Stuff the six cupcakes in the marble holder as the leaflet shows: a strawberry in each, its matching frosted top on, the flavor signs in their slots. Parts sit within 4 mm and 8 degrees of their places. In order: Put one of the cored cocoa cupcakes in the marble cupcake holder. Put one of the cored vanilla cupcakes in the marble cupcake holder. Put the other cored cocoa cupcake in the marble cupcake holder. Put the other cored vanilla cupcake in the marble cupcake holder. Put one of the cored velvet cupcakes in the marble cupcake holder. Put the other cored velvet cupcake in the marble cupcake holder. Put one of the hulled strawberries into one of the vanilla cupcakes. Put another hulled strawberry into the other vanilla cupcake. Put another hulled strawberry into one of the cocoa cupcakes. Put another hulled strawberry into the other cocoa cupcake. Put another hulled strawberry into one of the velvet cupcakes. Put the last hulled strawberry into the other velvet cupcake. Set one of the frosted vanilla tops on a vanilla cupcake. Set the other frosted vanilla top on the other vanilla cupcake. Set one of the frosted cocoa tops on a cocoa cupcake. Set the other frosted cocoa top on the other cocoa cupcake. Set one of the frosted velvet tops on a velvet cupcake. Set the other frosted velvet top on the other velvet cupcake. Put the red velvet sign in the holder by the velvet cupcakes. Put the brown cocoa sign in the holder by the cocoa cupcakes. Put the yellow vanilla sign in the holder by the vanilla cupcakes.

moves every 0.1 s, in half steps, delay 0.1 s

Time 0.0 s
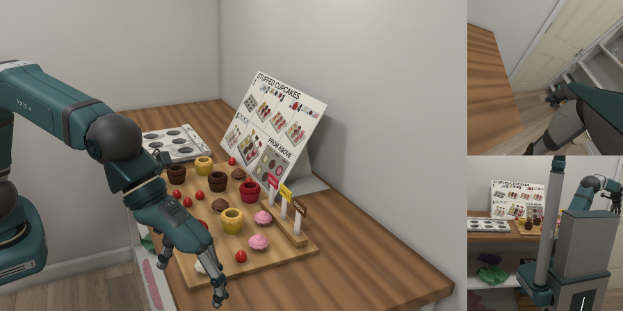C525 R482605366500600500581500442096t515488623i521606624m504606625e384547431

hold
B500500503
B500500510
B500500522
R501500503 B500500533
B500500543
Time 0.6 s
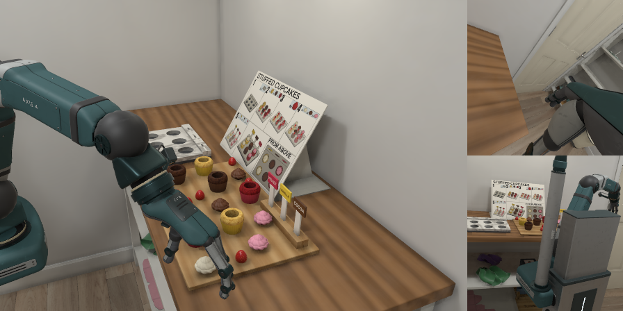C525 R485605372500600500584500445096t515488623i521606624m504606625e385547432

B500500552
B500500561
R499500502 B500500568
B500500573
B500500578
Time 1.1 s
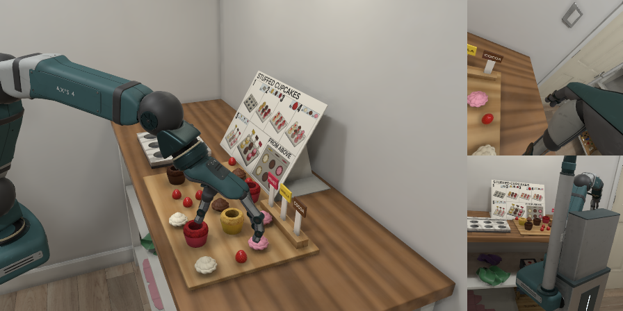C525 R498605404500600500593500464096t515488623i521606624m504606625e386547441

B500500581
B500500582
B500500582
R501500503 B500500581
B500500578
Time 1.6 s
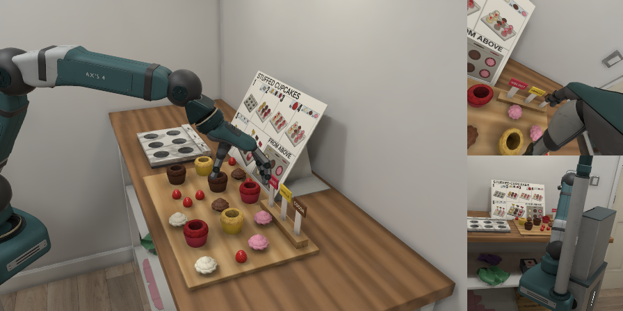C525 R502605452500600500600500493096t515488623i521606624m504606625e386547454

R500500500 B500500573
B500500567
B500500560
B500500552
B500500542
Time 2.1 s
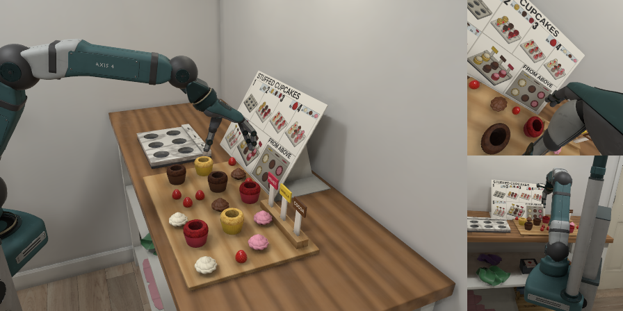C525 R497605489500600500599500516096t515488623i521606624m504606625e382547466

R500500500 B500500533
R501500498 B500500522
B500500511
R501500498
hold
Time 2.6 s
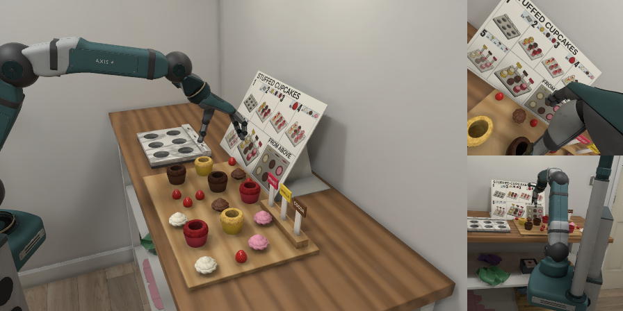C525 R491605505500600500596500526096t515488623i521606624m504606625e379547470

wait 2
R486502508500498500500t500508501i500493501m500492500
R471504515500496500500t500512501i500488501m500488500
R450502524500494500500t500514501i500486501m500488500
R435504531500490500500t500511500i500490500m500488500
R418506537500488500500t500510501m500496500
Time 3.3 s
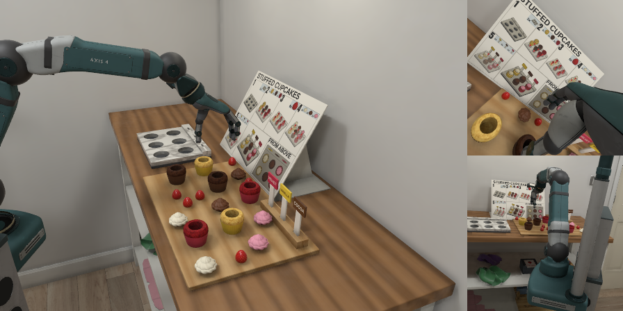C525 R486606507500600500596500529079t515500624i521593626m504595625e375545470

R404506539500486500500t500503500m500496500
R396506538499486502500t500511500i500494500m500496500
R397508534499486502500t501522497i500486499m500492499
R410508528499486502500t500497500i500501500m500499500
R426506521499490502500m500502500
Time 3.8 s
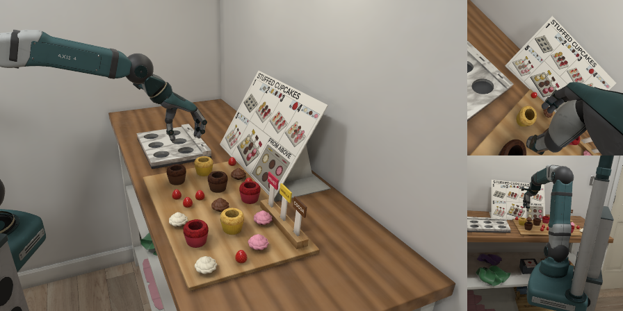C525 R464607515500600500592500539058t515513625i521584626m504587625e357539466

R447504516499492502500
R464502510
R481502506
R492500503500500500500
hold
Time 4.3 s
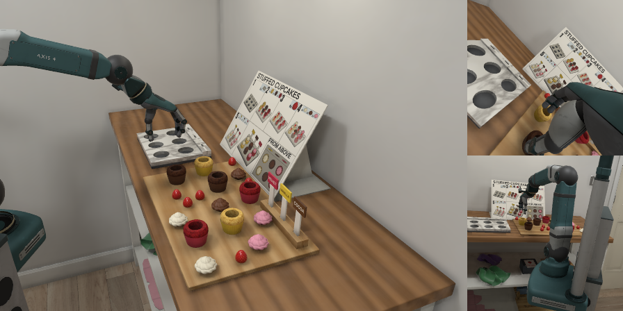C525 R449609519500600500589500546066t515507625i521587626m504587625e348538463

R501500503500500500500
R503500499
R508498490500502500500
R514498480500506500500
R525502467500510500500
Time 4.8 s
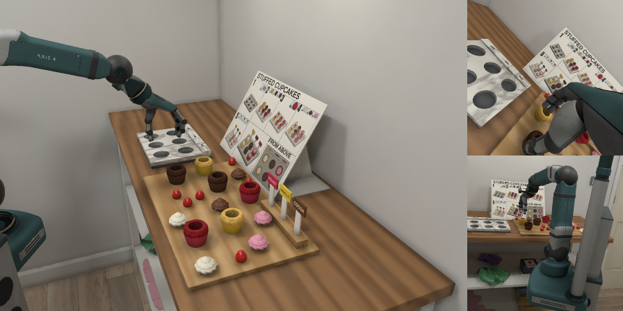C525 R449609519500600500589500546066t515507625i521587626m504587625e348538463

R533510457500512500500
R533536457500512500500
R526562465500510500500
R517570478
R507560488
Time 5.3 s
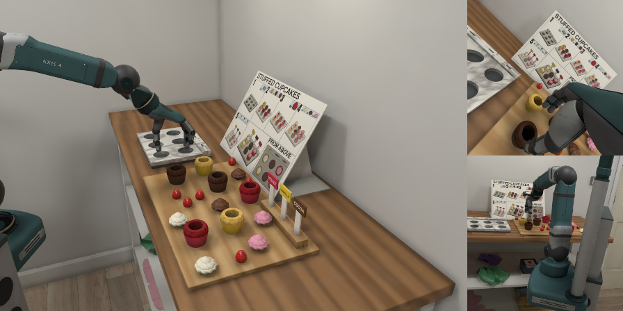C525 R456615509500600500593500537066t515506625i521587626m504587625e352538464

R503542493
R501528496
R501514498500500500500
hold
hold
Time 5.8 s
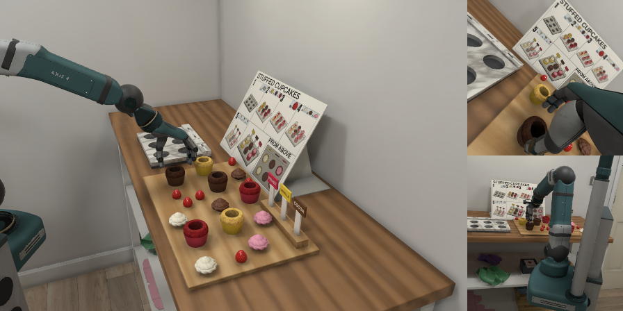C525 R457626508500600500593500536066t515506625i521587626m504587625e356539465

hold
R498498493500502500500
R496498483500504500500
R493498474500506500500
R492500469500506500500
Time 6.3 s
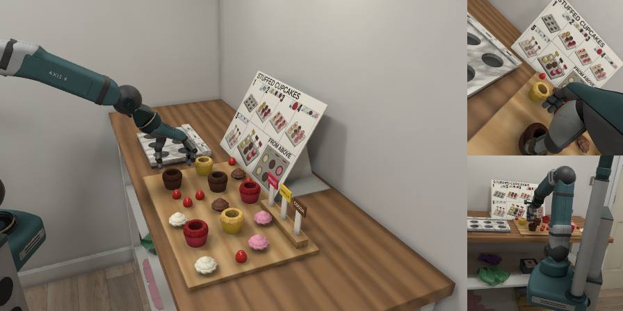C525 R457625505500600500594500534066t515506625i521587626m504587625e355539464

R493502474500506500500
R494502481
hold
R500500496
hold
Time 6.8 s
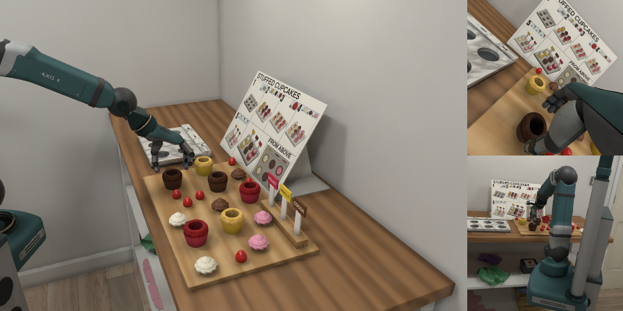C525 R455626501500600500595500531066t515506625i521587626m504587625e352538463

hold
R500510500
R500522500
R500530500
R501532498
R501526498
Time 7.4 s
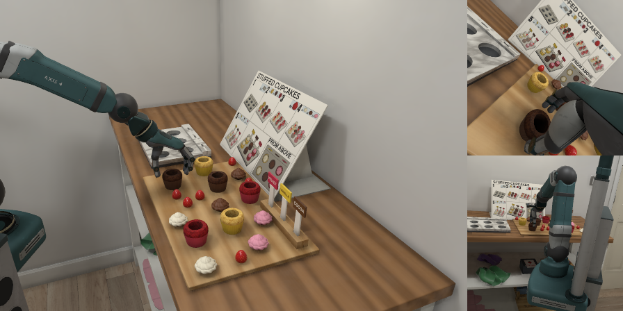C525 R455630501500600500595500531066t515506625i521587626m504587625e354538463

R500518500
hold
R500502500
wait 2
Rt500503499i500496499m500495500
Ri500496499
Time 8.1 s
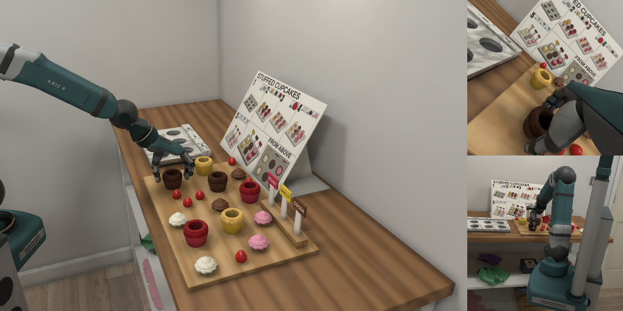C525 R455634500500600500595500531065t515507625i521587626m504587625e355539464

Rt500504500i500495500m500495500
Rt500505500i500494500m500495500
Rt500505500m500495500
Rt500504500i500495500m500495500
Rt500501500i500500501m500501500
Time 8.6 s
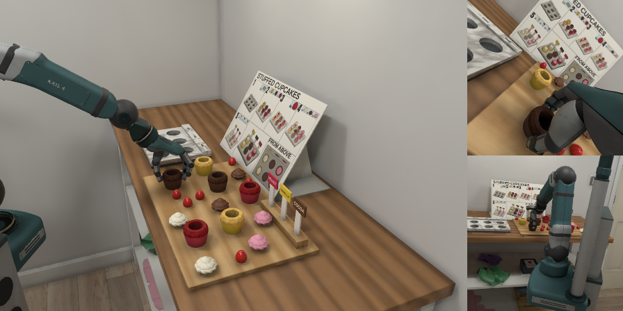C525 R455634500500600500595500531052t515512624i521579625m504579625e355539464

Rt500504500i500499500m500500499
hold
Rt500504500i500497500m500498500
R500496500i500497500
R500490500
R497478507500498500500t500504500m500498500
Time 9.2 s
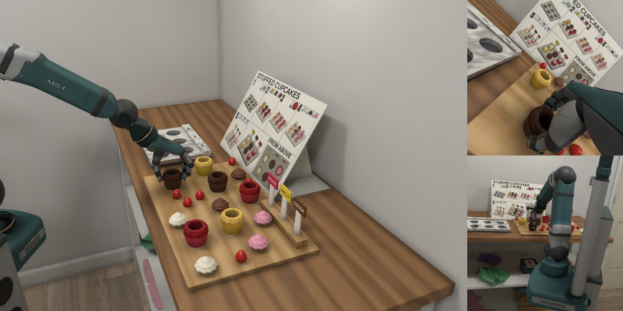C525 R455633500500600500595500531051t515513624i521579625m504579625e355539464

R492464521500496500500
R485460546500488500500
R474468576500482500500
R468482597500476500500
R462494607500474500500
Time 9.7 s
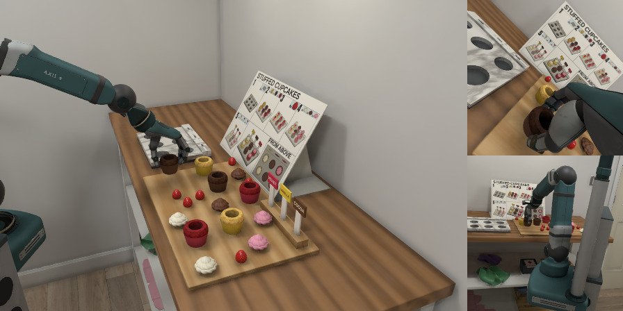C525 R451625512500600500591500540050t515514625i521579625m504578625e352538464

R460500611500474500500t500504500i500497500m500498500
R460500613502474501500
R459500615502476501500
R459500615502476501500
R459502615502476501500
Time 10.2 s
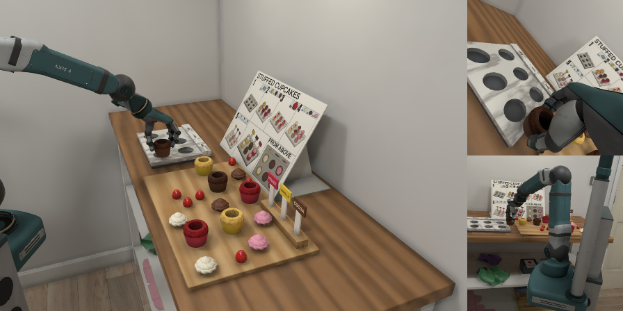C525 R442625539500600500580500560049t515514625i521578626m504578625e355539469

R459502615500476500500
R460504607500478500500
R466508590502484501500
R473514567502488501500
R483518540t501504500i500497500m500498500
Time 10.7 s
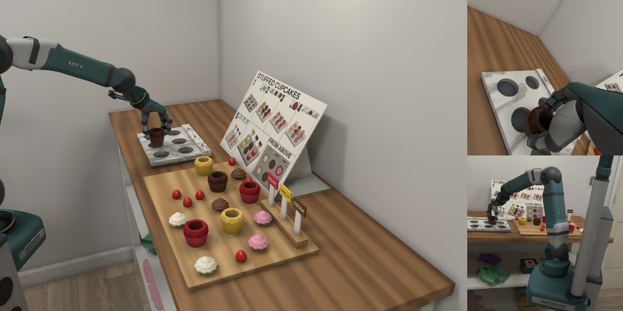C525 R433626564500600499567500574049t515514625i521578626m504578625e360542479

R490514522
R495508509
hold
hold
hold
R500502500
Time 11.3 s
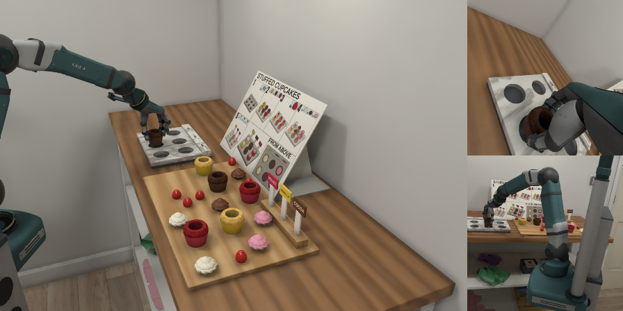C525 R431628568500600500566500575048t516514625i521577626m504577626e362543482

R501508498
R501516498
R500520500
R500520500
R500516500
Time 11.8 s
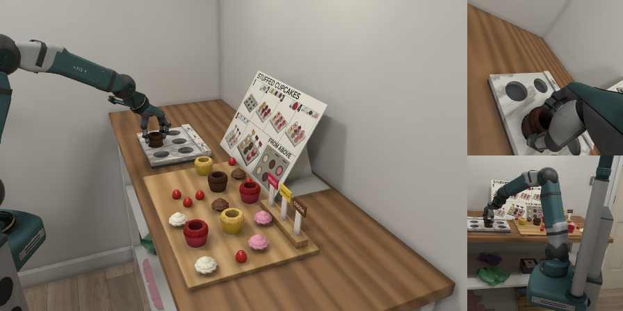C525 R432632568500600500566500575047t516515625i521577626m504577626e362543483

hold
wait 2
Rt500502500i500499500m500499500
Rt500499500i500501500m500500501
Rt500498500i500502500m500502500
R500500500t500496500i500504500m500505500
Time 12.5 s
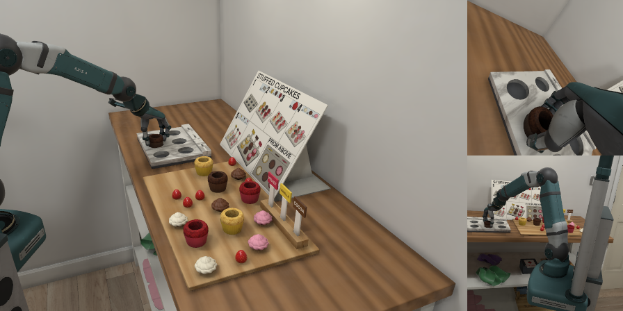C525 R432633568500600500566500575048t516514625i521578626m504577626e363544484

Rt500490500i500510500m500510500
Rt500492500i500508500m500509500
Rt500496499m500505499
Rt500500499
hold
hold
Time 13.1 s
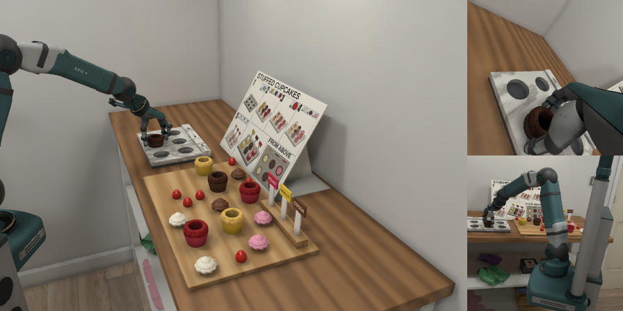C525 R432633568500600500566500575066t516506624i521587626m504587625e363544484

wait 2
R500492500
R501480498
R507466492500502500500
R520458480500506500500
R538460463500510500500
R553468443500516500500
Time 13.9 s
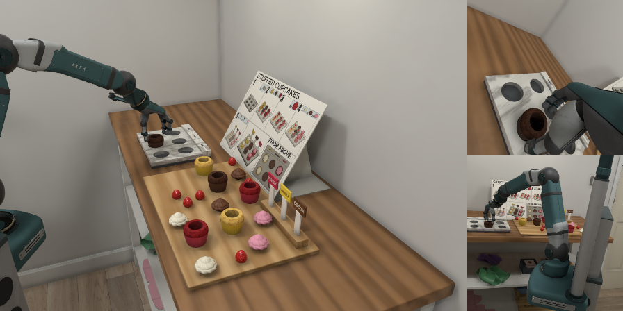C525 R433627566500600500567500574066t516506624i521587626m504587625e362543481

R567482431500518500500
R571492426500520500500
R573498425500520500500
R574500423500520500500
R572500422500520500500
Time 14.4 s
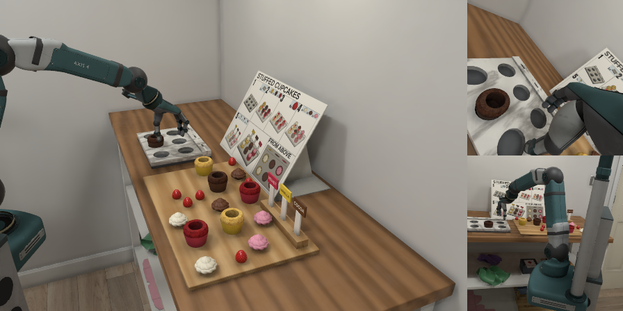C525 R449623550500600500579500562066t516506624i521587626m504587625e364542477

R572500422500520500500
R572500422498520499500
R572502422498518499500
R567502431501516498500
R554506441501514498500
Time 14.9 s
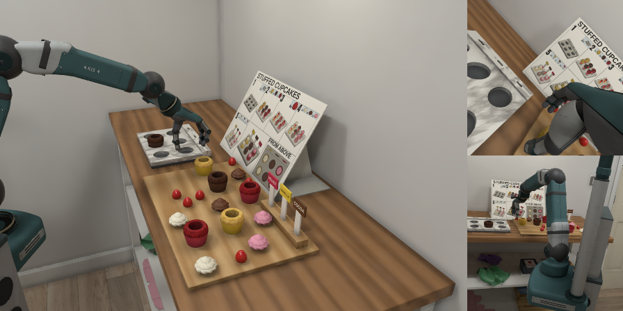C525 R468623531499600500588500547066t516506624i521587626m504587625e370543475

R540510455500510500500
R526516471500506500500
R512514485
hold
R501500496
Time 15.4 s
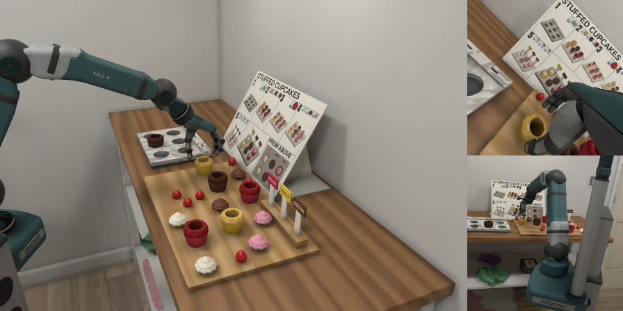C525 R477625522500600500592500539066t516506624i521587626m504587625e375545474

R501500498500500500500
hold
R500504500
R500514500
R501526498
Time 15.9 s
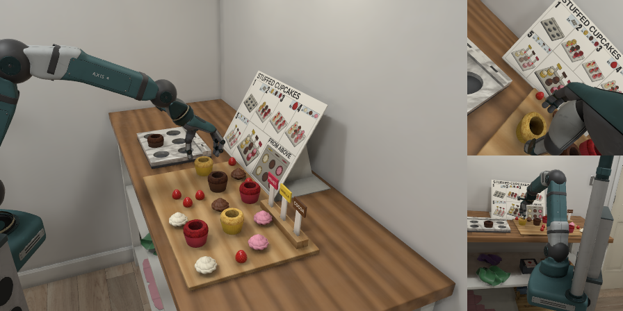C525 R477626521500600500592500539066t516506624i521587626m504587625e375545474

R501532498
R500530500
R500522500
R500512500
hold
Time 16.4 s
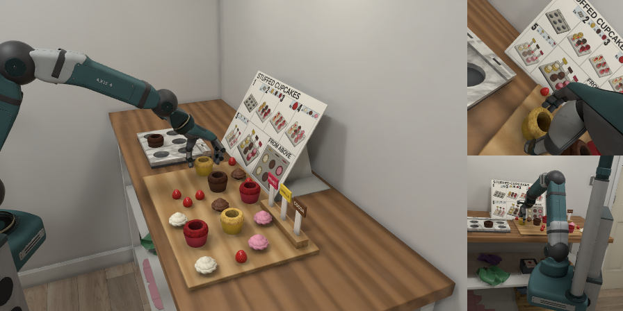C525 R477633521500600500592500539066t516506624i521587626m504587625e377546474

hold
hold
Rt499506500i500497499m500495500
hold
Rt500506500i500496500m500495500
Rt500505500i500494500m500495500
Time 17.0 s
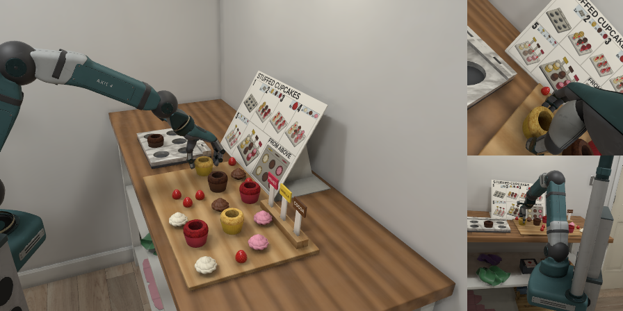C525 R477633521500600500592500539058t515511624i521584625m504583625e377546475

Rt500505500m500495500
Rt500499500i500495500m500495500
Rt500503500i500499500m500500499
Rt500505500m500501500
Rt500506500i500499500m500501500
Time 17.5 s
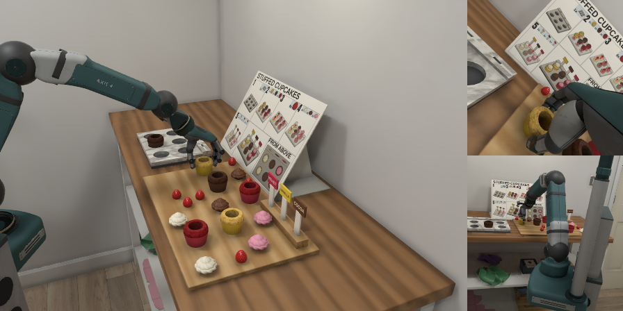C525 R477633521500600500592500539053t515512624i521580625m504579625e377546475

Rm500499500
R500496500i500497500m500498500
R500490500m500497500
R497476501
R497456501
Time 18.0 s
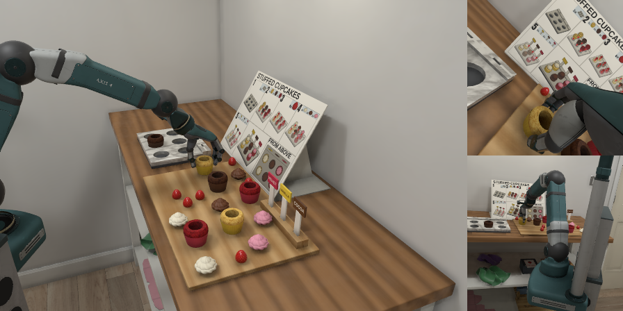C525 R477632521500600500592500539051t515514624i521580625m504579625e377546474

R487442517500496500500
R467440543500490500500
R447452568500484500500
R435474582500480500500
R430490589500478500500
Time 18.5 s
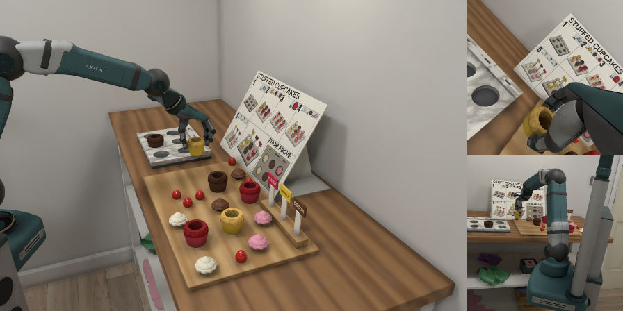C525 R471620529500600500589500545050t515514624i521579625m504579625e371544474

R429498591500478500500
R429500593500478500500t501504500i500497500
R428500595499478502500
R426500594499478502500
R426500594502478501500
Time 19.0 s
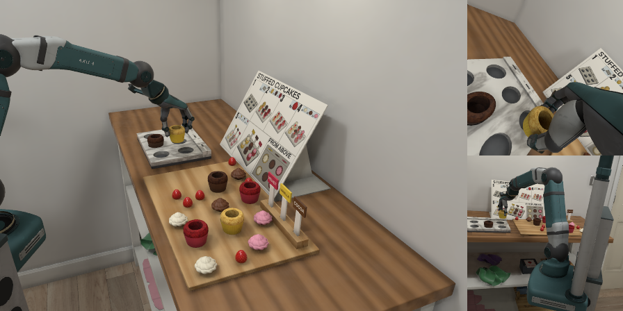C525 R451618554500600499577500564049t515514625i521579625m504579625e366543478

R424500593502478501500
R426500594502478501500
R426504594500478500500
R426508594500478500500
R435518582502482501500
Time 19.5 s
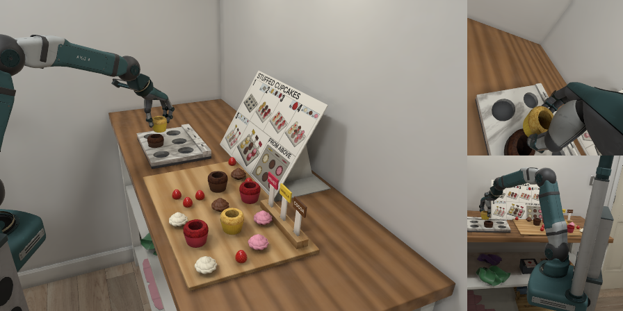C525 R433619577500600499563500578049t516515625i521579625m504578625e364544485

R450536560502488501500
R470542536502492501500t500504500m500498500
R485536516
R494524504
hold
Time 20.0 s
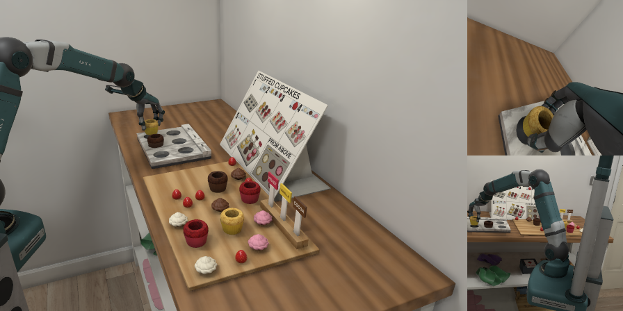C525 R424627588500600500556500583048t516515625i521579625m504578626e364547492

hold
hold
R499504497
R500508496
R499516497
R501520498
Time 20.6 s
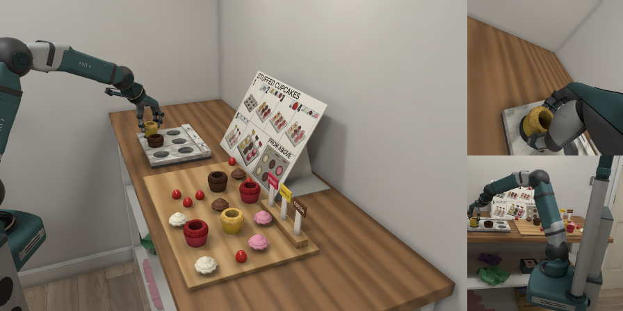C525 R424629588500600500556500583048t516515625i521579625m504578626e364547492

R500520500
R500514500
R500508500t499505499i499496499m500498499
hold
hold
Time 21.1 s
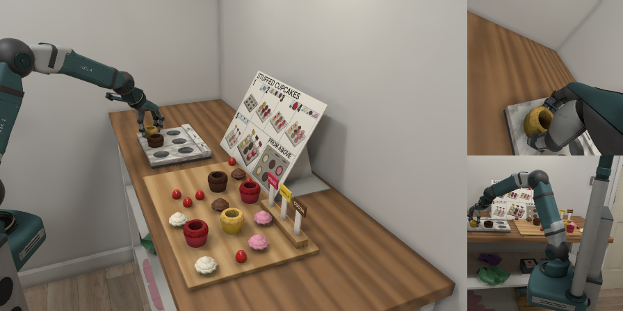C525 R423633588500600500556500583047t515516625i521578625m504578625e365548493

hold
Rt500502500i500499500m500499500
Rt501500500i500501500m500500501
Rt500498500i500502500m500502500
Rt500496500i500504500m500504500
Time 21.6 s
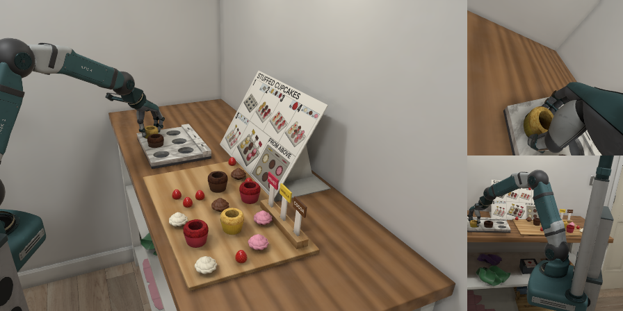C525 R424633588500600500556500583048t515515624i521578625m504578625e365548493

Rt500491500i500509500m500509499
Rm500508500
Ri500504500
hold
hold
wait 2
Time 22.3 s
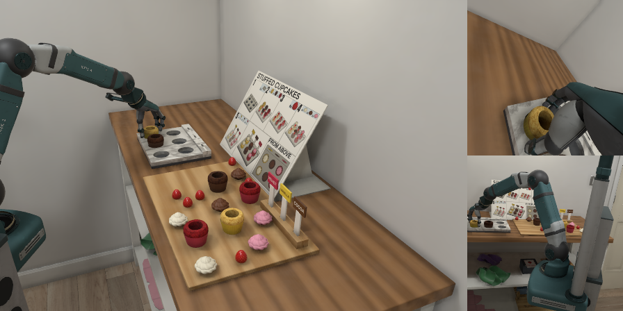C525 R424633588500600500556500583066t515506624i521587625m504587625e365548493

hold
R501492498
R501478498
R509464488500502500500
R522454470500506500500
R538458446500512500500
R554472424500518500500
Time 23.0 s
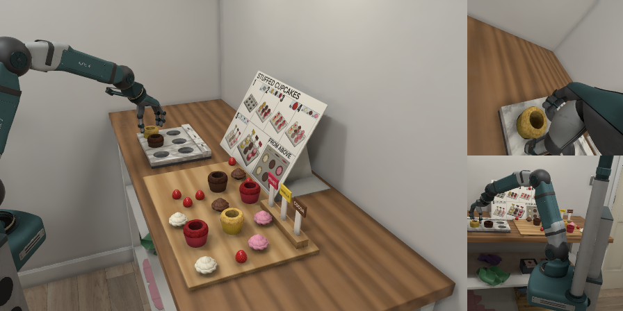C525 R426627585500600500558500582066t515506624i521587625m504587625e364546490

R564486409499520502500
R568494406500522500500
R568498404500522500500
R569500402498522499500
R572500401498522499500
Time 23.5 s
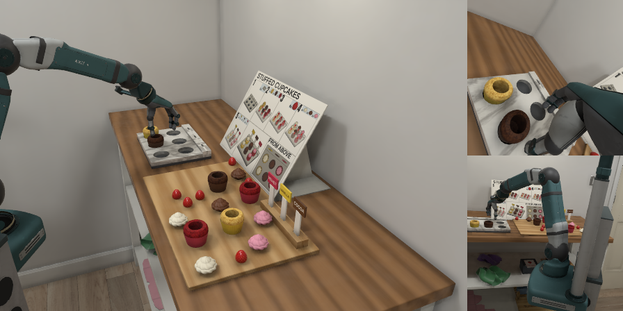C525 R441623563500600501571499570066t515506624i521587625m504587625e363543481

R572502401498524499500
R572500401500524500500
R572500401500524500500
R570500400498524499500
R570500400498522499500
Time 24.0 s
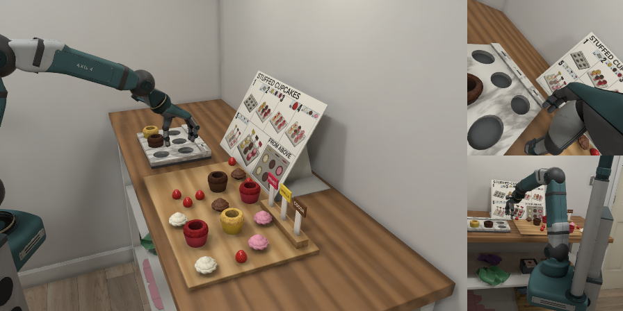C525 R458623539500600501585500553066t515506624i521587625m504587625e365542475

R570500398498522499500
R570500398500524500500
R569500402500522500500
R569500402498522499500
R562504408498520499500
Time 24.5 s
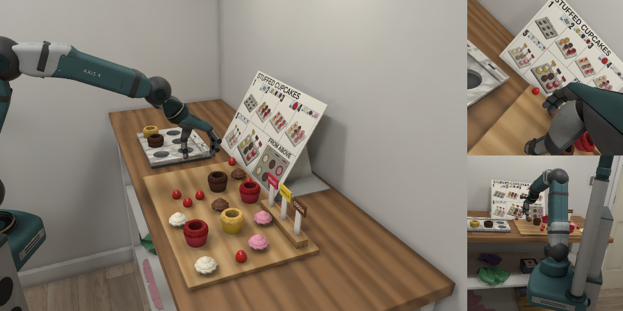C525 R476622514500600500594500535066t515506624i521587625m504587625e372543471

R550506423500516500500
R536510443499510497500
R524514464499506497500
R512514479
R505508491500502500500
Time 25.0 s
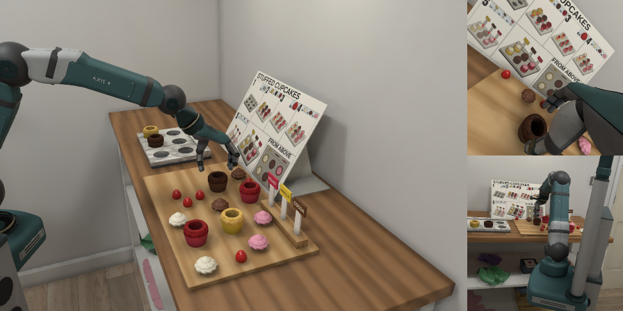C525 R488625497500600500597500523066t515506624i521587625m504587625e378546468

hold
hold
R500518500
R497536501
R497540501
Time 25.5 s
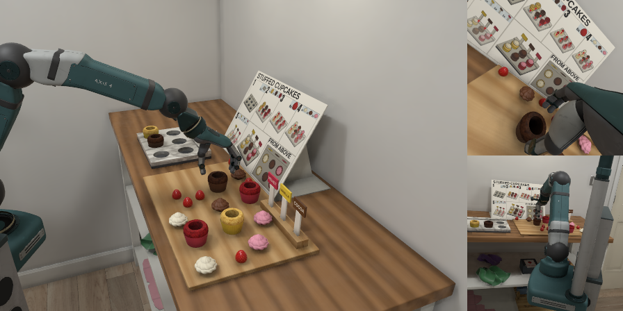C525 R489626496500600500598500522066t515506624i521587625m504587625e379546468

R499530502
R500516500
hold
hold
hold
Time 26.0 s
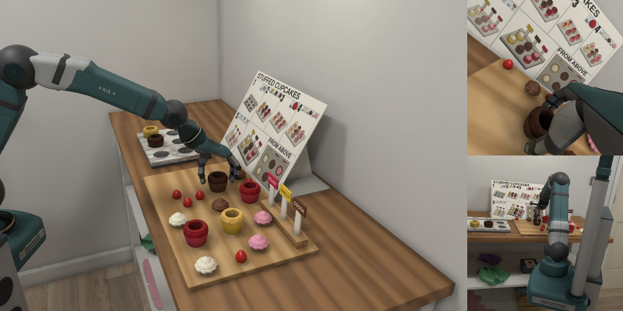C525 R488633496500600500598500522066t515506624i521587625m504587625e381547468

Rt500506500i500494500m500495500
hold
Ri500494500m500495500
Rt500504500i500495500m500495500
Rt500504500i500495500m500495500
Rt500499500i501500500m500495500
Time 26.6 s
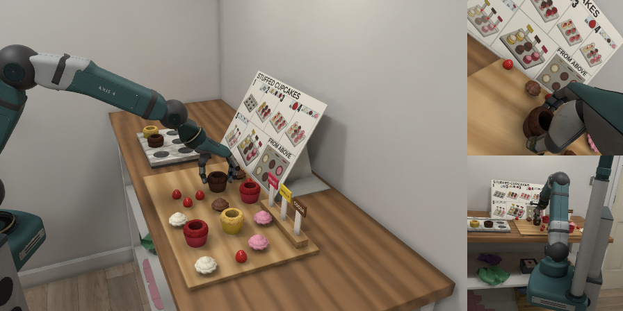C525 R488633496500600500598500522054t515511624i521580625m504581625e381547468

Rt501500500m500499500
Rt500505500i500498500
hold
Ri500497500m500499500
R500496500i500497500m500498500
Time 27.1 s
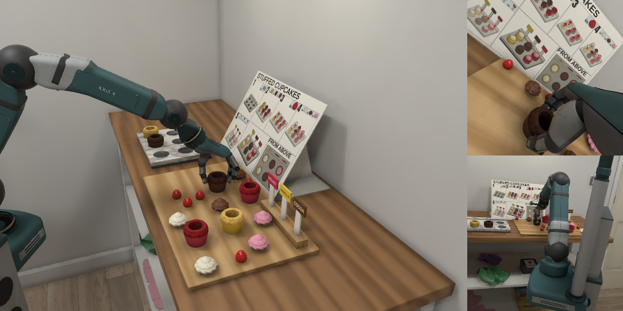C525 R488633496500600500598500522052t515513625i521579625m504579626e381547468

R500490500
R497480507500498500500
R492466516500496500500
R483462539500492500500
R469468565500486500500
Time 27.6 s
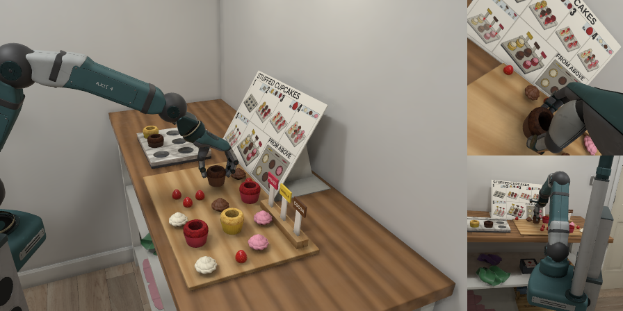C525 R487628499500600500597500524051t515513625i521578625m504578626e379547468

R461480586500482500500
R456492595500480500500
R455498596500480500500
R456500599500480500500
R456498599502480501500t500504500i500497500m500498500
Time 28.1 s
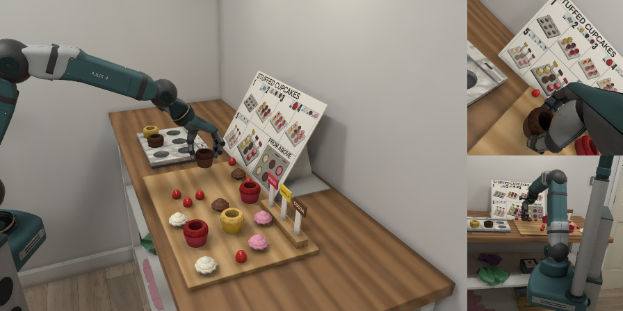C525 R477625521500600500592500540050t515513625i521578625m504578626e375545473

R454500600502480501500
R454500600502480501500
R454500600500480500500
R454500600499480502500
R454500598502482501500
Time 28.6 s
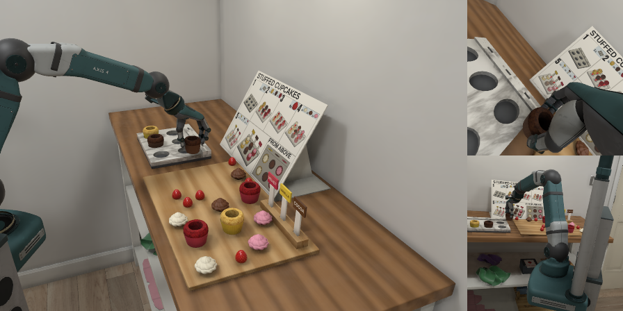C525 R466625546500600500583500556049t515513625i521577625m504578626e373546479

R453500598502482501500
R453500598500480500500
R457504593500482500500
R462508578502486501500t500505499m500497499
R472512558502490501500
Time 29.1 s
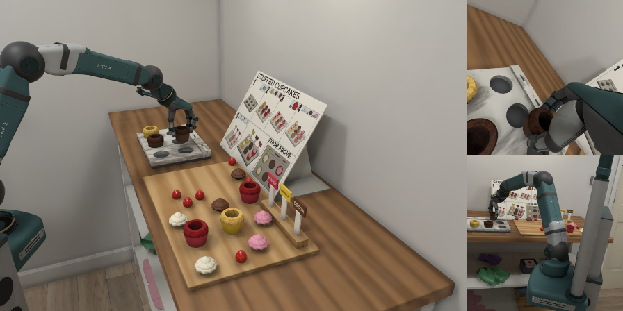C525 R455625568500600499574501568049t515514625i521577625m504577626e374549488

R483516534
R492514516
R495508507
hold
R497500501500498500500
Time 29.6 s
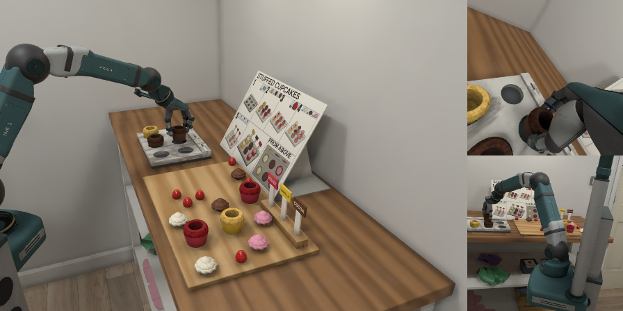C525 R451628576500600500570500571047t515515624i521577625m504577625e374551492

hold
hold
R501504498
R501508498
R500516500500500500500
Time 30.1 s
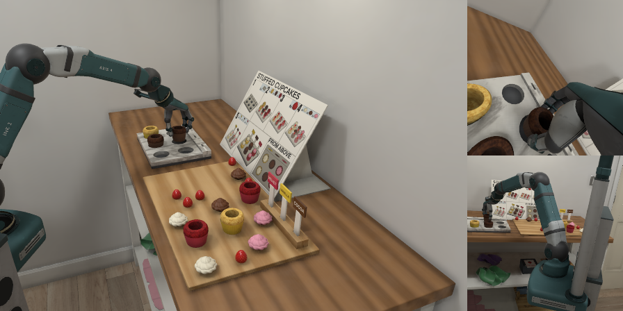C525 R451629576500600500570500571047t515515624i521577625m504577625e374551492

R500522500
R500520500i500497500
R500514500
R500506500
hold
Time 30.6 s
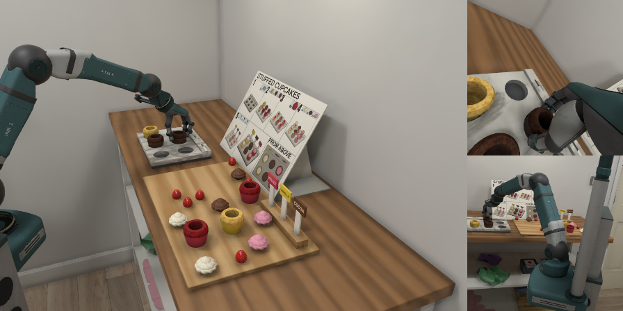C525 R451633576500600500570500571047t515515624i522576626m504576625e375552493

hold
R500500500t500502500i500499500m500499500
Rt500499500i500501500m500500501
Rt500498500i500502500m500502500
Rt500496500i500504500m500504500
Rt500490500i500511500m500510499
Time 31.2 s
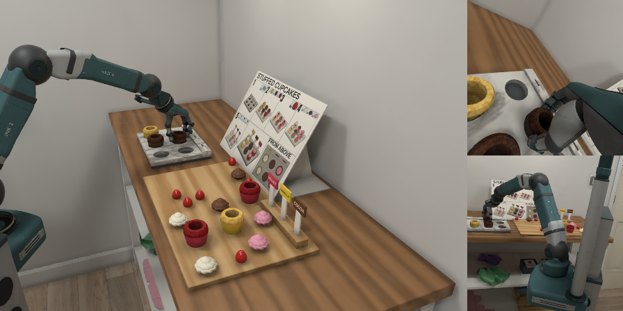C525 R451633576500600500570500571049t515514624i522577626m504577626e375552493

Rt500492500i500509500
Rt500496500
Rm500502500
hold
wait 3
R501492498
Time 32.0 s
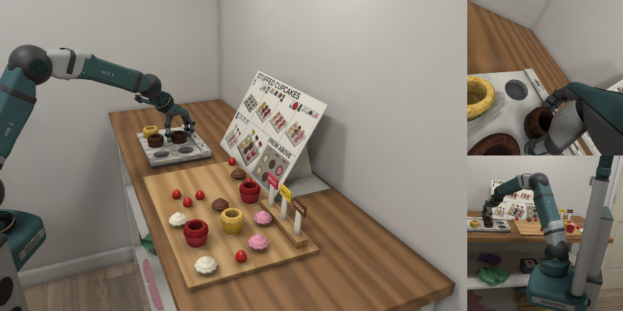C525 R451633576500600500570500571067t515506624i522587626m504587625e375552493

R501478498
R506462485500502500500
R513454466500506500500
R523458438500512500500
R533470412500516500500
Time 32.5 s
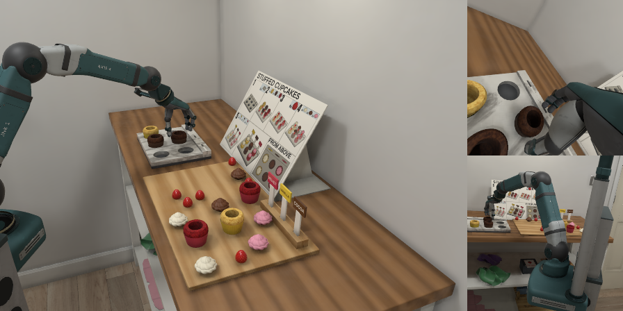C525 R453625571500600500572500569067t515506624i522587626m504587625e374550491

R537484396500520500500
R539494391500520500500
R542500390500520500500
R543500386498522499500
R543500386500522500500
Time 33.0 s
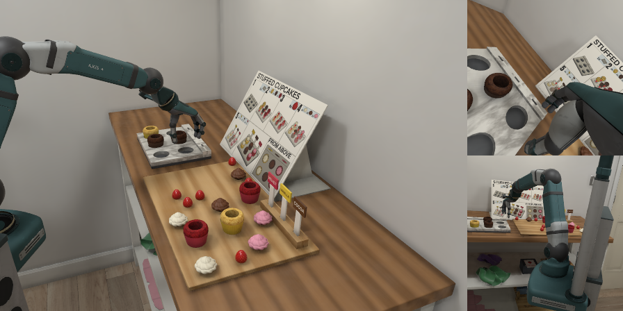C525 R463622545500600501583499555067t515506624i522587626m504587625e370545479

R543500386499522502500
R543500386497522501500
R543500386498522499500
R543500386500524500500
R543500386500524500500
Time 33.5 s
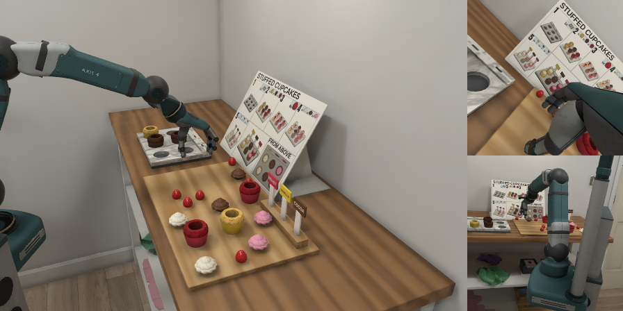C525 R472622519500600500592500539067t515506624i522587626m504587625e370543471

R543500386498524499500
R542500383498522499500
R542500383498522499500
R541500385500522500500
R541500385500522500500
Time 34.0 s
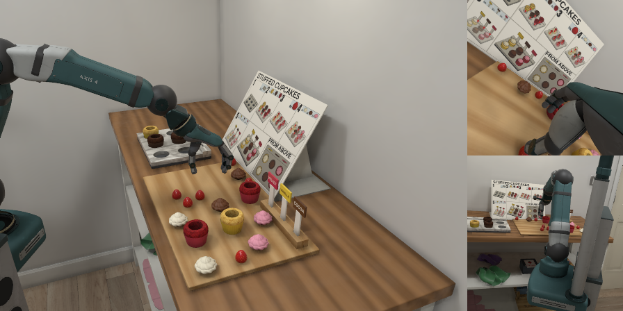C525 R484622488500600500599500517067t515506624i522587626m504587625e373543466

R541500385500522500500
R539500384500522500500
R539502386498520499500
R537502396498518499500
R531506413498514499500
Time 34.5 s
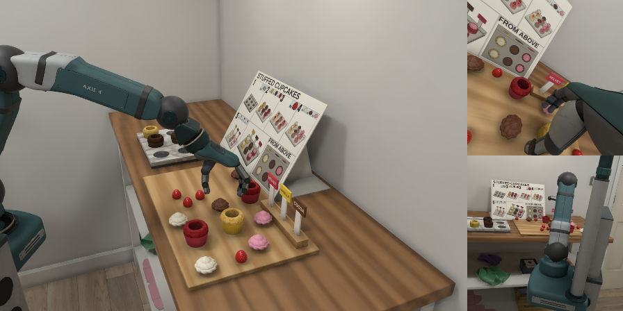C525 R494623459500600500600500497067t515506624i522587626m504587625e380546459

R520510435498510499500
R511514459500506500500
R506514479500504500500
R504508491
hold
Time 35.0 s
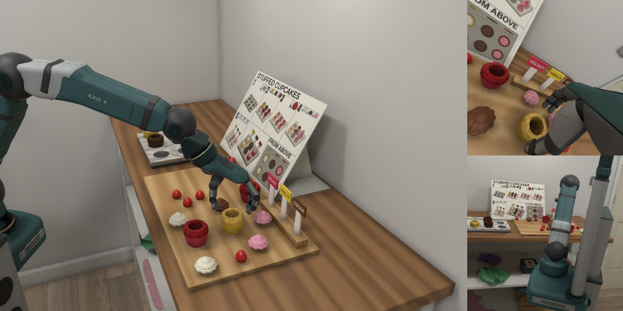C525 R499625448499600500600501490067t515506624i522587626m504587625e385549455

hold
hold
R500510500
R499520502
R499530502
R497532501
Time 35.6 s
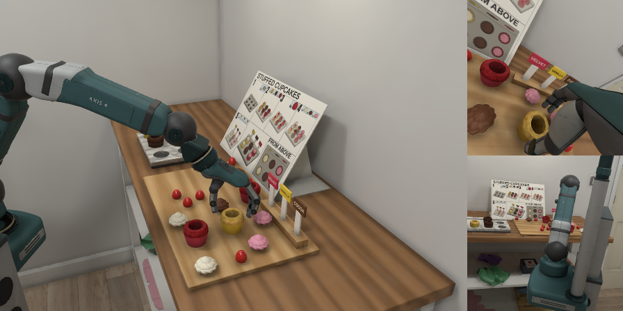C525 R499628448500600500599500490067t515506624i522587626m504587625e386550455

R498526499
R500516500
R500508500
hold
hold
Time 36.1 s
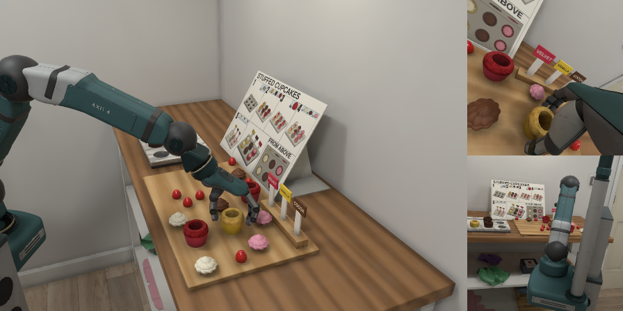C525 R499633448500600500599500490067t515506624i522587626m504587625e387550455

hold
Rt500506500i499496500m500495500
hold
Rt500506500i500496500m500495500
Rt500505500i500496500m500495500
Rt500504500i500496500m500495500
Rt500499500i500496500m500495500
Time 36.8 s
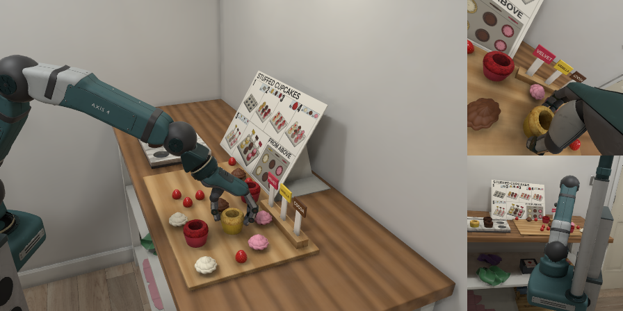C525 R498633448500600500599500490055t515512624i521582626m504581625e387550455

Ri500495500m500501500
Rt500504500i500499500m500500499
Rt500506500
Rt500507500m500498500
R500496500t500505500i500498500
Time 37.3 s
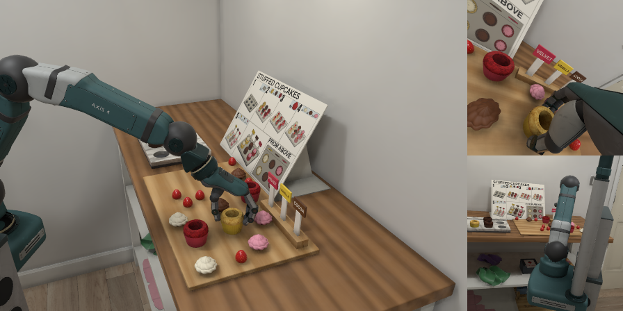C525 R498633448500600500599500490052t515513624i521580626m504580625e387550455

R500490500
R499474502t500503500
R499454502
R492442521500496500500
R481442551500490500500t500504500i500497500m500497500
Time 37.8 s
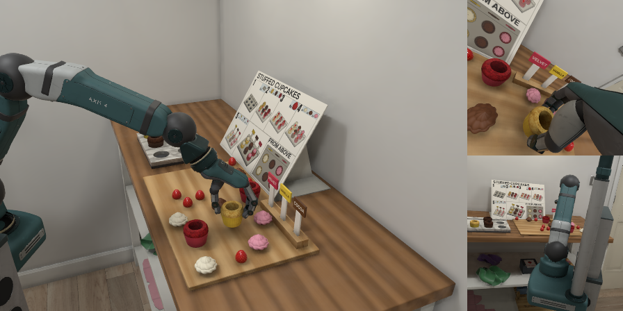C525 R498626448500600500600500490051t515514625i521580626m504579625e385549455

R472454581500486500500
R464474600500482500500
R462490607500480500500
R460498611500478500500
R460498611500478500500
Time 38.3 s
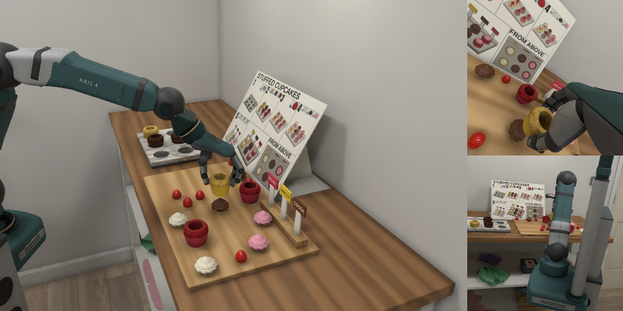C525 R490619470500600500600500505049t515514625i521579626m504578626e376545461

R460500611502478501500
R460500613502478501500
R461500614502478501500
R460500613502478501500
R460500613502478501500t500505499i500497499m500497499
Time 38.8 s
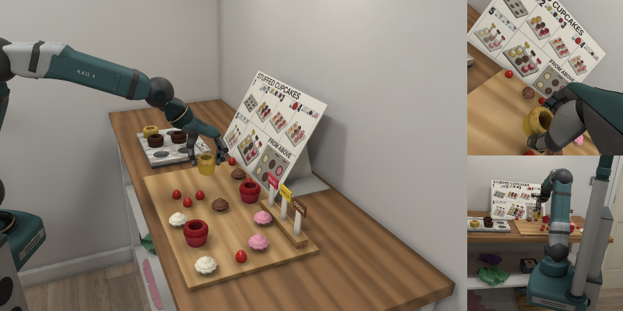C525 R480619498500600500597500525049t515515625i521578626m504578626e370542466

R459500615500476500500
R459500615500476500500
R460500613502478501500
R458500612502478501500
R457500614500478500500
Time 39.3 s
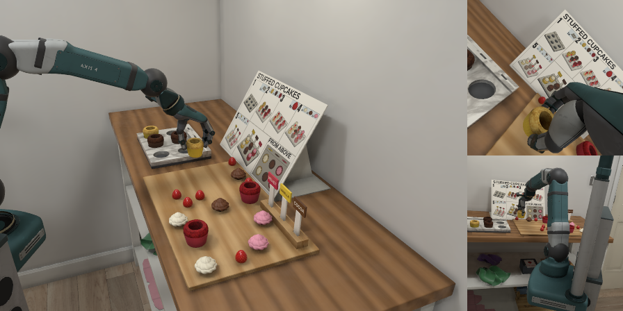C525 R469619526500600500590500544047t515515624i521577625m504577625e368543472

R458500612500478500500
R460500613502478501500
R458500612502478501500
R458498612502480501500
R458500612502480501500
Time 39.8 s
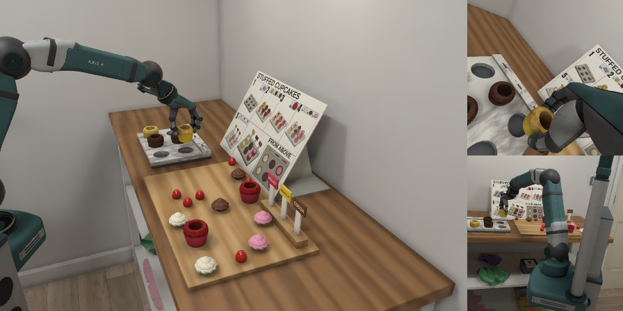C525 R460619552500600500580500560047t515515624i521577625m504577625e370545480

R458500612500480500500
R458500612500480500500
R458502610502482501500
R457508610502482501500
R462520595503484499500
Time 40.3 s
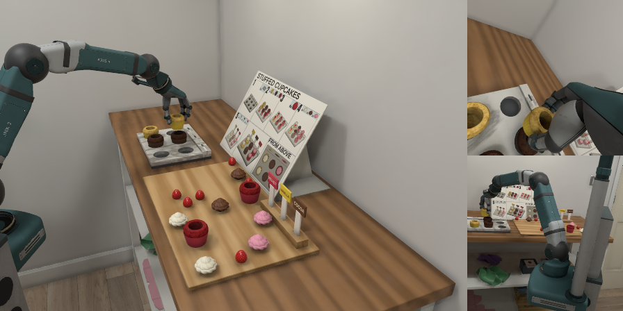C525 R448619583500600499567501574047t515516624i521577625m504577625e373551493

R471536570503490499500
R483542540502494501500
R491536518
R498522506
hold
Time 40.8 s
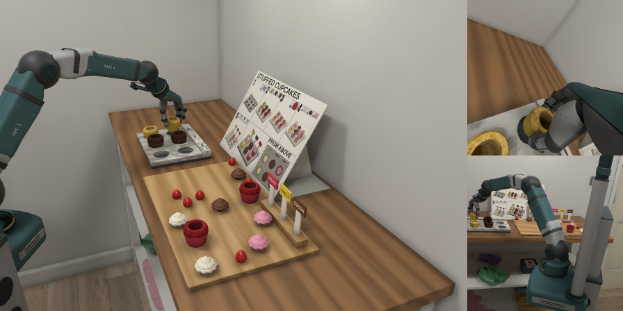C525 R443627596500600500561500579047t515516624i521577625m504577625e375557502

R500502500
hold
hold
R498504499
R498508499
R498516499
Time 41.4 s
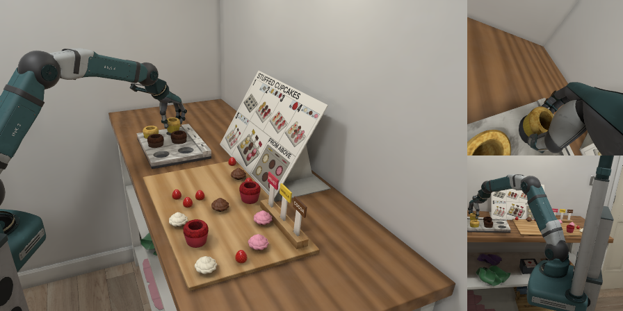C525 R443628596500600500562500579047t515516624i521577625m504577625e375557503

R501522498
R501522498
R500514500
R500508500
hold
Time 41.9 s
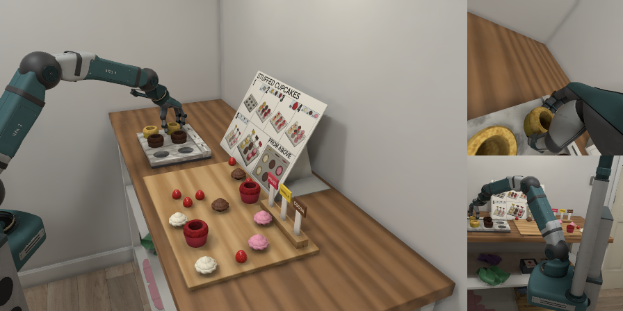C525 R443633596500600500562500579047t515516624i521577625m504577625e376558503

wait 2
Rt500502500i500499500m500499500
Rt500499500i500499500m500499500
Rt500498500i500502500m500502500
Rt500496500i500505500m500505500
Rt500491500i500510500m500510500
Ri500508500
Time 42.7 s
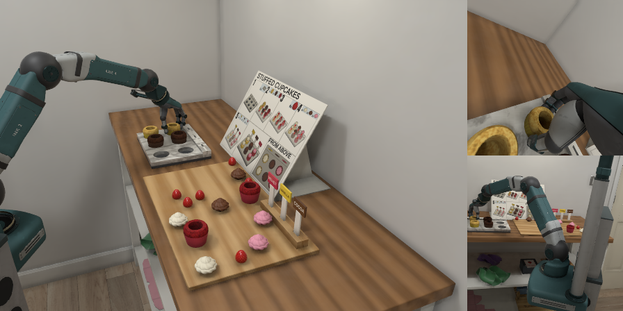C525 R443633596500600500562500579051t515513624i521580625m504579625e376558503

Rt500495500
Rt500499500i500501500
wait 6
R500492500
R501478498500500500500
R507462488500502500500
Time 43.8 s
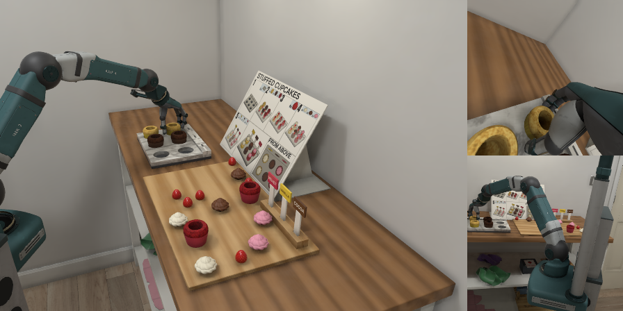C525 R443633596500600500562500579066t515506624i521587625m504587625e376558503

R518454470500506500500
R531458446500510500500
R544470423500514500500
R554484407500518500500
R558494402500518500500
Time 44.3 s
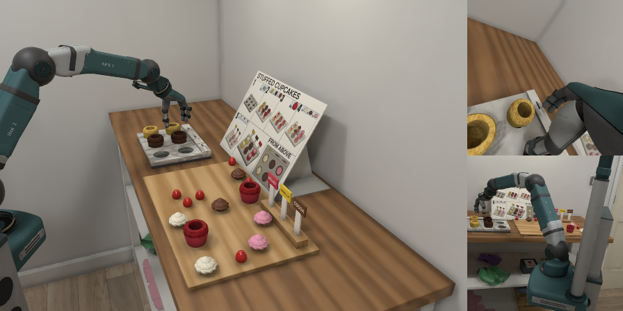C525 R449623585500600500567500574066t515506624i521587625m504587625e375553496

R560498403498518499500
R561500401500520500500
R559500400500520500500
R560500399500520500500
R560500399497520501500
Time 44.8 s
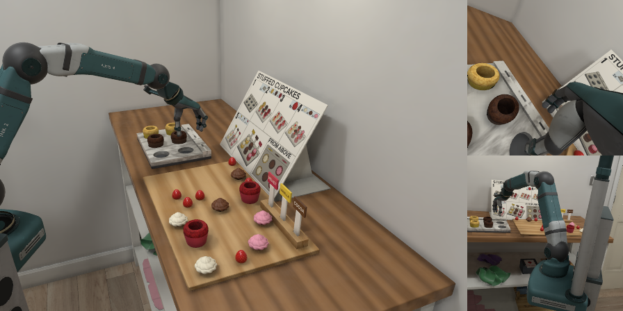C525 R464622560500600501579499561066t515506624i521587625m504587625e376549486

R560500399497520501500
R560500399500520500500
R560500399500520500500
R560500399500520500500
R560500399500520500500
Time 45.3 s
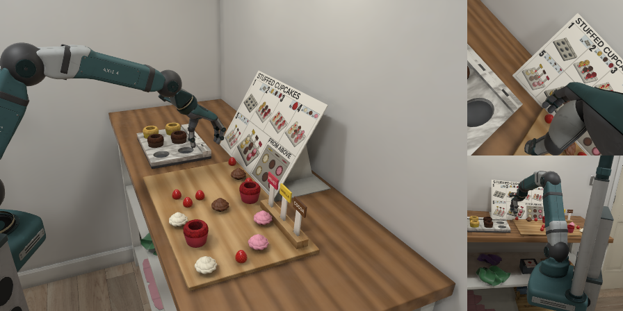C525 R479623535500600500589500546066t515506624i521587625m504587625e379548479

R560500399500520500500
R560500399500520500500
R559500400500520500500
R558500398498518499500
R558500398498518499500
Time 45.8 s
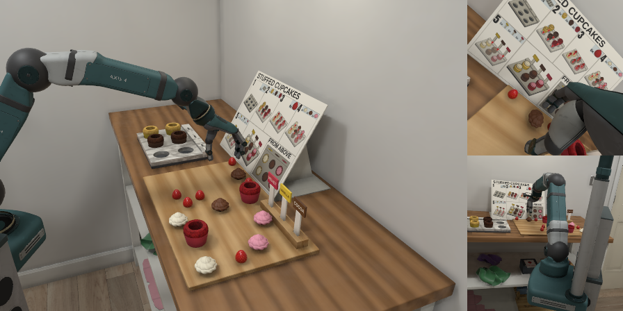C525 R494623510499600500596501528066t515506624i521587625m504587625e385551473

R557500400501518498500
R551502410501516498500
R542506424500514500500
R532512444500510500500
R520516463
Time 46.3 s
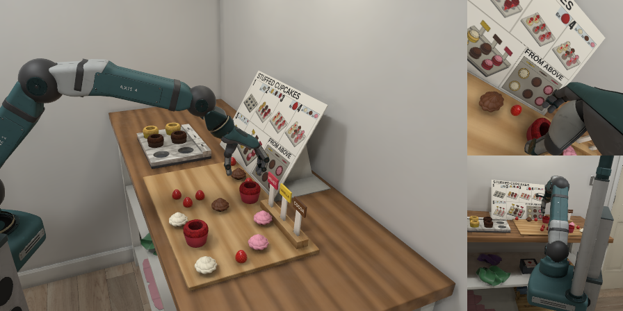C525 R507623488500600500599500515066t515506624i521587625m504587625e394555467

R510512480499502497500
R504506491
R499502497500500500500
hold
R500500500
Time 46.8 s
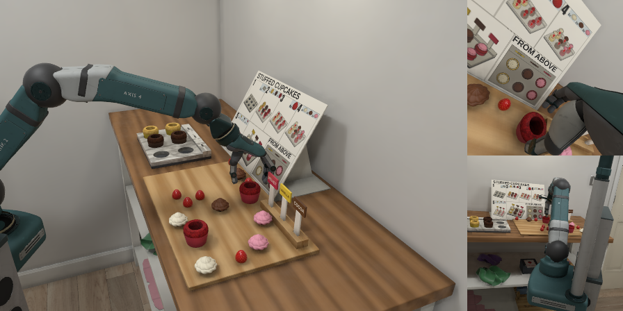C525 R511626482500600500599500511066t515506624i521587625m504587625e396557465

hold
R500510500
R500528500
R500538500
R500534500
R500522500
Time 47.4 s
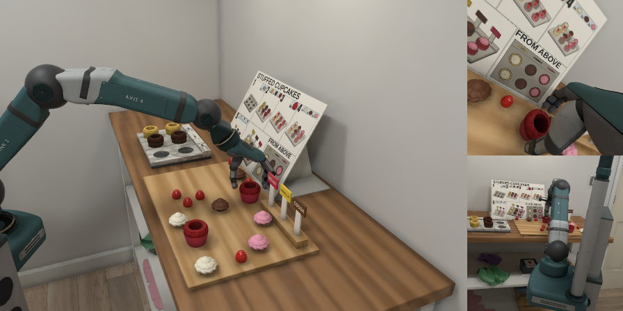C525 R511630482500600500599500511066t515506624i521587625m504587625e397558466

hold
R500502500
hold
hold
Rt500506500i500495500m500495500
hold
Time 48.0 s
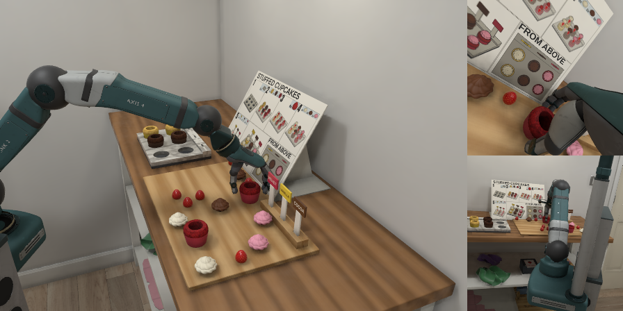C525 R511633482500600500599500511066t515506624i521587625m504587625e398558466

Rt500506500i500495500m500495500
Rt500505500i500495500m500495500
Rt500504500i500495500m500495500
Rt500499500i500499500m500495500
Rt500503500i500499500m501500500
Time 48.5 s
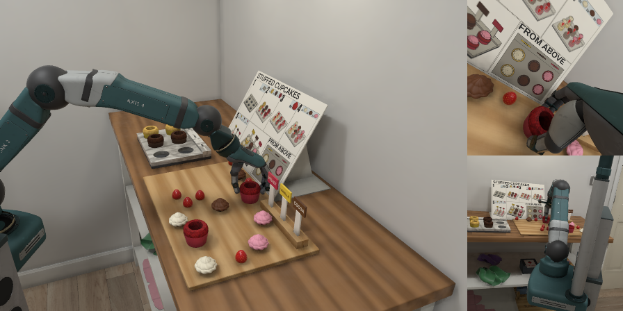C525 R511633482500600500599500511052t515513624i521580625m504579625e398558466

Rt500505500i500499500m500501500
Rt500506500i500497500
Rm500499500
R500496500m500498500
R500490500
R493478506
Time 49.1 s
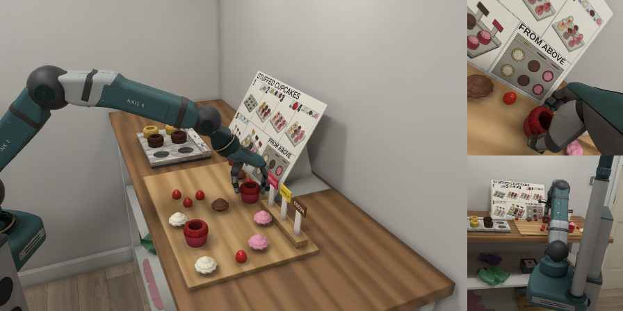C525 R511633482500600500599500511051t515514625i521580625m504580625e398558466

R484464515500498500500
R464460533500494500500
R441468555500488500500
R424482572500484500500
R417492580500484500500
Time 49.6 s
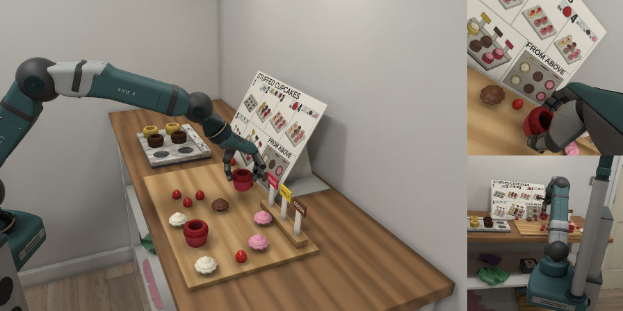C525 R504626488500600500599500515050t515514625i521579626m504579625e390553467

R416498582499482502500
R417500584499482502500
R415500583499482502500
R414500585502480501500
R414500585500480500500
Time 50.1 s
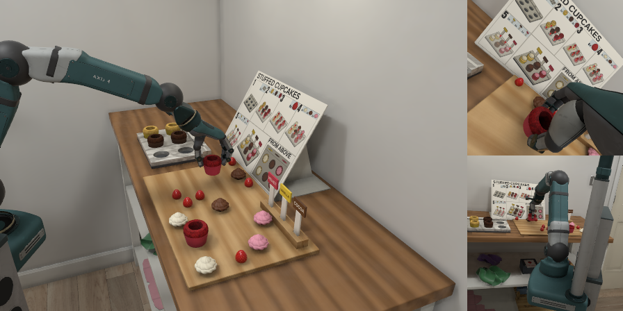C525 R482625508500600500595500531050t515515625i521579626m504579625e375545470

R414500585499478502500
R414500585499478502500
R414500585501478503500t501504500i500497500m500498500
R412498586502478501500
R412498586502476501500
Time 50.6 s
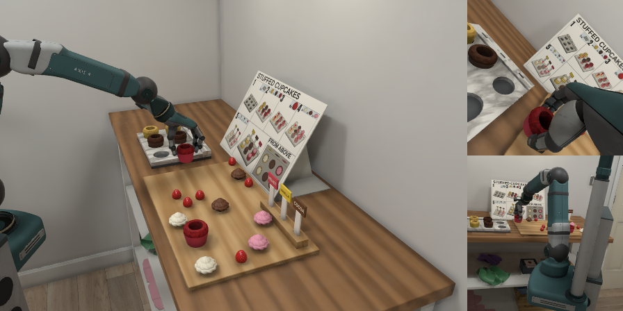C525 R460625529500600500587500549049t515515625i521579626m504579625e364541472

R418502580499478502500
R431508570499480502500
R450514554502486501500
R468518533502492501500
R483516517
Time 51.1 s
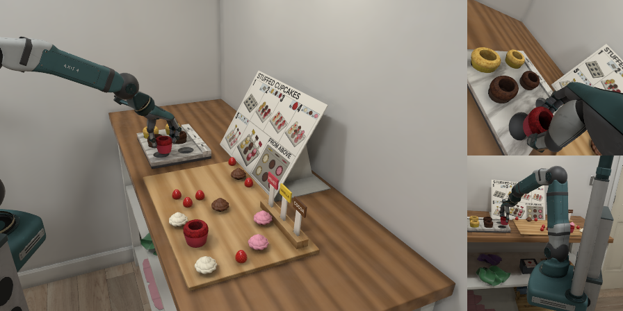C525 R442626546501600500577500564048t516515625i521578626m504578626e359540473

hold
hold
hold
hold
R498504499t499504499i500496499m500498499
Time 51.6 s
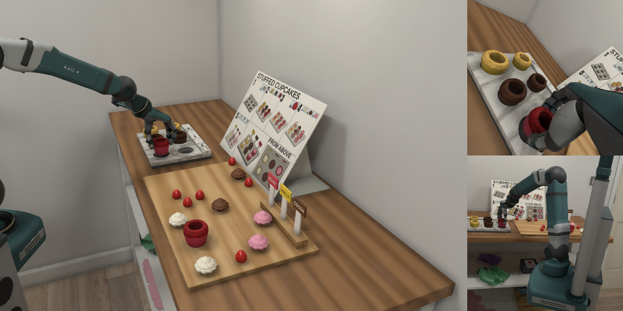C525 R440628549500600500576500565048t516515625i521578626m504578626e359540474

R496508499
R498516499
R500522500
R500520500
R500514500
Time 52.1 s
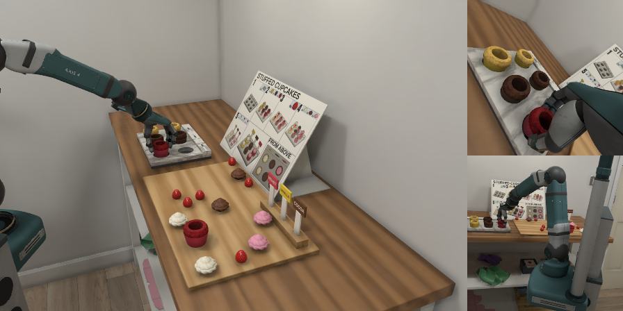C525 R439632548500600500576500565047t515515624i521577625m504577625e359541475

R500508500
hold
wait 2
Rt500502500i500499500
Rt500499500i500501500m500500501
Rt500498500i500502500m500502500
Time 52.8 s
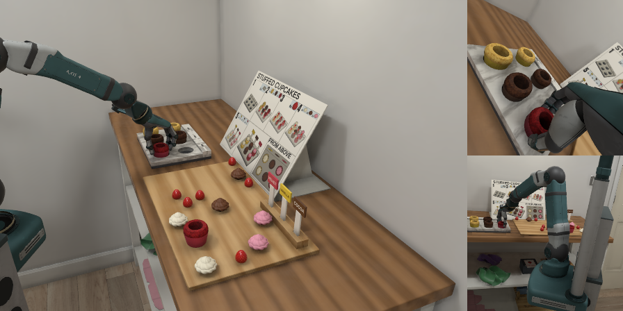C525 R439633548500600500576500565047t515515624i521577625m504577625e360541475

Rt500496500i500504500m500505500
Rt500491500i500509500m500509500
Rt500493500
hold
hold
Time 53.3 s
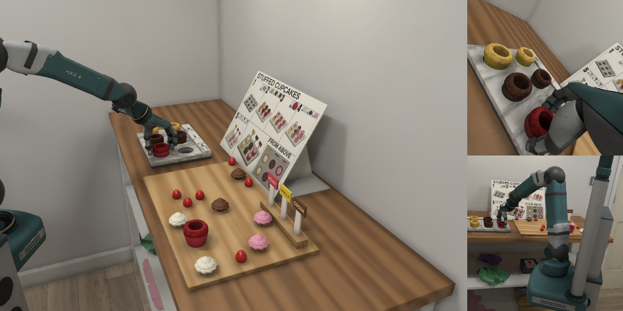C525 R439633548500600500576500565063t515508624i521586625m504586625e360541475

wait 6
R500492500
R501478498
R505464487500502500500
R512454468500506500500
R520458441500512500500
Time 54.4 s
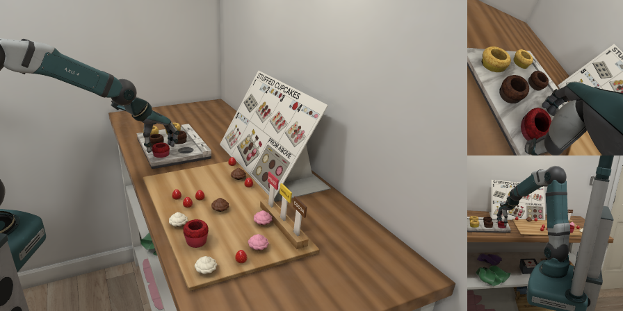C525 R440629547500600500576500565065t515507624i521587625m504587625e359540474

R528470414500518500500
R534484399500522500500
R536494394500524500500
R539500391499526502500
R540500389497526501500
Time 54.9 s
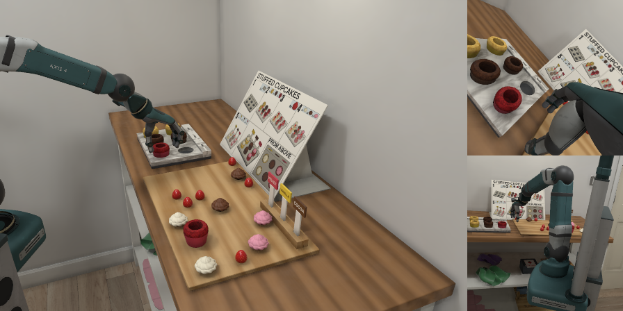C525 R446622527500600501586499551066t515507624i521587625m504587625e353538466

R540500389498526499500
R538500388498526499500
R539502386498526499500
R539502384498526499500
R539500386498526499500
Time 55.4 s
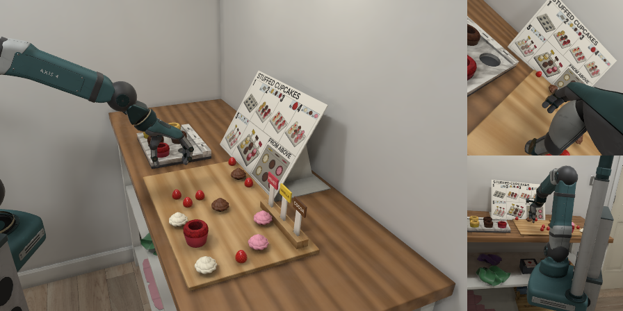C525 R456622500500600500596500530066t515507624i521587625m504587625e351538462

R539500386500526500500
R539500386500526500500
R537500384498526499500
R537500384498526499500
R537502386498524499500
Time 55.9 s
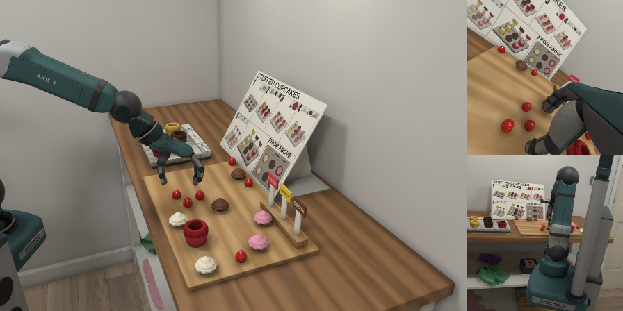C525 R465622472500600500600500506066t515507624i521587625m504587625e355538461

R536502387498524499500
R536500387498522499500
R532502397498520499500
R527508412498516499500
R518512434498512499500
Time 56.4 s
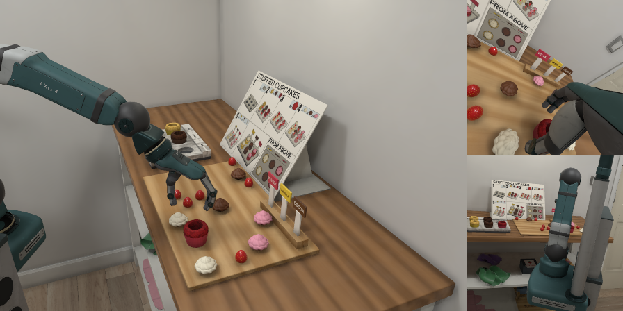C525 R475622445500600500599500486066t515507624i521587625m504587625e363540457

R512516457500508500500
R507514477
hold
hold
hold
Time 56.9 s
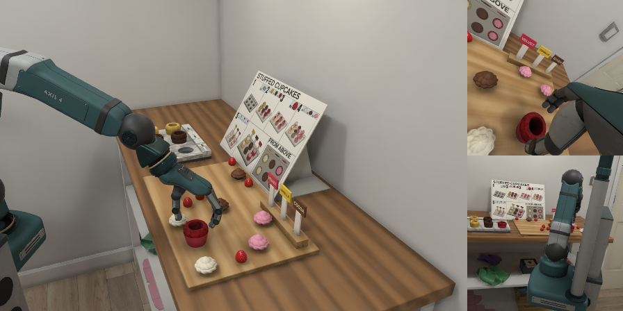C525 R478625436499600500598501480066t515507624i521587625m504587625e368542454

hold
R498510499
R497522501
R499530502
R501532503
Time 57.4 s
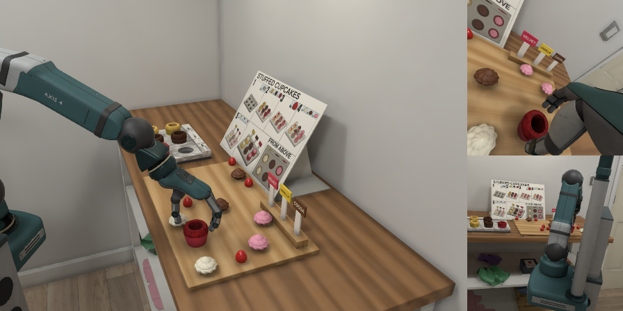C525 R478628436500600500598500480066t515506624i521587625m504587625e369542454

R500526500
R500518500
hold
R500504500
hold
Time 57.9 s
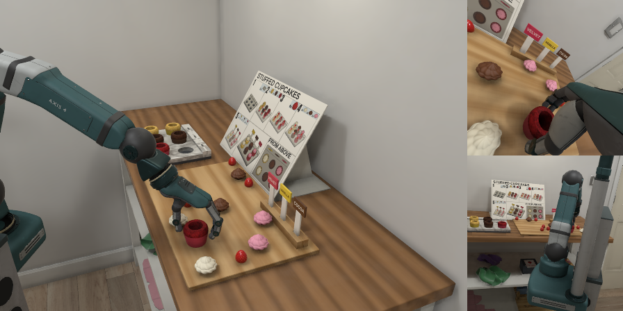C525 R478633436500600500598500480066t515507624i521587625m504587625e371543454

hold
Rt501506500i500494500m500495500
hold
Rt500506500i500494500m500495500
Rt500505500i500495500m500495500
Rt500504500i500495500m500495500
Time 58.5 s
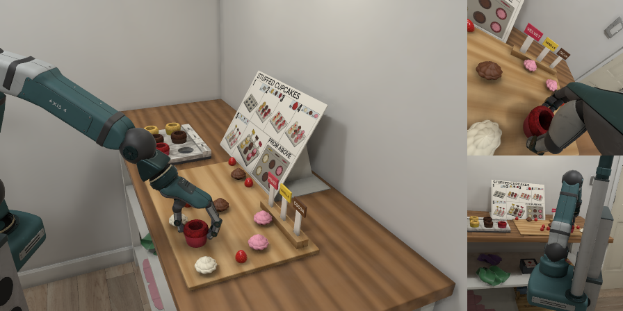C525 R478633436500600500598500480054t515512624i521581625m504582625e371543454

Rt500499500i499500500m500495500
Rt500502500i500499500m500500499
Rt500505500i500498500m500501500
Rt500506500m500500499
Rm500499500
R500498500i500497500m500498500
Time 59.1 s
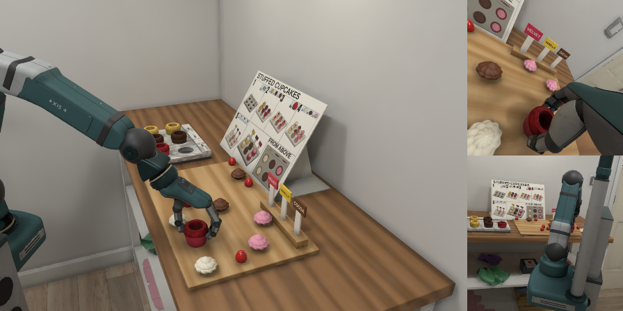C525 R478633436500600500598500480051t515514624i521580625m504580625e371543454

R500492500
R499484502
R498470510500498500500
R498458523500494500500
R491456552500490500500
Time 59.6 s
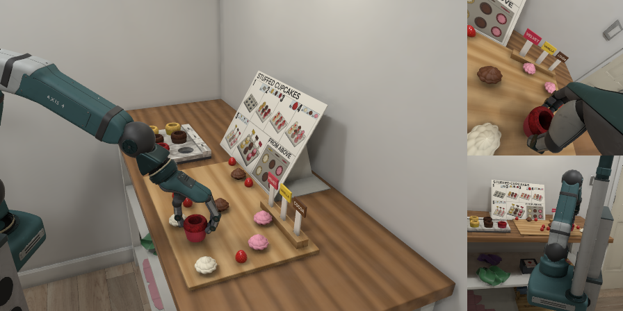C525 R478630437500600500598500480050t515514624i521579625m504579625e369542454

R487464581500484500500
R486478599500480500500
R486490606500478500500
R484498610500476500500
R483500613500476500500
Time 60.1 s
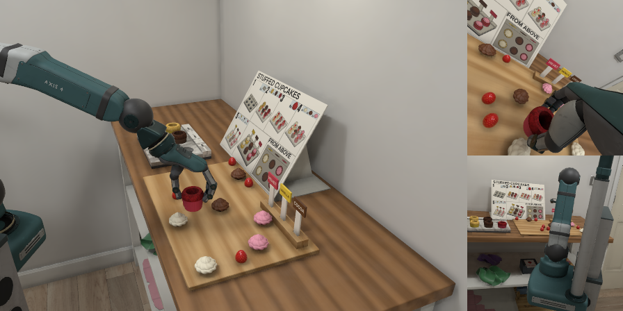C525 R474623456500600500600500495049t515514624i521579625m504579625e362540459

R485500614502478501500
R485500614502478501500i499497500m500498500
R485500614502476501500
R483500613500476500500
R483502613500476500500
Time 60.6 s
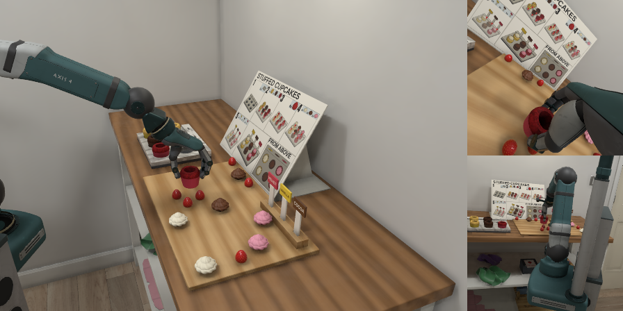C525 R470622487500600499598500519049t515514625i521578625m504578625e361540463

R482502615502476501500
R482500615502478501500
R483500613502478501500
R483502613502478501500t500505500i500497500m500498500
R482500615503478499500
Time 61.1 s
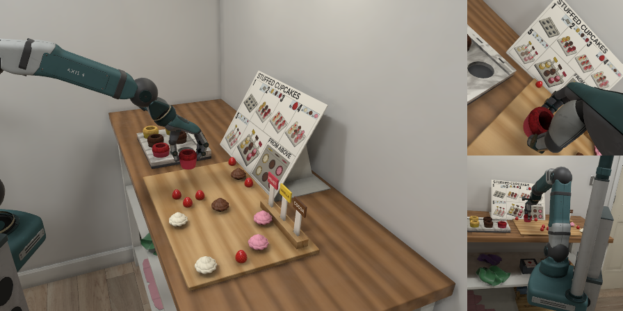C525 R466623514500600499592501539048t515514625i521578625m504578625e363540468

R482500615503478499500
R483500613500480500500
R483502613500480500500
R482506611502480501500
R483512596503484499500
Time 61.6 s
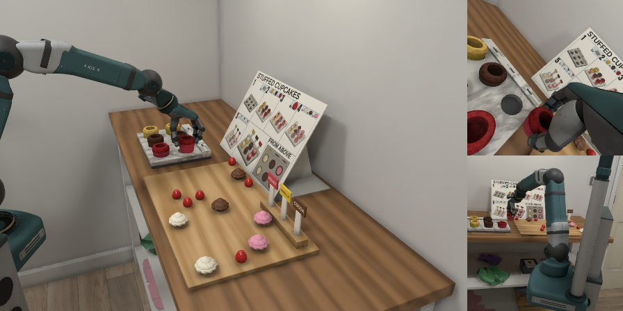C525 R462623543500600499583501555047t515515625i521577626m504577626e369543476

R487520574503488499500
R491524548
R495524526500496500500
R496514509
hold
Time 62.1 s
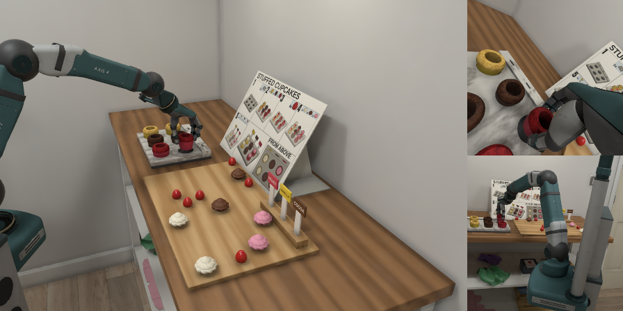C525 R459628556500600500578500562047t515515625i521577626m504577626e373547484

hold
hold
R500504500
R498510499
R498518499
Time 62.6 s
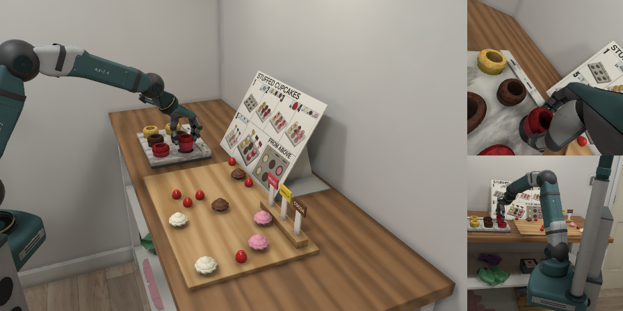C525 R459629556500600500578500562047t515516625i521577626m504577626e373547484

R500522500
R500520500
R500514500
R500508500
hold
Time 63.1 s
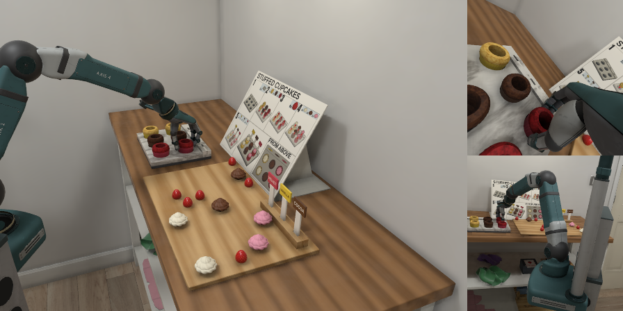C525 R459633556500600500578500562047t515516625i521577626m504577626e374548485

hold
Rt500503500m500499500
Rt500501500i500499500
Rt500499500i500501500m500501500
Rt500497500i500504500m500504500
Rt500495500i500506500m500506500
Rt500492500i500509500m500508500
Rt500494500i500506500
hold
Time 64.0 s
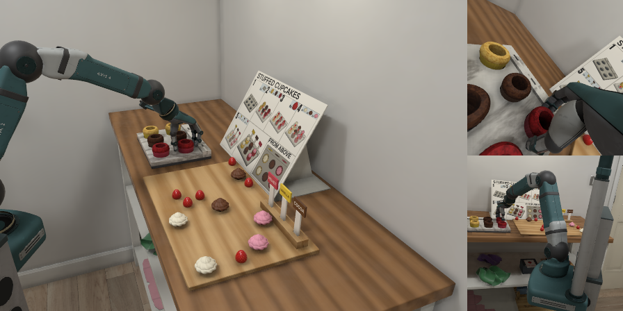C525 R459633556500600500578500562061t515509625i521585626m504585626e374548485

Rt500499500
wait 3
R500496500
R500484500
R500472496500502500500
R499464474500504500500
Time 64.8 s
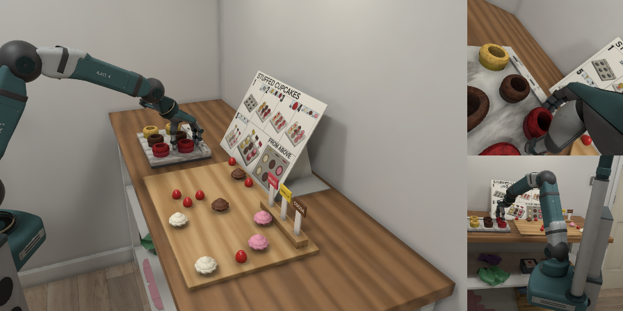C525 R459632556500600500578500562065t515507625i521587626m504586626e374548485

R500464449500508500500
R501474419500514500500
R503488401500516500500
R503496390500518500500
R503500386500520500500
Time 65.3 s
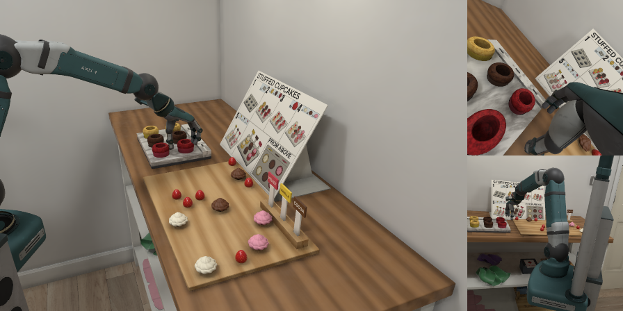C525 R459625538500600500585500553065t515507625i521587626m504586626e367543476

R503500386499520502500
R505500384497522501500
R505500384497522501500
R504500382498524499500
R503502384500524500500
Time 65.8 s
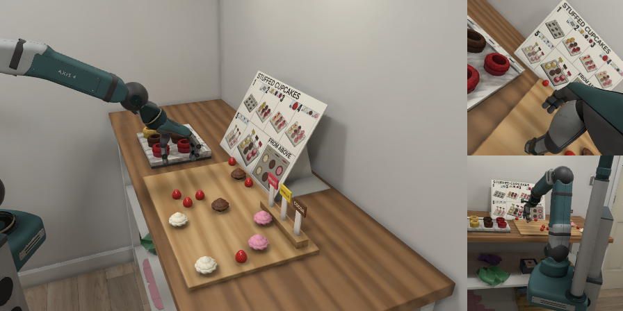C525 R459625513500600501593500538065t515507625i521587626m504586626e359539467

R504506386500524500500
R505512401497520501500
R504520422497516501500
R504522450498510499500
R502522471
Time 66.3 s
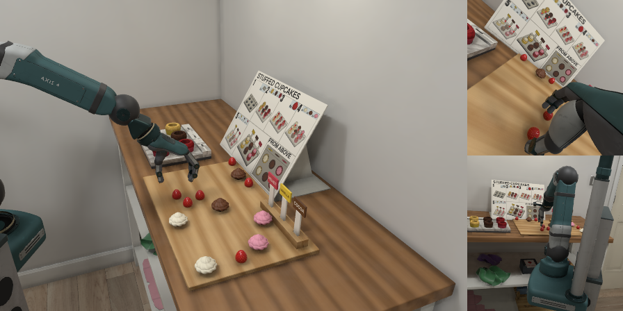C525 R460627488500600500598500520065t515507625i521587626m504586626e354538462

R501514485
hold
hold
hold
Rt500504500i500496500m500494500
Rt500510500i500490500m500488500
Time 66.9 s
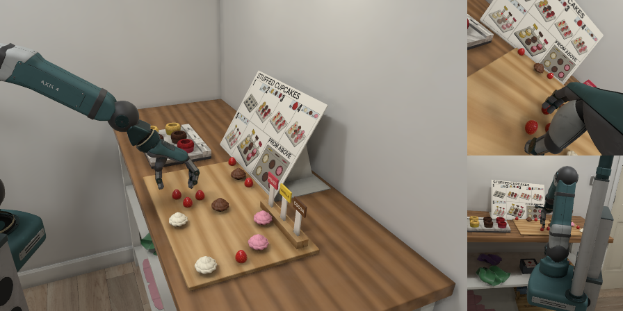C525 R460630484500600500598500518065t515507625i521586626m504586626e355538462

Rt500510500i500490500m500488500
Rt500510499i500491499m500494499
Rt500503499m500497499
Rt500503500
Rt500501500m500498500
Rt500502500i500498500
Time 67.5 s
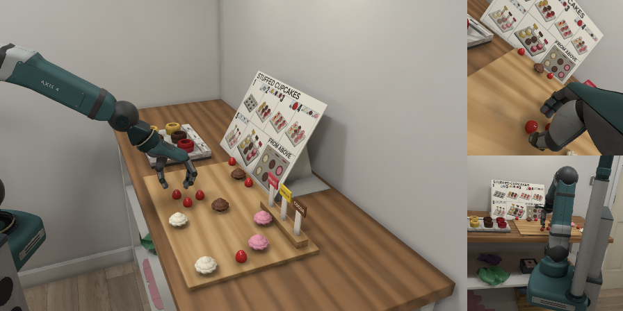C525 R460630484500600500598500518039t515519624i521573625m504573625e355538462

R500504500i501500500m501500500
R499520502t500504500i500498500m500499500
R499534502t500501500i500500501m500501500
R499536502
R500528500i500501500
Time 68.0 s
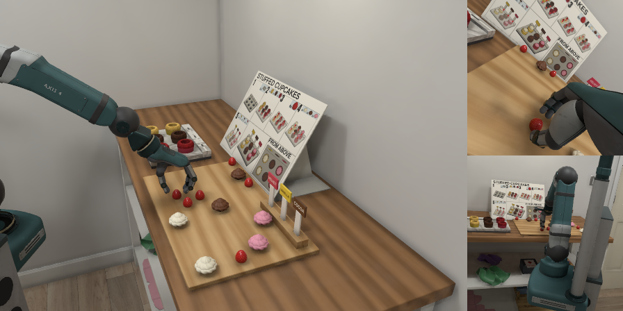C525 R460635484500600500598500518035t515522624i521572625m504572625e356539462

R500516500t500499500
R500506500
hold
hold
Rt500505500i500496500m500495500
hold
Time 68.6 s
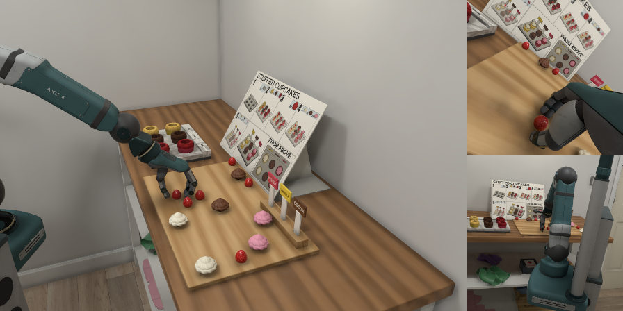C525 R460638484500600500598500518037t515521624i521573625m504573625e358539463

Ri500496500m500495500
Rt500504500i500496500m500495500
Rt500504500i500496500m500495500
Rt500504500i500496500m500495500
Rt500504500i500496500m500495500
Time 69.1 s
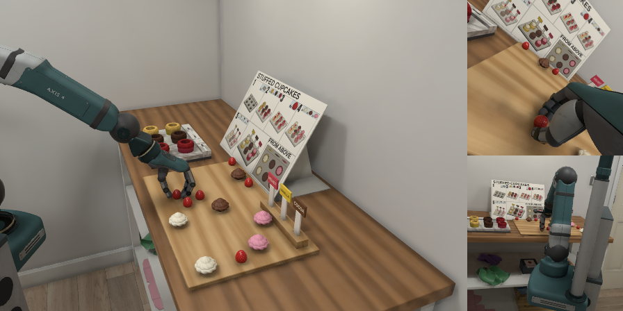C525 R460638484500600500598500518023t515528624i521566625m504565625e358539463

Rt500501500i500499500m500500499
Rt500505499i500498499m500500499
hold
Rt500506498i500497499m500498500
Rt500504499
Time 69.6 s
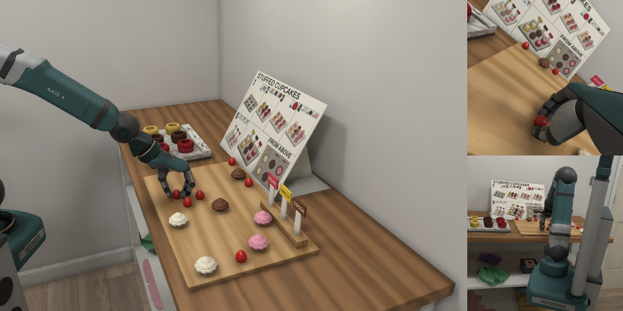C525 R460638484500600500598500518020t515529624i521565625m504564625e358539463

R500498500
R500494500
R499484502
R499468504
R496450511500498500500
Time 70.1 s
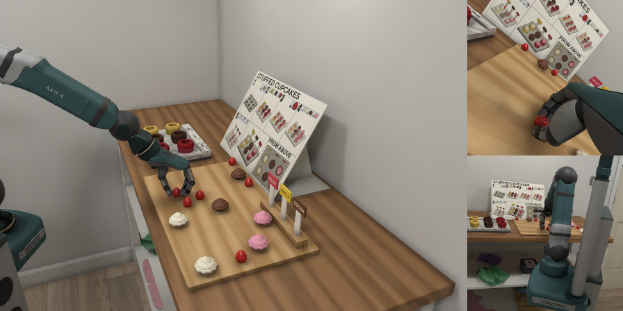C525 R460636485501600500598500518020t515529624i521565625m504563625e358539462

R487440536500492500500
R479438562499484502500
R472454586499478502500
R467472599500476500500
R464488606502474501500m500498499
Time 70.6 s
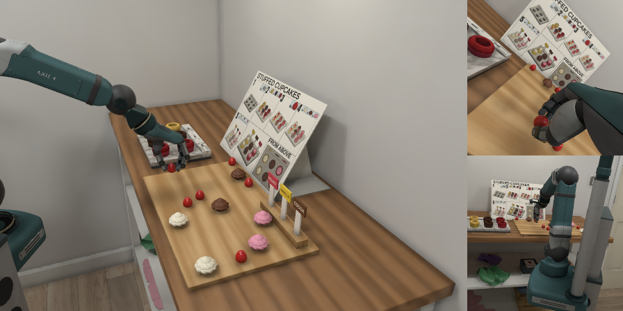C525 R456623496500600500596500528020t515529624i521565625m504563625e351538462

R461494609502474501500t501505499
R462500612502474501500
R460502611502474501500
R460502611502474501500t500505499
R460502611502476501500
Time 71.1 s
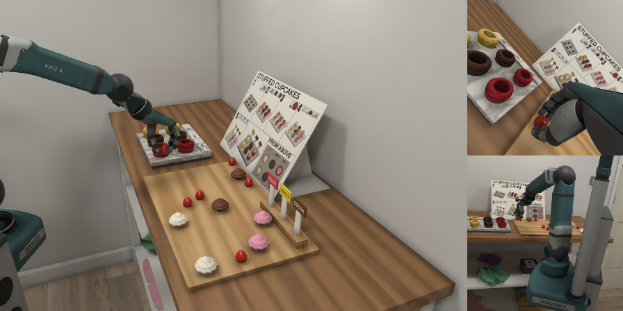C525 R446621525500600500586500551019t516529624i521565625m504563625e351538465

R460502611502476501500
R460500611500476500500
R458500610500476500500
R458502610502478501500
R458502610502480501500
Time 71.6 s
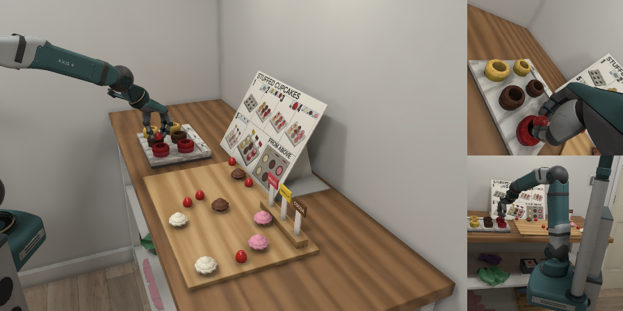C525 R437621552500600499573501568019t516530624i521565625m504563625e356540472

R458502610502480501500
R458502610502480501500
R460502607503482499500
R465508594503484499500
R472512575500488500500
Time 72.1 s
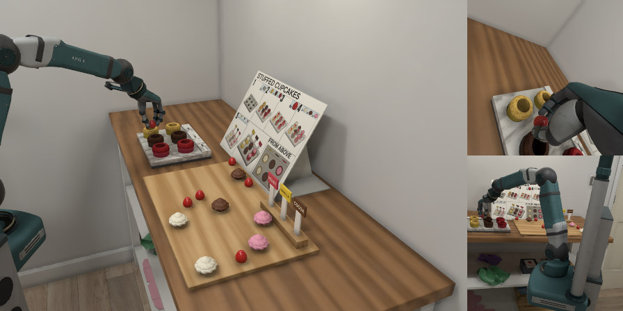C525 R427621579500600500560500580019t516530624i521565625m504563625e361543484

R481516551500492500500
R487518529
R493512512
hold
hold
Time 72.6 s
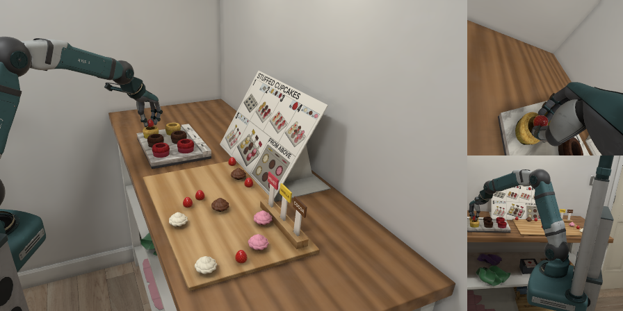C525 R424625588500600500556500583019t516530624i521565625m504563625e364547492

R497500501500500500500
hold
R500504500
R501508498
R501510498
R500510500t499504499
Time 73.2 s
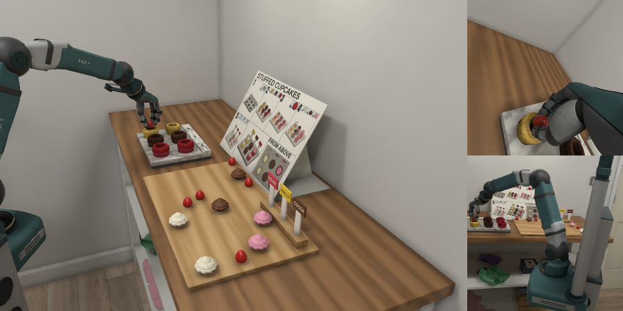C525 R423626588500600500556500583019t516530624i521565625m504563625e364547492

hold
hold
hold
Rt500503499
Rt500501500i500499500m500499500
Rt500499500i500501500m500501500
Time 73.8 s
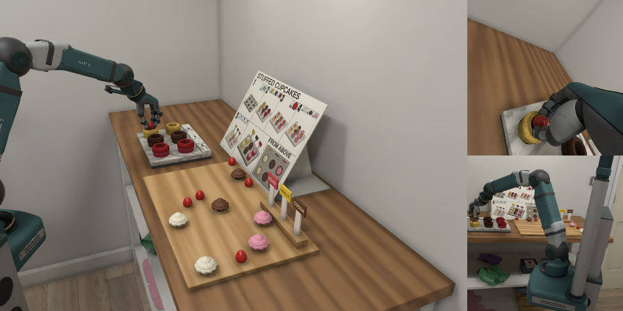C525 R423627588500600500556500583020t515529624i521565625m504563625e364547492

Rt500497500i500504500m500504500
Rt500495500i500506500m500506500
Rt500493500i500507500m500508500
Ri500504500
hold
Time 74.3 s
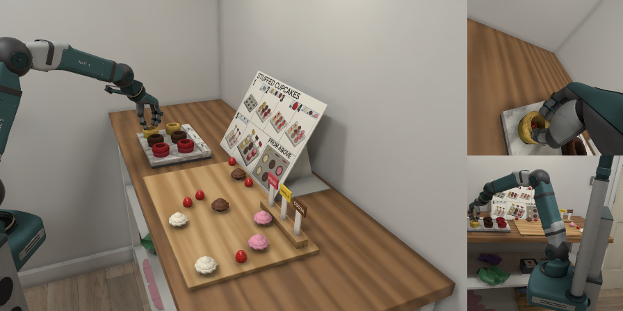C525 R423627588500600500556500583031t515524624i521571625m504569625e364547492

hold
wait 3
R500498500
R501486496
R506474489500502500500
R516470470500506500500
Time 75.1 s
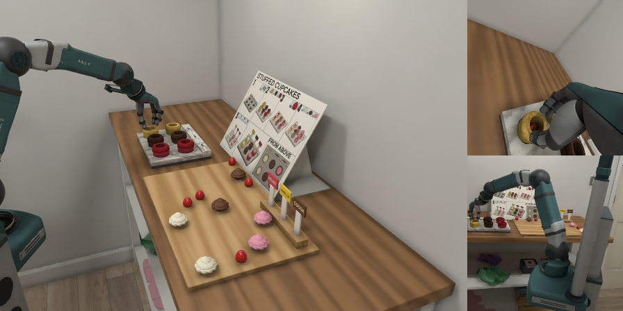C525 R424625587500600500556500583037t515521624i521572625m504573625e364547492

R527476446500510500500
R538484422500514500500
R547492409500518500500
R550498401500520500500
R553500400500520500500
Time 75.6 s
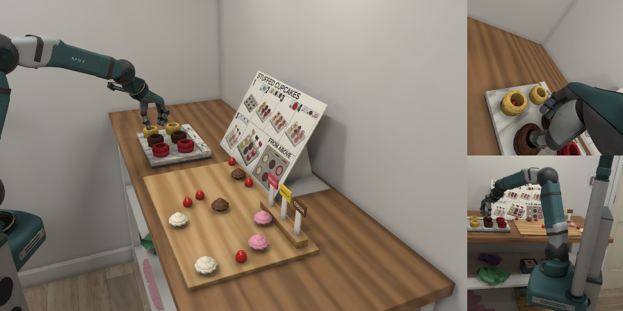C525 R431621573500600500564500577037t515521624i521572625m504573625e361543483

R553500398498522499500
R553500398498522499500
R553500398498522499500
R553500398498522499500
R554500396500524500500
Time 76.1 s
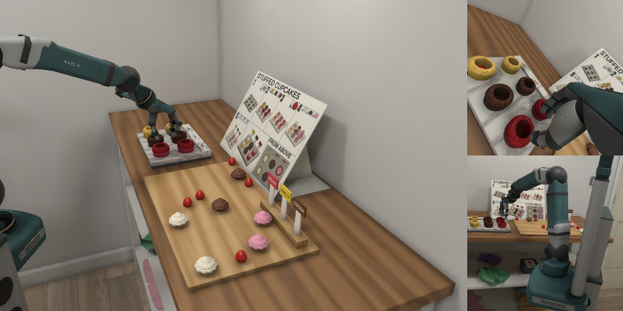C525 R445621545500600500579500561037t515521624i521572625m504573625e359540473

R554500396500524500500
R554500396498524499500
R554500396498524499500
R553500394498524499500
R552500396498524499500
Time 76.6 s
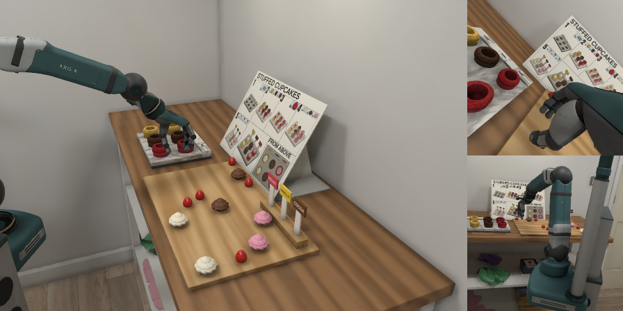C525 R458621520500600501590500543037t515521624i521572625m504573625e358539468

R552500396500524500500
R555502395500524500500
R552510396498524499500
R550520401498522499500
R539530419498516499500
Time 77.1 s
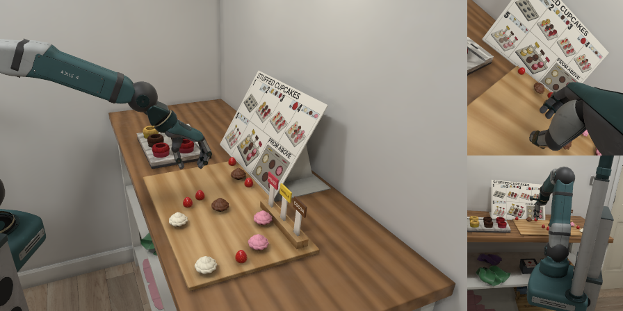C525 R471622494500600501597500522037t515521624i521572625m504573625e362540465

R529538440498512499500
R518536464
R509530482500504500500
R503516493
hold
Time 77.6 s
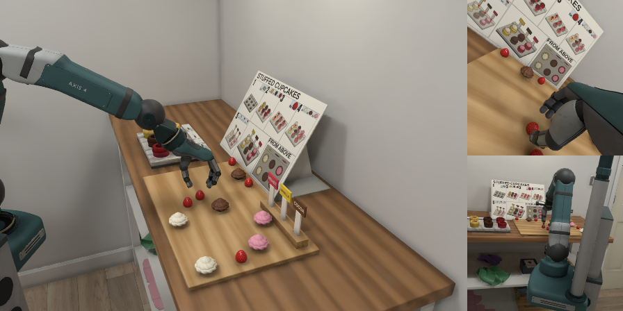C525 R476630484500600500599500515037t515521624i521572625m504573625e368542464

hold
hold
R501518498
R501536498
R500540500
R500528500
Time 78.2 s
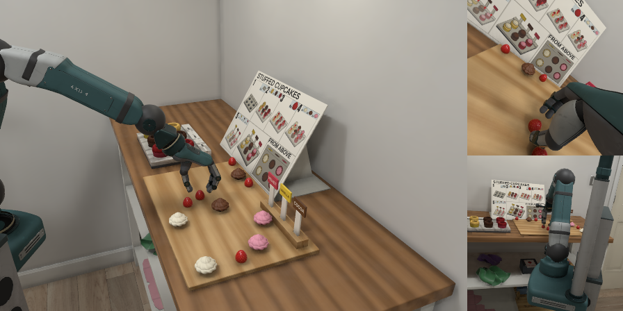C525 R476634483500600500599500514037t515521624i521572625m504573625e370542464

R498516499
hold
hold
hold
Rt500506500i500496500m500495500
hold
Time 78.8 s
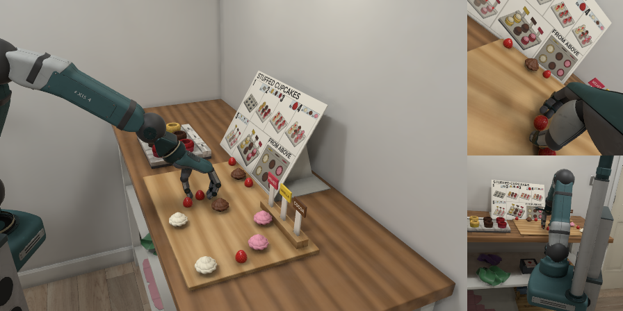C525 R476638483500600500599500514036t515521624i521572625m504572625e372543464

Rt500505500i500496500m500495500
Rt500505500i500496500m500495500
Rt500504500i500496500m500495500
Rt500504500i500496500m500495500
Rt500499500i500496500m500498500
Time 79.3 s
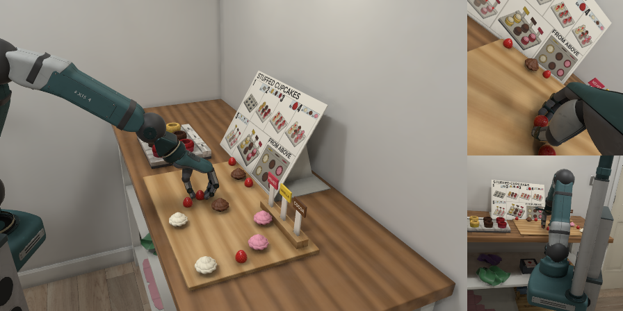C525 R476638483500600500599500514021t515529625i521566625m504564625e372543464

Rt500503499i500499500
Rt501506498i500499499m500499499
hold
Rt500506499i500497499m500498499
hold
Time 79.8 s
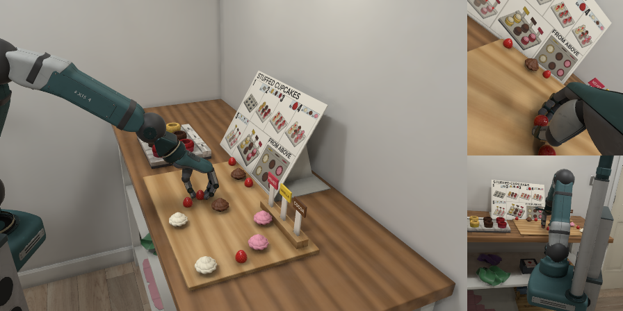C525 R476638483500600500599500514019t515530624i521565625m504564625e372543464

R500496500
R500490500m501497499
R499474502
R497456507500498500500
R492442527500494500500
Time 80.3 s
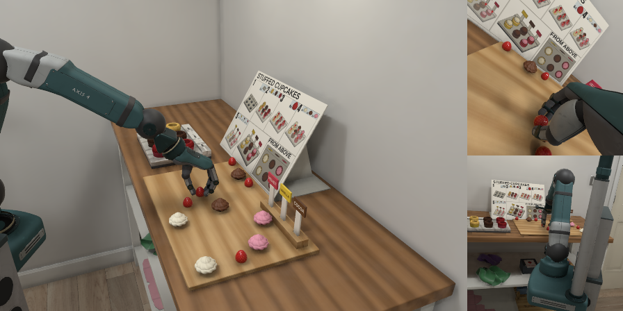C525 R476634484500600500599500515019t515530624i521564625m504564625e371542464

R485436556500488500500
R477446583500482500500
R470466602500478500500
R468484612500476500500
R467494616500476500500
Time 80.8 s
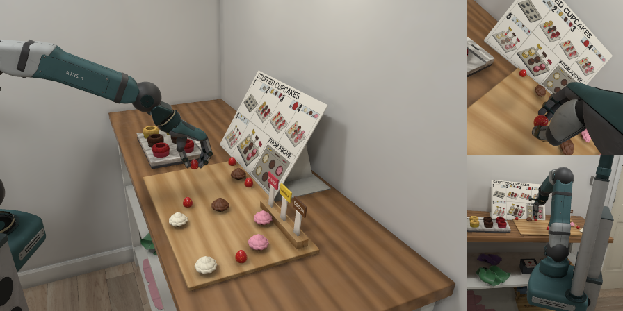C525 R472622499500600500596500527019t515530624i521564625m504564625e364541466

R467498616500476500500
R466500618500476500500
R466502620502476501500
R464502619502478501500
R464502619502478501500
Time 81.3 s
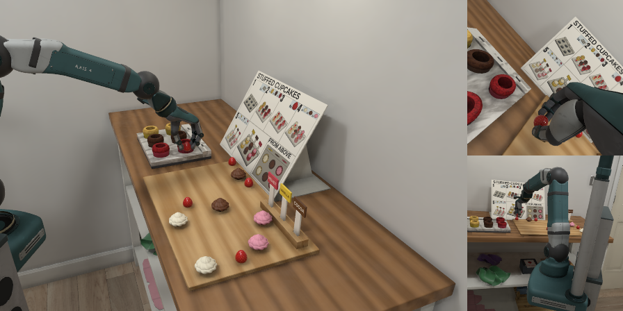C525 R463621531500600500587500549019t515530624i521564625m504564625e365542472

R464500619500478500500
R464500619500478500500
R464502617500478500500
R464502617502480501500
R464502617502482501500
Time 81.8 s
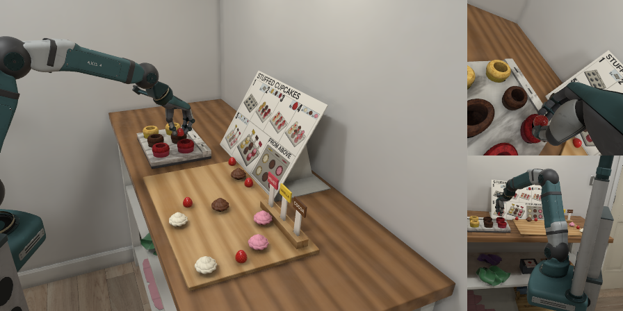C525 R455621557500600499577501564019t515530624i521564625m504564625e369545482

R464500617502482501500
R464500617503482499500
R466504607503482499500
R470510591500486500500
R479514567500490500500
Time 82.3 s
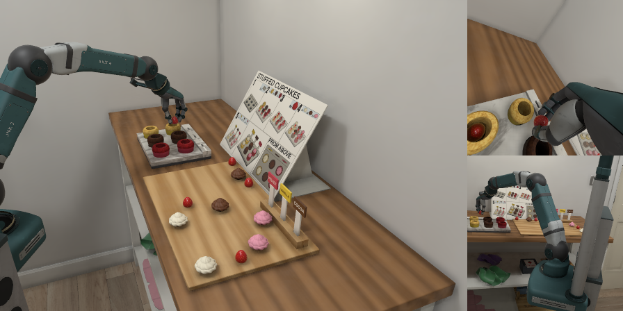C525 R446622588500600499564500577019t515530624i521564625m504564625e374552496

R487518540
R491516518503498499500
R495508507
hold
hold
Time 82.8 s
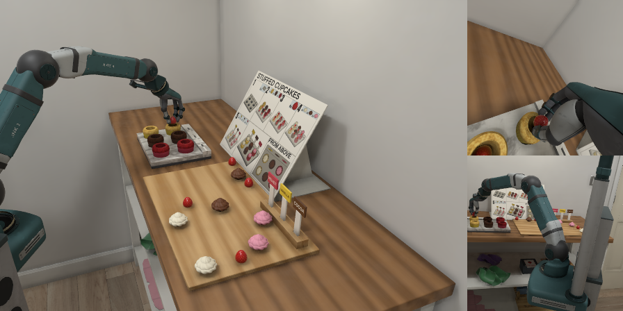C525 R443625596500600500561500579019t515530624i521564625m504564625e375556502

hold
R500502500
R499506497
R499510497
R501508498
R500506500
hold
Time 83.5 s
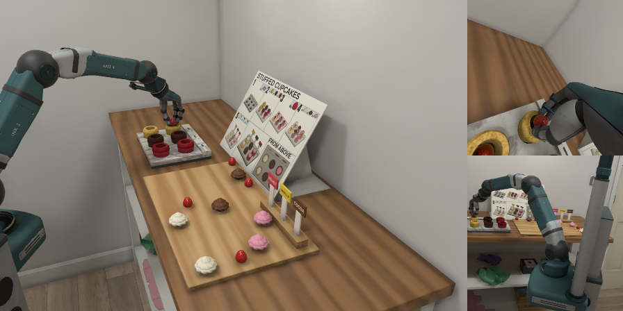C525 R443626595500600500561500579019t515530624i521564625m504564625e375556502

hold
hold
Rt501502500i500499500m500499500
Rt501500500i500499500m500499500
Rt500498500i500502500m500502500
Rt499496500i500504500m500504500
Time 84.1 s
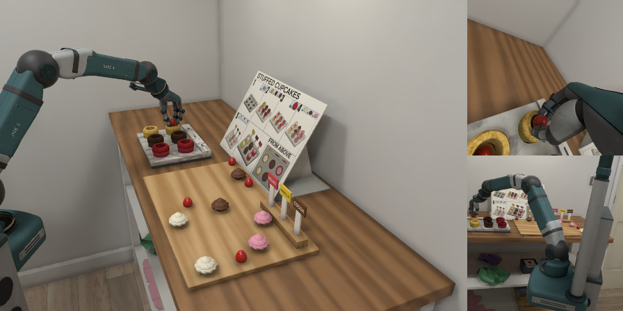C525 R443627595500600500561500579020t516529625i522565625m504564626e375556502

Rt499492500i500509500m500509500
Ri500507500
Ri500503500
hold
hold
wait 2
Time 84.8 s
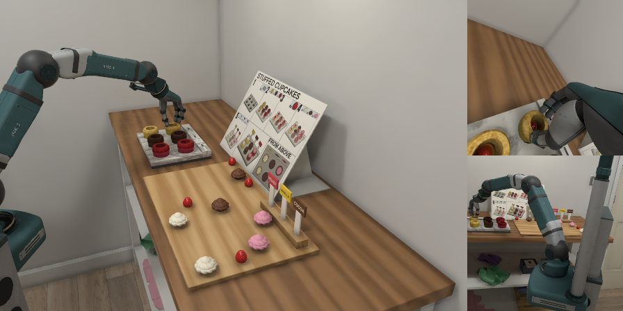C525 R443627595500600500561500579037t515521625i522572625m504573626e375556502

hold
R501492498
R502478494
R505470476500504500500
R510472450500508500500
R516480423500510500500
R520488401500514500500
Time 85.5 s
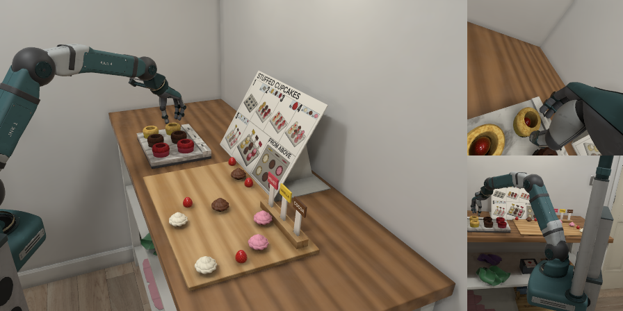C525 R444622590500600500564500577037t515521625i522572625m504573626e374553498

R523496389499516502500
R524500385497518501500
R526500386497518501500
R527500384498520499500
R527500382500520500500
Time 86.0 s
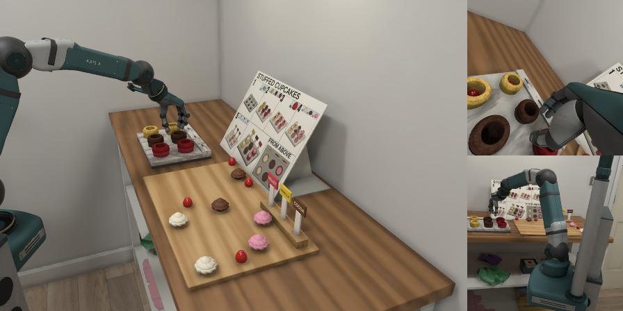C525 R450621563500600500574500567037t515521625i522572625m504573626e368545483

R527500382498522499500
R529500383497522501500
R527500382497522501500
R527500382498524499500
R527500382500524500500
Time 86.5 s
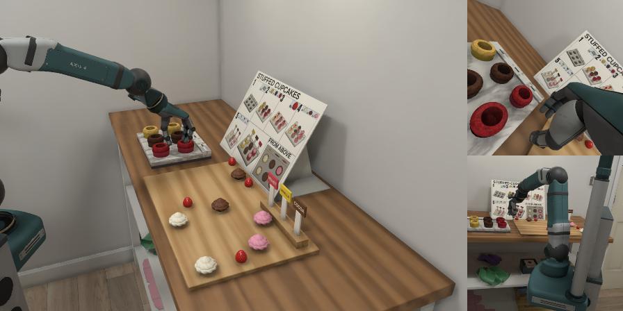C525 R456621534500600500586500552037t515521625i522572625m504573626e361541472

R528500380498524499500
R528500380497524501500
R526500379497526501500
R526500379500526500500
R528504380498526499500
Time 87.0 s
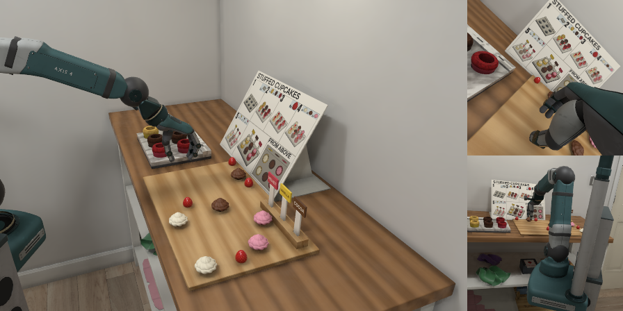C525 R462621504500600500595500531037t515521625i522572625m504573626e357539465

R527512382498526499500
R524524396498522499500
R518536417498518499500
R512540445497512501500
R508536469
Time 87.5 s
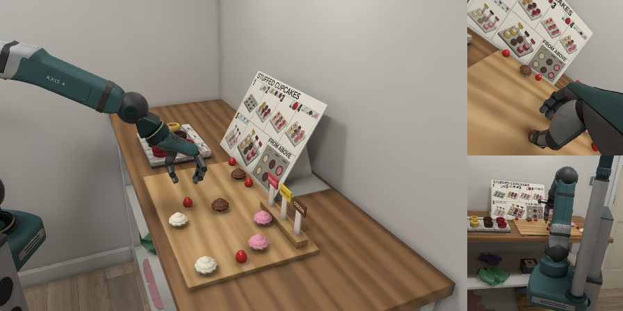C525 R468625478500600501599500511037t515521625i522572625m504573626e359539462

R503522486498502499500
R500510494
hold
hold
hold
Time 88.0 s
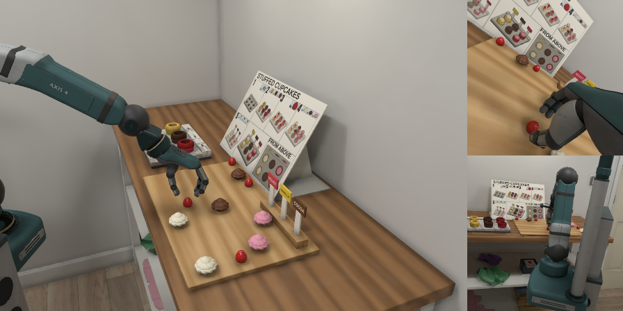C525 R469630474500600500600500509037t515521625i522572625m504573626e361540461

R501518498
R501536498
R502538501
R500528500
R498516499
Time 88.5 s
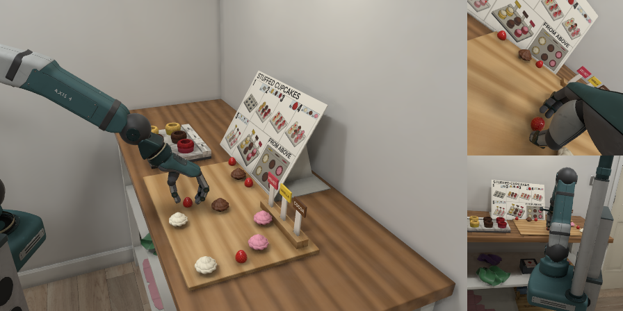C525 R469637474500600500600500509037t515521625i522572625m504573626e364540461

hold
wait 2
Rt500507500i500496500m500495500
hold
Rt500507500i500496500m500494500
Rt500506500i500496500m500494500
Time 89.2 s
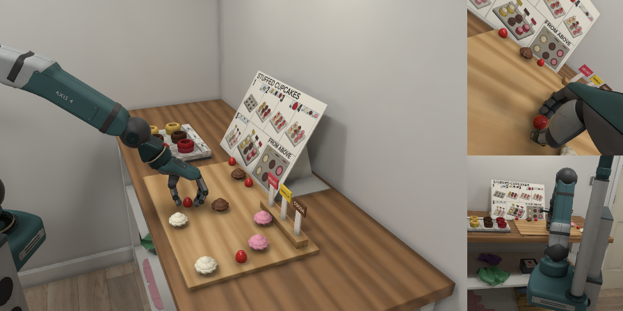C525 R469638474500600500600500509029t515526625i522569625m504569626e365541462

Rt500505500i500496500m500494500
Rt500505500i500496500m500494500
Rt500503499i499499500m500499499
Rt501506498i499498499m500499499
hold
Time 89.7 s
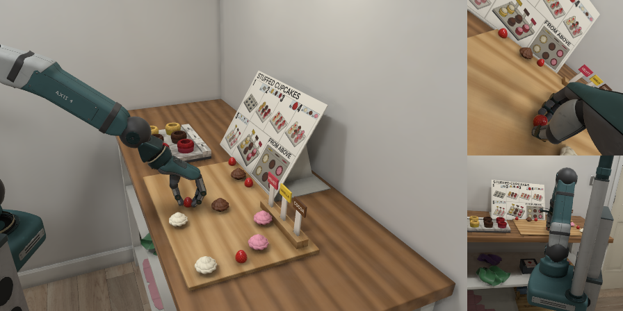C525 R469638474500600500600500509020t515530625i521566626m504564626e365540462

Rt500507498i500496499m500496499
R502496501t500506499
R502490501t500505499m500497499
R499476504500500500500
R495458507
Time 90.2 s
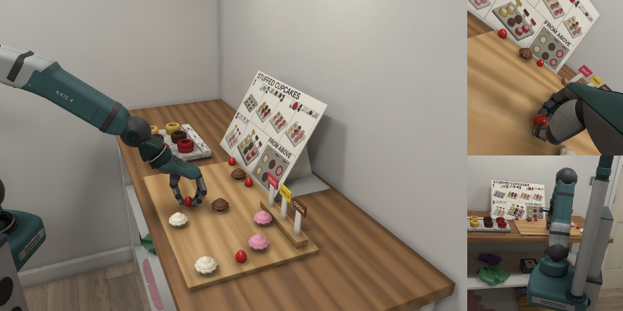C525 R469637474500600500600500509019t515531625i521566625m504564626e364540462

R489442524500494500500t500505499i500497500
R481436551500488500500
R471446577500482500500
R465464594500478500500
R461480603500476500500
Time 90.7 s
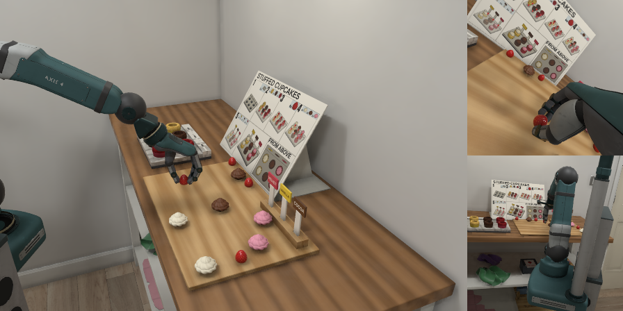C525 R466625481500600500599500514019t515531625i521565626m504564626e356539462

R459492609499474502500t500506498
R458498612501474503500i500497499
R458502612502474501500
R456502612502474501500
R456500612502474501500
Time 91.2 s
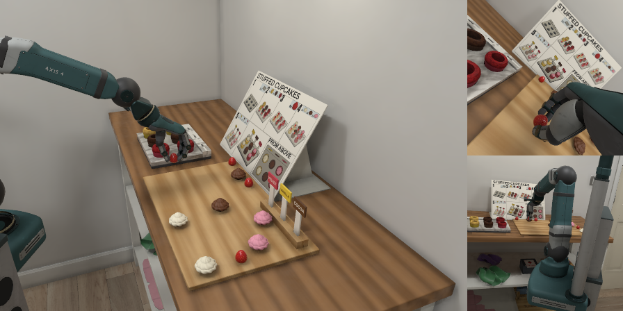C525 R455621510500600499592500538019t515531624i522565626m504564626e353538464

R455500613502474501500
R455502613502474501500
R455502613502474501500
R455500613502476501500
R454502611502476501500
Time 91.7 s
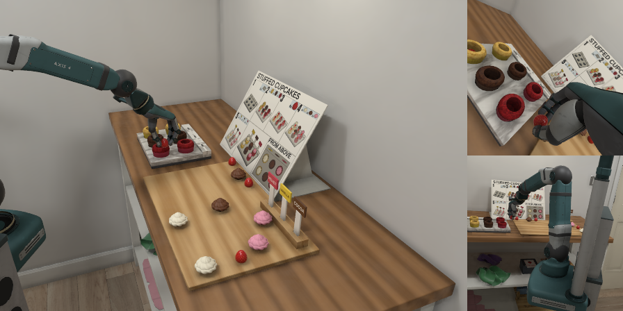C525 R445621534500600499582500557018t515531624i522565626m504564626e355539469

R454502611502478501500
R459504604502480501500
R464510589502482501500
R471516566502488501500
R480518542502492501500
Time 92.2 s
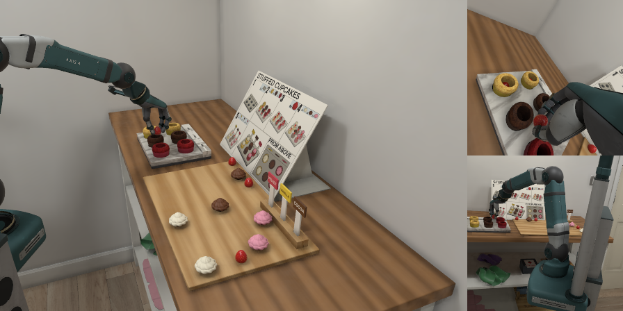C525 R434622563500600499568501573018t515531624i522565626m504564626e360541478

R488516521t500505499
Rt500504499
hold
hold
R500504500
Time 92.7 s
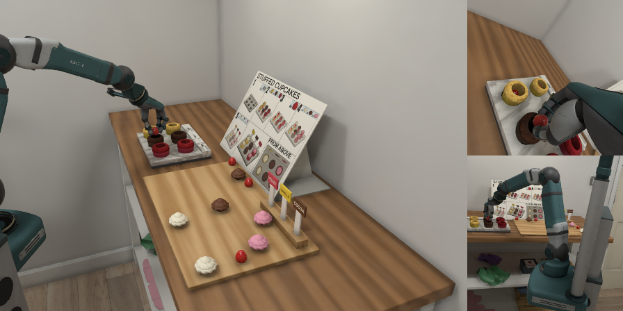C525 R431625568500600500566500575019t515531624i522565625m504564626e361542481

R498508499
R498510499
R500510500
hold
hold
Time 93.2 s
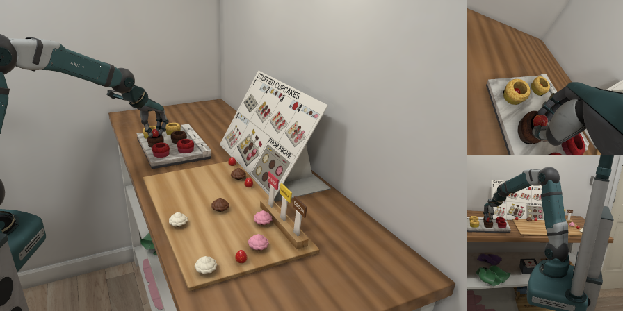C525 R431627568500600500566500575019t515531624i522565625m504564626e361543482

hold
Rt500504499i499498499m500499499
Rt500501500i500499500m500499500
Rt500499500i500501500m500501500
Rt500497500i500503500m500503500
Rt500495500i500505500m500505500
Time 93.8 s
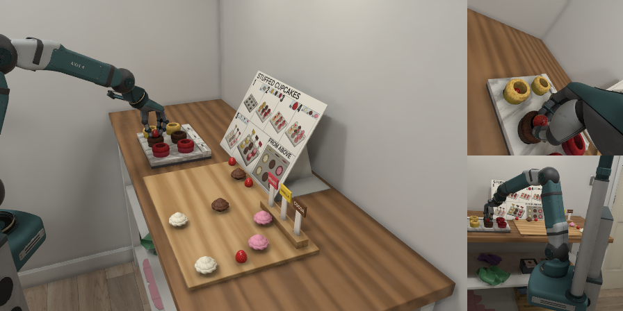C525 R431627568500600500566500575020t515530624i522566626m504564626e361543482

Rt500491500i500508500m500509500
Rt501493500i500505500m500506500
Ri500502500
hold
hold
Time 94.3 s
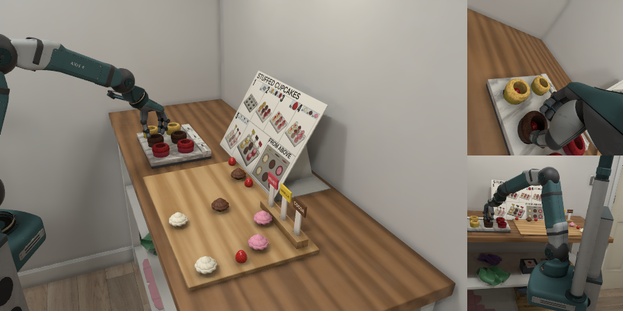C525 R431627568500600500566500575037t515521624i521573625m504573626e361543482

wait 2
R501498498
R502486494
R504474489500502500500
R514472469500506500500
R527476444500512500500
R539484420500518500500
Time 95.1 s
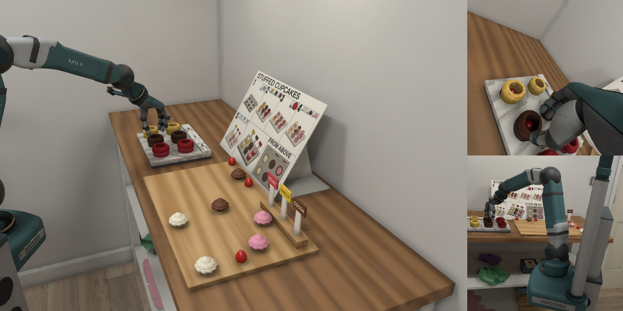C525 R433623565500600500567500574037t515521624i521573625m504573626e360542479

R546492406500520500500
R549498399500522500500
R552500396498524499500
R552500396498524499500
R553500394498524499500
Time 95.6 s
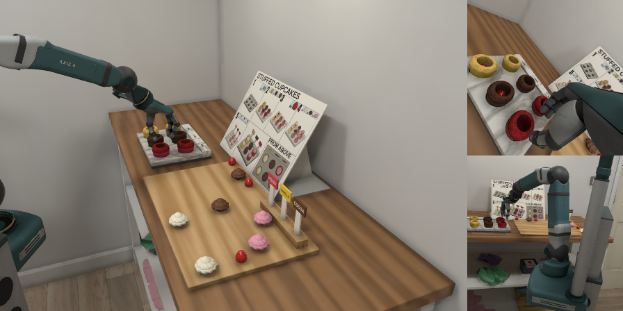C525 R444620542500600501580500560037t515521624i521573625m504573626e357539471

R551500393498526499500
R551500393500526500500
R554502392498526499500
R554502392498524499500
R552500391498524499500
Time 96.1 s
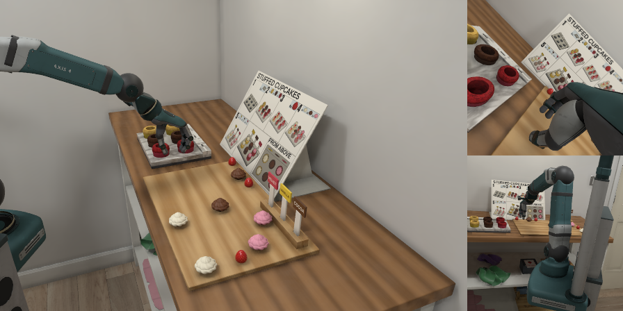C525 R456620516500600501591500541037t515521624i521573625m504573626e356539466

R552500391498524499500
R552500391500524500500
R552500391500524500500
R550500391500524500500
R550500391498524499500
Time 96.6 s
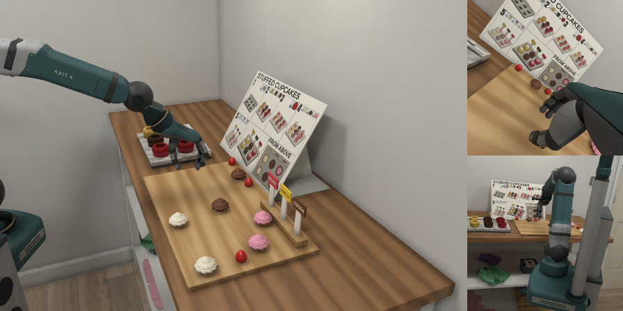C525 R468620493500600500598500522037t515521624i521573625m504573626e360539463

R552502391498522499500
R551502393498522499500
R549500392500522500500
R549500392498520499500
R549500392498520499500
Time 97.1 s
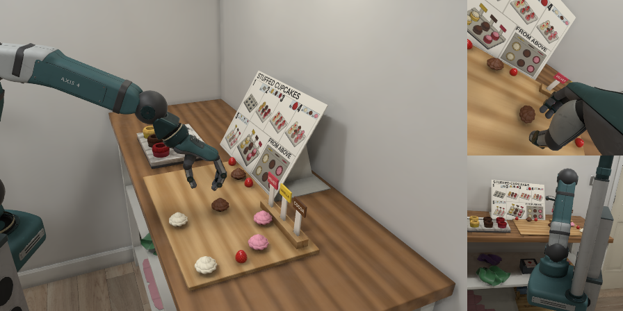C525 R482620464500600501600500499037t515521624i521573625m504573626e369542460

R549502392498520499500
R549502392498518499500
R549504392498518499500
R546510395498516499500
R544520401499516497500
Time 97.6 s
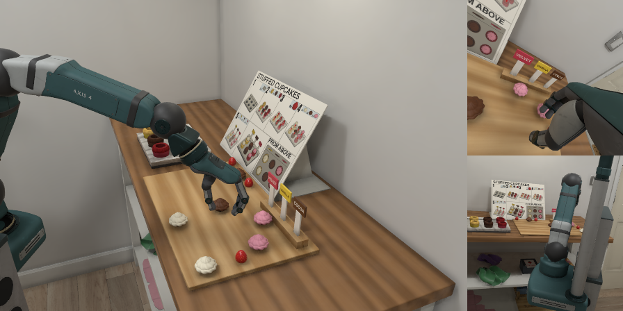C525 R495621437499600500598501483037t515521624i521573625m504573626e382547453

R535532419499512497500
R526540443498508499500
R514536469
R506530485
R500516494
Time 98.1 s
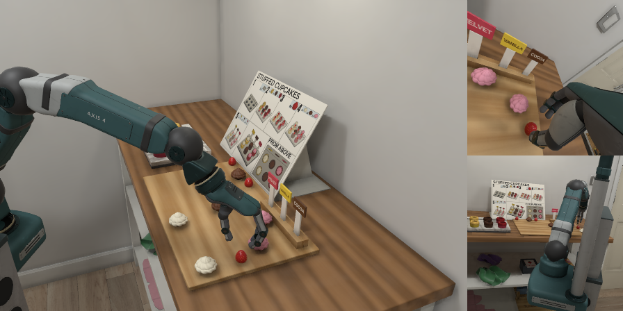C525 R503628420499600500597501474037t515521624i521573625m504573626e392555446

hold
hold
hold
R499518502
R499536504
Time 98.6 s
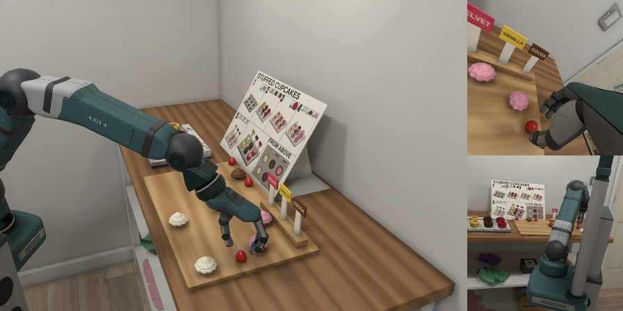C525 R504631419500600500597500474037t515521624i521573625m504573626e392555446

R499538502
R499528502
R500514500
hold
R500500500
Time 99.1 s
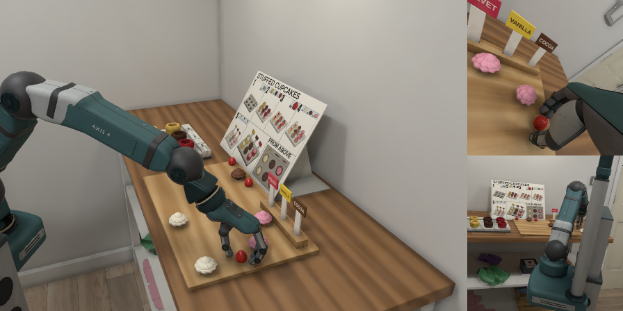C525 R503638419500600500597500474037t515521624i521573625m504573626e394557445

hold
Rt500506500i500495500m500494500
hold
R500500500t500506500i500494500m500494500
Rt500505500i500494500m500494500
Rt500504500i500494500m500494500
Rt500504500i500494500m500494500
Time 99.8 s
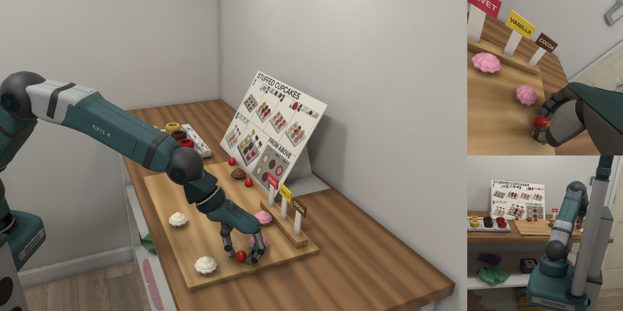C525 R503638419500600500597500474023t516528624i521566626m504565626e394557445

Rt500502499i499498499m500499499
Rt500506498i499497498m500499498
Ri500498499m500500499
Rt500507499i500496500m500498500
Rt500506499
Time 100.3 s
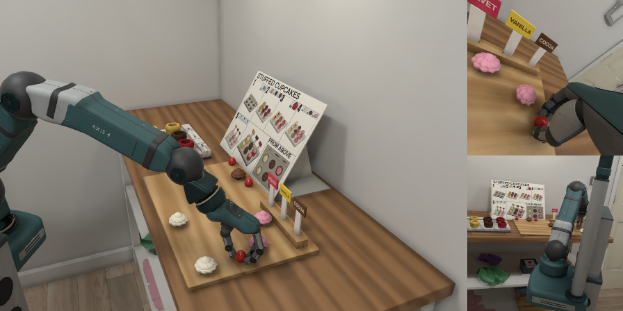C525 R503638419500600500597500474020t516529624i521564625m504563625e394557445

R500494500
R499484502
R498464506
R495446513500498500500
R487436540500494500500
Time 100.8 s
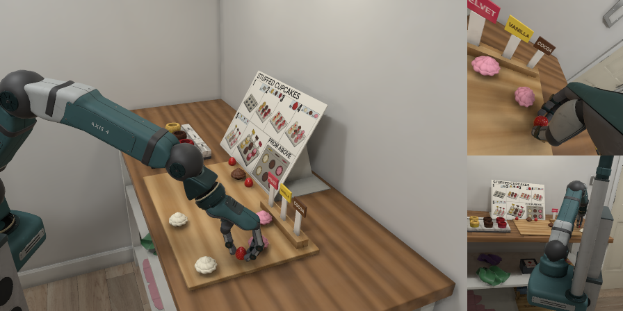C525 R503634420500600500597500474019t516529624i521563626m504563626e393556446

R478440569500490500500
R470456591500486500500
R466474602500484500500
R465488611499482502500
R465494615501480503500
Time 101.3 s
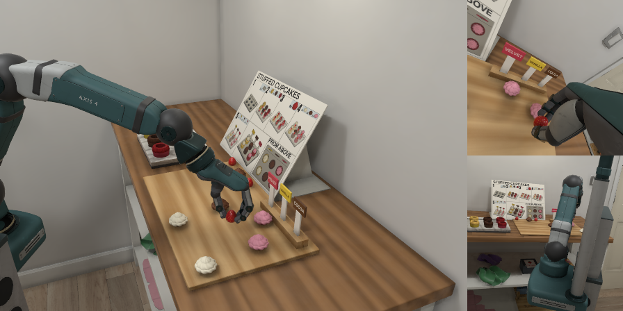C525 R497622437501600500599499484019t516529624i521563626m504563626e383548453

R465498615502480501500
R465500615500480500500
R465500615500478500500
R465500615501478503500
R465500615502478501500
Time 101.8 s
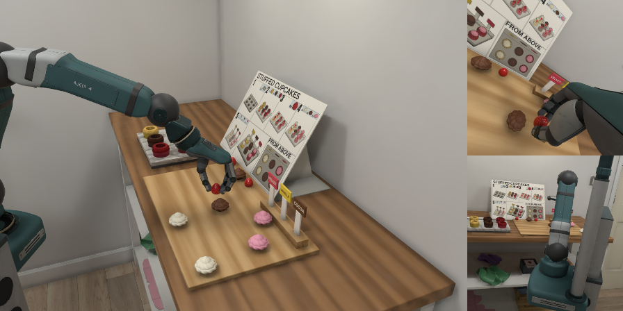C525 R488621466501600500600499502019t516529624i521563626m504563626e374544460

R463500616502478501500
R463500616500476500500
R464500617500476500500
R464500617502476501500
R463500616502478501500
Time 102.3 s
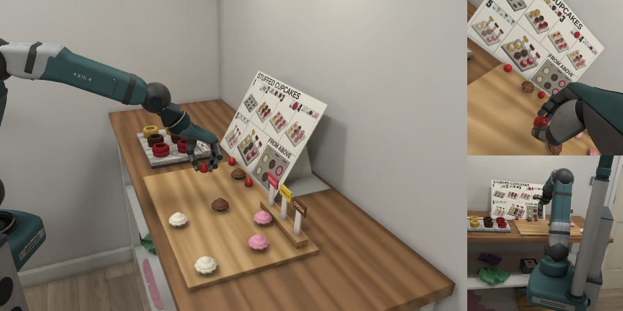C525 R479621492500600499598500521019t516529624i521563626m504563626e369542466

R463500616502476501500
R463500616502476501500
R462500618502476501500
R462500618502478501500
R463500616502478501500
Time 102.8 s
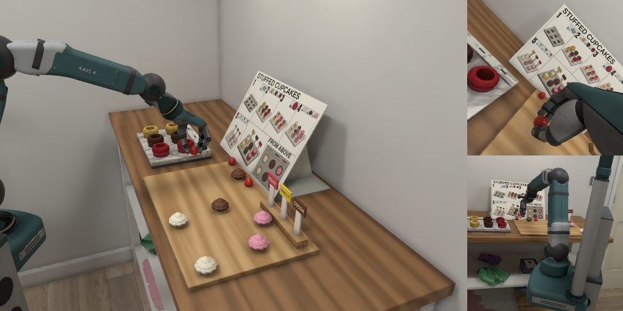C525 R469621523500600500590500543019t516529624i521563626m504563626e368542472

R463500616500478500500
R461500616500478500500t499504499i500496498m501497499
R461502616500478500500
R461500616502480501500
R462500612502480501500
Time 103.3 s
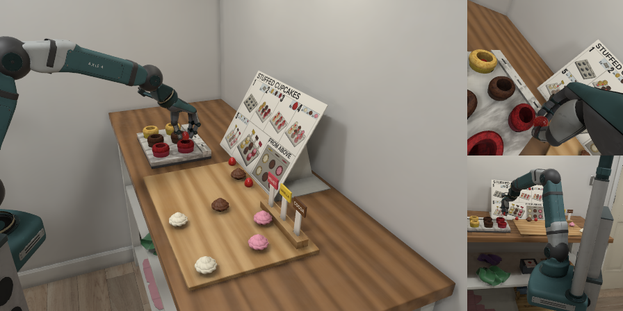C525 R459621552500600499580500561019t515529624i522563625m504562626e371545481

R465506598500482500500
R472512581500486500500
R480516552503492499500
R489516530503496499500
R493510512
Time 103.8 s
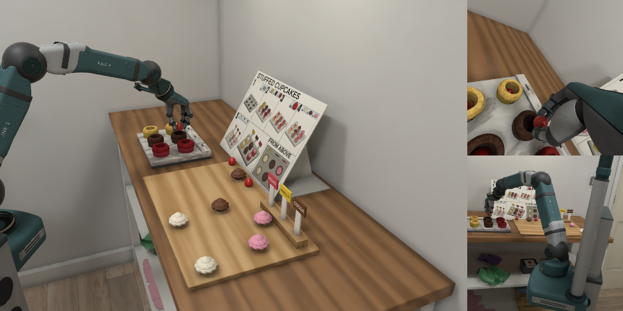C525 R452623575500600499570500571019t515529624i522563625m505562626e373550491

R498504506
hold
Rt501506499
hold
R498504499
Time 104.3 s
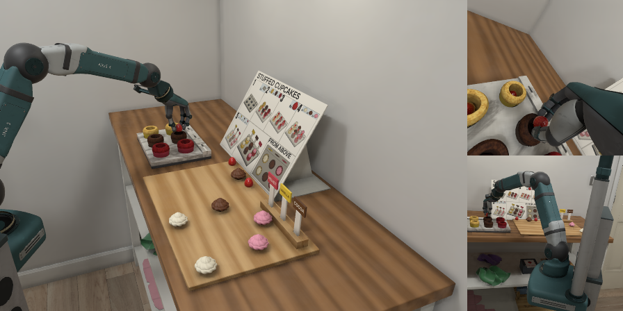C525 R451625576500600500570500571019t515529624i522563625m505562626e374550492

R496508499
R497510501
R499510502
hold
hold
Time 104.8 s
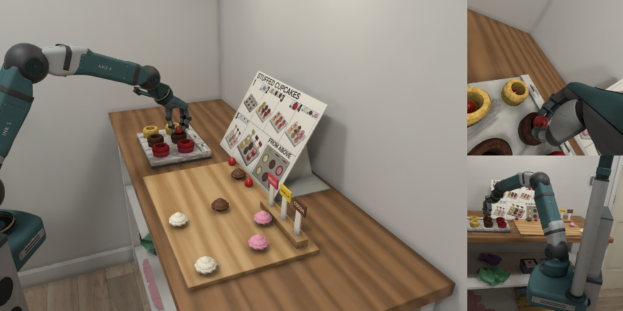C525 R451627576500600500570500571019t516529625i522563625m505562626e374550492

hold
Rt500503500i500499500m500499500
Rt500501500i500499500m500499500
Rt500498500i500502500m500502500
Rt500496500i500504500m500504500
Rt500492500i500509500m500510500
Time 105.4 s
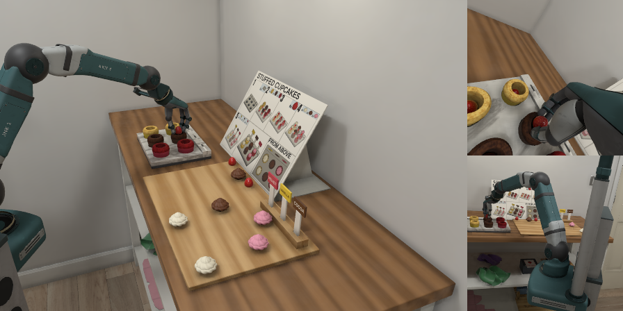C525 R451627576500600500570500571021t515527625i522564625m504563626e374551492

Rt500494499i500507500m500508499
Rt500497499
hold
Rt500501500i499500500
hold
R501492498
R504480495
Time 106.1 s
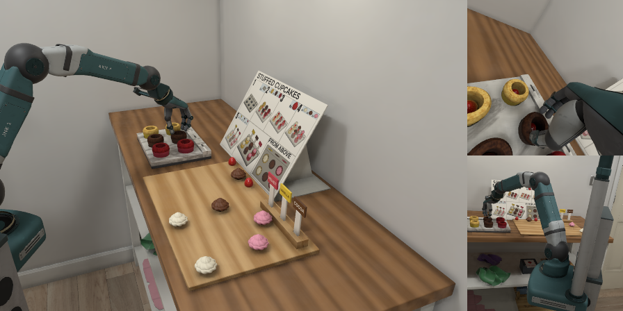C525 R451627576500600500570500571036t515521624i521572625m504572625e374551492

R516472480500504500500
R529472462500510500500
R546478440500514500500
R561488423500518500500
R569498413500520500500
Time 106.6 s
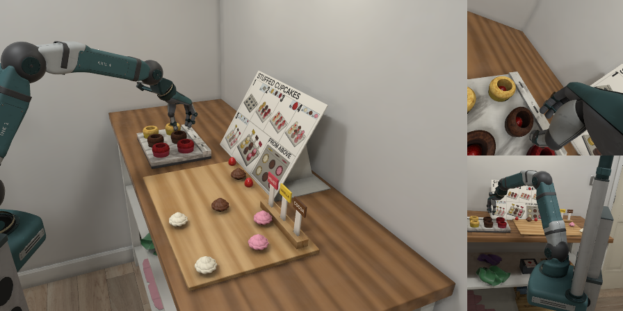C525 R455621571500600500573500568035t515522624i521572625m504572625e374549489

R571500409500520500500
R571500409498520499500
R573500408498520499500
R573500408500520500500
R571500407500520500500
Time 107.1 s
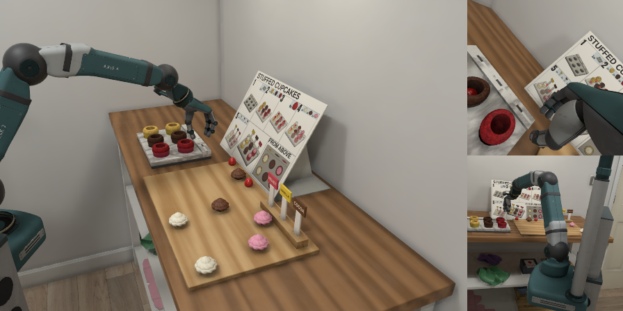C525 R475621547500600500585500553035t515522624i521572625m504572625e379549482

R571500407500520500500
R571500407500518500500
R571500407498518499500
R571500407500518500500
R571506409501518498500
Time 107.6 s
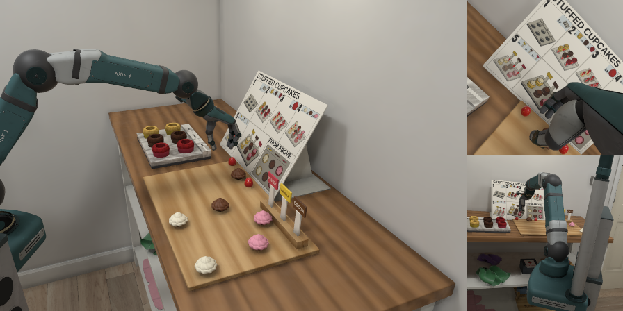C525 R493621524500600500593500537035t515522624i521572625m504572625e387552477

R569514408501518498500
R560524420500514500500m500499500
R544536440500510500500
R529540462500506500500
R515534478
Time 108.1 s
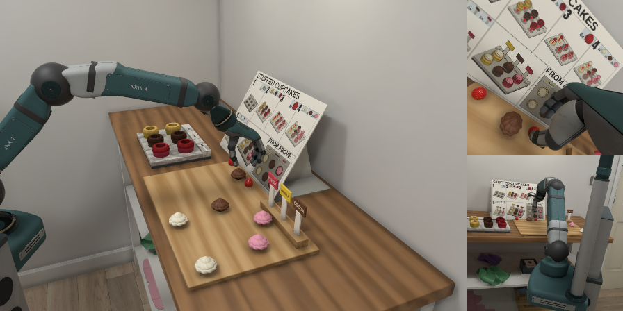C525 R509625504499600500597501523035t515522624i521572625m504572625e397559473

R506522489
R500510496501500498500
hold
hold
hold
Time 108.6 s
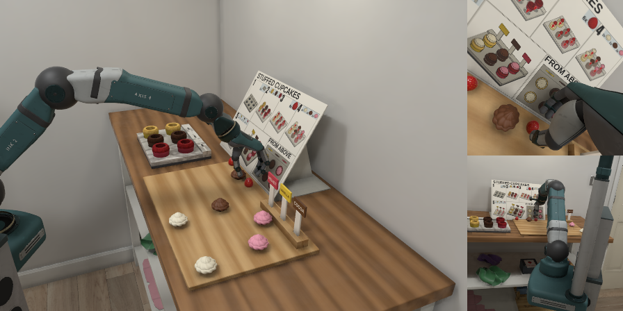C525 R511631501500600500598500521035t515522624i521572625m504572625e399560472

R500518500t500502500i500498500
R501536498500500500500t500505500i500497500m500499500
R501538498t500502500i500499500
R500528500t500499500
R500514500
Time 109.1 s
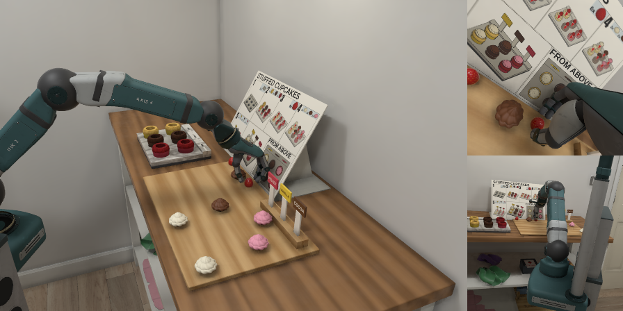C525 R511635500500600500598500521030t516525624i521570625m504571625e400561472

hold
R500500500
hold
Rt500504500i500495500m500496500
hold
Rt500504500i500495500m500496500
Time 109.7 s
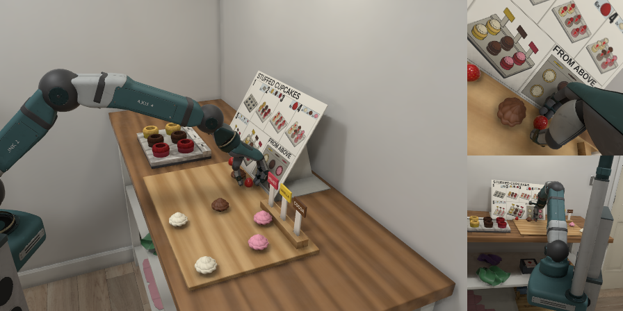C525 R511638500500600500598500521028t515525624i521568625m504569625e400562472

Rt500504500i500495500m500496500
Ri500495500m500496500
Rt500499500i501500500m500496500
Ri500501500m500495500
Rt500502499i500497499m499500500
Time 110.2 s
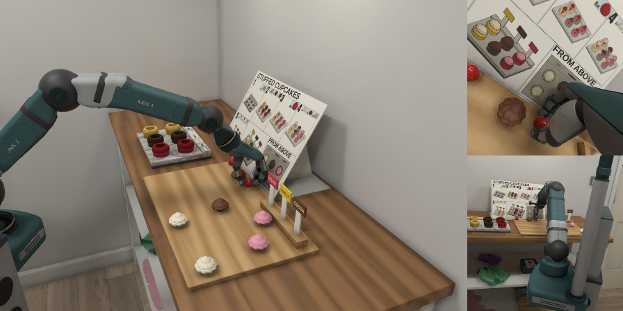C525 R511638500500600500598500521022t515527624i521564626m504563625e400562472

Rt500507499i500494499
Ri500495499
Rt500505499i500497499m500499499
hold
hold
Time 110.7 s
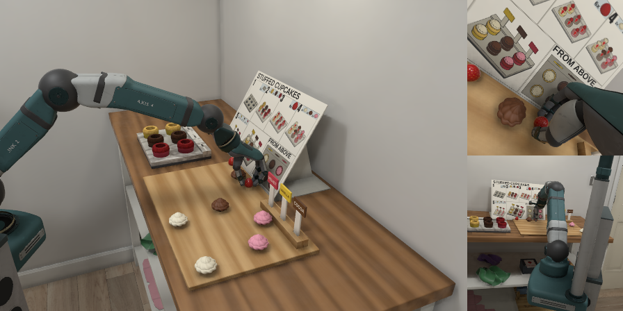C525 R511638500500600500598500521019t515528624i521562625m504563625e400562472

R500494500
R500484500
R497466503
R489450507500498500500
R468438522500496500500
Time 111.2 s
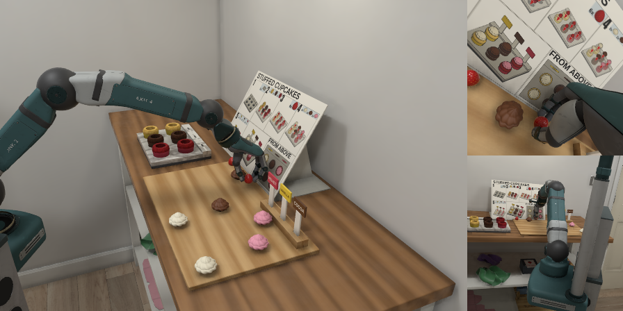C525 R510633501500600500598500522019t515528624i521562625m504563625e399561472

R445440537500492500500
R428452550500488500500t501504500
R417472556500486500500
R413486561499486502500t501505499i499497499
R410494564499484502500t501506499i499496500m501498500
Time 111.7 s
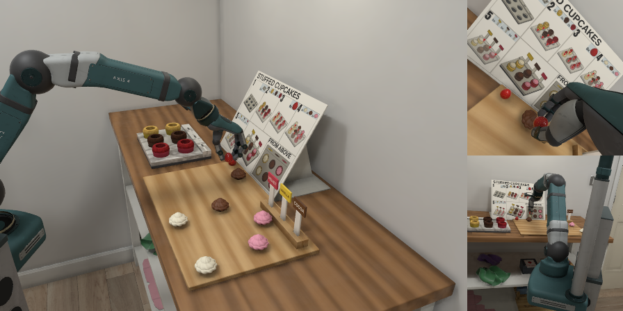C525 R494622512501600500595499530019t515528625i521562625m504563625e387551473

R410498564499484502500
R410500564499484502500i500495499
R410500564499482502500
R409500566500482500500
R409500566502482501500
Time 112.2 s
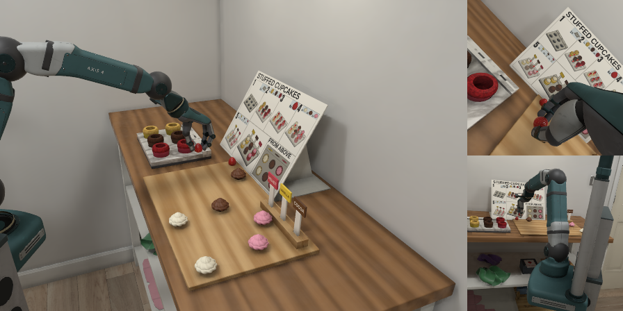C525 R471621527500600500589500545019t515528625i521561626m505563625e372544474

R409500566499480502500
R409502566499480502500
R410502564499480502500
R421504558502482501500
R435510548500484500500
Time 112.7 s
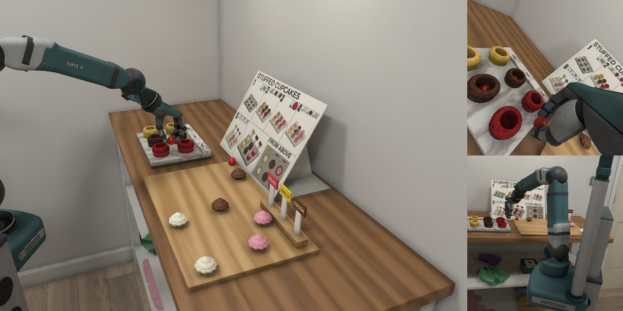C525 R448621543500600500580500560019t515528625i521561626m505563625e360540473

R458516533499490502500
R475518521
R489512511502498501500
hold
R497500501
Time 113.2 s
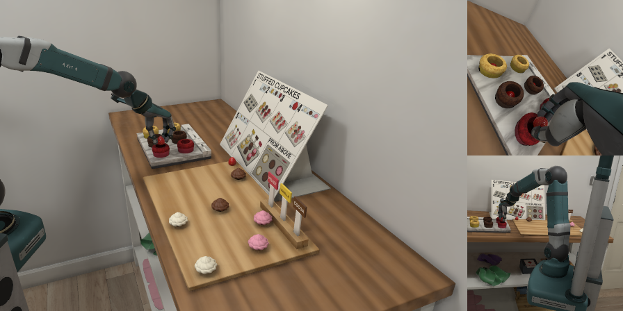C525 R440625549500600500576500565019t515528625i521561626m505563625e358540473

hold
hold
R500504500
R500508500
R500510500t502506499
R500508500
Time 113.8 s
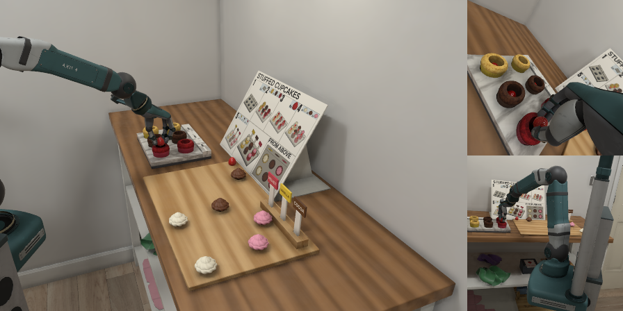C525 R440626549500600500576500565019t515528625i521561626m505563625e358540473

R500506500
hold
hold
hold
Rt500503499i500498499m500499500
Rt499500500i500499500m500499500
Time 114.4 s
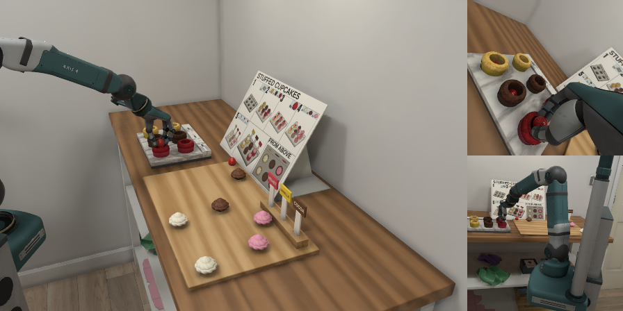C525 R439627549500600500576500565019t516528625i521562626m505563625e358540474

Rt500498500i500502500m500502500
Rt500496500i500504500m500505500
Rt500491500i500512500m500511500
Rt500494500i500510500m500508500
hold
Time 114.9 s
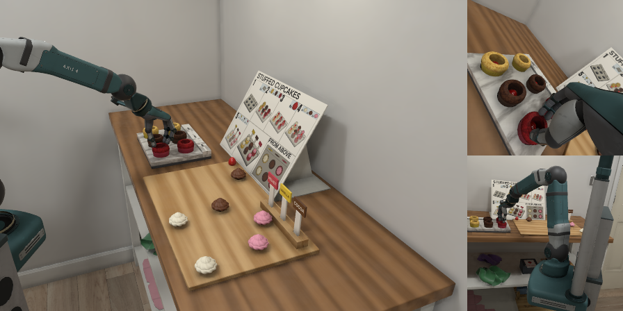C525 R439627549500600500576500565034t516522625i521570626m504571626e358540474

Ri500501500
hold
Rt500501500
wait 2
R500492500
R500478500
R500462500
R500448500
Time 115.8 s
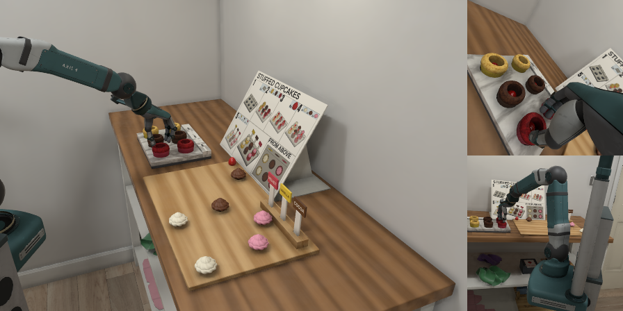C525 R440625549500600500576500565037t516521625i521573626m504573625e358540473

R500446500
R500458500
R500476500
R500490500
R500496500
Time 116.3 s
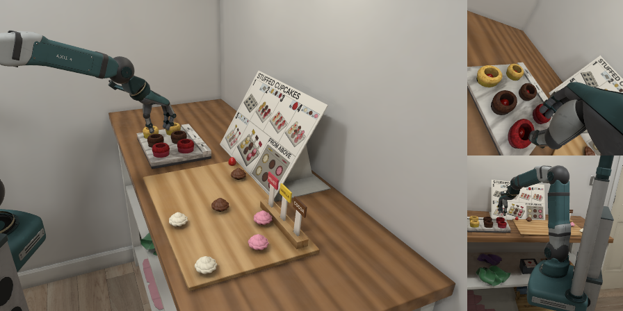C525 R439614549500600500576500565037t516521625i521573626m504573625e355539471

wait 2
Rt500499500i500502500m500499499
Rt499492501i498510501m500491495
Rt499480501i496521501m501475477
Rt500473499i495524499m501475463
Rt500476497i496521496m502484460
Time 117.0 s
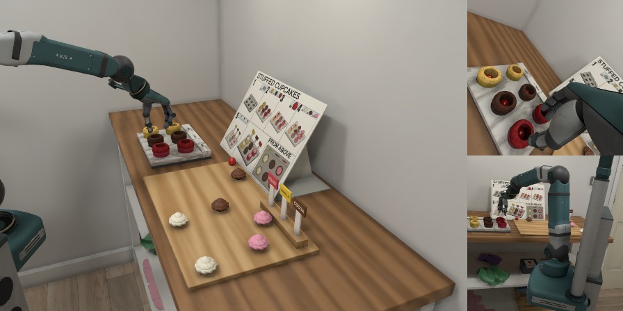C525 R439614549500600500576500565045t515512626i519585627m504559617e355539471

Ri498512497m501494477
Rt500493498m500499489
Rm500500495
hold
R507500498500502500500t500516502i499489502
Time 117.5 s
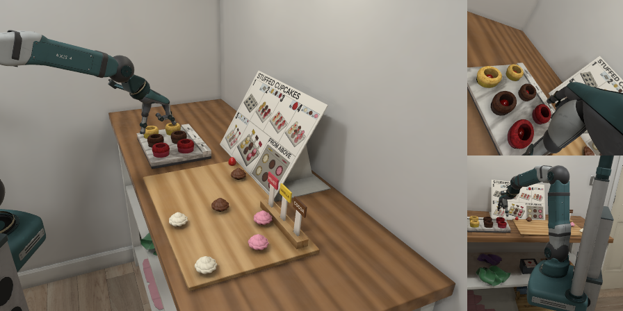C525 R439614549500600500576500565072t515488623i516606624m506543576e355539471

R521498495500504500500t500517502
R542498490498506499500t500514501i500487501
R561500487498508499500t500510500i500489500
R582500482497508497500t500510500i500490500
R598500477494504493500t500511500i500490500
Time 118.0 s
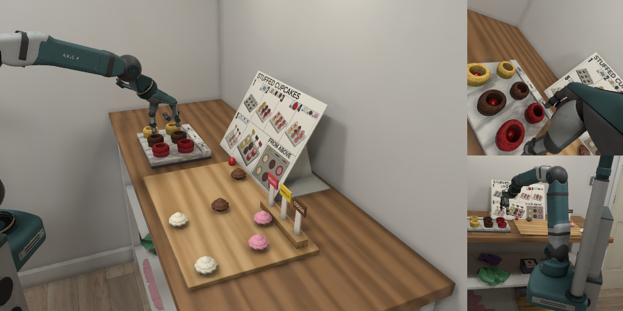C525 R447613547500600500578500562045t515506625i515589626m506543575e359540473

R608502474492500493500t500509500i500490500
R611502473491498490500t500508500i500490500
R611506471489494489500t500501499i500497499m500500499
R609512471487492489500t500501499i500496499
R606526474489494489500t500501499i500495499
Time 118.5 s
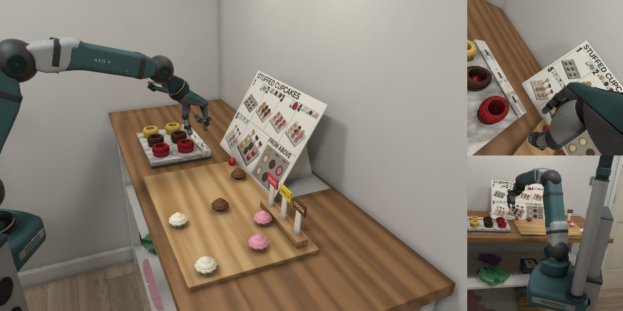C525 R474614541506599492578500562025t515519625i515575626m506543574e376547480

R599542475491494490500t500504500i500493500m500500497
R581554479492496493500t500501500i500500501m500500501
R554558486t500505500i500497500m500500499
R529552492t500500501i500502500m500500502
R512540496499500497500t500499500
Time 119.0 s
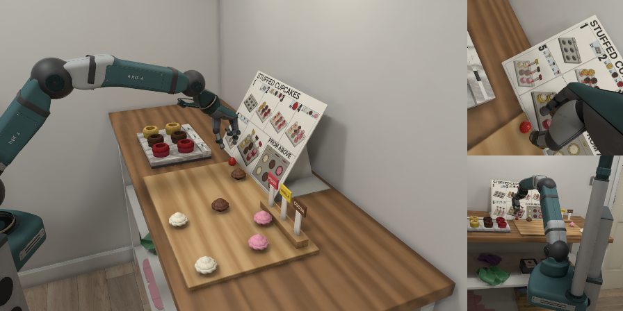C525 R497625536512598484576501565021t515521624i515571626m506543573e392558484

R503526497
hold
R500502500
hold
hold
R500518500
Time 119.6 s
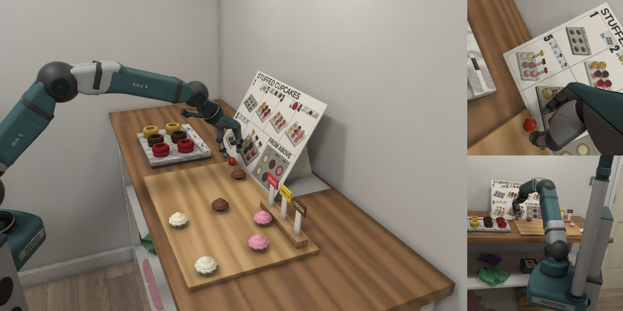C525 R499631535513598484576500566023t515521624i515573625m506543574e394560485

R501536498
R501540498
R500528500
R500514500
hold
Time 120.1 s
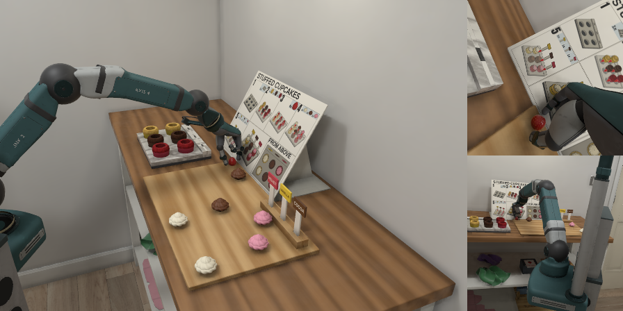C525 R499637535513598484576500565023t515520624i515573625m506543574e396561485

R500500500
hold
Rt500505500i500495500
hold
Ri500495500
Rt500503500i500495500
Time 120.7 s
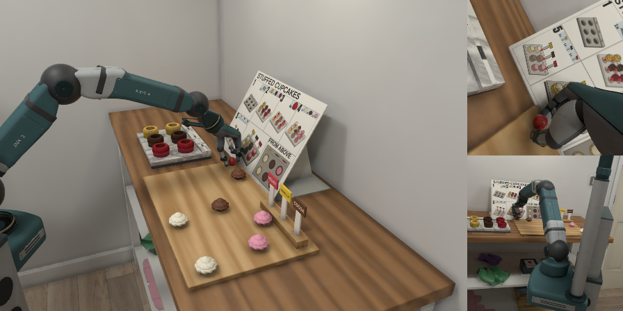C525 R499638535513598484576500565017t515525624i516569625m506543574e396562485

Rt500503500i500495500
Rt500503500i500495500
Rt500499500i500499500
Rt500503499i500496498m500500499
Rt500505499i500495498m500500497
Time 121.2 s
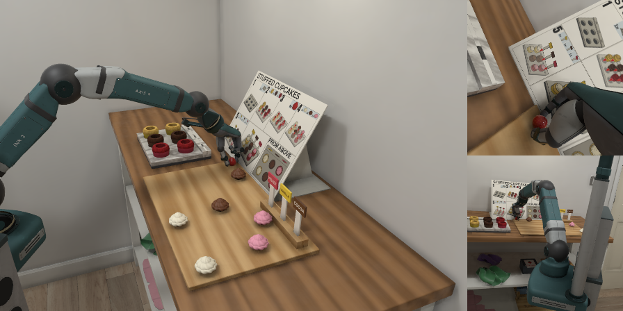C525 R499638535513598484576500565013t515526624i516565626m506543574e396562485

hold
Rm500500497
R500494500t501505499m500500497
R500486500m500500497
R497470501m500500497
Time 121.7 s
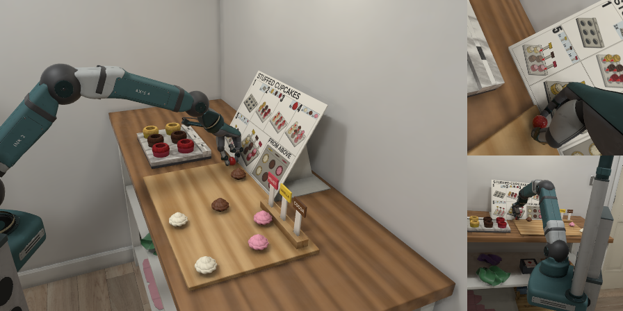C525 R499637535513598484576500565012t515527624i515563625m506544570e396562485

R492454505
R474442514500496500500
R454438525500492500500
R435450535500490500500
R422468541500488500500
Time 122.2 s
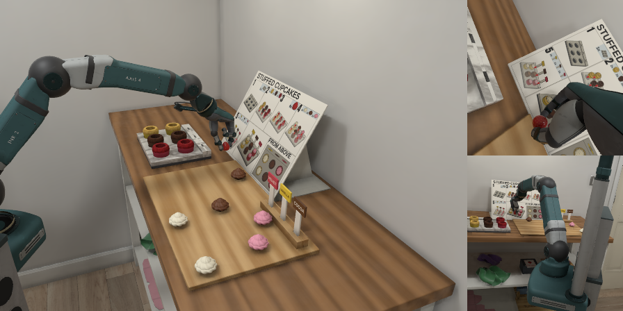C525 R494626538514598485574500568011t515527624i515564625m506544567e390557484

R417484546500486500500
R414492547499486502500
R414498547499486502500
R416502547499484502500
R426506543500486500500
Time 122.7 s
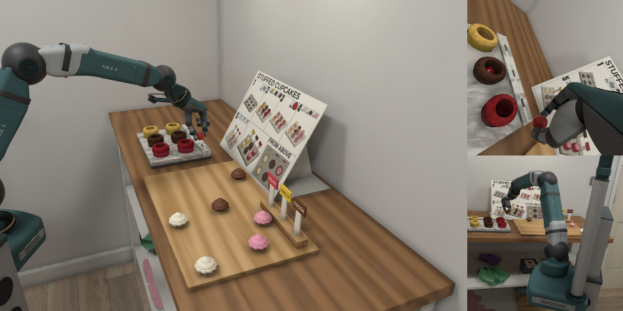C525 R471621550516598487564500577011t515527624i515564625m506544567e377549483

R440512535500490500500
R459516523499494502500
R478516513499496502500
R491510507
hold
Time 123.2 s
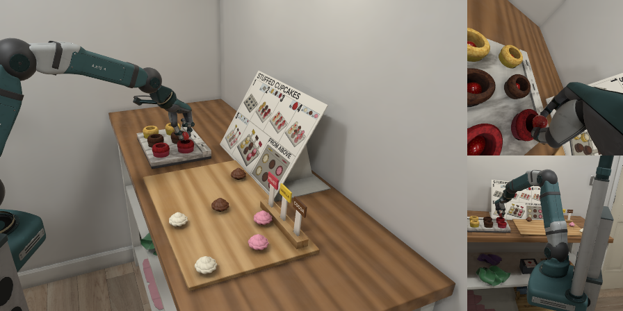C525 R460624556517598488558500581011t515527624i515564625m506544567e371546483

hold
hold
R500504500
R500508500
R500510500
R500510500
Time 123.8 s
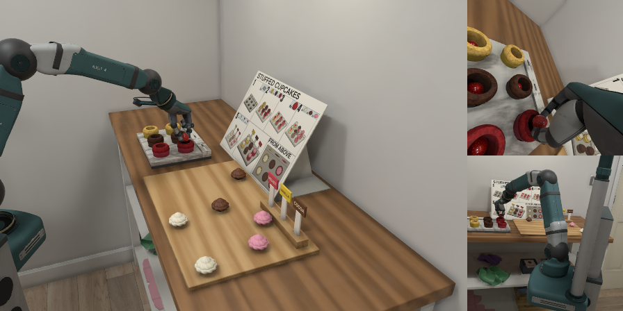C525 R459626556517598488558500582011t515527624i515564625m506544567e372546484

R501508498
hold
R500500500
hold
Rt500503500i501497500m500500499
Rt500501500i500499500
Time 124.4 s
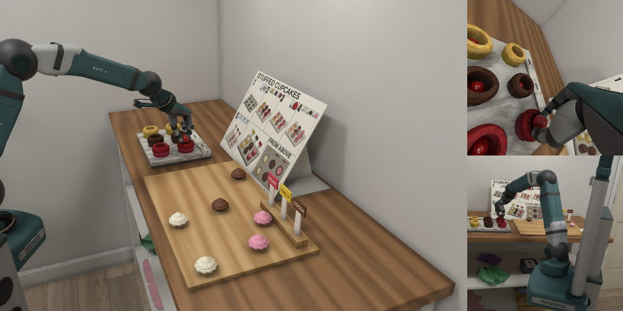C525 R459627556517598488558500582011t515527624i515564625m506544567e372547484

Rt500499500i500501500m500500501
Rt500497500i500503500m500500501
Rt500495500i500505500
Rt500486500i499517500m500500502
Rt500488500i499515500m500500505
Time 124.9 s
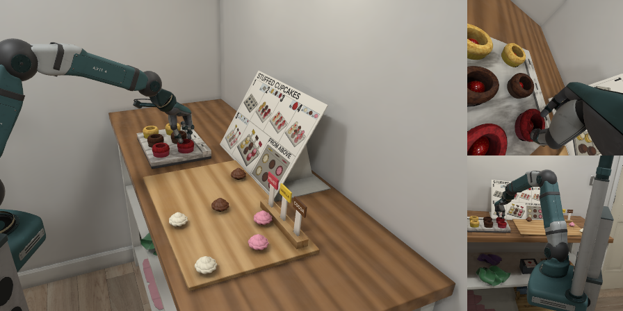C525 R459627556517598488558500582016t515524624i516567625m506544567e372547484

Rt500492500i500510500m500500505
Rm500500504
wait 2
Rm500500501
R500498500
R500486500
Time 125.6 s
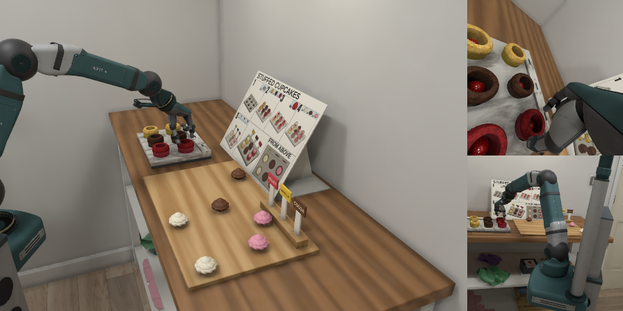C525 R459627556517598488558500582035t515512624i515581625m506543574e372547484

R500470500
R500452500
R500442500
R500450500
R500466500
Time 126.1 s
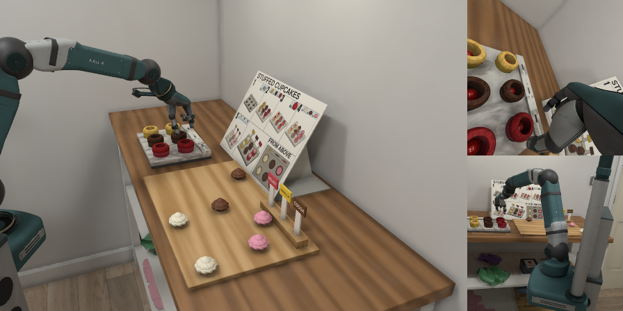C525 R459617556517598488558500582035t515512624i515581625m506543574e370546483

R500484500
hold
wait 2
Rt500499500i500501500
Rt500494501i501507501m499501511
Rt500486501i503516501m499510532
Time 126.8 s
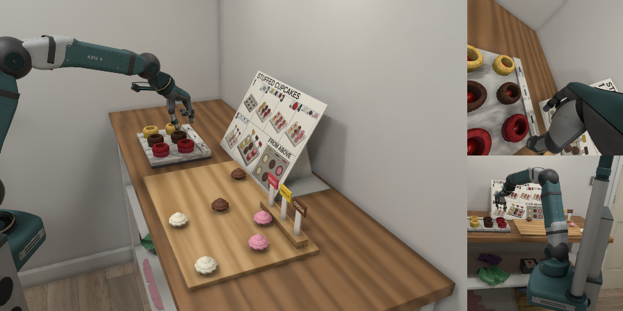C525 R459614556517598488558500582036t515512624i515582625m506543575e369545482

Rt500480499i505517500m498538546
Rt500483497i502515497m499559536
Ri503508498m499551516
Rm500524501
Rt500498500m500509499
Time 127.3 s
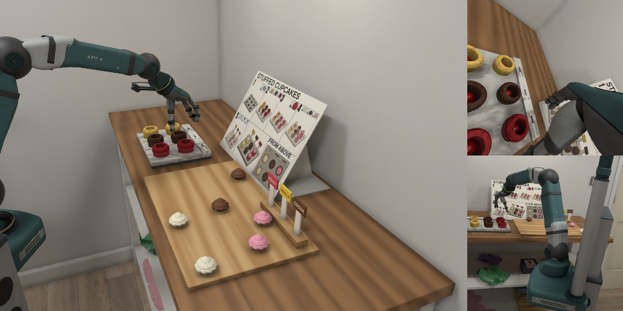C525 R459614556517598488558500582096t515489623i520603625m504601626e369545482

hold
R501500496t500513502i500493501m500491501
R501498485500502500500t500517501i500488501m500487500
R501498468500506500500i500487500m500488500
R503498448500508500500t500510500i500489500m500488500
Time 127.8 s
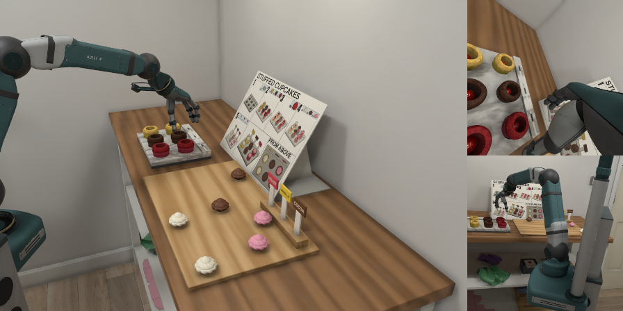C525 R459613554517598488559500581078t515502625i521595626m504594625e369545481

R503500430500512500500t500506500i500488500m500488500
R505500412502518501500t500507500i500495500m500495500
R506500400503522503500i500496500m500496500
R509500392503526503500m500499500
R509498390505528504500t501504500i500497500m500497500
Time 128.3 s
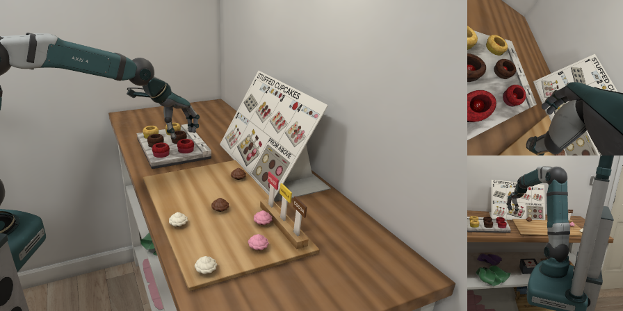C525 R460614536514598487569499573058t515511624i521584625m504583625e363541473

R509498390505532504500t500502500m500499500
R510500388506532507500t500505500i500497500m500498500
R511500386506534507500t500499500i501500500m499500500
R509500386507536505500i500501500
R509498386507536503500
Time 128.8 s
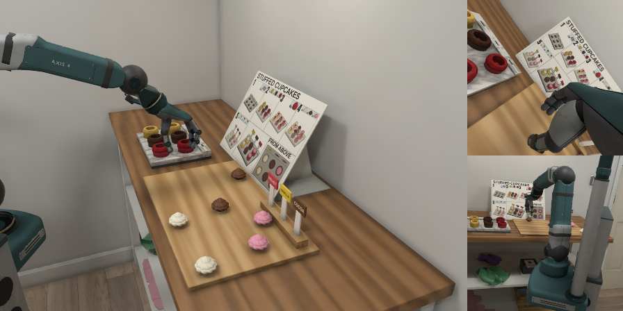C525 R462613506506599490588499548051t515514624i521580626m504581625e356539465

R509500386507536503500
R509500386507536505500m501500500
R510502384507536505500
R509508386506536502500
R508516388506534500500
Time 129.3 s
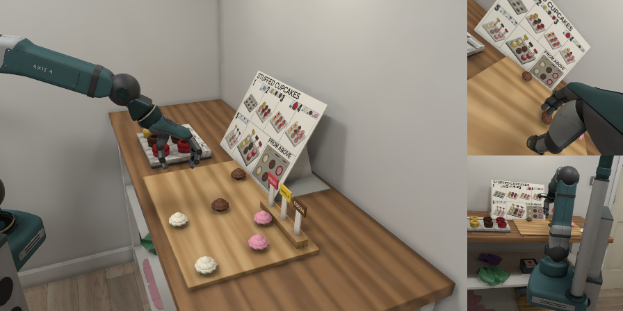C525 R464614478501600497599500517053t515513624i521581625m504581625e351538461

R507528391504532501500
R506540400504528501500
R505550425502520501500
R501552451500510500500
R500544472498504499500
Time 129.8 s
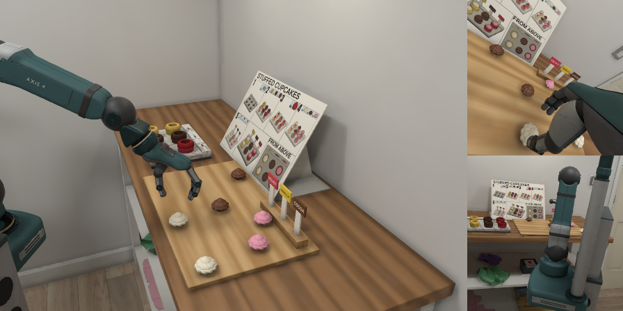C525 R465623456500600501600500493054t515513624i521581625m504581625e353538459

R501528485
R500514494
hold
hold
R500502500
R500512500
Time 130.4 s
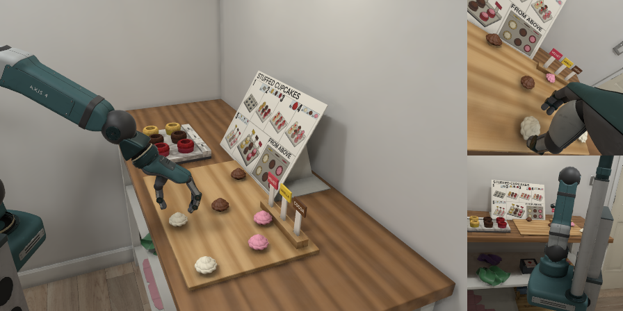C525 R465628454500600500600500492054t515513624i521581625m504581625e356539459

R500522500
R500530500
R500534500
R500530500
R500520500
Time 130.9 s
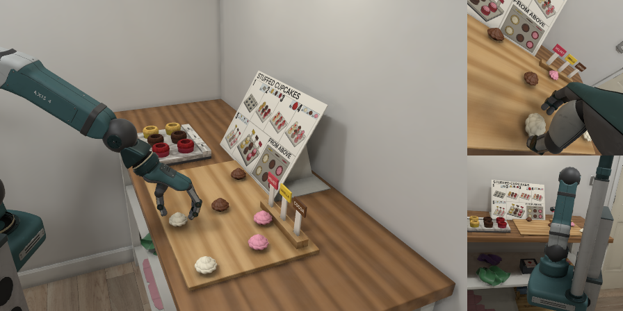C525 R465634454500600500600500492054t515513624i521581625m504581625e359539458

hold
hold
hold
Rt500505500i500495500m500495500
hold
Rt500505500i500495500m500495500
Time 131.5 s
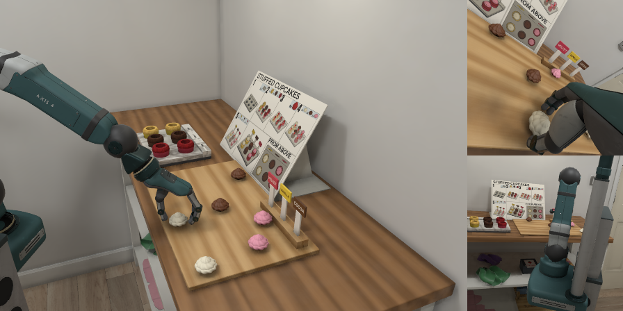C525 R465637454500600500600500492052t515514624i521580626m504580625e360539458

Rt500504500i500495500m500495500
Rt500504500i500495500m500495500
Ri500495500m500495500
Rt500502500i500498500m500500499
Rt500504499m500500499
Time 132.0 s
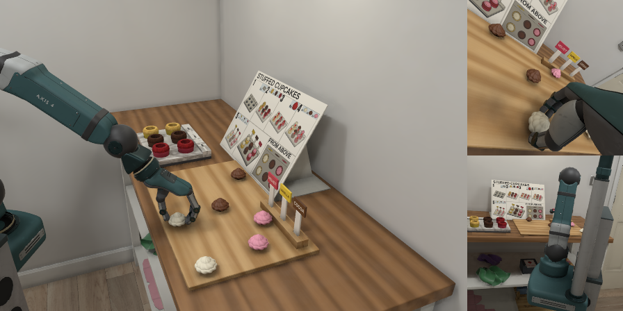C525 R465637454500600500600500492040t515518624i521573626m504572626e360539458

Rt500506499i500497499m500499499
Rm500498500
R500498500t500504500
R500490500
R499474502
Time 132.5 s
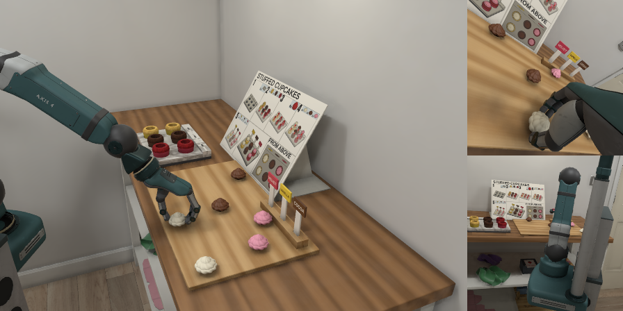C525 R465637454500600500600500492039t515519624i521573625m504573625e360539458

R497456507
R492442527500494500500
R484436554500486500500
R476444581500480500500
R471462600500476500500
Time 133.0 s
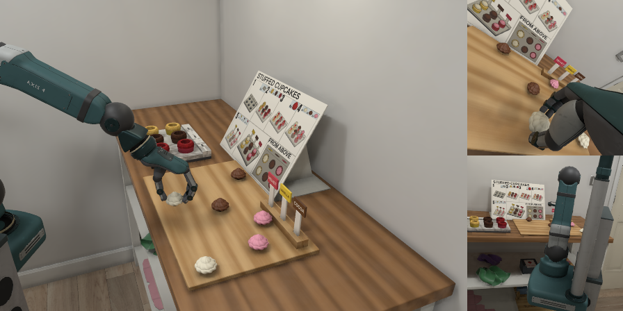C525 R463624461500600500600500499039t515519625i521572625m504573625e353538459

R469482610502474501500
R467494616501474503500
R464500617501472503500
R464500619502472501500
R466500620502470501500
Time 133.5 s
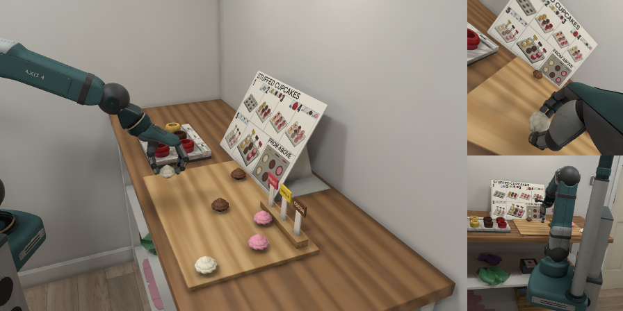C525 R454620488500600499597500523039t515519625i521572625m504573625e346538460

R466500620502470501500
R464502619502472501500
R463502621502472501500
R463502621502472501500
R463502621502472501500
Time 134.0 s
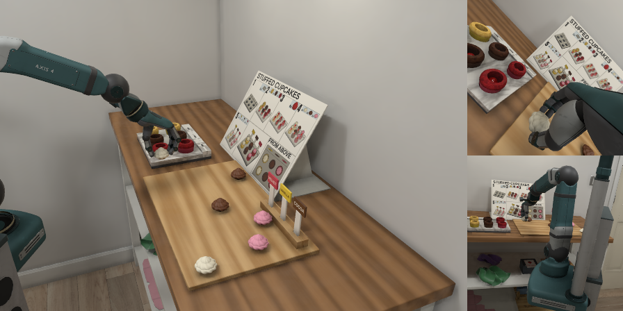C525 R446620517500600499588501547039t515519625i521572625m504573625e347538462

R461500620502474501500
R461500620502474501500
R461502620503474499500
R461502620503476499500
R462502618502478501500
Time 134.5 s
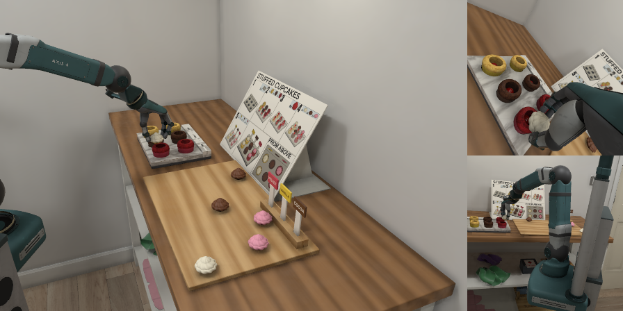C525 R437620546500600499575500566039t515519625i521572625m504573625e353539469

R462502618502478501500
R460502617502478501500
R460500617502480501500t501505499
R464504608502482501500
R470510591502486501500
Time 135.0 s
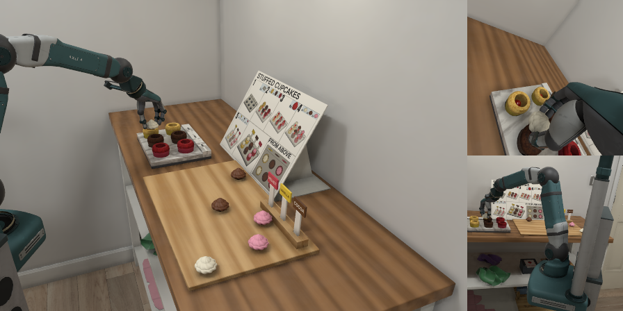C525 R428620575500600499561501579039t515519624i521572625m504573625e360542482

R476514568502490501500
R484518543503494499500
R490516522
hold
R499502502500500500500
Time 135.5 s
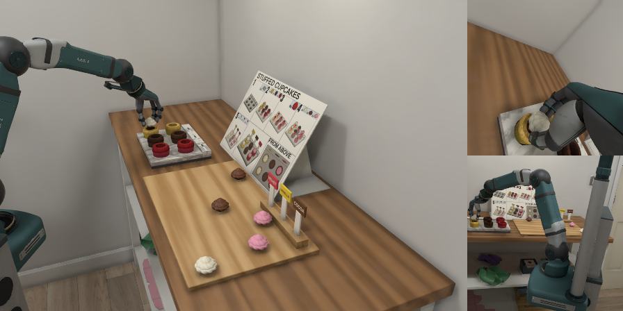C525 R424623588500600500556500583038t516519624i521573625m504573625e363546491

hold
hold
R498504499
R499508502
R499512502
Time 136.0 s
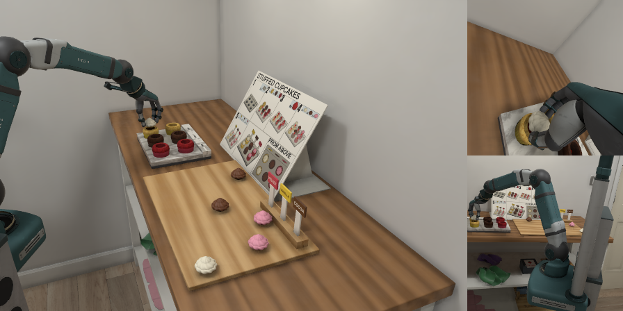C525 R423624588500600500556500583038t516519624i521573625m504573625e363546491

R500514500
R500514500
R500510500
R500506500
hold
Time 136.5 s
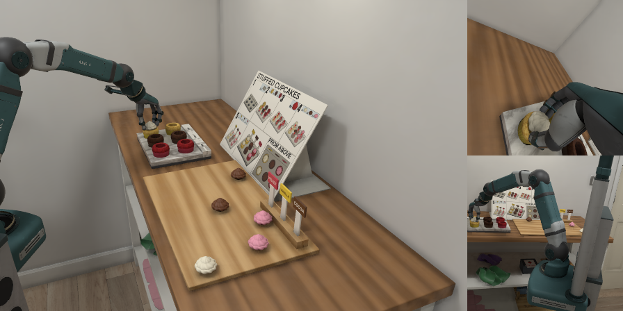C525 R423627588500600500556500583038t516519624i521573625m504573625e364547492

hold
Rt500502500i500499500m500499500
Rt499500500i500499500m500499500
Rt500498500i500502500m500502500
Rt500496500i500504500m500505500
Rt500493500i500508500m500509500
Rt500495500m500506500
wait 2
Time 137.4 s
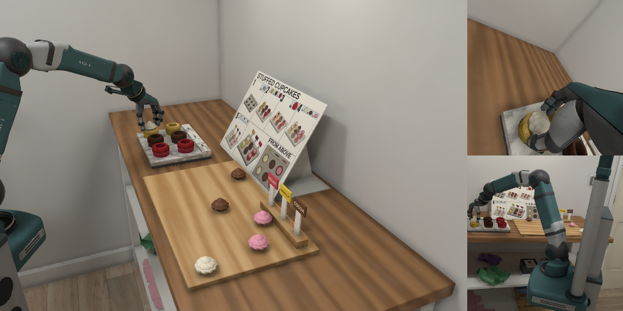C525 R423627588500600500556500583051t515514624i521579625m504580625e364547492

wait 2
R501492498
R502480494
R508470478500504500500
R516472453500508500500
R526480424500512500500
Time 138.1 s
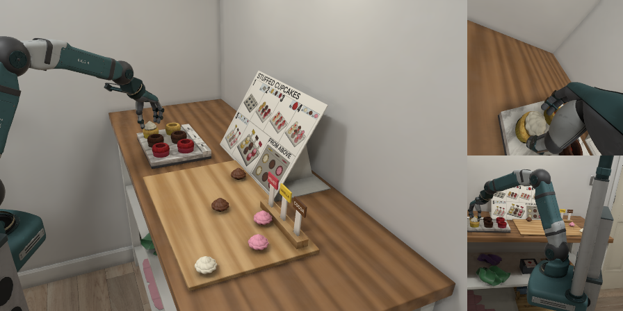C525 R424624586500600500557500582054t515512624i521581625m504581625e363546490

R534490404500516500500
R538496393500520500500
R540498389500520500500
R540500387497522501500
R541500385497522501500
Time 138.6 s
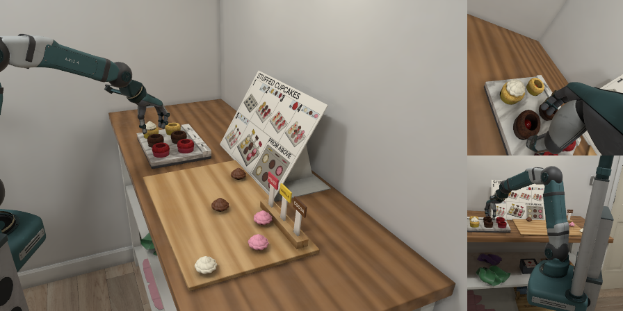C525 R432621563500600501568499573054t515512624i521581625m504581625e358541477

R543500386498524499500
R543500386500524500500
R543500386498526499500
R542500383497526501500
R542500383497526501500
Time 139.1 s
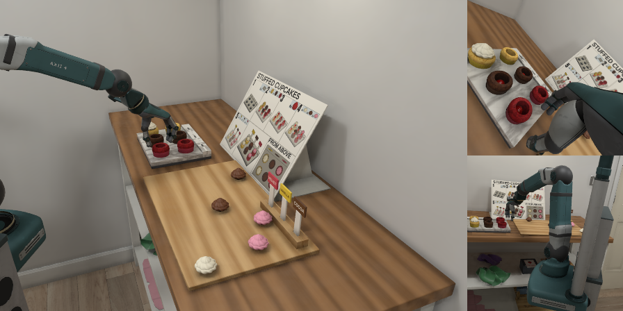C525 R441621537500600501581499559054t515512624i521581625m504581625e352538467

R542500383498528499500
R544500382498528499500
R543500381498528499500
R543500381498528499500
R543500381498528499500
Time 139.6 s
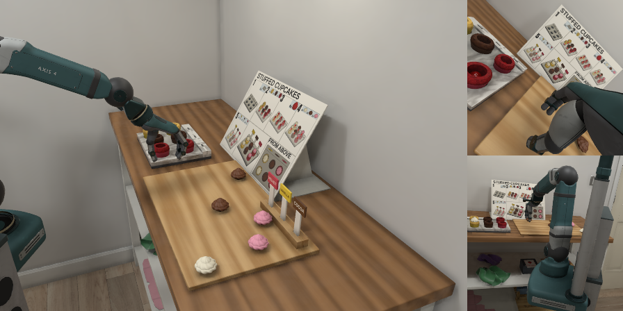C525 R452621506500600501594500535054t515512624i521581625m504581625e349538462

R543500381498528499500
R541500381498528499500
R541500381498528499500
R541500381498528499500
R541500379498526499500
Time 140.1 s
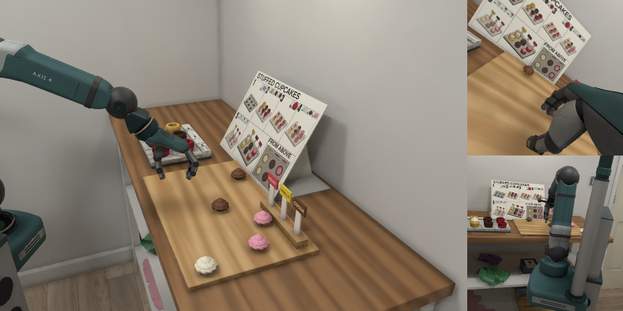C525 R461621480500600501599500513054t515512624i521581625m504581625e352538461

R539500380498526499500
R539500380498524499500
R539500380498524499500
R538500382500524500500
R538500382500522500500
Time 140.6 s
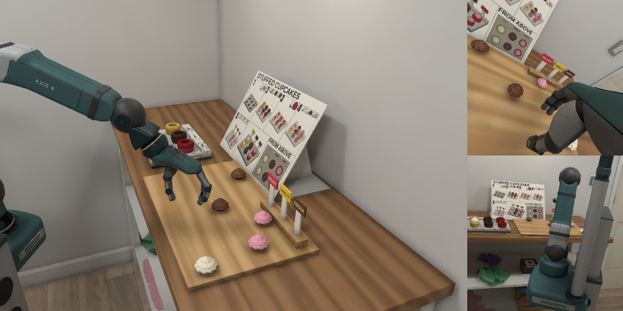C525 R471621451500600500600500490054t515512624i521581625m504581625e361539457

R538502382498520499500
R538508382498520499500
R533516395498518499500
R525526416498512499500
R516530442498508499500
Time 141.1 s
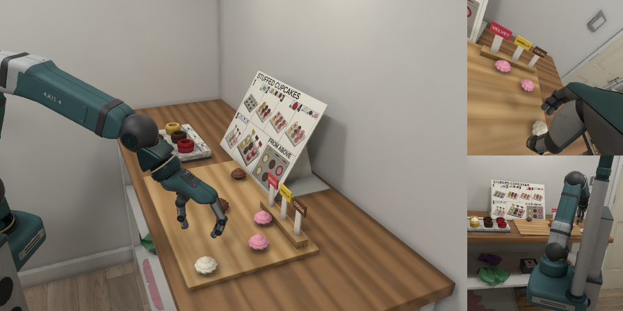C525 R482622420499600501595501470054t515512624i521581625m504581625e373544450

R508530467
R503522486
hold
R499502497
hold
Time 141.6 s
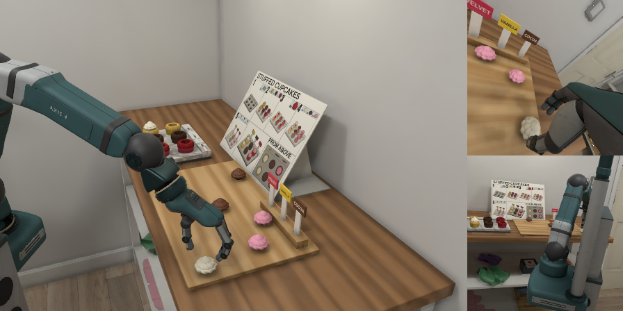C525 R485628413499600500594500467054t515512624i521581625m504581625e378546447

hold
R500512500
R500524500
R502532501
R502534501
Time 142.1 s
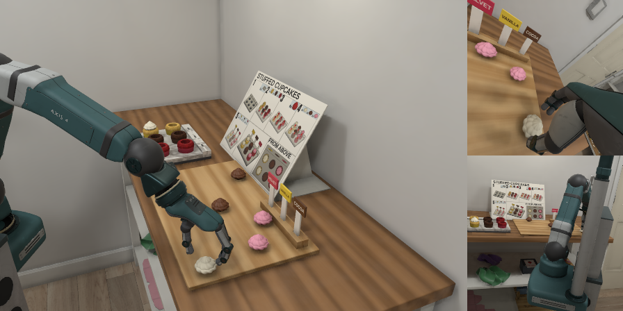C525 R485631412500600500594500467054t515512624i521581625m504581625e379547446

R500528500
R500520500
hold
hold
hold
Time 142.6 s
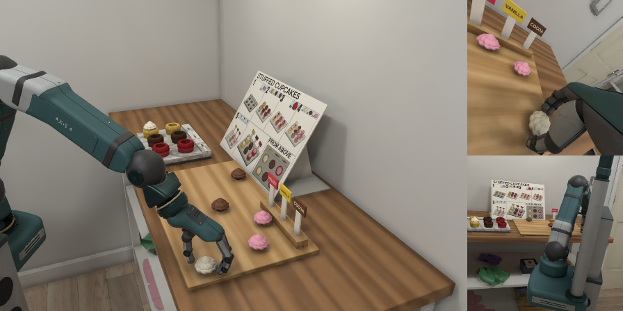C525 R485637412500600500594500467054t515512624i521581625m504581625e381548446

Rt500506500i500495500m500495500
hold
Ri500495500m500495500
Rt500504500i500495500m500495500
Rt500504500i500495500m500495500
Rt499500500i500495500m500495500
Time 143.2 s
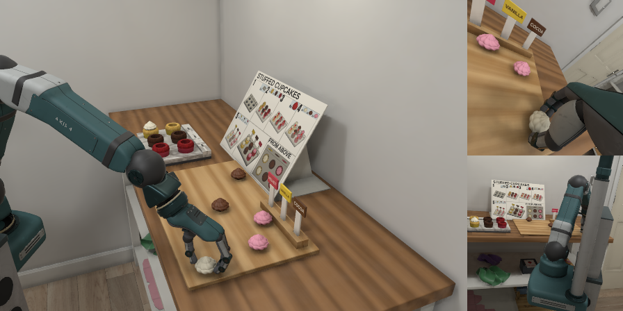C525 R485637412500600500594500467041t515518624i521574626m504574625e381548446

Rt500502500i500499500m500500499
Rt500504499i500499499
Rt501507499i500498499m500499499
Rm500498500
Rt500504500
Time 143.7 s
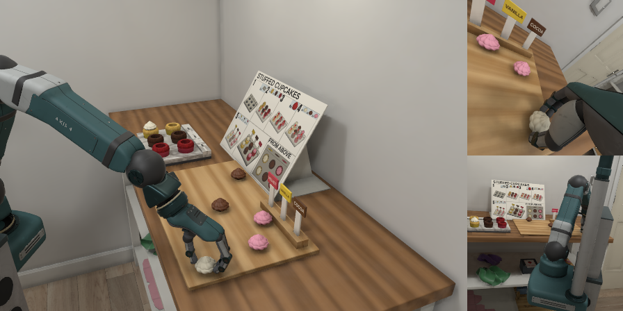C525 R485637412500600500594500467039t515519624i521573625m504573625e381548446

R498494499
R500484500
R499464504
R496448516
R491438541500494500500
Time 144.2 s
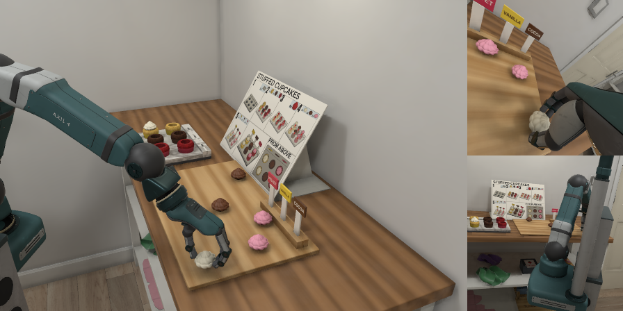C525 R485632413500600500594500467039t515519625i521573625m504573625e379547446

R484440571500488500500
R479454595500484500500
R477474607500480500500
R477488613500478500500
R478496616502478501500
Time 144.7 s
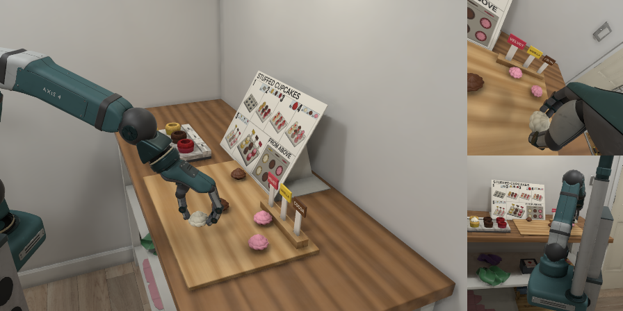C525 R480621434500600499598499479039t515519625i521573625m504573625e369542453

R477500617502478501500
R477500617502476501500
R476500619502476501500
R476500621502476501500
R476502619502474501500
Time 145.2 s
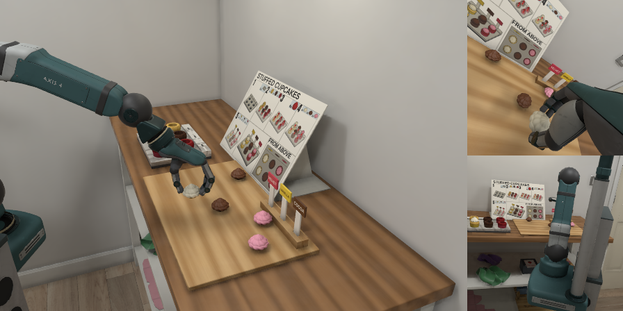C525 R473620463500600500600500500039t515519625i521573625m504573625e361540459

R476500621500474500500
R474500621502474501500
R474500621502474501500
R476502621502474501500
R476502621502474501500
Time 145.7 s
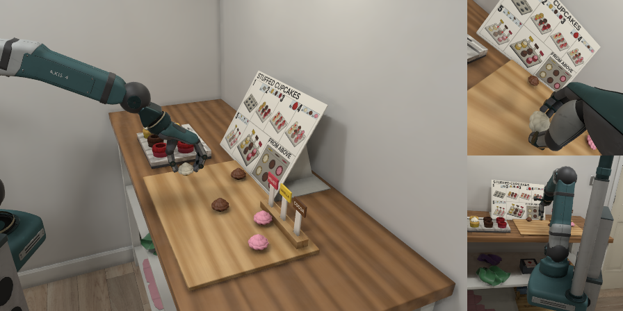C525 R467620492500600499597500523039t515519625i521573625m504573625e358539463

R473500622502474501500
R474500621502476501500
R474500621502476501500
R474502621502476501500
R471500622502476501500
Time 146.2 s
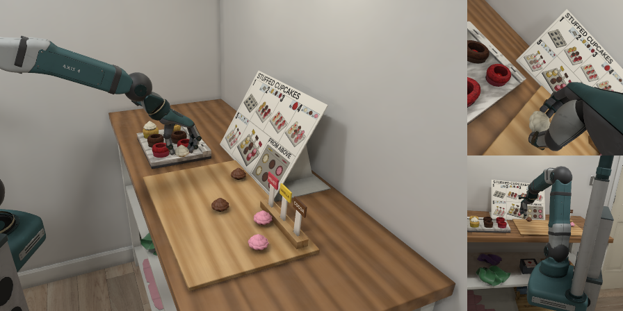C525 R460620521500600500590500544039t515519625i521573625m504573625e360540468

R471502622502476501500
R474500621500476500500
R474502621502478501500
R472502620503480499500
R470502619503480499500
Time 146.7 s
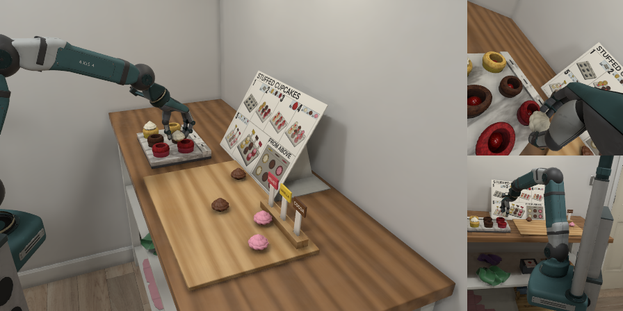C525 R454620548500600499580501560039t515519625i521573625m504573625e366543477

R472500620502480501500
R472500620502482501500
R473502618502482501500
R472502613501482498500
R475506600501486498500
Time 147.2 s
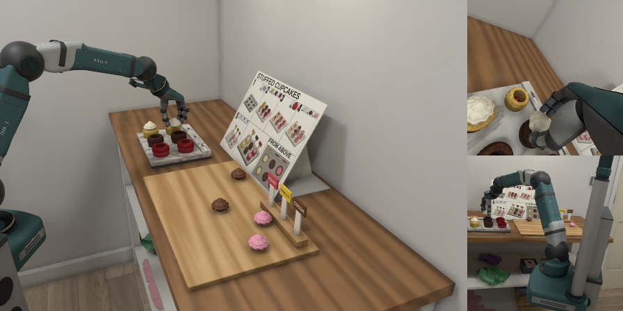C525 R447620580500600499567501574039t515519625i521573625m504573625e372549491

R480512582502490501500
R486518555502494501500
R491520531
R495512513
hold
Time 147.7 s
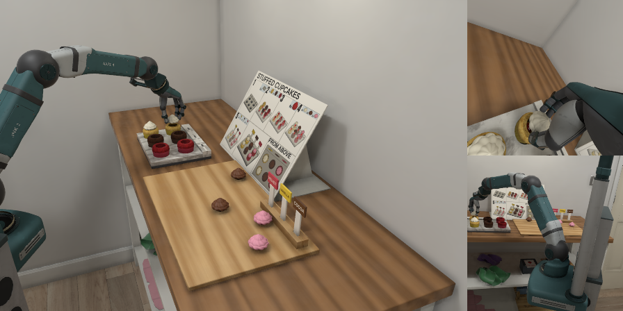C525 R443624596499600500562501579039t515519625i521573625m504573625e375556502

R500500500501498498500
hold
R500500500500500500500
hold
R500502500
R500504500
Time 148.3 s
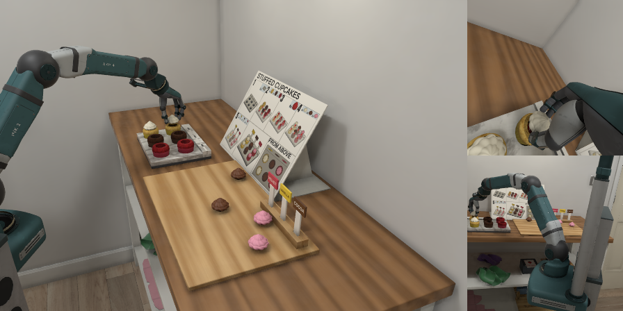C525 R443624596500600500561500579039t515519625i521573625m504573625e375556502

R500510500
R500514500
R500514500
R500510500
hold
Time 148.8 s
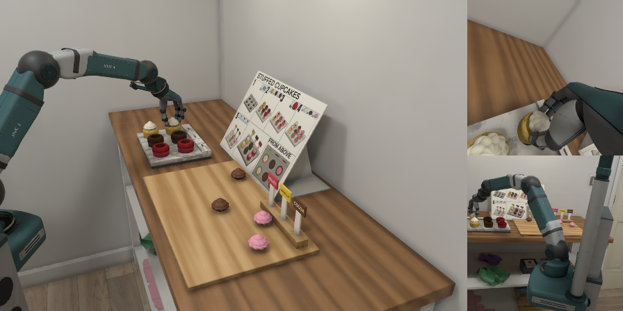C525 R443627596500600500561500579039t515519625i521573625m504573625e375557502

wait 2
Rt500502500i500499500m500499500
Rt500501500i500499500m500499500
Rt500498500i500502500m500502500
Rt500496500i500504500m500505500
Rt500493500i500508500m500508500
Rt500495500i500506500
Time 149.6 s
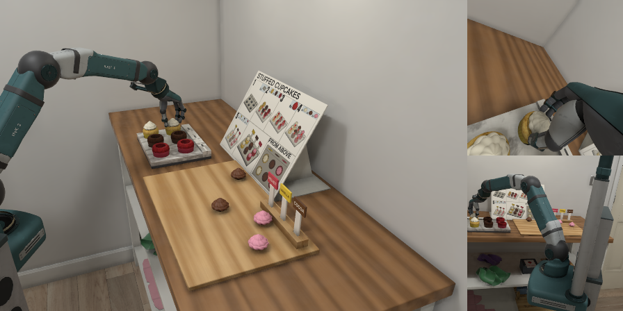C525 R443627596500600500561500579046t515516625i521576625m504577625e375557503

hold
hold
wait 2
R501494498
R502482494
R511472481500504500500
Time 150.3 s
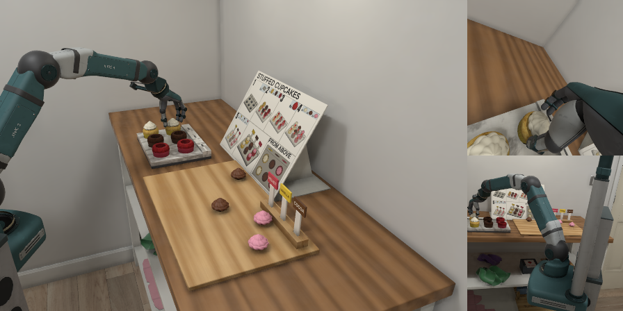C525 R443626596500600500561500579054t515512625i521581625m504581625e375557502

R527472463500508500500
R543478443500512500500
R553488426500514500500
R560494416500518500500
R563500413500518500500
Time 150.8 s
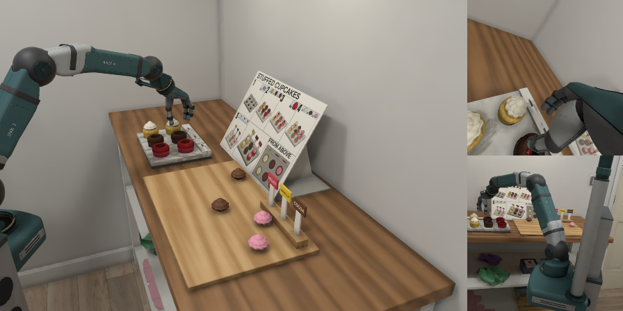C525 R453621583500600500569500573054t515512625i521581625m504581625e376554497

R565500413500518500500
R565500411498518499500
R564500411500518500500
R564500411500518500500
R564500411500518500500
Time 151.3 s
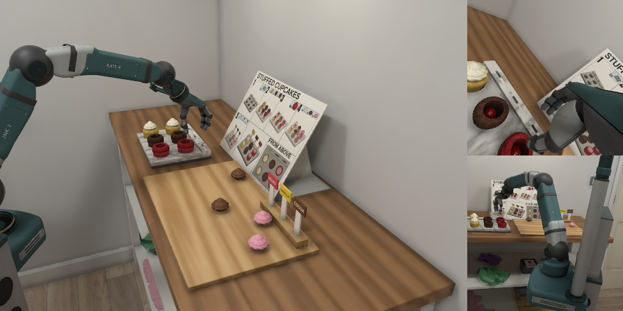C525 R469621561500600501580500560054t515512625i521581625m504581625e379551488

R565500411500518500500
R566500410500518500500
R564500409500518500500
R564500411500518500500
R564500411500518500500
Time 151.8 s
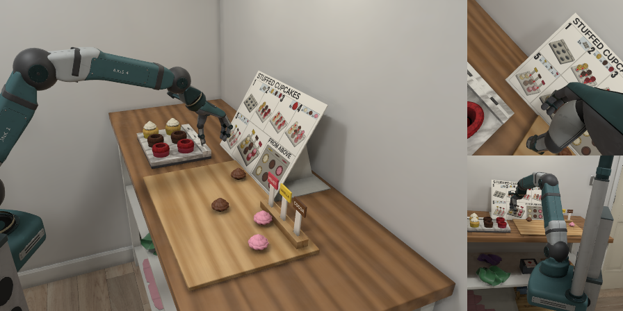C525 R485621538500600500589500546054t515512625i521581625m504581625e384552482

R564504411500518500500
R564508411500518500500
R556516420498514499500
R543526437498510499500
R528530459500508500500
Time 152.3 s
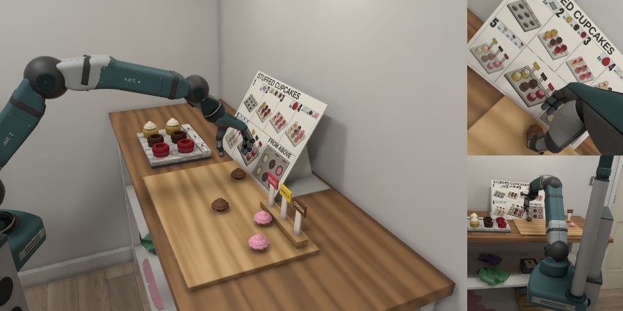C525 R501623517500600500595500532054t515512625i521581625m504581625e391555477

R515528478
R506520489
R500510494
hold
R500500500
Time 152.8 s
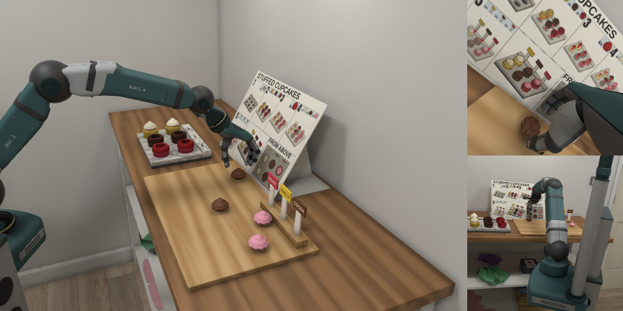C525 R504629513500600500596500529054t515512625i521581625m504581625e395557476

hold
hold
R500508500
R499520502
R499532502
R500536500
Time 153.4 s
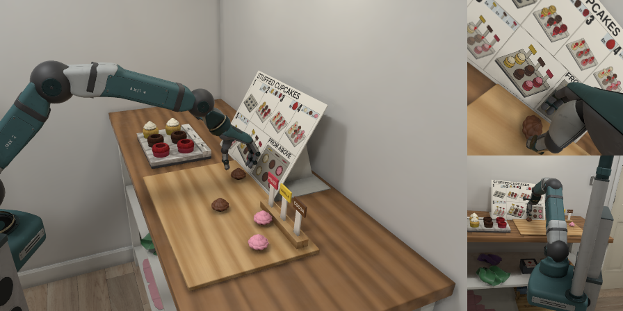C525 R504631513500600500596500529054t515512625i521581625m504581625e395558476

R500528500
R500518500
R498510499
hold
hold
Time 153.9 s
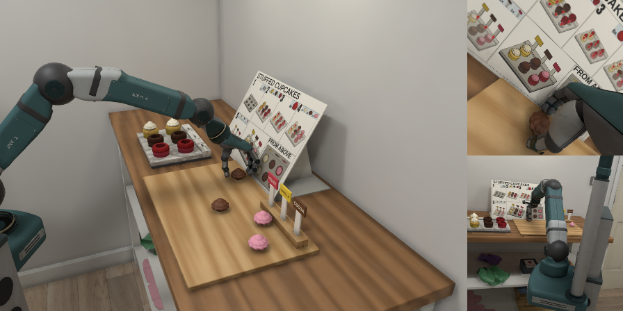C525 R503637513500600500596500529054t515512625i521581625m504581625e396559476

hold
Rt500507500i500495500m500495500
hold
Ri500495500m500495500
Rt500505500i500495500m500495500
Rt500505500i500495500m500495500
Rt500500499i500495500m500495500
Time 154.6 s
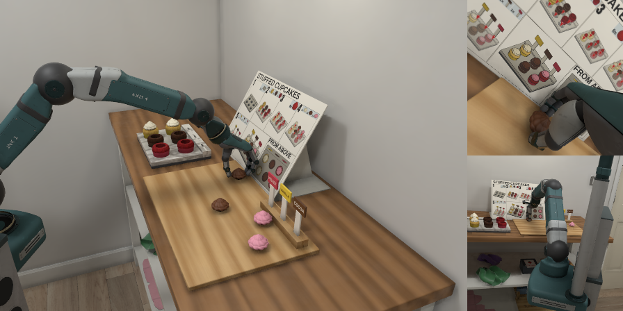C525 R503637513500600500596500529041t515519625i521575625m504575625e396559476

Rt500503499i500499500m500499500
Rt500505499
Rt500507499i500499499m500500499
hold
R500496500t500504500
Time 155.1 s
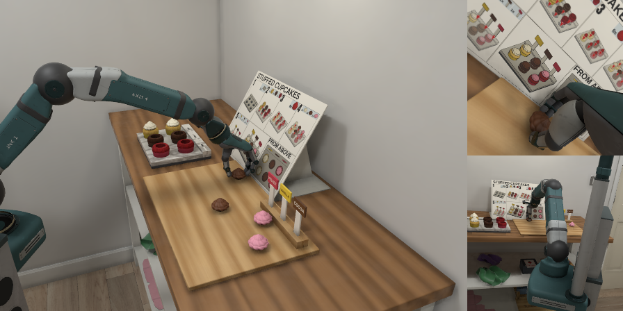C525 R503637513500600500596500529039t515520624i521574625m504574626e396559476

R500490500
R499474502
R494456504
R478442518500496500500
R455436534500492500500
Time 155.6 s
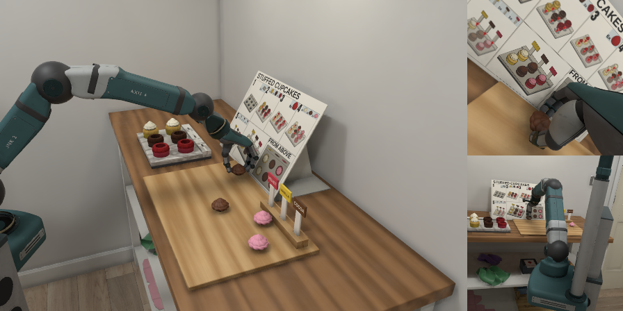C525 R503632513500600500596500529039t515520625i521574625m504574625e395558476

R434446550500488500500
R419464561500484500500
R413482568500482500500
R411492571500482500500
R409496572499482502500
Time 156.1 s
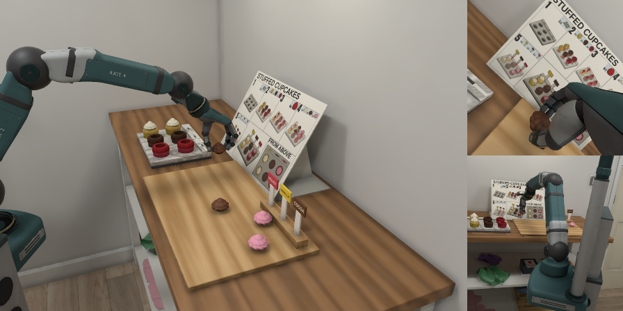C525 R486621526501600500592500540039t515520625i521574625m504574625e382549477

R408500574499482502500
R408500574500480500500
R408500574500480500500
R408498574499480502500
R408500574499480502500
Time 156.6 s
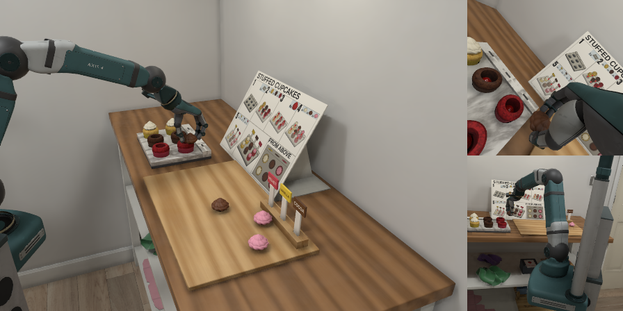C525 R463620544501600500583499556039t515520625i521574625m504574625e369544478

R408500574500478500500
R405500575500478500500
R412502569499480502500
R426508560499482502500
R445514543502488501500
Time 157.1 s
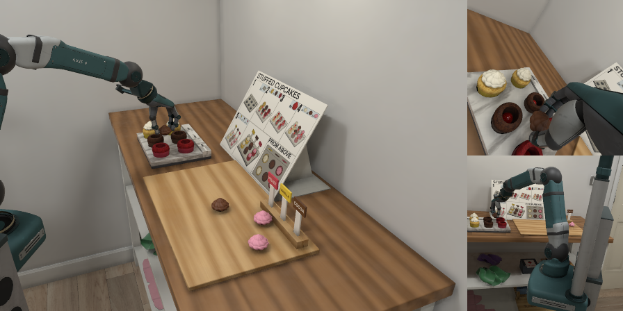C525 R441620560500600500572500570039t515520625i521574625m504574625e362542479

R466518528502492501500
R482514514
R493508508
hold
hold
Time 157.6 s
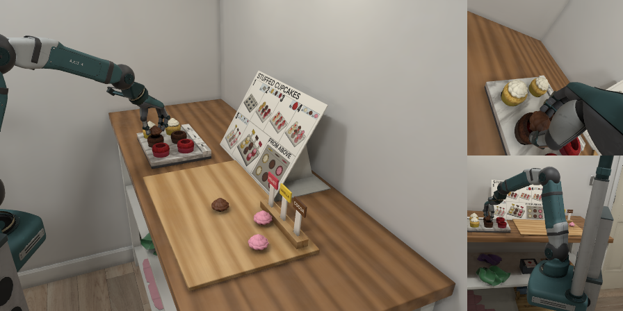C525 R432624568500600500566500575039t515520625i521574625m504574625e361542481

Rt501504499i499498500m500498500
hold
R498504499
R498508499
R498514499
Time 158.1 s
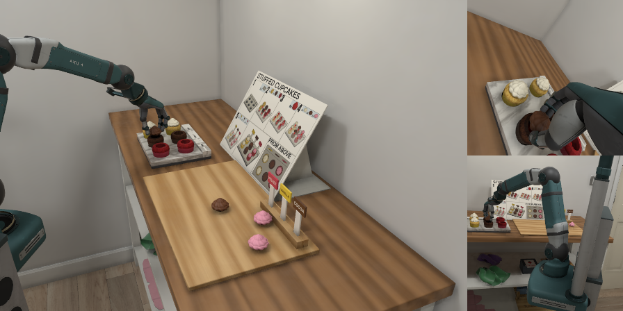C525 R431624568500600500566500575039t516520624i521574625m504574625e361542481

R500514500
R500512500
R500508500
hold
hold
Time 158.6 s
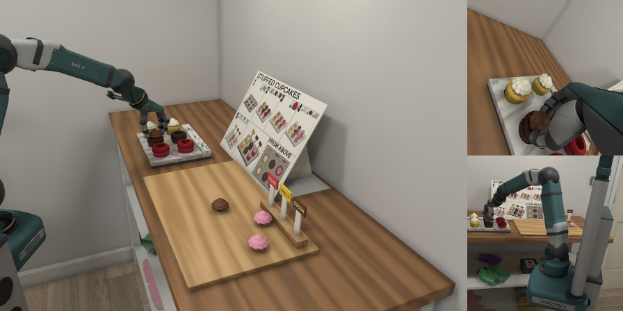C525 R431627568500600500566500575039t516520624i521574625m504574625e361543482

hold
Rt500502500i500499500m500499500
Rt500499500i500499500m500499500
Rt500498500i500502500m500502500
Rt500496500i500505500m500505500
Rt500493500i500507500m500508500
Rt500494500i500505500m500505500
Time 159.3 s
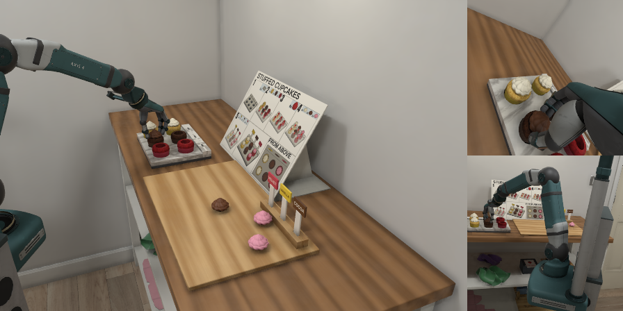C525 R431627568500600500566500575043t515518624i521576625m504576626e361543482

hold
Rt500499500
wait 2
R501492498
R503480497
R511472483500504500500
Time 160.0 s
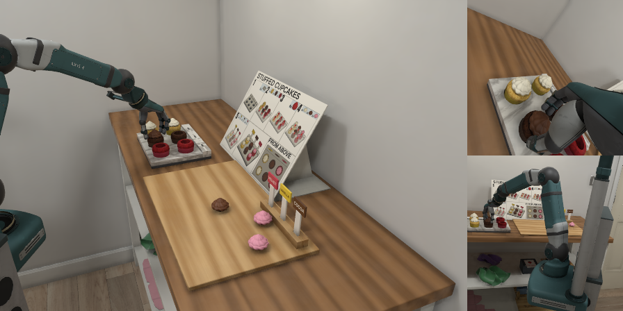C525 R431627568500600500566500575054t515512624i521581625m504581626e361543482

R523472462500508500500
R537480437500514500500
R547488420500518500500
R555496412500522500500
R559500407500522500500
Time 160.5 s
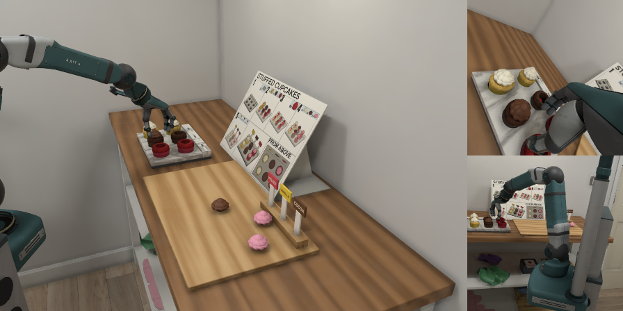C525 R438621557500600500573500569054t515512624i521581625m504581626e359541476

R559500405498522499500
R557500404498522499500
R557500404500524500500
R559500405500524500500
R560500403498522499500
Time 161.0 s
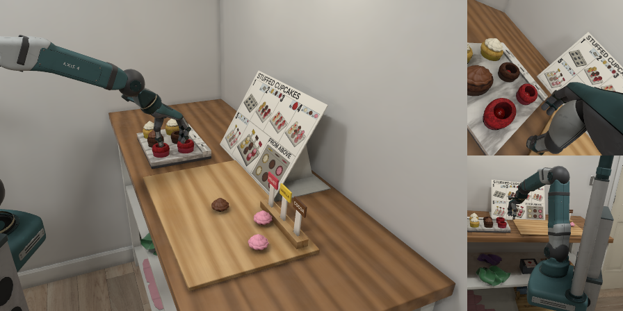C525 R452621533500600501585500552054t515512624i521581625m504581626e359540470

R559500400498522499500
R558500402498522499500
R558500402500522500500
R558500402500522500500
R556500402500522500500
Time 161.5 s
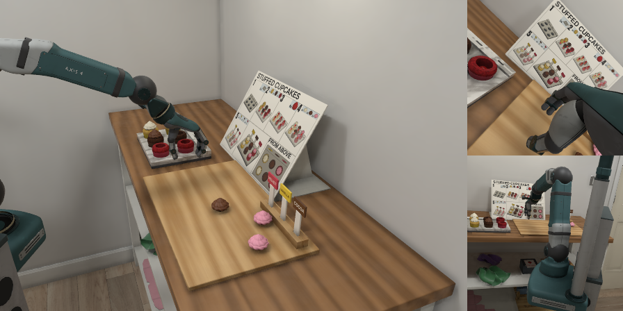C525 R467621510500600500594500534054t515512624i521581625m504581626e363540467

R558500402498522499500
R558502402498520499500
R556502403498520499500
R555508405501520498500
R550516414501518498500
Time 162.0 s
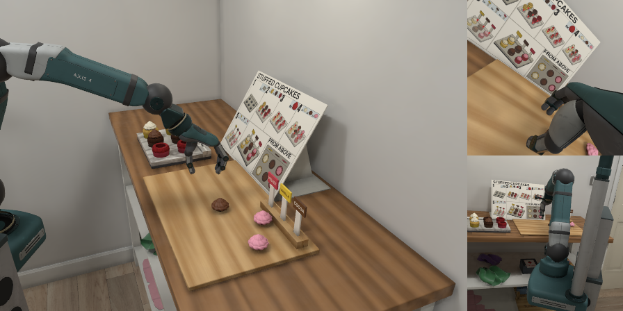C525 R482621486499600500599501515054t515512624i521581625m504581626e371542464

R539526431498512499500
R524530453498508499500
R514528475
R505520487
hold
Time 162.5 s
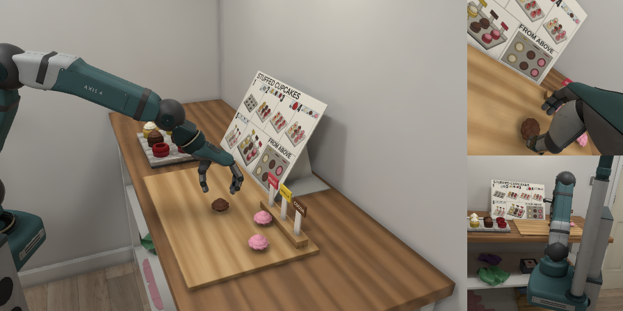C525 R490627471500600500600500505054t515512624i521581625m504581626e379546462

hold
hold
hold
R500512500
R500524500
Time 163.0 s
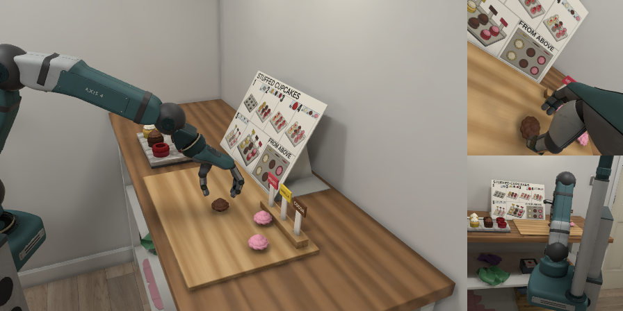C525 R491629470500600500600500505054t515512624i521581625m504581626e379546461

R502532501
R500534500
R500528500
R500520500
hold
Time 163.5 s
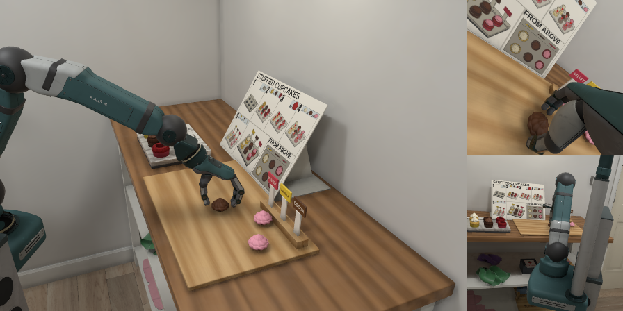C525 R491636470500600500600500505054t515512624i521581625m504581626e382547461

hold
hold
Rt500505500i500495500m500495500
hold
Rt500505500i500495500m500494500
Rt500504500i500496500m500494500
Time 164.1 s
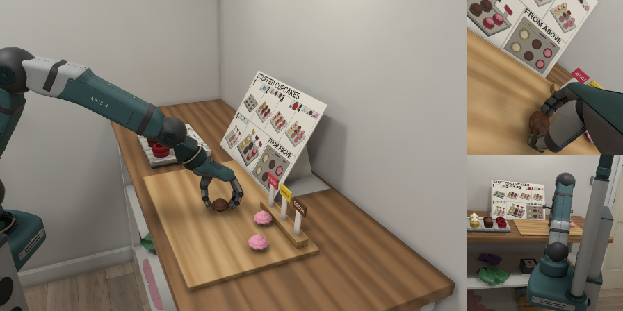C525 R491637470500600500600500505046t515516624i521577625m504577626e382547461

Rt500504500i500495500m500494500
Rt499500500m500494500
Rt500501500i501500500m500499499
Rt500505499i500499500m500499499
Rm500500499
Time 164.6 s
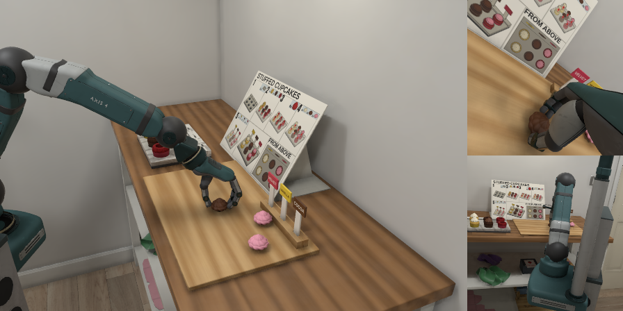C525 R491637470500600500600500505041t515517625i521573625m504572626e382547462

Ri500498500m500498500
R500496500
R500490500
R499476504m500497499
R497458507
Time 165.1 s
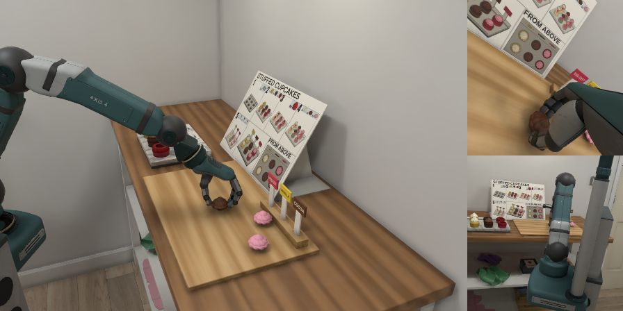C525 R491636470500600500600500505039t515519624i521573626m504572626e382547461

R491442524500496500500
R481436551500490500500
R471446577500484500500
R467464594500480500500
R463482604500480500500
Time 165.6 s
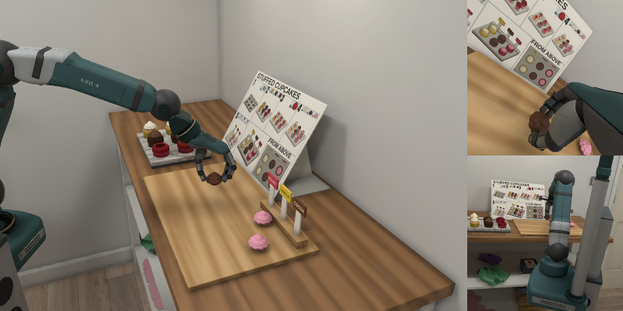C525 R486622482500600500599500513039t515518624i521573625m504572625e375544463

R461492609502478501500
R460498611499478502500
R461498609500478500500
R460500611502478501500
R458500612502478501500
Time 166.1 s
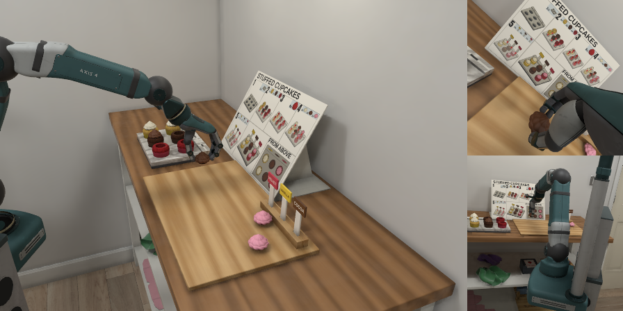C525 R476620509500600500595500533039t515518624i521573625m504572625e370543468

R460502613500478500500
R460500611500478500500
R458500610500478500500
R458500610500478500500
R458500610502478501500
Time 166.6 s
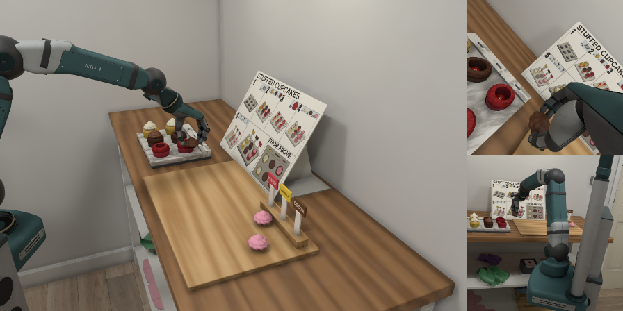C525 R466620537500600499586500551039t515518624i521573625m504572625e370544475

R458500612502480501500
R458500610502480501500
R458500610500480500500
R462504601500482500500
R466508585502486501500
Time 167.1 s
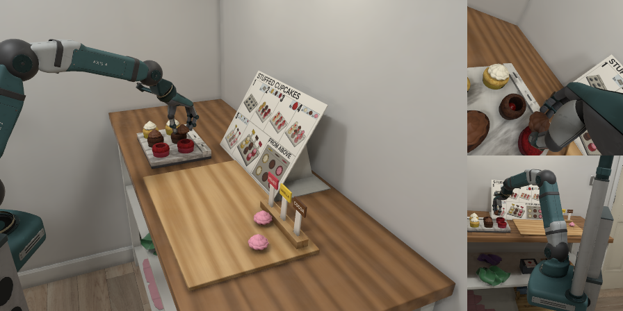C525 R456620565500600499575501566039t515518624i521573625m504572625e372547485

R474512563503490499500
R483516539503494499500
R491516518
R497508507500498500500
hold
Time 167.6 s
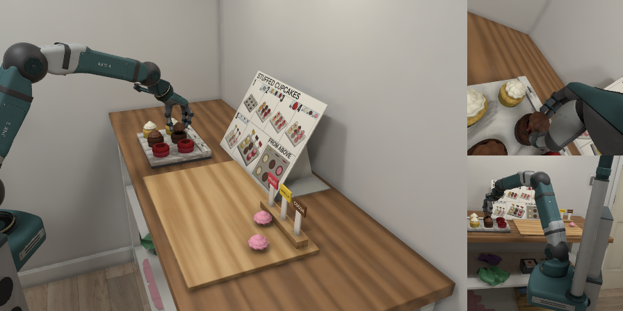C525 R451624576500600500570500571039t515518624i521573625m504572625e373550491

hold
hold
R498502499
R498506499
R498510499
R500514500
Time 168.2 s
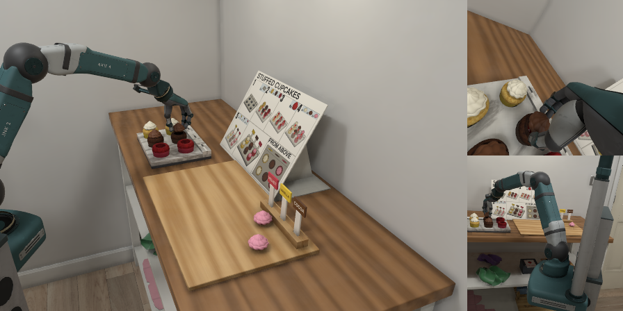C525 R451624576500600500570500572039t515518624i521573625m504572625e373550492

R500514500
R500510500
hold
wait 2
Rt500502500i500499500m500499500
Rt500499500i500499500m500499500
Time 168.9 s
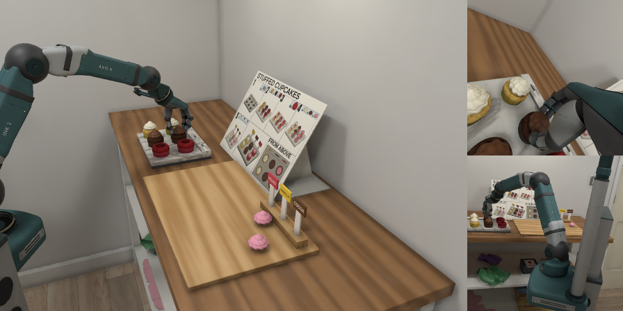C525 R451627576500600500570500572039t515518624i521573625m504572625e374551492

Rt500498500i500502500m500502500
Rt500496500i500505500m500504500
Rt500493500i500508500m500510500
Rt500496500m500508500
hold
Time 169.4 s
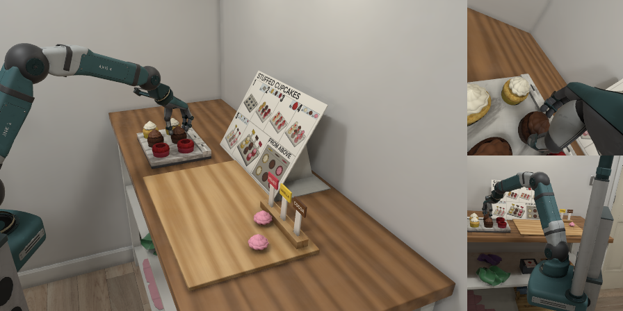C525 R451627576500600500570500572049t515514624i521578626m504577626e374551492

hold
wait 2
R501494498
R502480494500502500500
R510470478500504500500
R520470454500508500500
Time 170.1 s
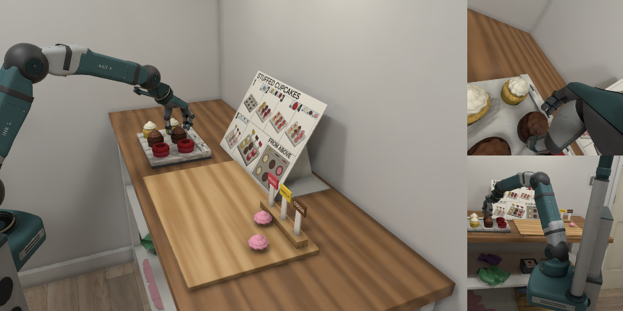C525 R451626576500600500570500571055t515512624i521581626m504582626e374550492

R531480428500514500500
R538490410500518500500
R544496399500520500500
R547498394500520500500
R547500392500520500500
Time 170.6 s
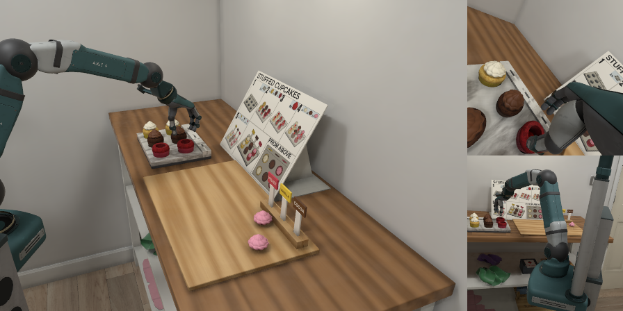C525 R458621560500600500577500563055t515512624i521581626m504582626e372546483

R545500391498522499500
R545500391499522502500
R547500392497522501500
R548502390498522499500
R548500390498522499500
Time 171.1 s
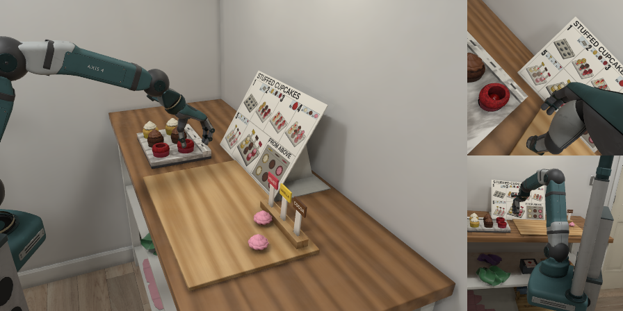C525 R469621533500600501588500547055t515512624i521581626m504582626e371544475

R545498391500522500500
R547500392500522500500
R548500390498522499500
R546500389498522499500
R546500389498522499500
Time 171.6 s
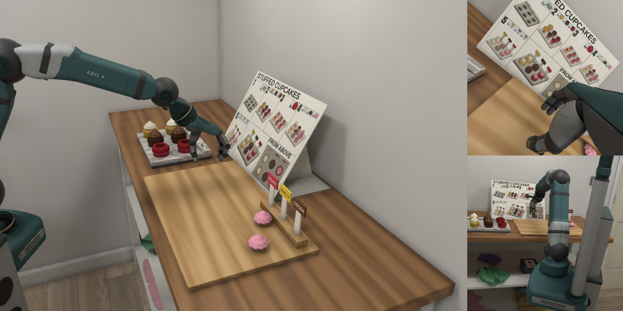C525 R483621503500600500596500526055t515512624i521581626m504582626e374544469

R545500391498520499500
R545500391498520499500
R545500391500520500500
R543500390500520500500
R544500388500520500500
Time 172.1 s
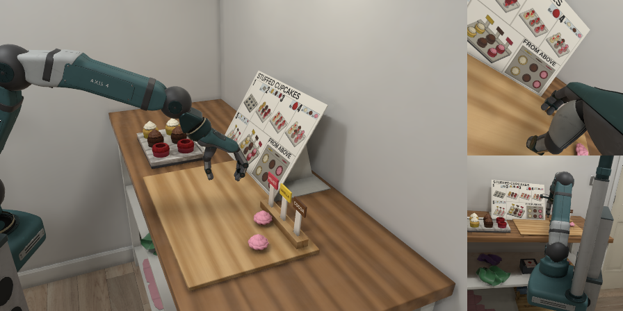C525 R495621476500600500600500508055t515512624i521581626m504582626e381547463

R543500390499518497500
R545500391499518497500
R545502393500518500500
R543508392500518500500
R538516405498514499500
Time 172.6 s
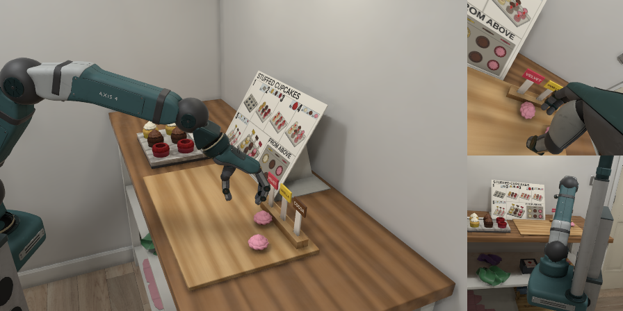C525 R505621451500600500600500492055t515512624i521581626m504582626e391553455

R528526425498510499500
R519530449499508497500
R511530472
R502522488
hold
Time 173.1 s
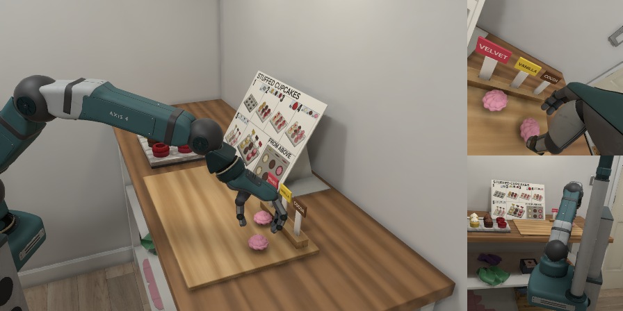C525 R513627432500600500598500481055t515512624i521581626m504582626e399560449

hold
hold
hold
R500510500
R500522500
R500532500
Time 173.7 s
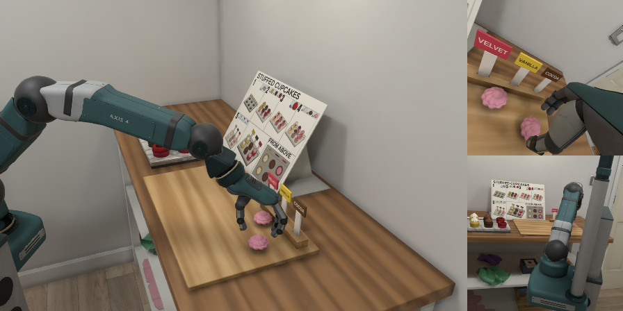C525 R513629431500600500598500481055t515512624i521581626m504582626e399560449

R500534500
R500530500
R500520500
R500508500
hold
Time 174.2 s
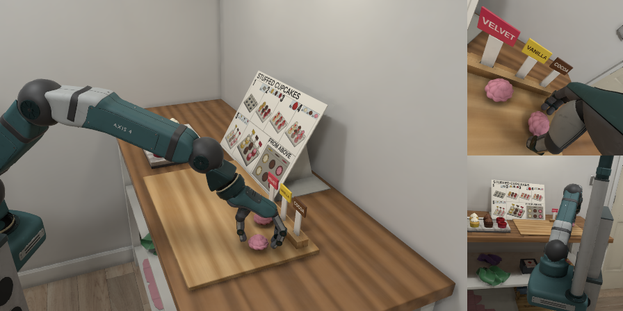C525 R514637431500600500598500481055t515512624i521581626m504582626e400561449

hold
Rt500506500i500495500m500494500
hold
Rt500505500i500495500m500494500
R500500500t500504500i500494500m500494500
Rt500504500i500494500m500494500
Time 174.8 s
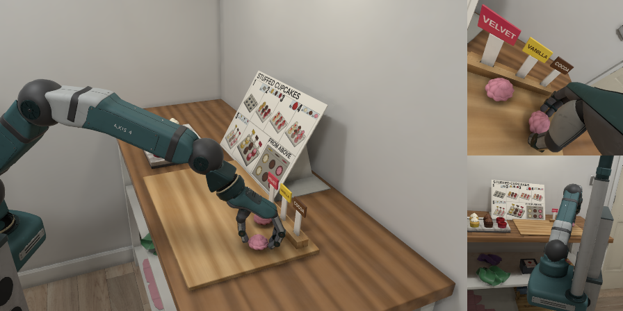C525 R514637431500600500598500481044t515517624i521576626m504576626e400562449

Rt500499500i500494500m500494500
Rt500502499i500498499m500499499
Rt500505499
Rt500507499i500498499m500499499
Rt500506500
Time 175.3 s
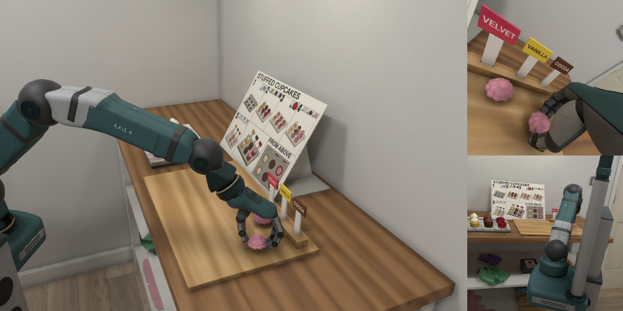C525 R514637431500600500598500481040t515517624i521572625m504572625e400562449

R500496500
R500490500
R499474502
R495456507
R485442524500496500500
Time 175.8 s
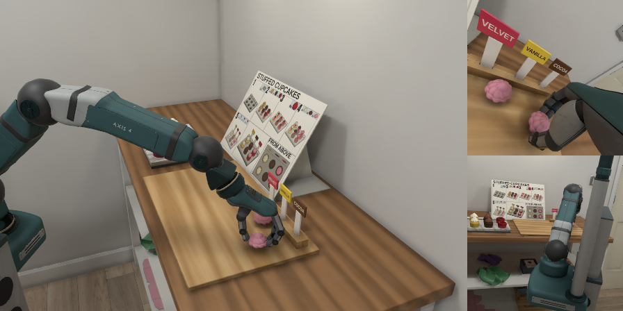C525 R514635431500600500598500481038t515519624i521572625m504572625e400561449

R469436548499492502500
R456444571499490502500
R446464587500488500500
R443482596500484500500
R440492597499484502500
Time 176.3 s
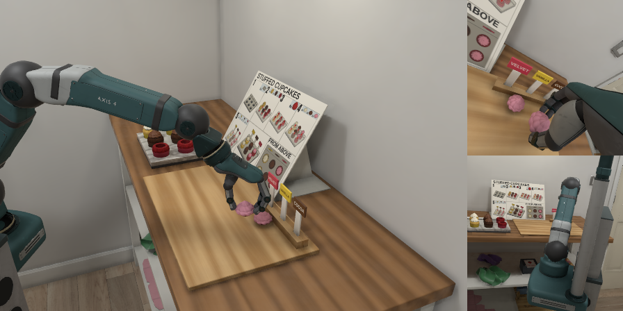C525 R505621445501600500599499489038t515519624i521572625m504572625e389552454

R439498599501484503500
R440500601502482501500
R440500601500480500500
R440500601499480502500
R440500601501480503500
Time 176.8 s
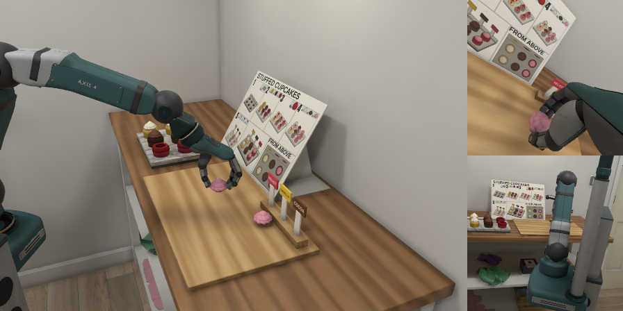C525 R489620469501600500600499505038t515519624i521572625m504572625e375544461

R440500603501480503500
R440500603502478501500
R440500603502478501500
R438500603502478501500
R437500605501476503500
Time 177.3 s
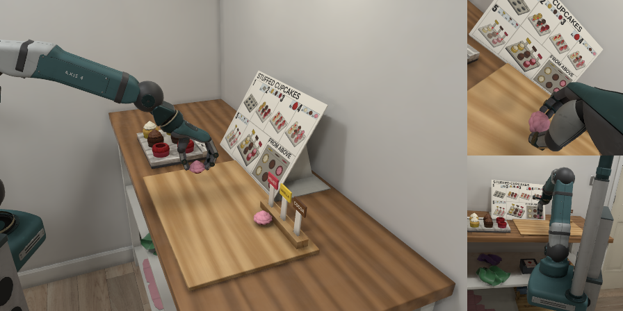C525 R473620494501600500597499523038t515519624i521572625m504572625e364540465

R437500605499476502500
R439500605500474500500
R439500605500474500500
R439500605502476501500
R437500605502476501500
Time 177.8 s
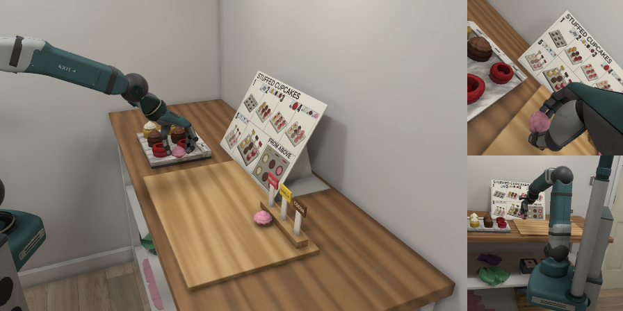C525 R457620520501600499589500545038t515519624i521572625m504572625e358539467

R435500604502474501500
R440502597502476501500
R449508585502480501500
R463512563501486503500
R476518540499492502500
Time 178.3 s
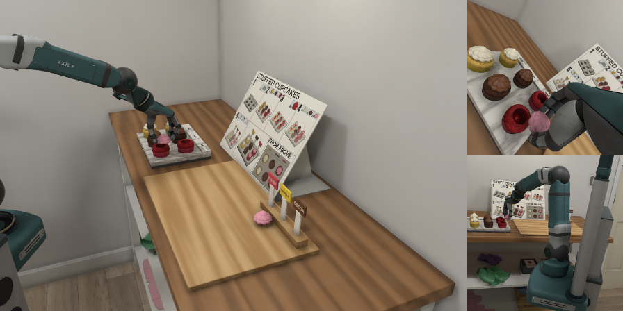C525 R443621543501600500578500562038t515519624i521572625m504572625e356539471

R488516521500496500500
R494508511
hold
R499500502502500501500
hold
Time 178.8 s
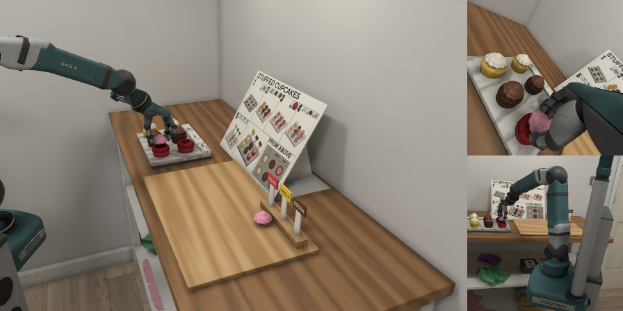C525 R439624548500600500576500565038t515519624i521572625m504572625e357540473

hold
R500504500500500500500
R500508500
R500512500
R500514500
R500512500
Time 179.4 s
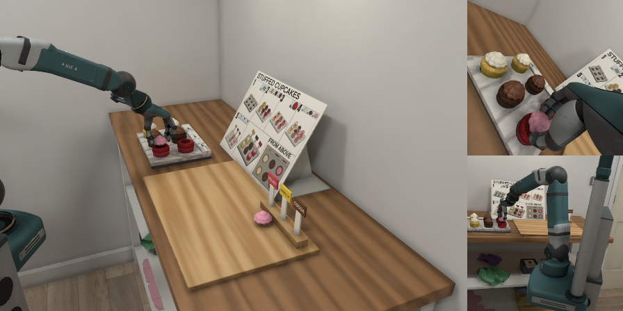C525 R439625549500600500576500565038t515519624i521572625m504572625e358540473

R500508500
hold
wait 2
Rt500502500i500499500m500499500
Rt501500500i500499500m500499500
Rt500498500i500502500m500502500
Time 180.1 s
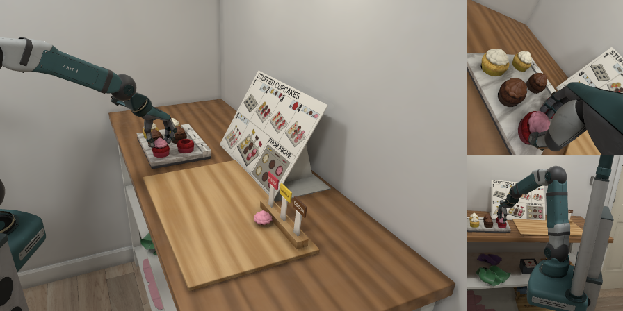C525 R439627549500600500576500565039t515518625i521572625m504572625e358540474

Rt500496500i500504500m500505500
Rt500493500i500509500m500509500
Rt500495500i500507500
Rt500498500
hold
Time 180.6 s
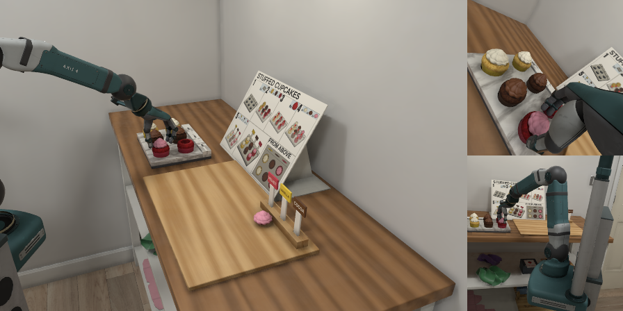C525 R439627549500600500576500565054t515512625i521580625m504581626e358540474

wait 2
R500492500
R500478500
R500462500
R500448500
R500446500
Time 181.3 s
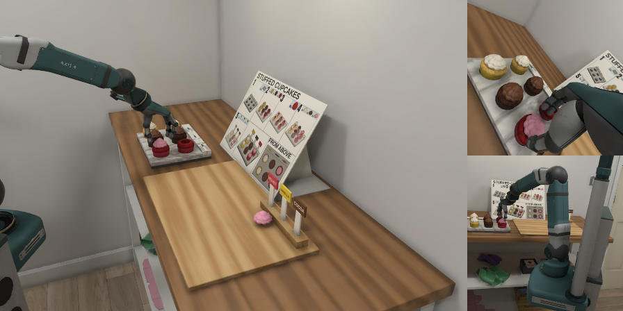C525 R439621549500600500576500565054t515512625i521581625m504582626e357540473

R500458500
R500474500
hold
hold
hold
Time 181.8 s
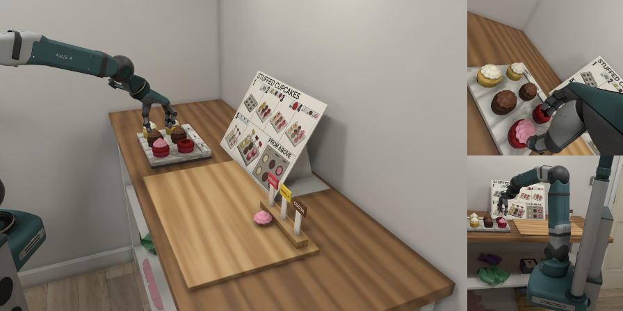C525 R439614549500600500576500565054t515512625i521581625m504582626e355539471

hold
Rt500498500i499504501m500495498
Rt499490501i497512501m500482489
Rt500482500i496519500m501468471
Rt500480498i495519497m502470458
Rt501486497m501484466
Rm501495481
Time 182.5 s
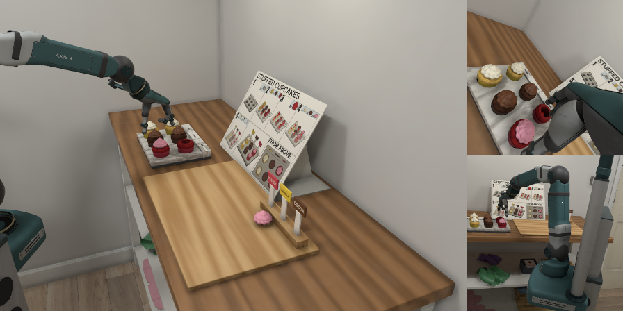C525 R439614549500600500576500565066t515493624i516602625m505546588e355539471

hold
Rt500499500m500499496
Rt500501501i500499500
R505498491500502500500t500519502i500489500
R512498479500504500500t500517502
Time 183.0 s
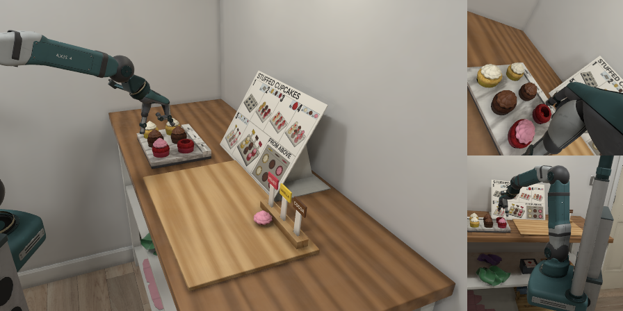C525 R439614549500600500576500565067t515489623i515599626m506543575e355539471

R520498463500508500500i500493499
R529500447500512500500t500509499i500491499
R533500435500516500500t499500500i500497500
R534500434502518501500t500503500i500495500m501500497
R536500432504522500500t500504500i500496500m501500500
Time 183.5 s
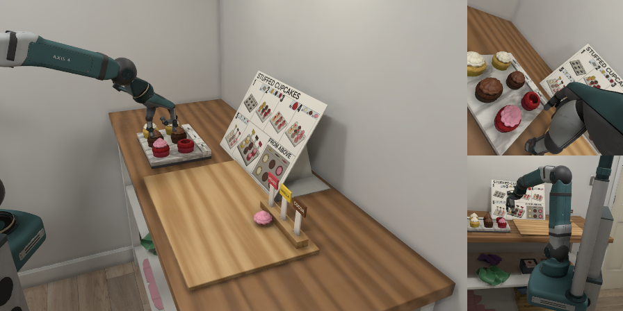C525 R446613537500600500582500557043t515507625i515585625m506543574e354539468

R537500431506526500500t500503500m500500501
R537500431508528501500t500503500
R537500431511530500500t500500499i500498500
R535500430513532499500t500502500i500496500m500500498
R536500428513532499500t500501500i500498500m500500499
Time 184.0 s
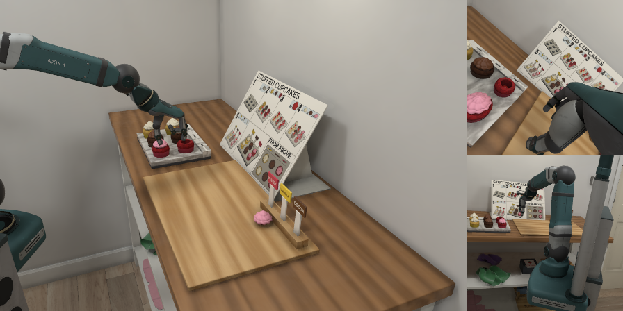C525 R455613520501600509594496535036t515511624i515580625m506543574e353538465

R536500428513532499500i500502500m500500501
R535502430515534499500m500500501
R535500430516534497500
R534500427516534497500
R534500427517534496500
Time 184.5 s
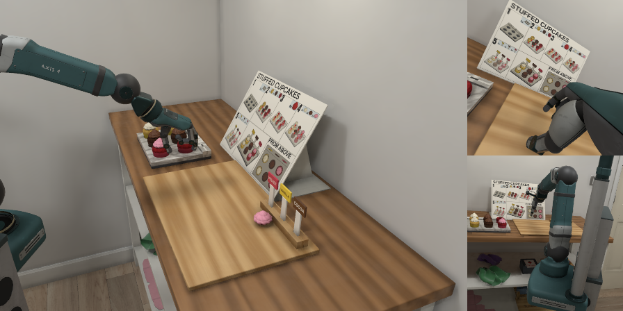C525 R464613503506597522600493504035t515512625i515581625m506543574e352538463

R534502427518536496500
R533502429519534494500
R533502429519534494500
R531502428519534494500
R531502428519532494500
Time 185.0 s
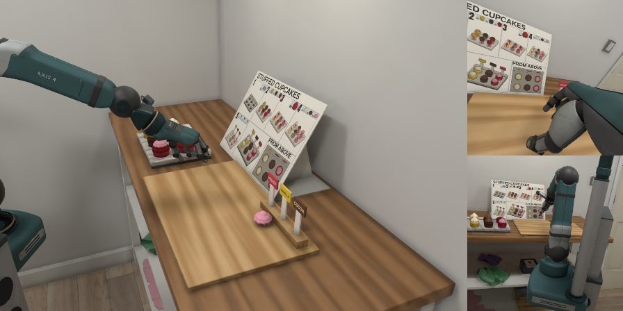C525 R473613486519592535595491472036t515512625i515581625m506543574e353538461

R531502428517532494500
R531500428518530492500
R531500428518530492500
R531502430518528492500
R532504431516528491500
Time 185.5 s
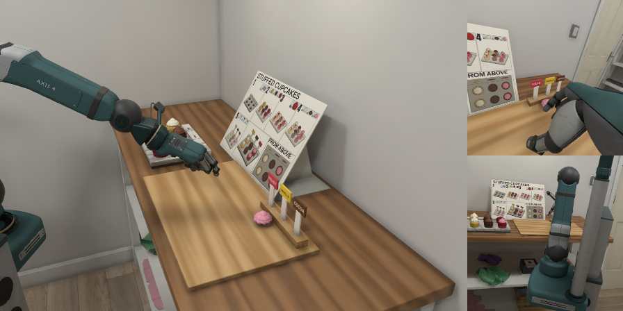C525 R481613471533585542585493447036t515512625i515581625m506543574e356539460

R534504432516526491500
R535508434515524493500
R537510435514522492500
R542514441514520492500
R546520447512518492500
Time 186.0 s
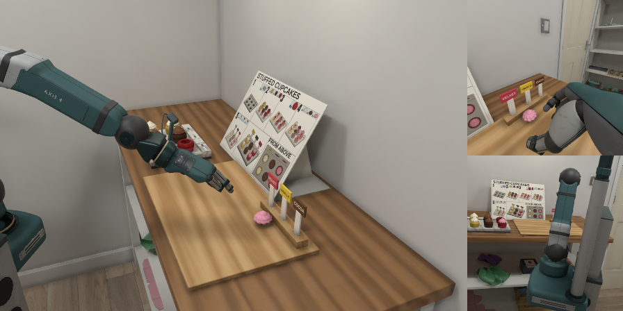C525 R492615453550575544569497427036t515512625i515581625m506543574e364540458

R549530456508514495500
R552536468506510496500
R552542486503504497500
R549546501
R537540510501498498500
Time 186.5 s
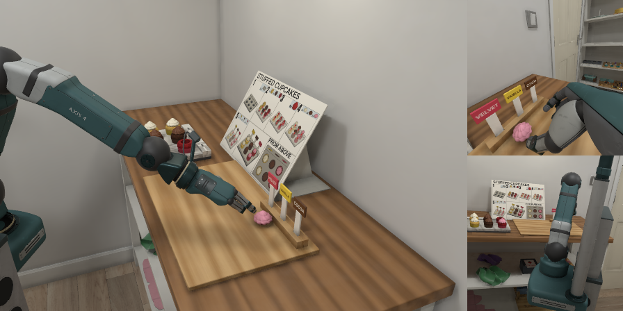C525 R506624446556570545562500422036t515512625i515581625m506543574e378546454

R525528512
R512516507500498500500
hold
R500500500
hold
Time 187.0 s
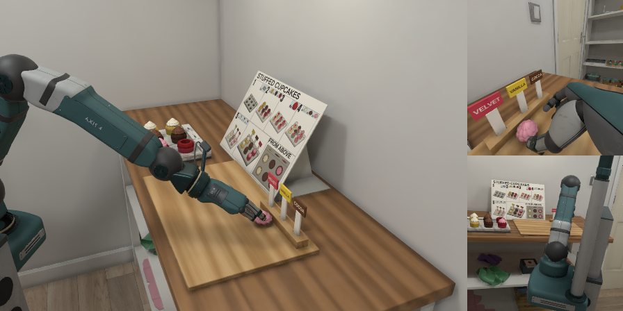C525 R510629448555570546563500423036t515512625i515581625m506543574e386550454

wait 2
R510510508500498500500
R520522516
R528532523500496500500
R527536525500496500500
R522530521500496500500
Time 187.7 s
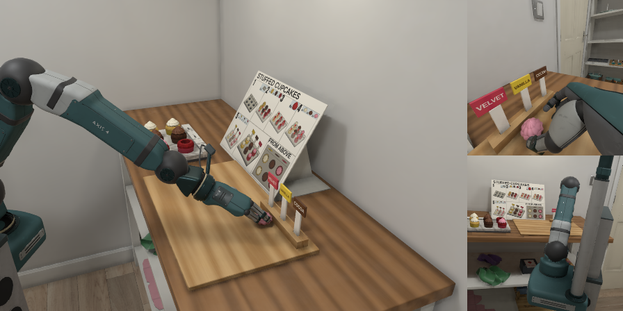C525 R514633451555570547565500424036t515512625i515581625m506543574e390552455

R517520513
hold
R501502503
hold
hold
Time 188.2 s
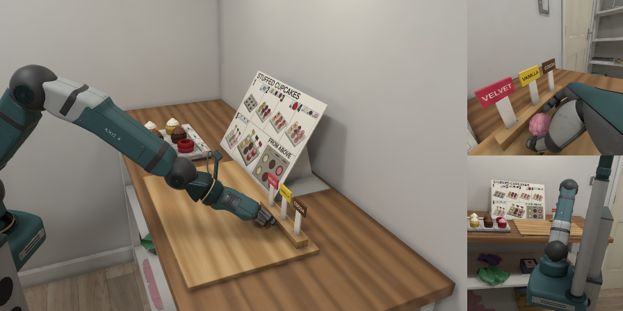C525 R517637454554570548566500425036t515512625i515581625m506543574e394556455

Rt500505500i500495500
hold
Rt500505500i500495500
Rt500504500i500495500
Rt500504500i500495500
Rt500504500i500495500
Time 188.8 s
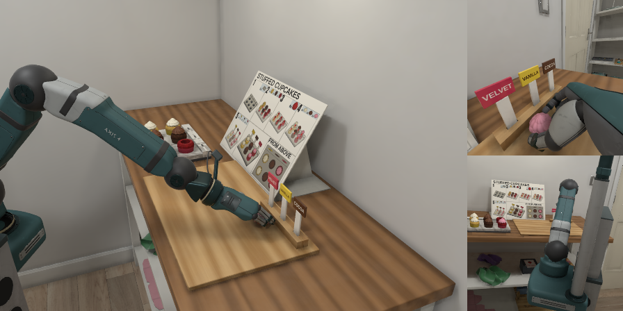C525 R517637454554570548566500425027t515517625i515575625m506543574e394555455

Rt500502500i500498500
Rt500503499i500497499m500500497
Rt500505499i500495499
Rm500500497
Rm500500497
R497496497
R492490493
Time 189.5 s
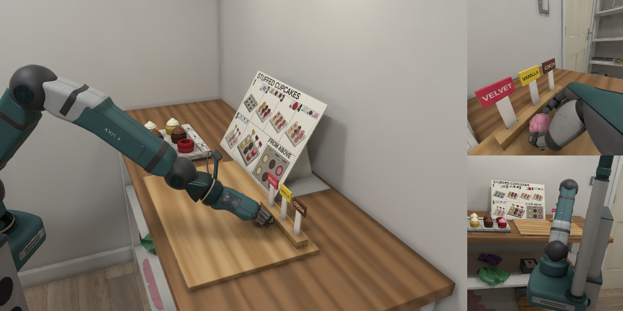C525 R517637454554570548566500425025t515519624i515573625m506543570e394555455

R480476486500502500500
R467460481500504500500
R448442485
R434436501
R430446533500496500500
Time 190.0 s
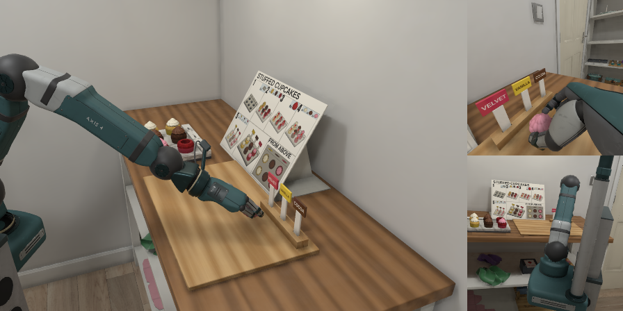C525 R509628451555570546564500423025t515519624i515573625m506543569e386550455

R434462567500488500500
R445480590500484500500
R453490602500482500500
R460496607499480502500
R461500609499478502500
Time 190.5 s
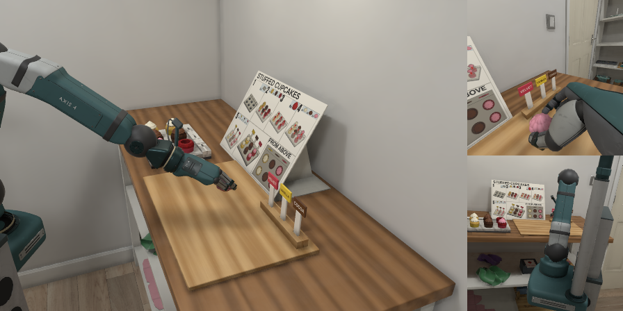C525 R494621467551569551571499430025t515519624i515573625m506543569e369542459

R460502611500478500500
R460500611502478501500
R460500611502478501500
R460500611500478500500
R460500611500476500500
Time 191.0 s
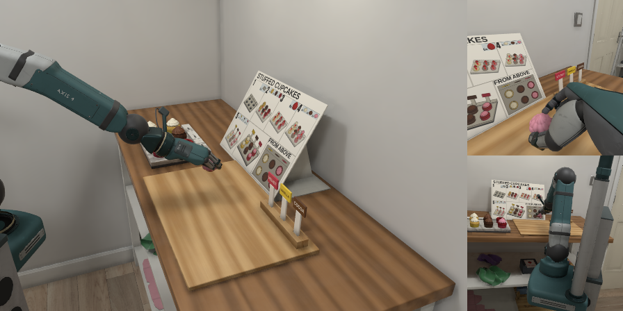C525 R482621496539569561584500446025t515519624i515573625m506543569e363540463

R460500613500476500500
R458500612502476501500
R458500610502478501500
R458500610502476501500
R460500613500476500500
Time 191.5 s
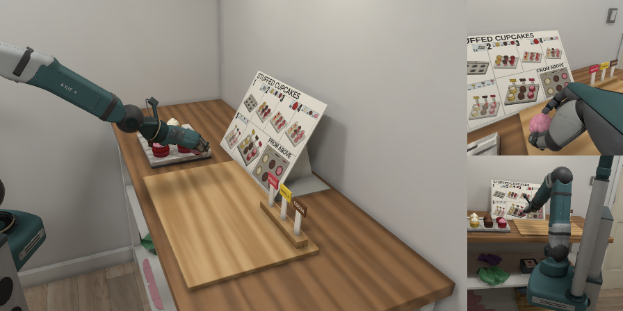C525 R473621521527569567593500462025t515519624i515573625m506543569e361540467

R460500613500476500500
R459500609500478500500
R464504595502482501500
R470510579502484501500
R480516552500490500500
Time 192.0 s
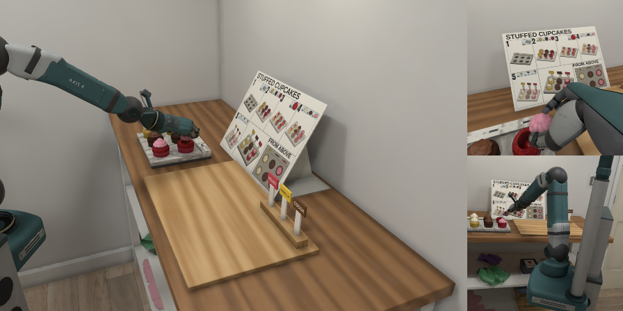C525 R462621549513569571598500482025t515519624i515573625m506543569e363541473

R487516529500494500500
R492512514
hold
hold
hold
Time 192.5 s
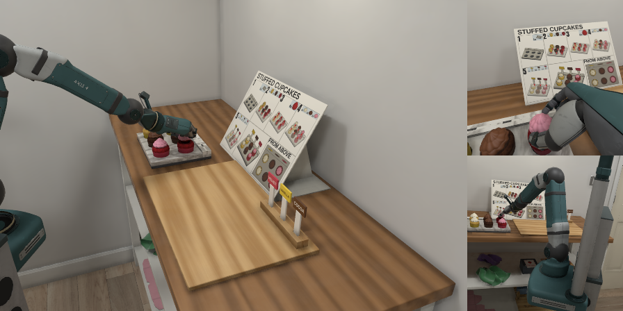C525 R459624555510569571599500486025t515519624i515573625m506543569e365542476

R500502500
R501506503
R501510503
R501512503500500500500
R500512500
R500510500
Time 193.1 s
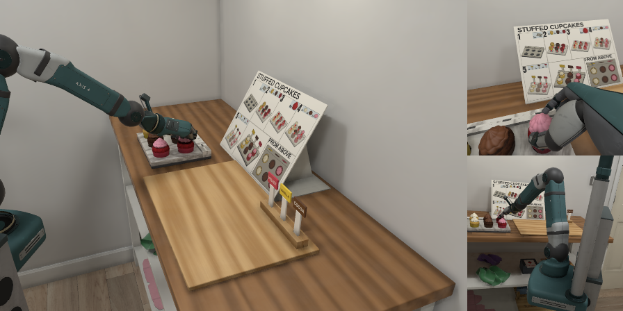C525 R459626555510569571599500486025t515519624i515573625m506543569e366543477

hold
hold
hold
Rt500502500i501498500
Rt500501500i500499500
Rt500498500i500502500
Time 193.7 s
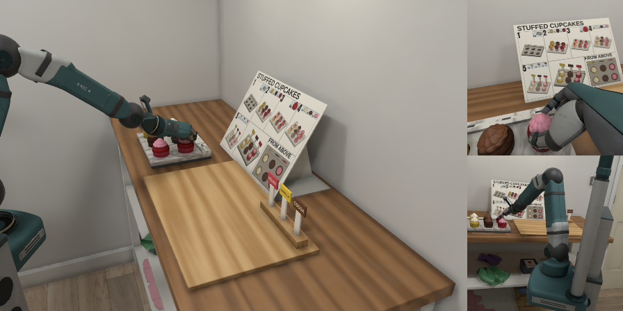C525 R460627555510569571599500486025t515518624i515573625m506543569e367543477

Rt500496500i500504500
Rt500494500i500506500m500500501
Rt500496500m500500503
Rm500500504
hold
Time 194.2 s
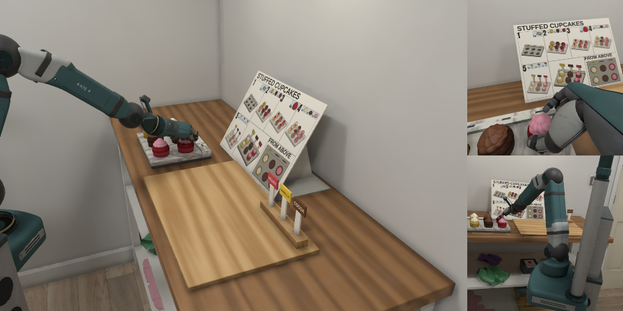C525 R460627555510569571599500486033t515513624i515579625m506543570e367543477

Rm500500502
hold
R500494500m500500501
R500486500
R500472500
R500458500
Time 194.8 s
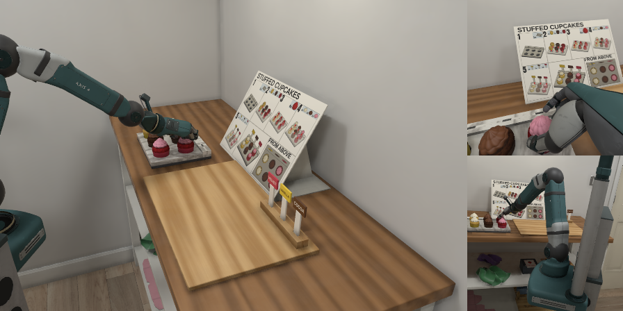C525 R459625555510569571599500486034t515513624i515580625m506543574e366543477

R498450499
R498450499
R500460500
R502470501
R500482500
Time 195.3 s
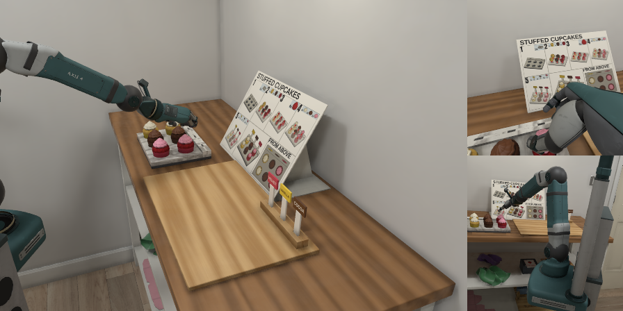C525 R459614555510569571599500486034t515513624i515580625m506543574e361541473

hold
hold
hold
Ri500502500m500500501
Rt500494501i501508501m500501512
Rt500485501i503514501m499510532
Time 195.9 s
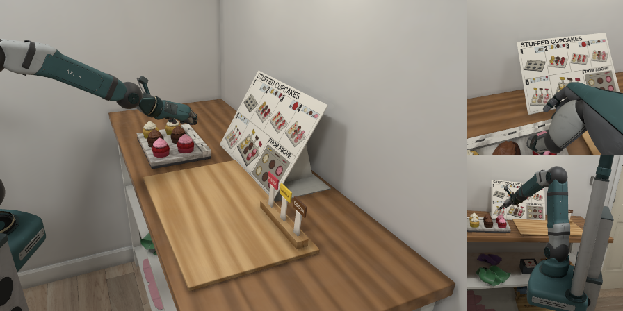C525 R459612555510569571599500486035t515512624i515581625m506543575e360541473

Rt500479499i505520499m498538546
Rt500482498i505517498m499559536
Rm499543517
Rm500525501
Rm500511499
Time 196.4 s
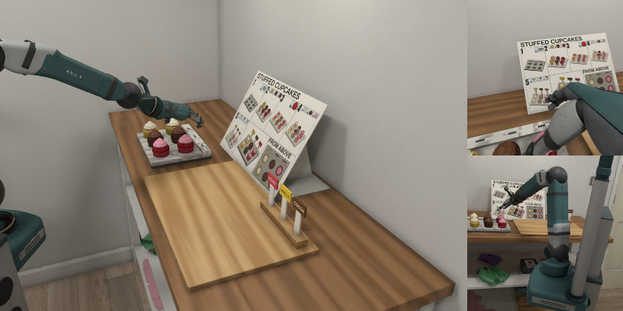C525 R459612555510569571599500486096t515489623i521606624m504597626e360541473

hold
R503498499t500511501i500494501m500492500
R506490489500502500500t500517501i500488501m500488500
R513486477500506500500t500515501i500486501m500489500
R523486455500510500500t500512500i500489500m500488500
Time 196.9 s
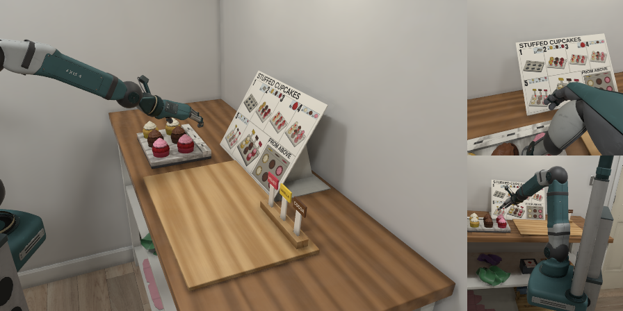C525 R460611554511569571599500485079t515501624i521596626m504595625e360540473

R535492436498512499500t500513500i500489500m500488500
R544498416492514499500t500513500i500490500m500488500
R551500404486512497500t500511500i500489500m500488500
R557498400480508497500t500509500i500488500m500488500
R558496398474504496500t500509500i500488500m500488500
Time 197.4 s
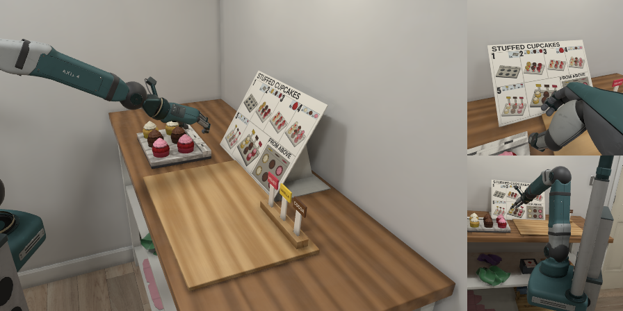C525 R471610534519574565597497475043t515519624i521578626m504576626e360540469

R558496398469500497500t500499500i500497500m500499500
R558498396467498498500t501503499i500497499m500498499
R560498397464494499500t500504500i500495500m500496500
R560498397463492501500t500504500m500495500
R558498398464490504500t500503500
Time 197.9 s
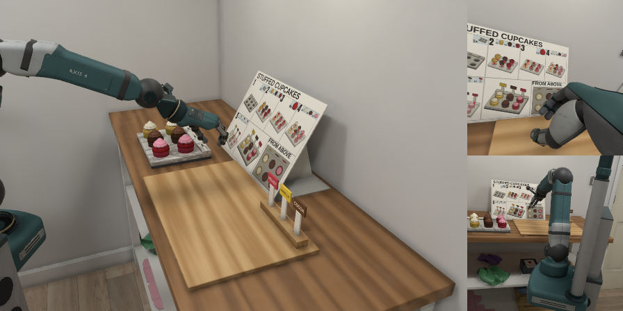C525 R486610508519589541597489479027t515526624i521568626m504568625e365541467

R558498398464490504500t500503499i500497499m500498499
R558498398466488504500t500504499i500497499
R558498398468488505500t500501500i500498500m500499500
R558498398472490507500t500501500i500499500
R558500396474492505500
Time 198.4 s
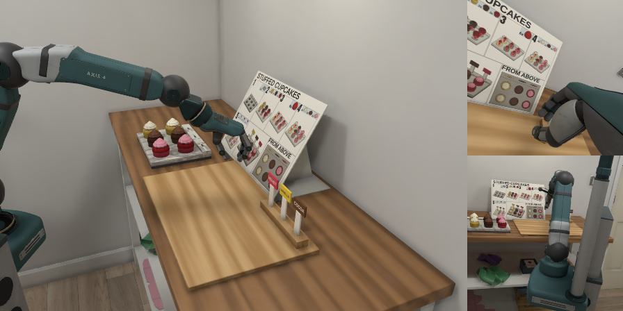C525 R501609481512598514599489493020t515529624i521563625m504565625e378545464

R558500396478494507500t500499500i500502500m500501500
R555500399481496506500
R550500406489502502500t500499501
R544500416496508500500
R534500434498508499500
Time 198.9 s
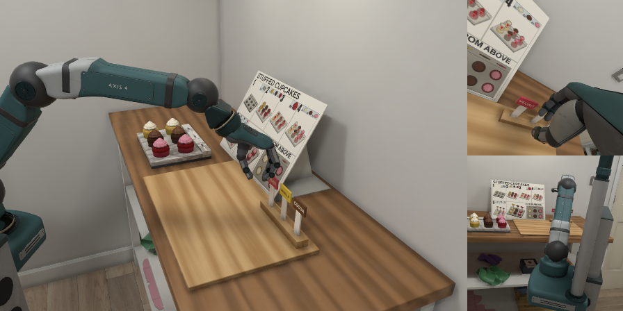C525 R515610456507600499600493497022t515528624i521565625m504566625e393554458

R524500453500506500500
R512500475
hold
hold
R498498499501500498500
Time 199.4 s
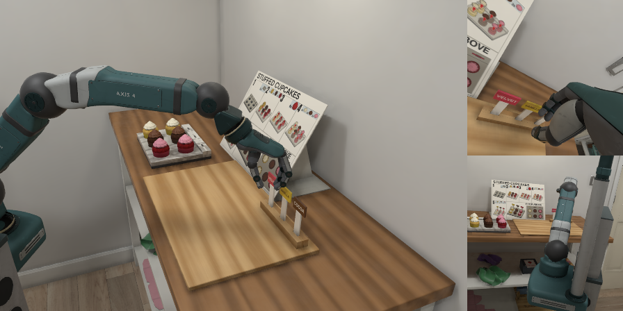C525 R520610448506600498600494493022t515528625i521565625m504566625e399559455

hold
R501500498500500500500 B500500502
R501500498 B500500510
B500500523
R499498502 B500500539
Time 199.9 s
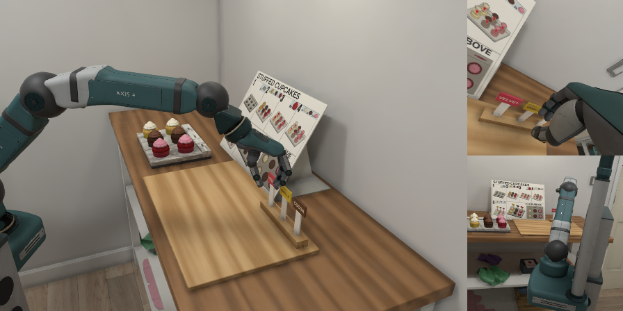C525 R520610451507600499600493494022t515528625i521565625m504566625e399559455

R499500504 B500500552
B500500563
R499500502 B500500570
B500500574
B500500574
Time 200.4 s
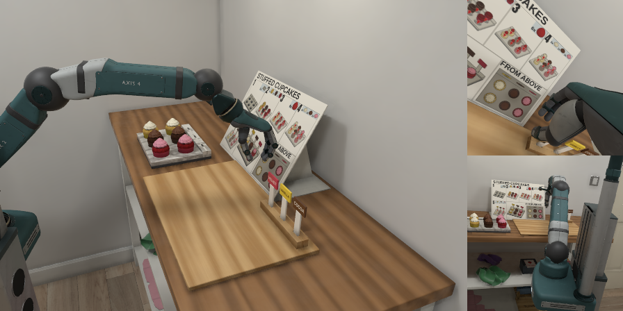C525 R514610489507600500599493516022t515528625i521565625m504566625e396559466

B500500571
B500500564
B500500554
B500500540
R501500498 B500500525
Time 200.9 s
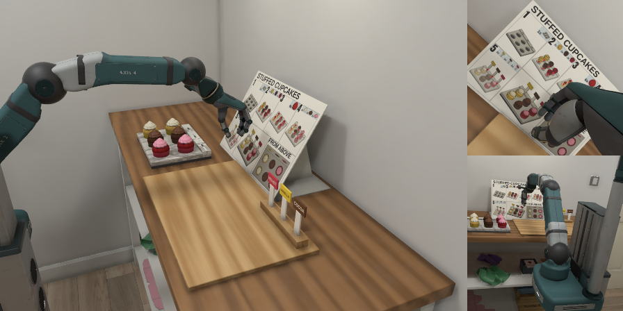C525 R499610527507600502592493538022t515528625i521565625m504566625e389559479

hold
R501500498 B493500501
B482500499
R501498496 B469500499
B458500499
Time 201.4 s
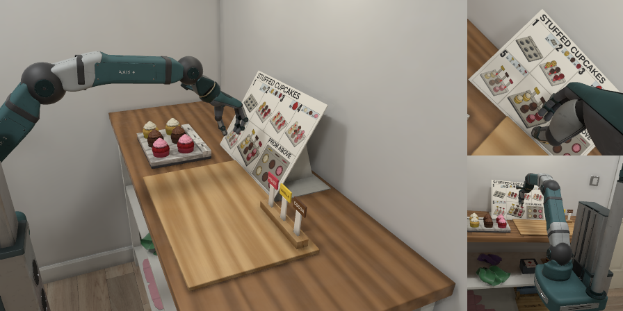C525 R499610528507600502591493541022t515528625i521565625m504566625e388559478

B448500499
B440500499
R501500498 B435500499
B433500500
B434500500
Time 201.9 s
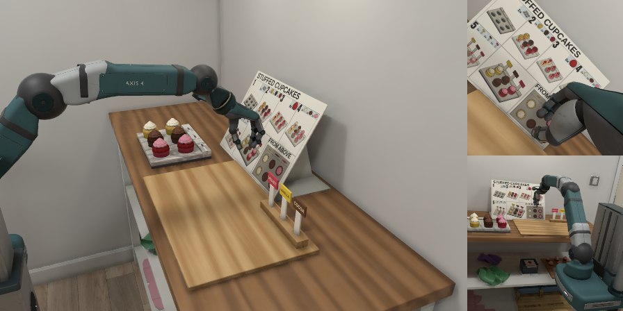C525 R510610500507600502591493540022t515528625i521565625m504566625e399559452

B437500500
B442500500
B449500500
B459500500
B471500500
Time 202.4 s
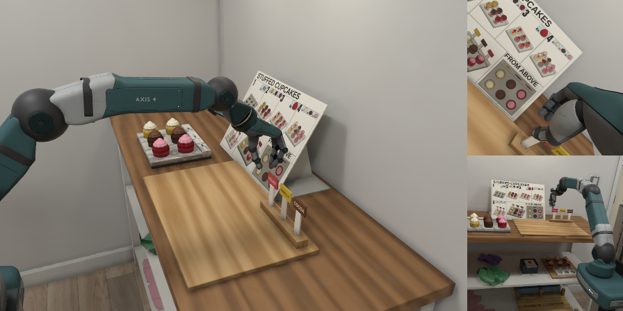C525 R521610472507600502591493540022t515528625i521565625m504566625e411559423

B484500500
hold
hold
hold
hold
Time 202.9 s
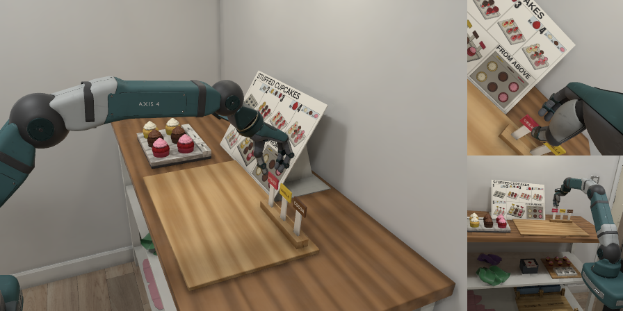C525 R523610466507600502591493540022t515528625i521565625m504566625e414559415

R505506504499500502500
R507516509498500506500
R508530507497500507500
R504540501498502506500
R500536500
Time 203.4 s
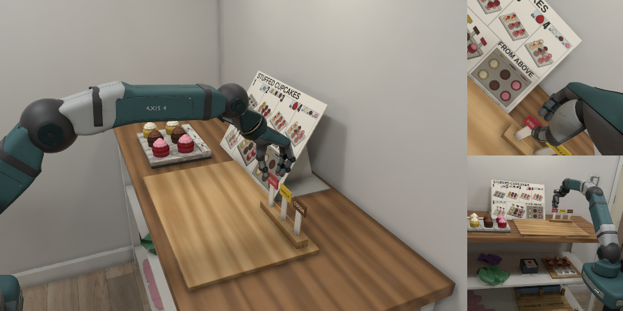C525 R525614467503600500591497540022t515528625i521565625m504566625e416562417

R500526500499500502500
hold
hold
hold
hold
R501500498t500506500i500496500m500496500
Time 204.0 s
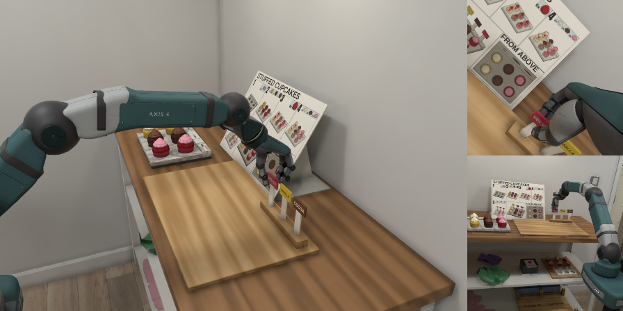C525 R524618467502600500592499540022t515528625i521565625m504566625e417563417

hold
Rt500506500i500495500m500495500
Rt500505500i500495500m500495500
Rt500505500i500495500m500495500
Rt500505500i500495500m500495500
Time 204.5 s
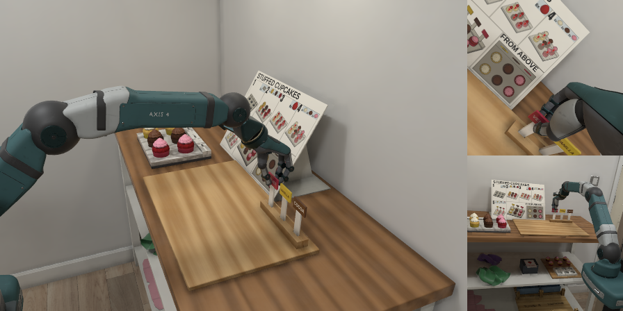C525 R525618467502600500592498540009t515535625i521559625m504560625e417563417

Rt500505500i500495500m500495500
Rm500495500
Rt500504498i500498499m500500499
Rt501510497i500495498m500499499
Rt501514495i499492497m500497498
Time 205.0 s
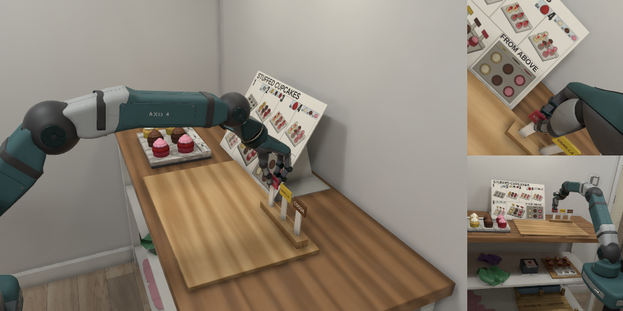C525 R525618467502600500592499540002t515539625i521555626m504556625e417563417

Rt501515495i499491497
Ri499490496m500495498
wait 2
R499492502
R499482502
R500468500
R497460497
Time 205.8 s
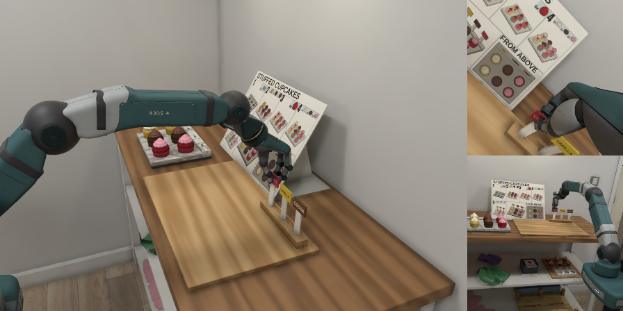C525 R525617467502600500592498540000t515540625i521555625m504555625e417563417

R484458485501502496500
R471464474502502494500
R465476468
R470490472501502498500
R483498483
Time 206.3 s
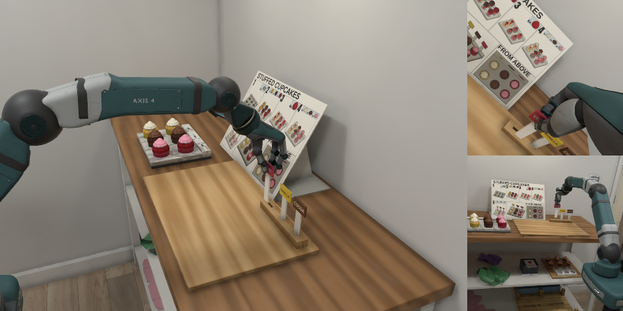C525 R520608463505600501592495539000t515540625i521555625m504555625e411556414

R494498493500500500500
R500500500
hold
Rt502514495
Ri500493498
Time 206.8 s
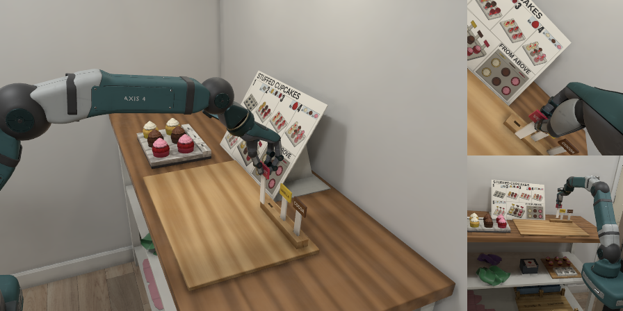C525 R518608461505600501592495539000t515540625i521555625m504555625e408554412

hold
Rt503514495
hold
hold
hold
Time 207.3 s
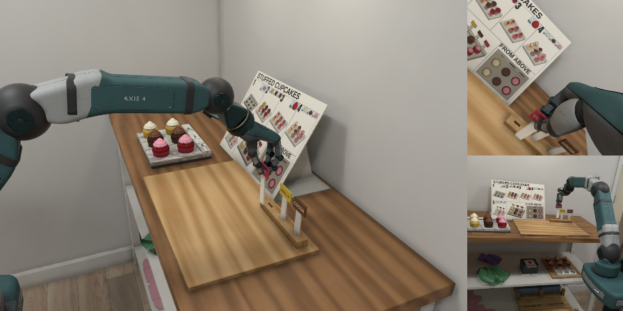C525 R518608461505600501592495539000t516541625i521555626m504555625e408554412

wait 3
B502500499
B508500499
R499500502 B518500500
B528500500
B538500500
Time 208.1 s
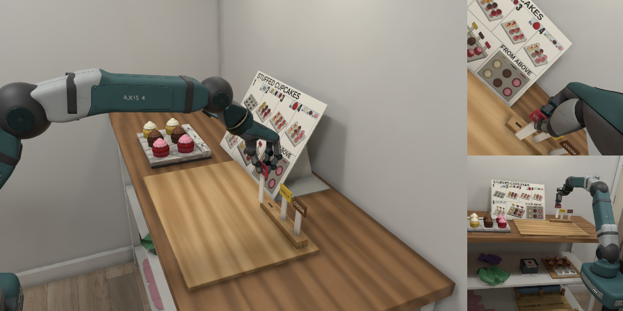C525 R517607464505600501592495539000t516541625i521555626m504555625e407554415

B546500500
B553500500
B559500500
B565500499
B569500499
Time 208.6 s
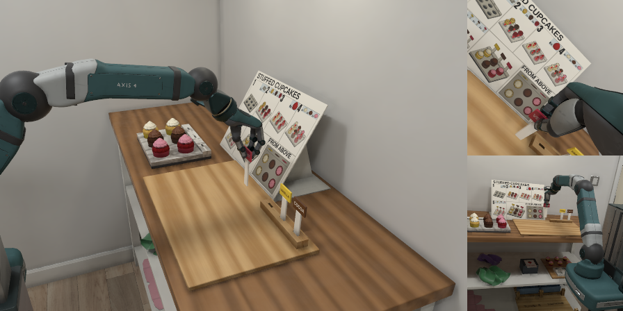C525 R507608487505600501592495539000t516541625i521555626m504555625e398554438

B571500499
B572500500
B571500500
B569500500
B566500499
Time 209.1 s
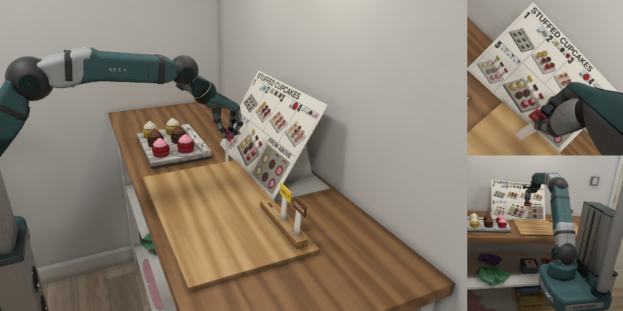C525 R494608521505600501592495538000t516541625i521555626m504555625e384554473

B562500499
B556500499
B549500500
B541500500
B532500500
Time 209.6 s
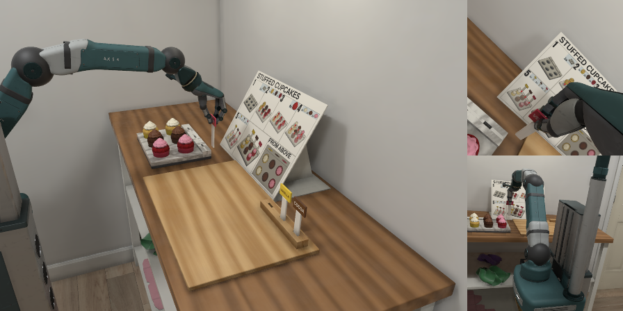C525 R483608547505600501592495538000t516541625i521555626m504555625e373554502

B522500500
B512500500
hold
hold
hold
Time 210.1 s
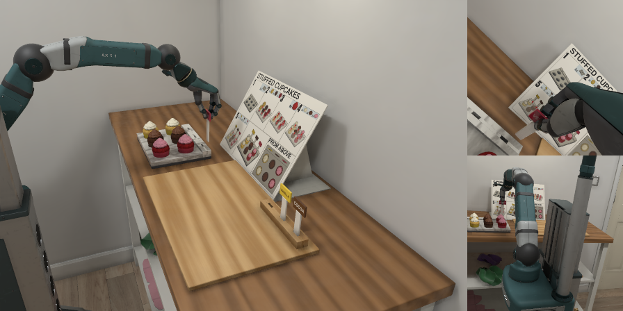C525 R479608559505600501592495538000t516541625i521555626m504555625e369554511

hold
R490502505501500498500
R480504507501498496500
R470508512504498495500
R469512514504498495500
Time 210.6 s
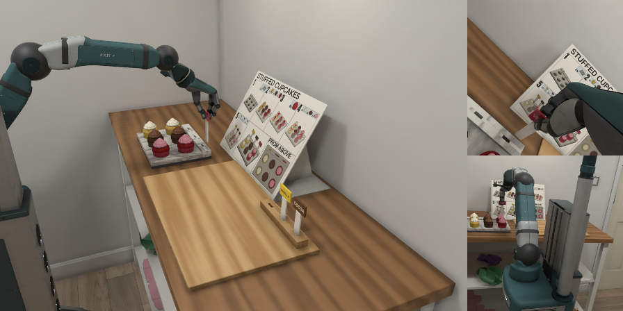C525 R477608560506600502592494539000t516541625i521555626m504555625e367553511

R479516509
R490516505
R497514501
R500510500
R500508500
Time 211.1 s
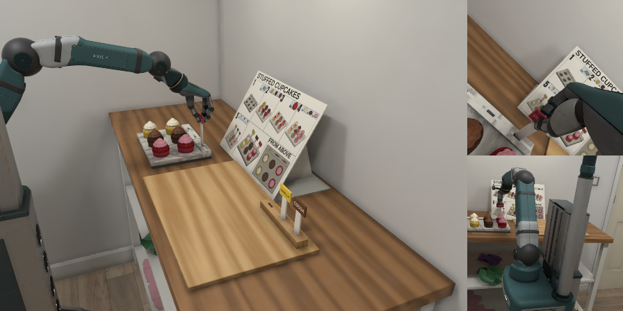C525 R473612562508600504591491539000t516541625i521555626m504555625e363550510

R500508500
R500508500
R500508500
hold
hold
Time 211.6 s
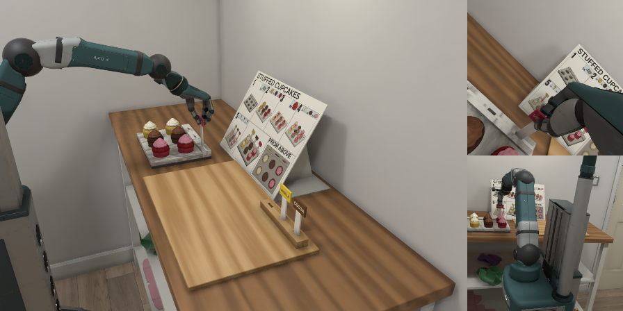C525 R473614562508600504591491539000t516541625i521555626m504555625e363550510

hold
R500504500
R500510500
R500516500
R500520500
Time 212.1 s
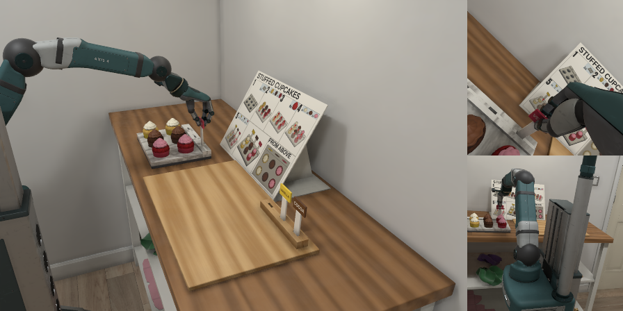C525 R473615562508600504591491539000t516541625i521555626m504555625e363551510

R500518500
R500512500
hold
hold
Rt502510496i499494498m500497498
Rt501504499i500498500m500499500
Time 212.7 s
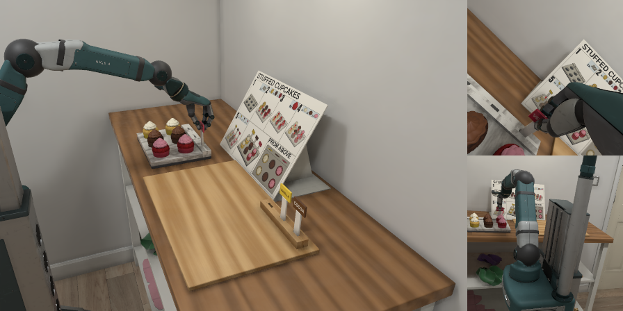C525 R473618562508600504591491539000t516541625i521555626m504555625e364551511

Rt500499500i500501500m500501500
Rt500497500i500503500m500503500
Rt500495500i500505500m500505500
Rt500487499i500511499m500511500
Rt499490500i500508499m500507500
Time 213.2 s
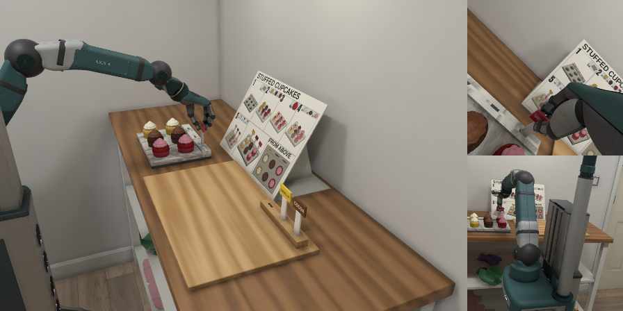C525 R473619562508600504591491539009t516536625i521560626m504560625e364551511

Rt499494500i500504499
hold
Ri500499500
hold
hold
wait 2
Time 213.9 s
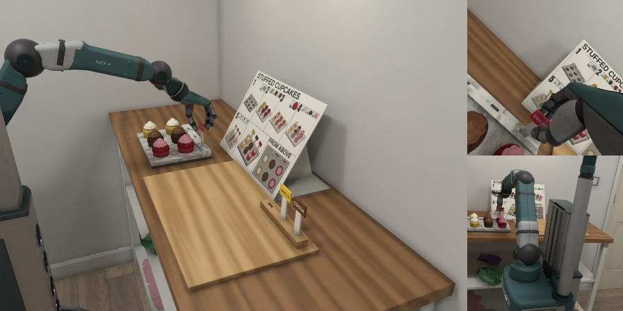C525 R473619562508600504591491539023t515528625i521565625m504565625e364551511

R500498500
R500488500
R500478500
R507466503
R519460505497498501500
R535468509
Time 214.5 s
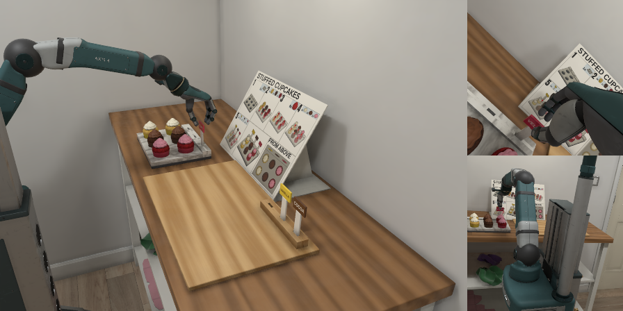C525 R474613562508600504591491540023t515528625i521565625m504565625e364551510

R547482511497500501500
R546494513499500502500
R537498510
R519498505500500500500
hold
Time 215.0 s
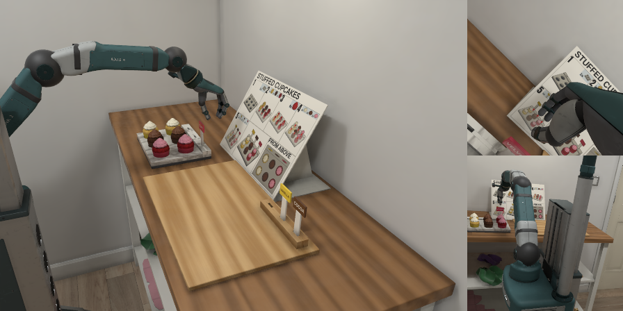C525 R484610565507600502591493540023t515528625i521565625m504565625e373558514

hold
hold
B498500500
B493500500
B485500500
B477500500
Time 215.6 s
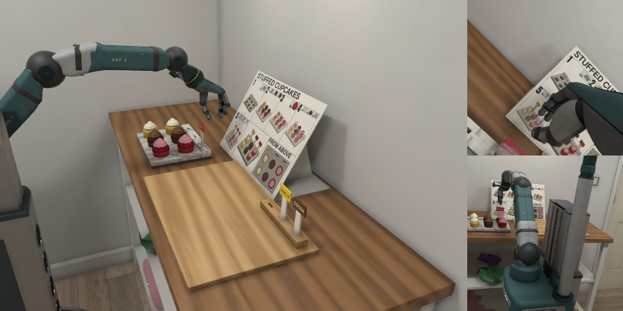C525 R484610564507600502591493540023t515528625i521565625m504565625e375559513

B469500500
B461500500
B454500500
B447500500
B442500500
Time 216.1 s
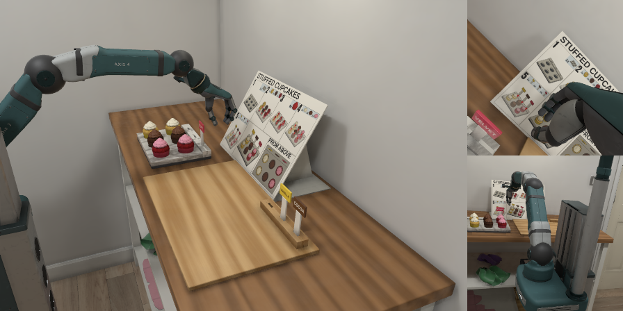C525 R491610548507600502591493540023t515528625i521565625m504565625e381559497

B437500500
B433500500
B430500500
B428500500
B426500500
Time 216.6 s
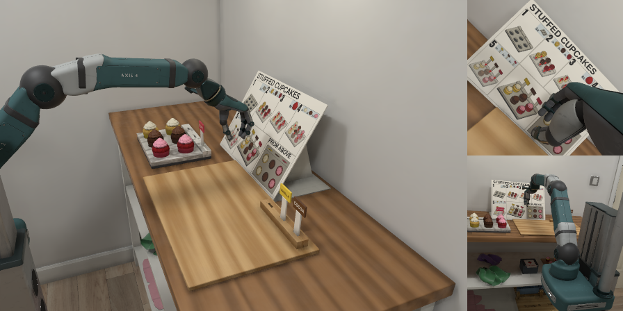C525 R503610517507600502591493540023t515528625i521565625m504565625e393559466

B426500500
B426500499
B428500499
B431500500
B434500500
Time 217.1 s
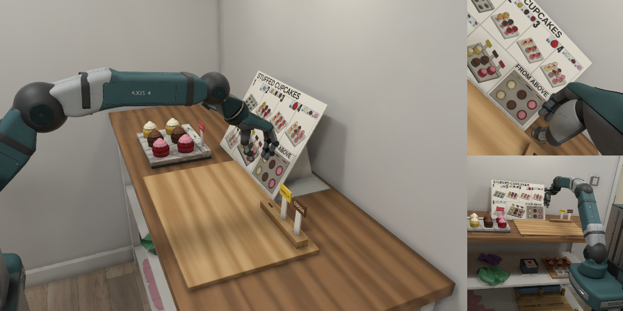C525 R518610480507600502591493540023t515528625i521565625m504565625e407559430

B438500500
B443500500
B449500500
B456500500
B463500500
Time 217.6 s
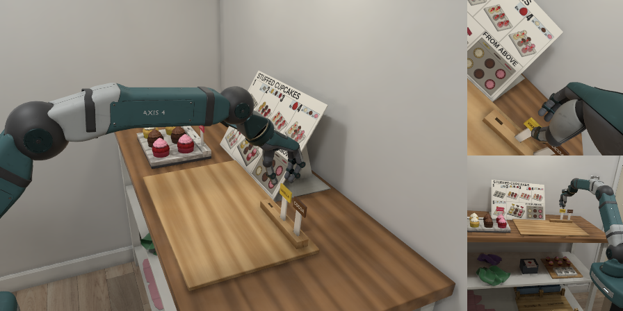C525 R529610451507600502591493540023t515528625i521565625m504565625e419559401

B470500500
B478500500
B486500500
hold
hold
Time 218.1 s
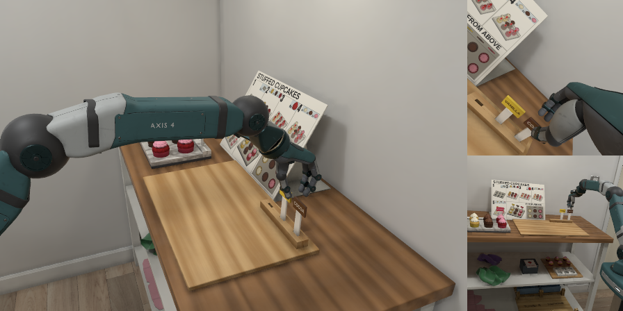C525 R534609438507600502591493540023t515528625i521565625m504565625e424559388

hold
hold
hold
R509504499499500502500
R516512497497500503500
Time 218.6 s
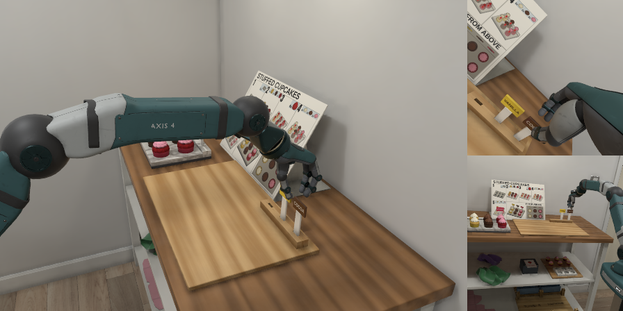C525 R534610438507600502591493540023t515528625i521565625m504565625e424559387

R516530497496498505500
R507542498495498507500
R500538500
R500526500
R500512500
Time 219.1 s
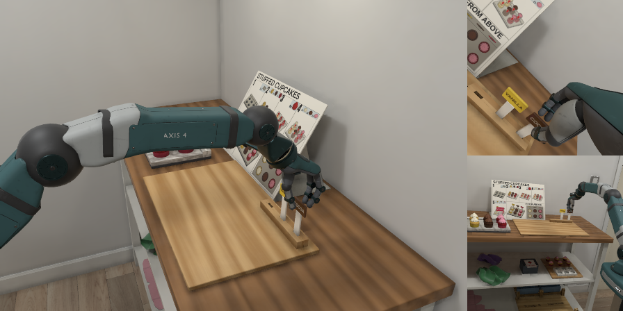C525 R537617437502600499591498541023t515528625i521565625m504565625e429564389

hold
hold
hold
Rt500506500i500495500m500495500
hold
Rt500506500i500495500m500495500
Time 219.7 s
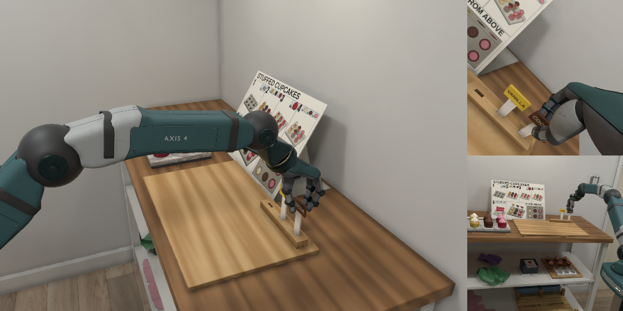C525 R537619437503600499591498541017t515531625i521563625m504563625e429564389

Rt500505500i500495500m500495500
Rt500505500i500495500m500495500
Rt500505500i500494500m500495500
Rt500505500i500494500m500495500
Rt500503500
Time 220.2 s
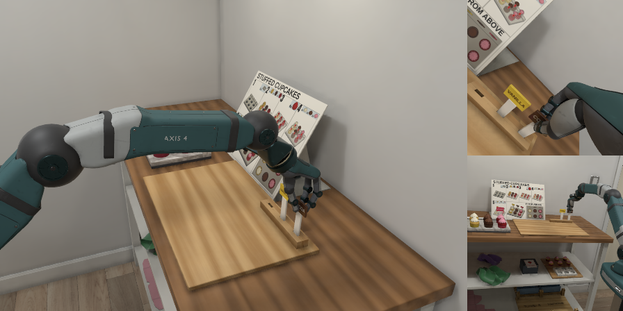C525 R537618437503600499591498541003t515538625i521555626m504555626e429564389

Rt500506498i499497498m500499499
Rt501512495i499494497m501498498
Rt501515494i499493496m501497497
Rt501513495i499492497
Rt501513495i499490496m500495498
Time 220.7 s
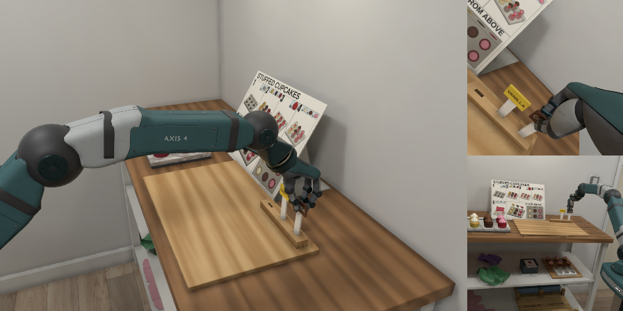C525 R537619437503600499591498541000t515540624i521555625m505555625e429564389

hold
R500494500
R500488500
R500476500
R498462499
R493446497
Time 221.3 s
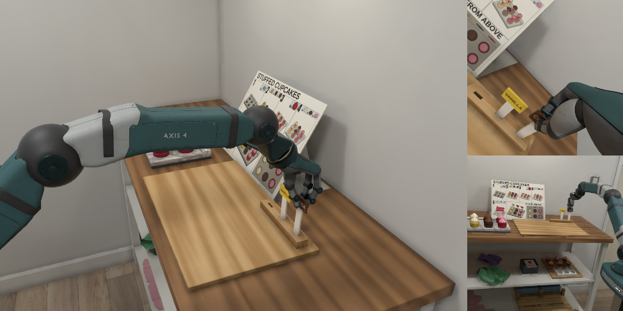C525 R537615437503600499591498541000t515540624i521554625m504554625e429564389

R482436496501500498500
R463434490
R436444482503500499500
R422458479503500499500
R424476480503500499500
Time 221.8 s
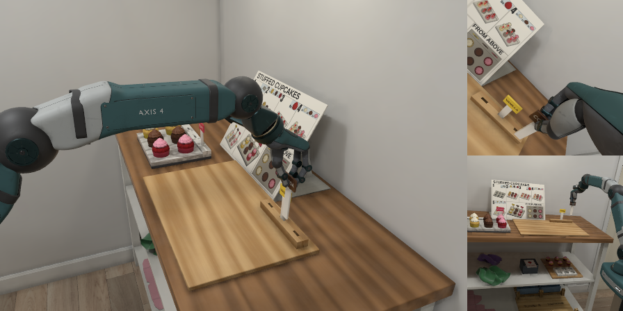C525 R529601435504600500591497541000t515540624i521554625m504554625e421556386

R438490483
R450496485500500500500
R465496491
hold
hold
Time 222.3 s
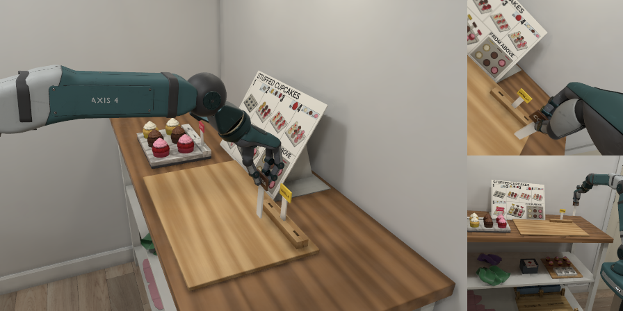C525 R514597431505600501591495541000t515540624i521554625m504554625e405546380

hold
R500500500500500500500
Rt502513496i500491497
Ri500493498
hold
hold
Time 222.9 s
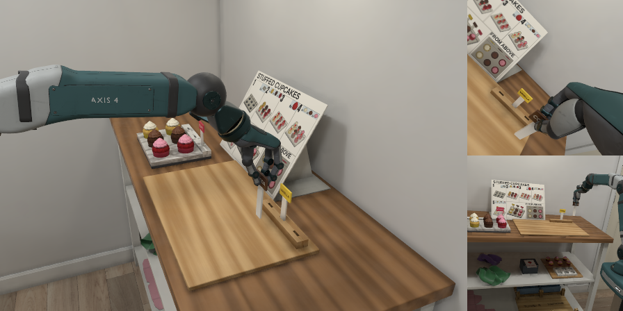C525 R514598431505600501591495541000t515540624i521554626m504554625e405545380

Ri499492497
hold
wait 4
B501500500
B506500500
B513500500
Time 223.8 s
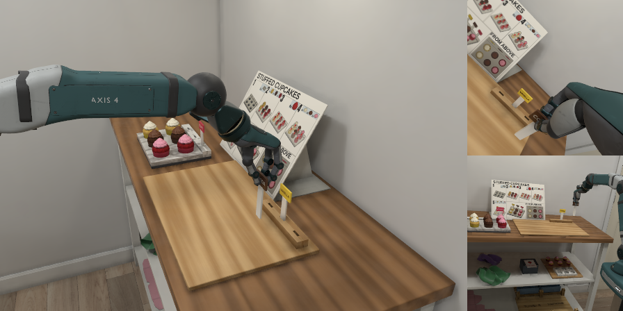C525 R514598431505600501591495541000t516540624i521555626m504554625e405545380

B521500500
B529500500
B535500500
B541500500
B547500500
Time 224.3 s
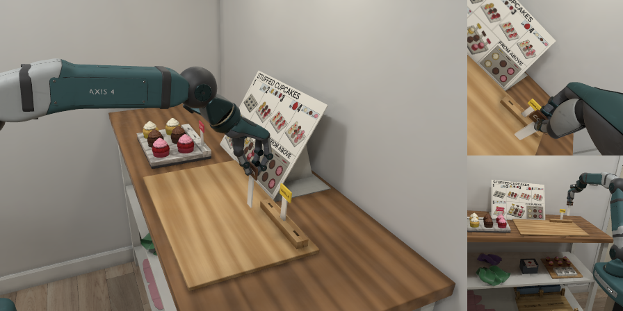C525 R509598444505600501591495541000t516540624i521555626m504554625e401545391

B554500500
B558500500
B563500500
B566500500
B570500500
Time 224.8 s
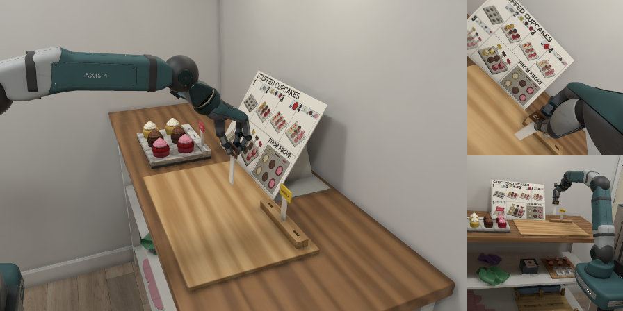C525 R498598472505600501591495541000t516540624i521555626m504554625e390545417

B572500500
B574500500
B575500500
B575500500
B575500500
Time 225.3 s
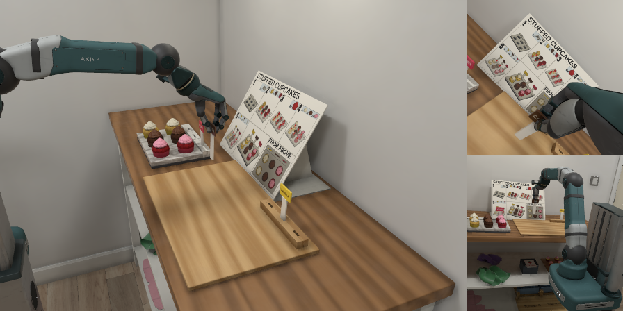C525 R484598508505600501591495541000t516540624i521555626m504554625e376545453

B573500500
B572500500
B569500500
B566500500
B561500500
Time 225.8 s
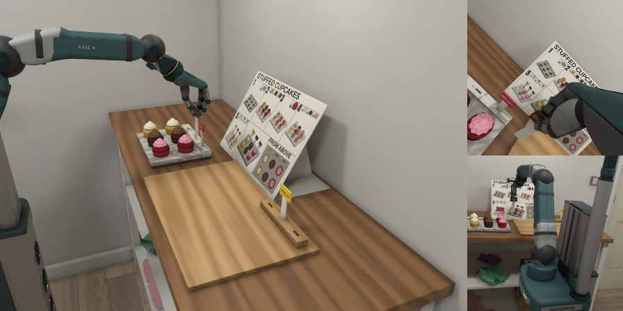C525 R470598543505600501591495541000t516540624i521555626m504554625e362545488

B557500500
B552500500
B546500500
B540500499
B533500499
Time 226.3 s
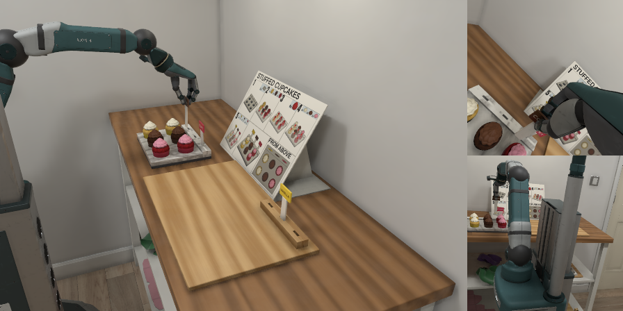C525 R460598568505600501591495541000t516540624i521555626m504554625e352545515

B527500500
B520500500
B512500500
B505500500
hold
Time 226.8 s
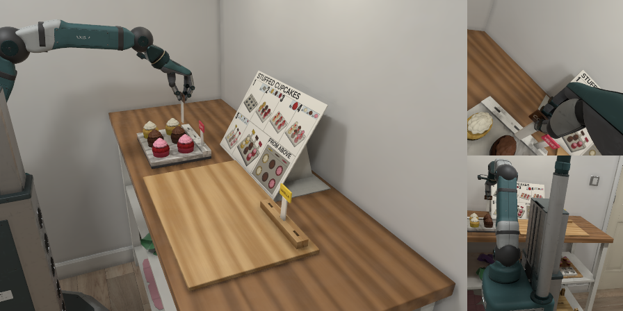C525 R456598578505600501591495541000t516540624i521555626m504554625e347545527

hold
hold
R511504504
R525510507501500498500
R538528512501502496500
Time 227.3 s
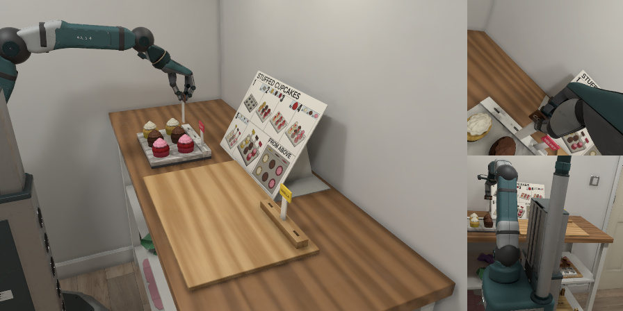C525 R457598579505600501591495541000t516540624i521555626m504554625e348546528

R540540513504502495500
R531550509502502494500
R518550504502500494500
R507540503
R502524501
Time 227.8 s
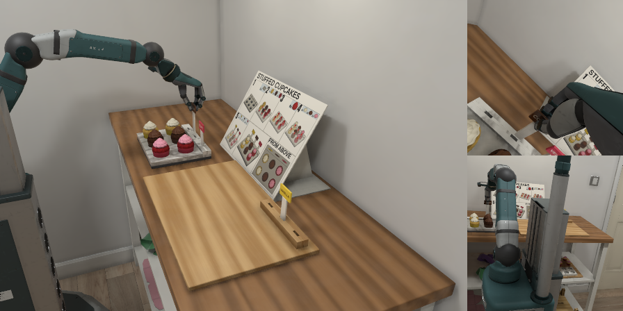C525 R465609581509600503591491540000t516540624i521555626m504554625e354550530

R500516500
R500510500
R500508500
R500508500
R498508499
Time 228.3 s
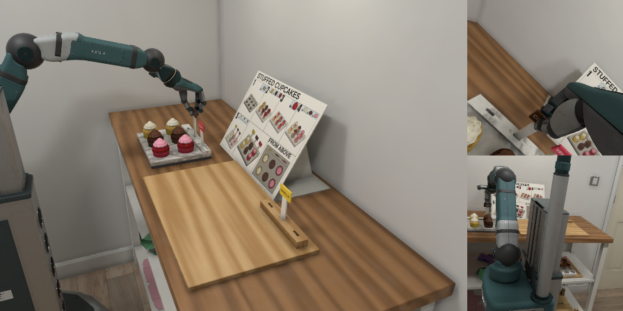C525 R465613581509600503591490540000t516540624i521555626m504554625e355550530

R500506500
hold
R500500500
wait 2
R500504500
R500510500
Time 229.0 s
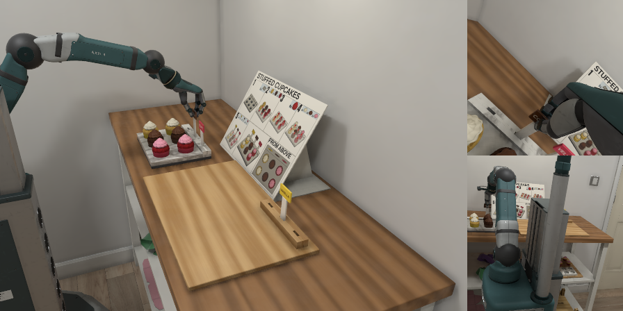C525 R465614581509600503591490540000t516540624i521555626m504554625e355550531

R500518500
R500522500
R500518500
R500510500
hold
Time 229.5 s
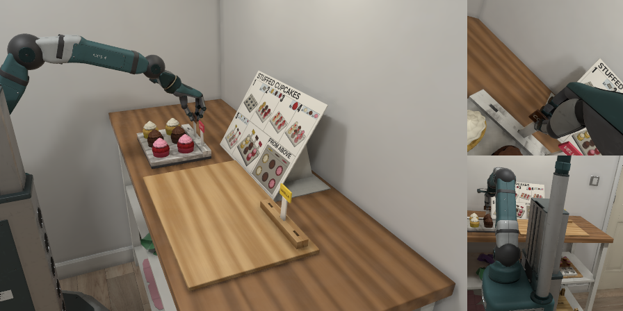C525 R465618581509600503591490540000t516540624i521555626m504554625e356551531

hold
hold
Rt501506498i500496499m500498499
Rt500499500i500499500m500499500
Rt500498500i500502500m500502500
Rt500496500i500504500m500504500
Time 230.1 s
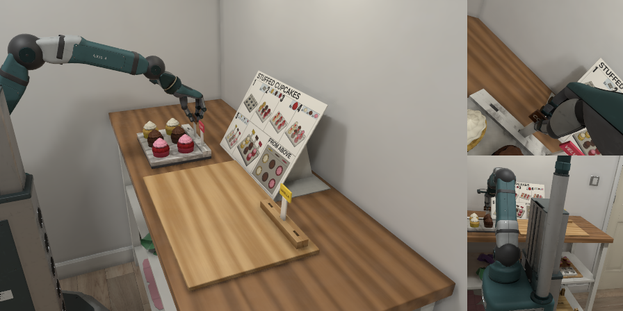C525 R465618581509600503591490540001t516539625i522555626m504555625e356551531

Rt500491499i500511499m500511499
Rt500491500m500509500
Ri500506500
hold
hold
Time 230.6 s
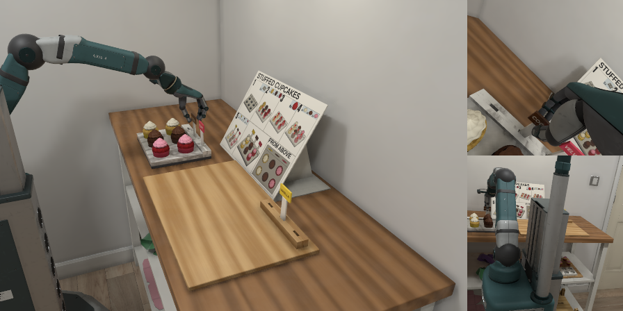C525 R465618581509600503591490540021t515529624i521565625m504565625e356551531

hold
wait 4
R500494500
R500484500
R504472501
R511460504499500502500
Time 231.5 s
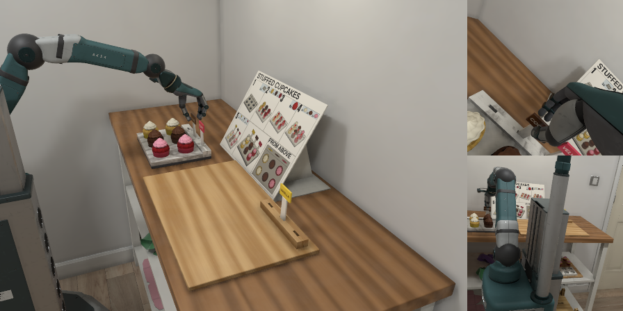C525 R465616581509600503591490540022t515528625i521566626m504565625e356551531

R526462510499500504500
R543474516499500504500
R547488518
R541498516499500502500
R526500510
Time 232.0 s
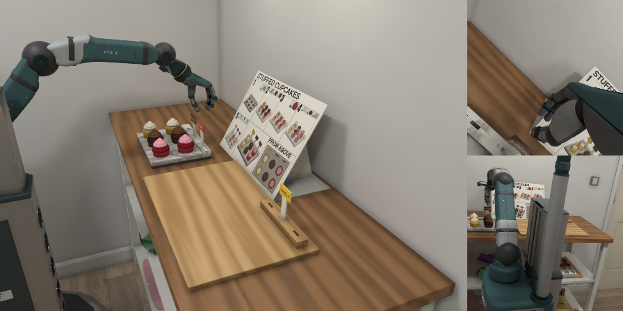C525 R473610584507600502591493540022t515528625i521566626m504565625e363556534

hold
hold
hold
hold
B499500500
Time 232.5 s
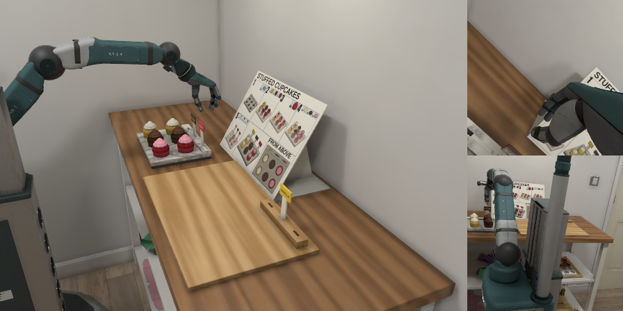C525 R476610586506600502591493540022t515528625i521566626m504565625e366559535

B493500500
B485500500
B477500500
B470500500
B463500500
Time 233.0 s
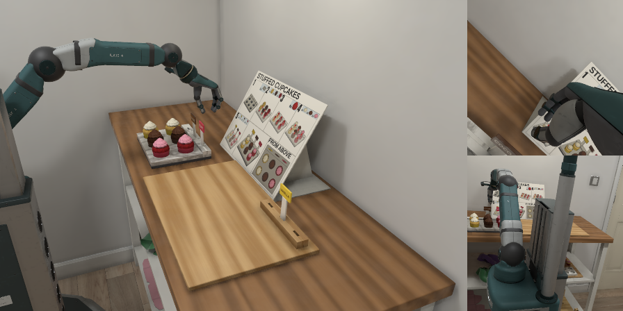C525 R479610579507600502591493540022t515528625i521566626m504565625e368559530

B456500500
B449500500
B443500500
B439500500
B435500500
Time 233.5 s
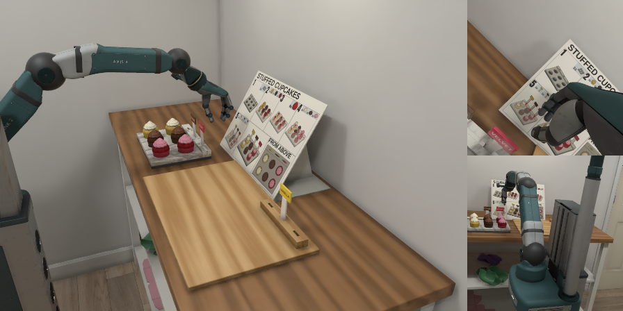C525 R488610555507600502591493540022t515528625i521566626m504565625e377559508

B431500500
B428500500
B426500500
B426500500
B426500500
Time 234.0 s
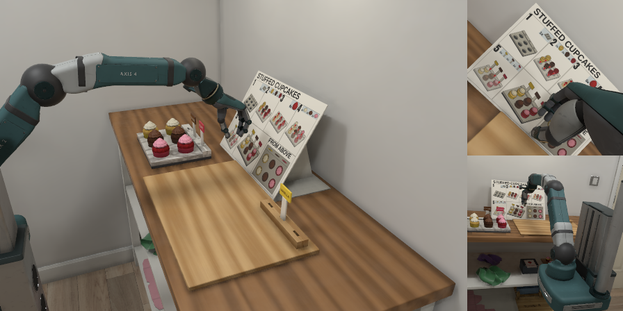C525 R502610521507600502591493540022t515528625i521566626m504565625e390559474

B427500501
B428500501
B431500500
B434500500
B438500500
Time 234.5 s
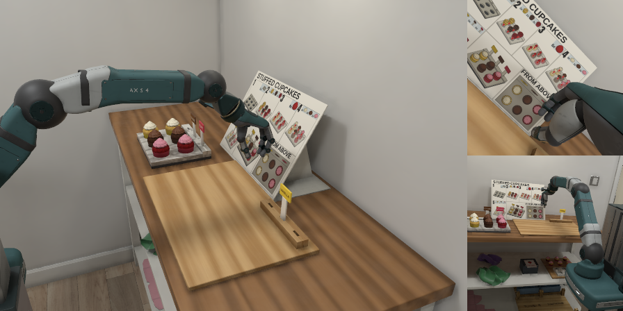C525 R514610489507600502591493540022t515528625i521566626m504565625e404559439

B443500500
B449500500
B455500500
B462500500
B469500500
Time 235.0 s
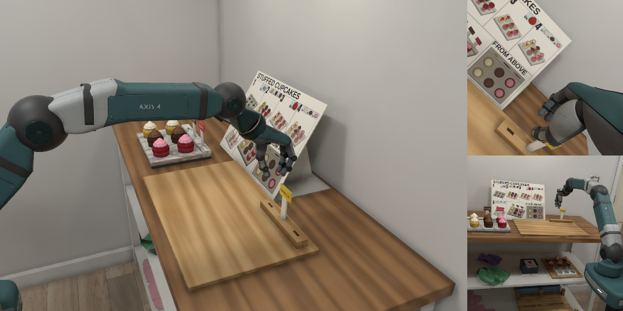C525 R525610460507600502591493540022t515528625i521566626m504565625e415559412

B476500500
B484500500
B492500500
hold
hold
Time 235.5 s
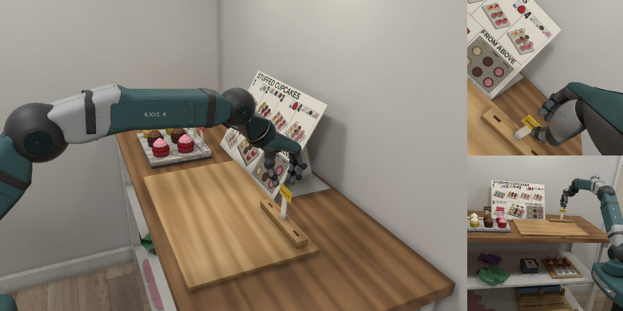C525 R529610452507600502591493540022t515528625i521566626m504565625e419559401

hold
hold
R508506501499500502500
R514514503496500505500
R514528503495498507500
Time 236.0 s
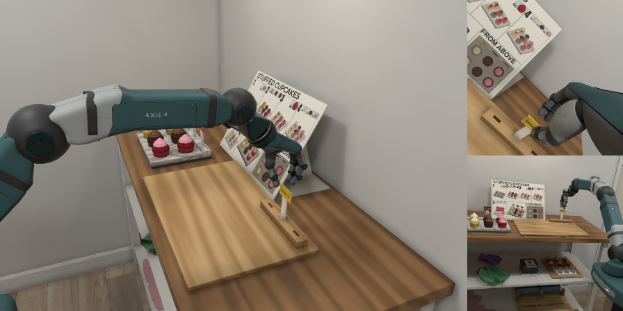C525 R529610452506600502591494540022t515528625i521566626m504565625e419560402

R506538502495498507500
R502536501
R500526500
hold
R498504499
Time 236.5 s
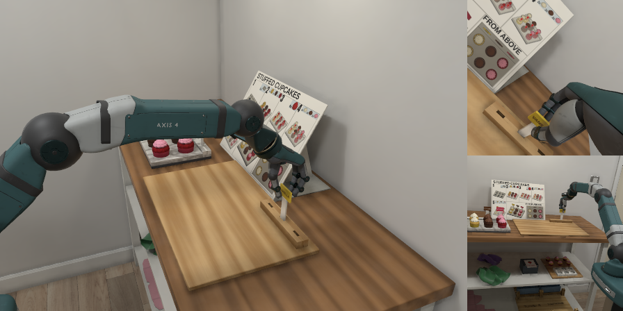C525 R531618452502600499591499541022t515528625i521566626m504565625e423564403

hold
R500500500
Rt500506500i500493500m500495500
hold
Rt500506500i500493500m500495500
Rt500505500i500493500m500495500
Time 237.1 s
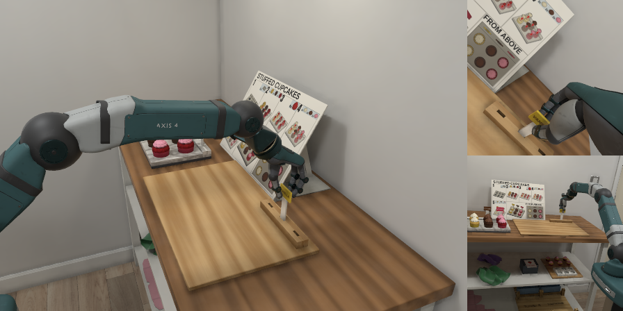C525 R531618452502600499591499541014t515532625i522561626m504562625e423564403

Rt500505500i500493500m500495500
Rt500505500i500493499m500495500
Rt500506500m500495500
Rt500500499i499497499m500495500
R500498500t500506498i499494498m500499499
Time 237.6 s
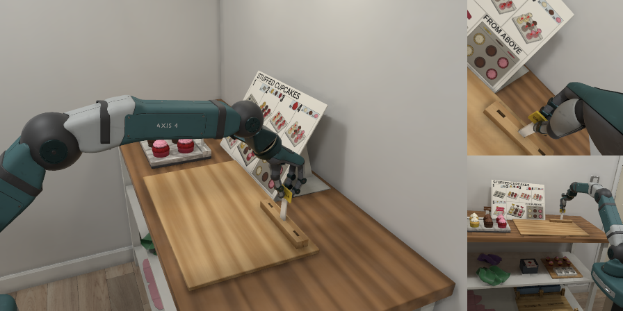C525 R531618452502600499591499541002t516537625i522553626m504554626e423564403

R500492500t501512496i499491497m500499498
R500482500t501517494i499489496m500498498
R500468500t501515494
R498454499t501515495
R489442496m501496498
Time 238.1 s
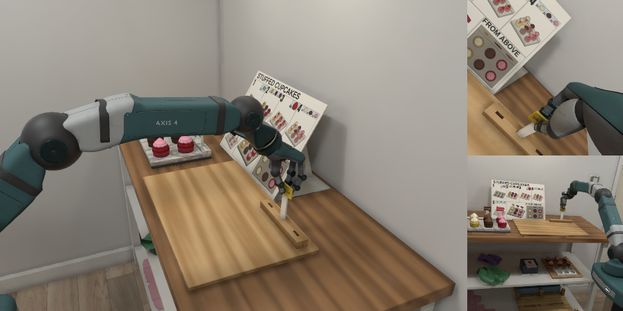C525 R531615452502600499591499541000t515538624i522553626m504554625e423564403

R476434491501500498500
R451438484501500496500
R430450476503500497500
R424466474
R432482476503500499500
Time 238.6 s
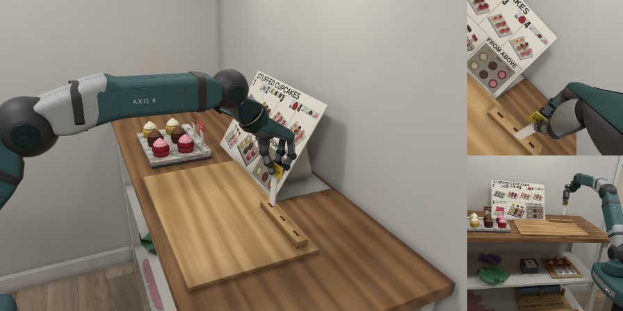C525 R521600449504600500591496541000t515538625i522552626m505554625e413554399

R445494481
R457496484500500500500
R476498491
hold
hold
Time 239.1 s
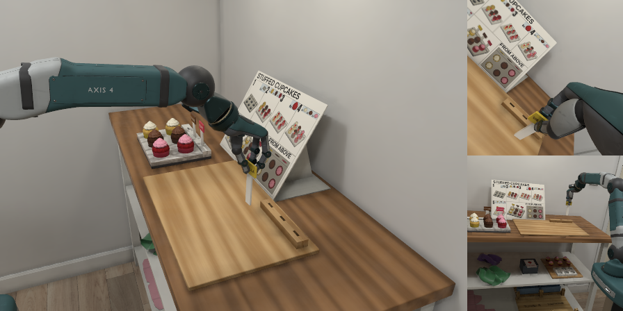C525 R508597444506600501591494541000t515538625i522552626m505554625e399545393

hold
Rt503515495
Ri499492497
hold
hold
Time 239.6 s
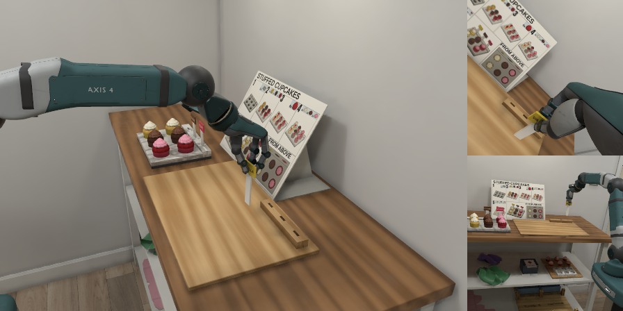C525 R508598444505600501591495541000t515539625i522552626m505554625e400545393

Rt502514495
Rt501514495
hold
hold
hold
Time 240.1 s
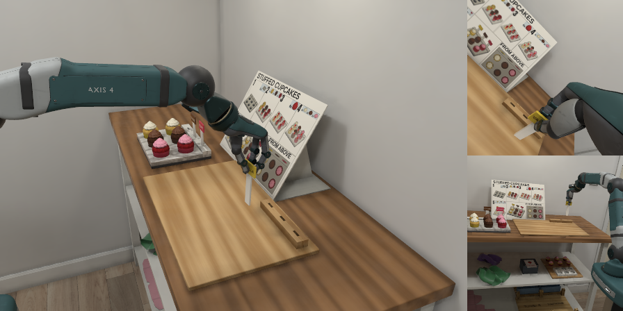C525 R508598444505600501591495541000t515539625i522553626m505554625e400545393

B501500500
B506500500
B512500500
B520500500
B526500500
B533500500
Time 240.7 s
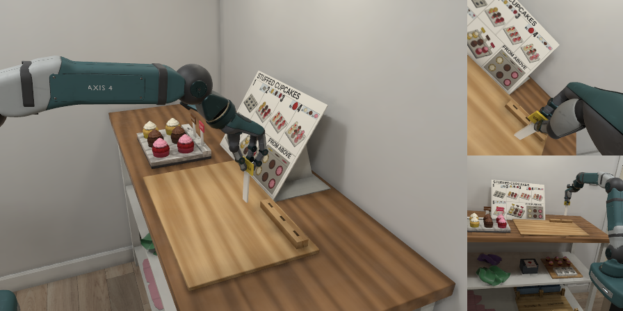C525 R507598448505600501591495541000t515539625i522553626m505554625e398545398

B538500500
B544500500
B550500500
B555500500
B560500500
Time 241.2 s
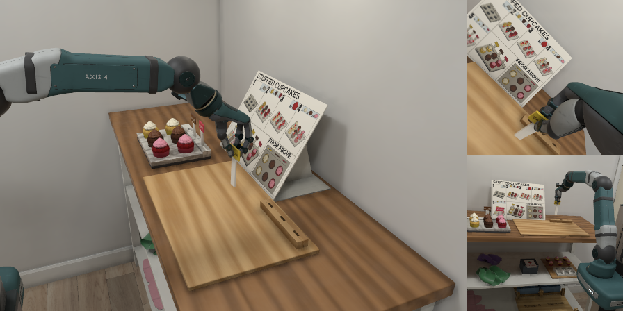C525 R499598468505600501591495541000t515539625i522553626m505554625e390545417

B563500500
B567500500
B570500500
B572500500
B574500500
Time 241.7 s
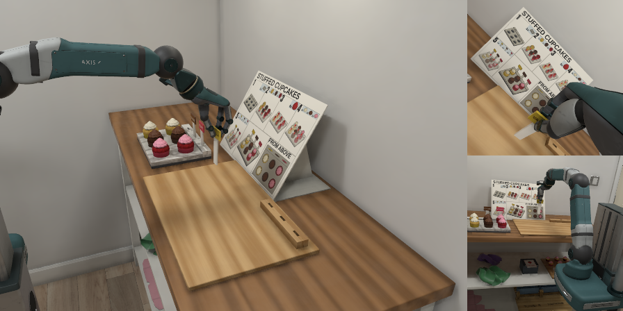C525 R487598499505600501591495541000t515539625i522553626m505554625e378545448

B575500500
B576500500
B576500500
B575500500
B573500500
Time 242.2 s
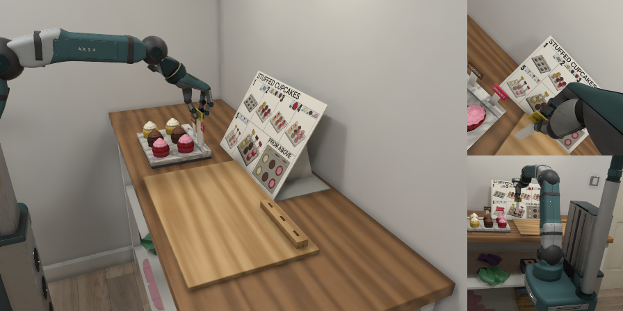C525 R472598536505600501591495541000t515539625i522553626m505554625e363545485

B571500500
B569500500
B566500500
B562500500
B558500500
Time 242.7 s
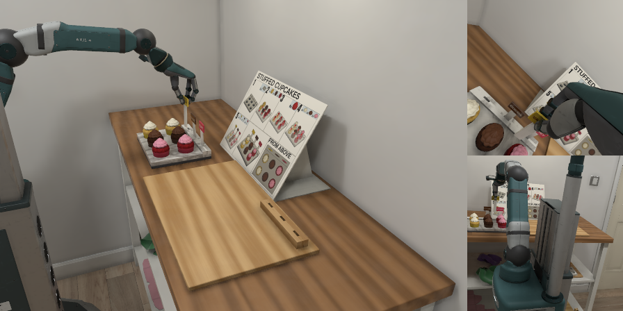C525 R458598571505600501591495541000t515539625i522553626m505554625e350545520

B554500500
B549500500
B542500500
B536500500
B531500500
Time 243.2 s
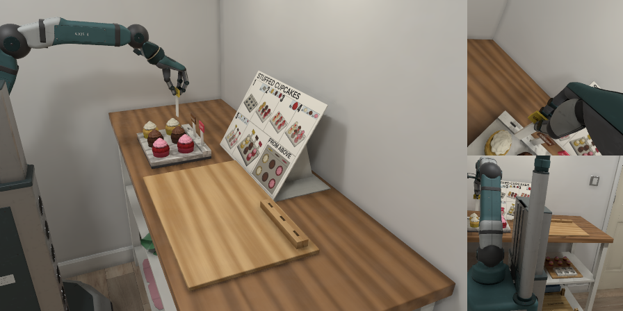C525 R449598596505600501591495541000t515539625i522553626m505554625e340545545

B525500500
B518500500
B510500500
hold
hold
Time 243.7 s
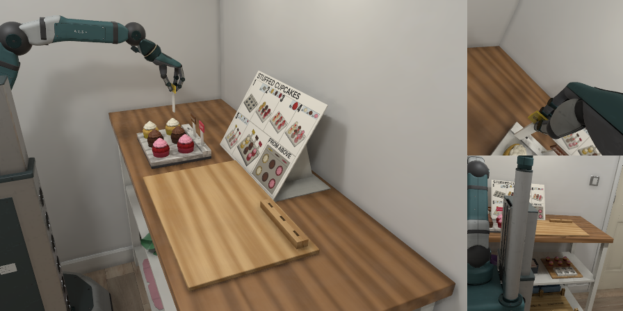C525 R444598607505600501591495541000t515539625i522553626m505554625e336545556

R503500499
R508502495500502500500
R519504490501504498500
R532510484503506499500
R541518481503508497500
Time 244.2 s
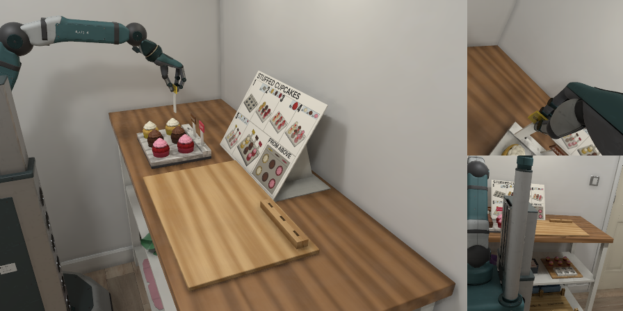C525 R446598606505600501592494540000t515539625i522553626m505554625e337546556

R547532477503510497500
R545542478504508495500
R532546484501506496500
R516542491
R504532495
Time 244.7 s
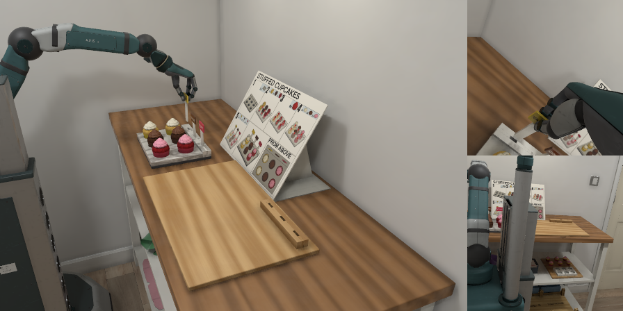C525 R457606601508600504594491533000t515539625i522553626m505554625e344550556

R501520498
R500512500
R500510500
R500508500
R500508500
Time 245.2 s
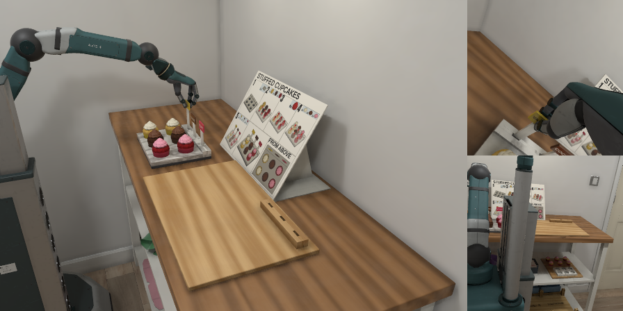C525 R458612601508600504594491533000t515539625i522553626m505554625e345550557

R500508500
R500506500
R498504499
hold
R500500500
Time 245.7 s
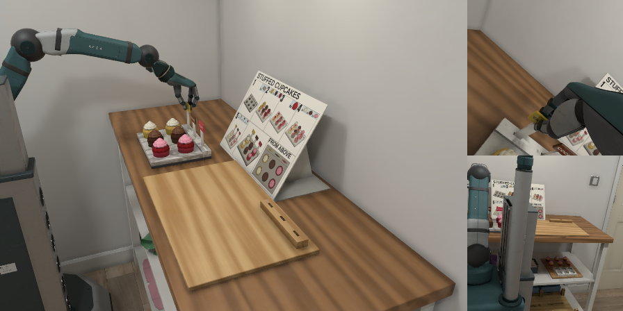C525 R458614601508600503594491533000t515539625i522553626m505554625e345550557

hold
hold
R500504500
R500510500
R500518500
R500520500
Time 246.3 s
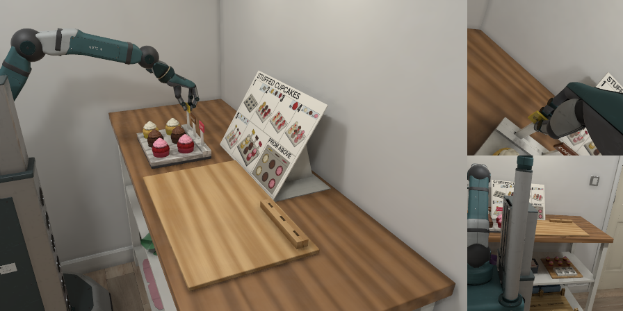C525 R458615601508600503594491533000t515539625i522553626m505554625e345551557

R500516500
R500510500
hold
R500502500
hold
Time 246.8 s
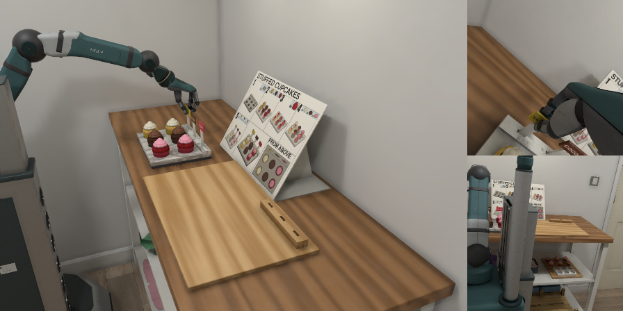C525 R458618601508600503594491533000t515539625i522553626m505554625e346551557

hold
Rt501507498i499496499m500498499
Rt500499500i500499500m500499500
Rt500498500i500502500m500502500
Rt500496500i500504500m500504500
Rt500491499i500513499m500511499
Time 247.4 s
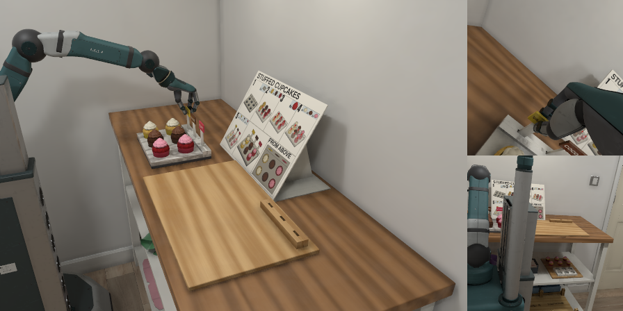C525 R458618601508600503594491533003t515536625i522553626m505556625e346551557

Rt500477499i501530498m500516500
Ri500525497m500520500
Rt500487500i499514499
Rt500496500
hold
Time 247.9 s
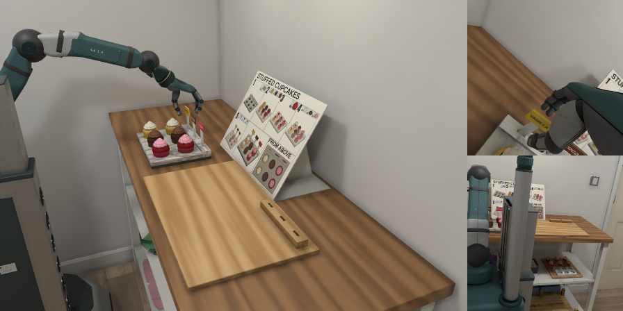C525 R458619601508600503594491533050t515514624i521580625m505578625e346551557

Ri500499500
hold
hold
hold
hold
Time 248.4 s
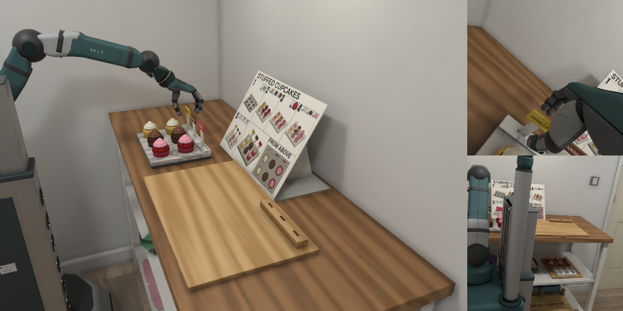C525 R458619601508600503594491533051t515514624i521580625m505580625e346551557

hold
R498490499
R498476499
R496458499
R494440498
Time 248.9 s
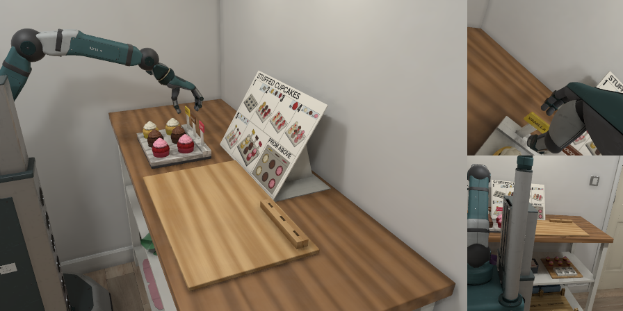C525 R457615601508600503594491533051t515514624i521580625m505580625e345551557

R474430490499500504500
R444434479496500509500
R427452472496500511500
R427474472496500509500
R442490478497500507500
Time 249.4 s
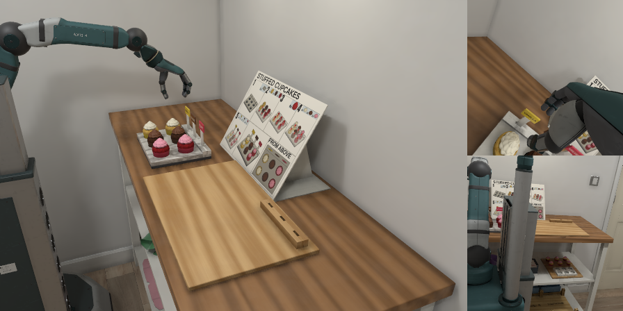C525 R446600596503600502594497533051t515514624i521580625m505580625e336545553

R459496484498500506500
R476500489
hold
R498500499
hold
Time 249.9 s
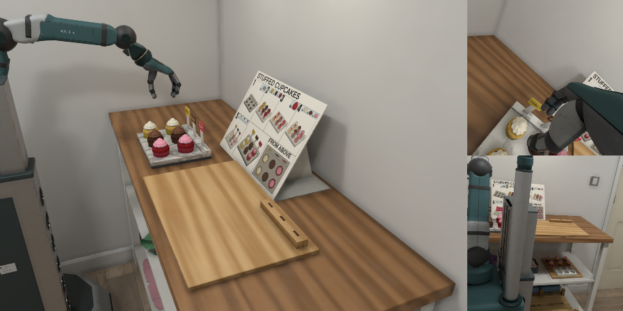C525 R438600593500600500595500533051t515514624i521580625m505580625e328542551

hold
hold
hold
hold
hold
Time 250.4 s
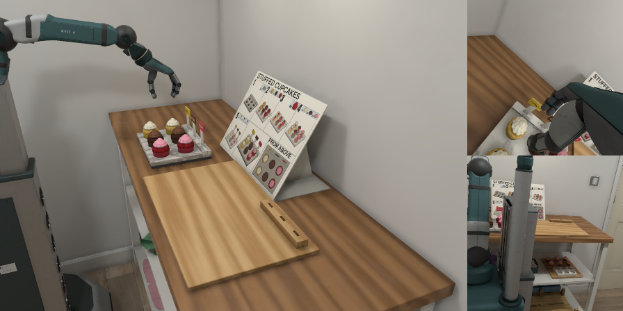C525 R438600593500600500595500533051t515514624i521580625m505580625e328542551

hold
hold
hold
hold
hold
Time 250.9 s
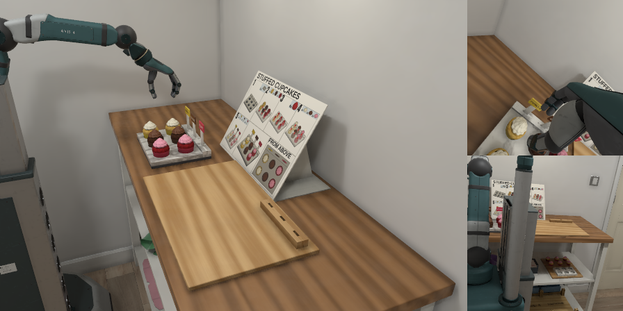C525 R438600593500600500595500533051t515514624i521580625m505580625e328542551

done
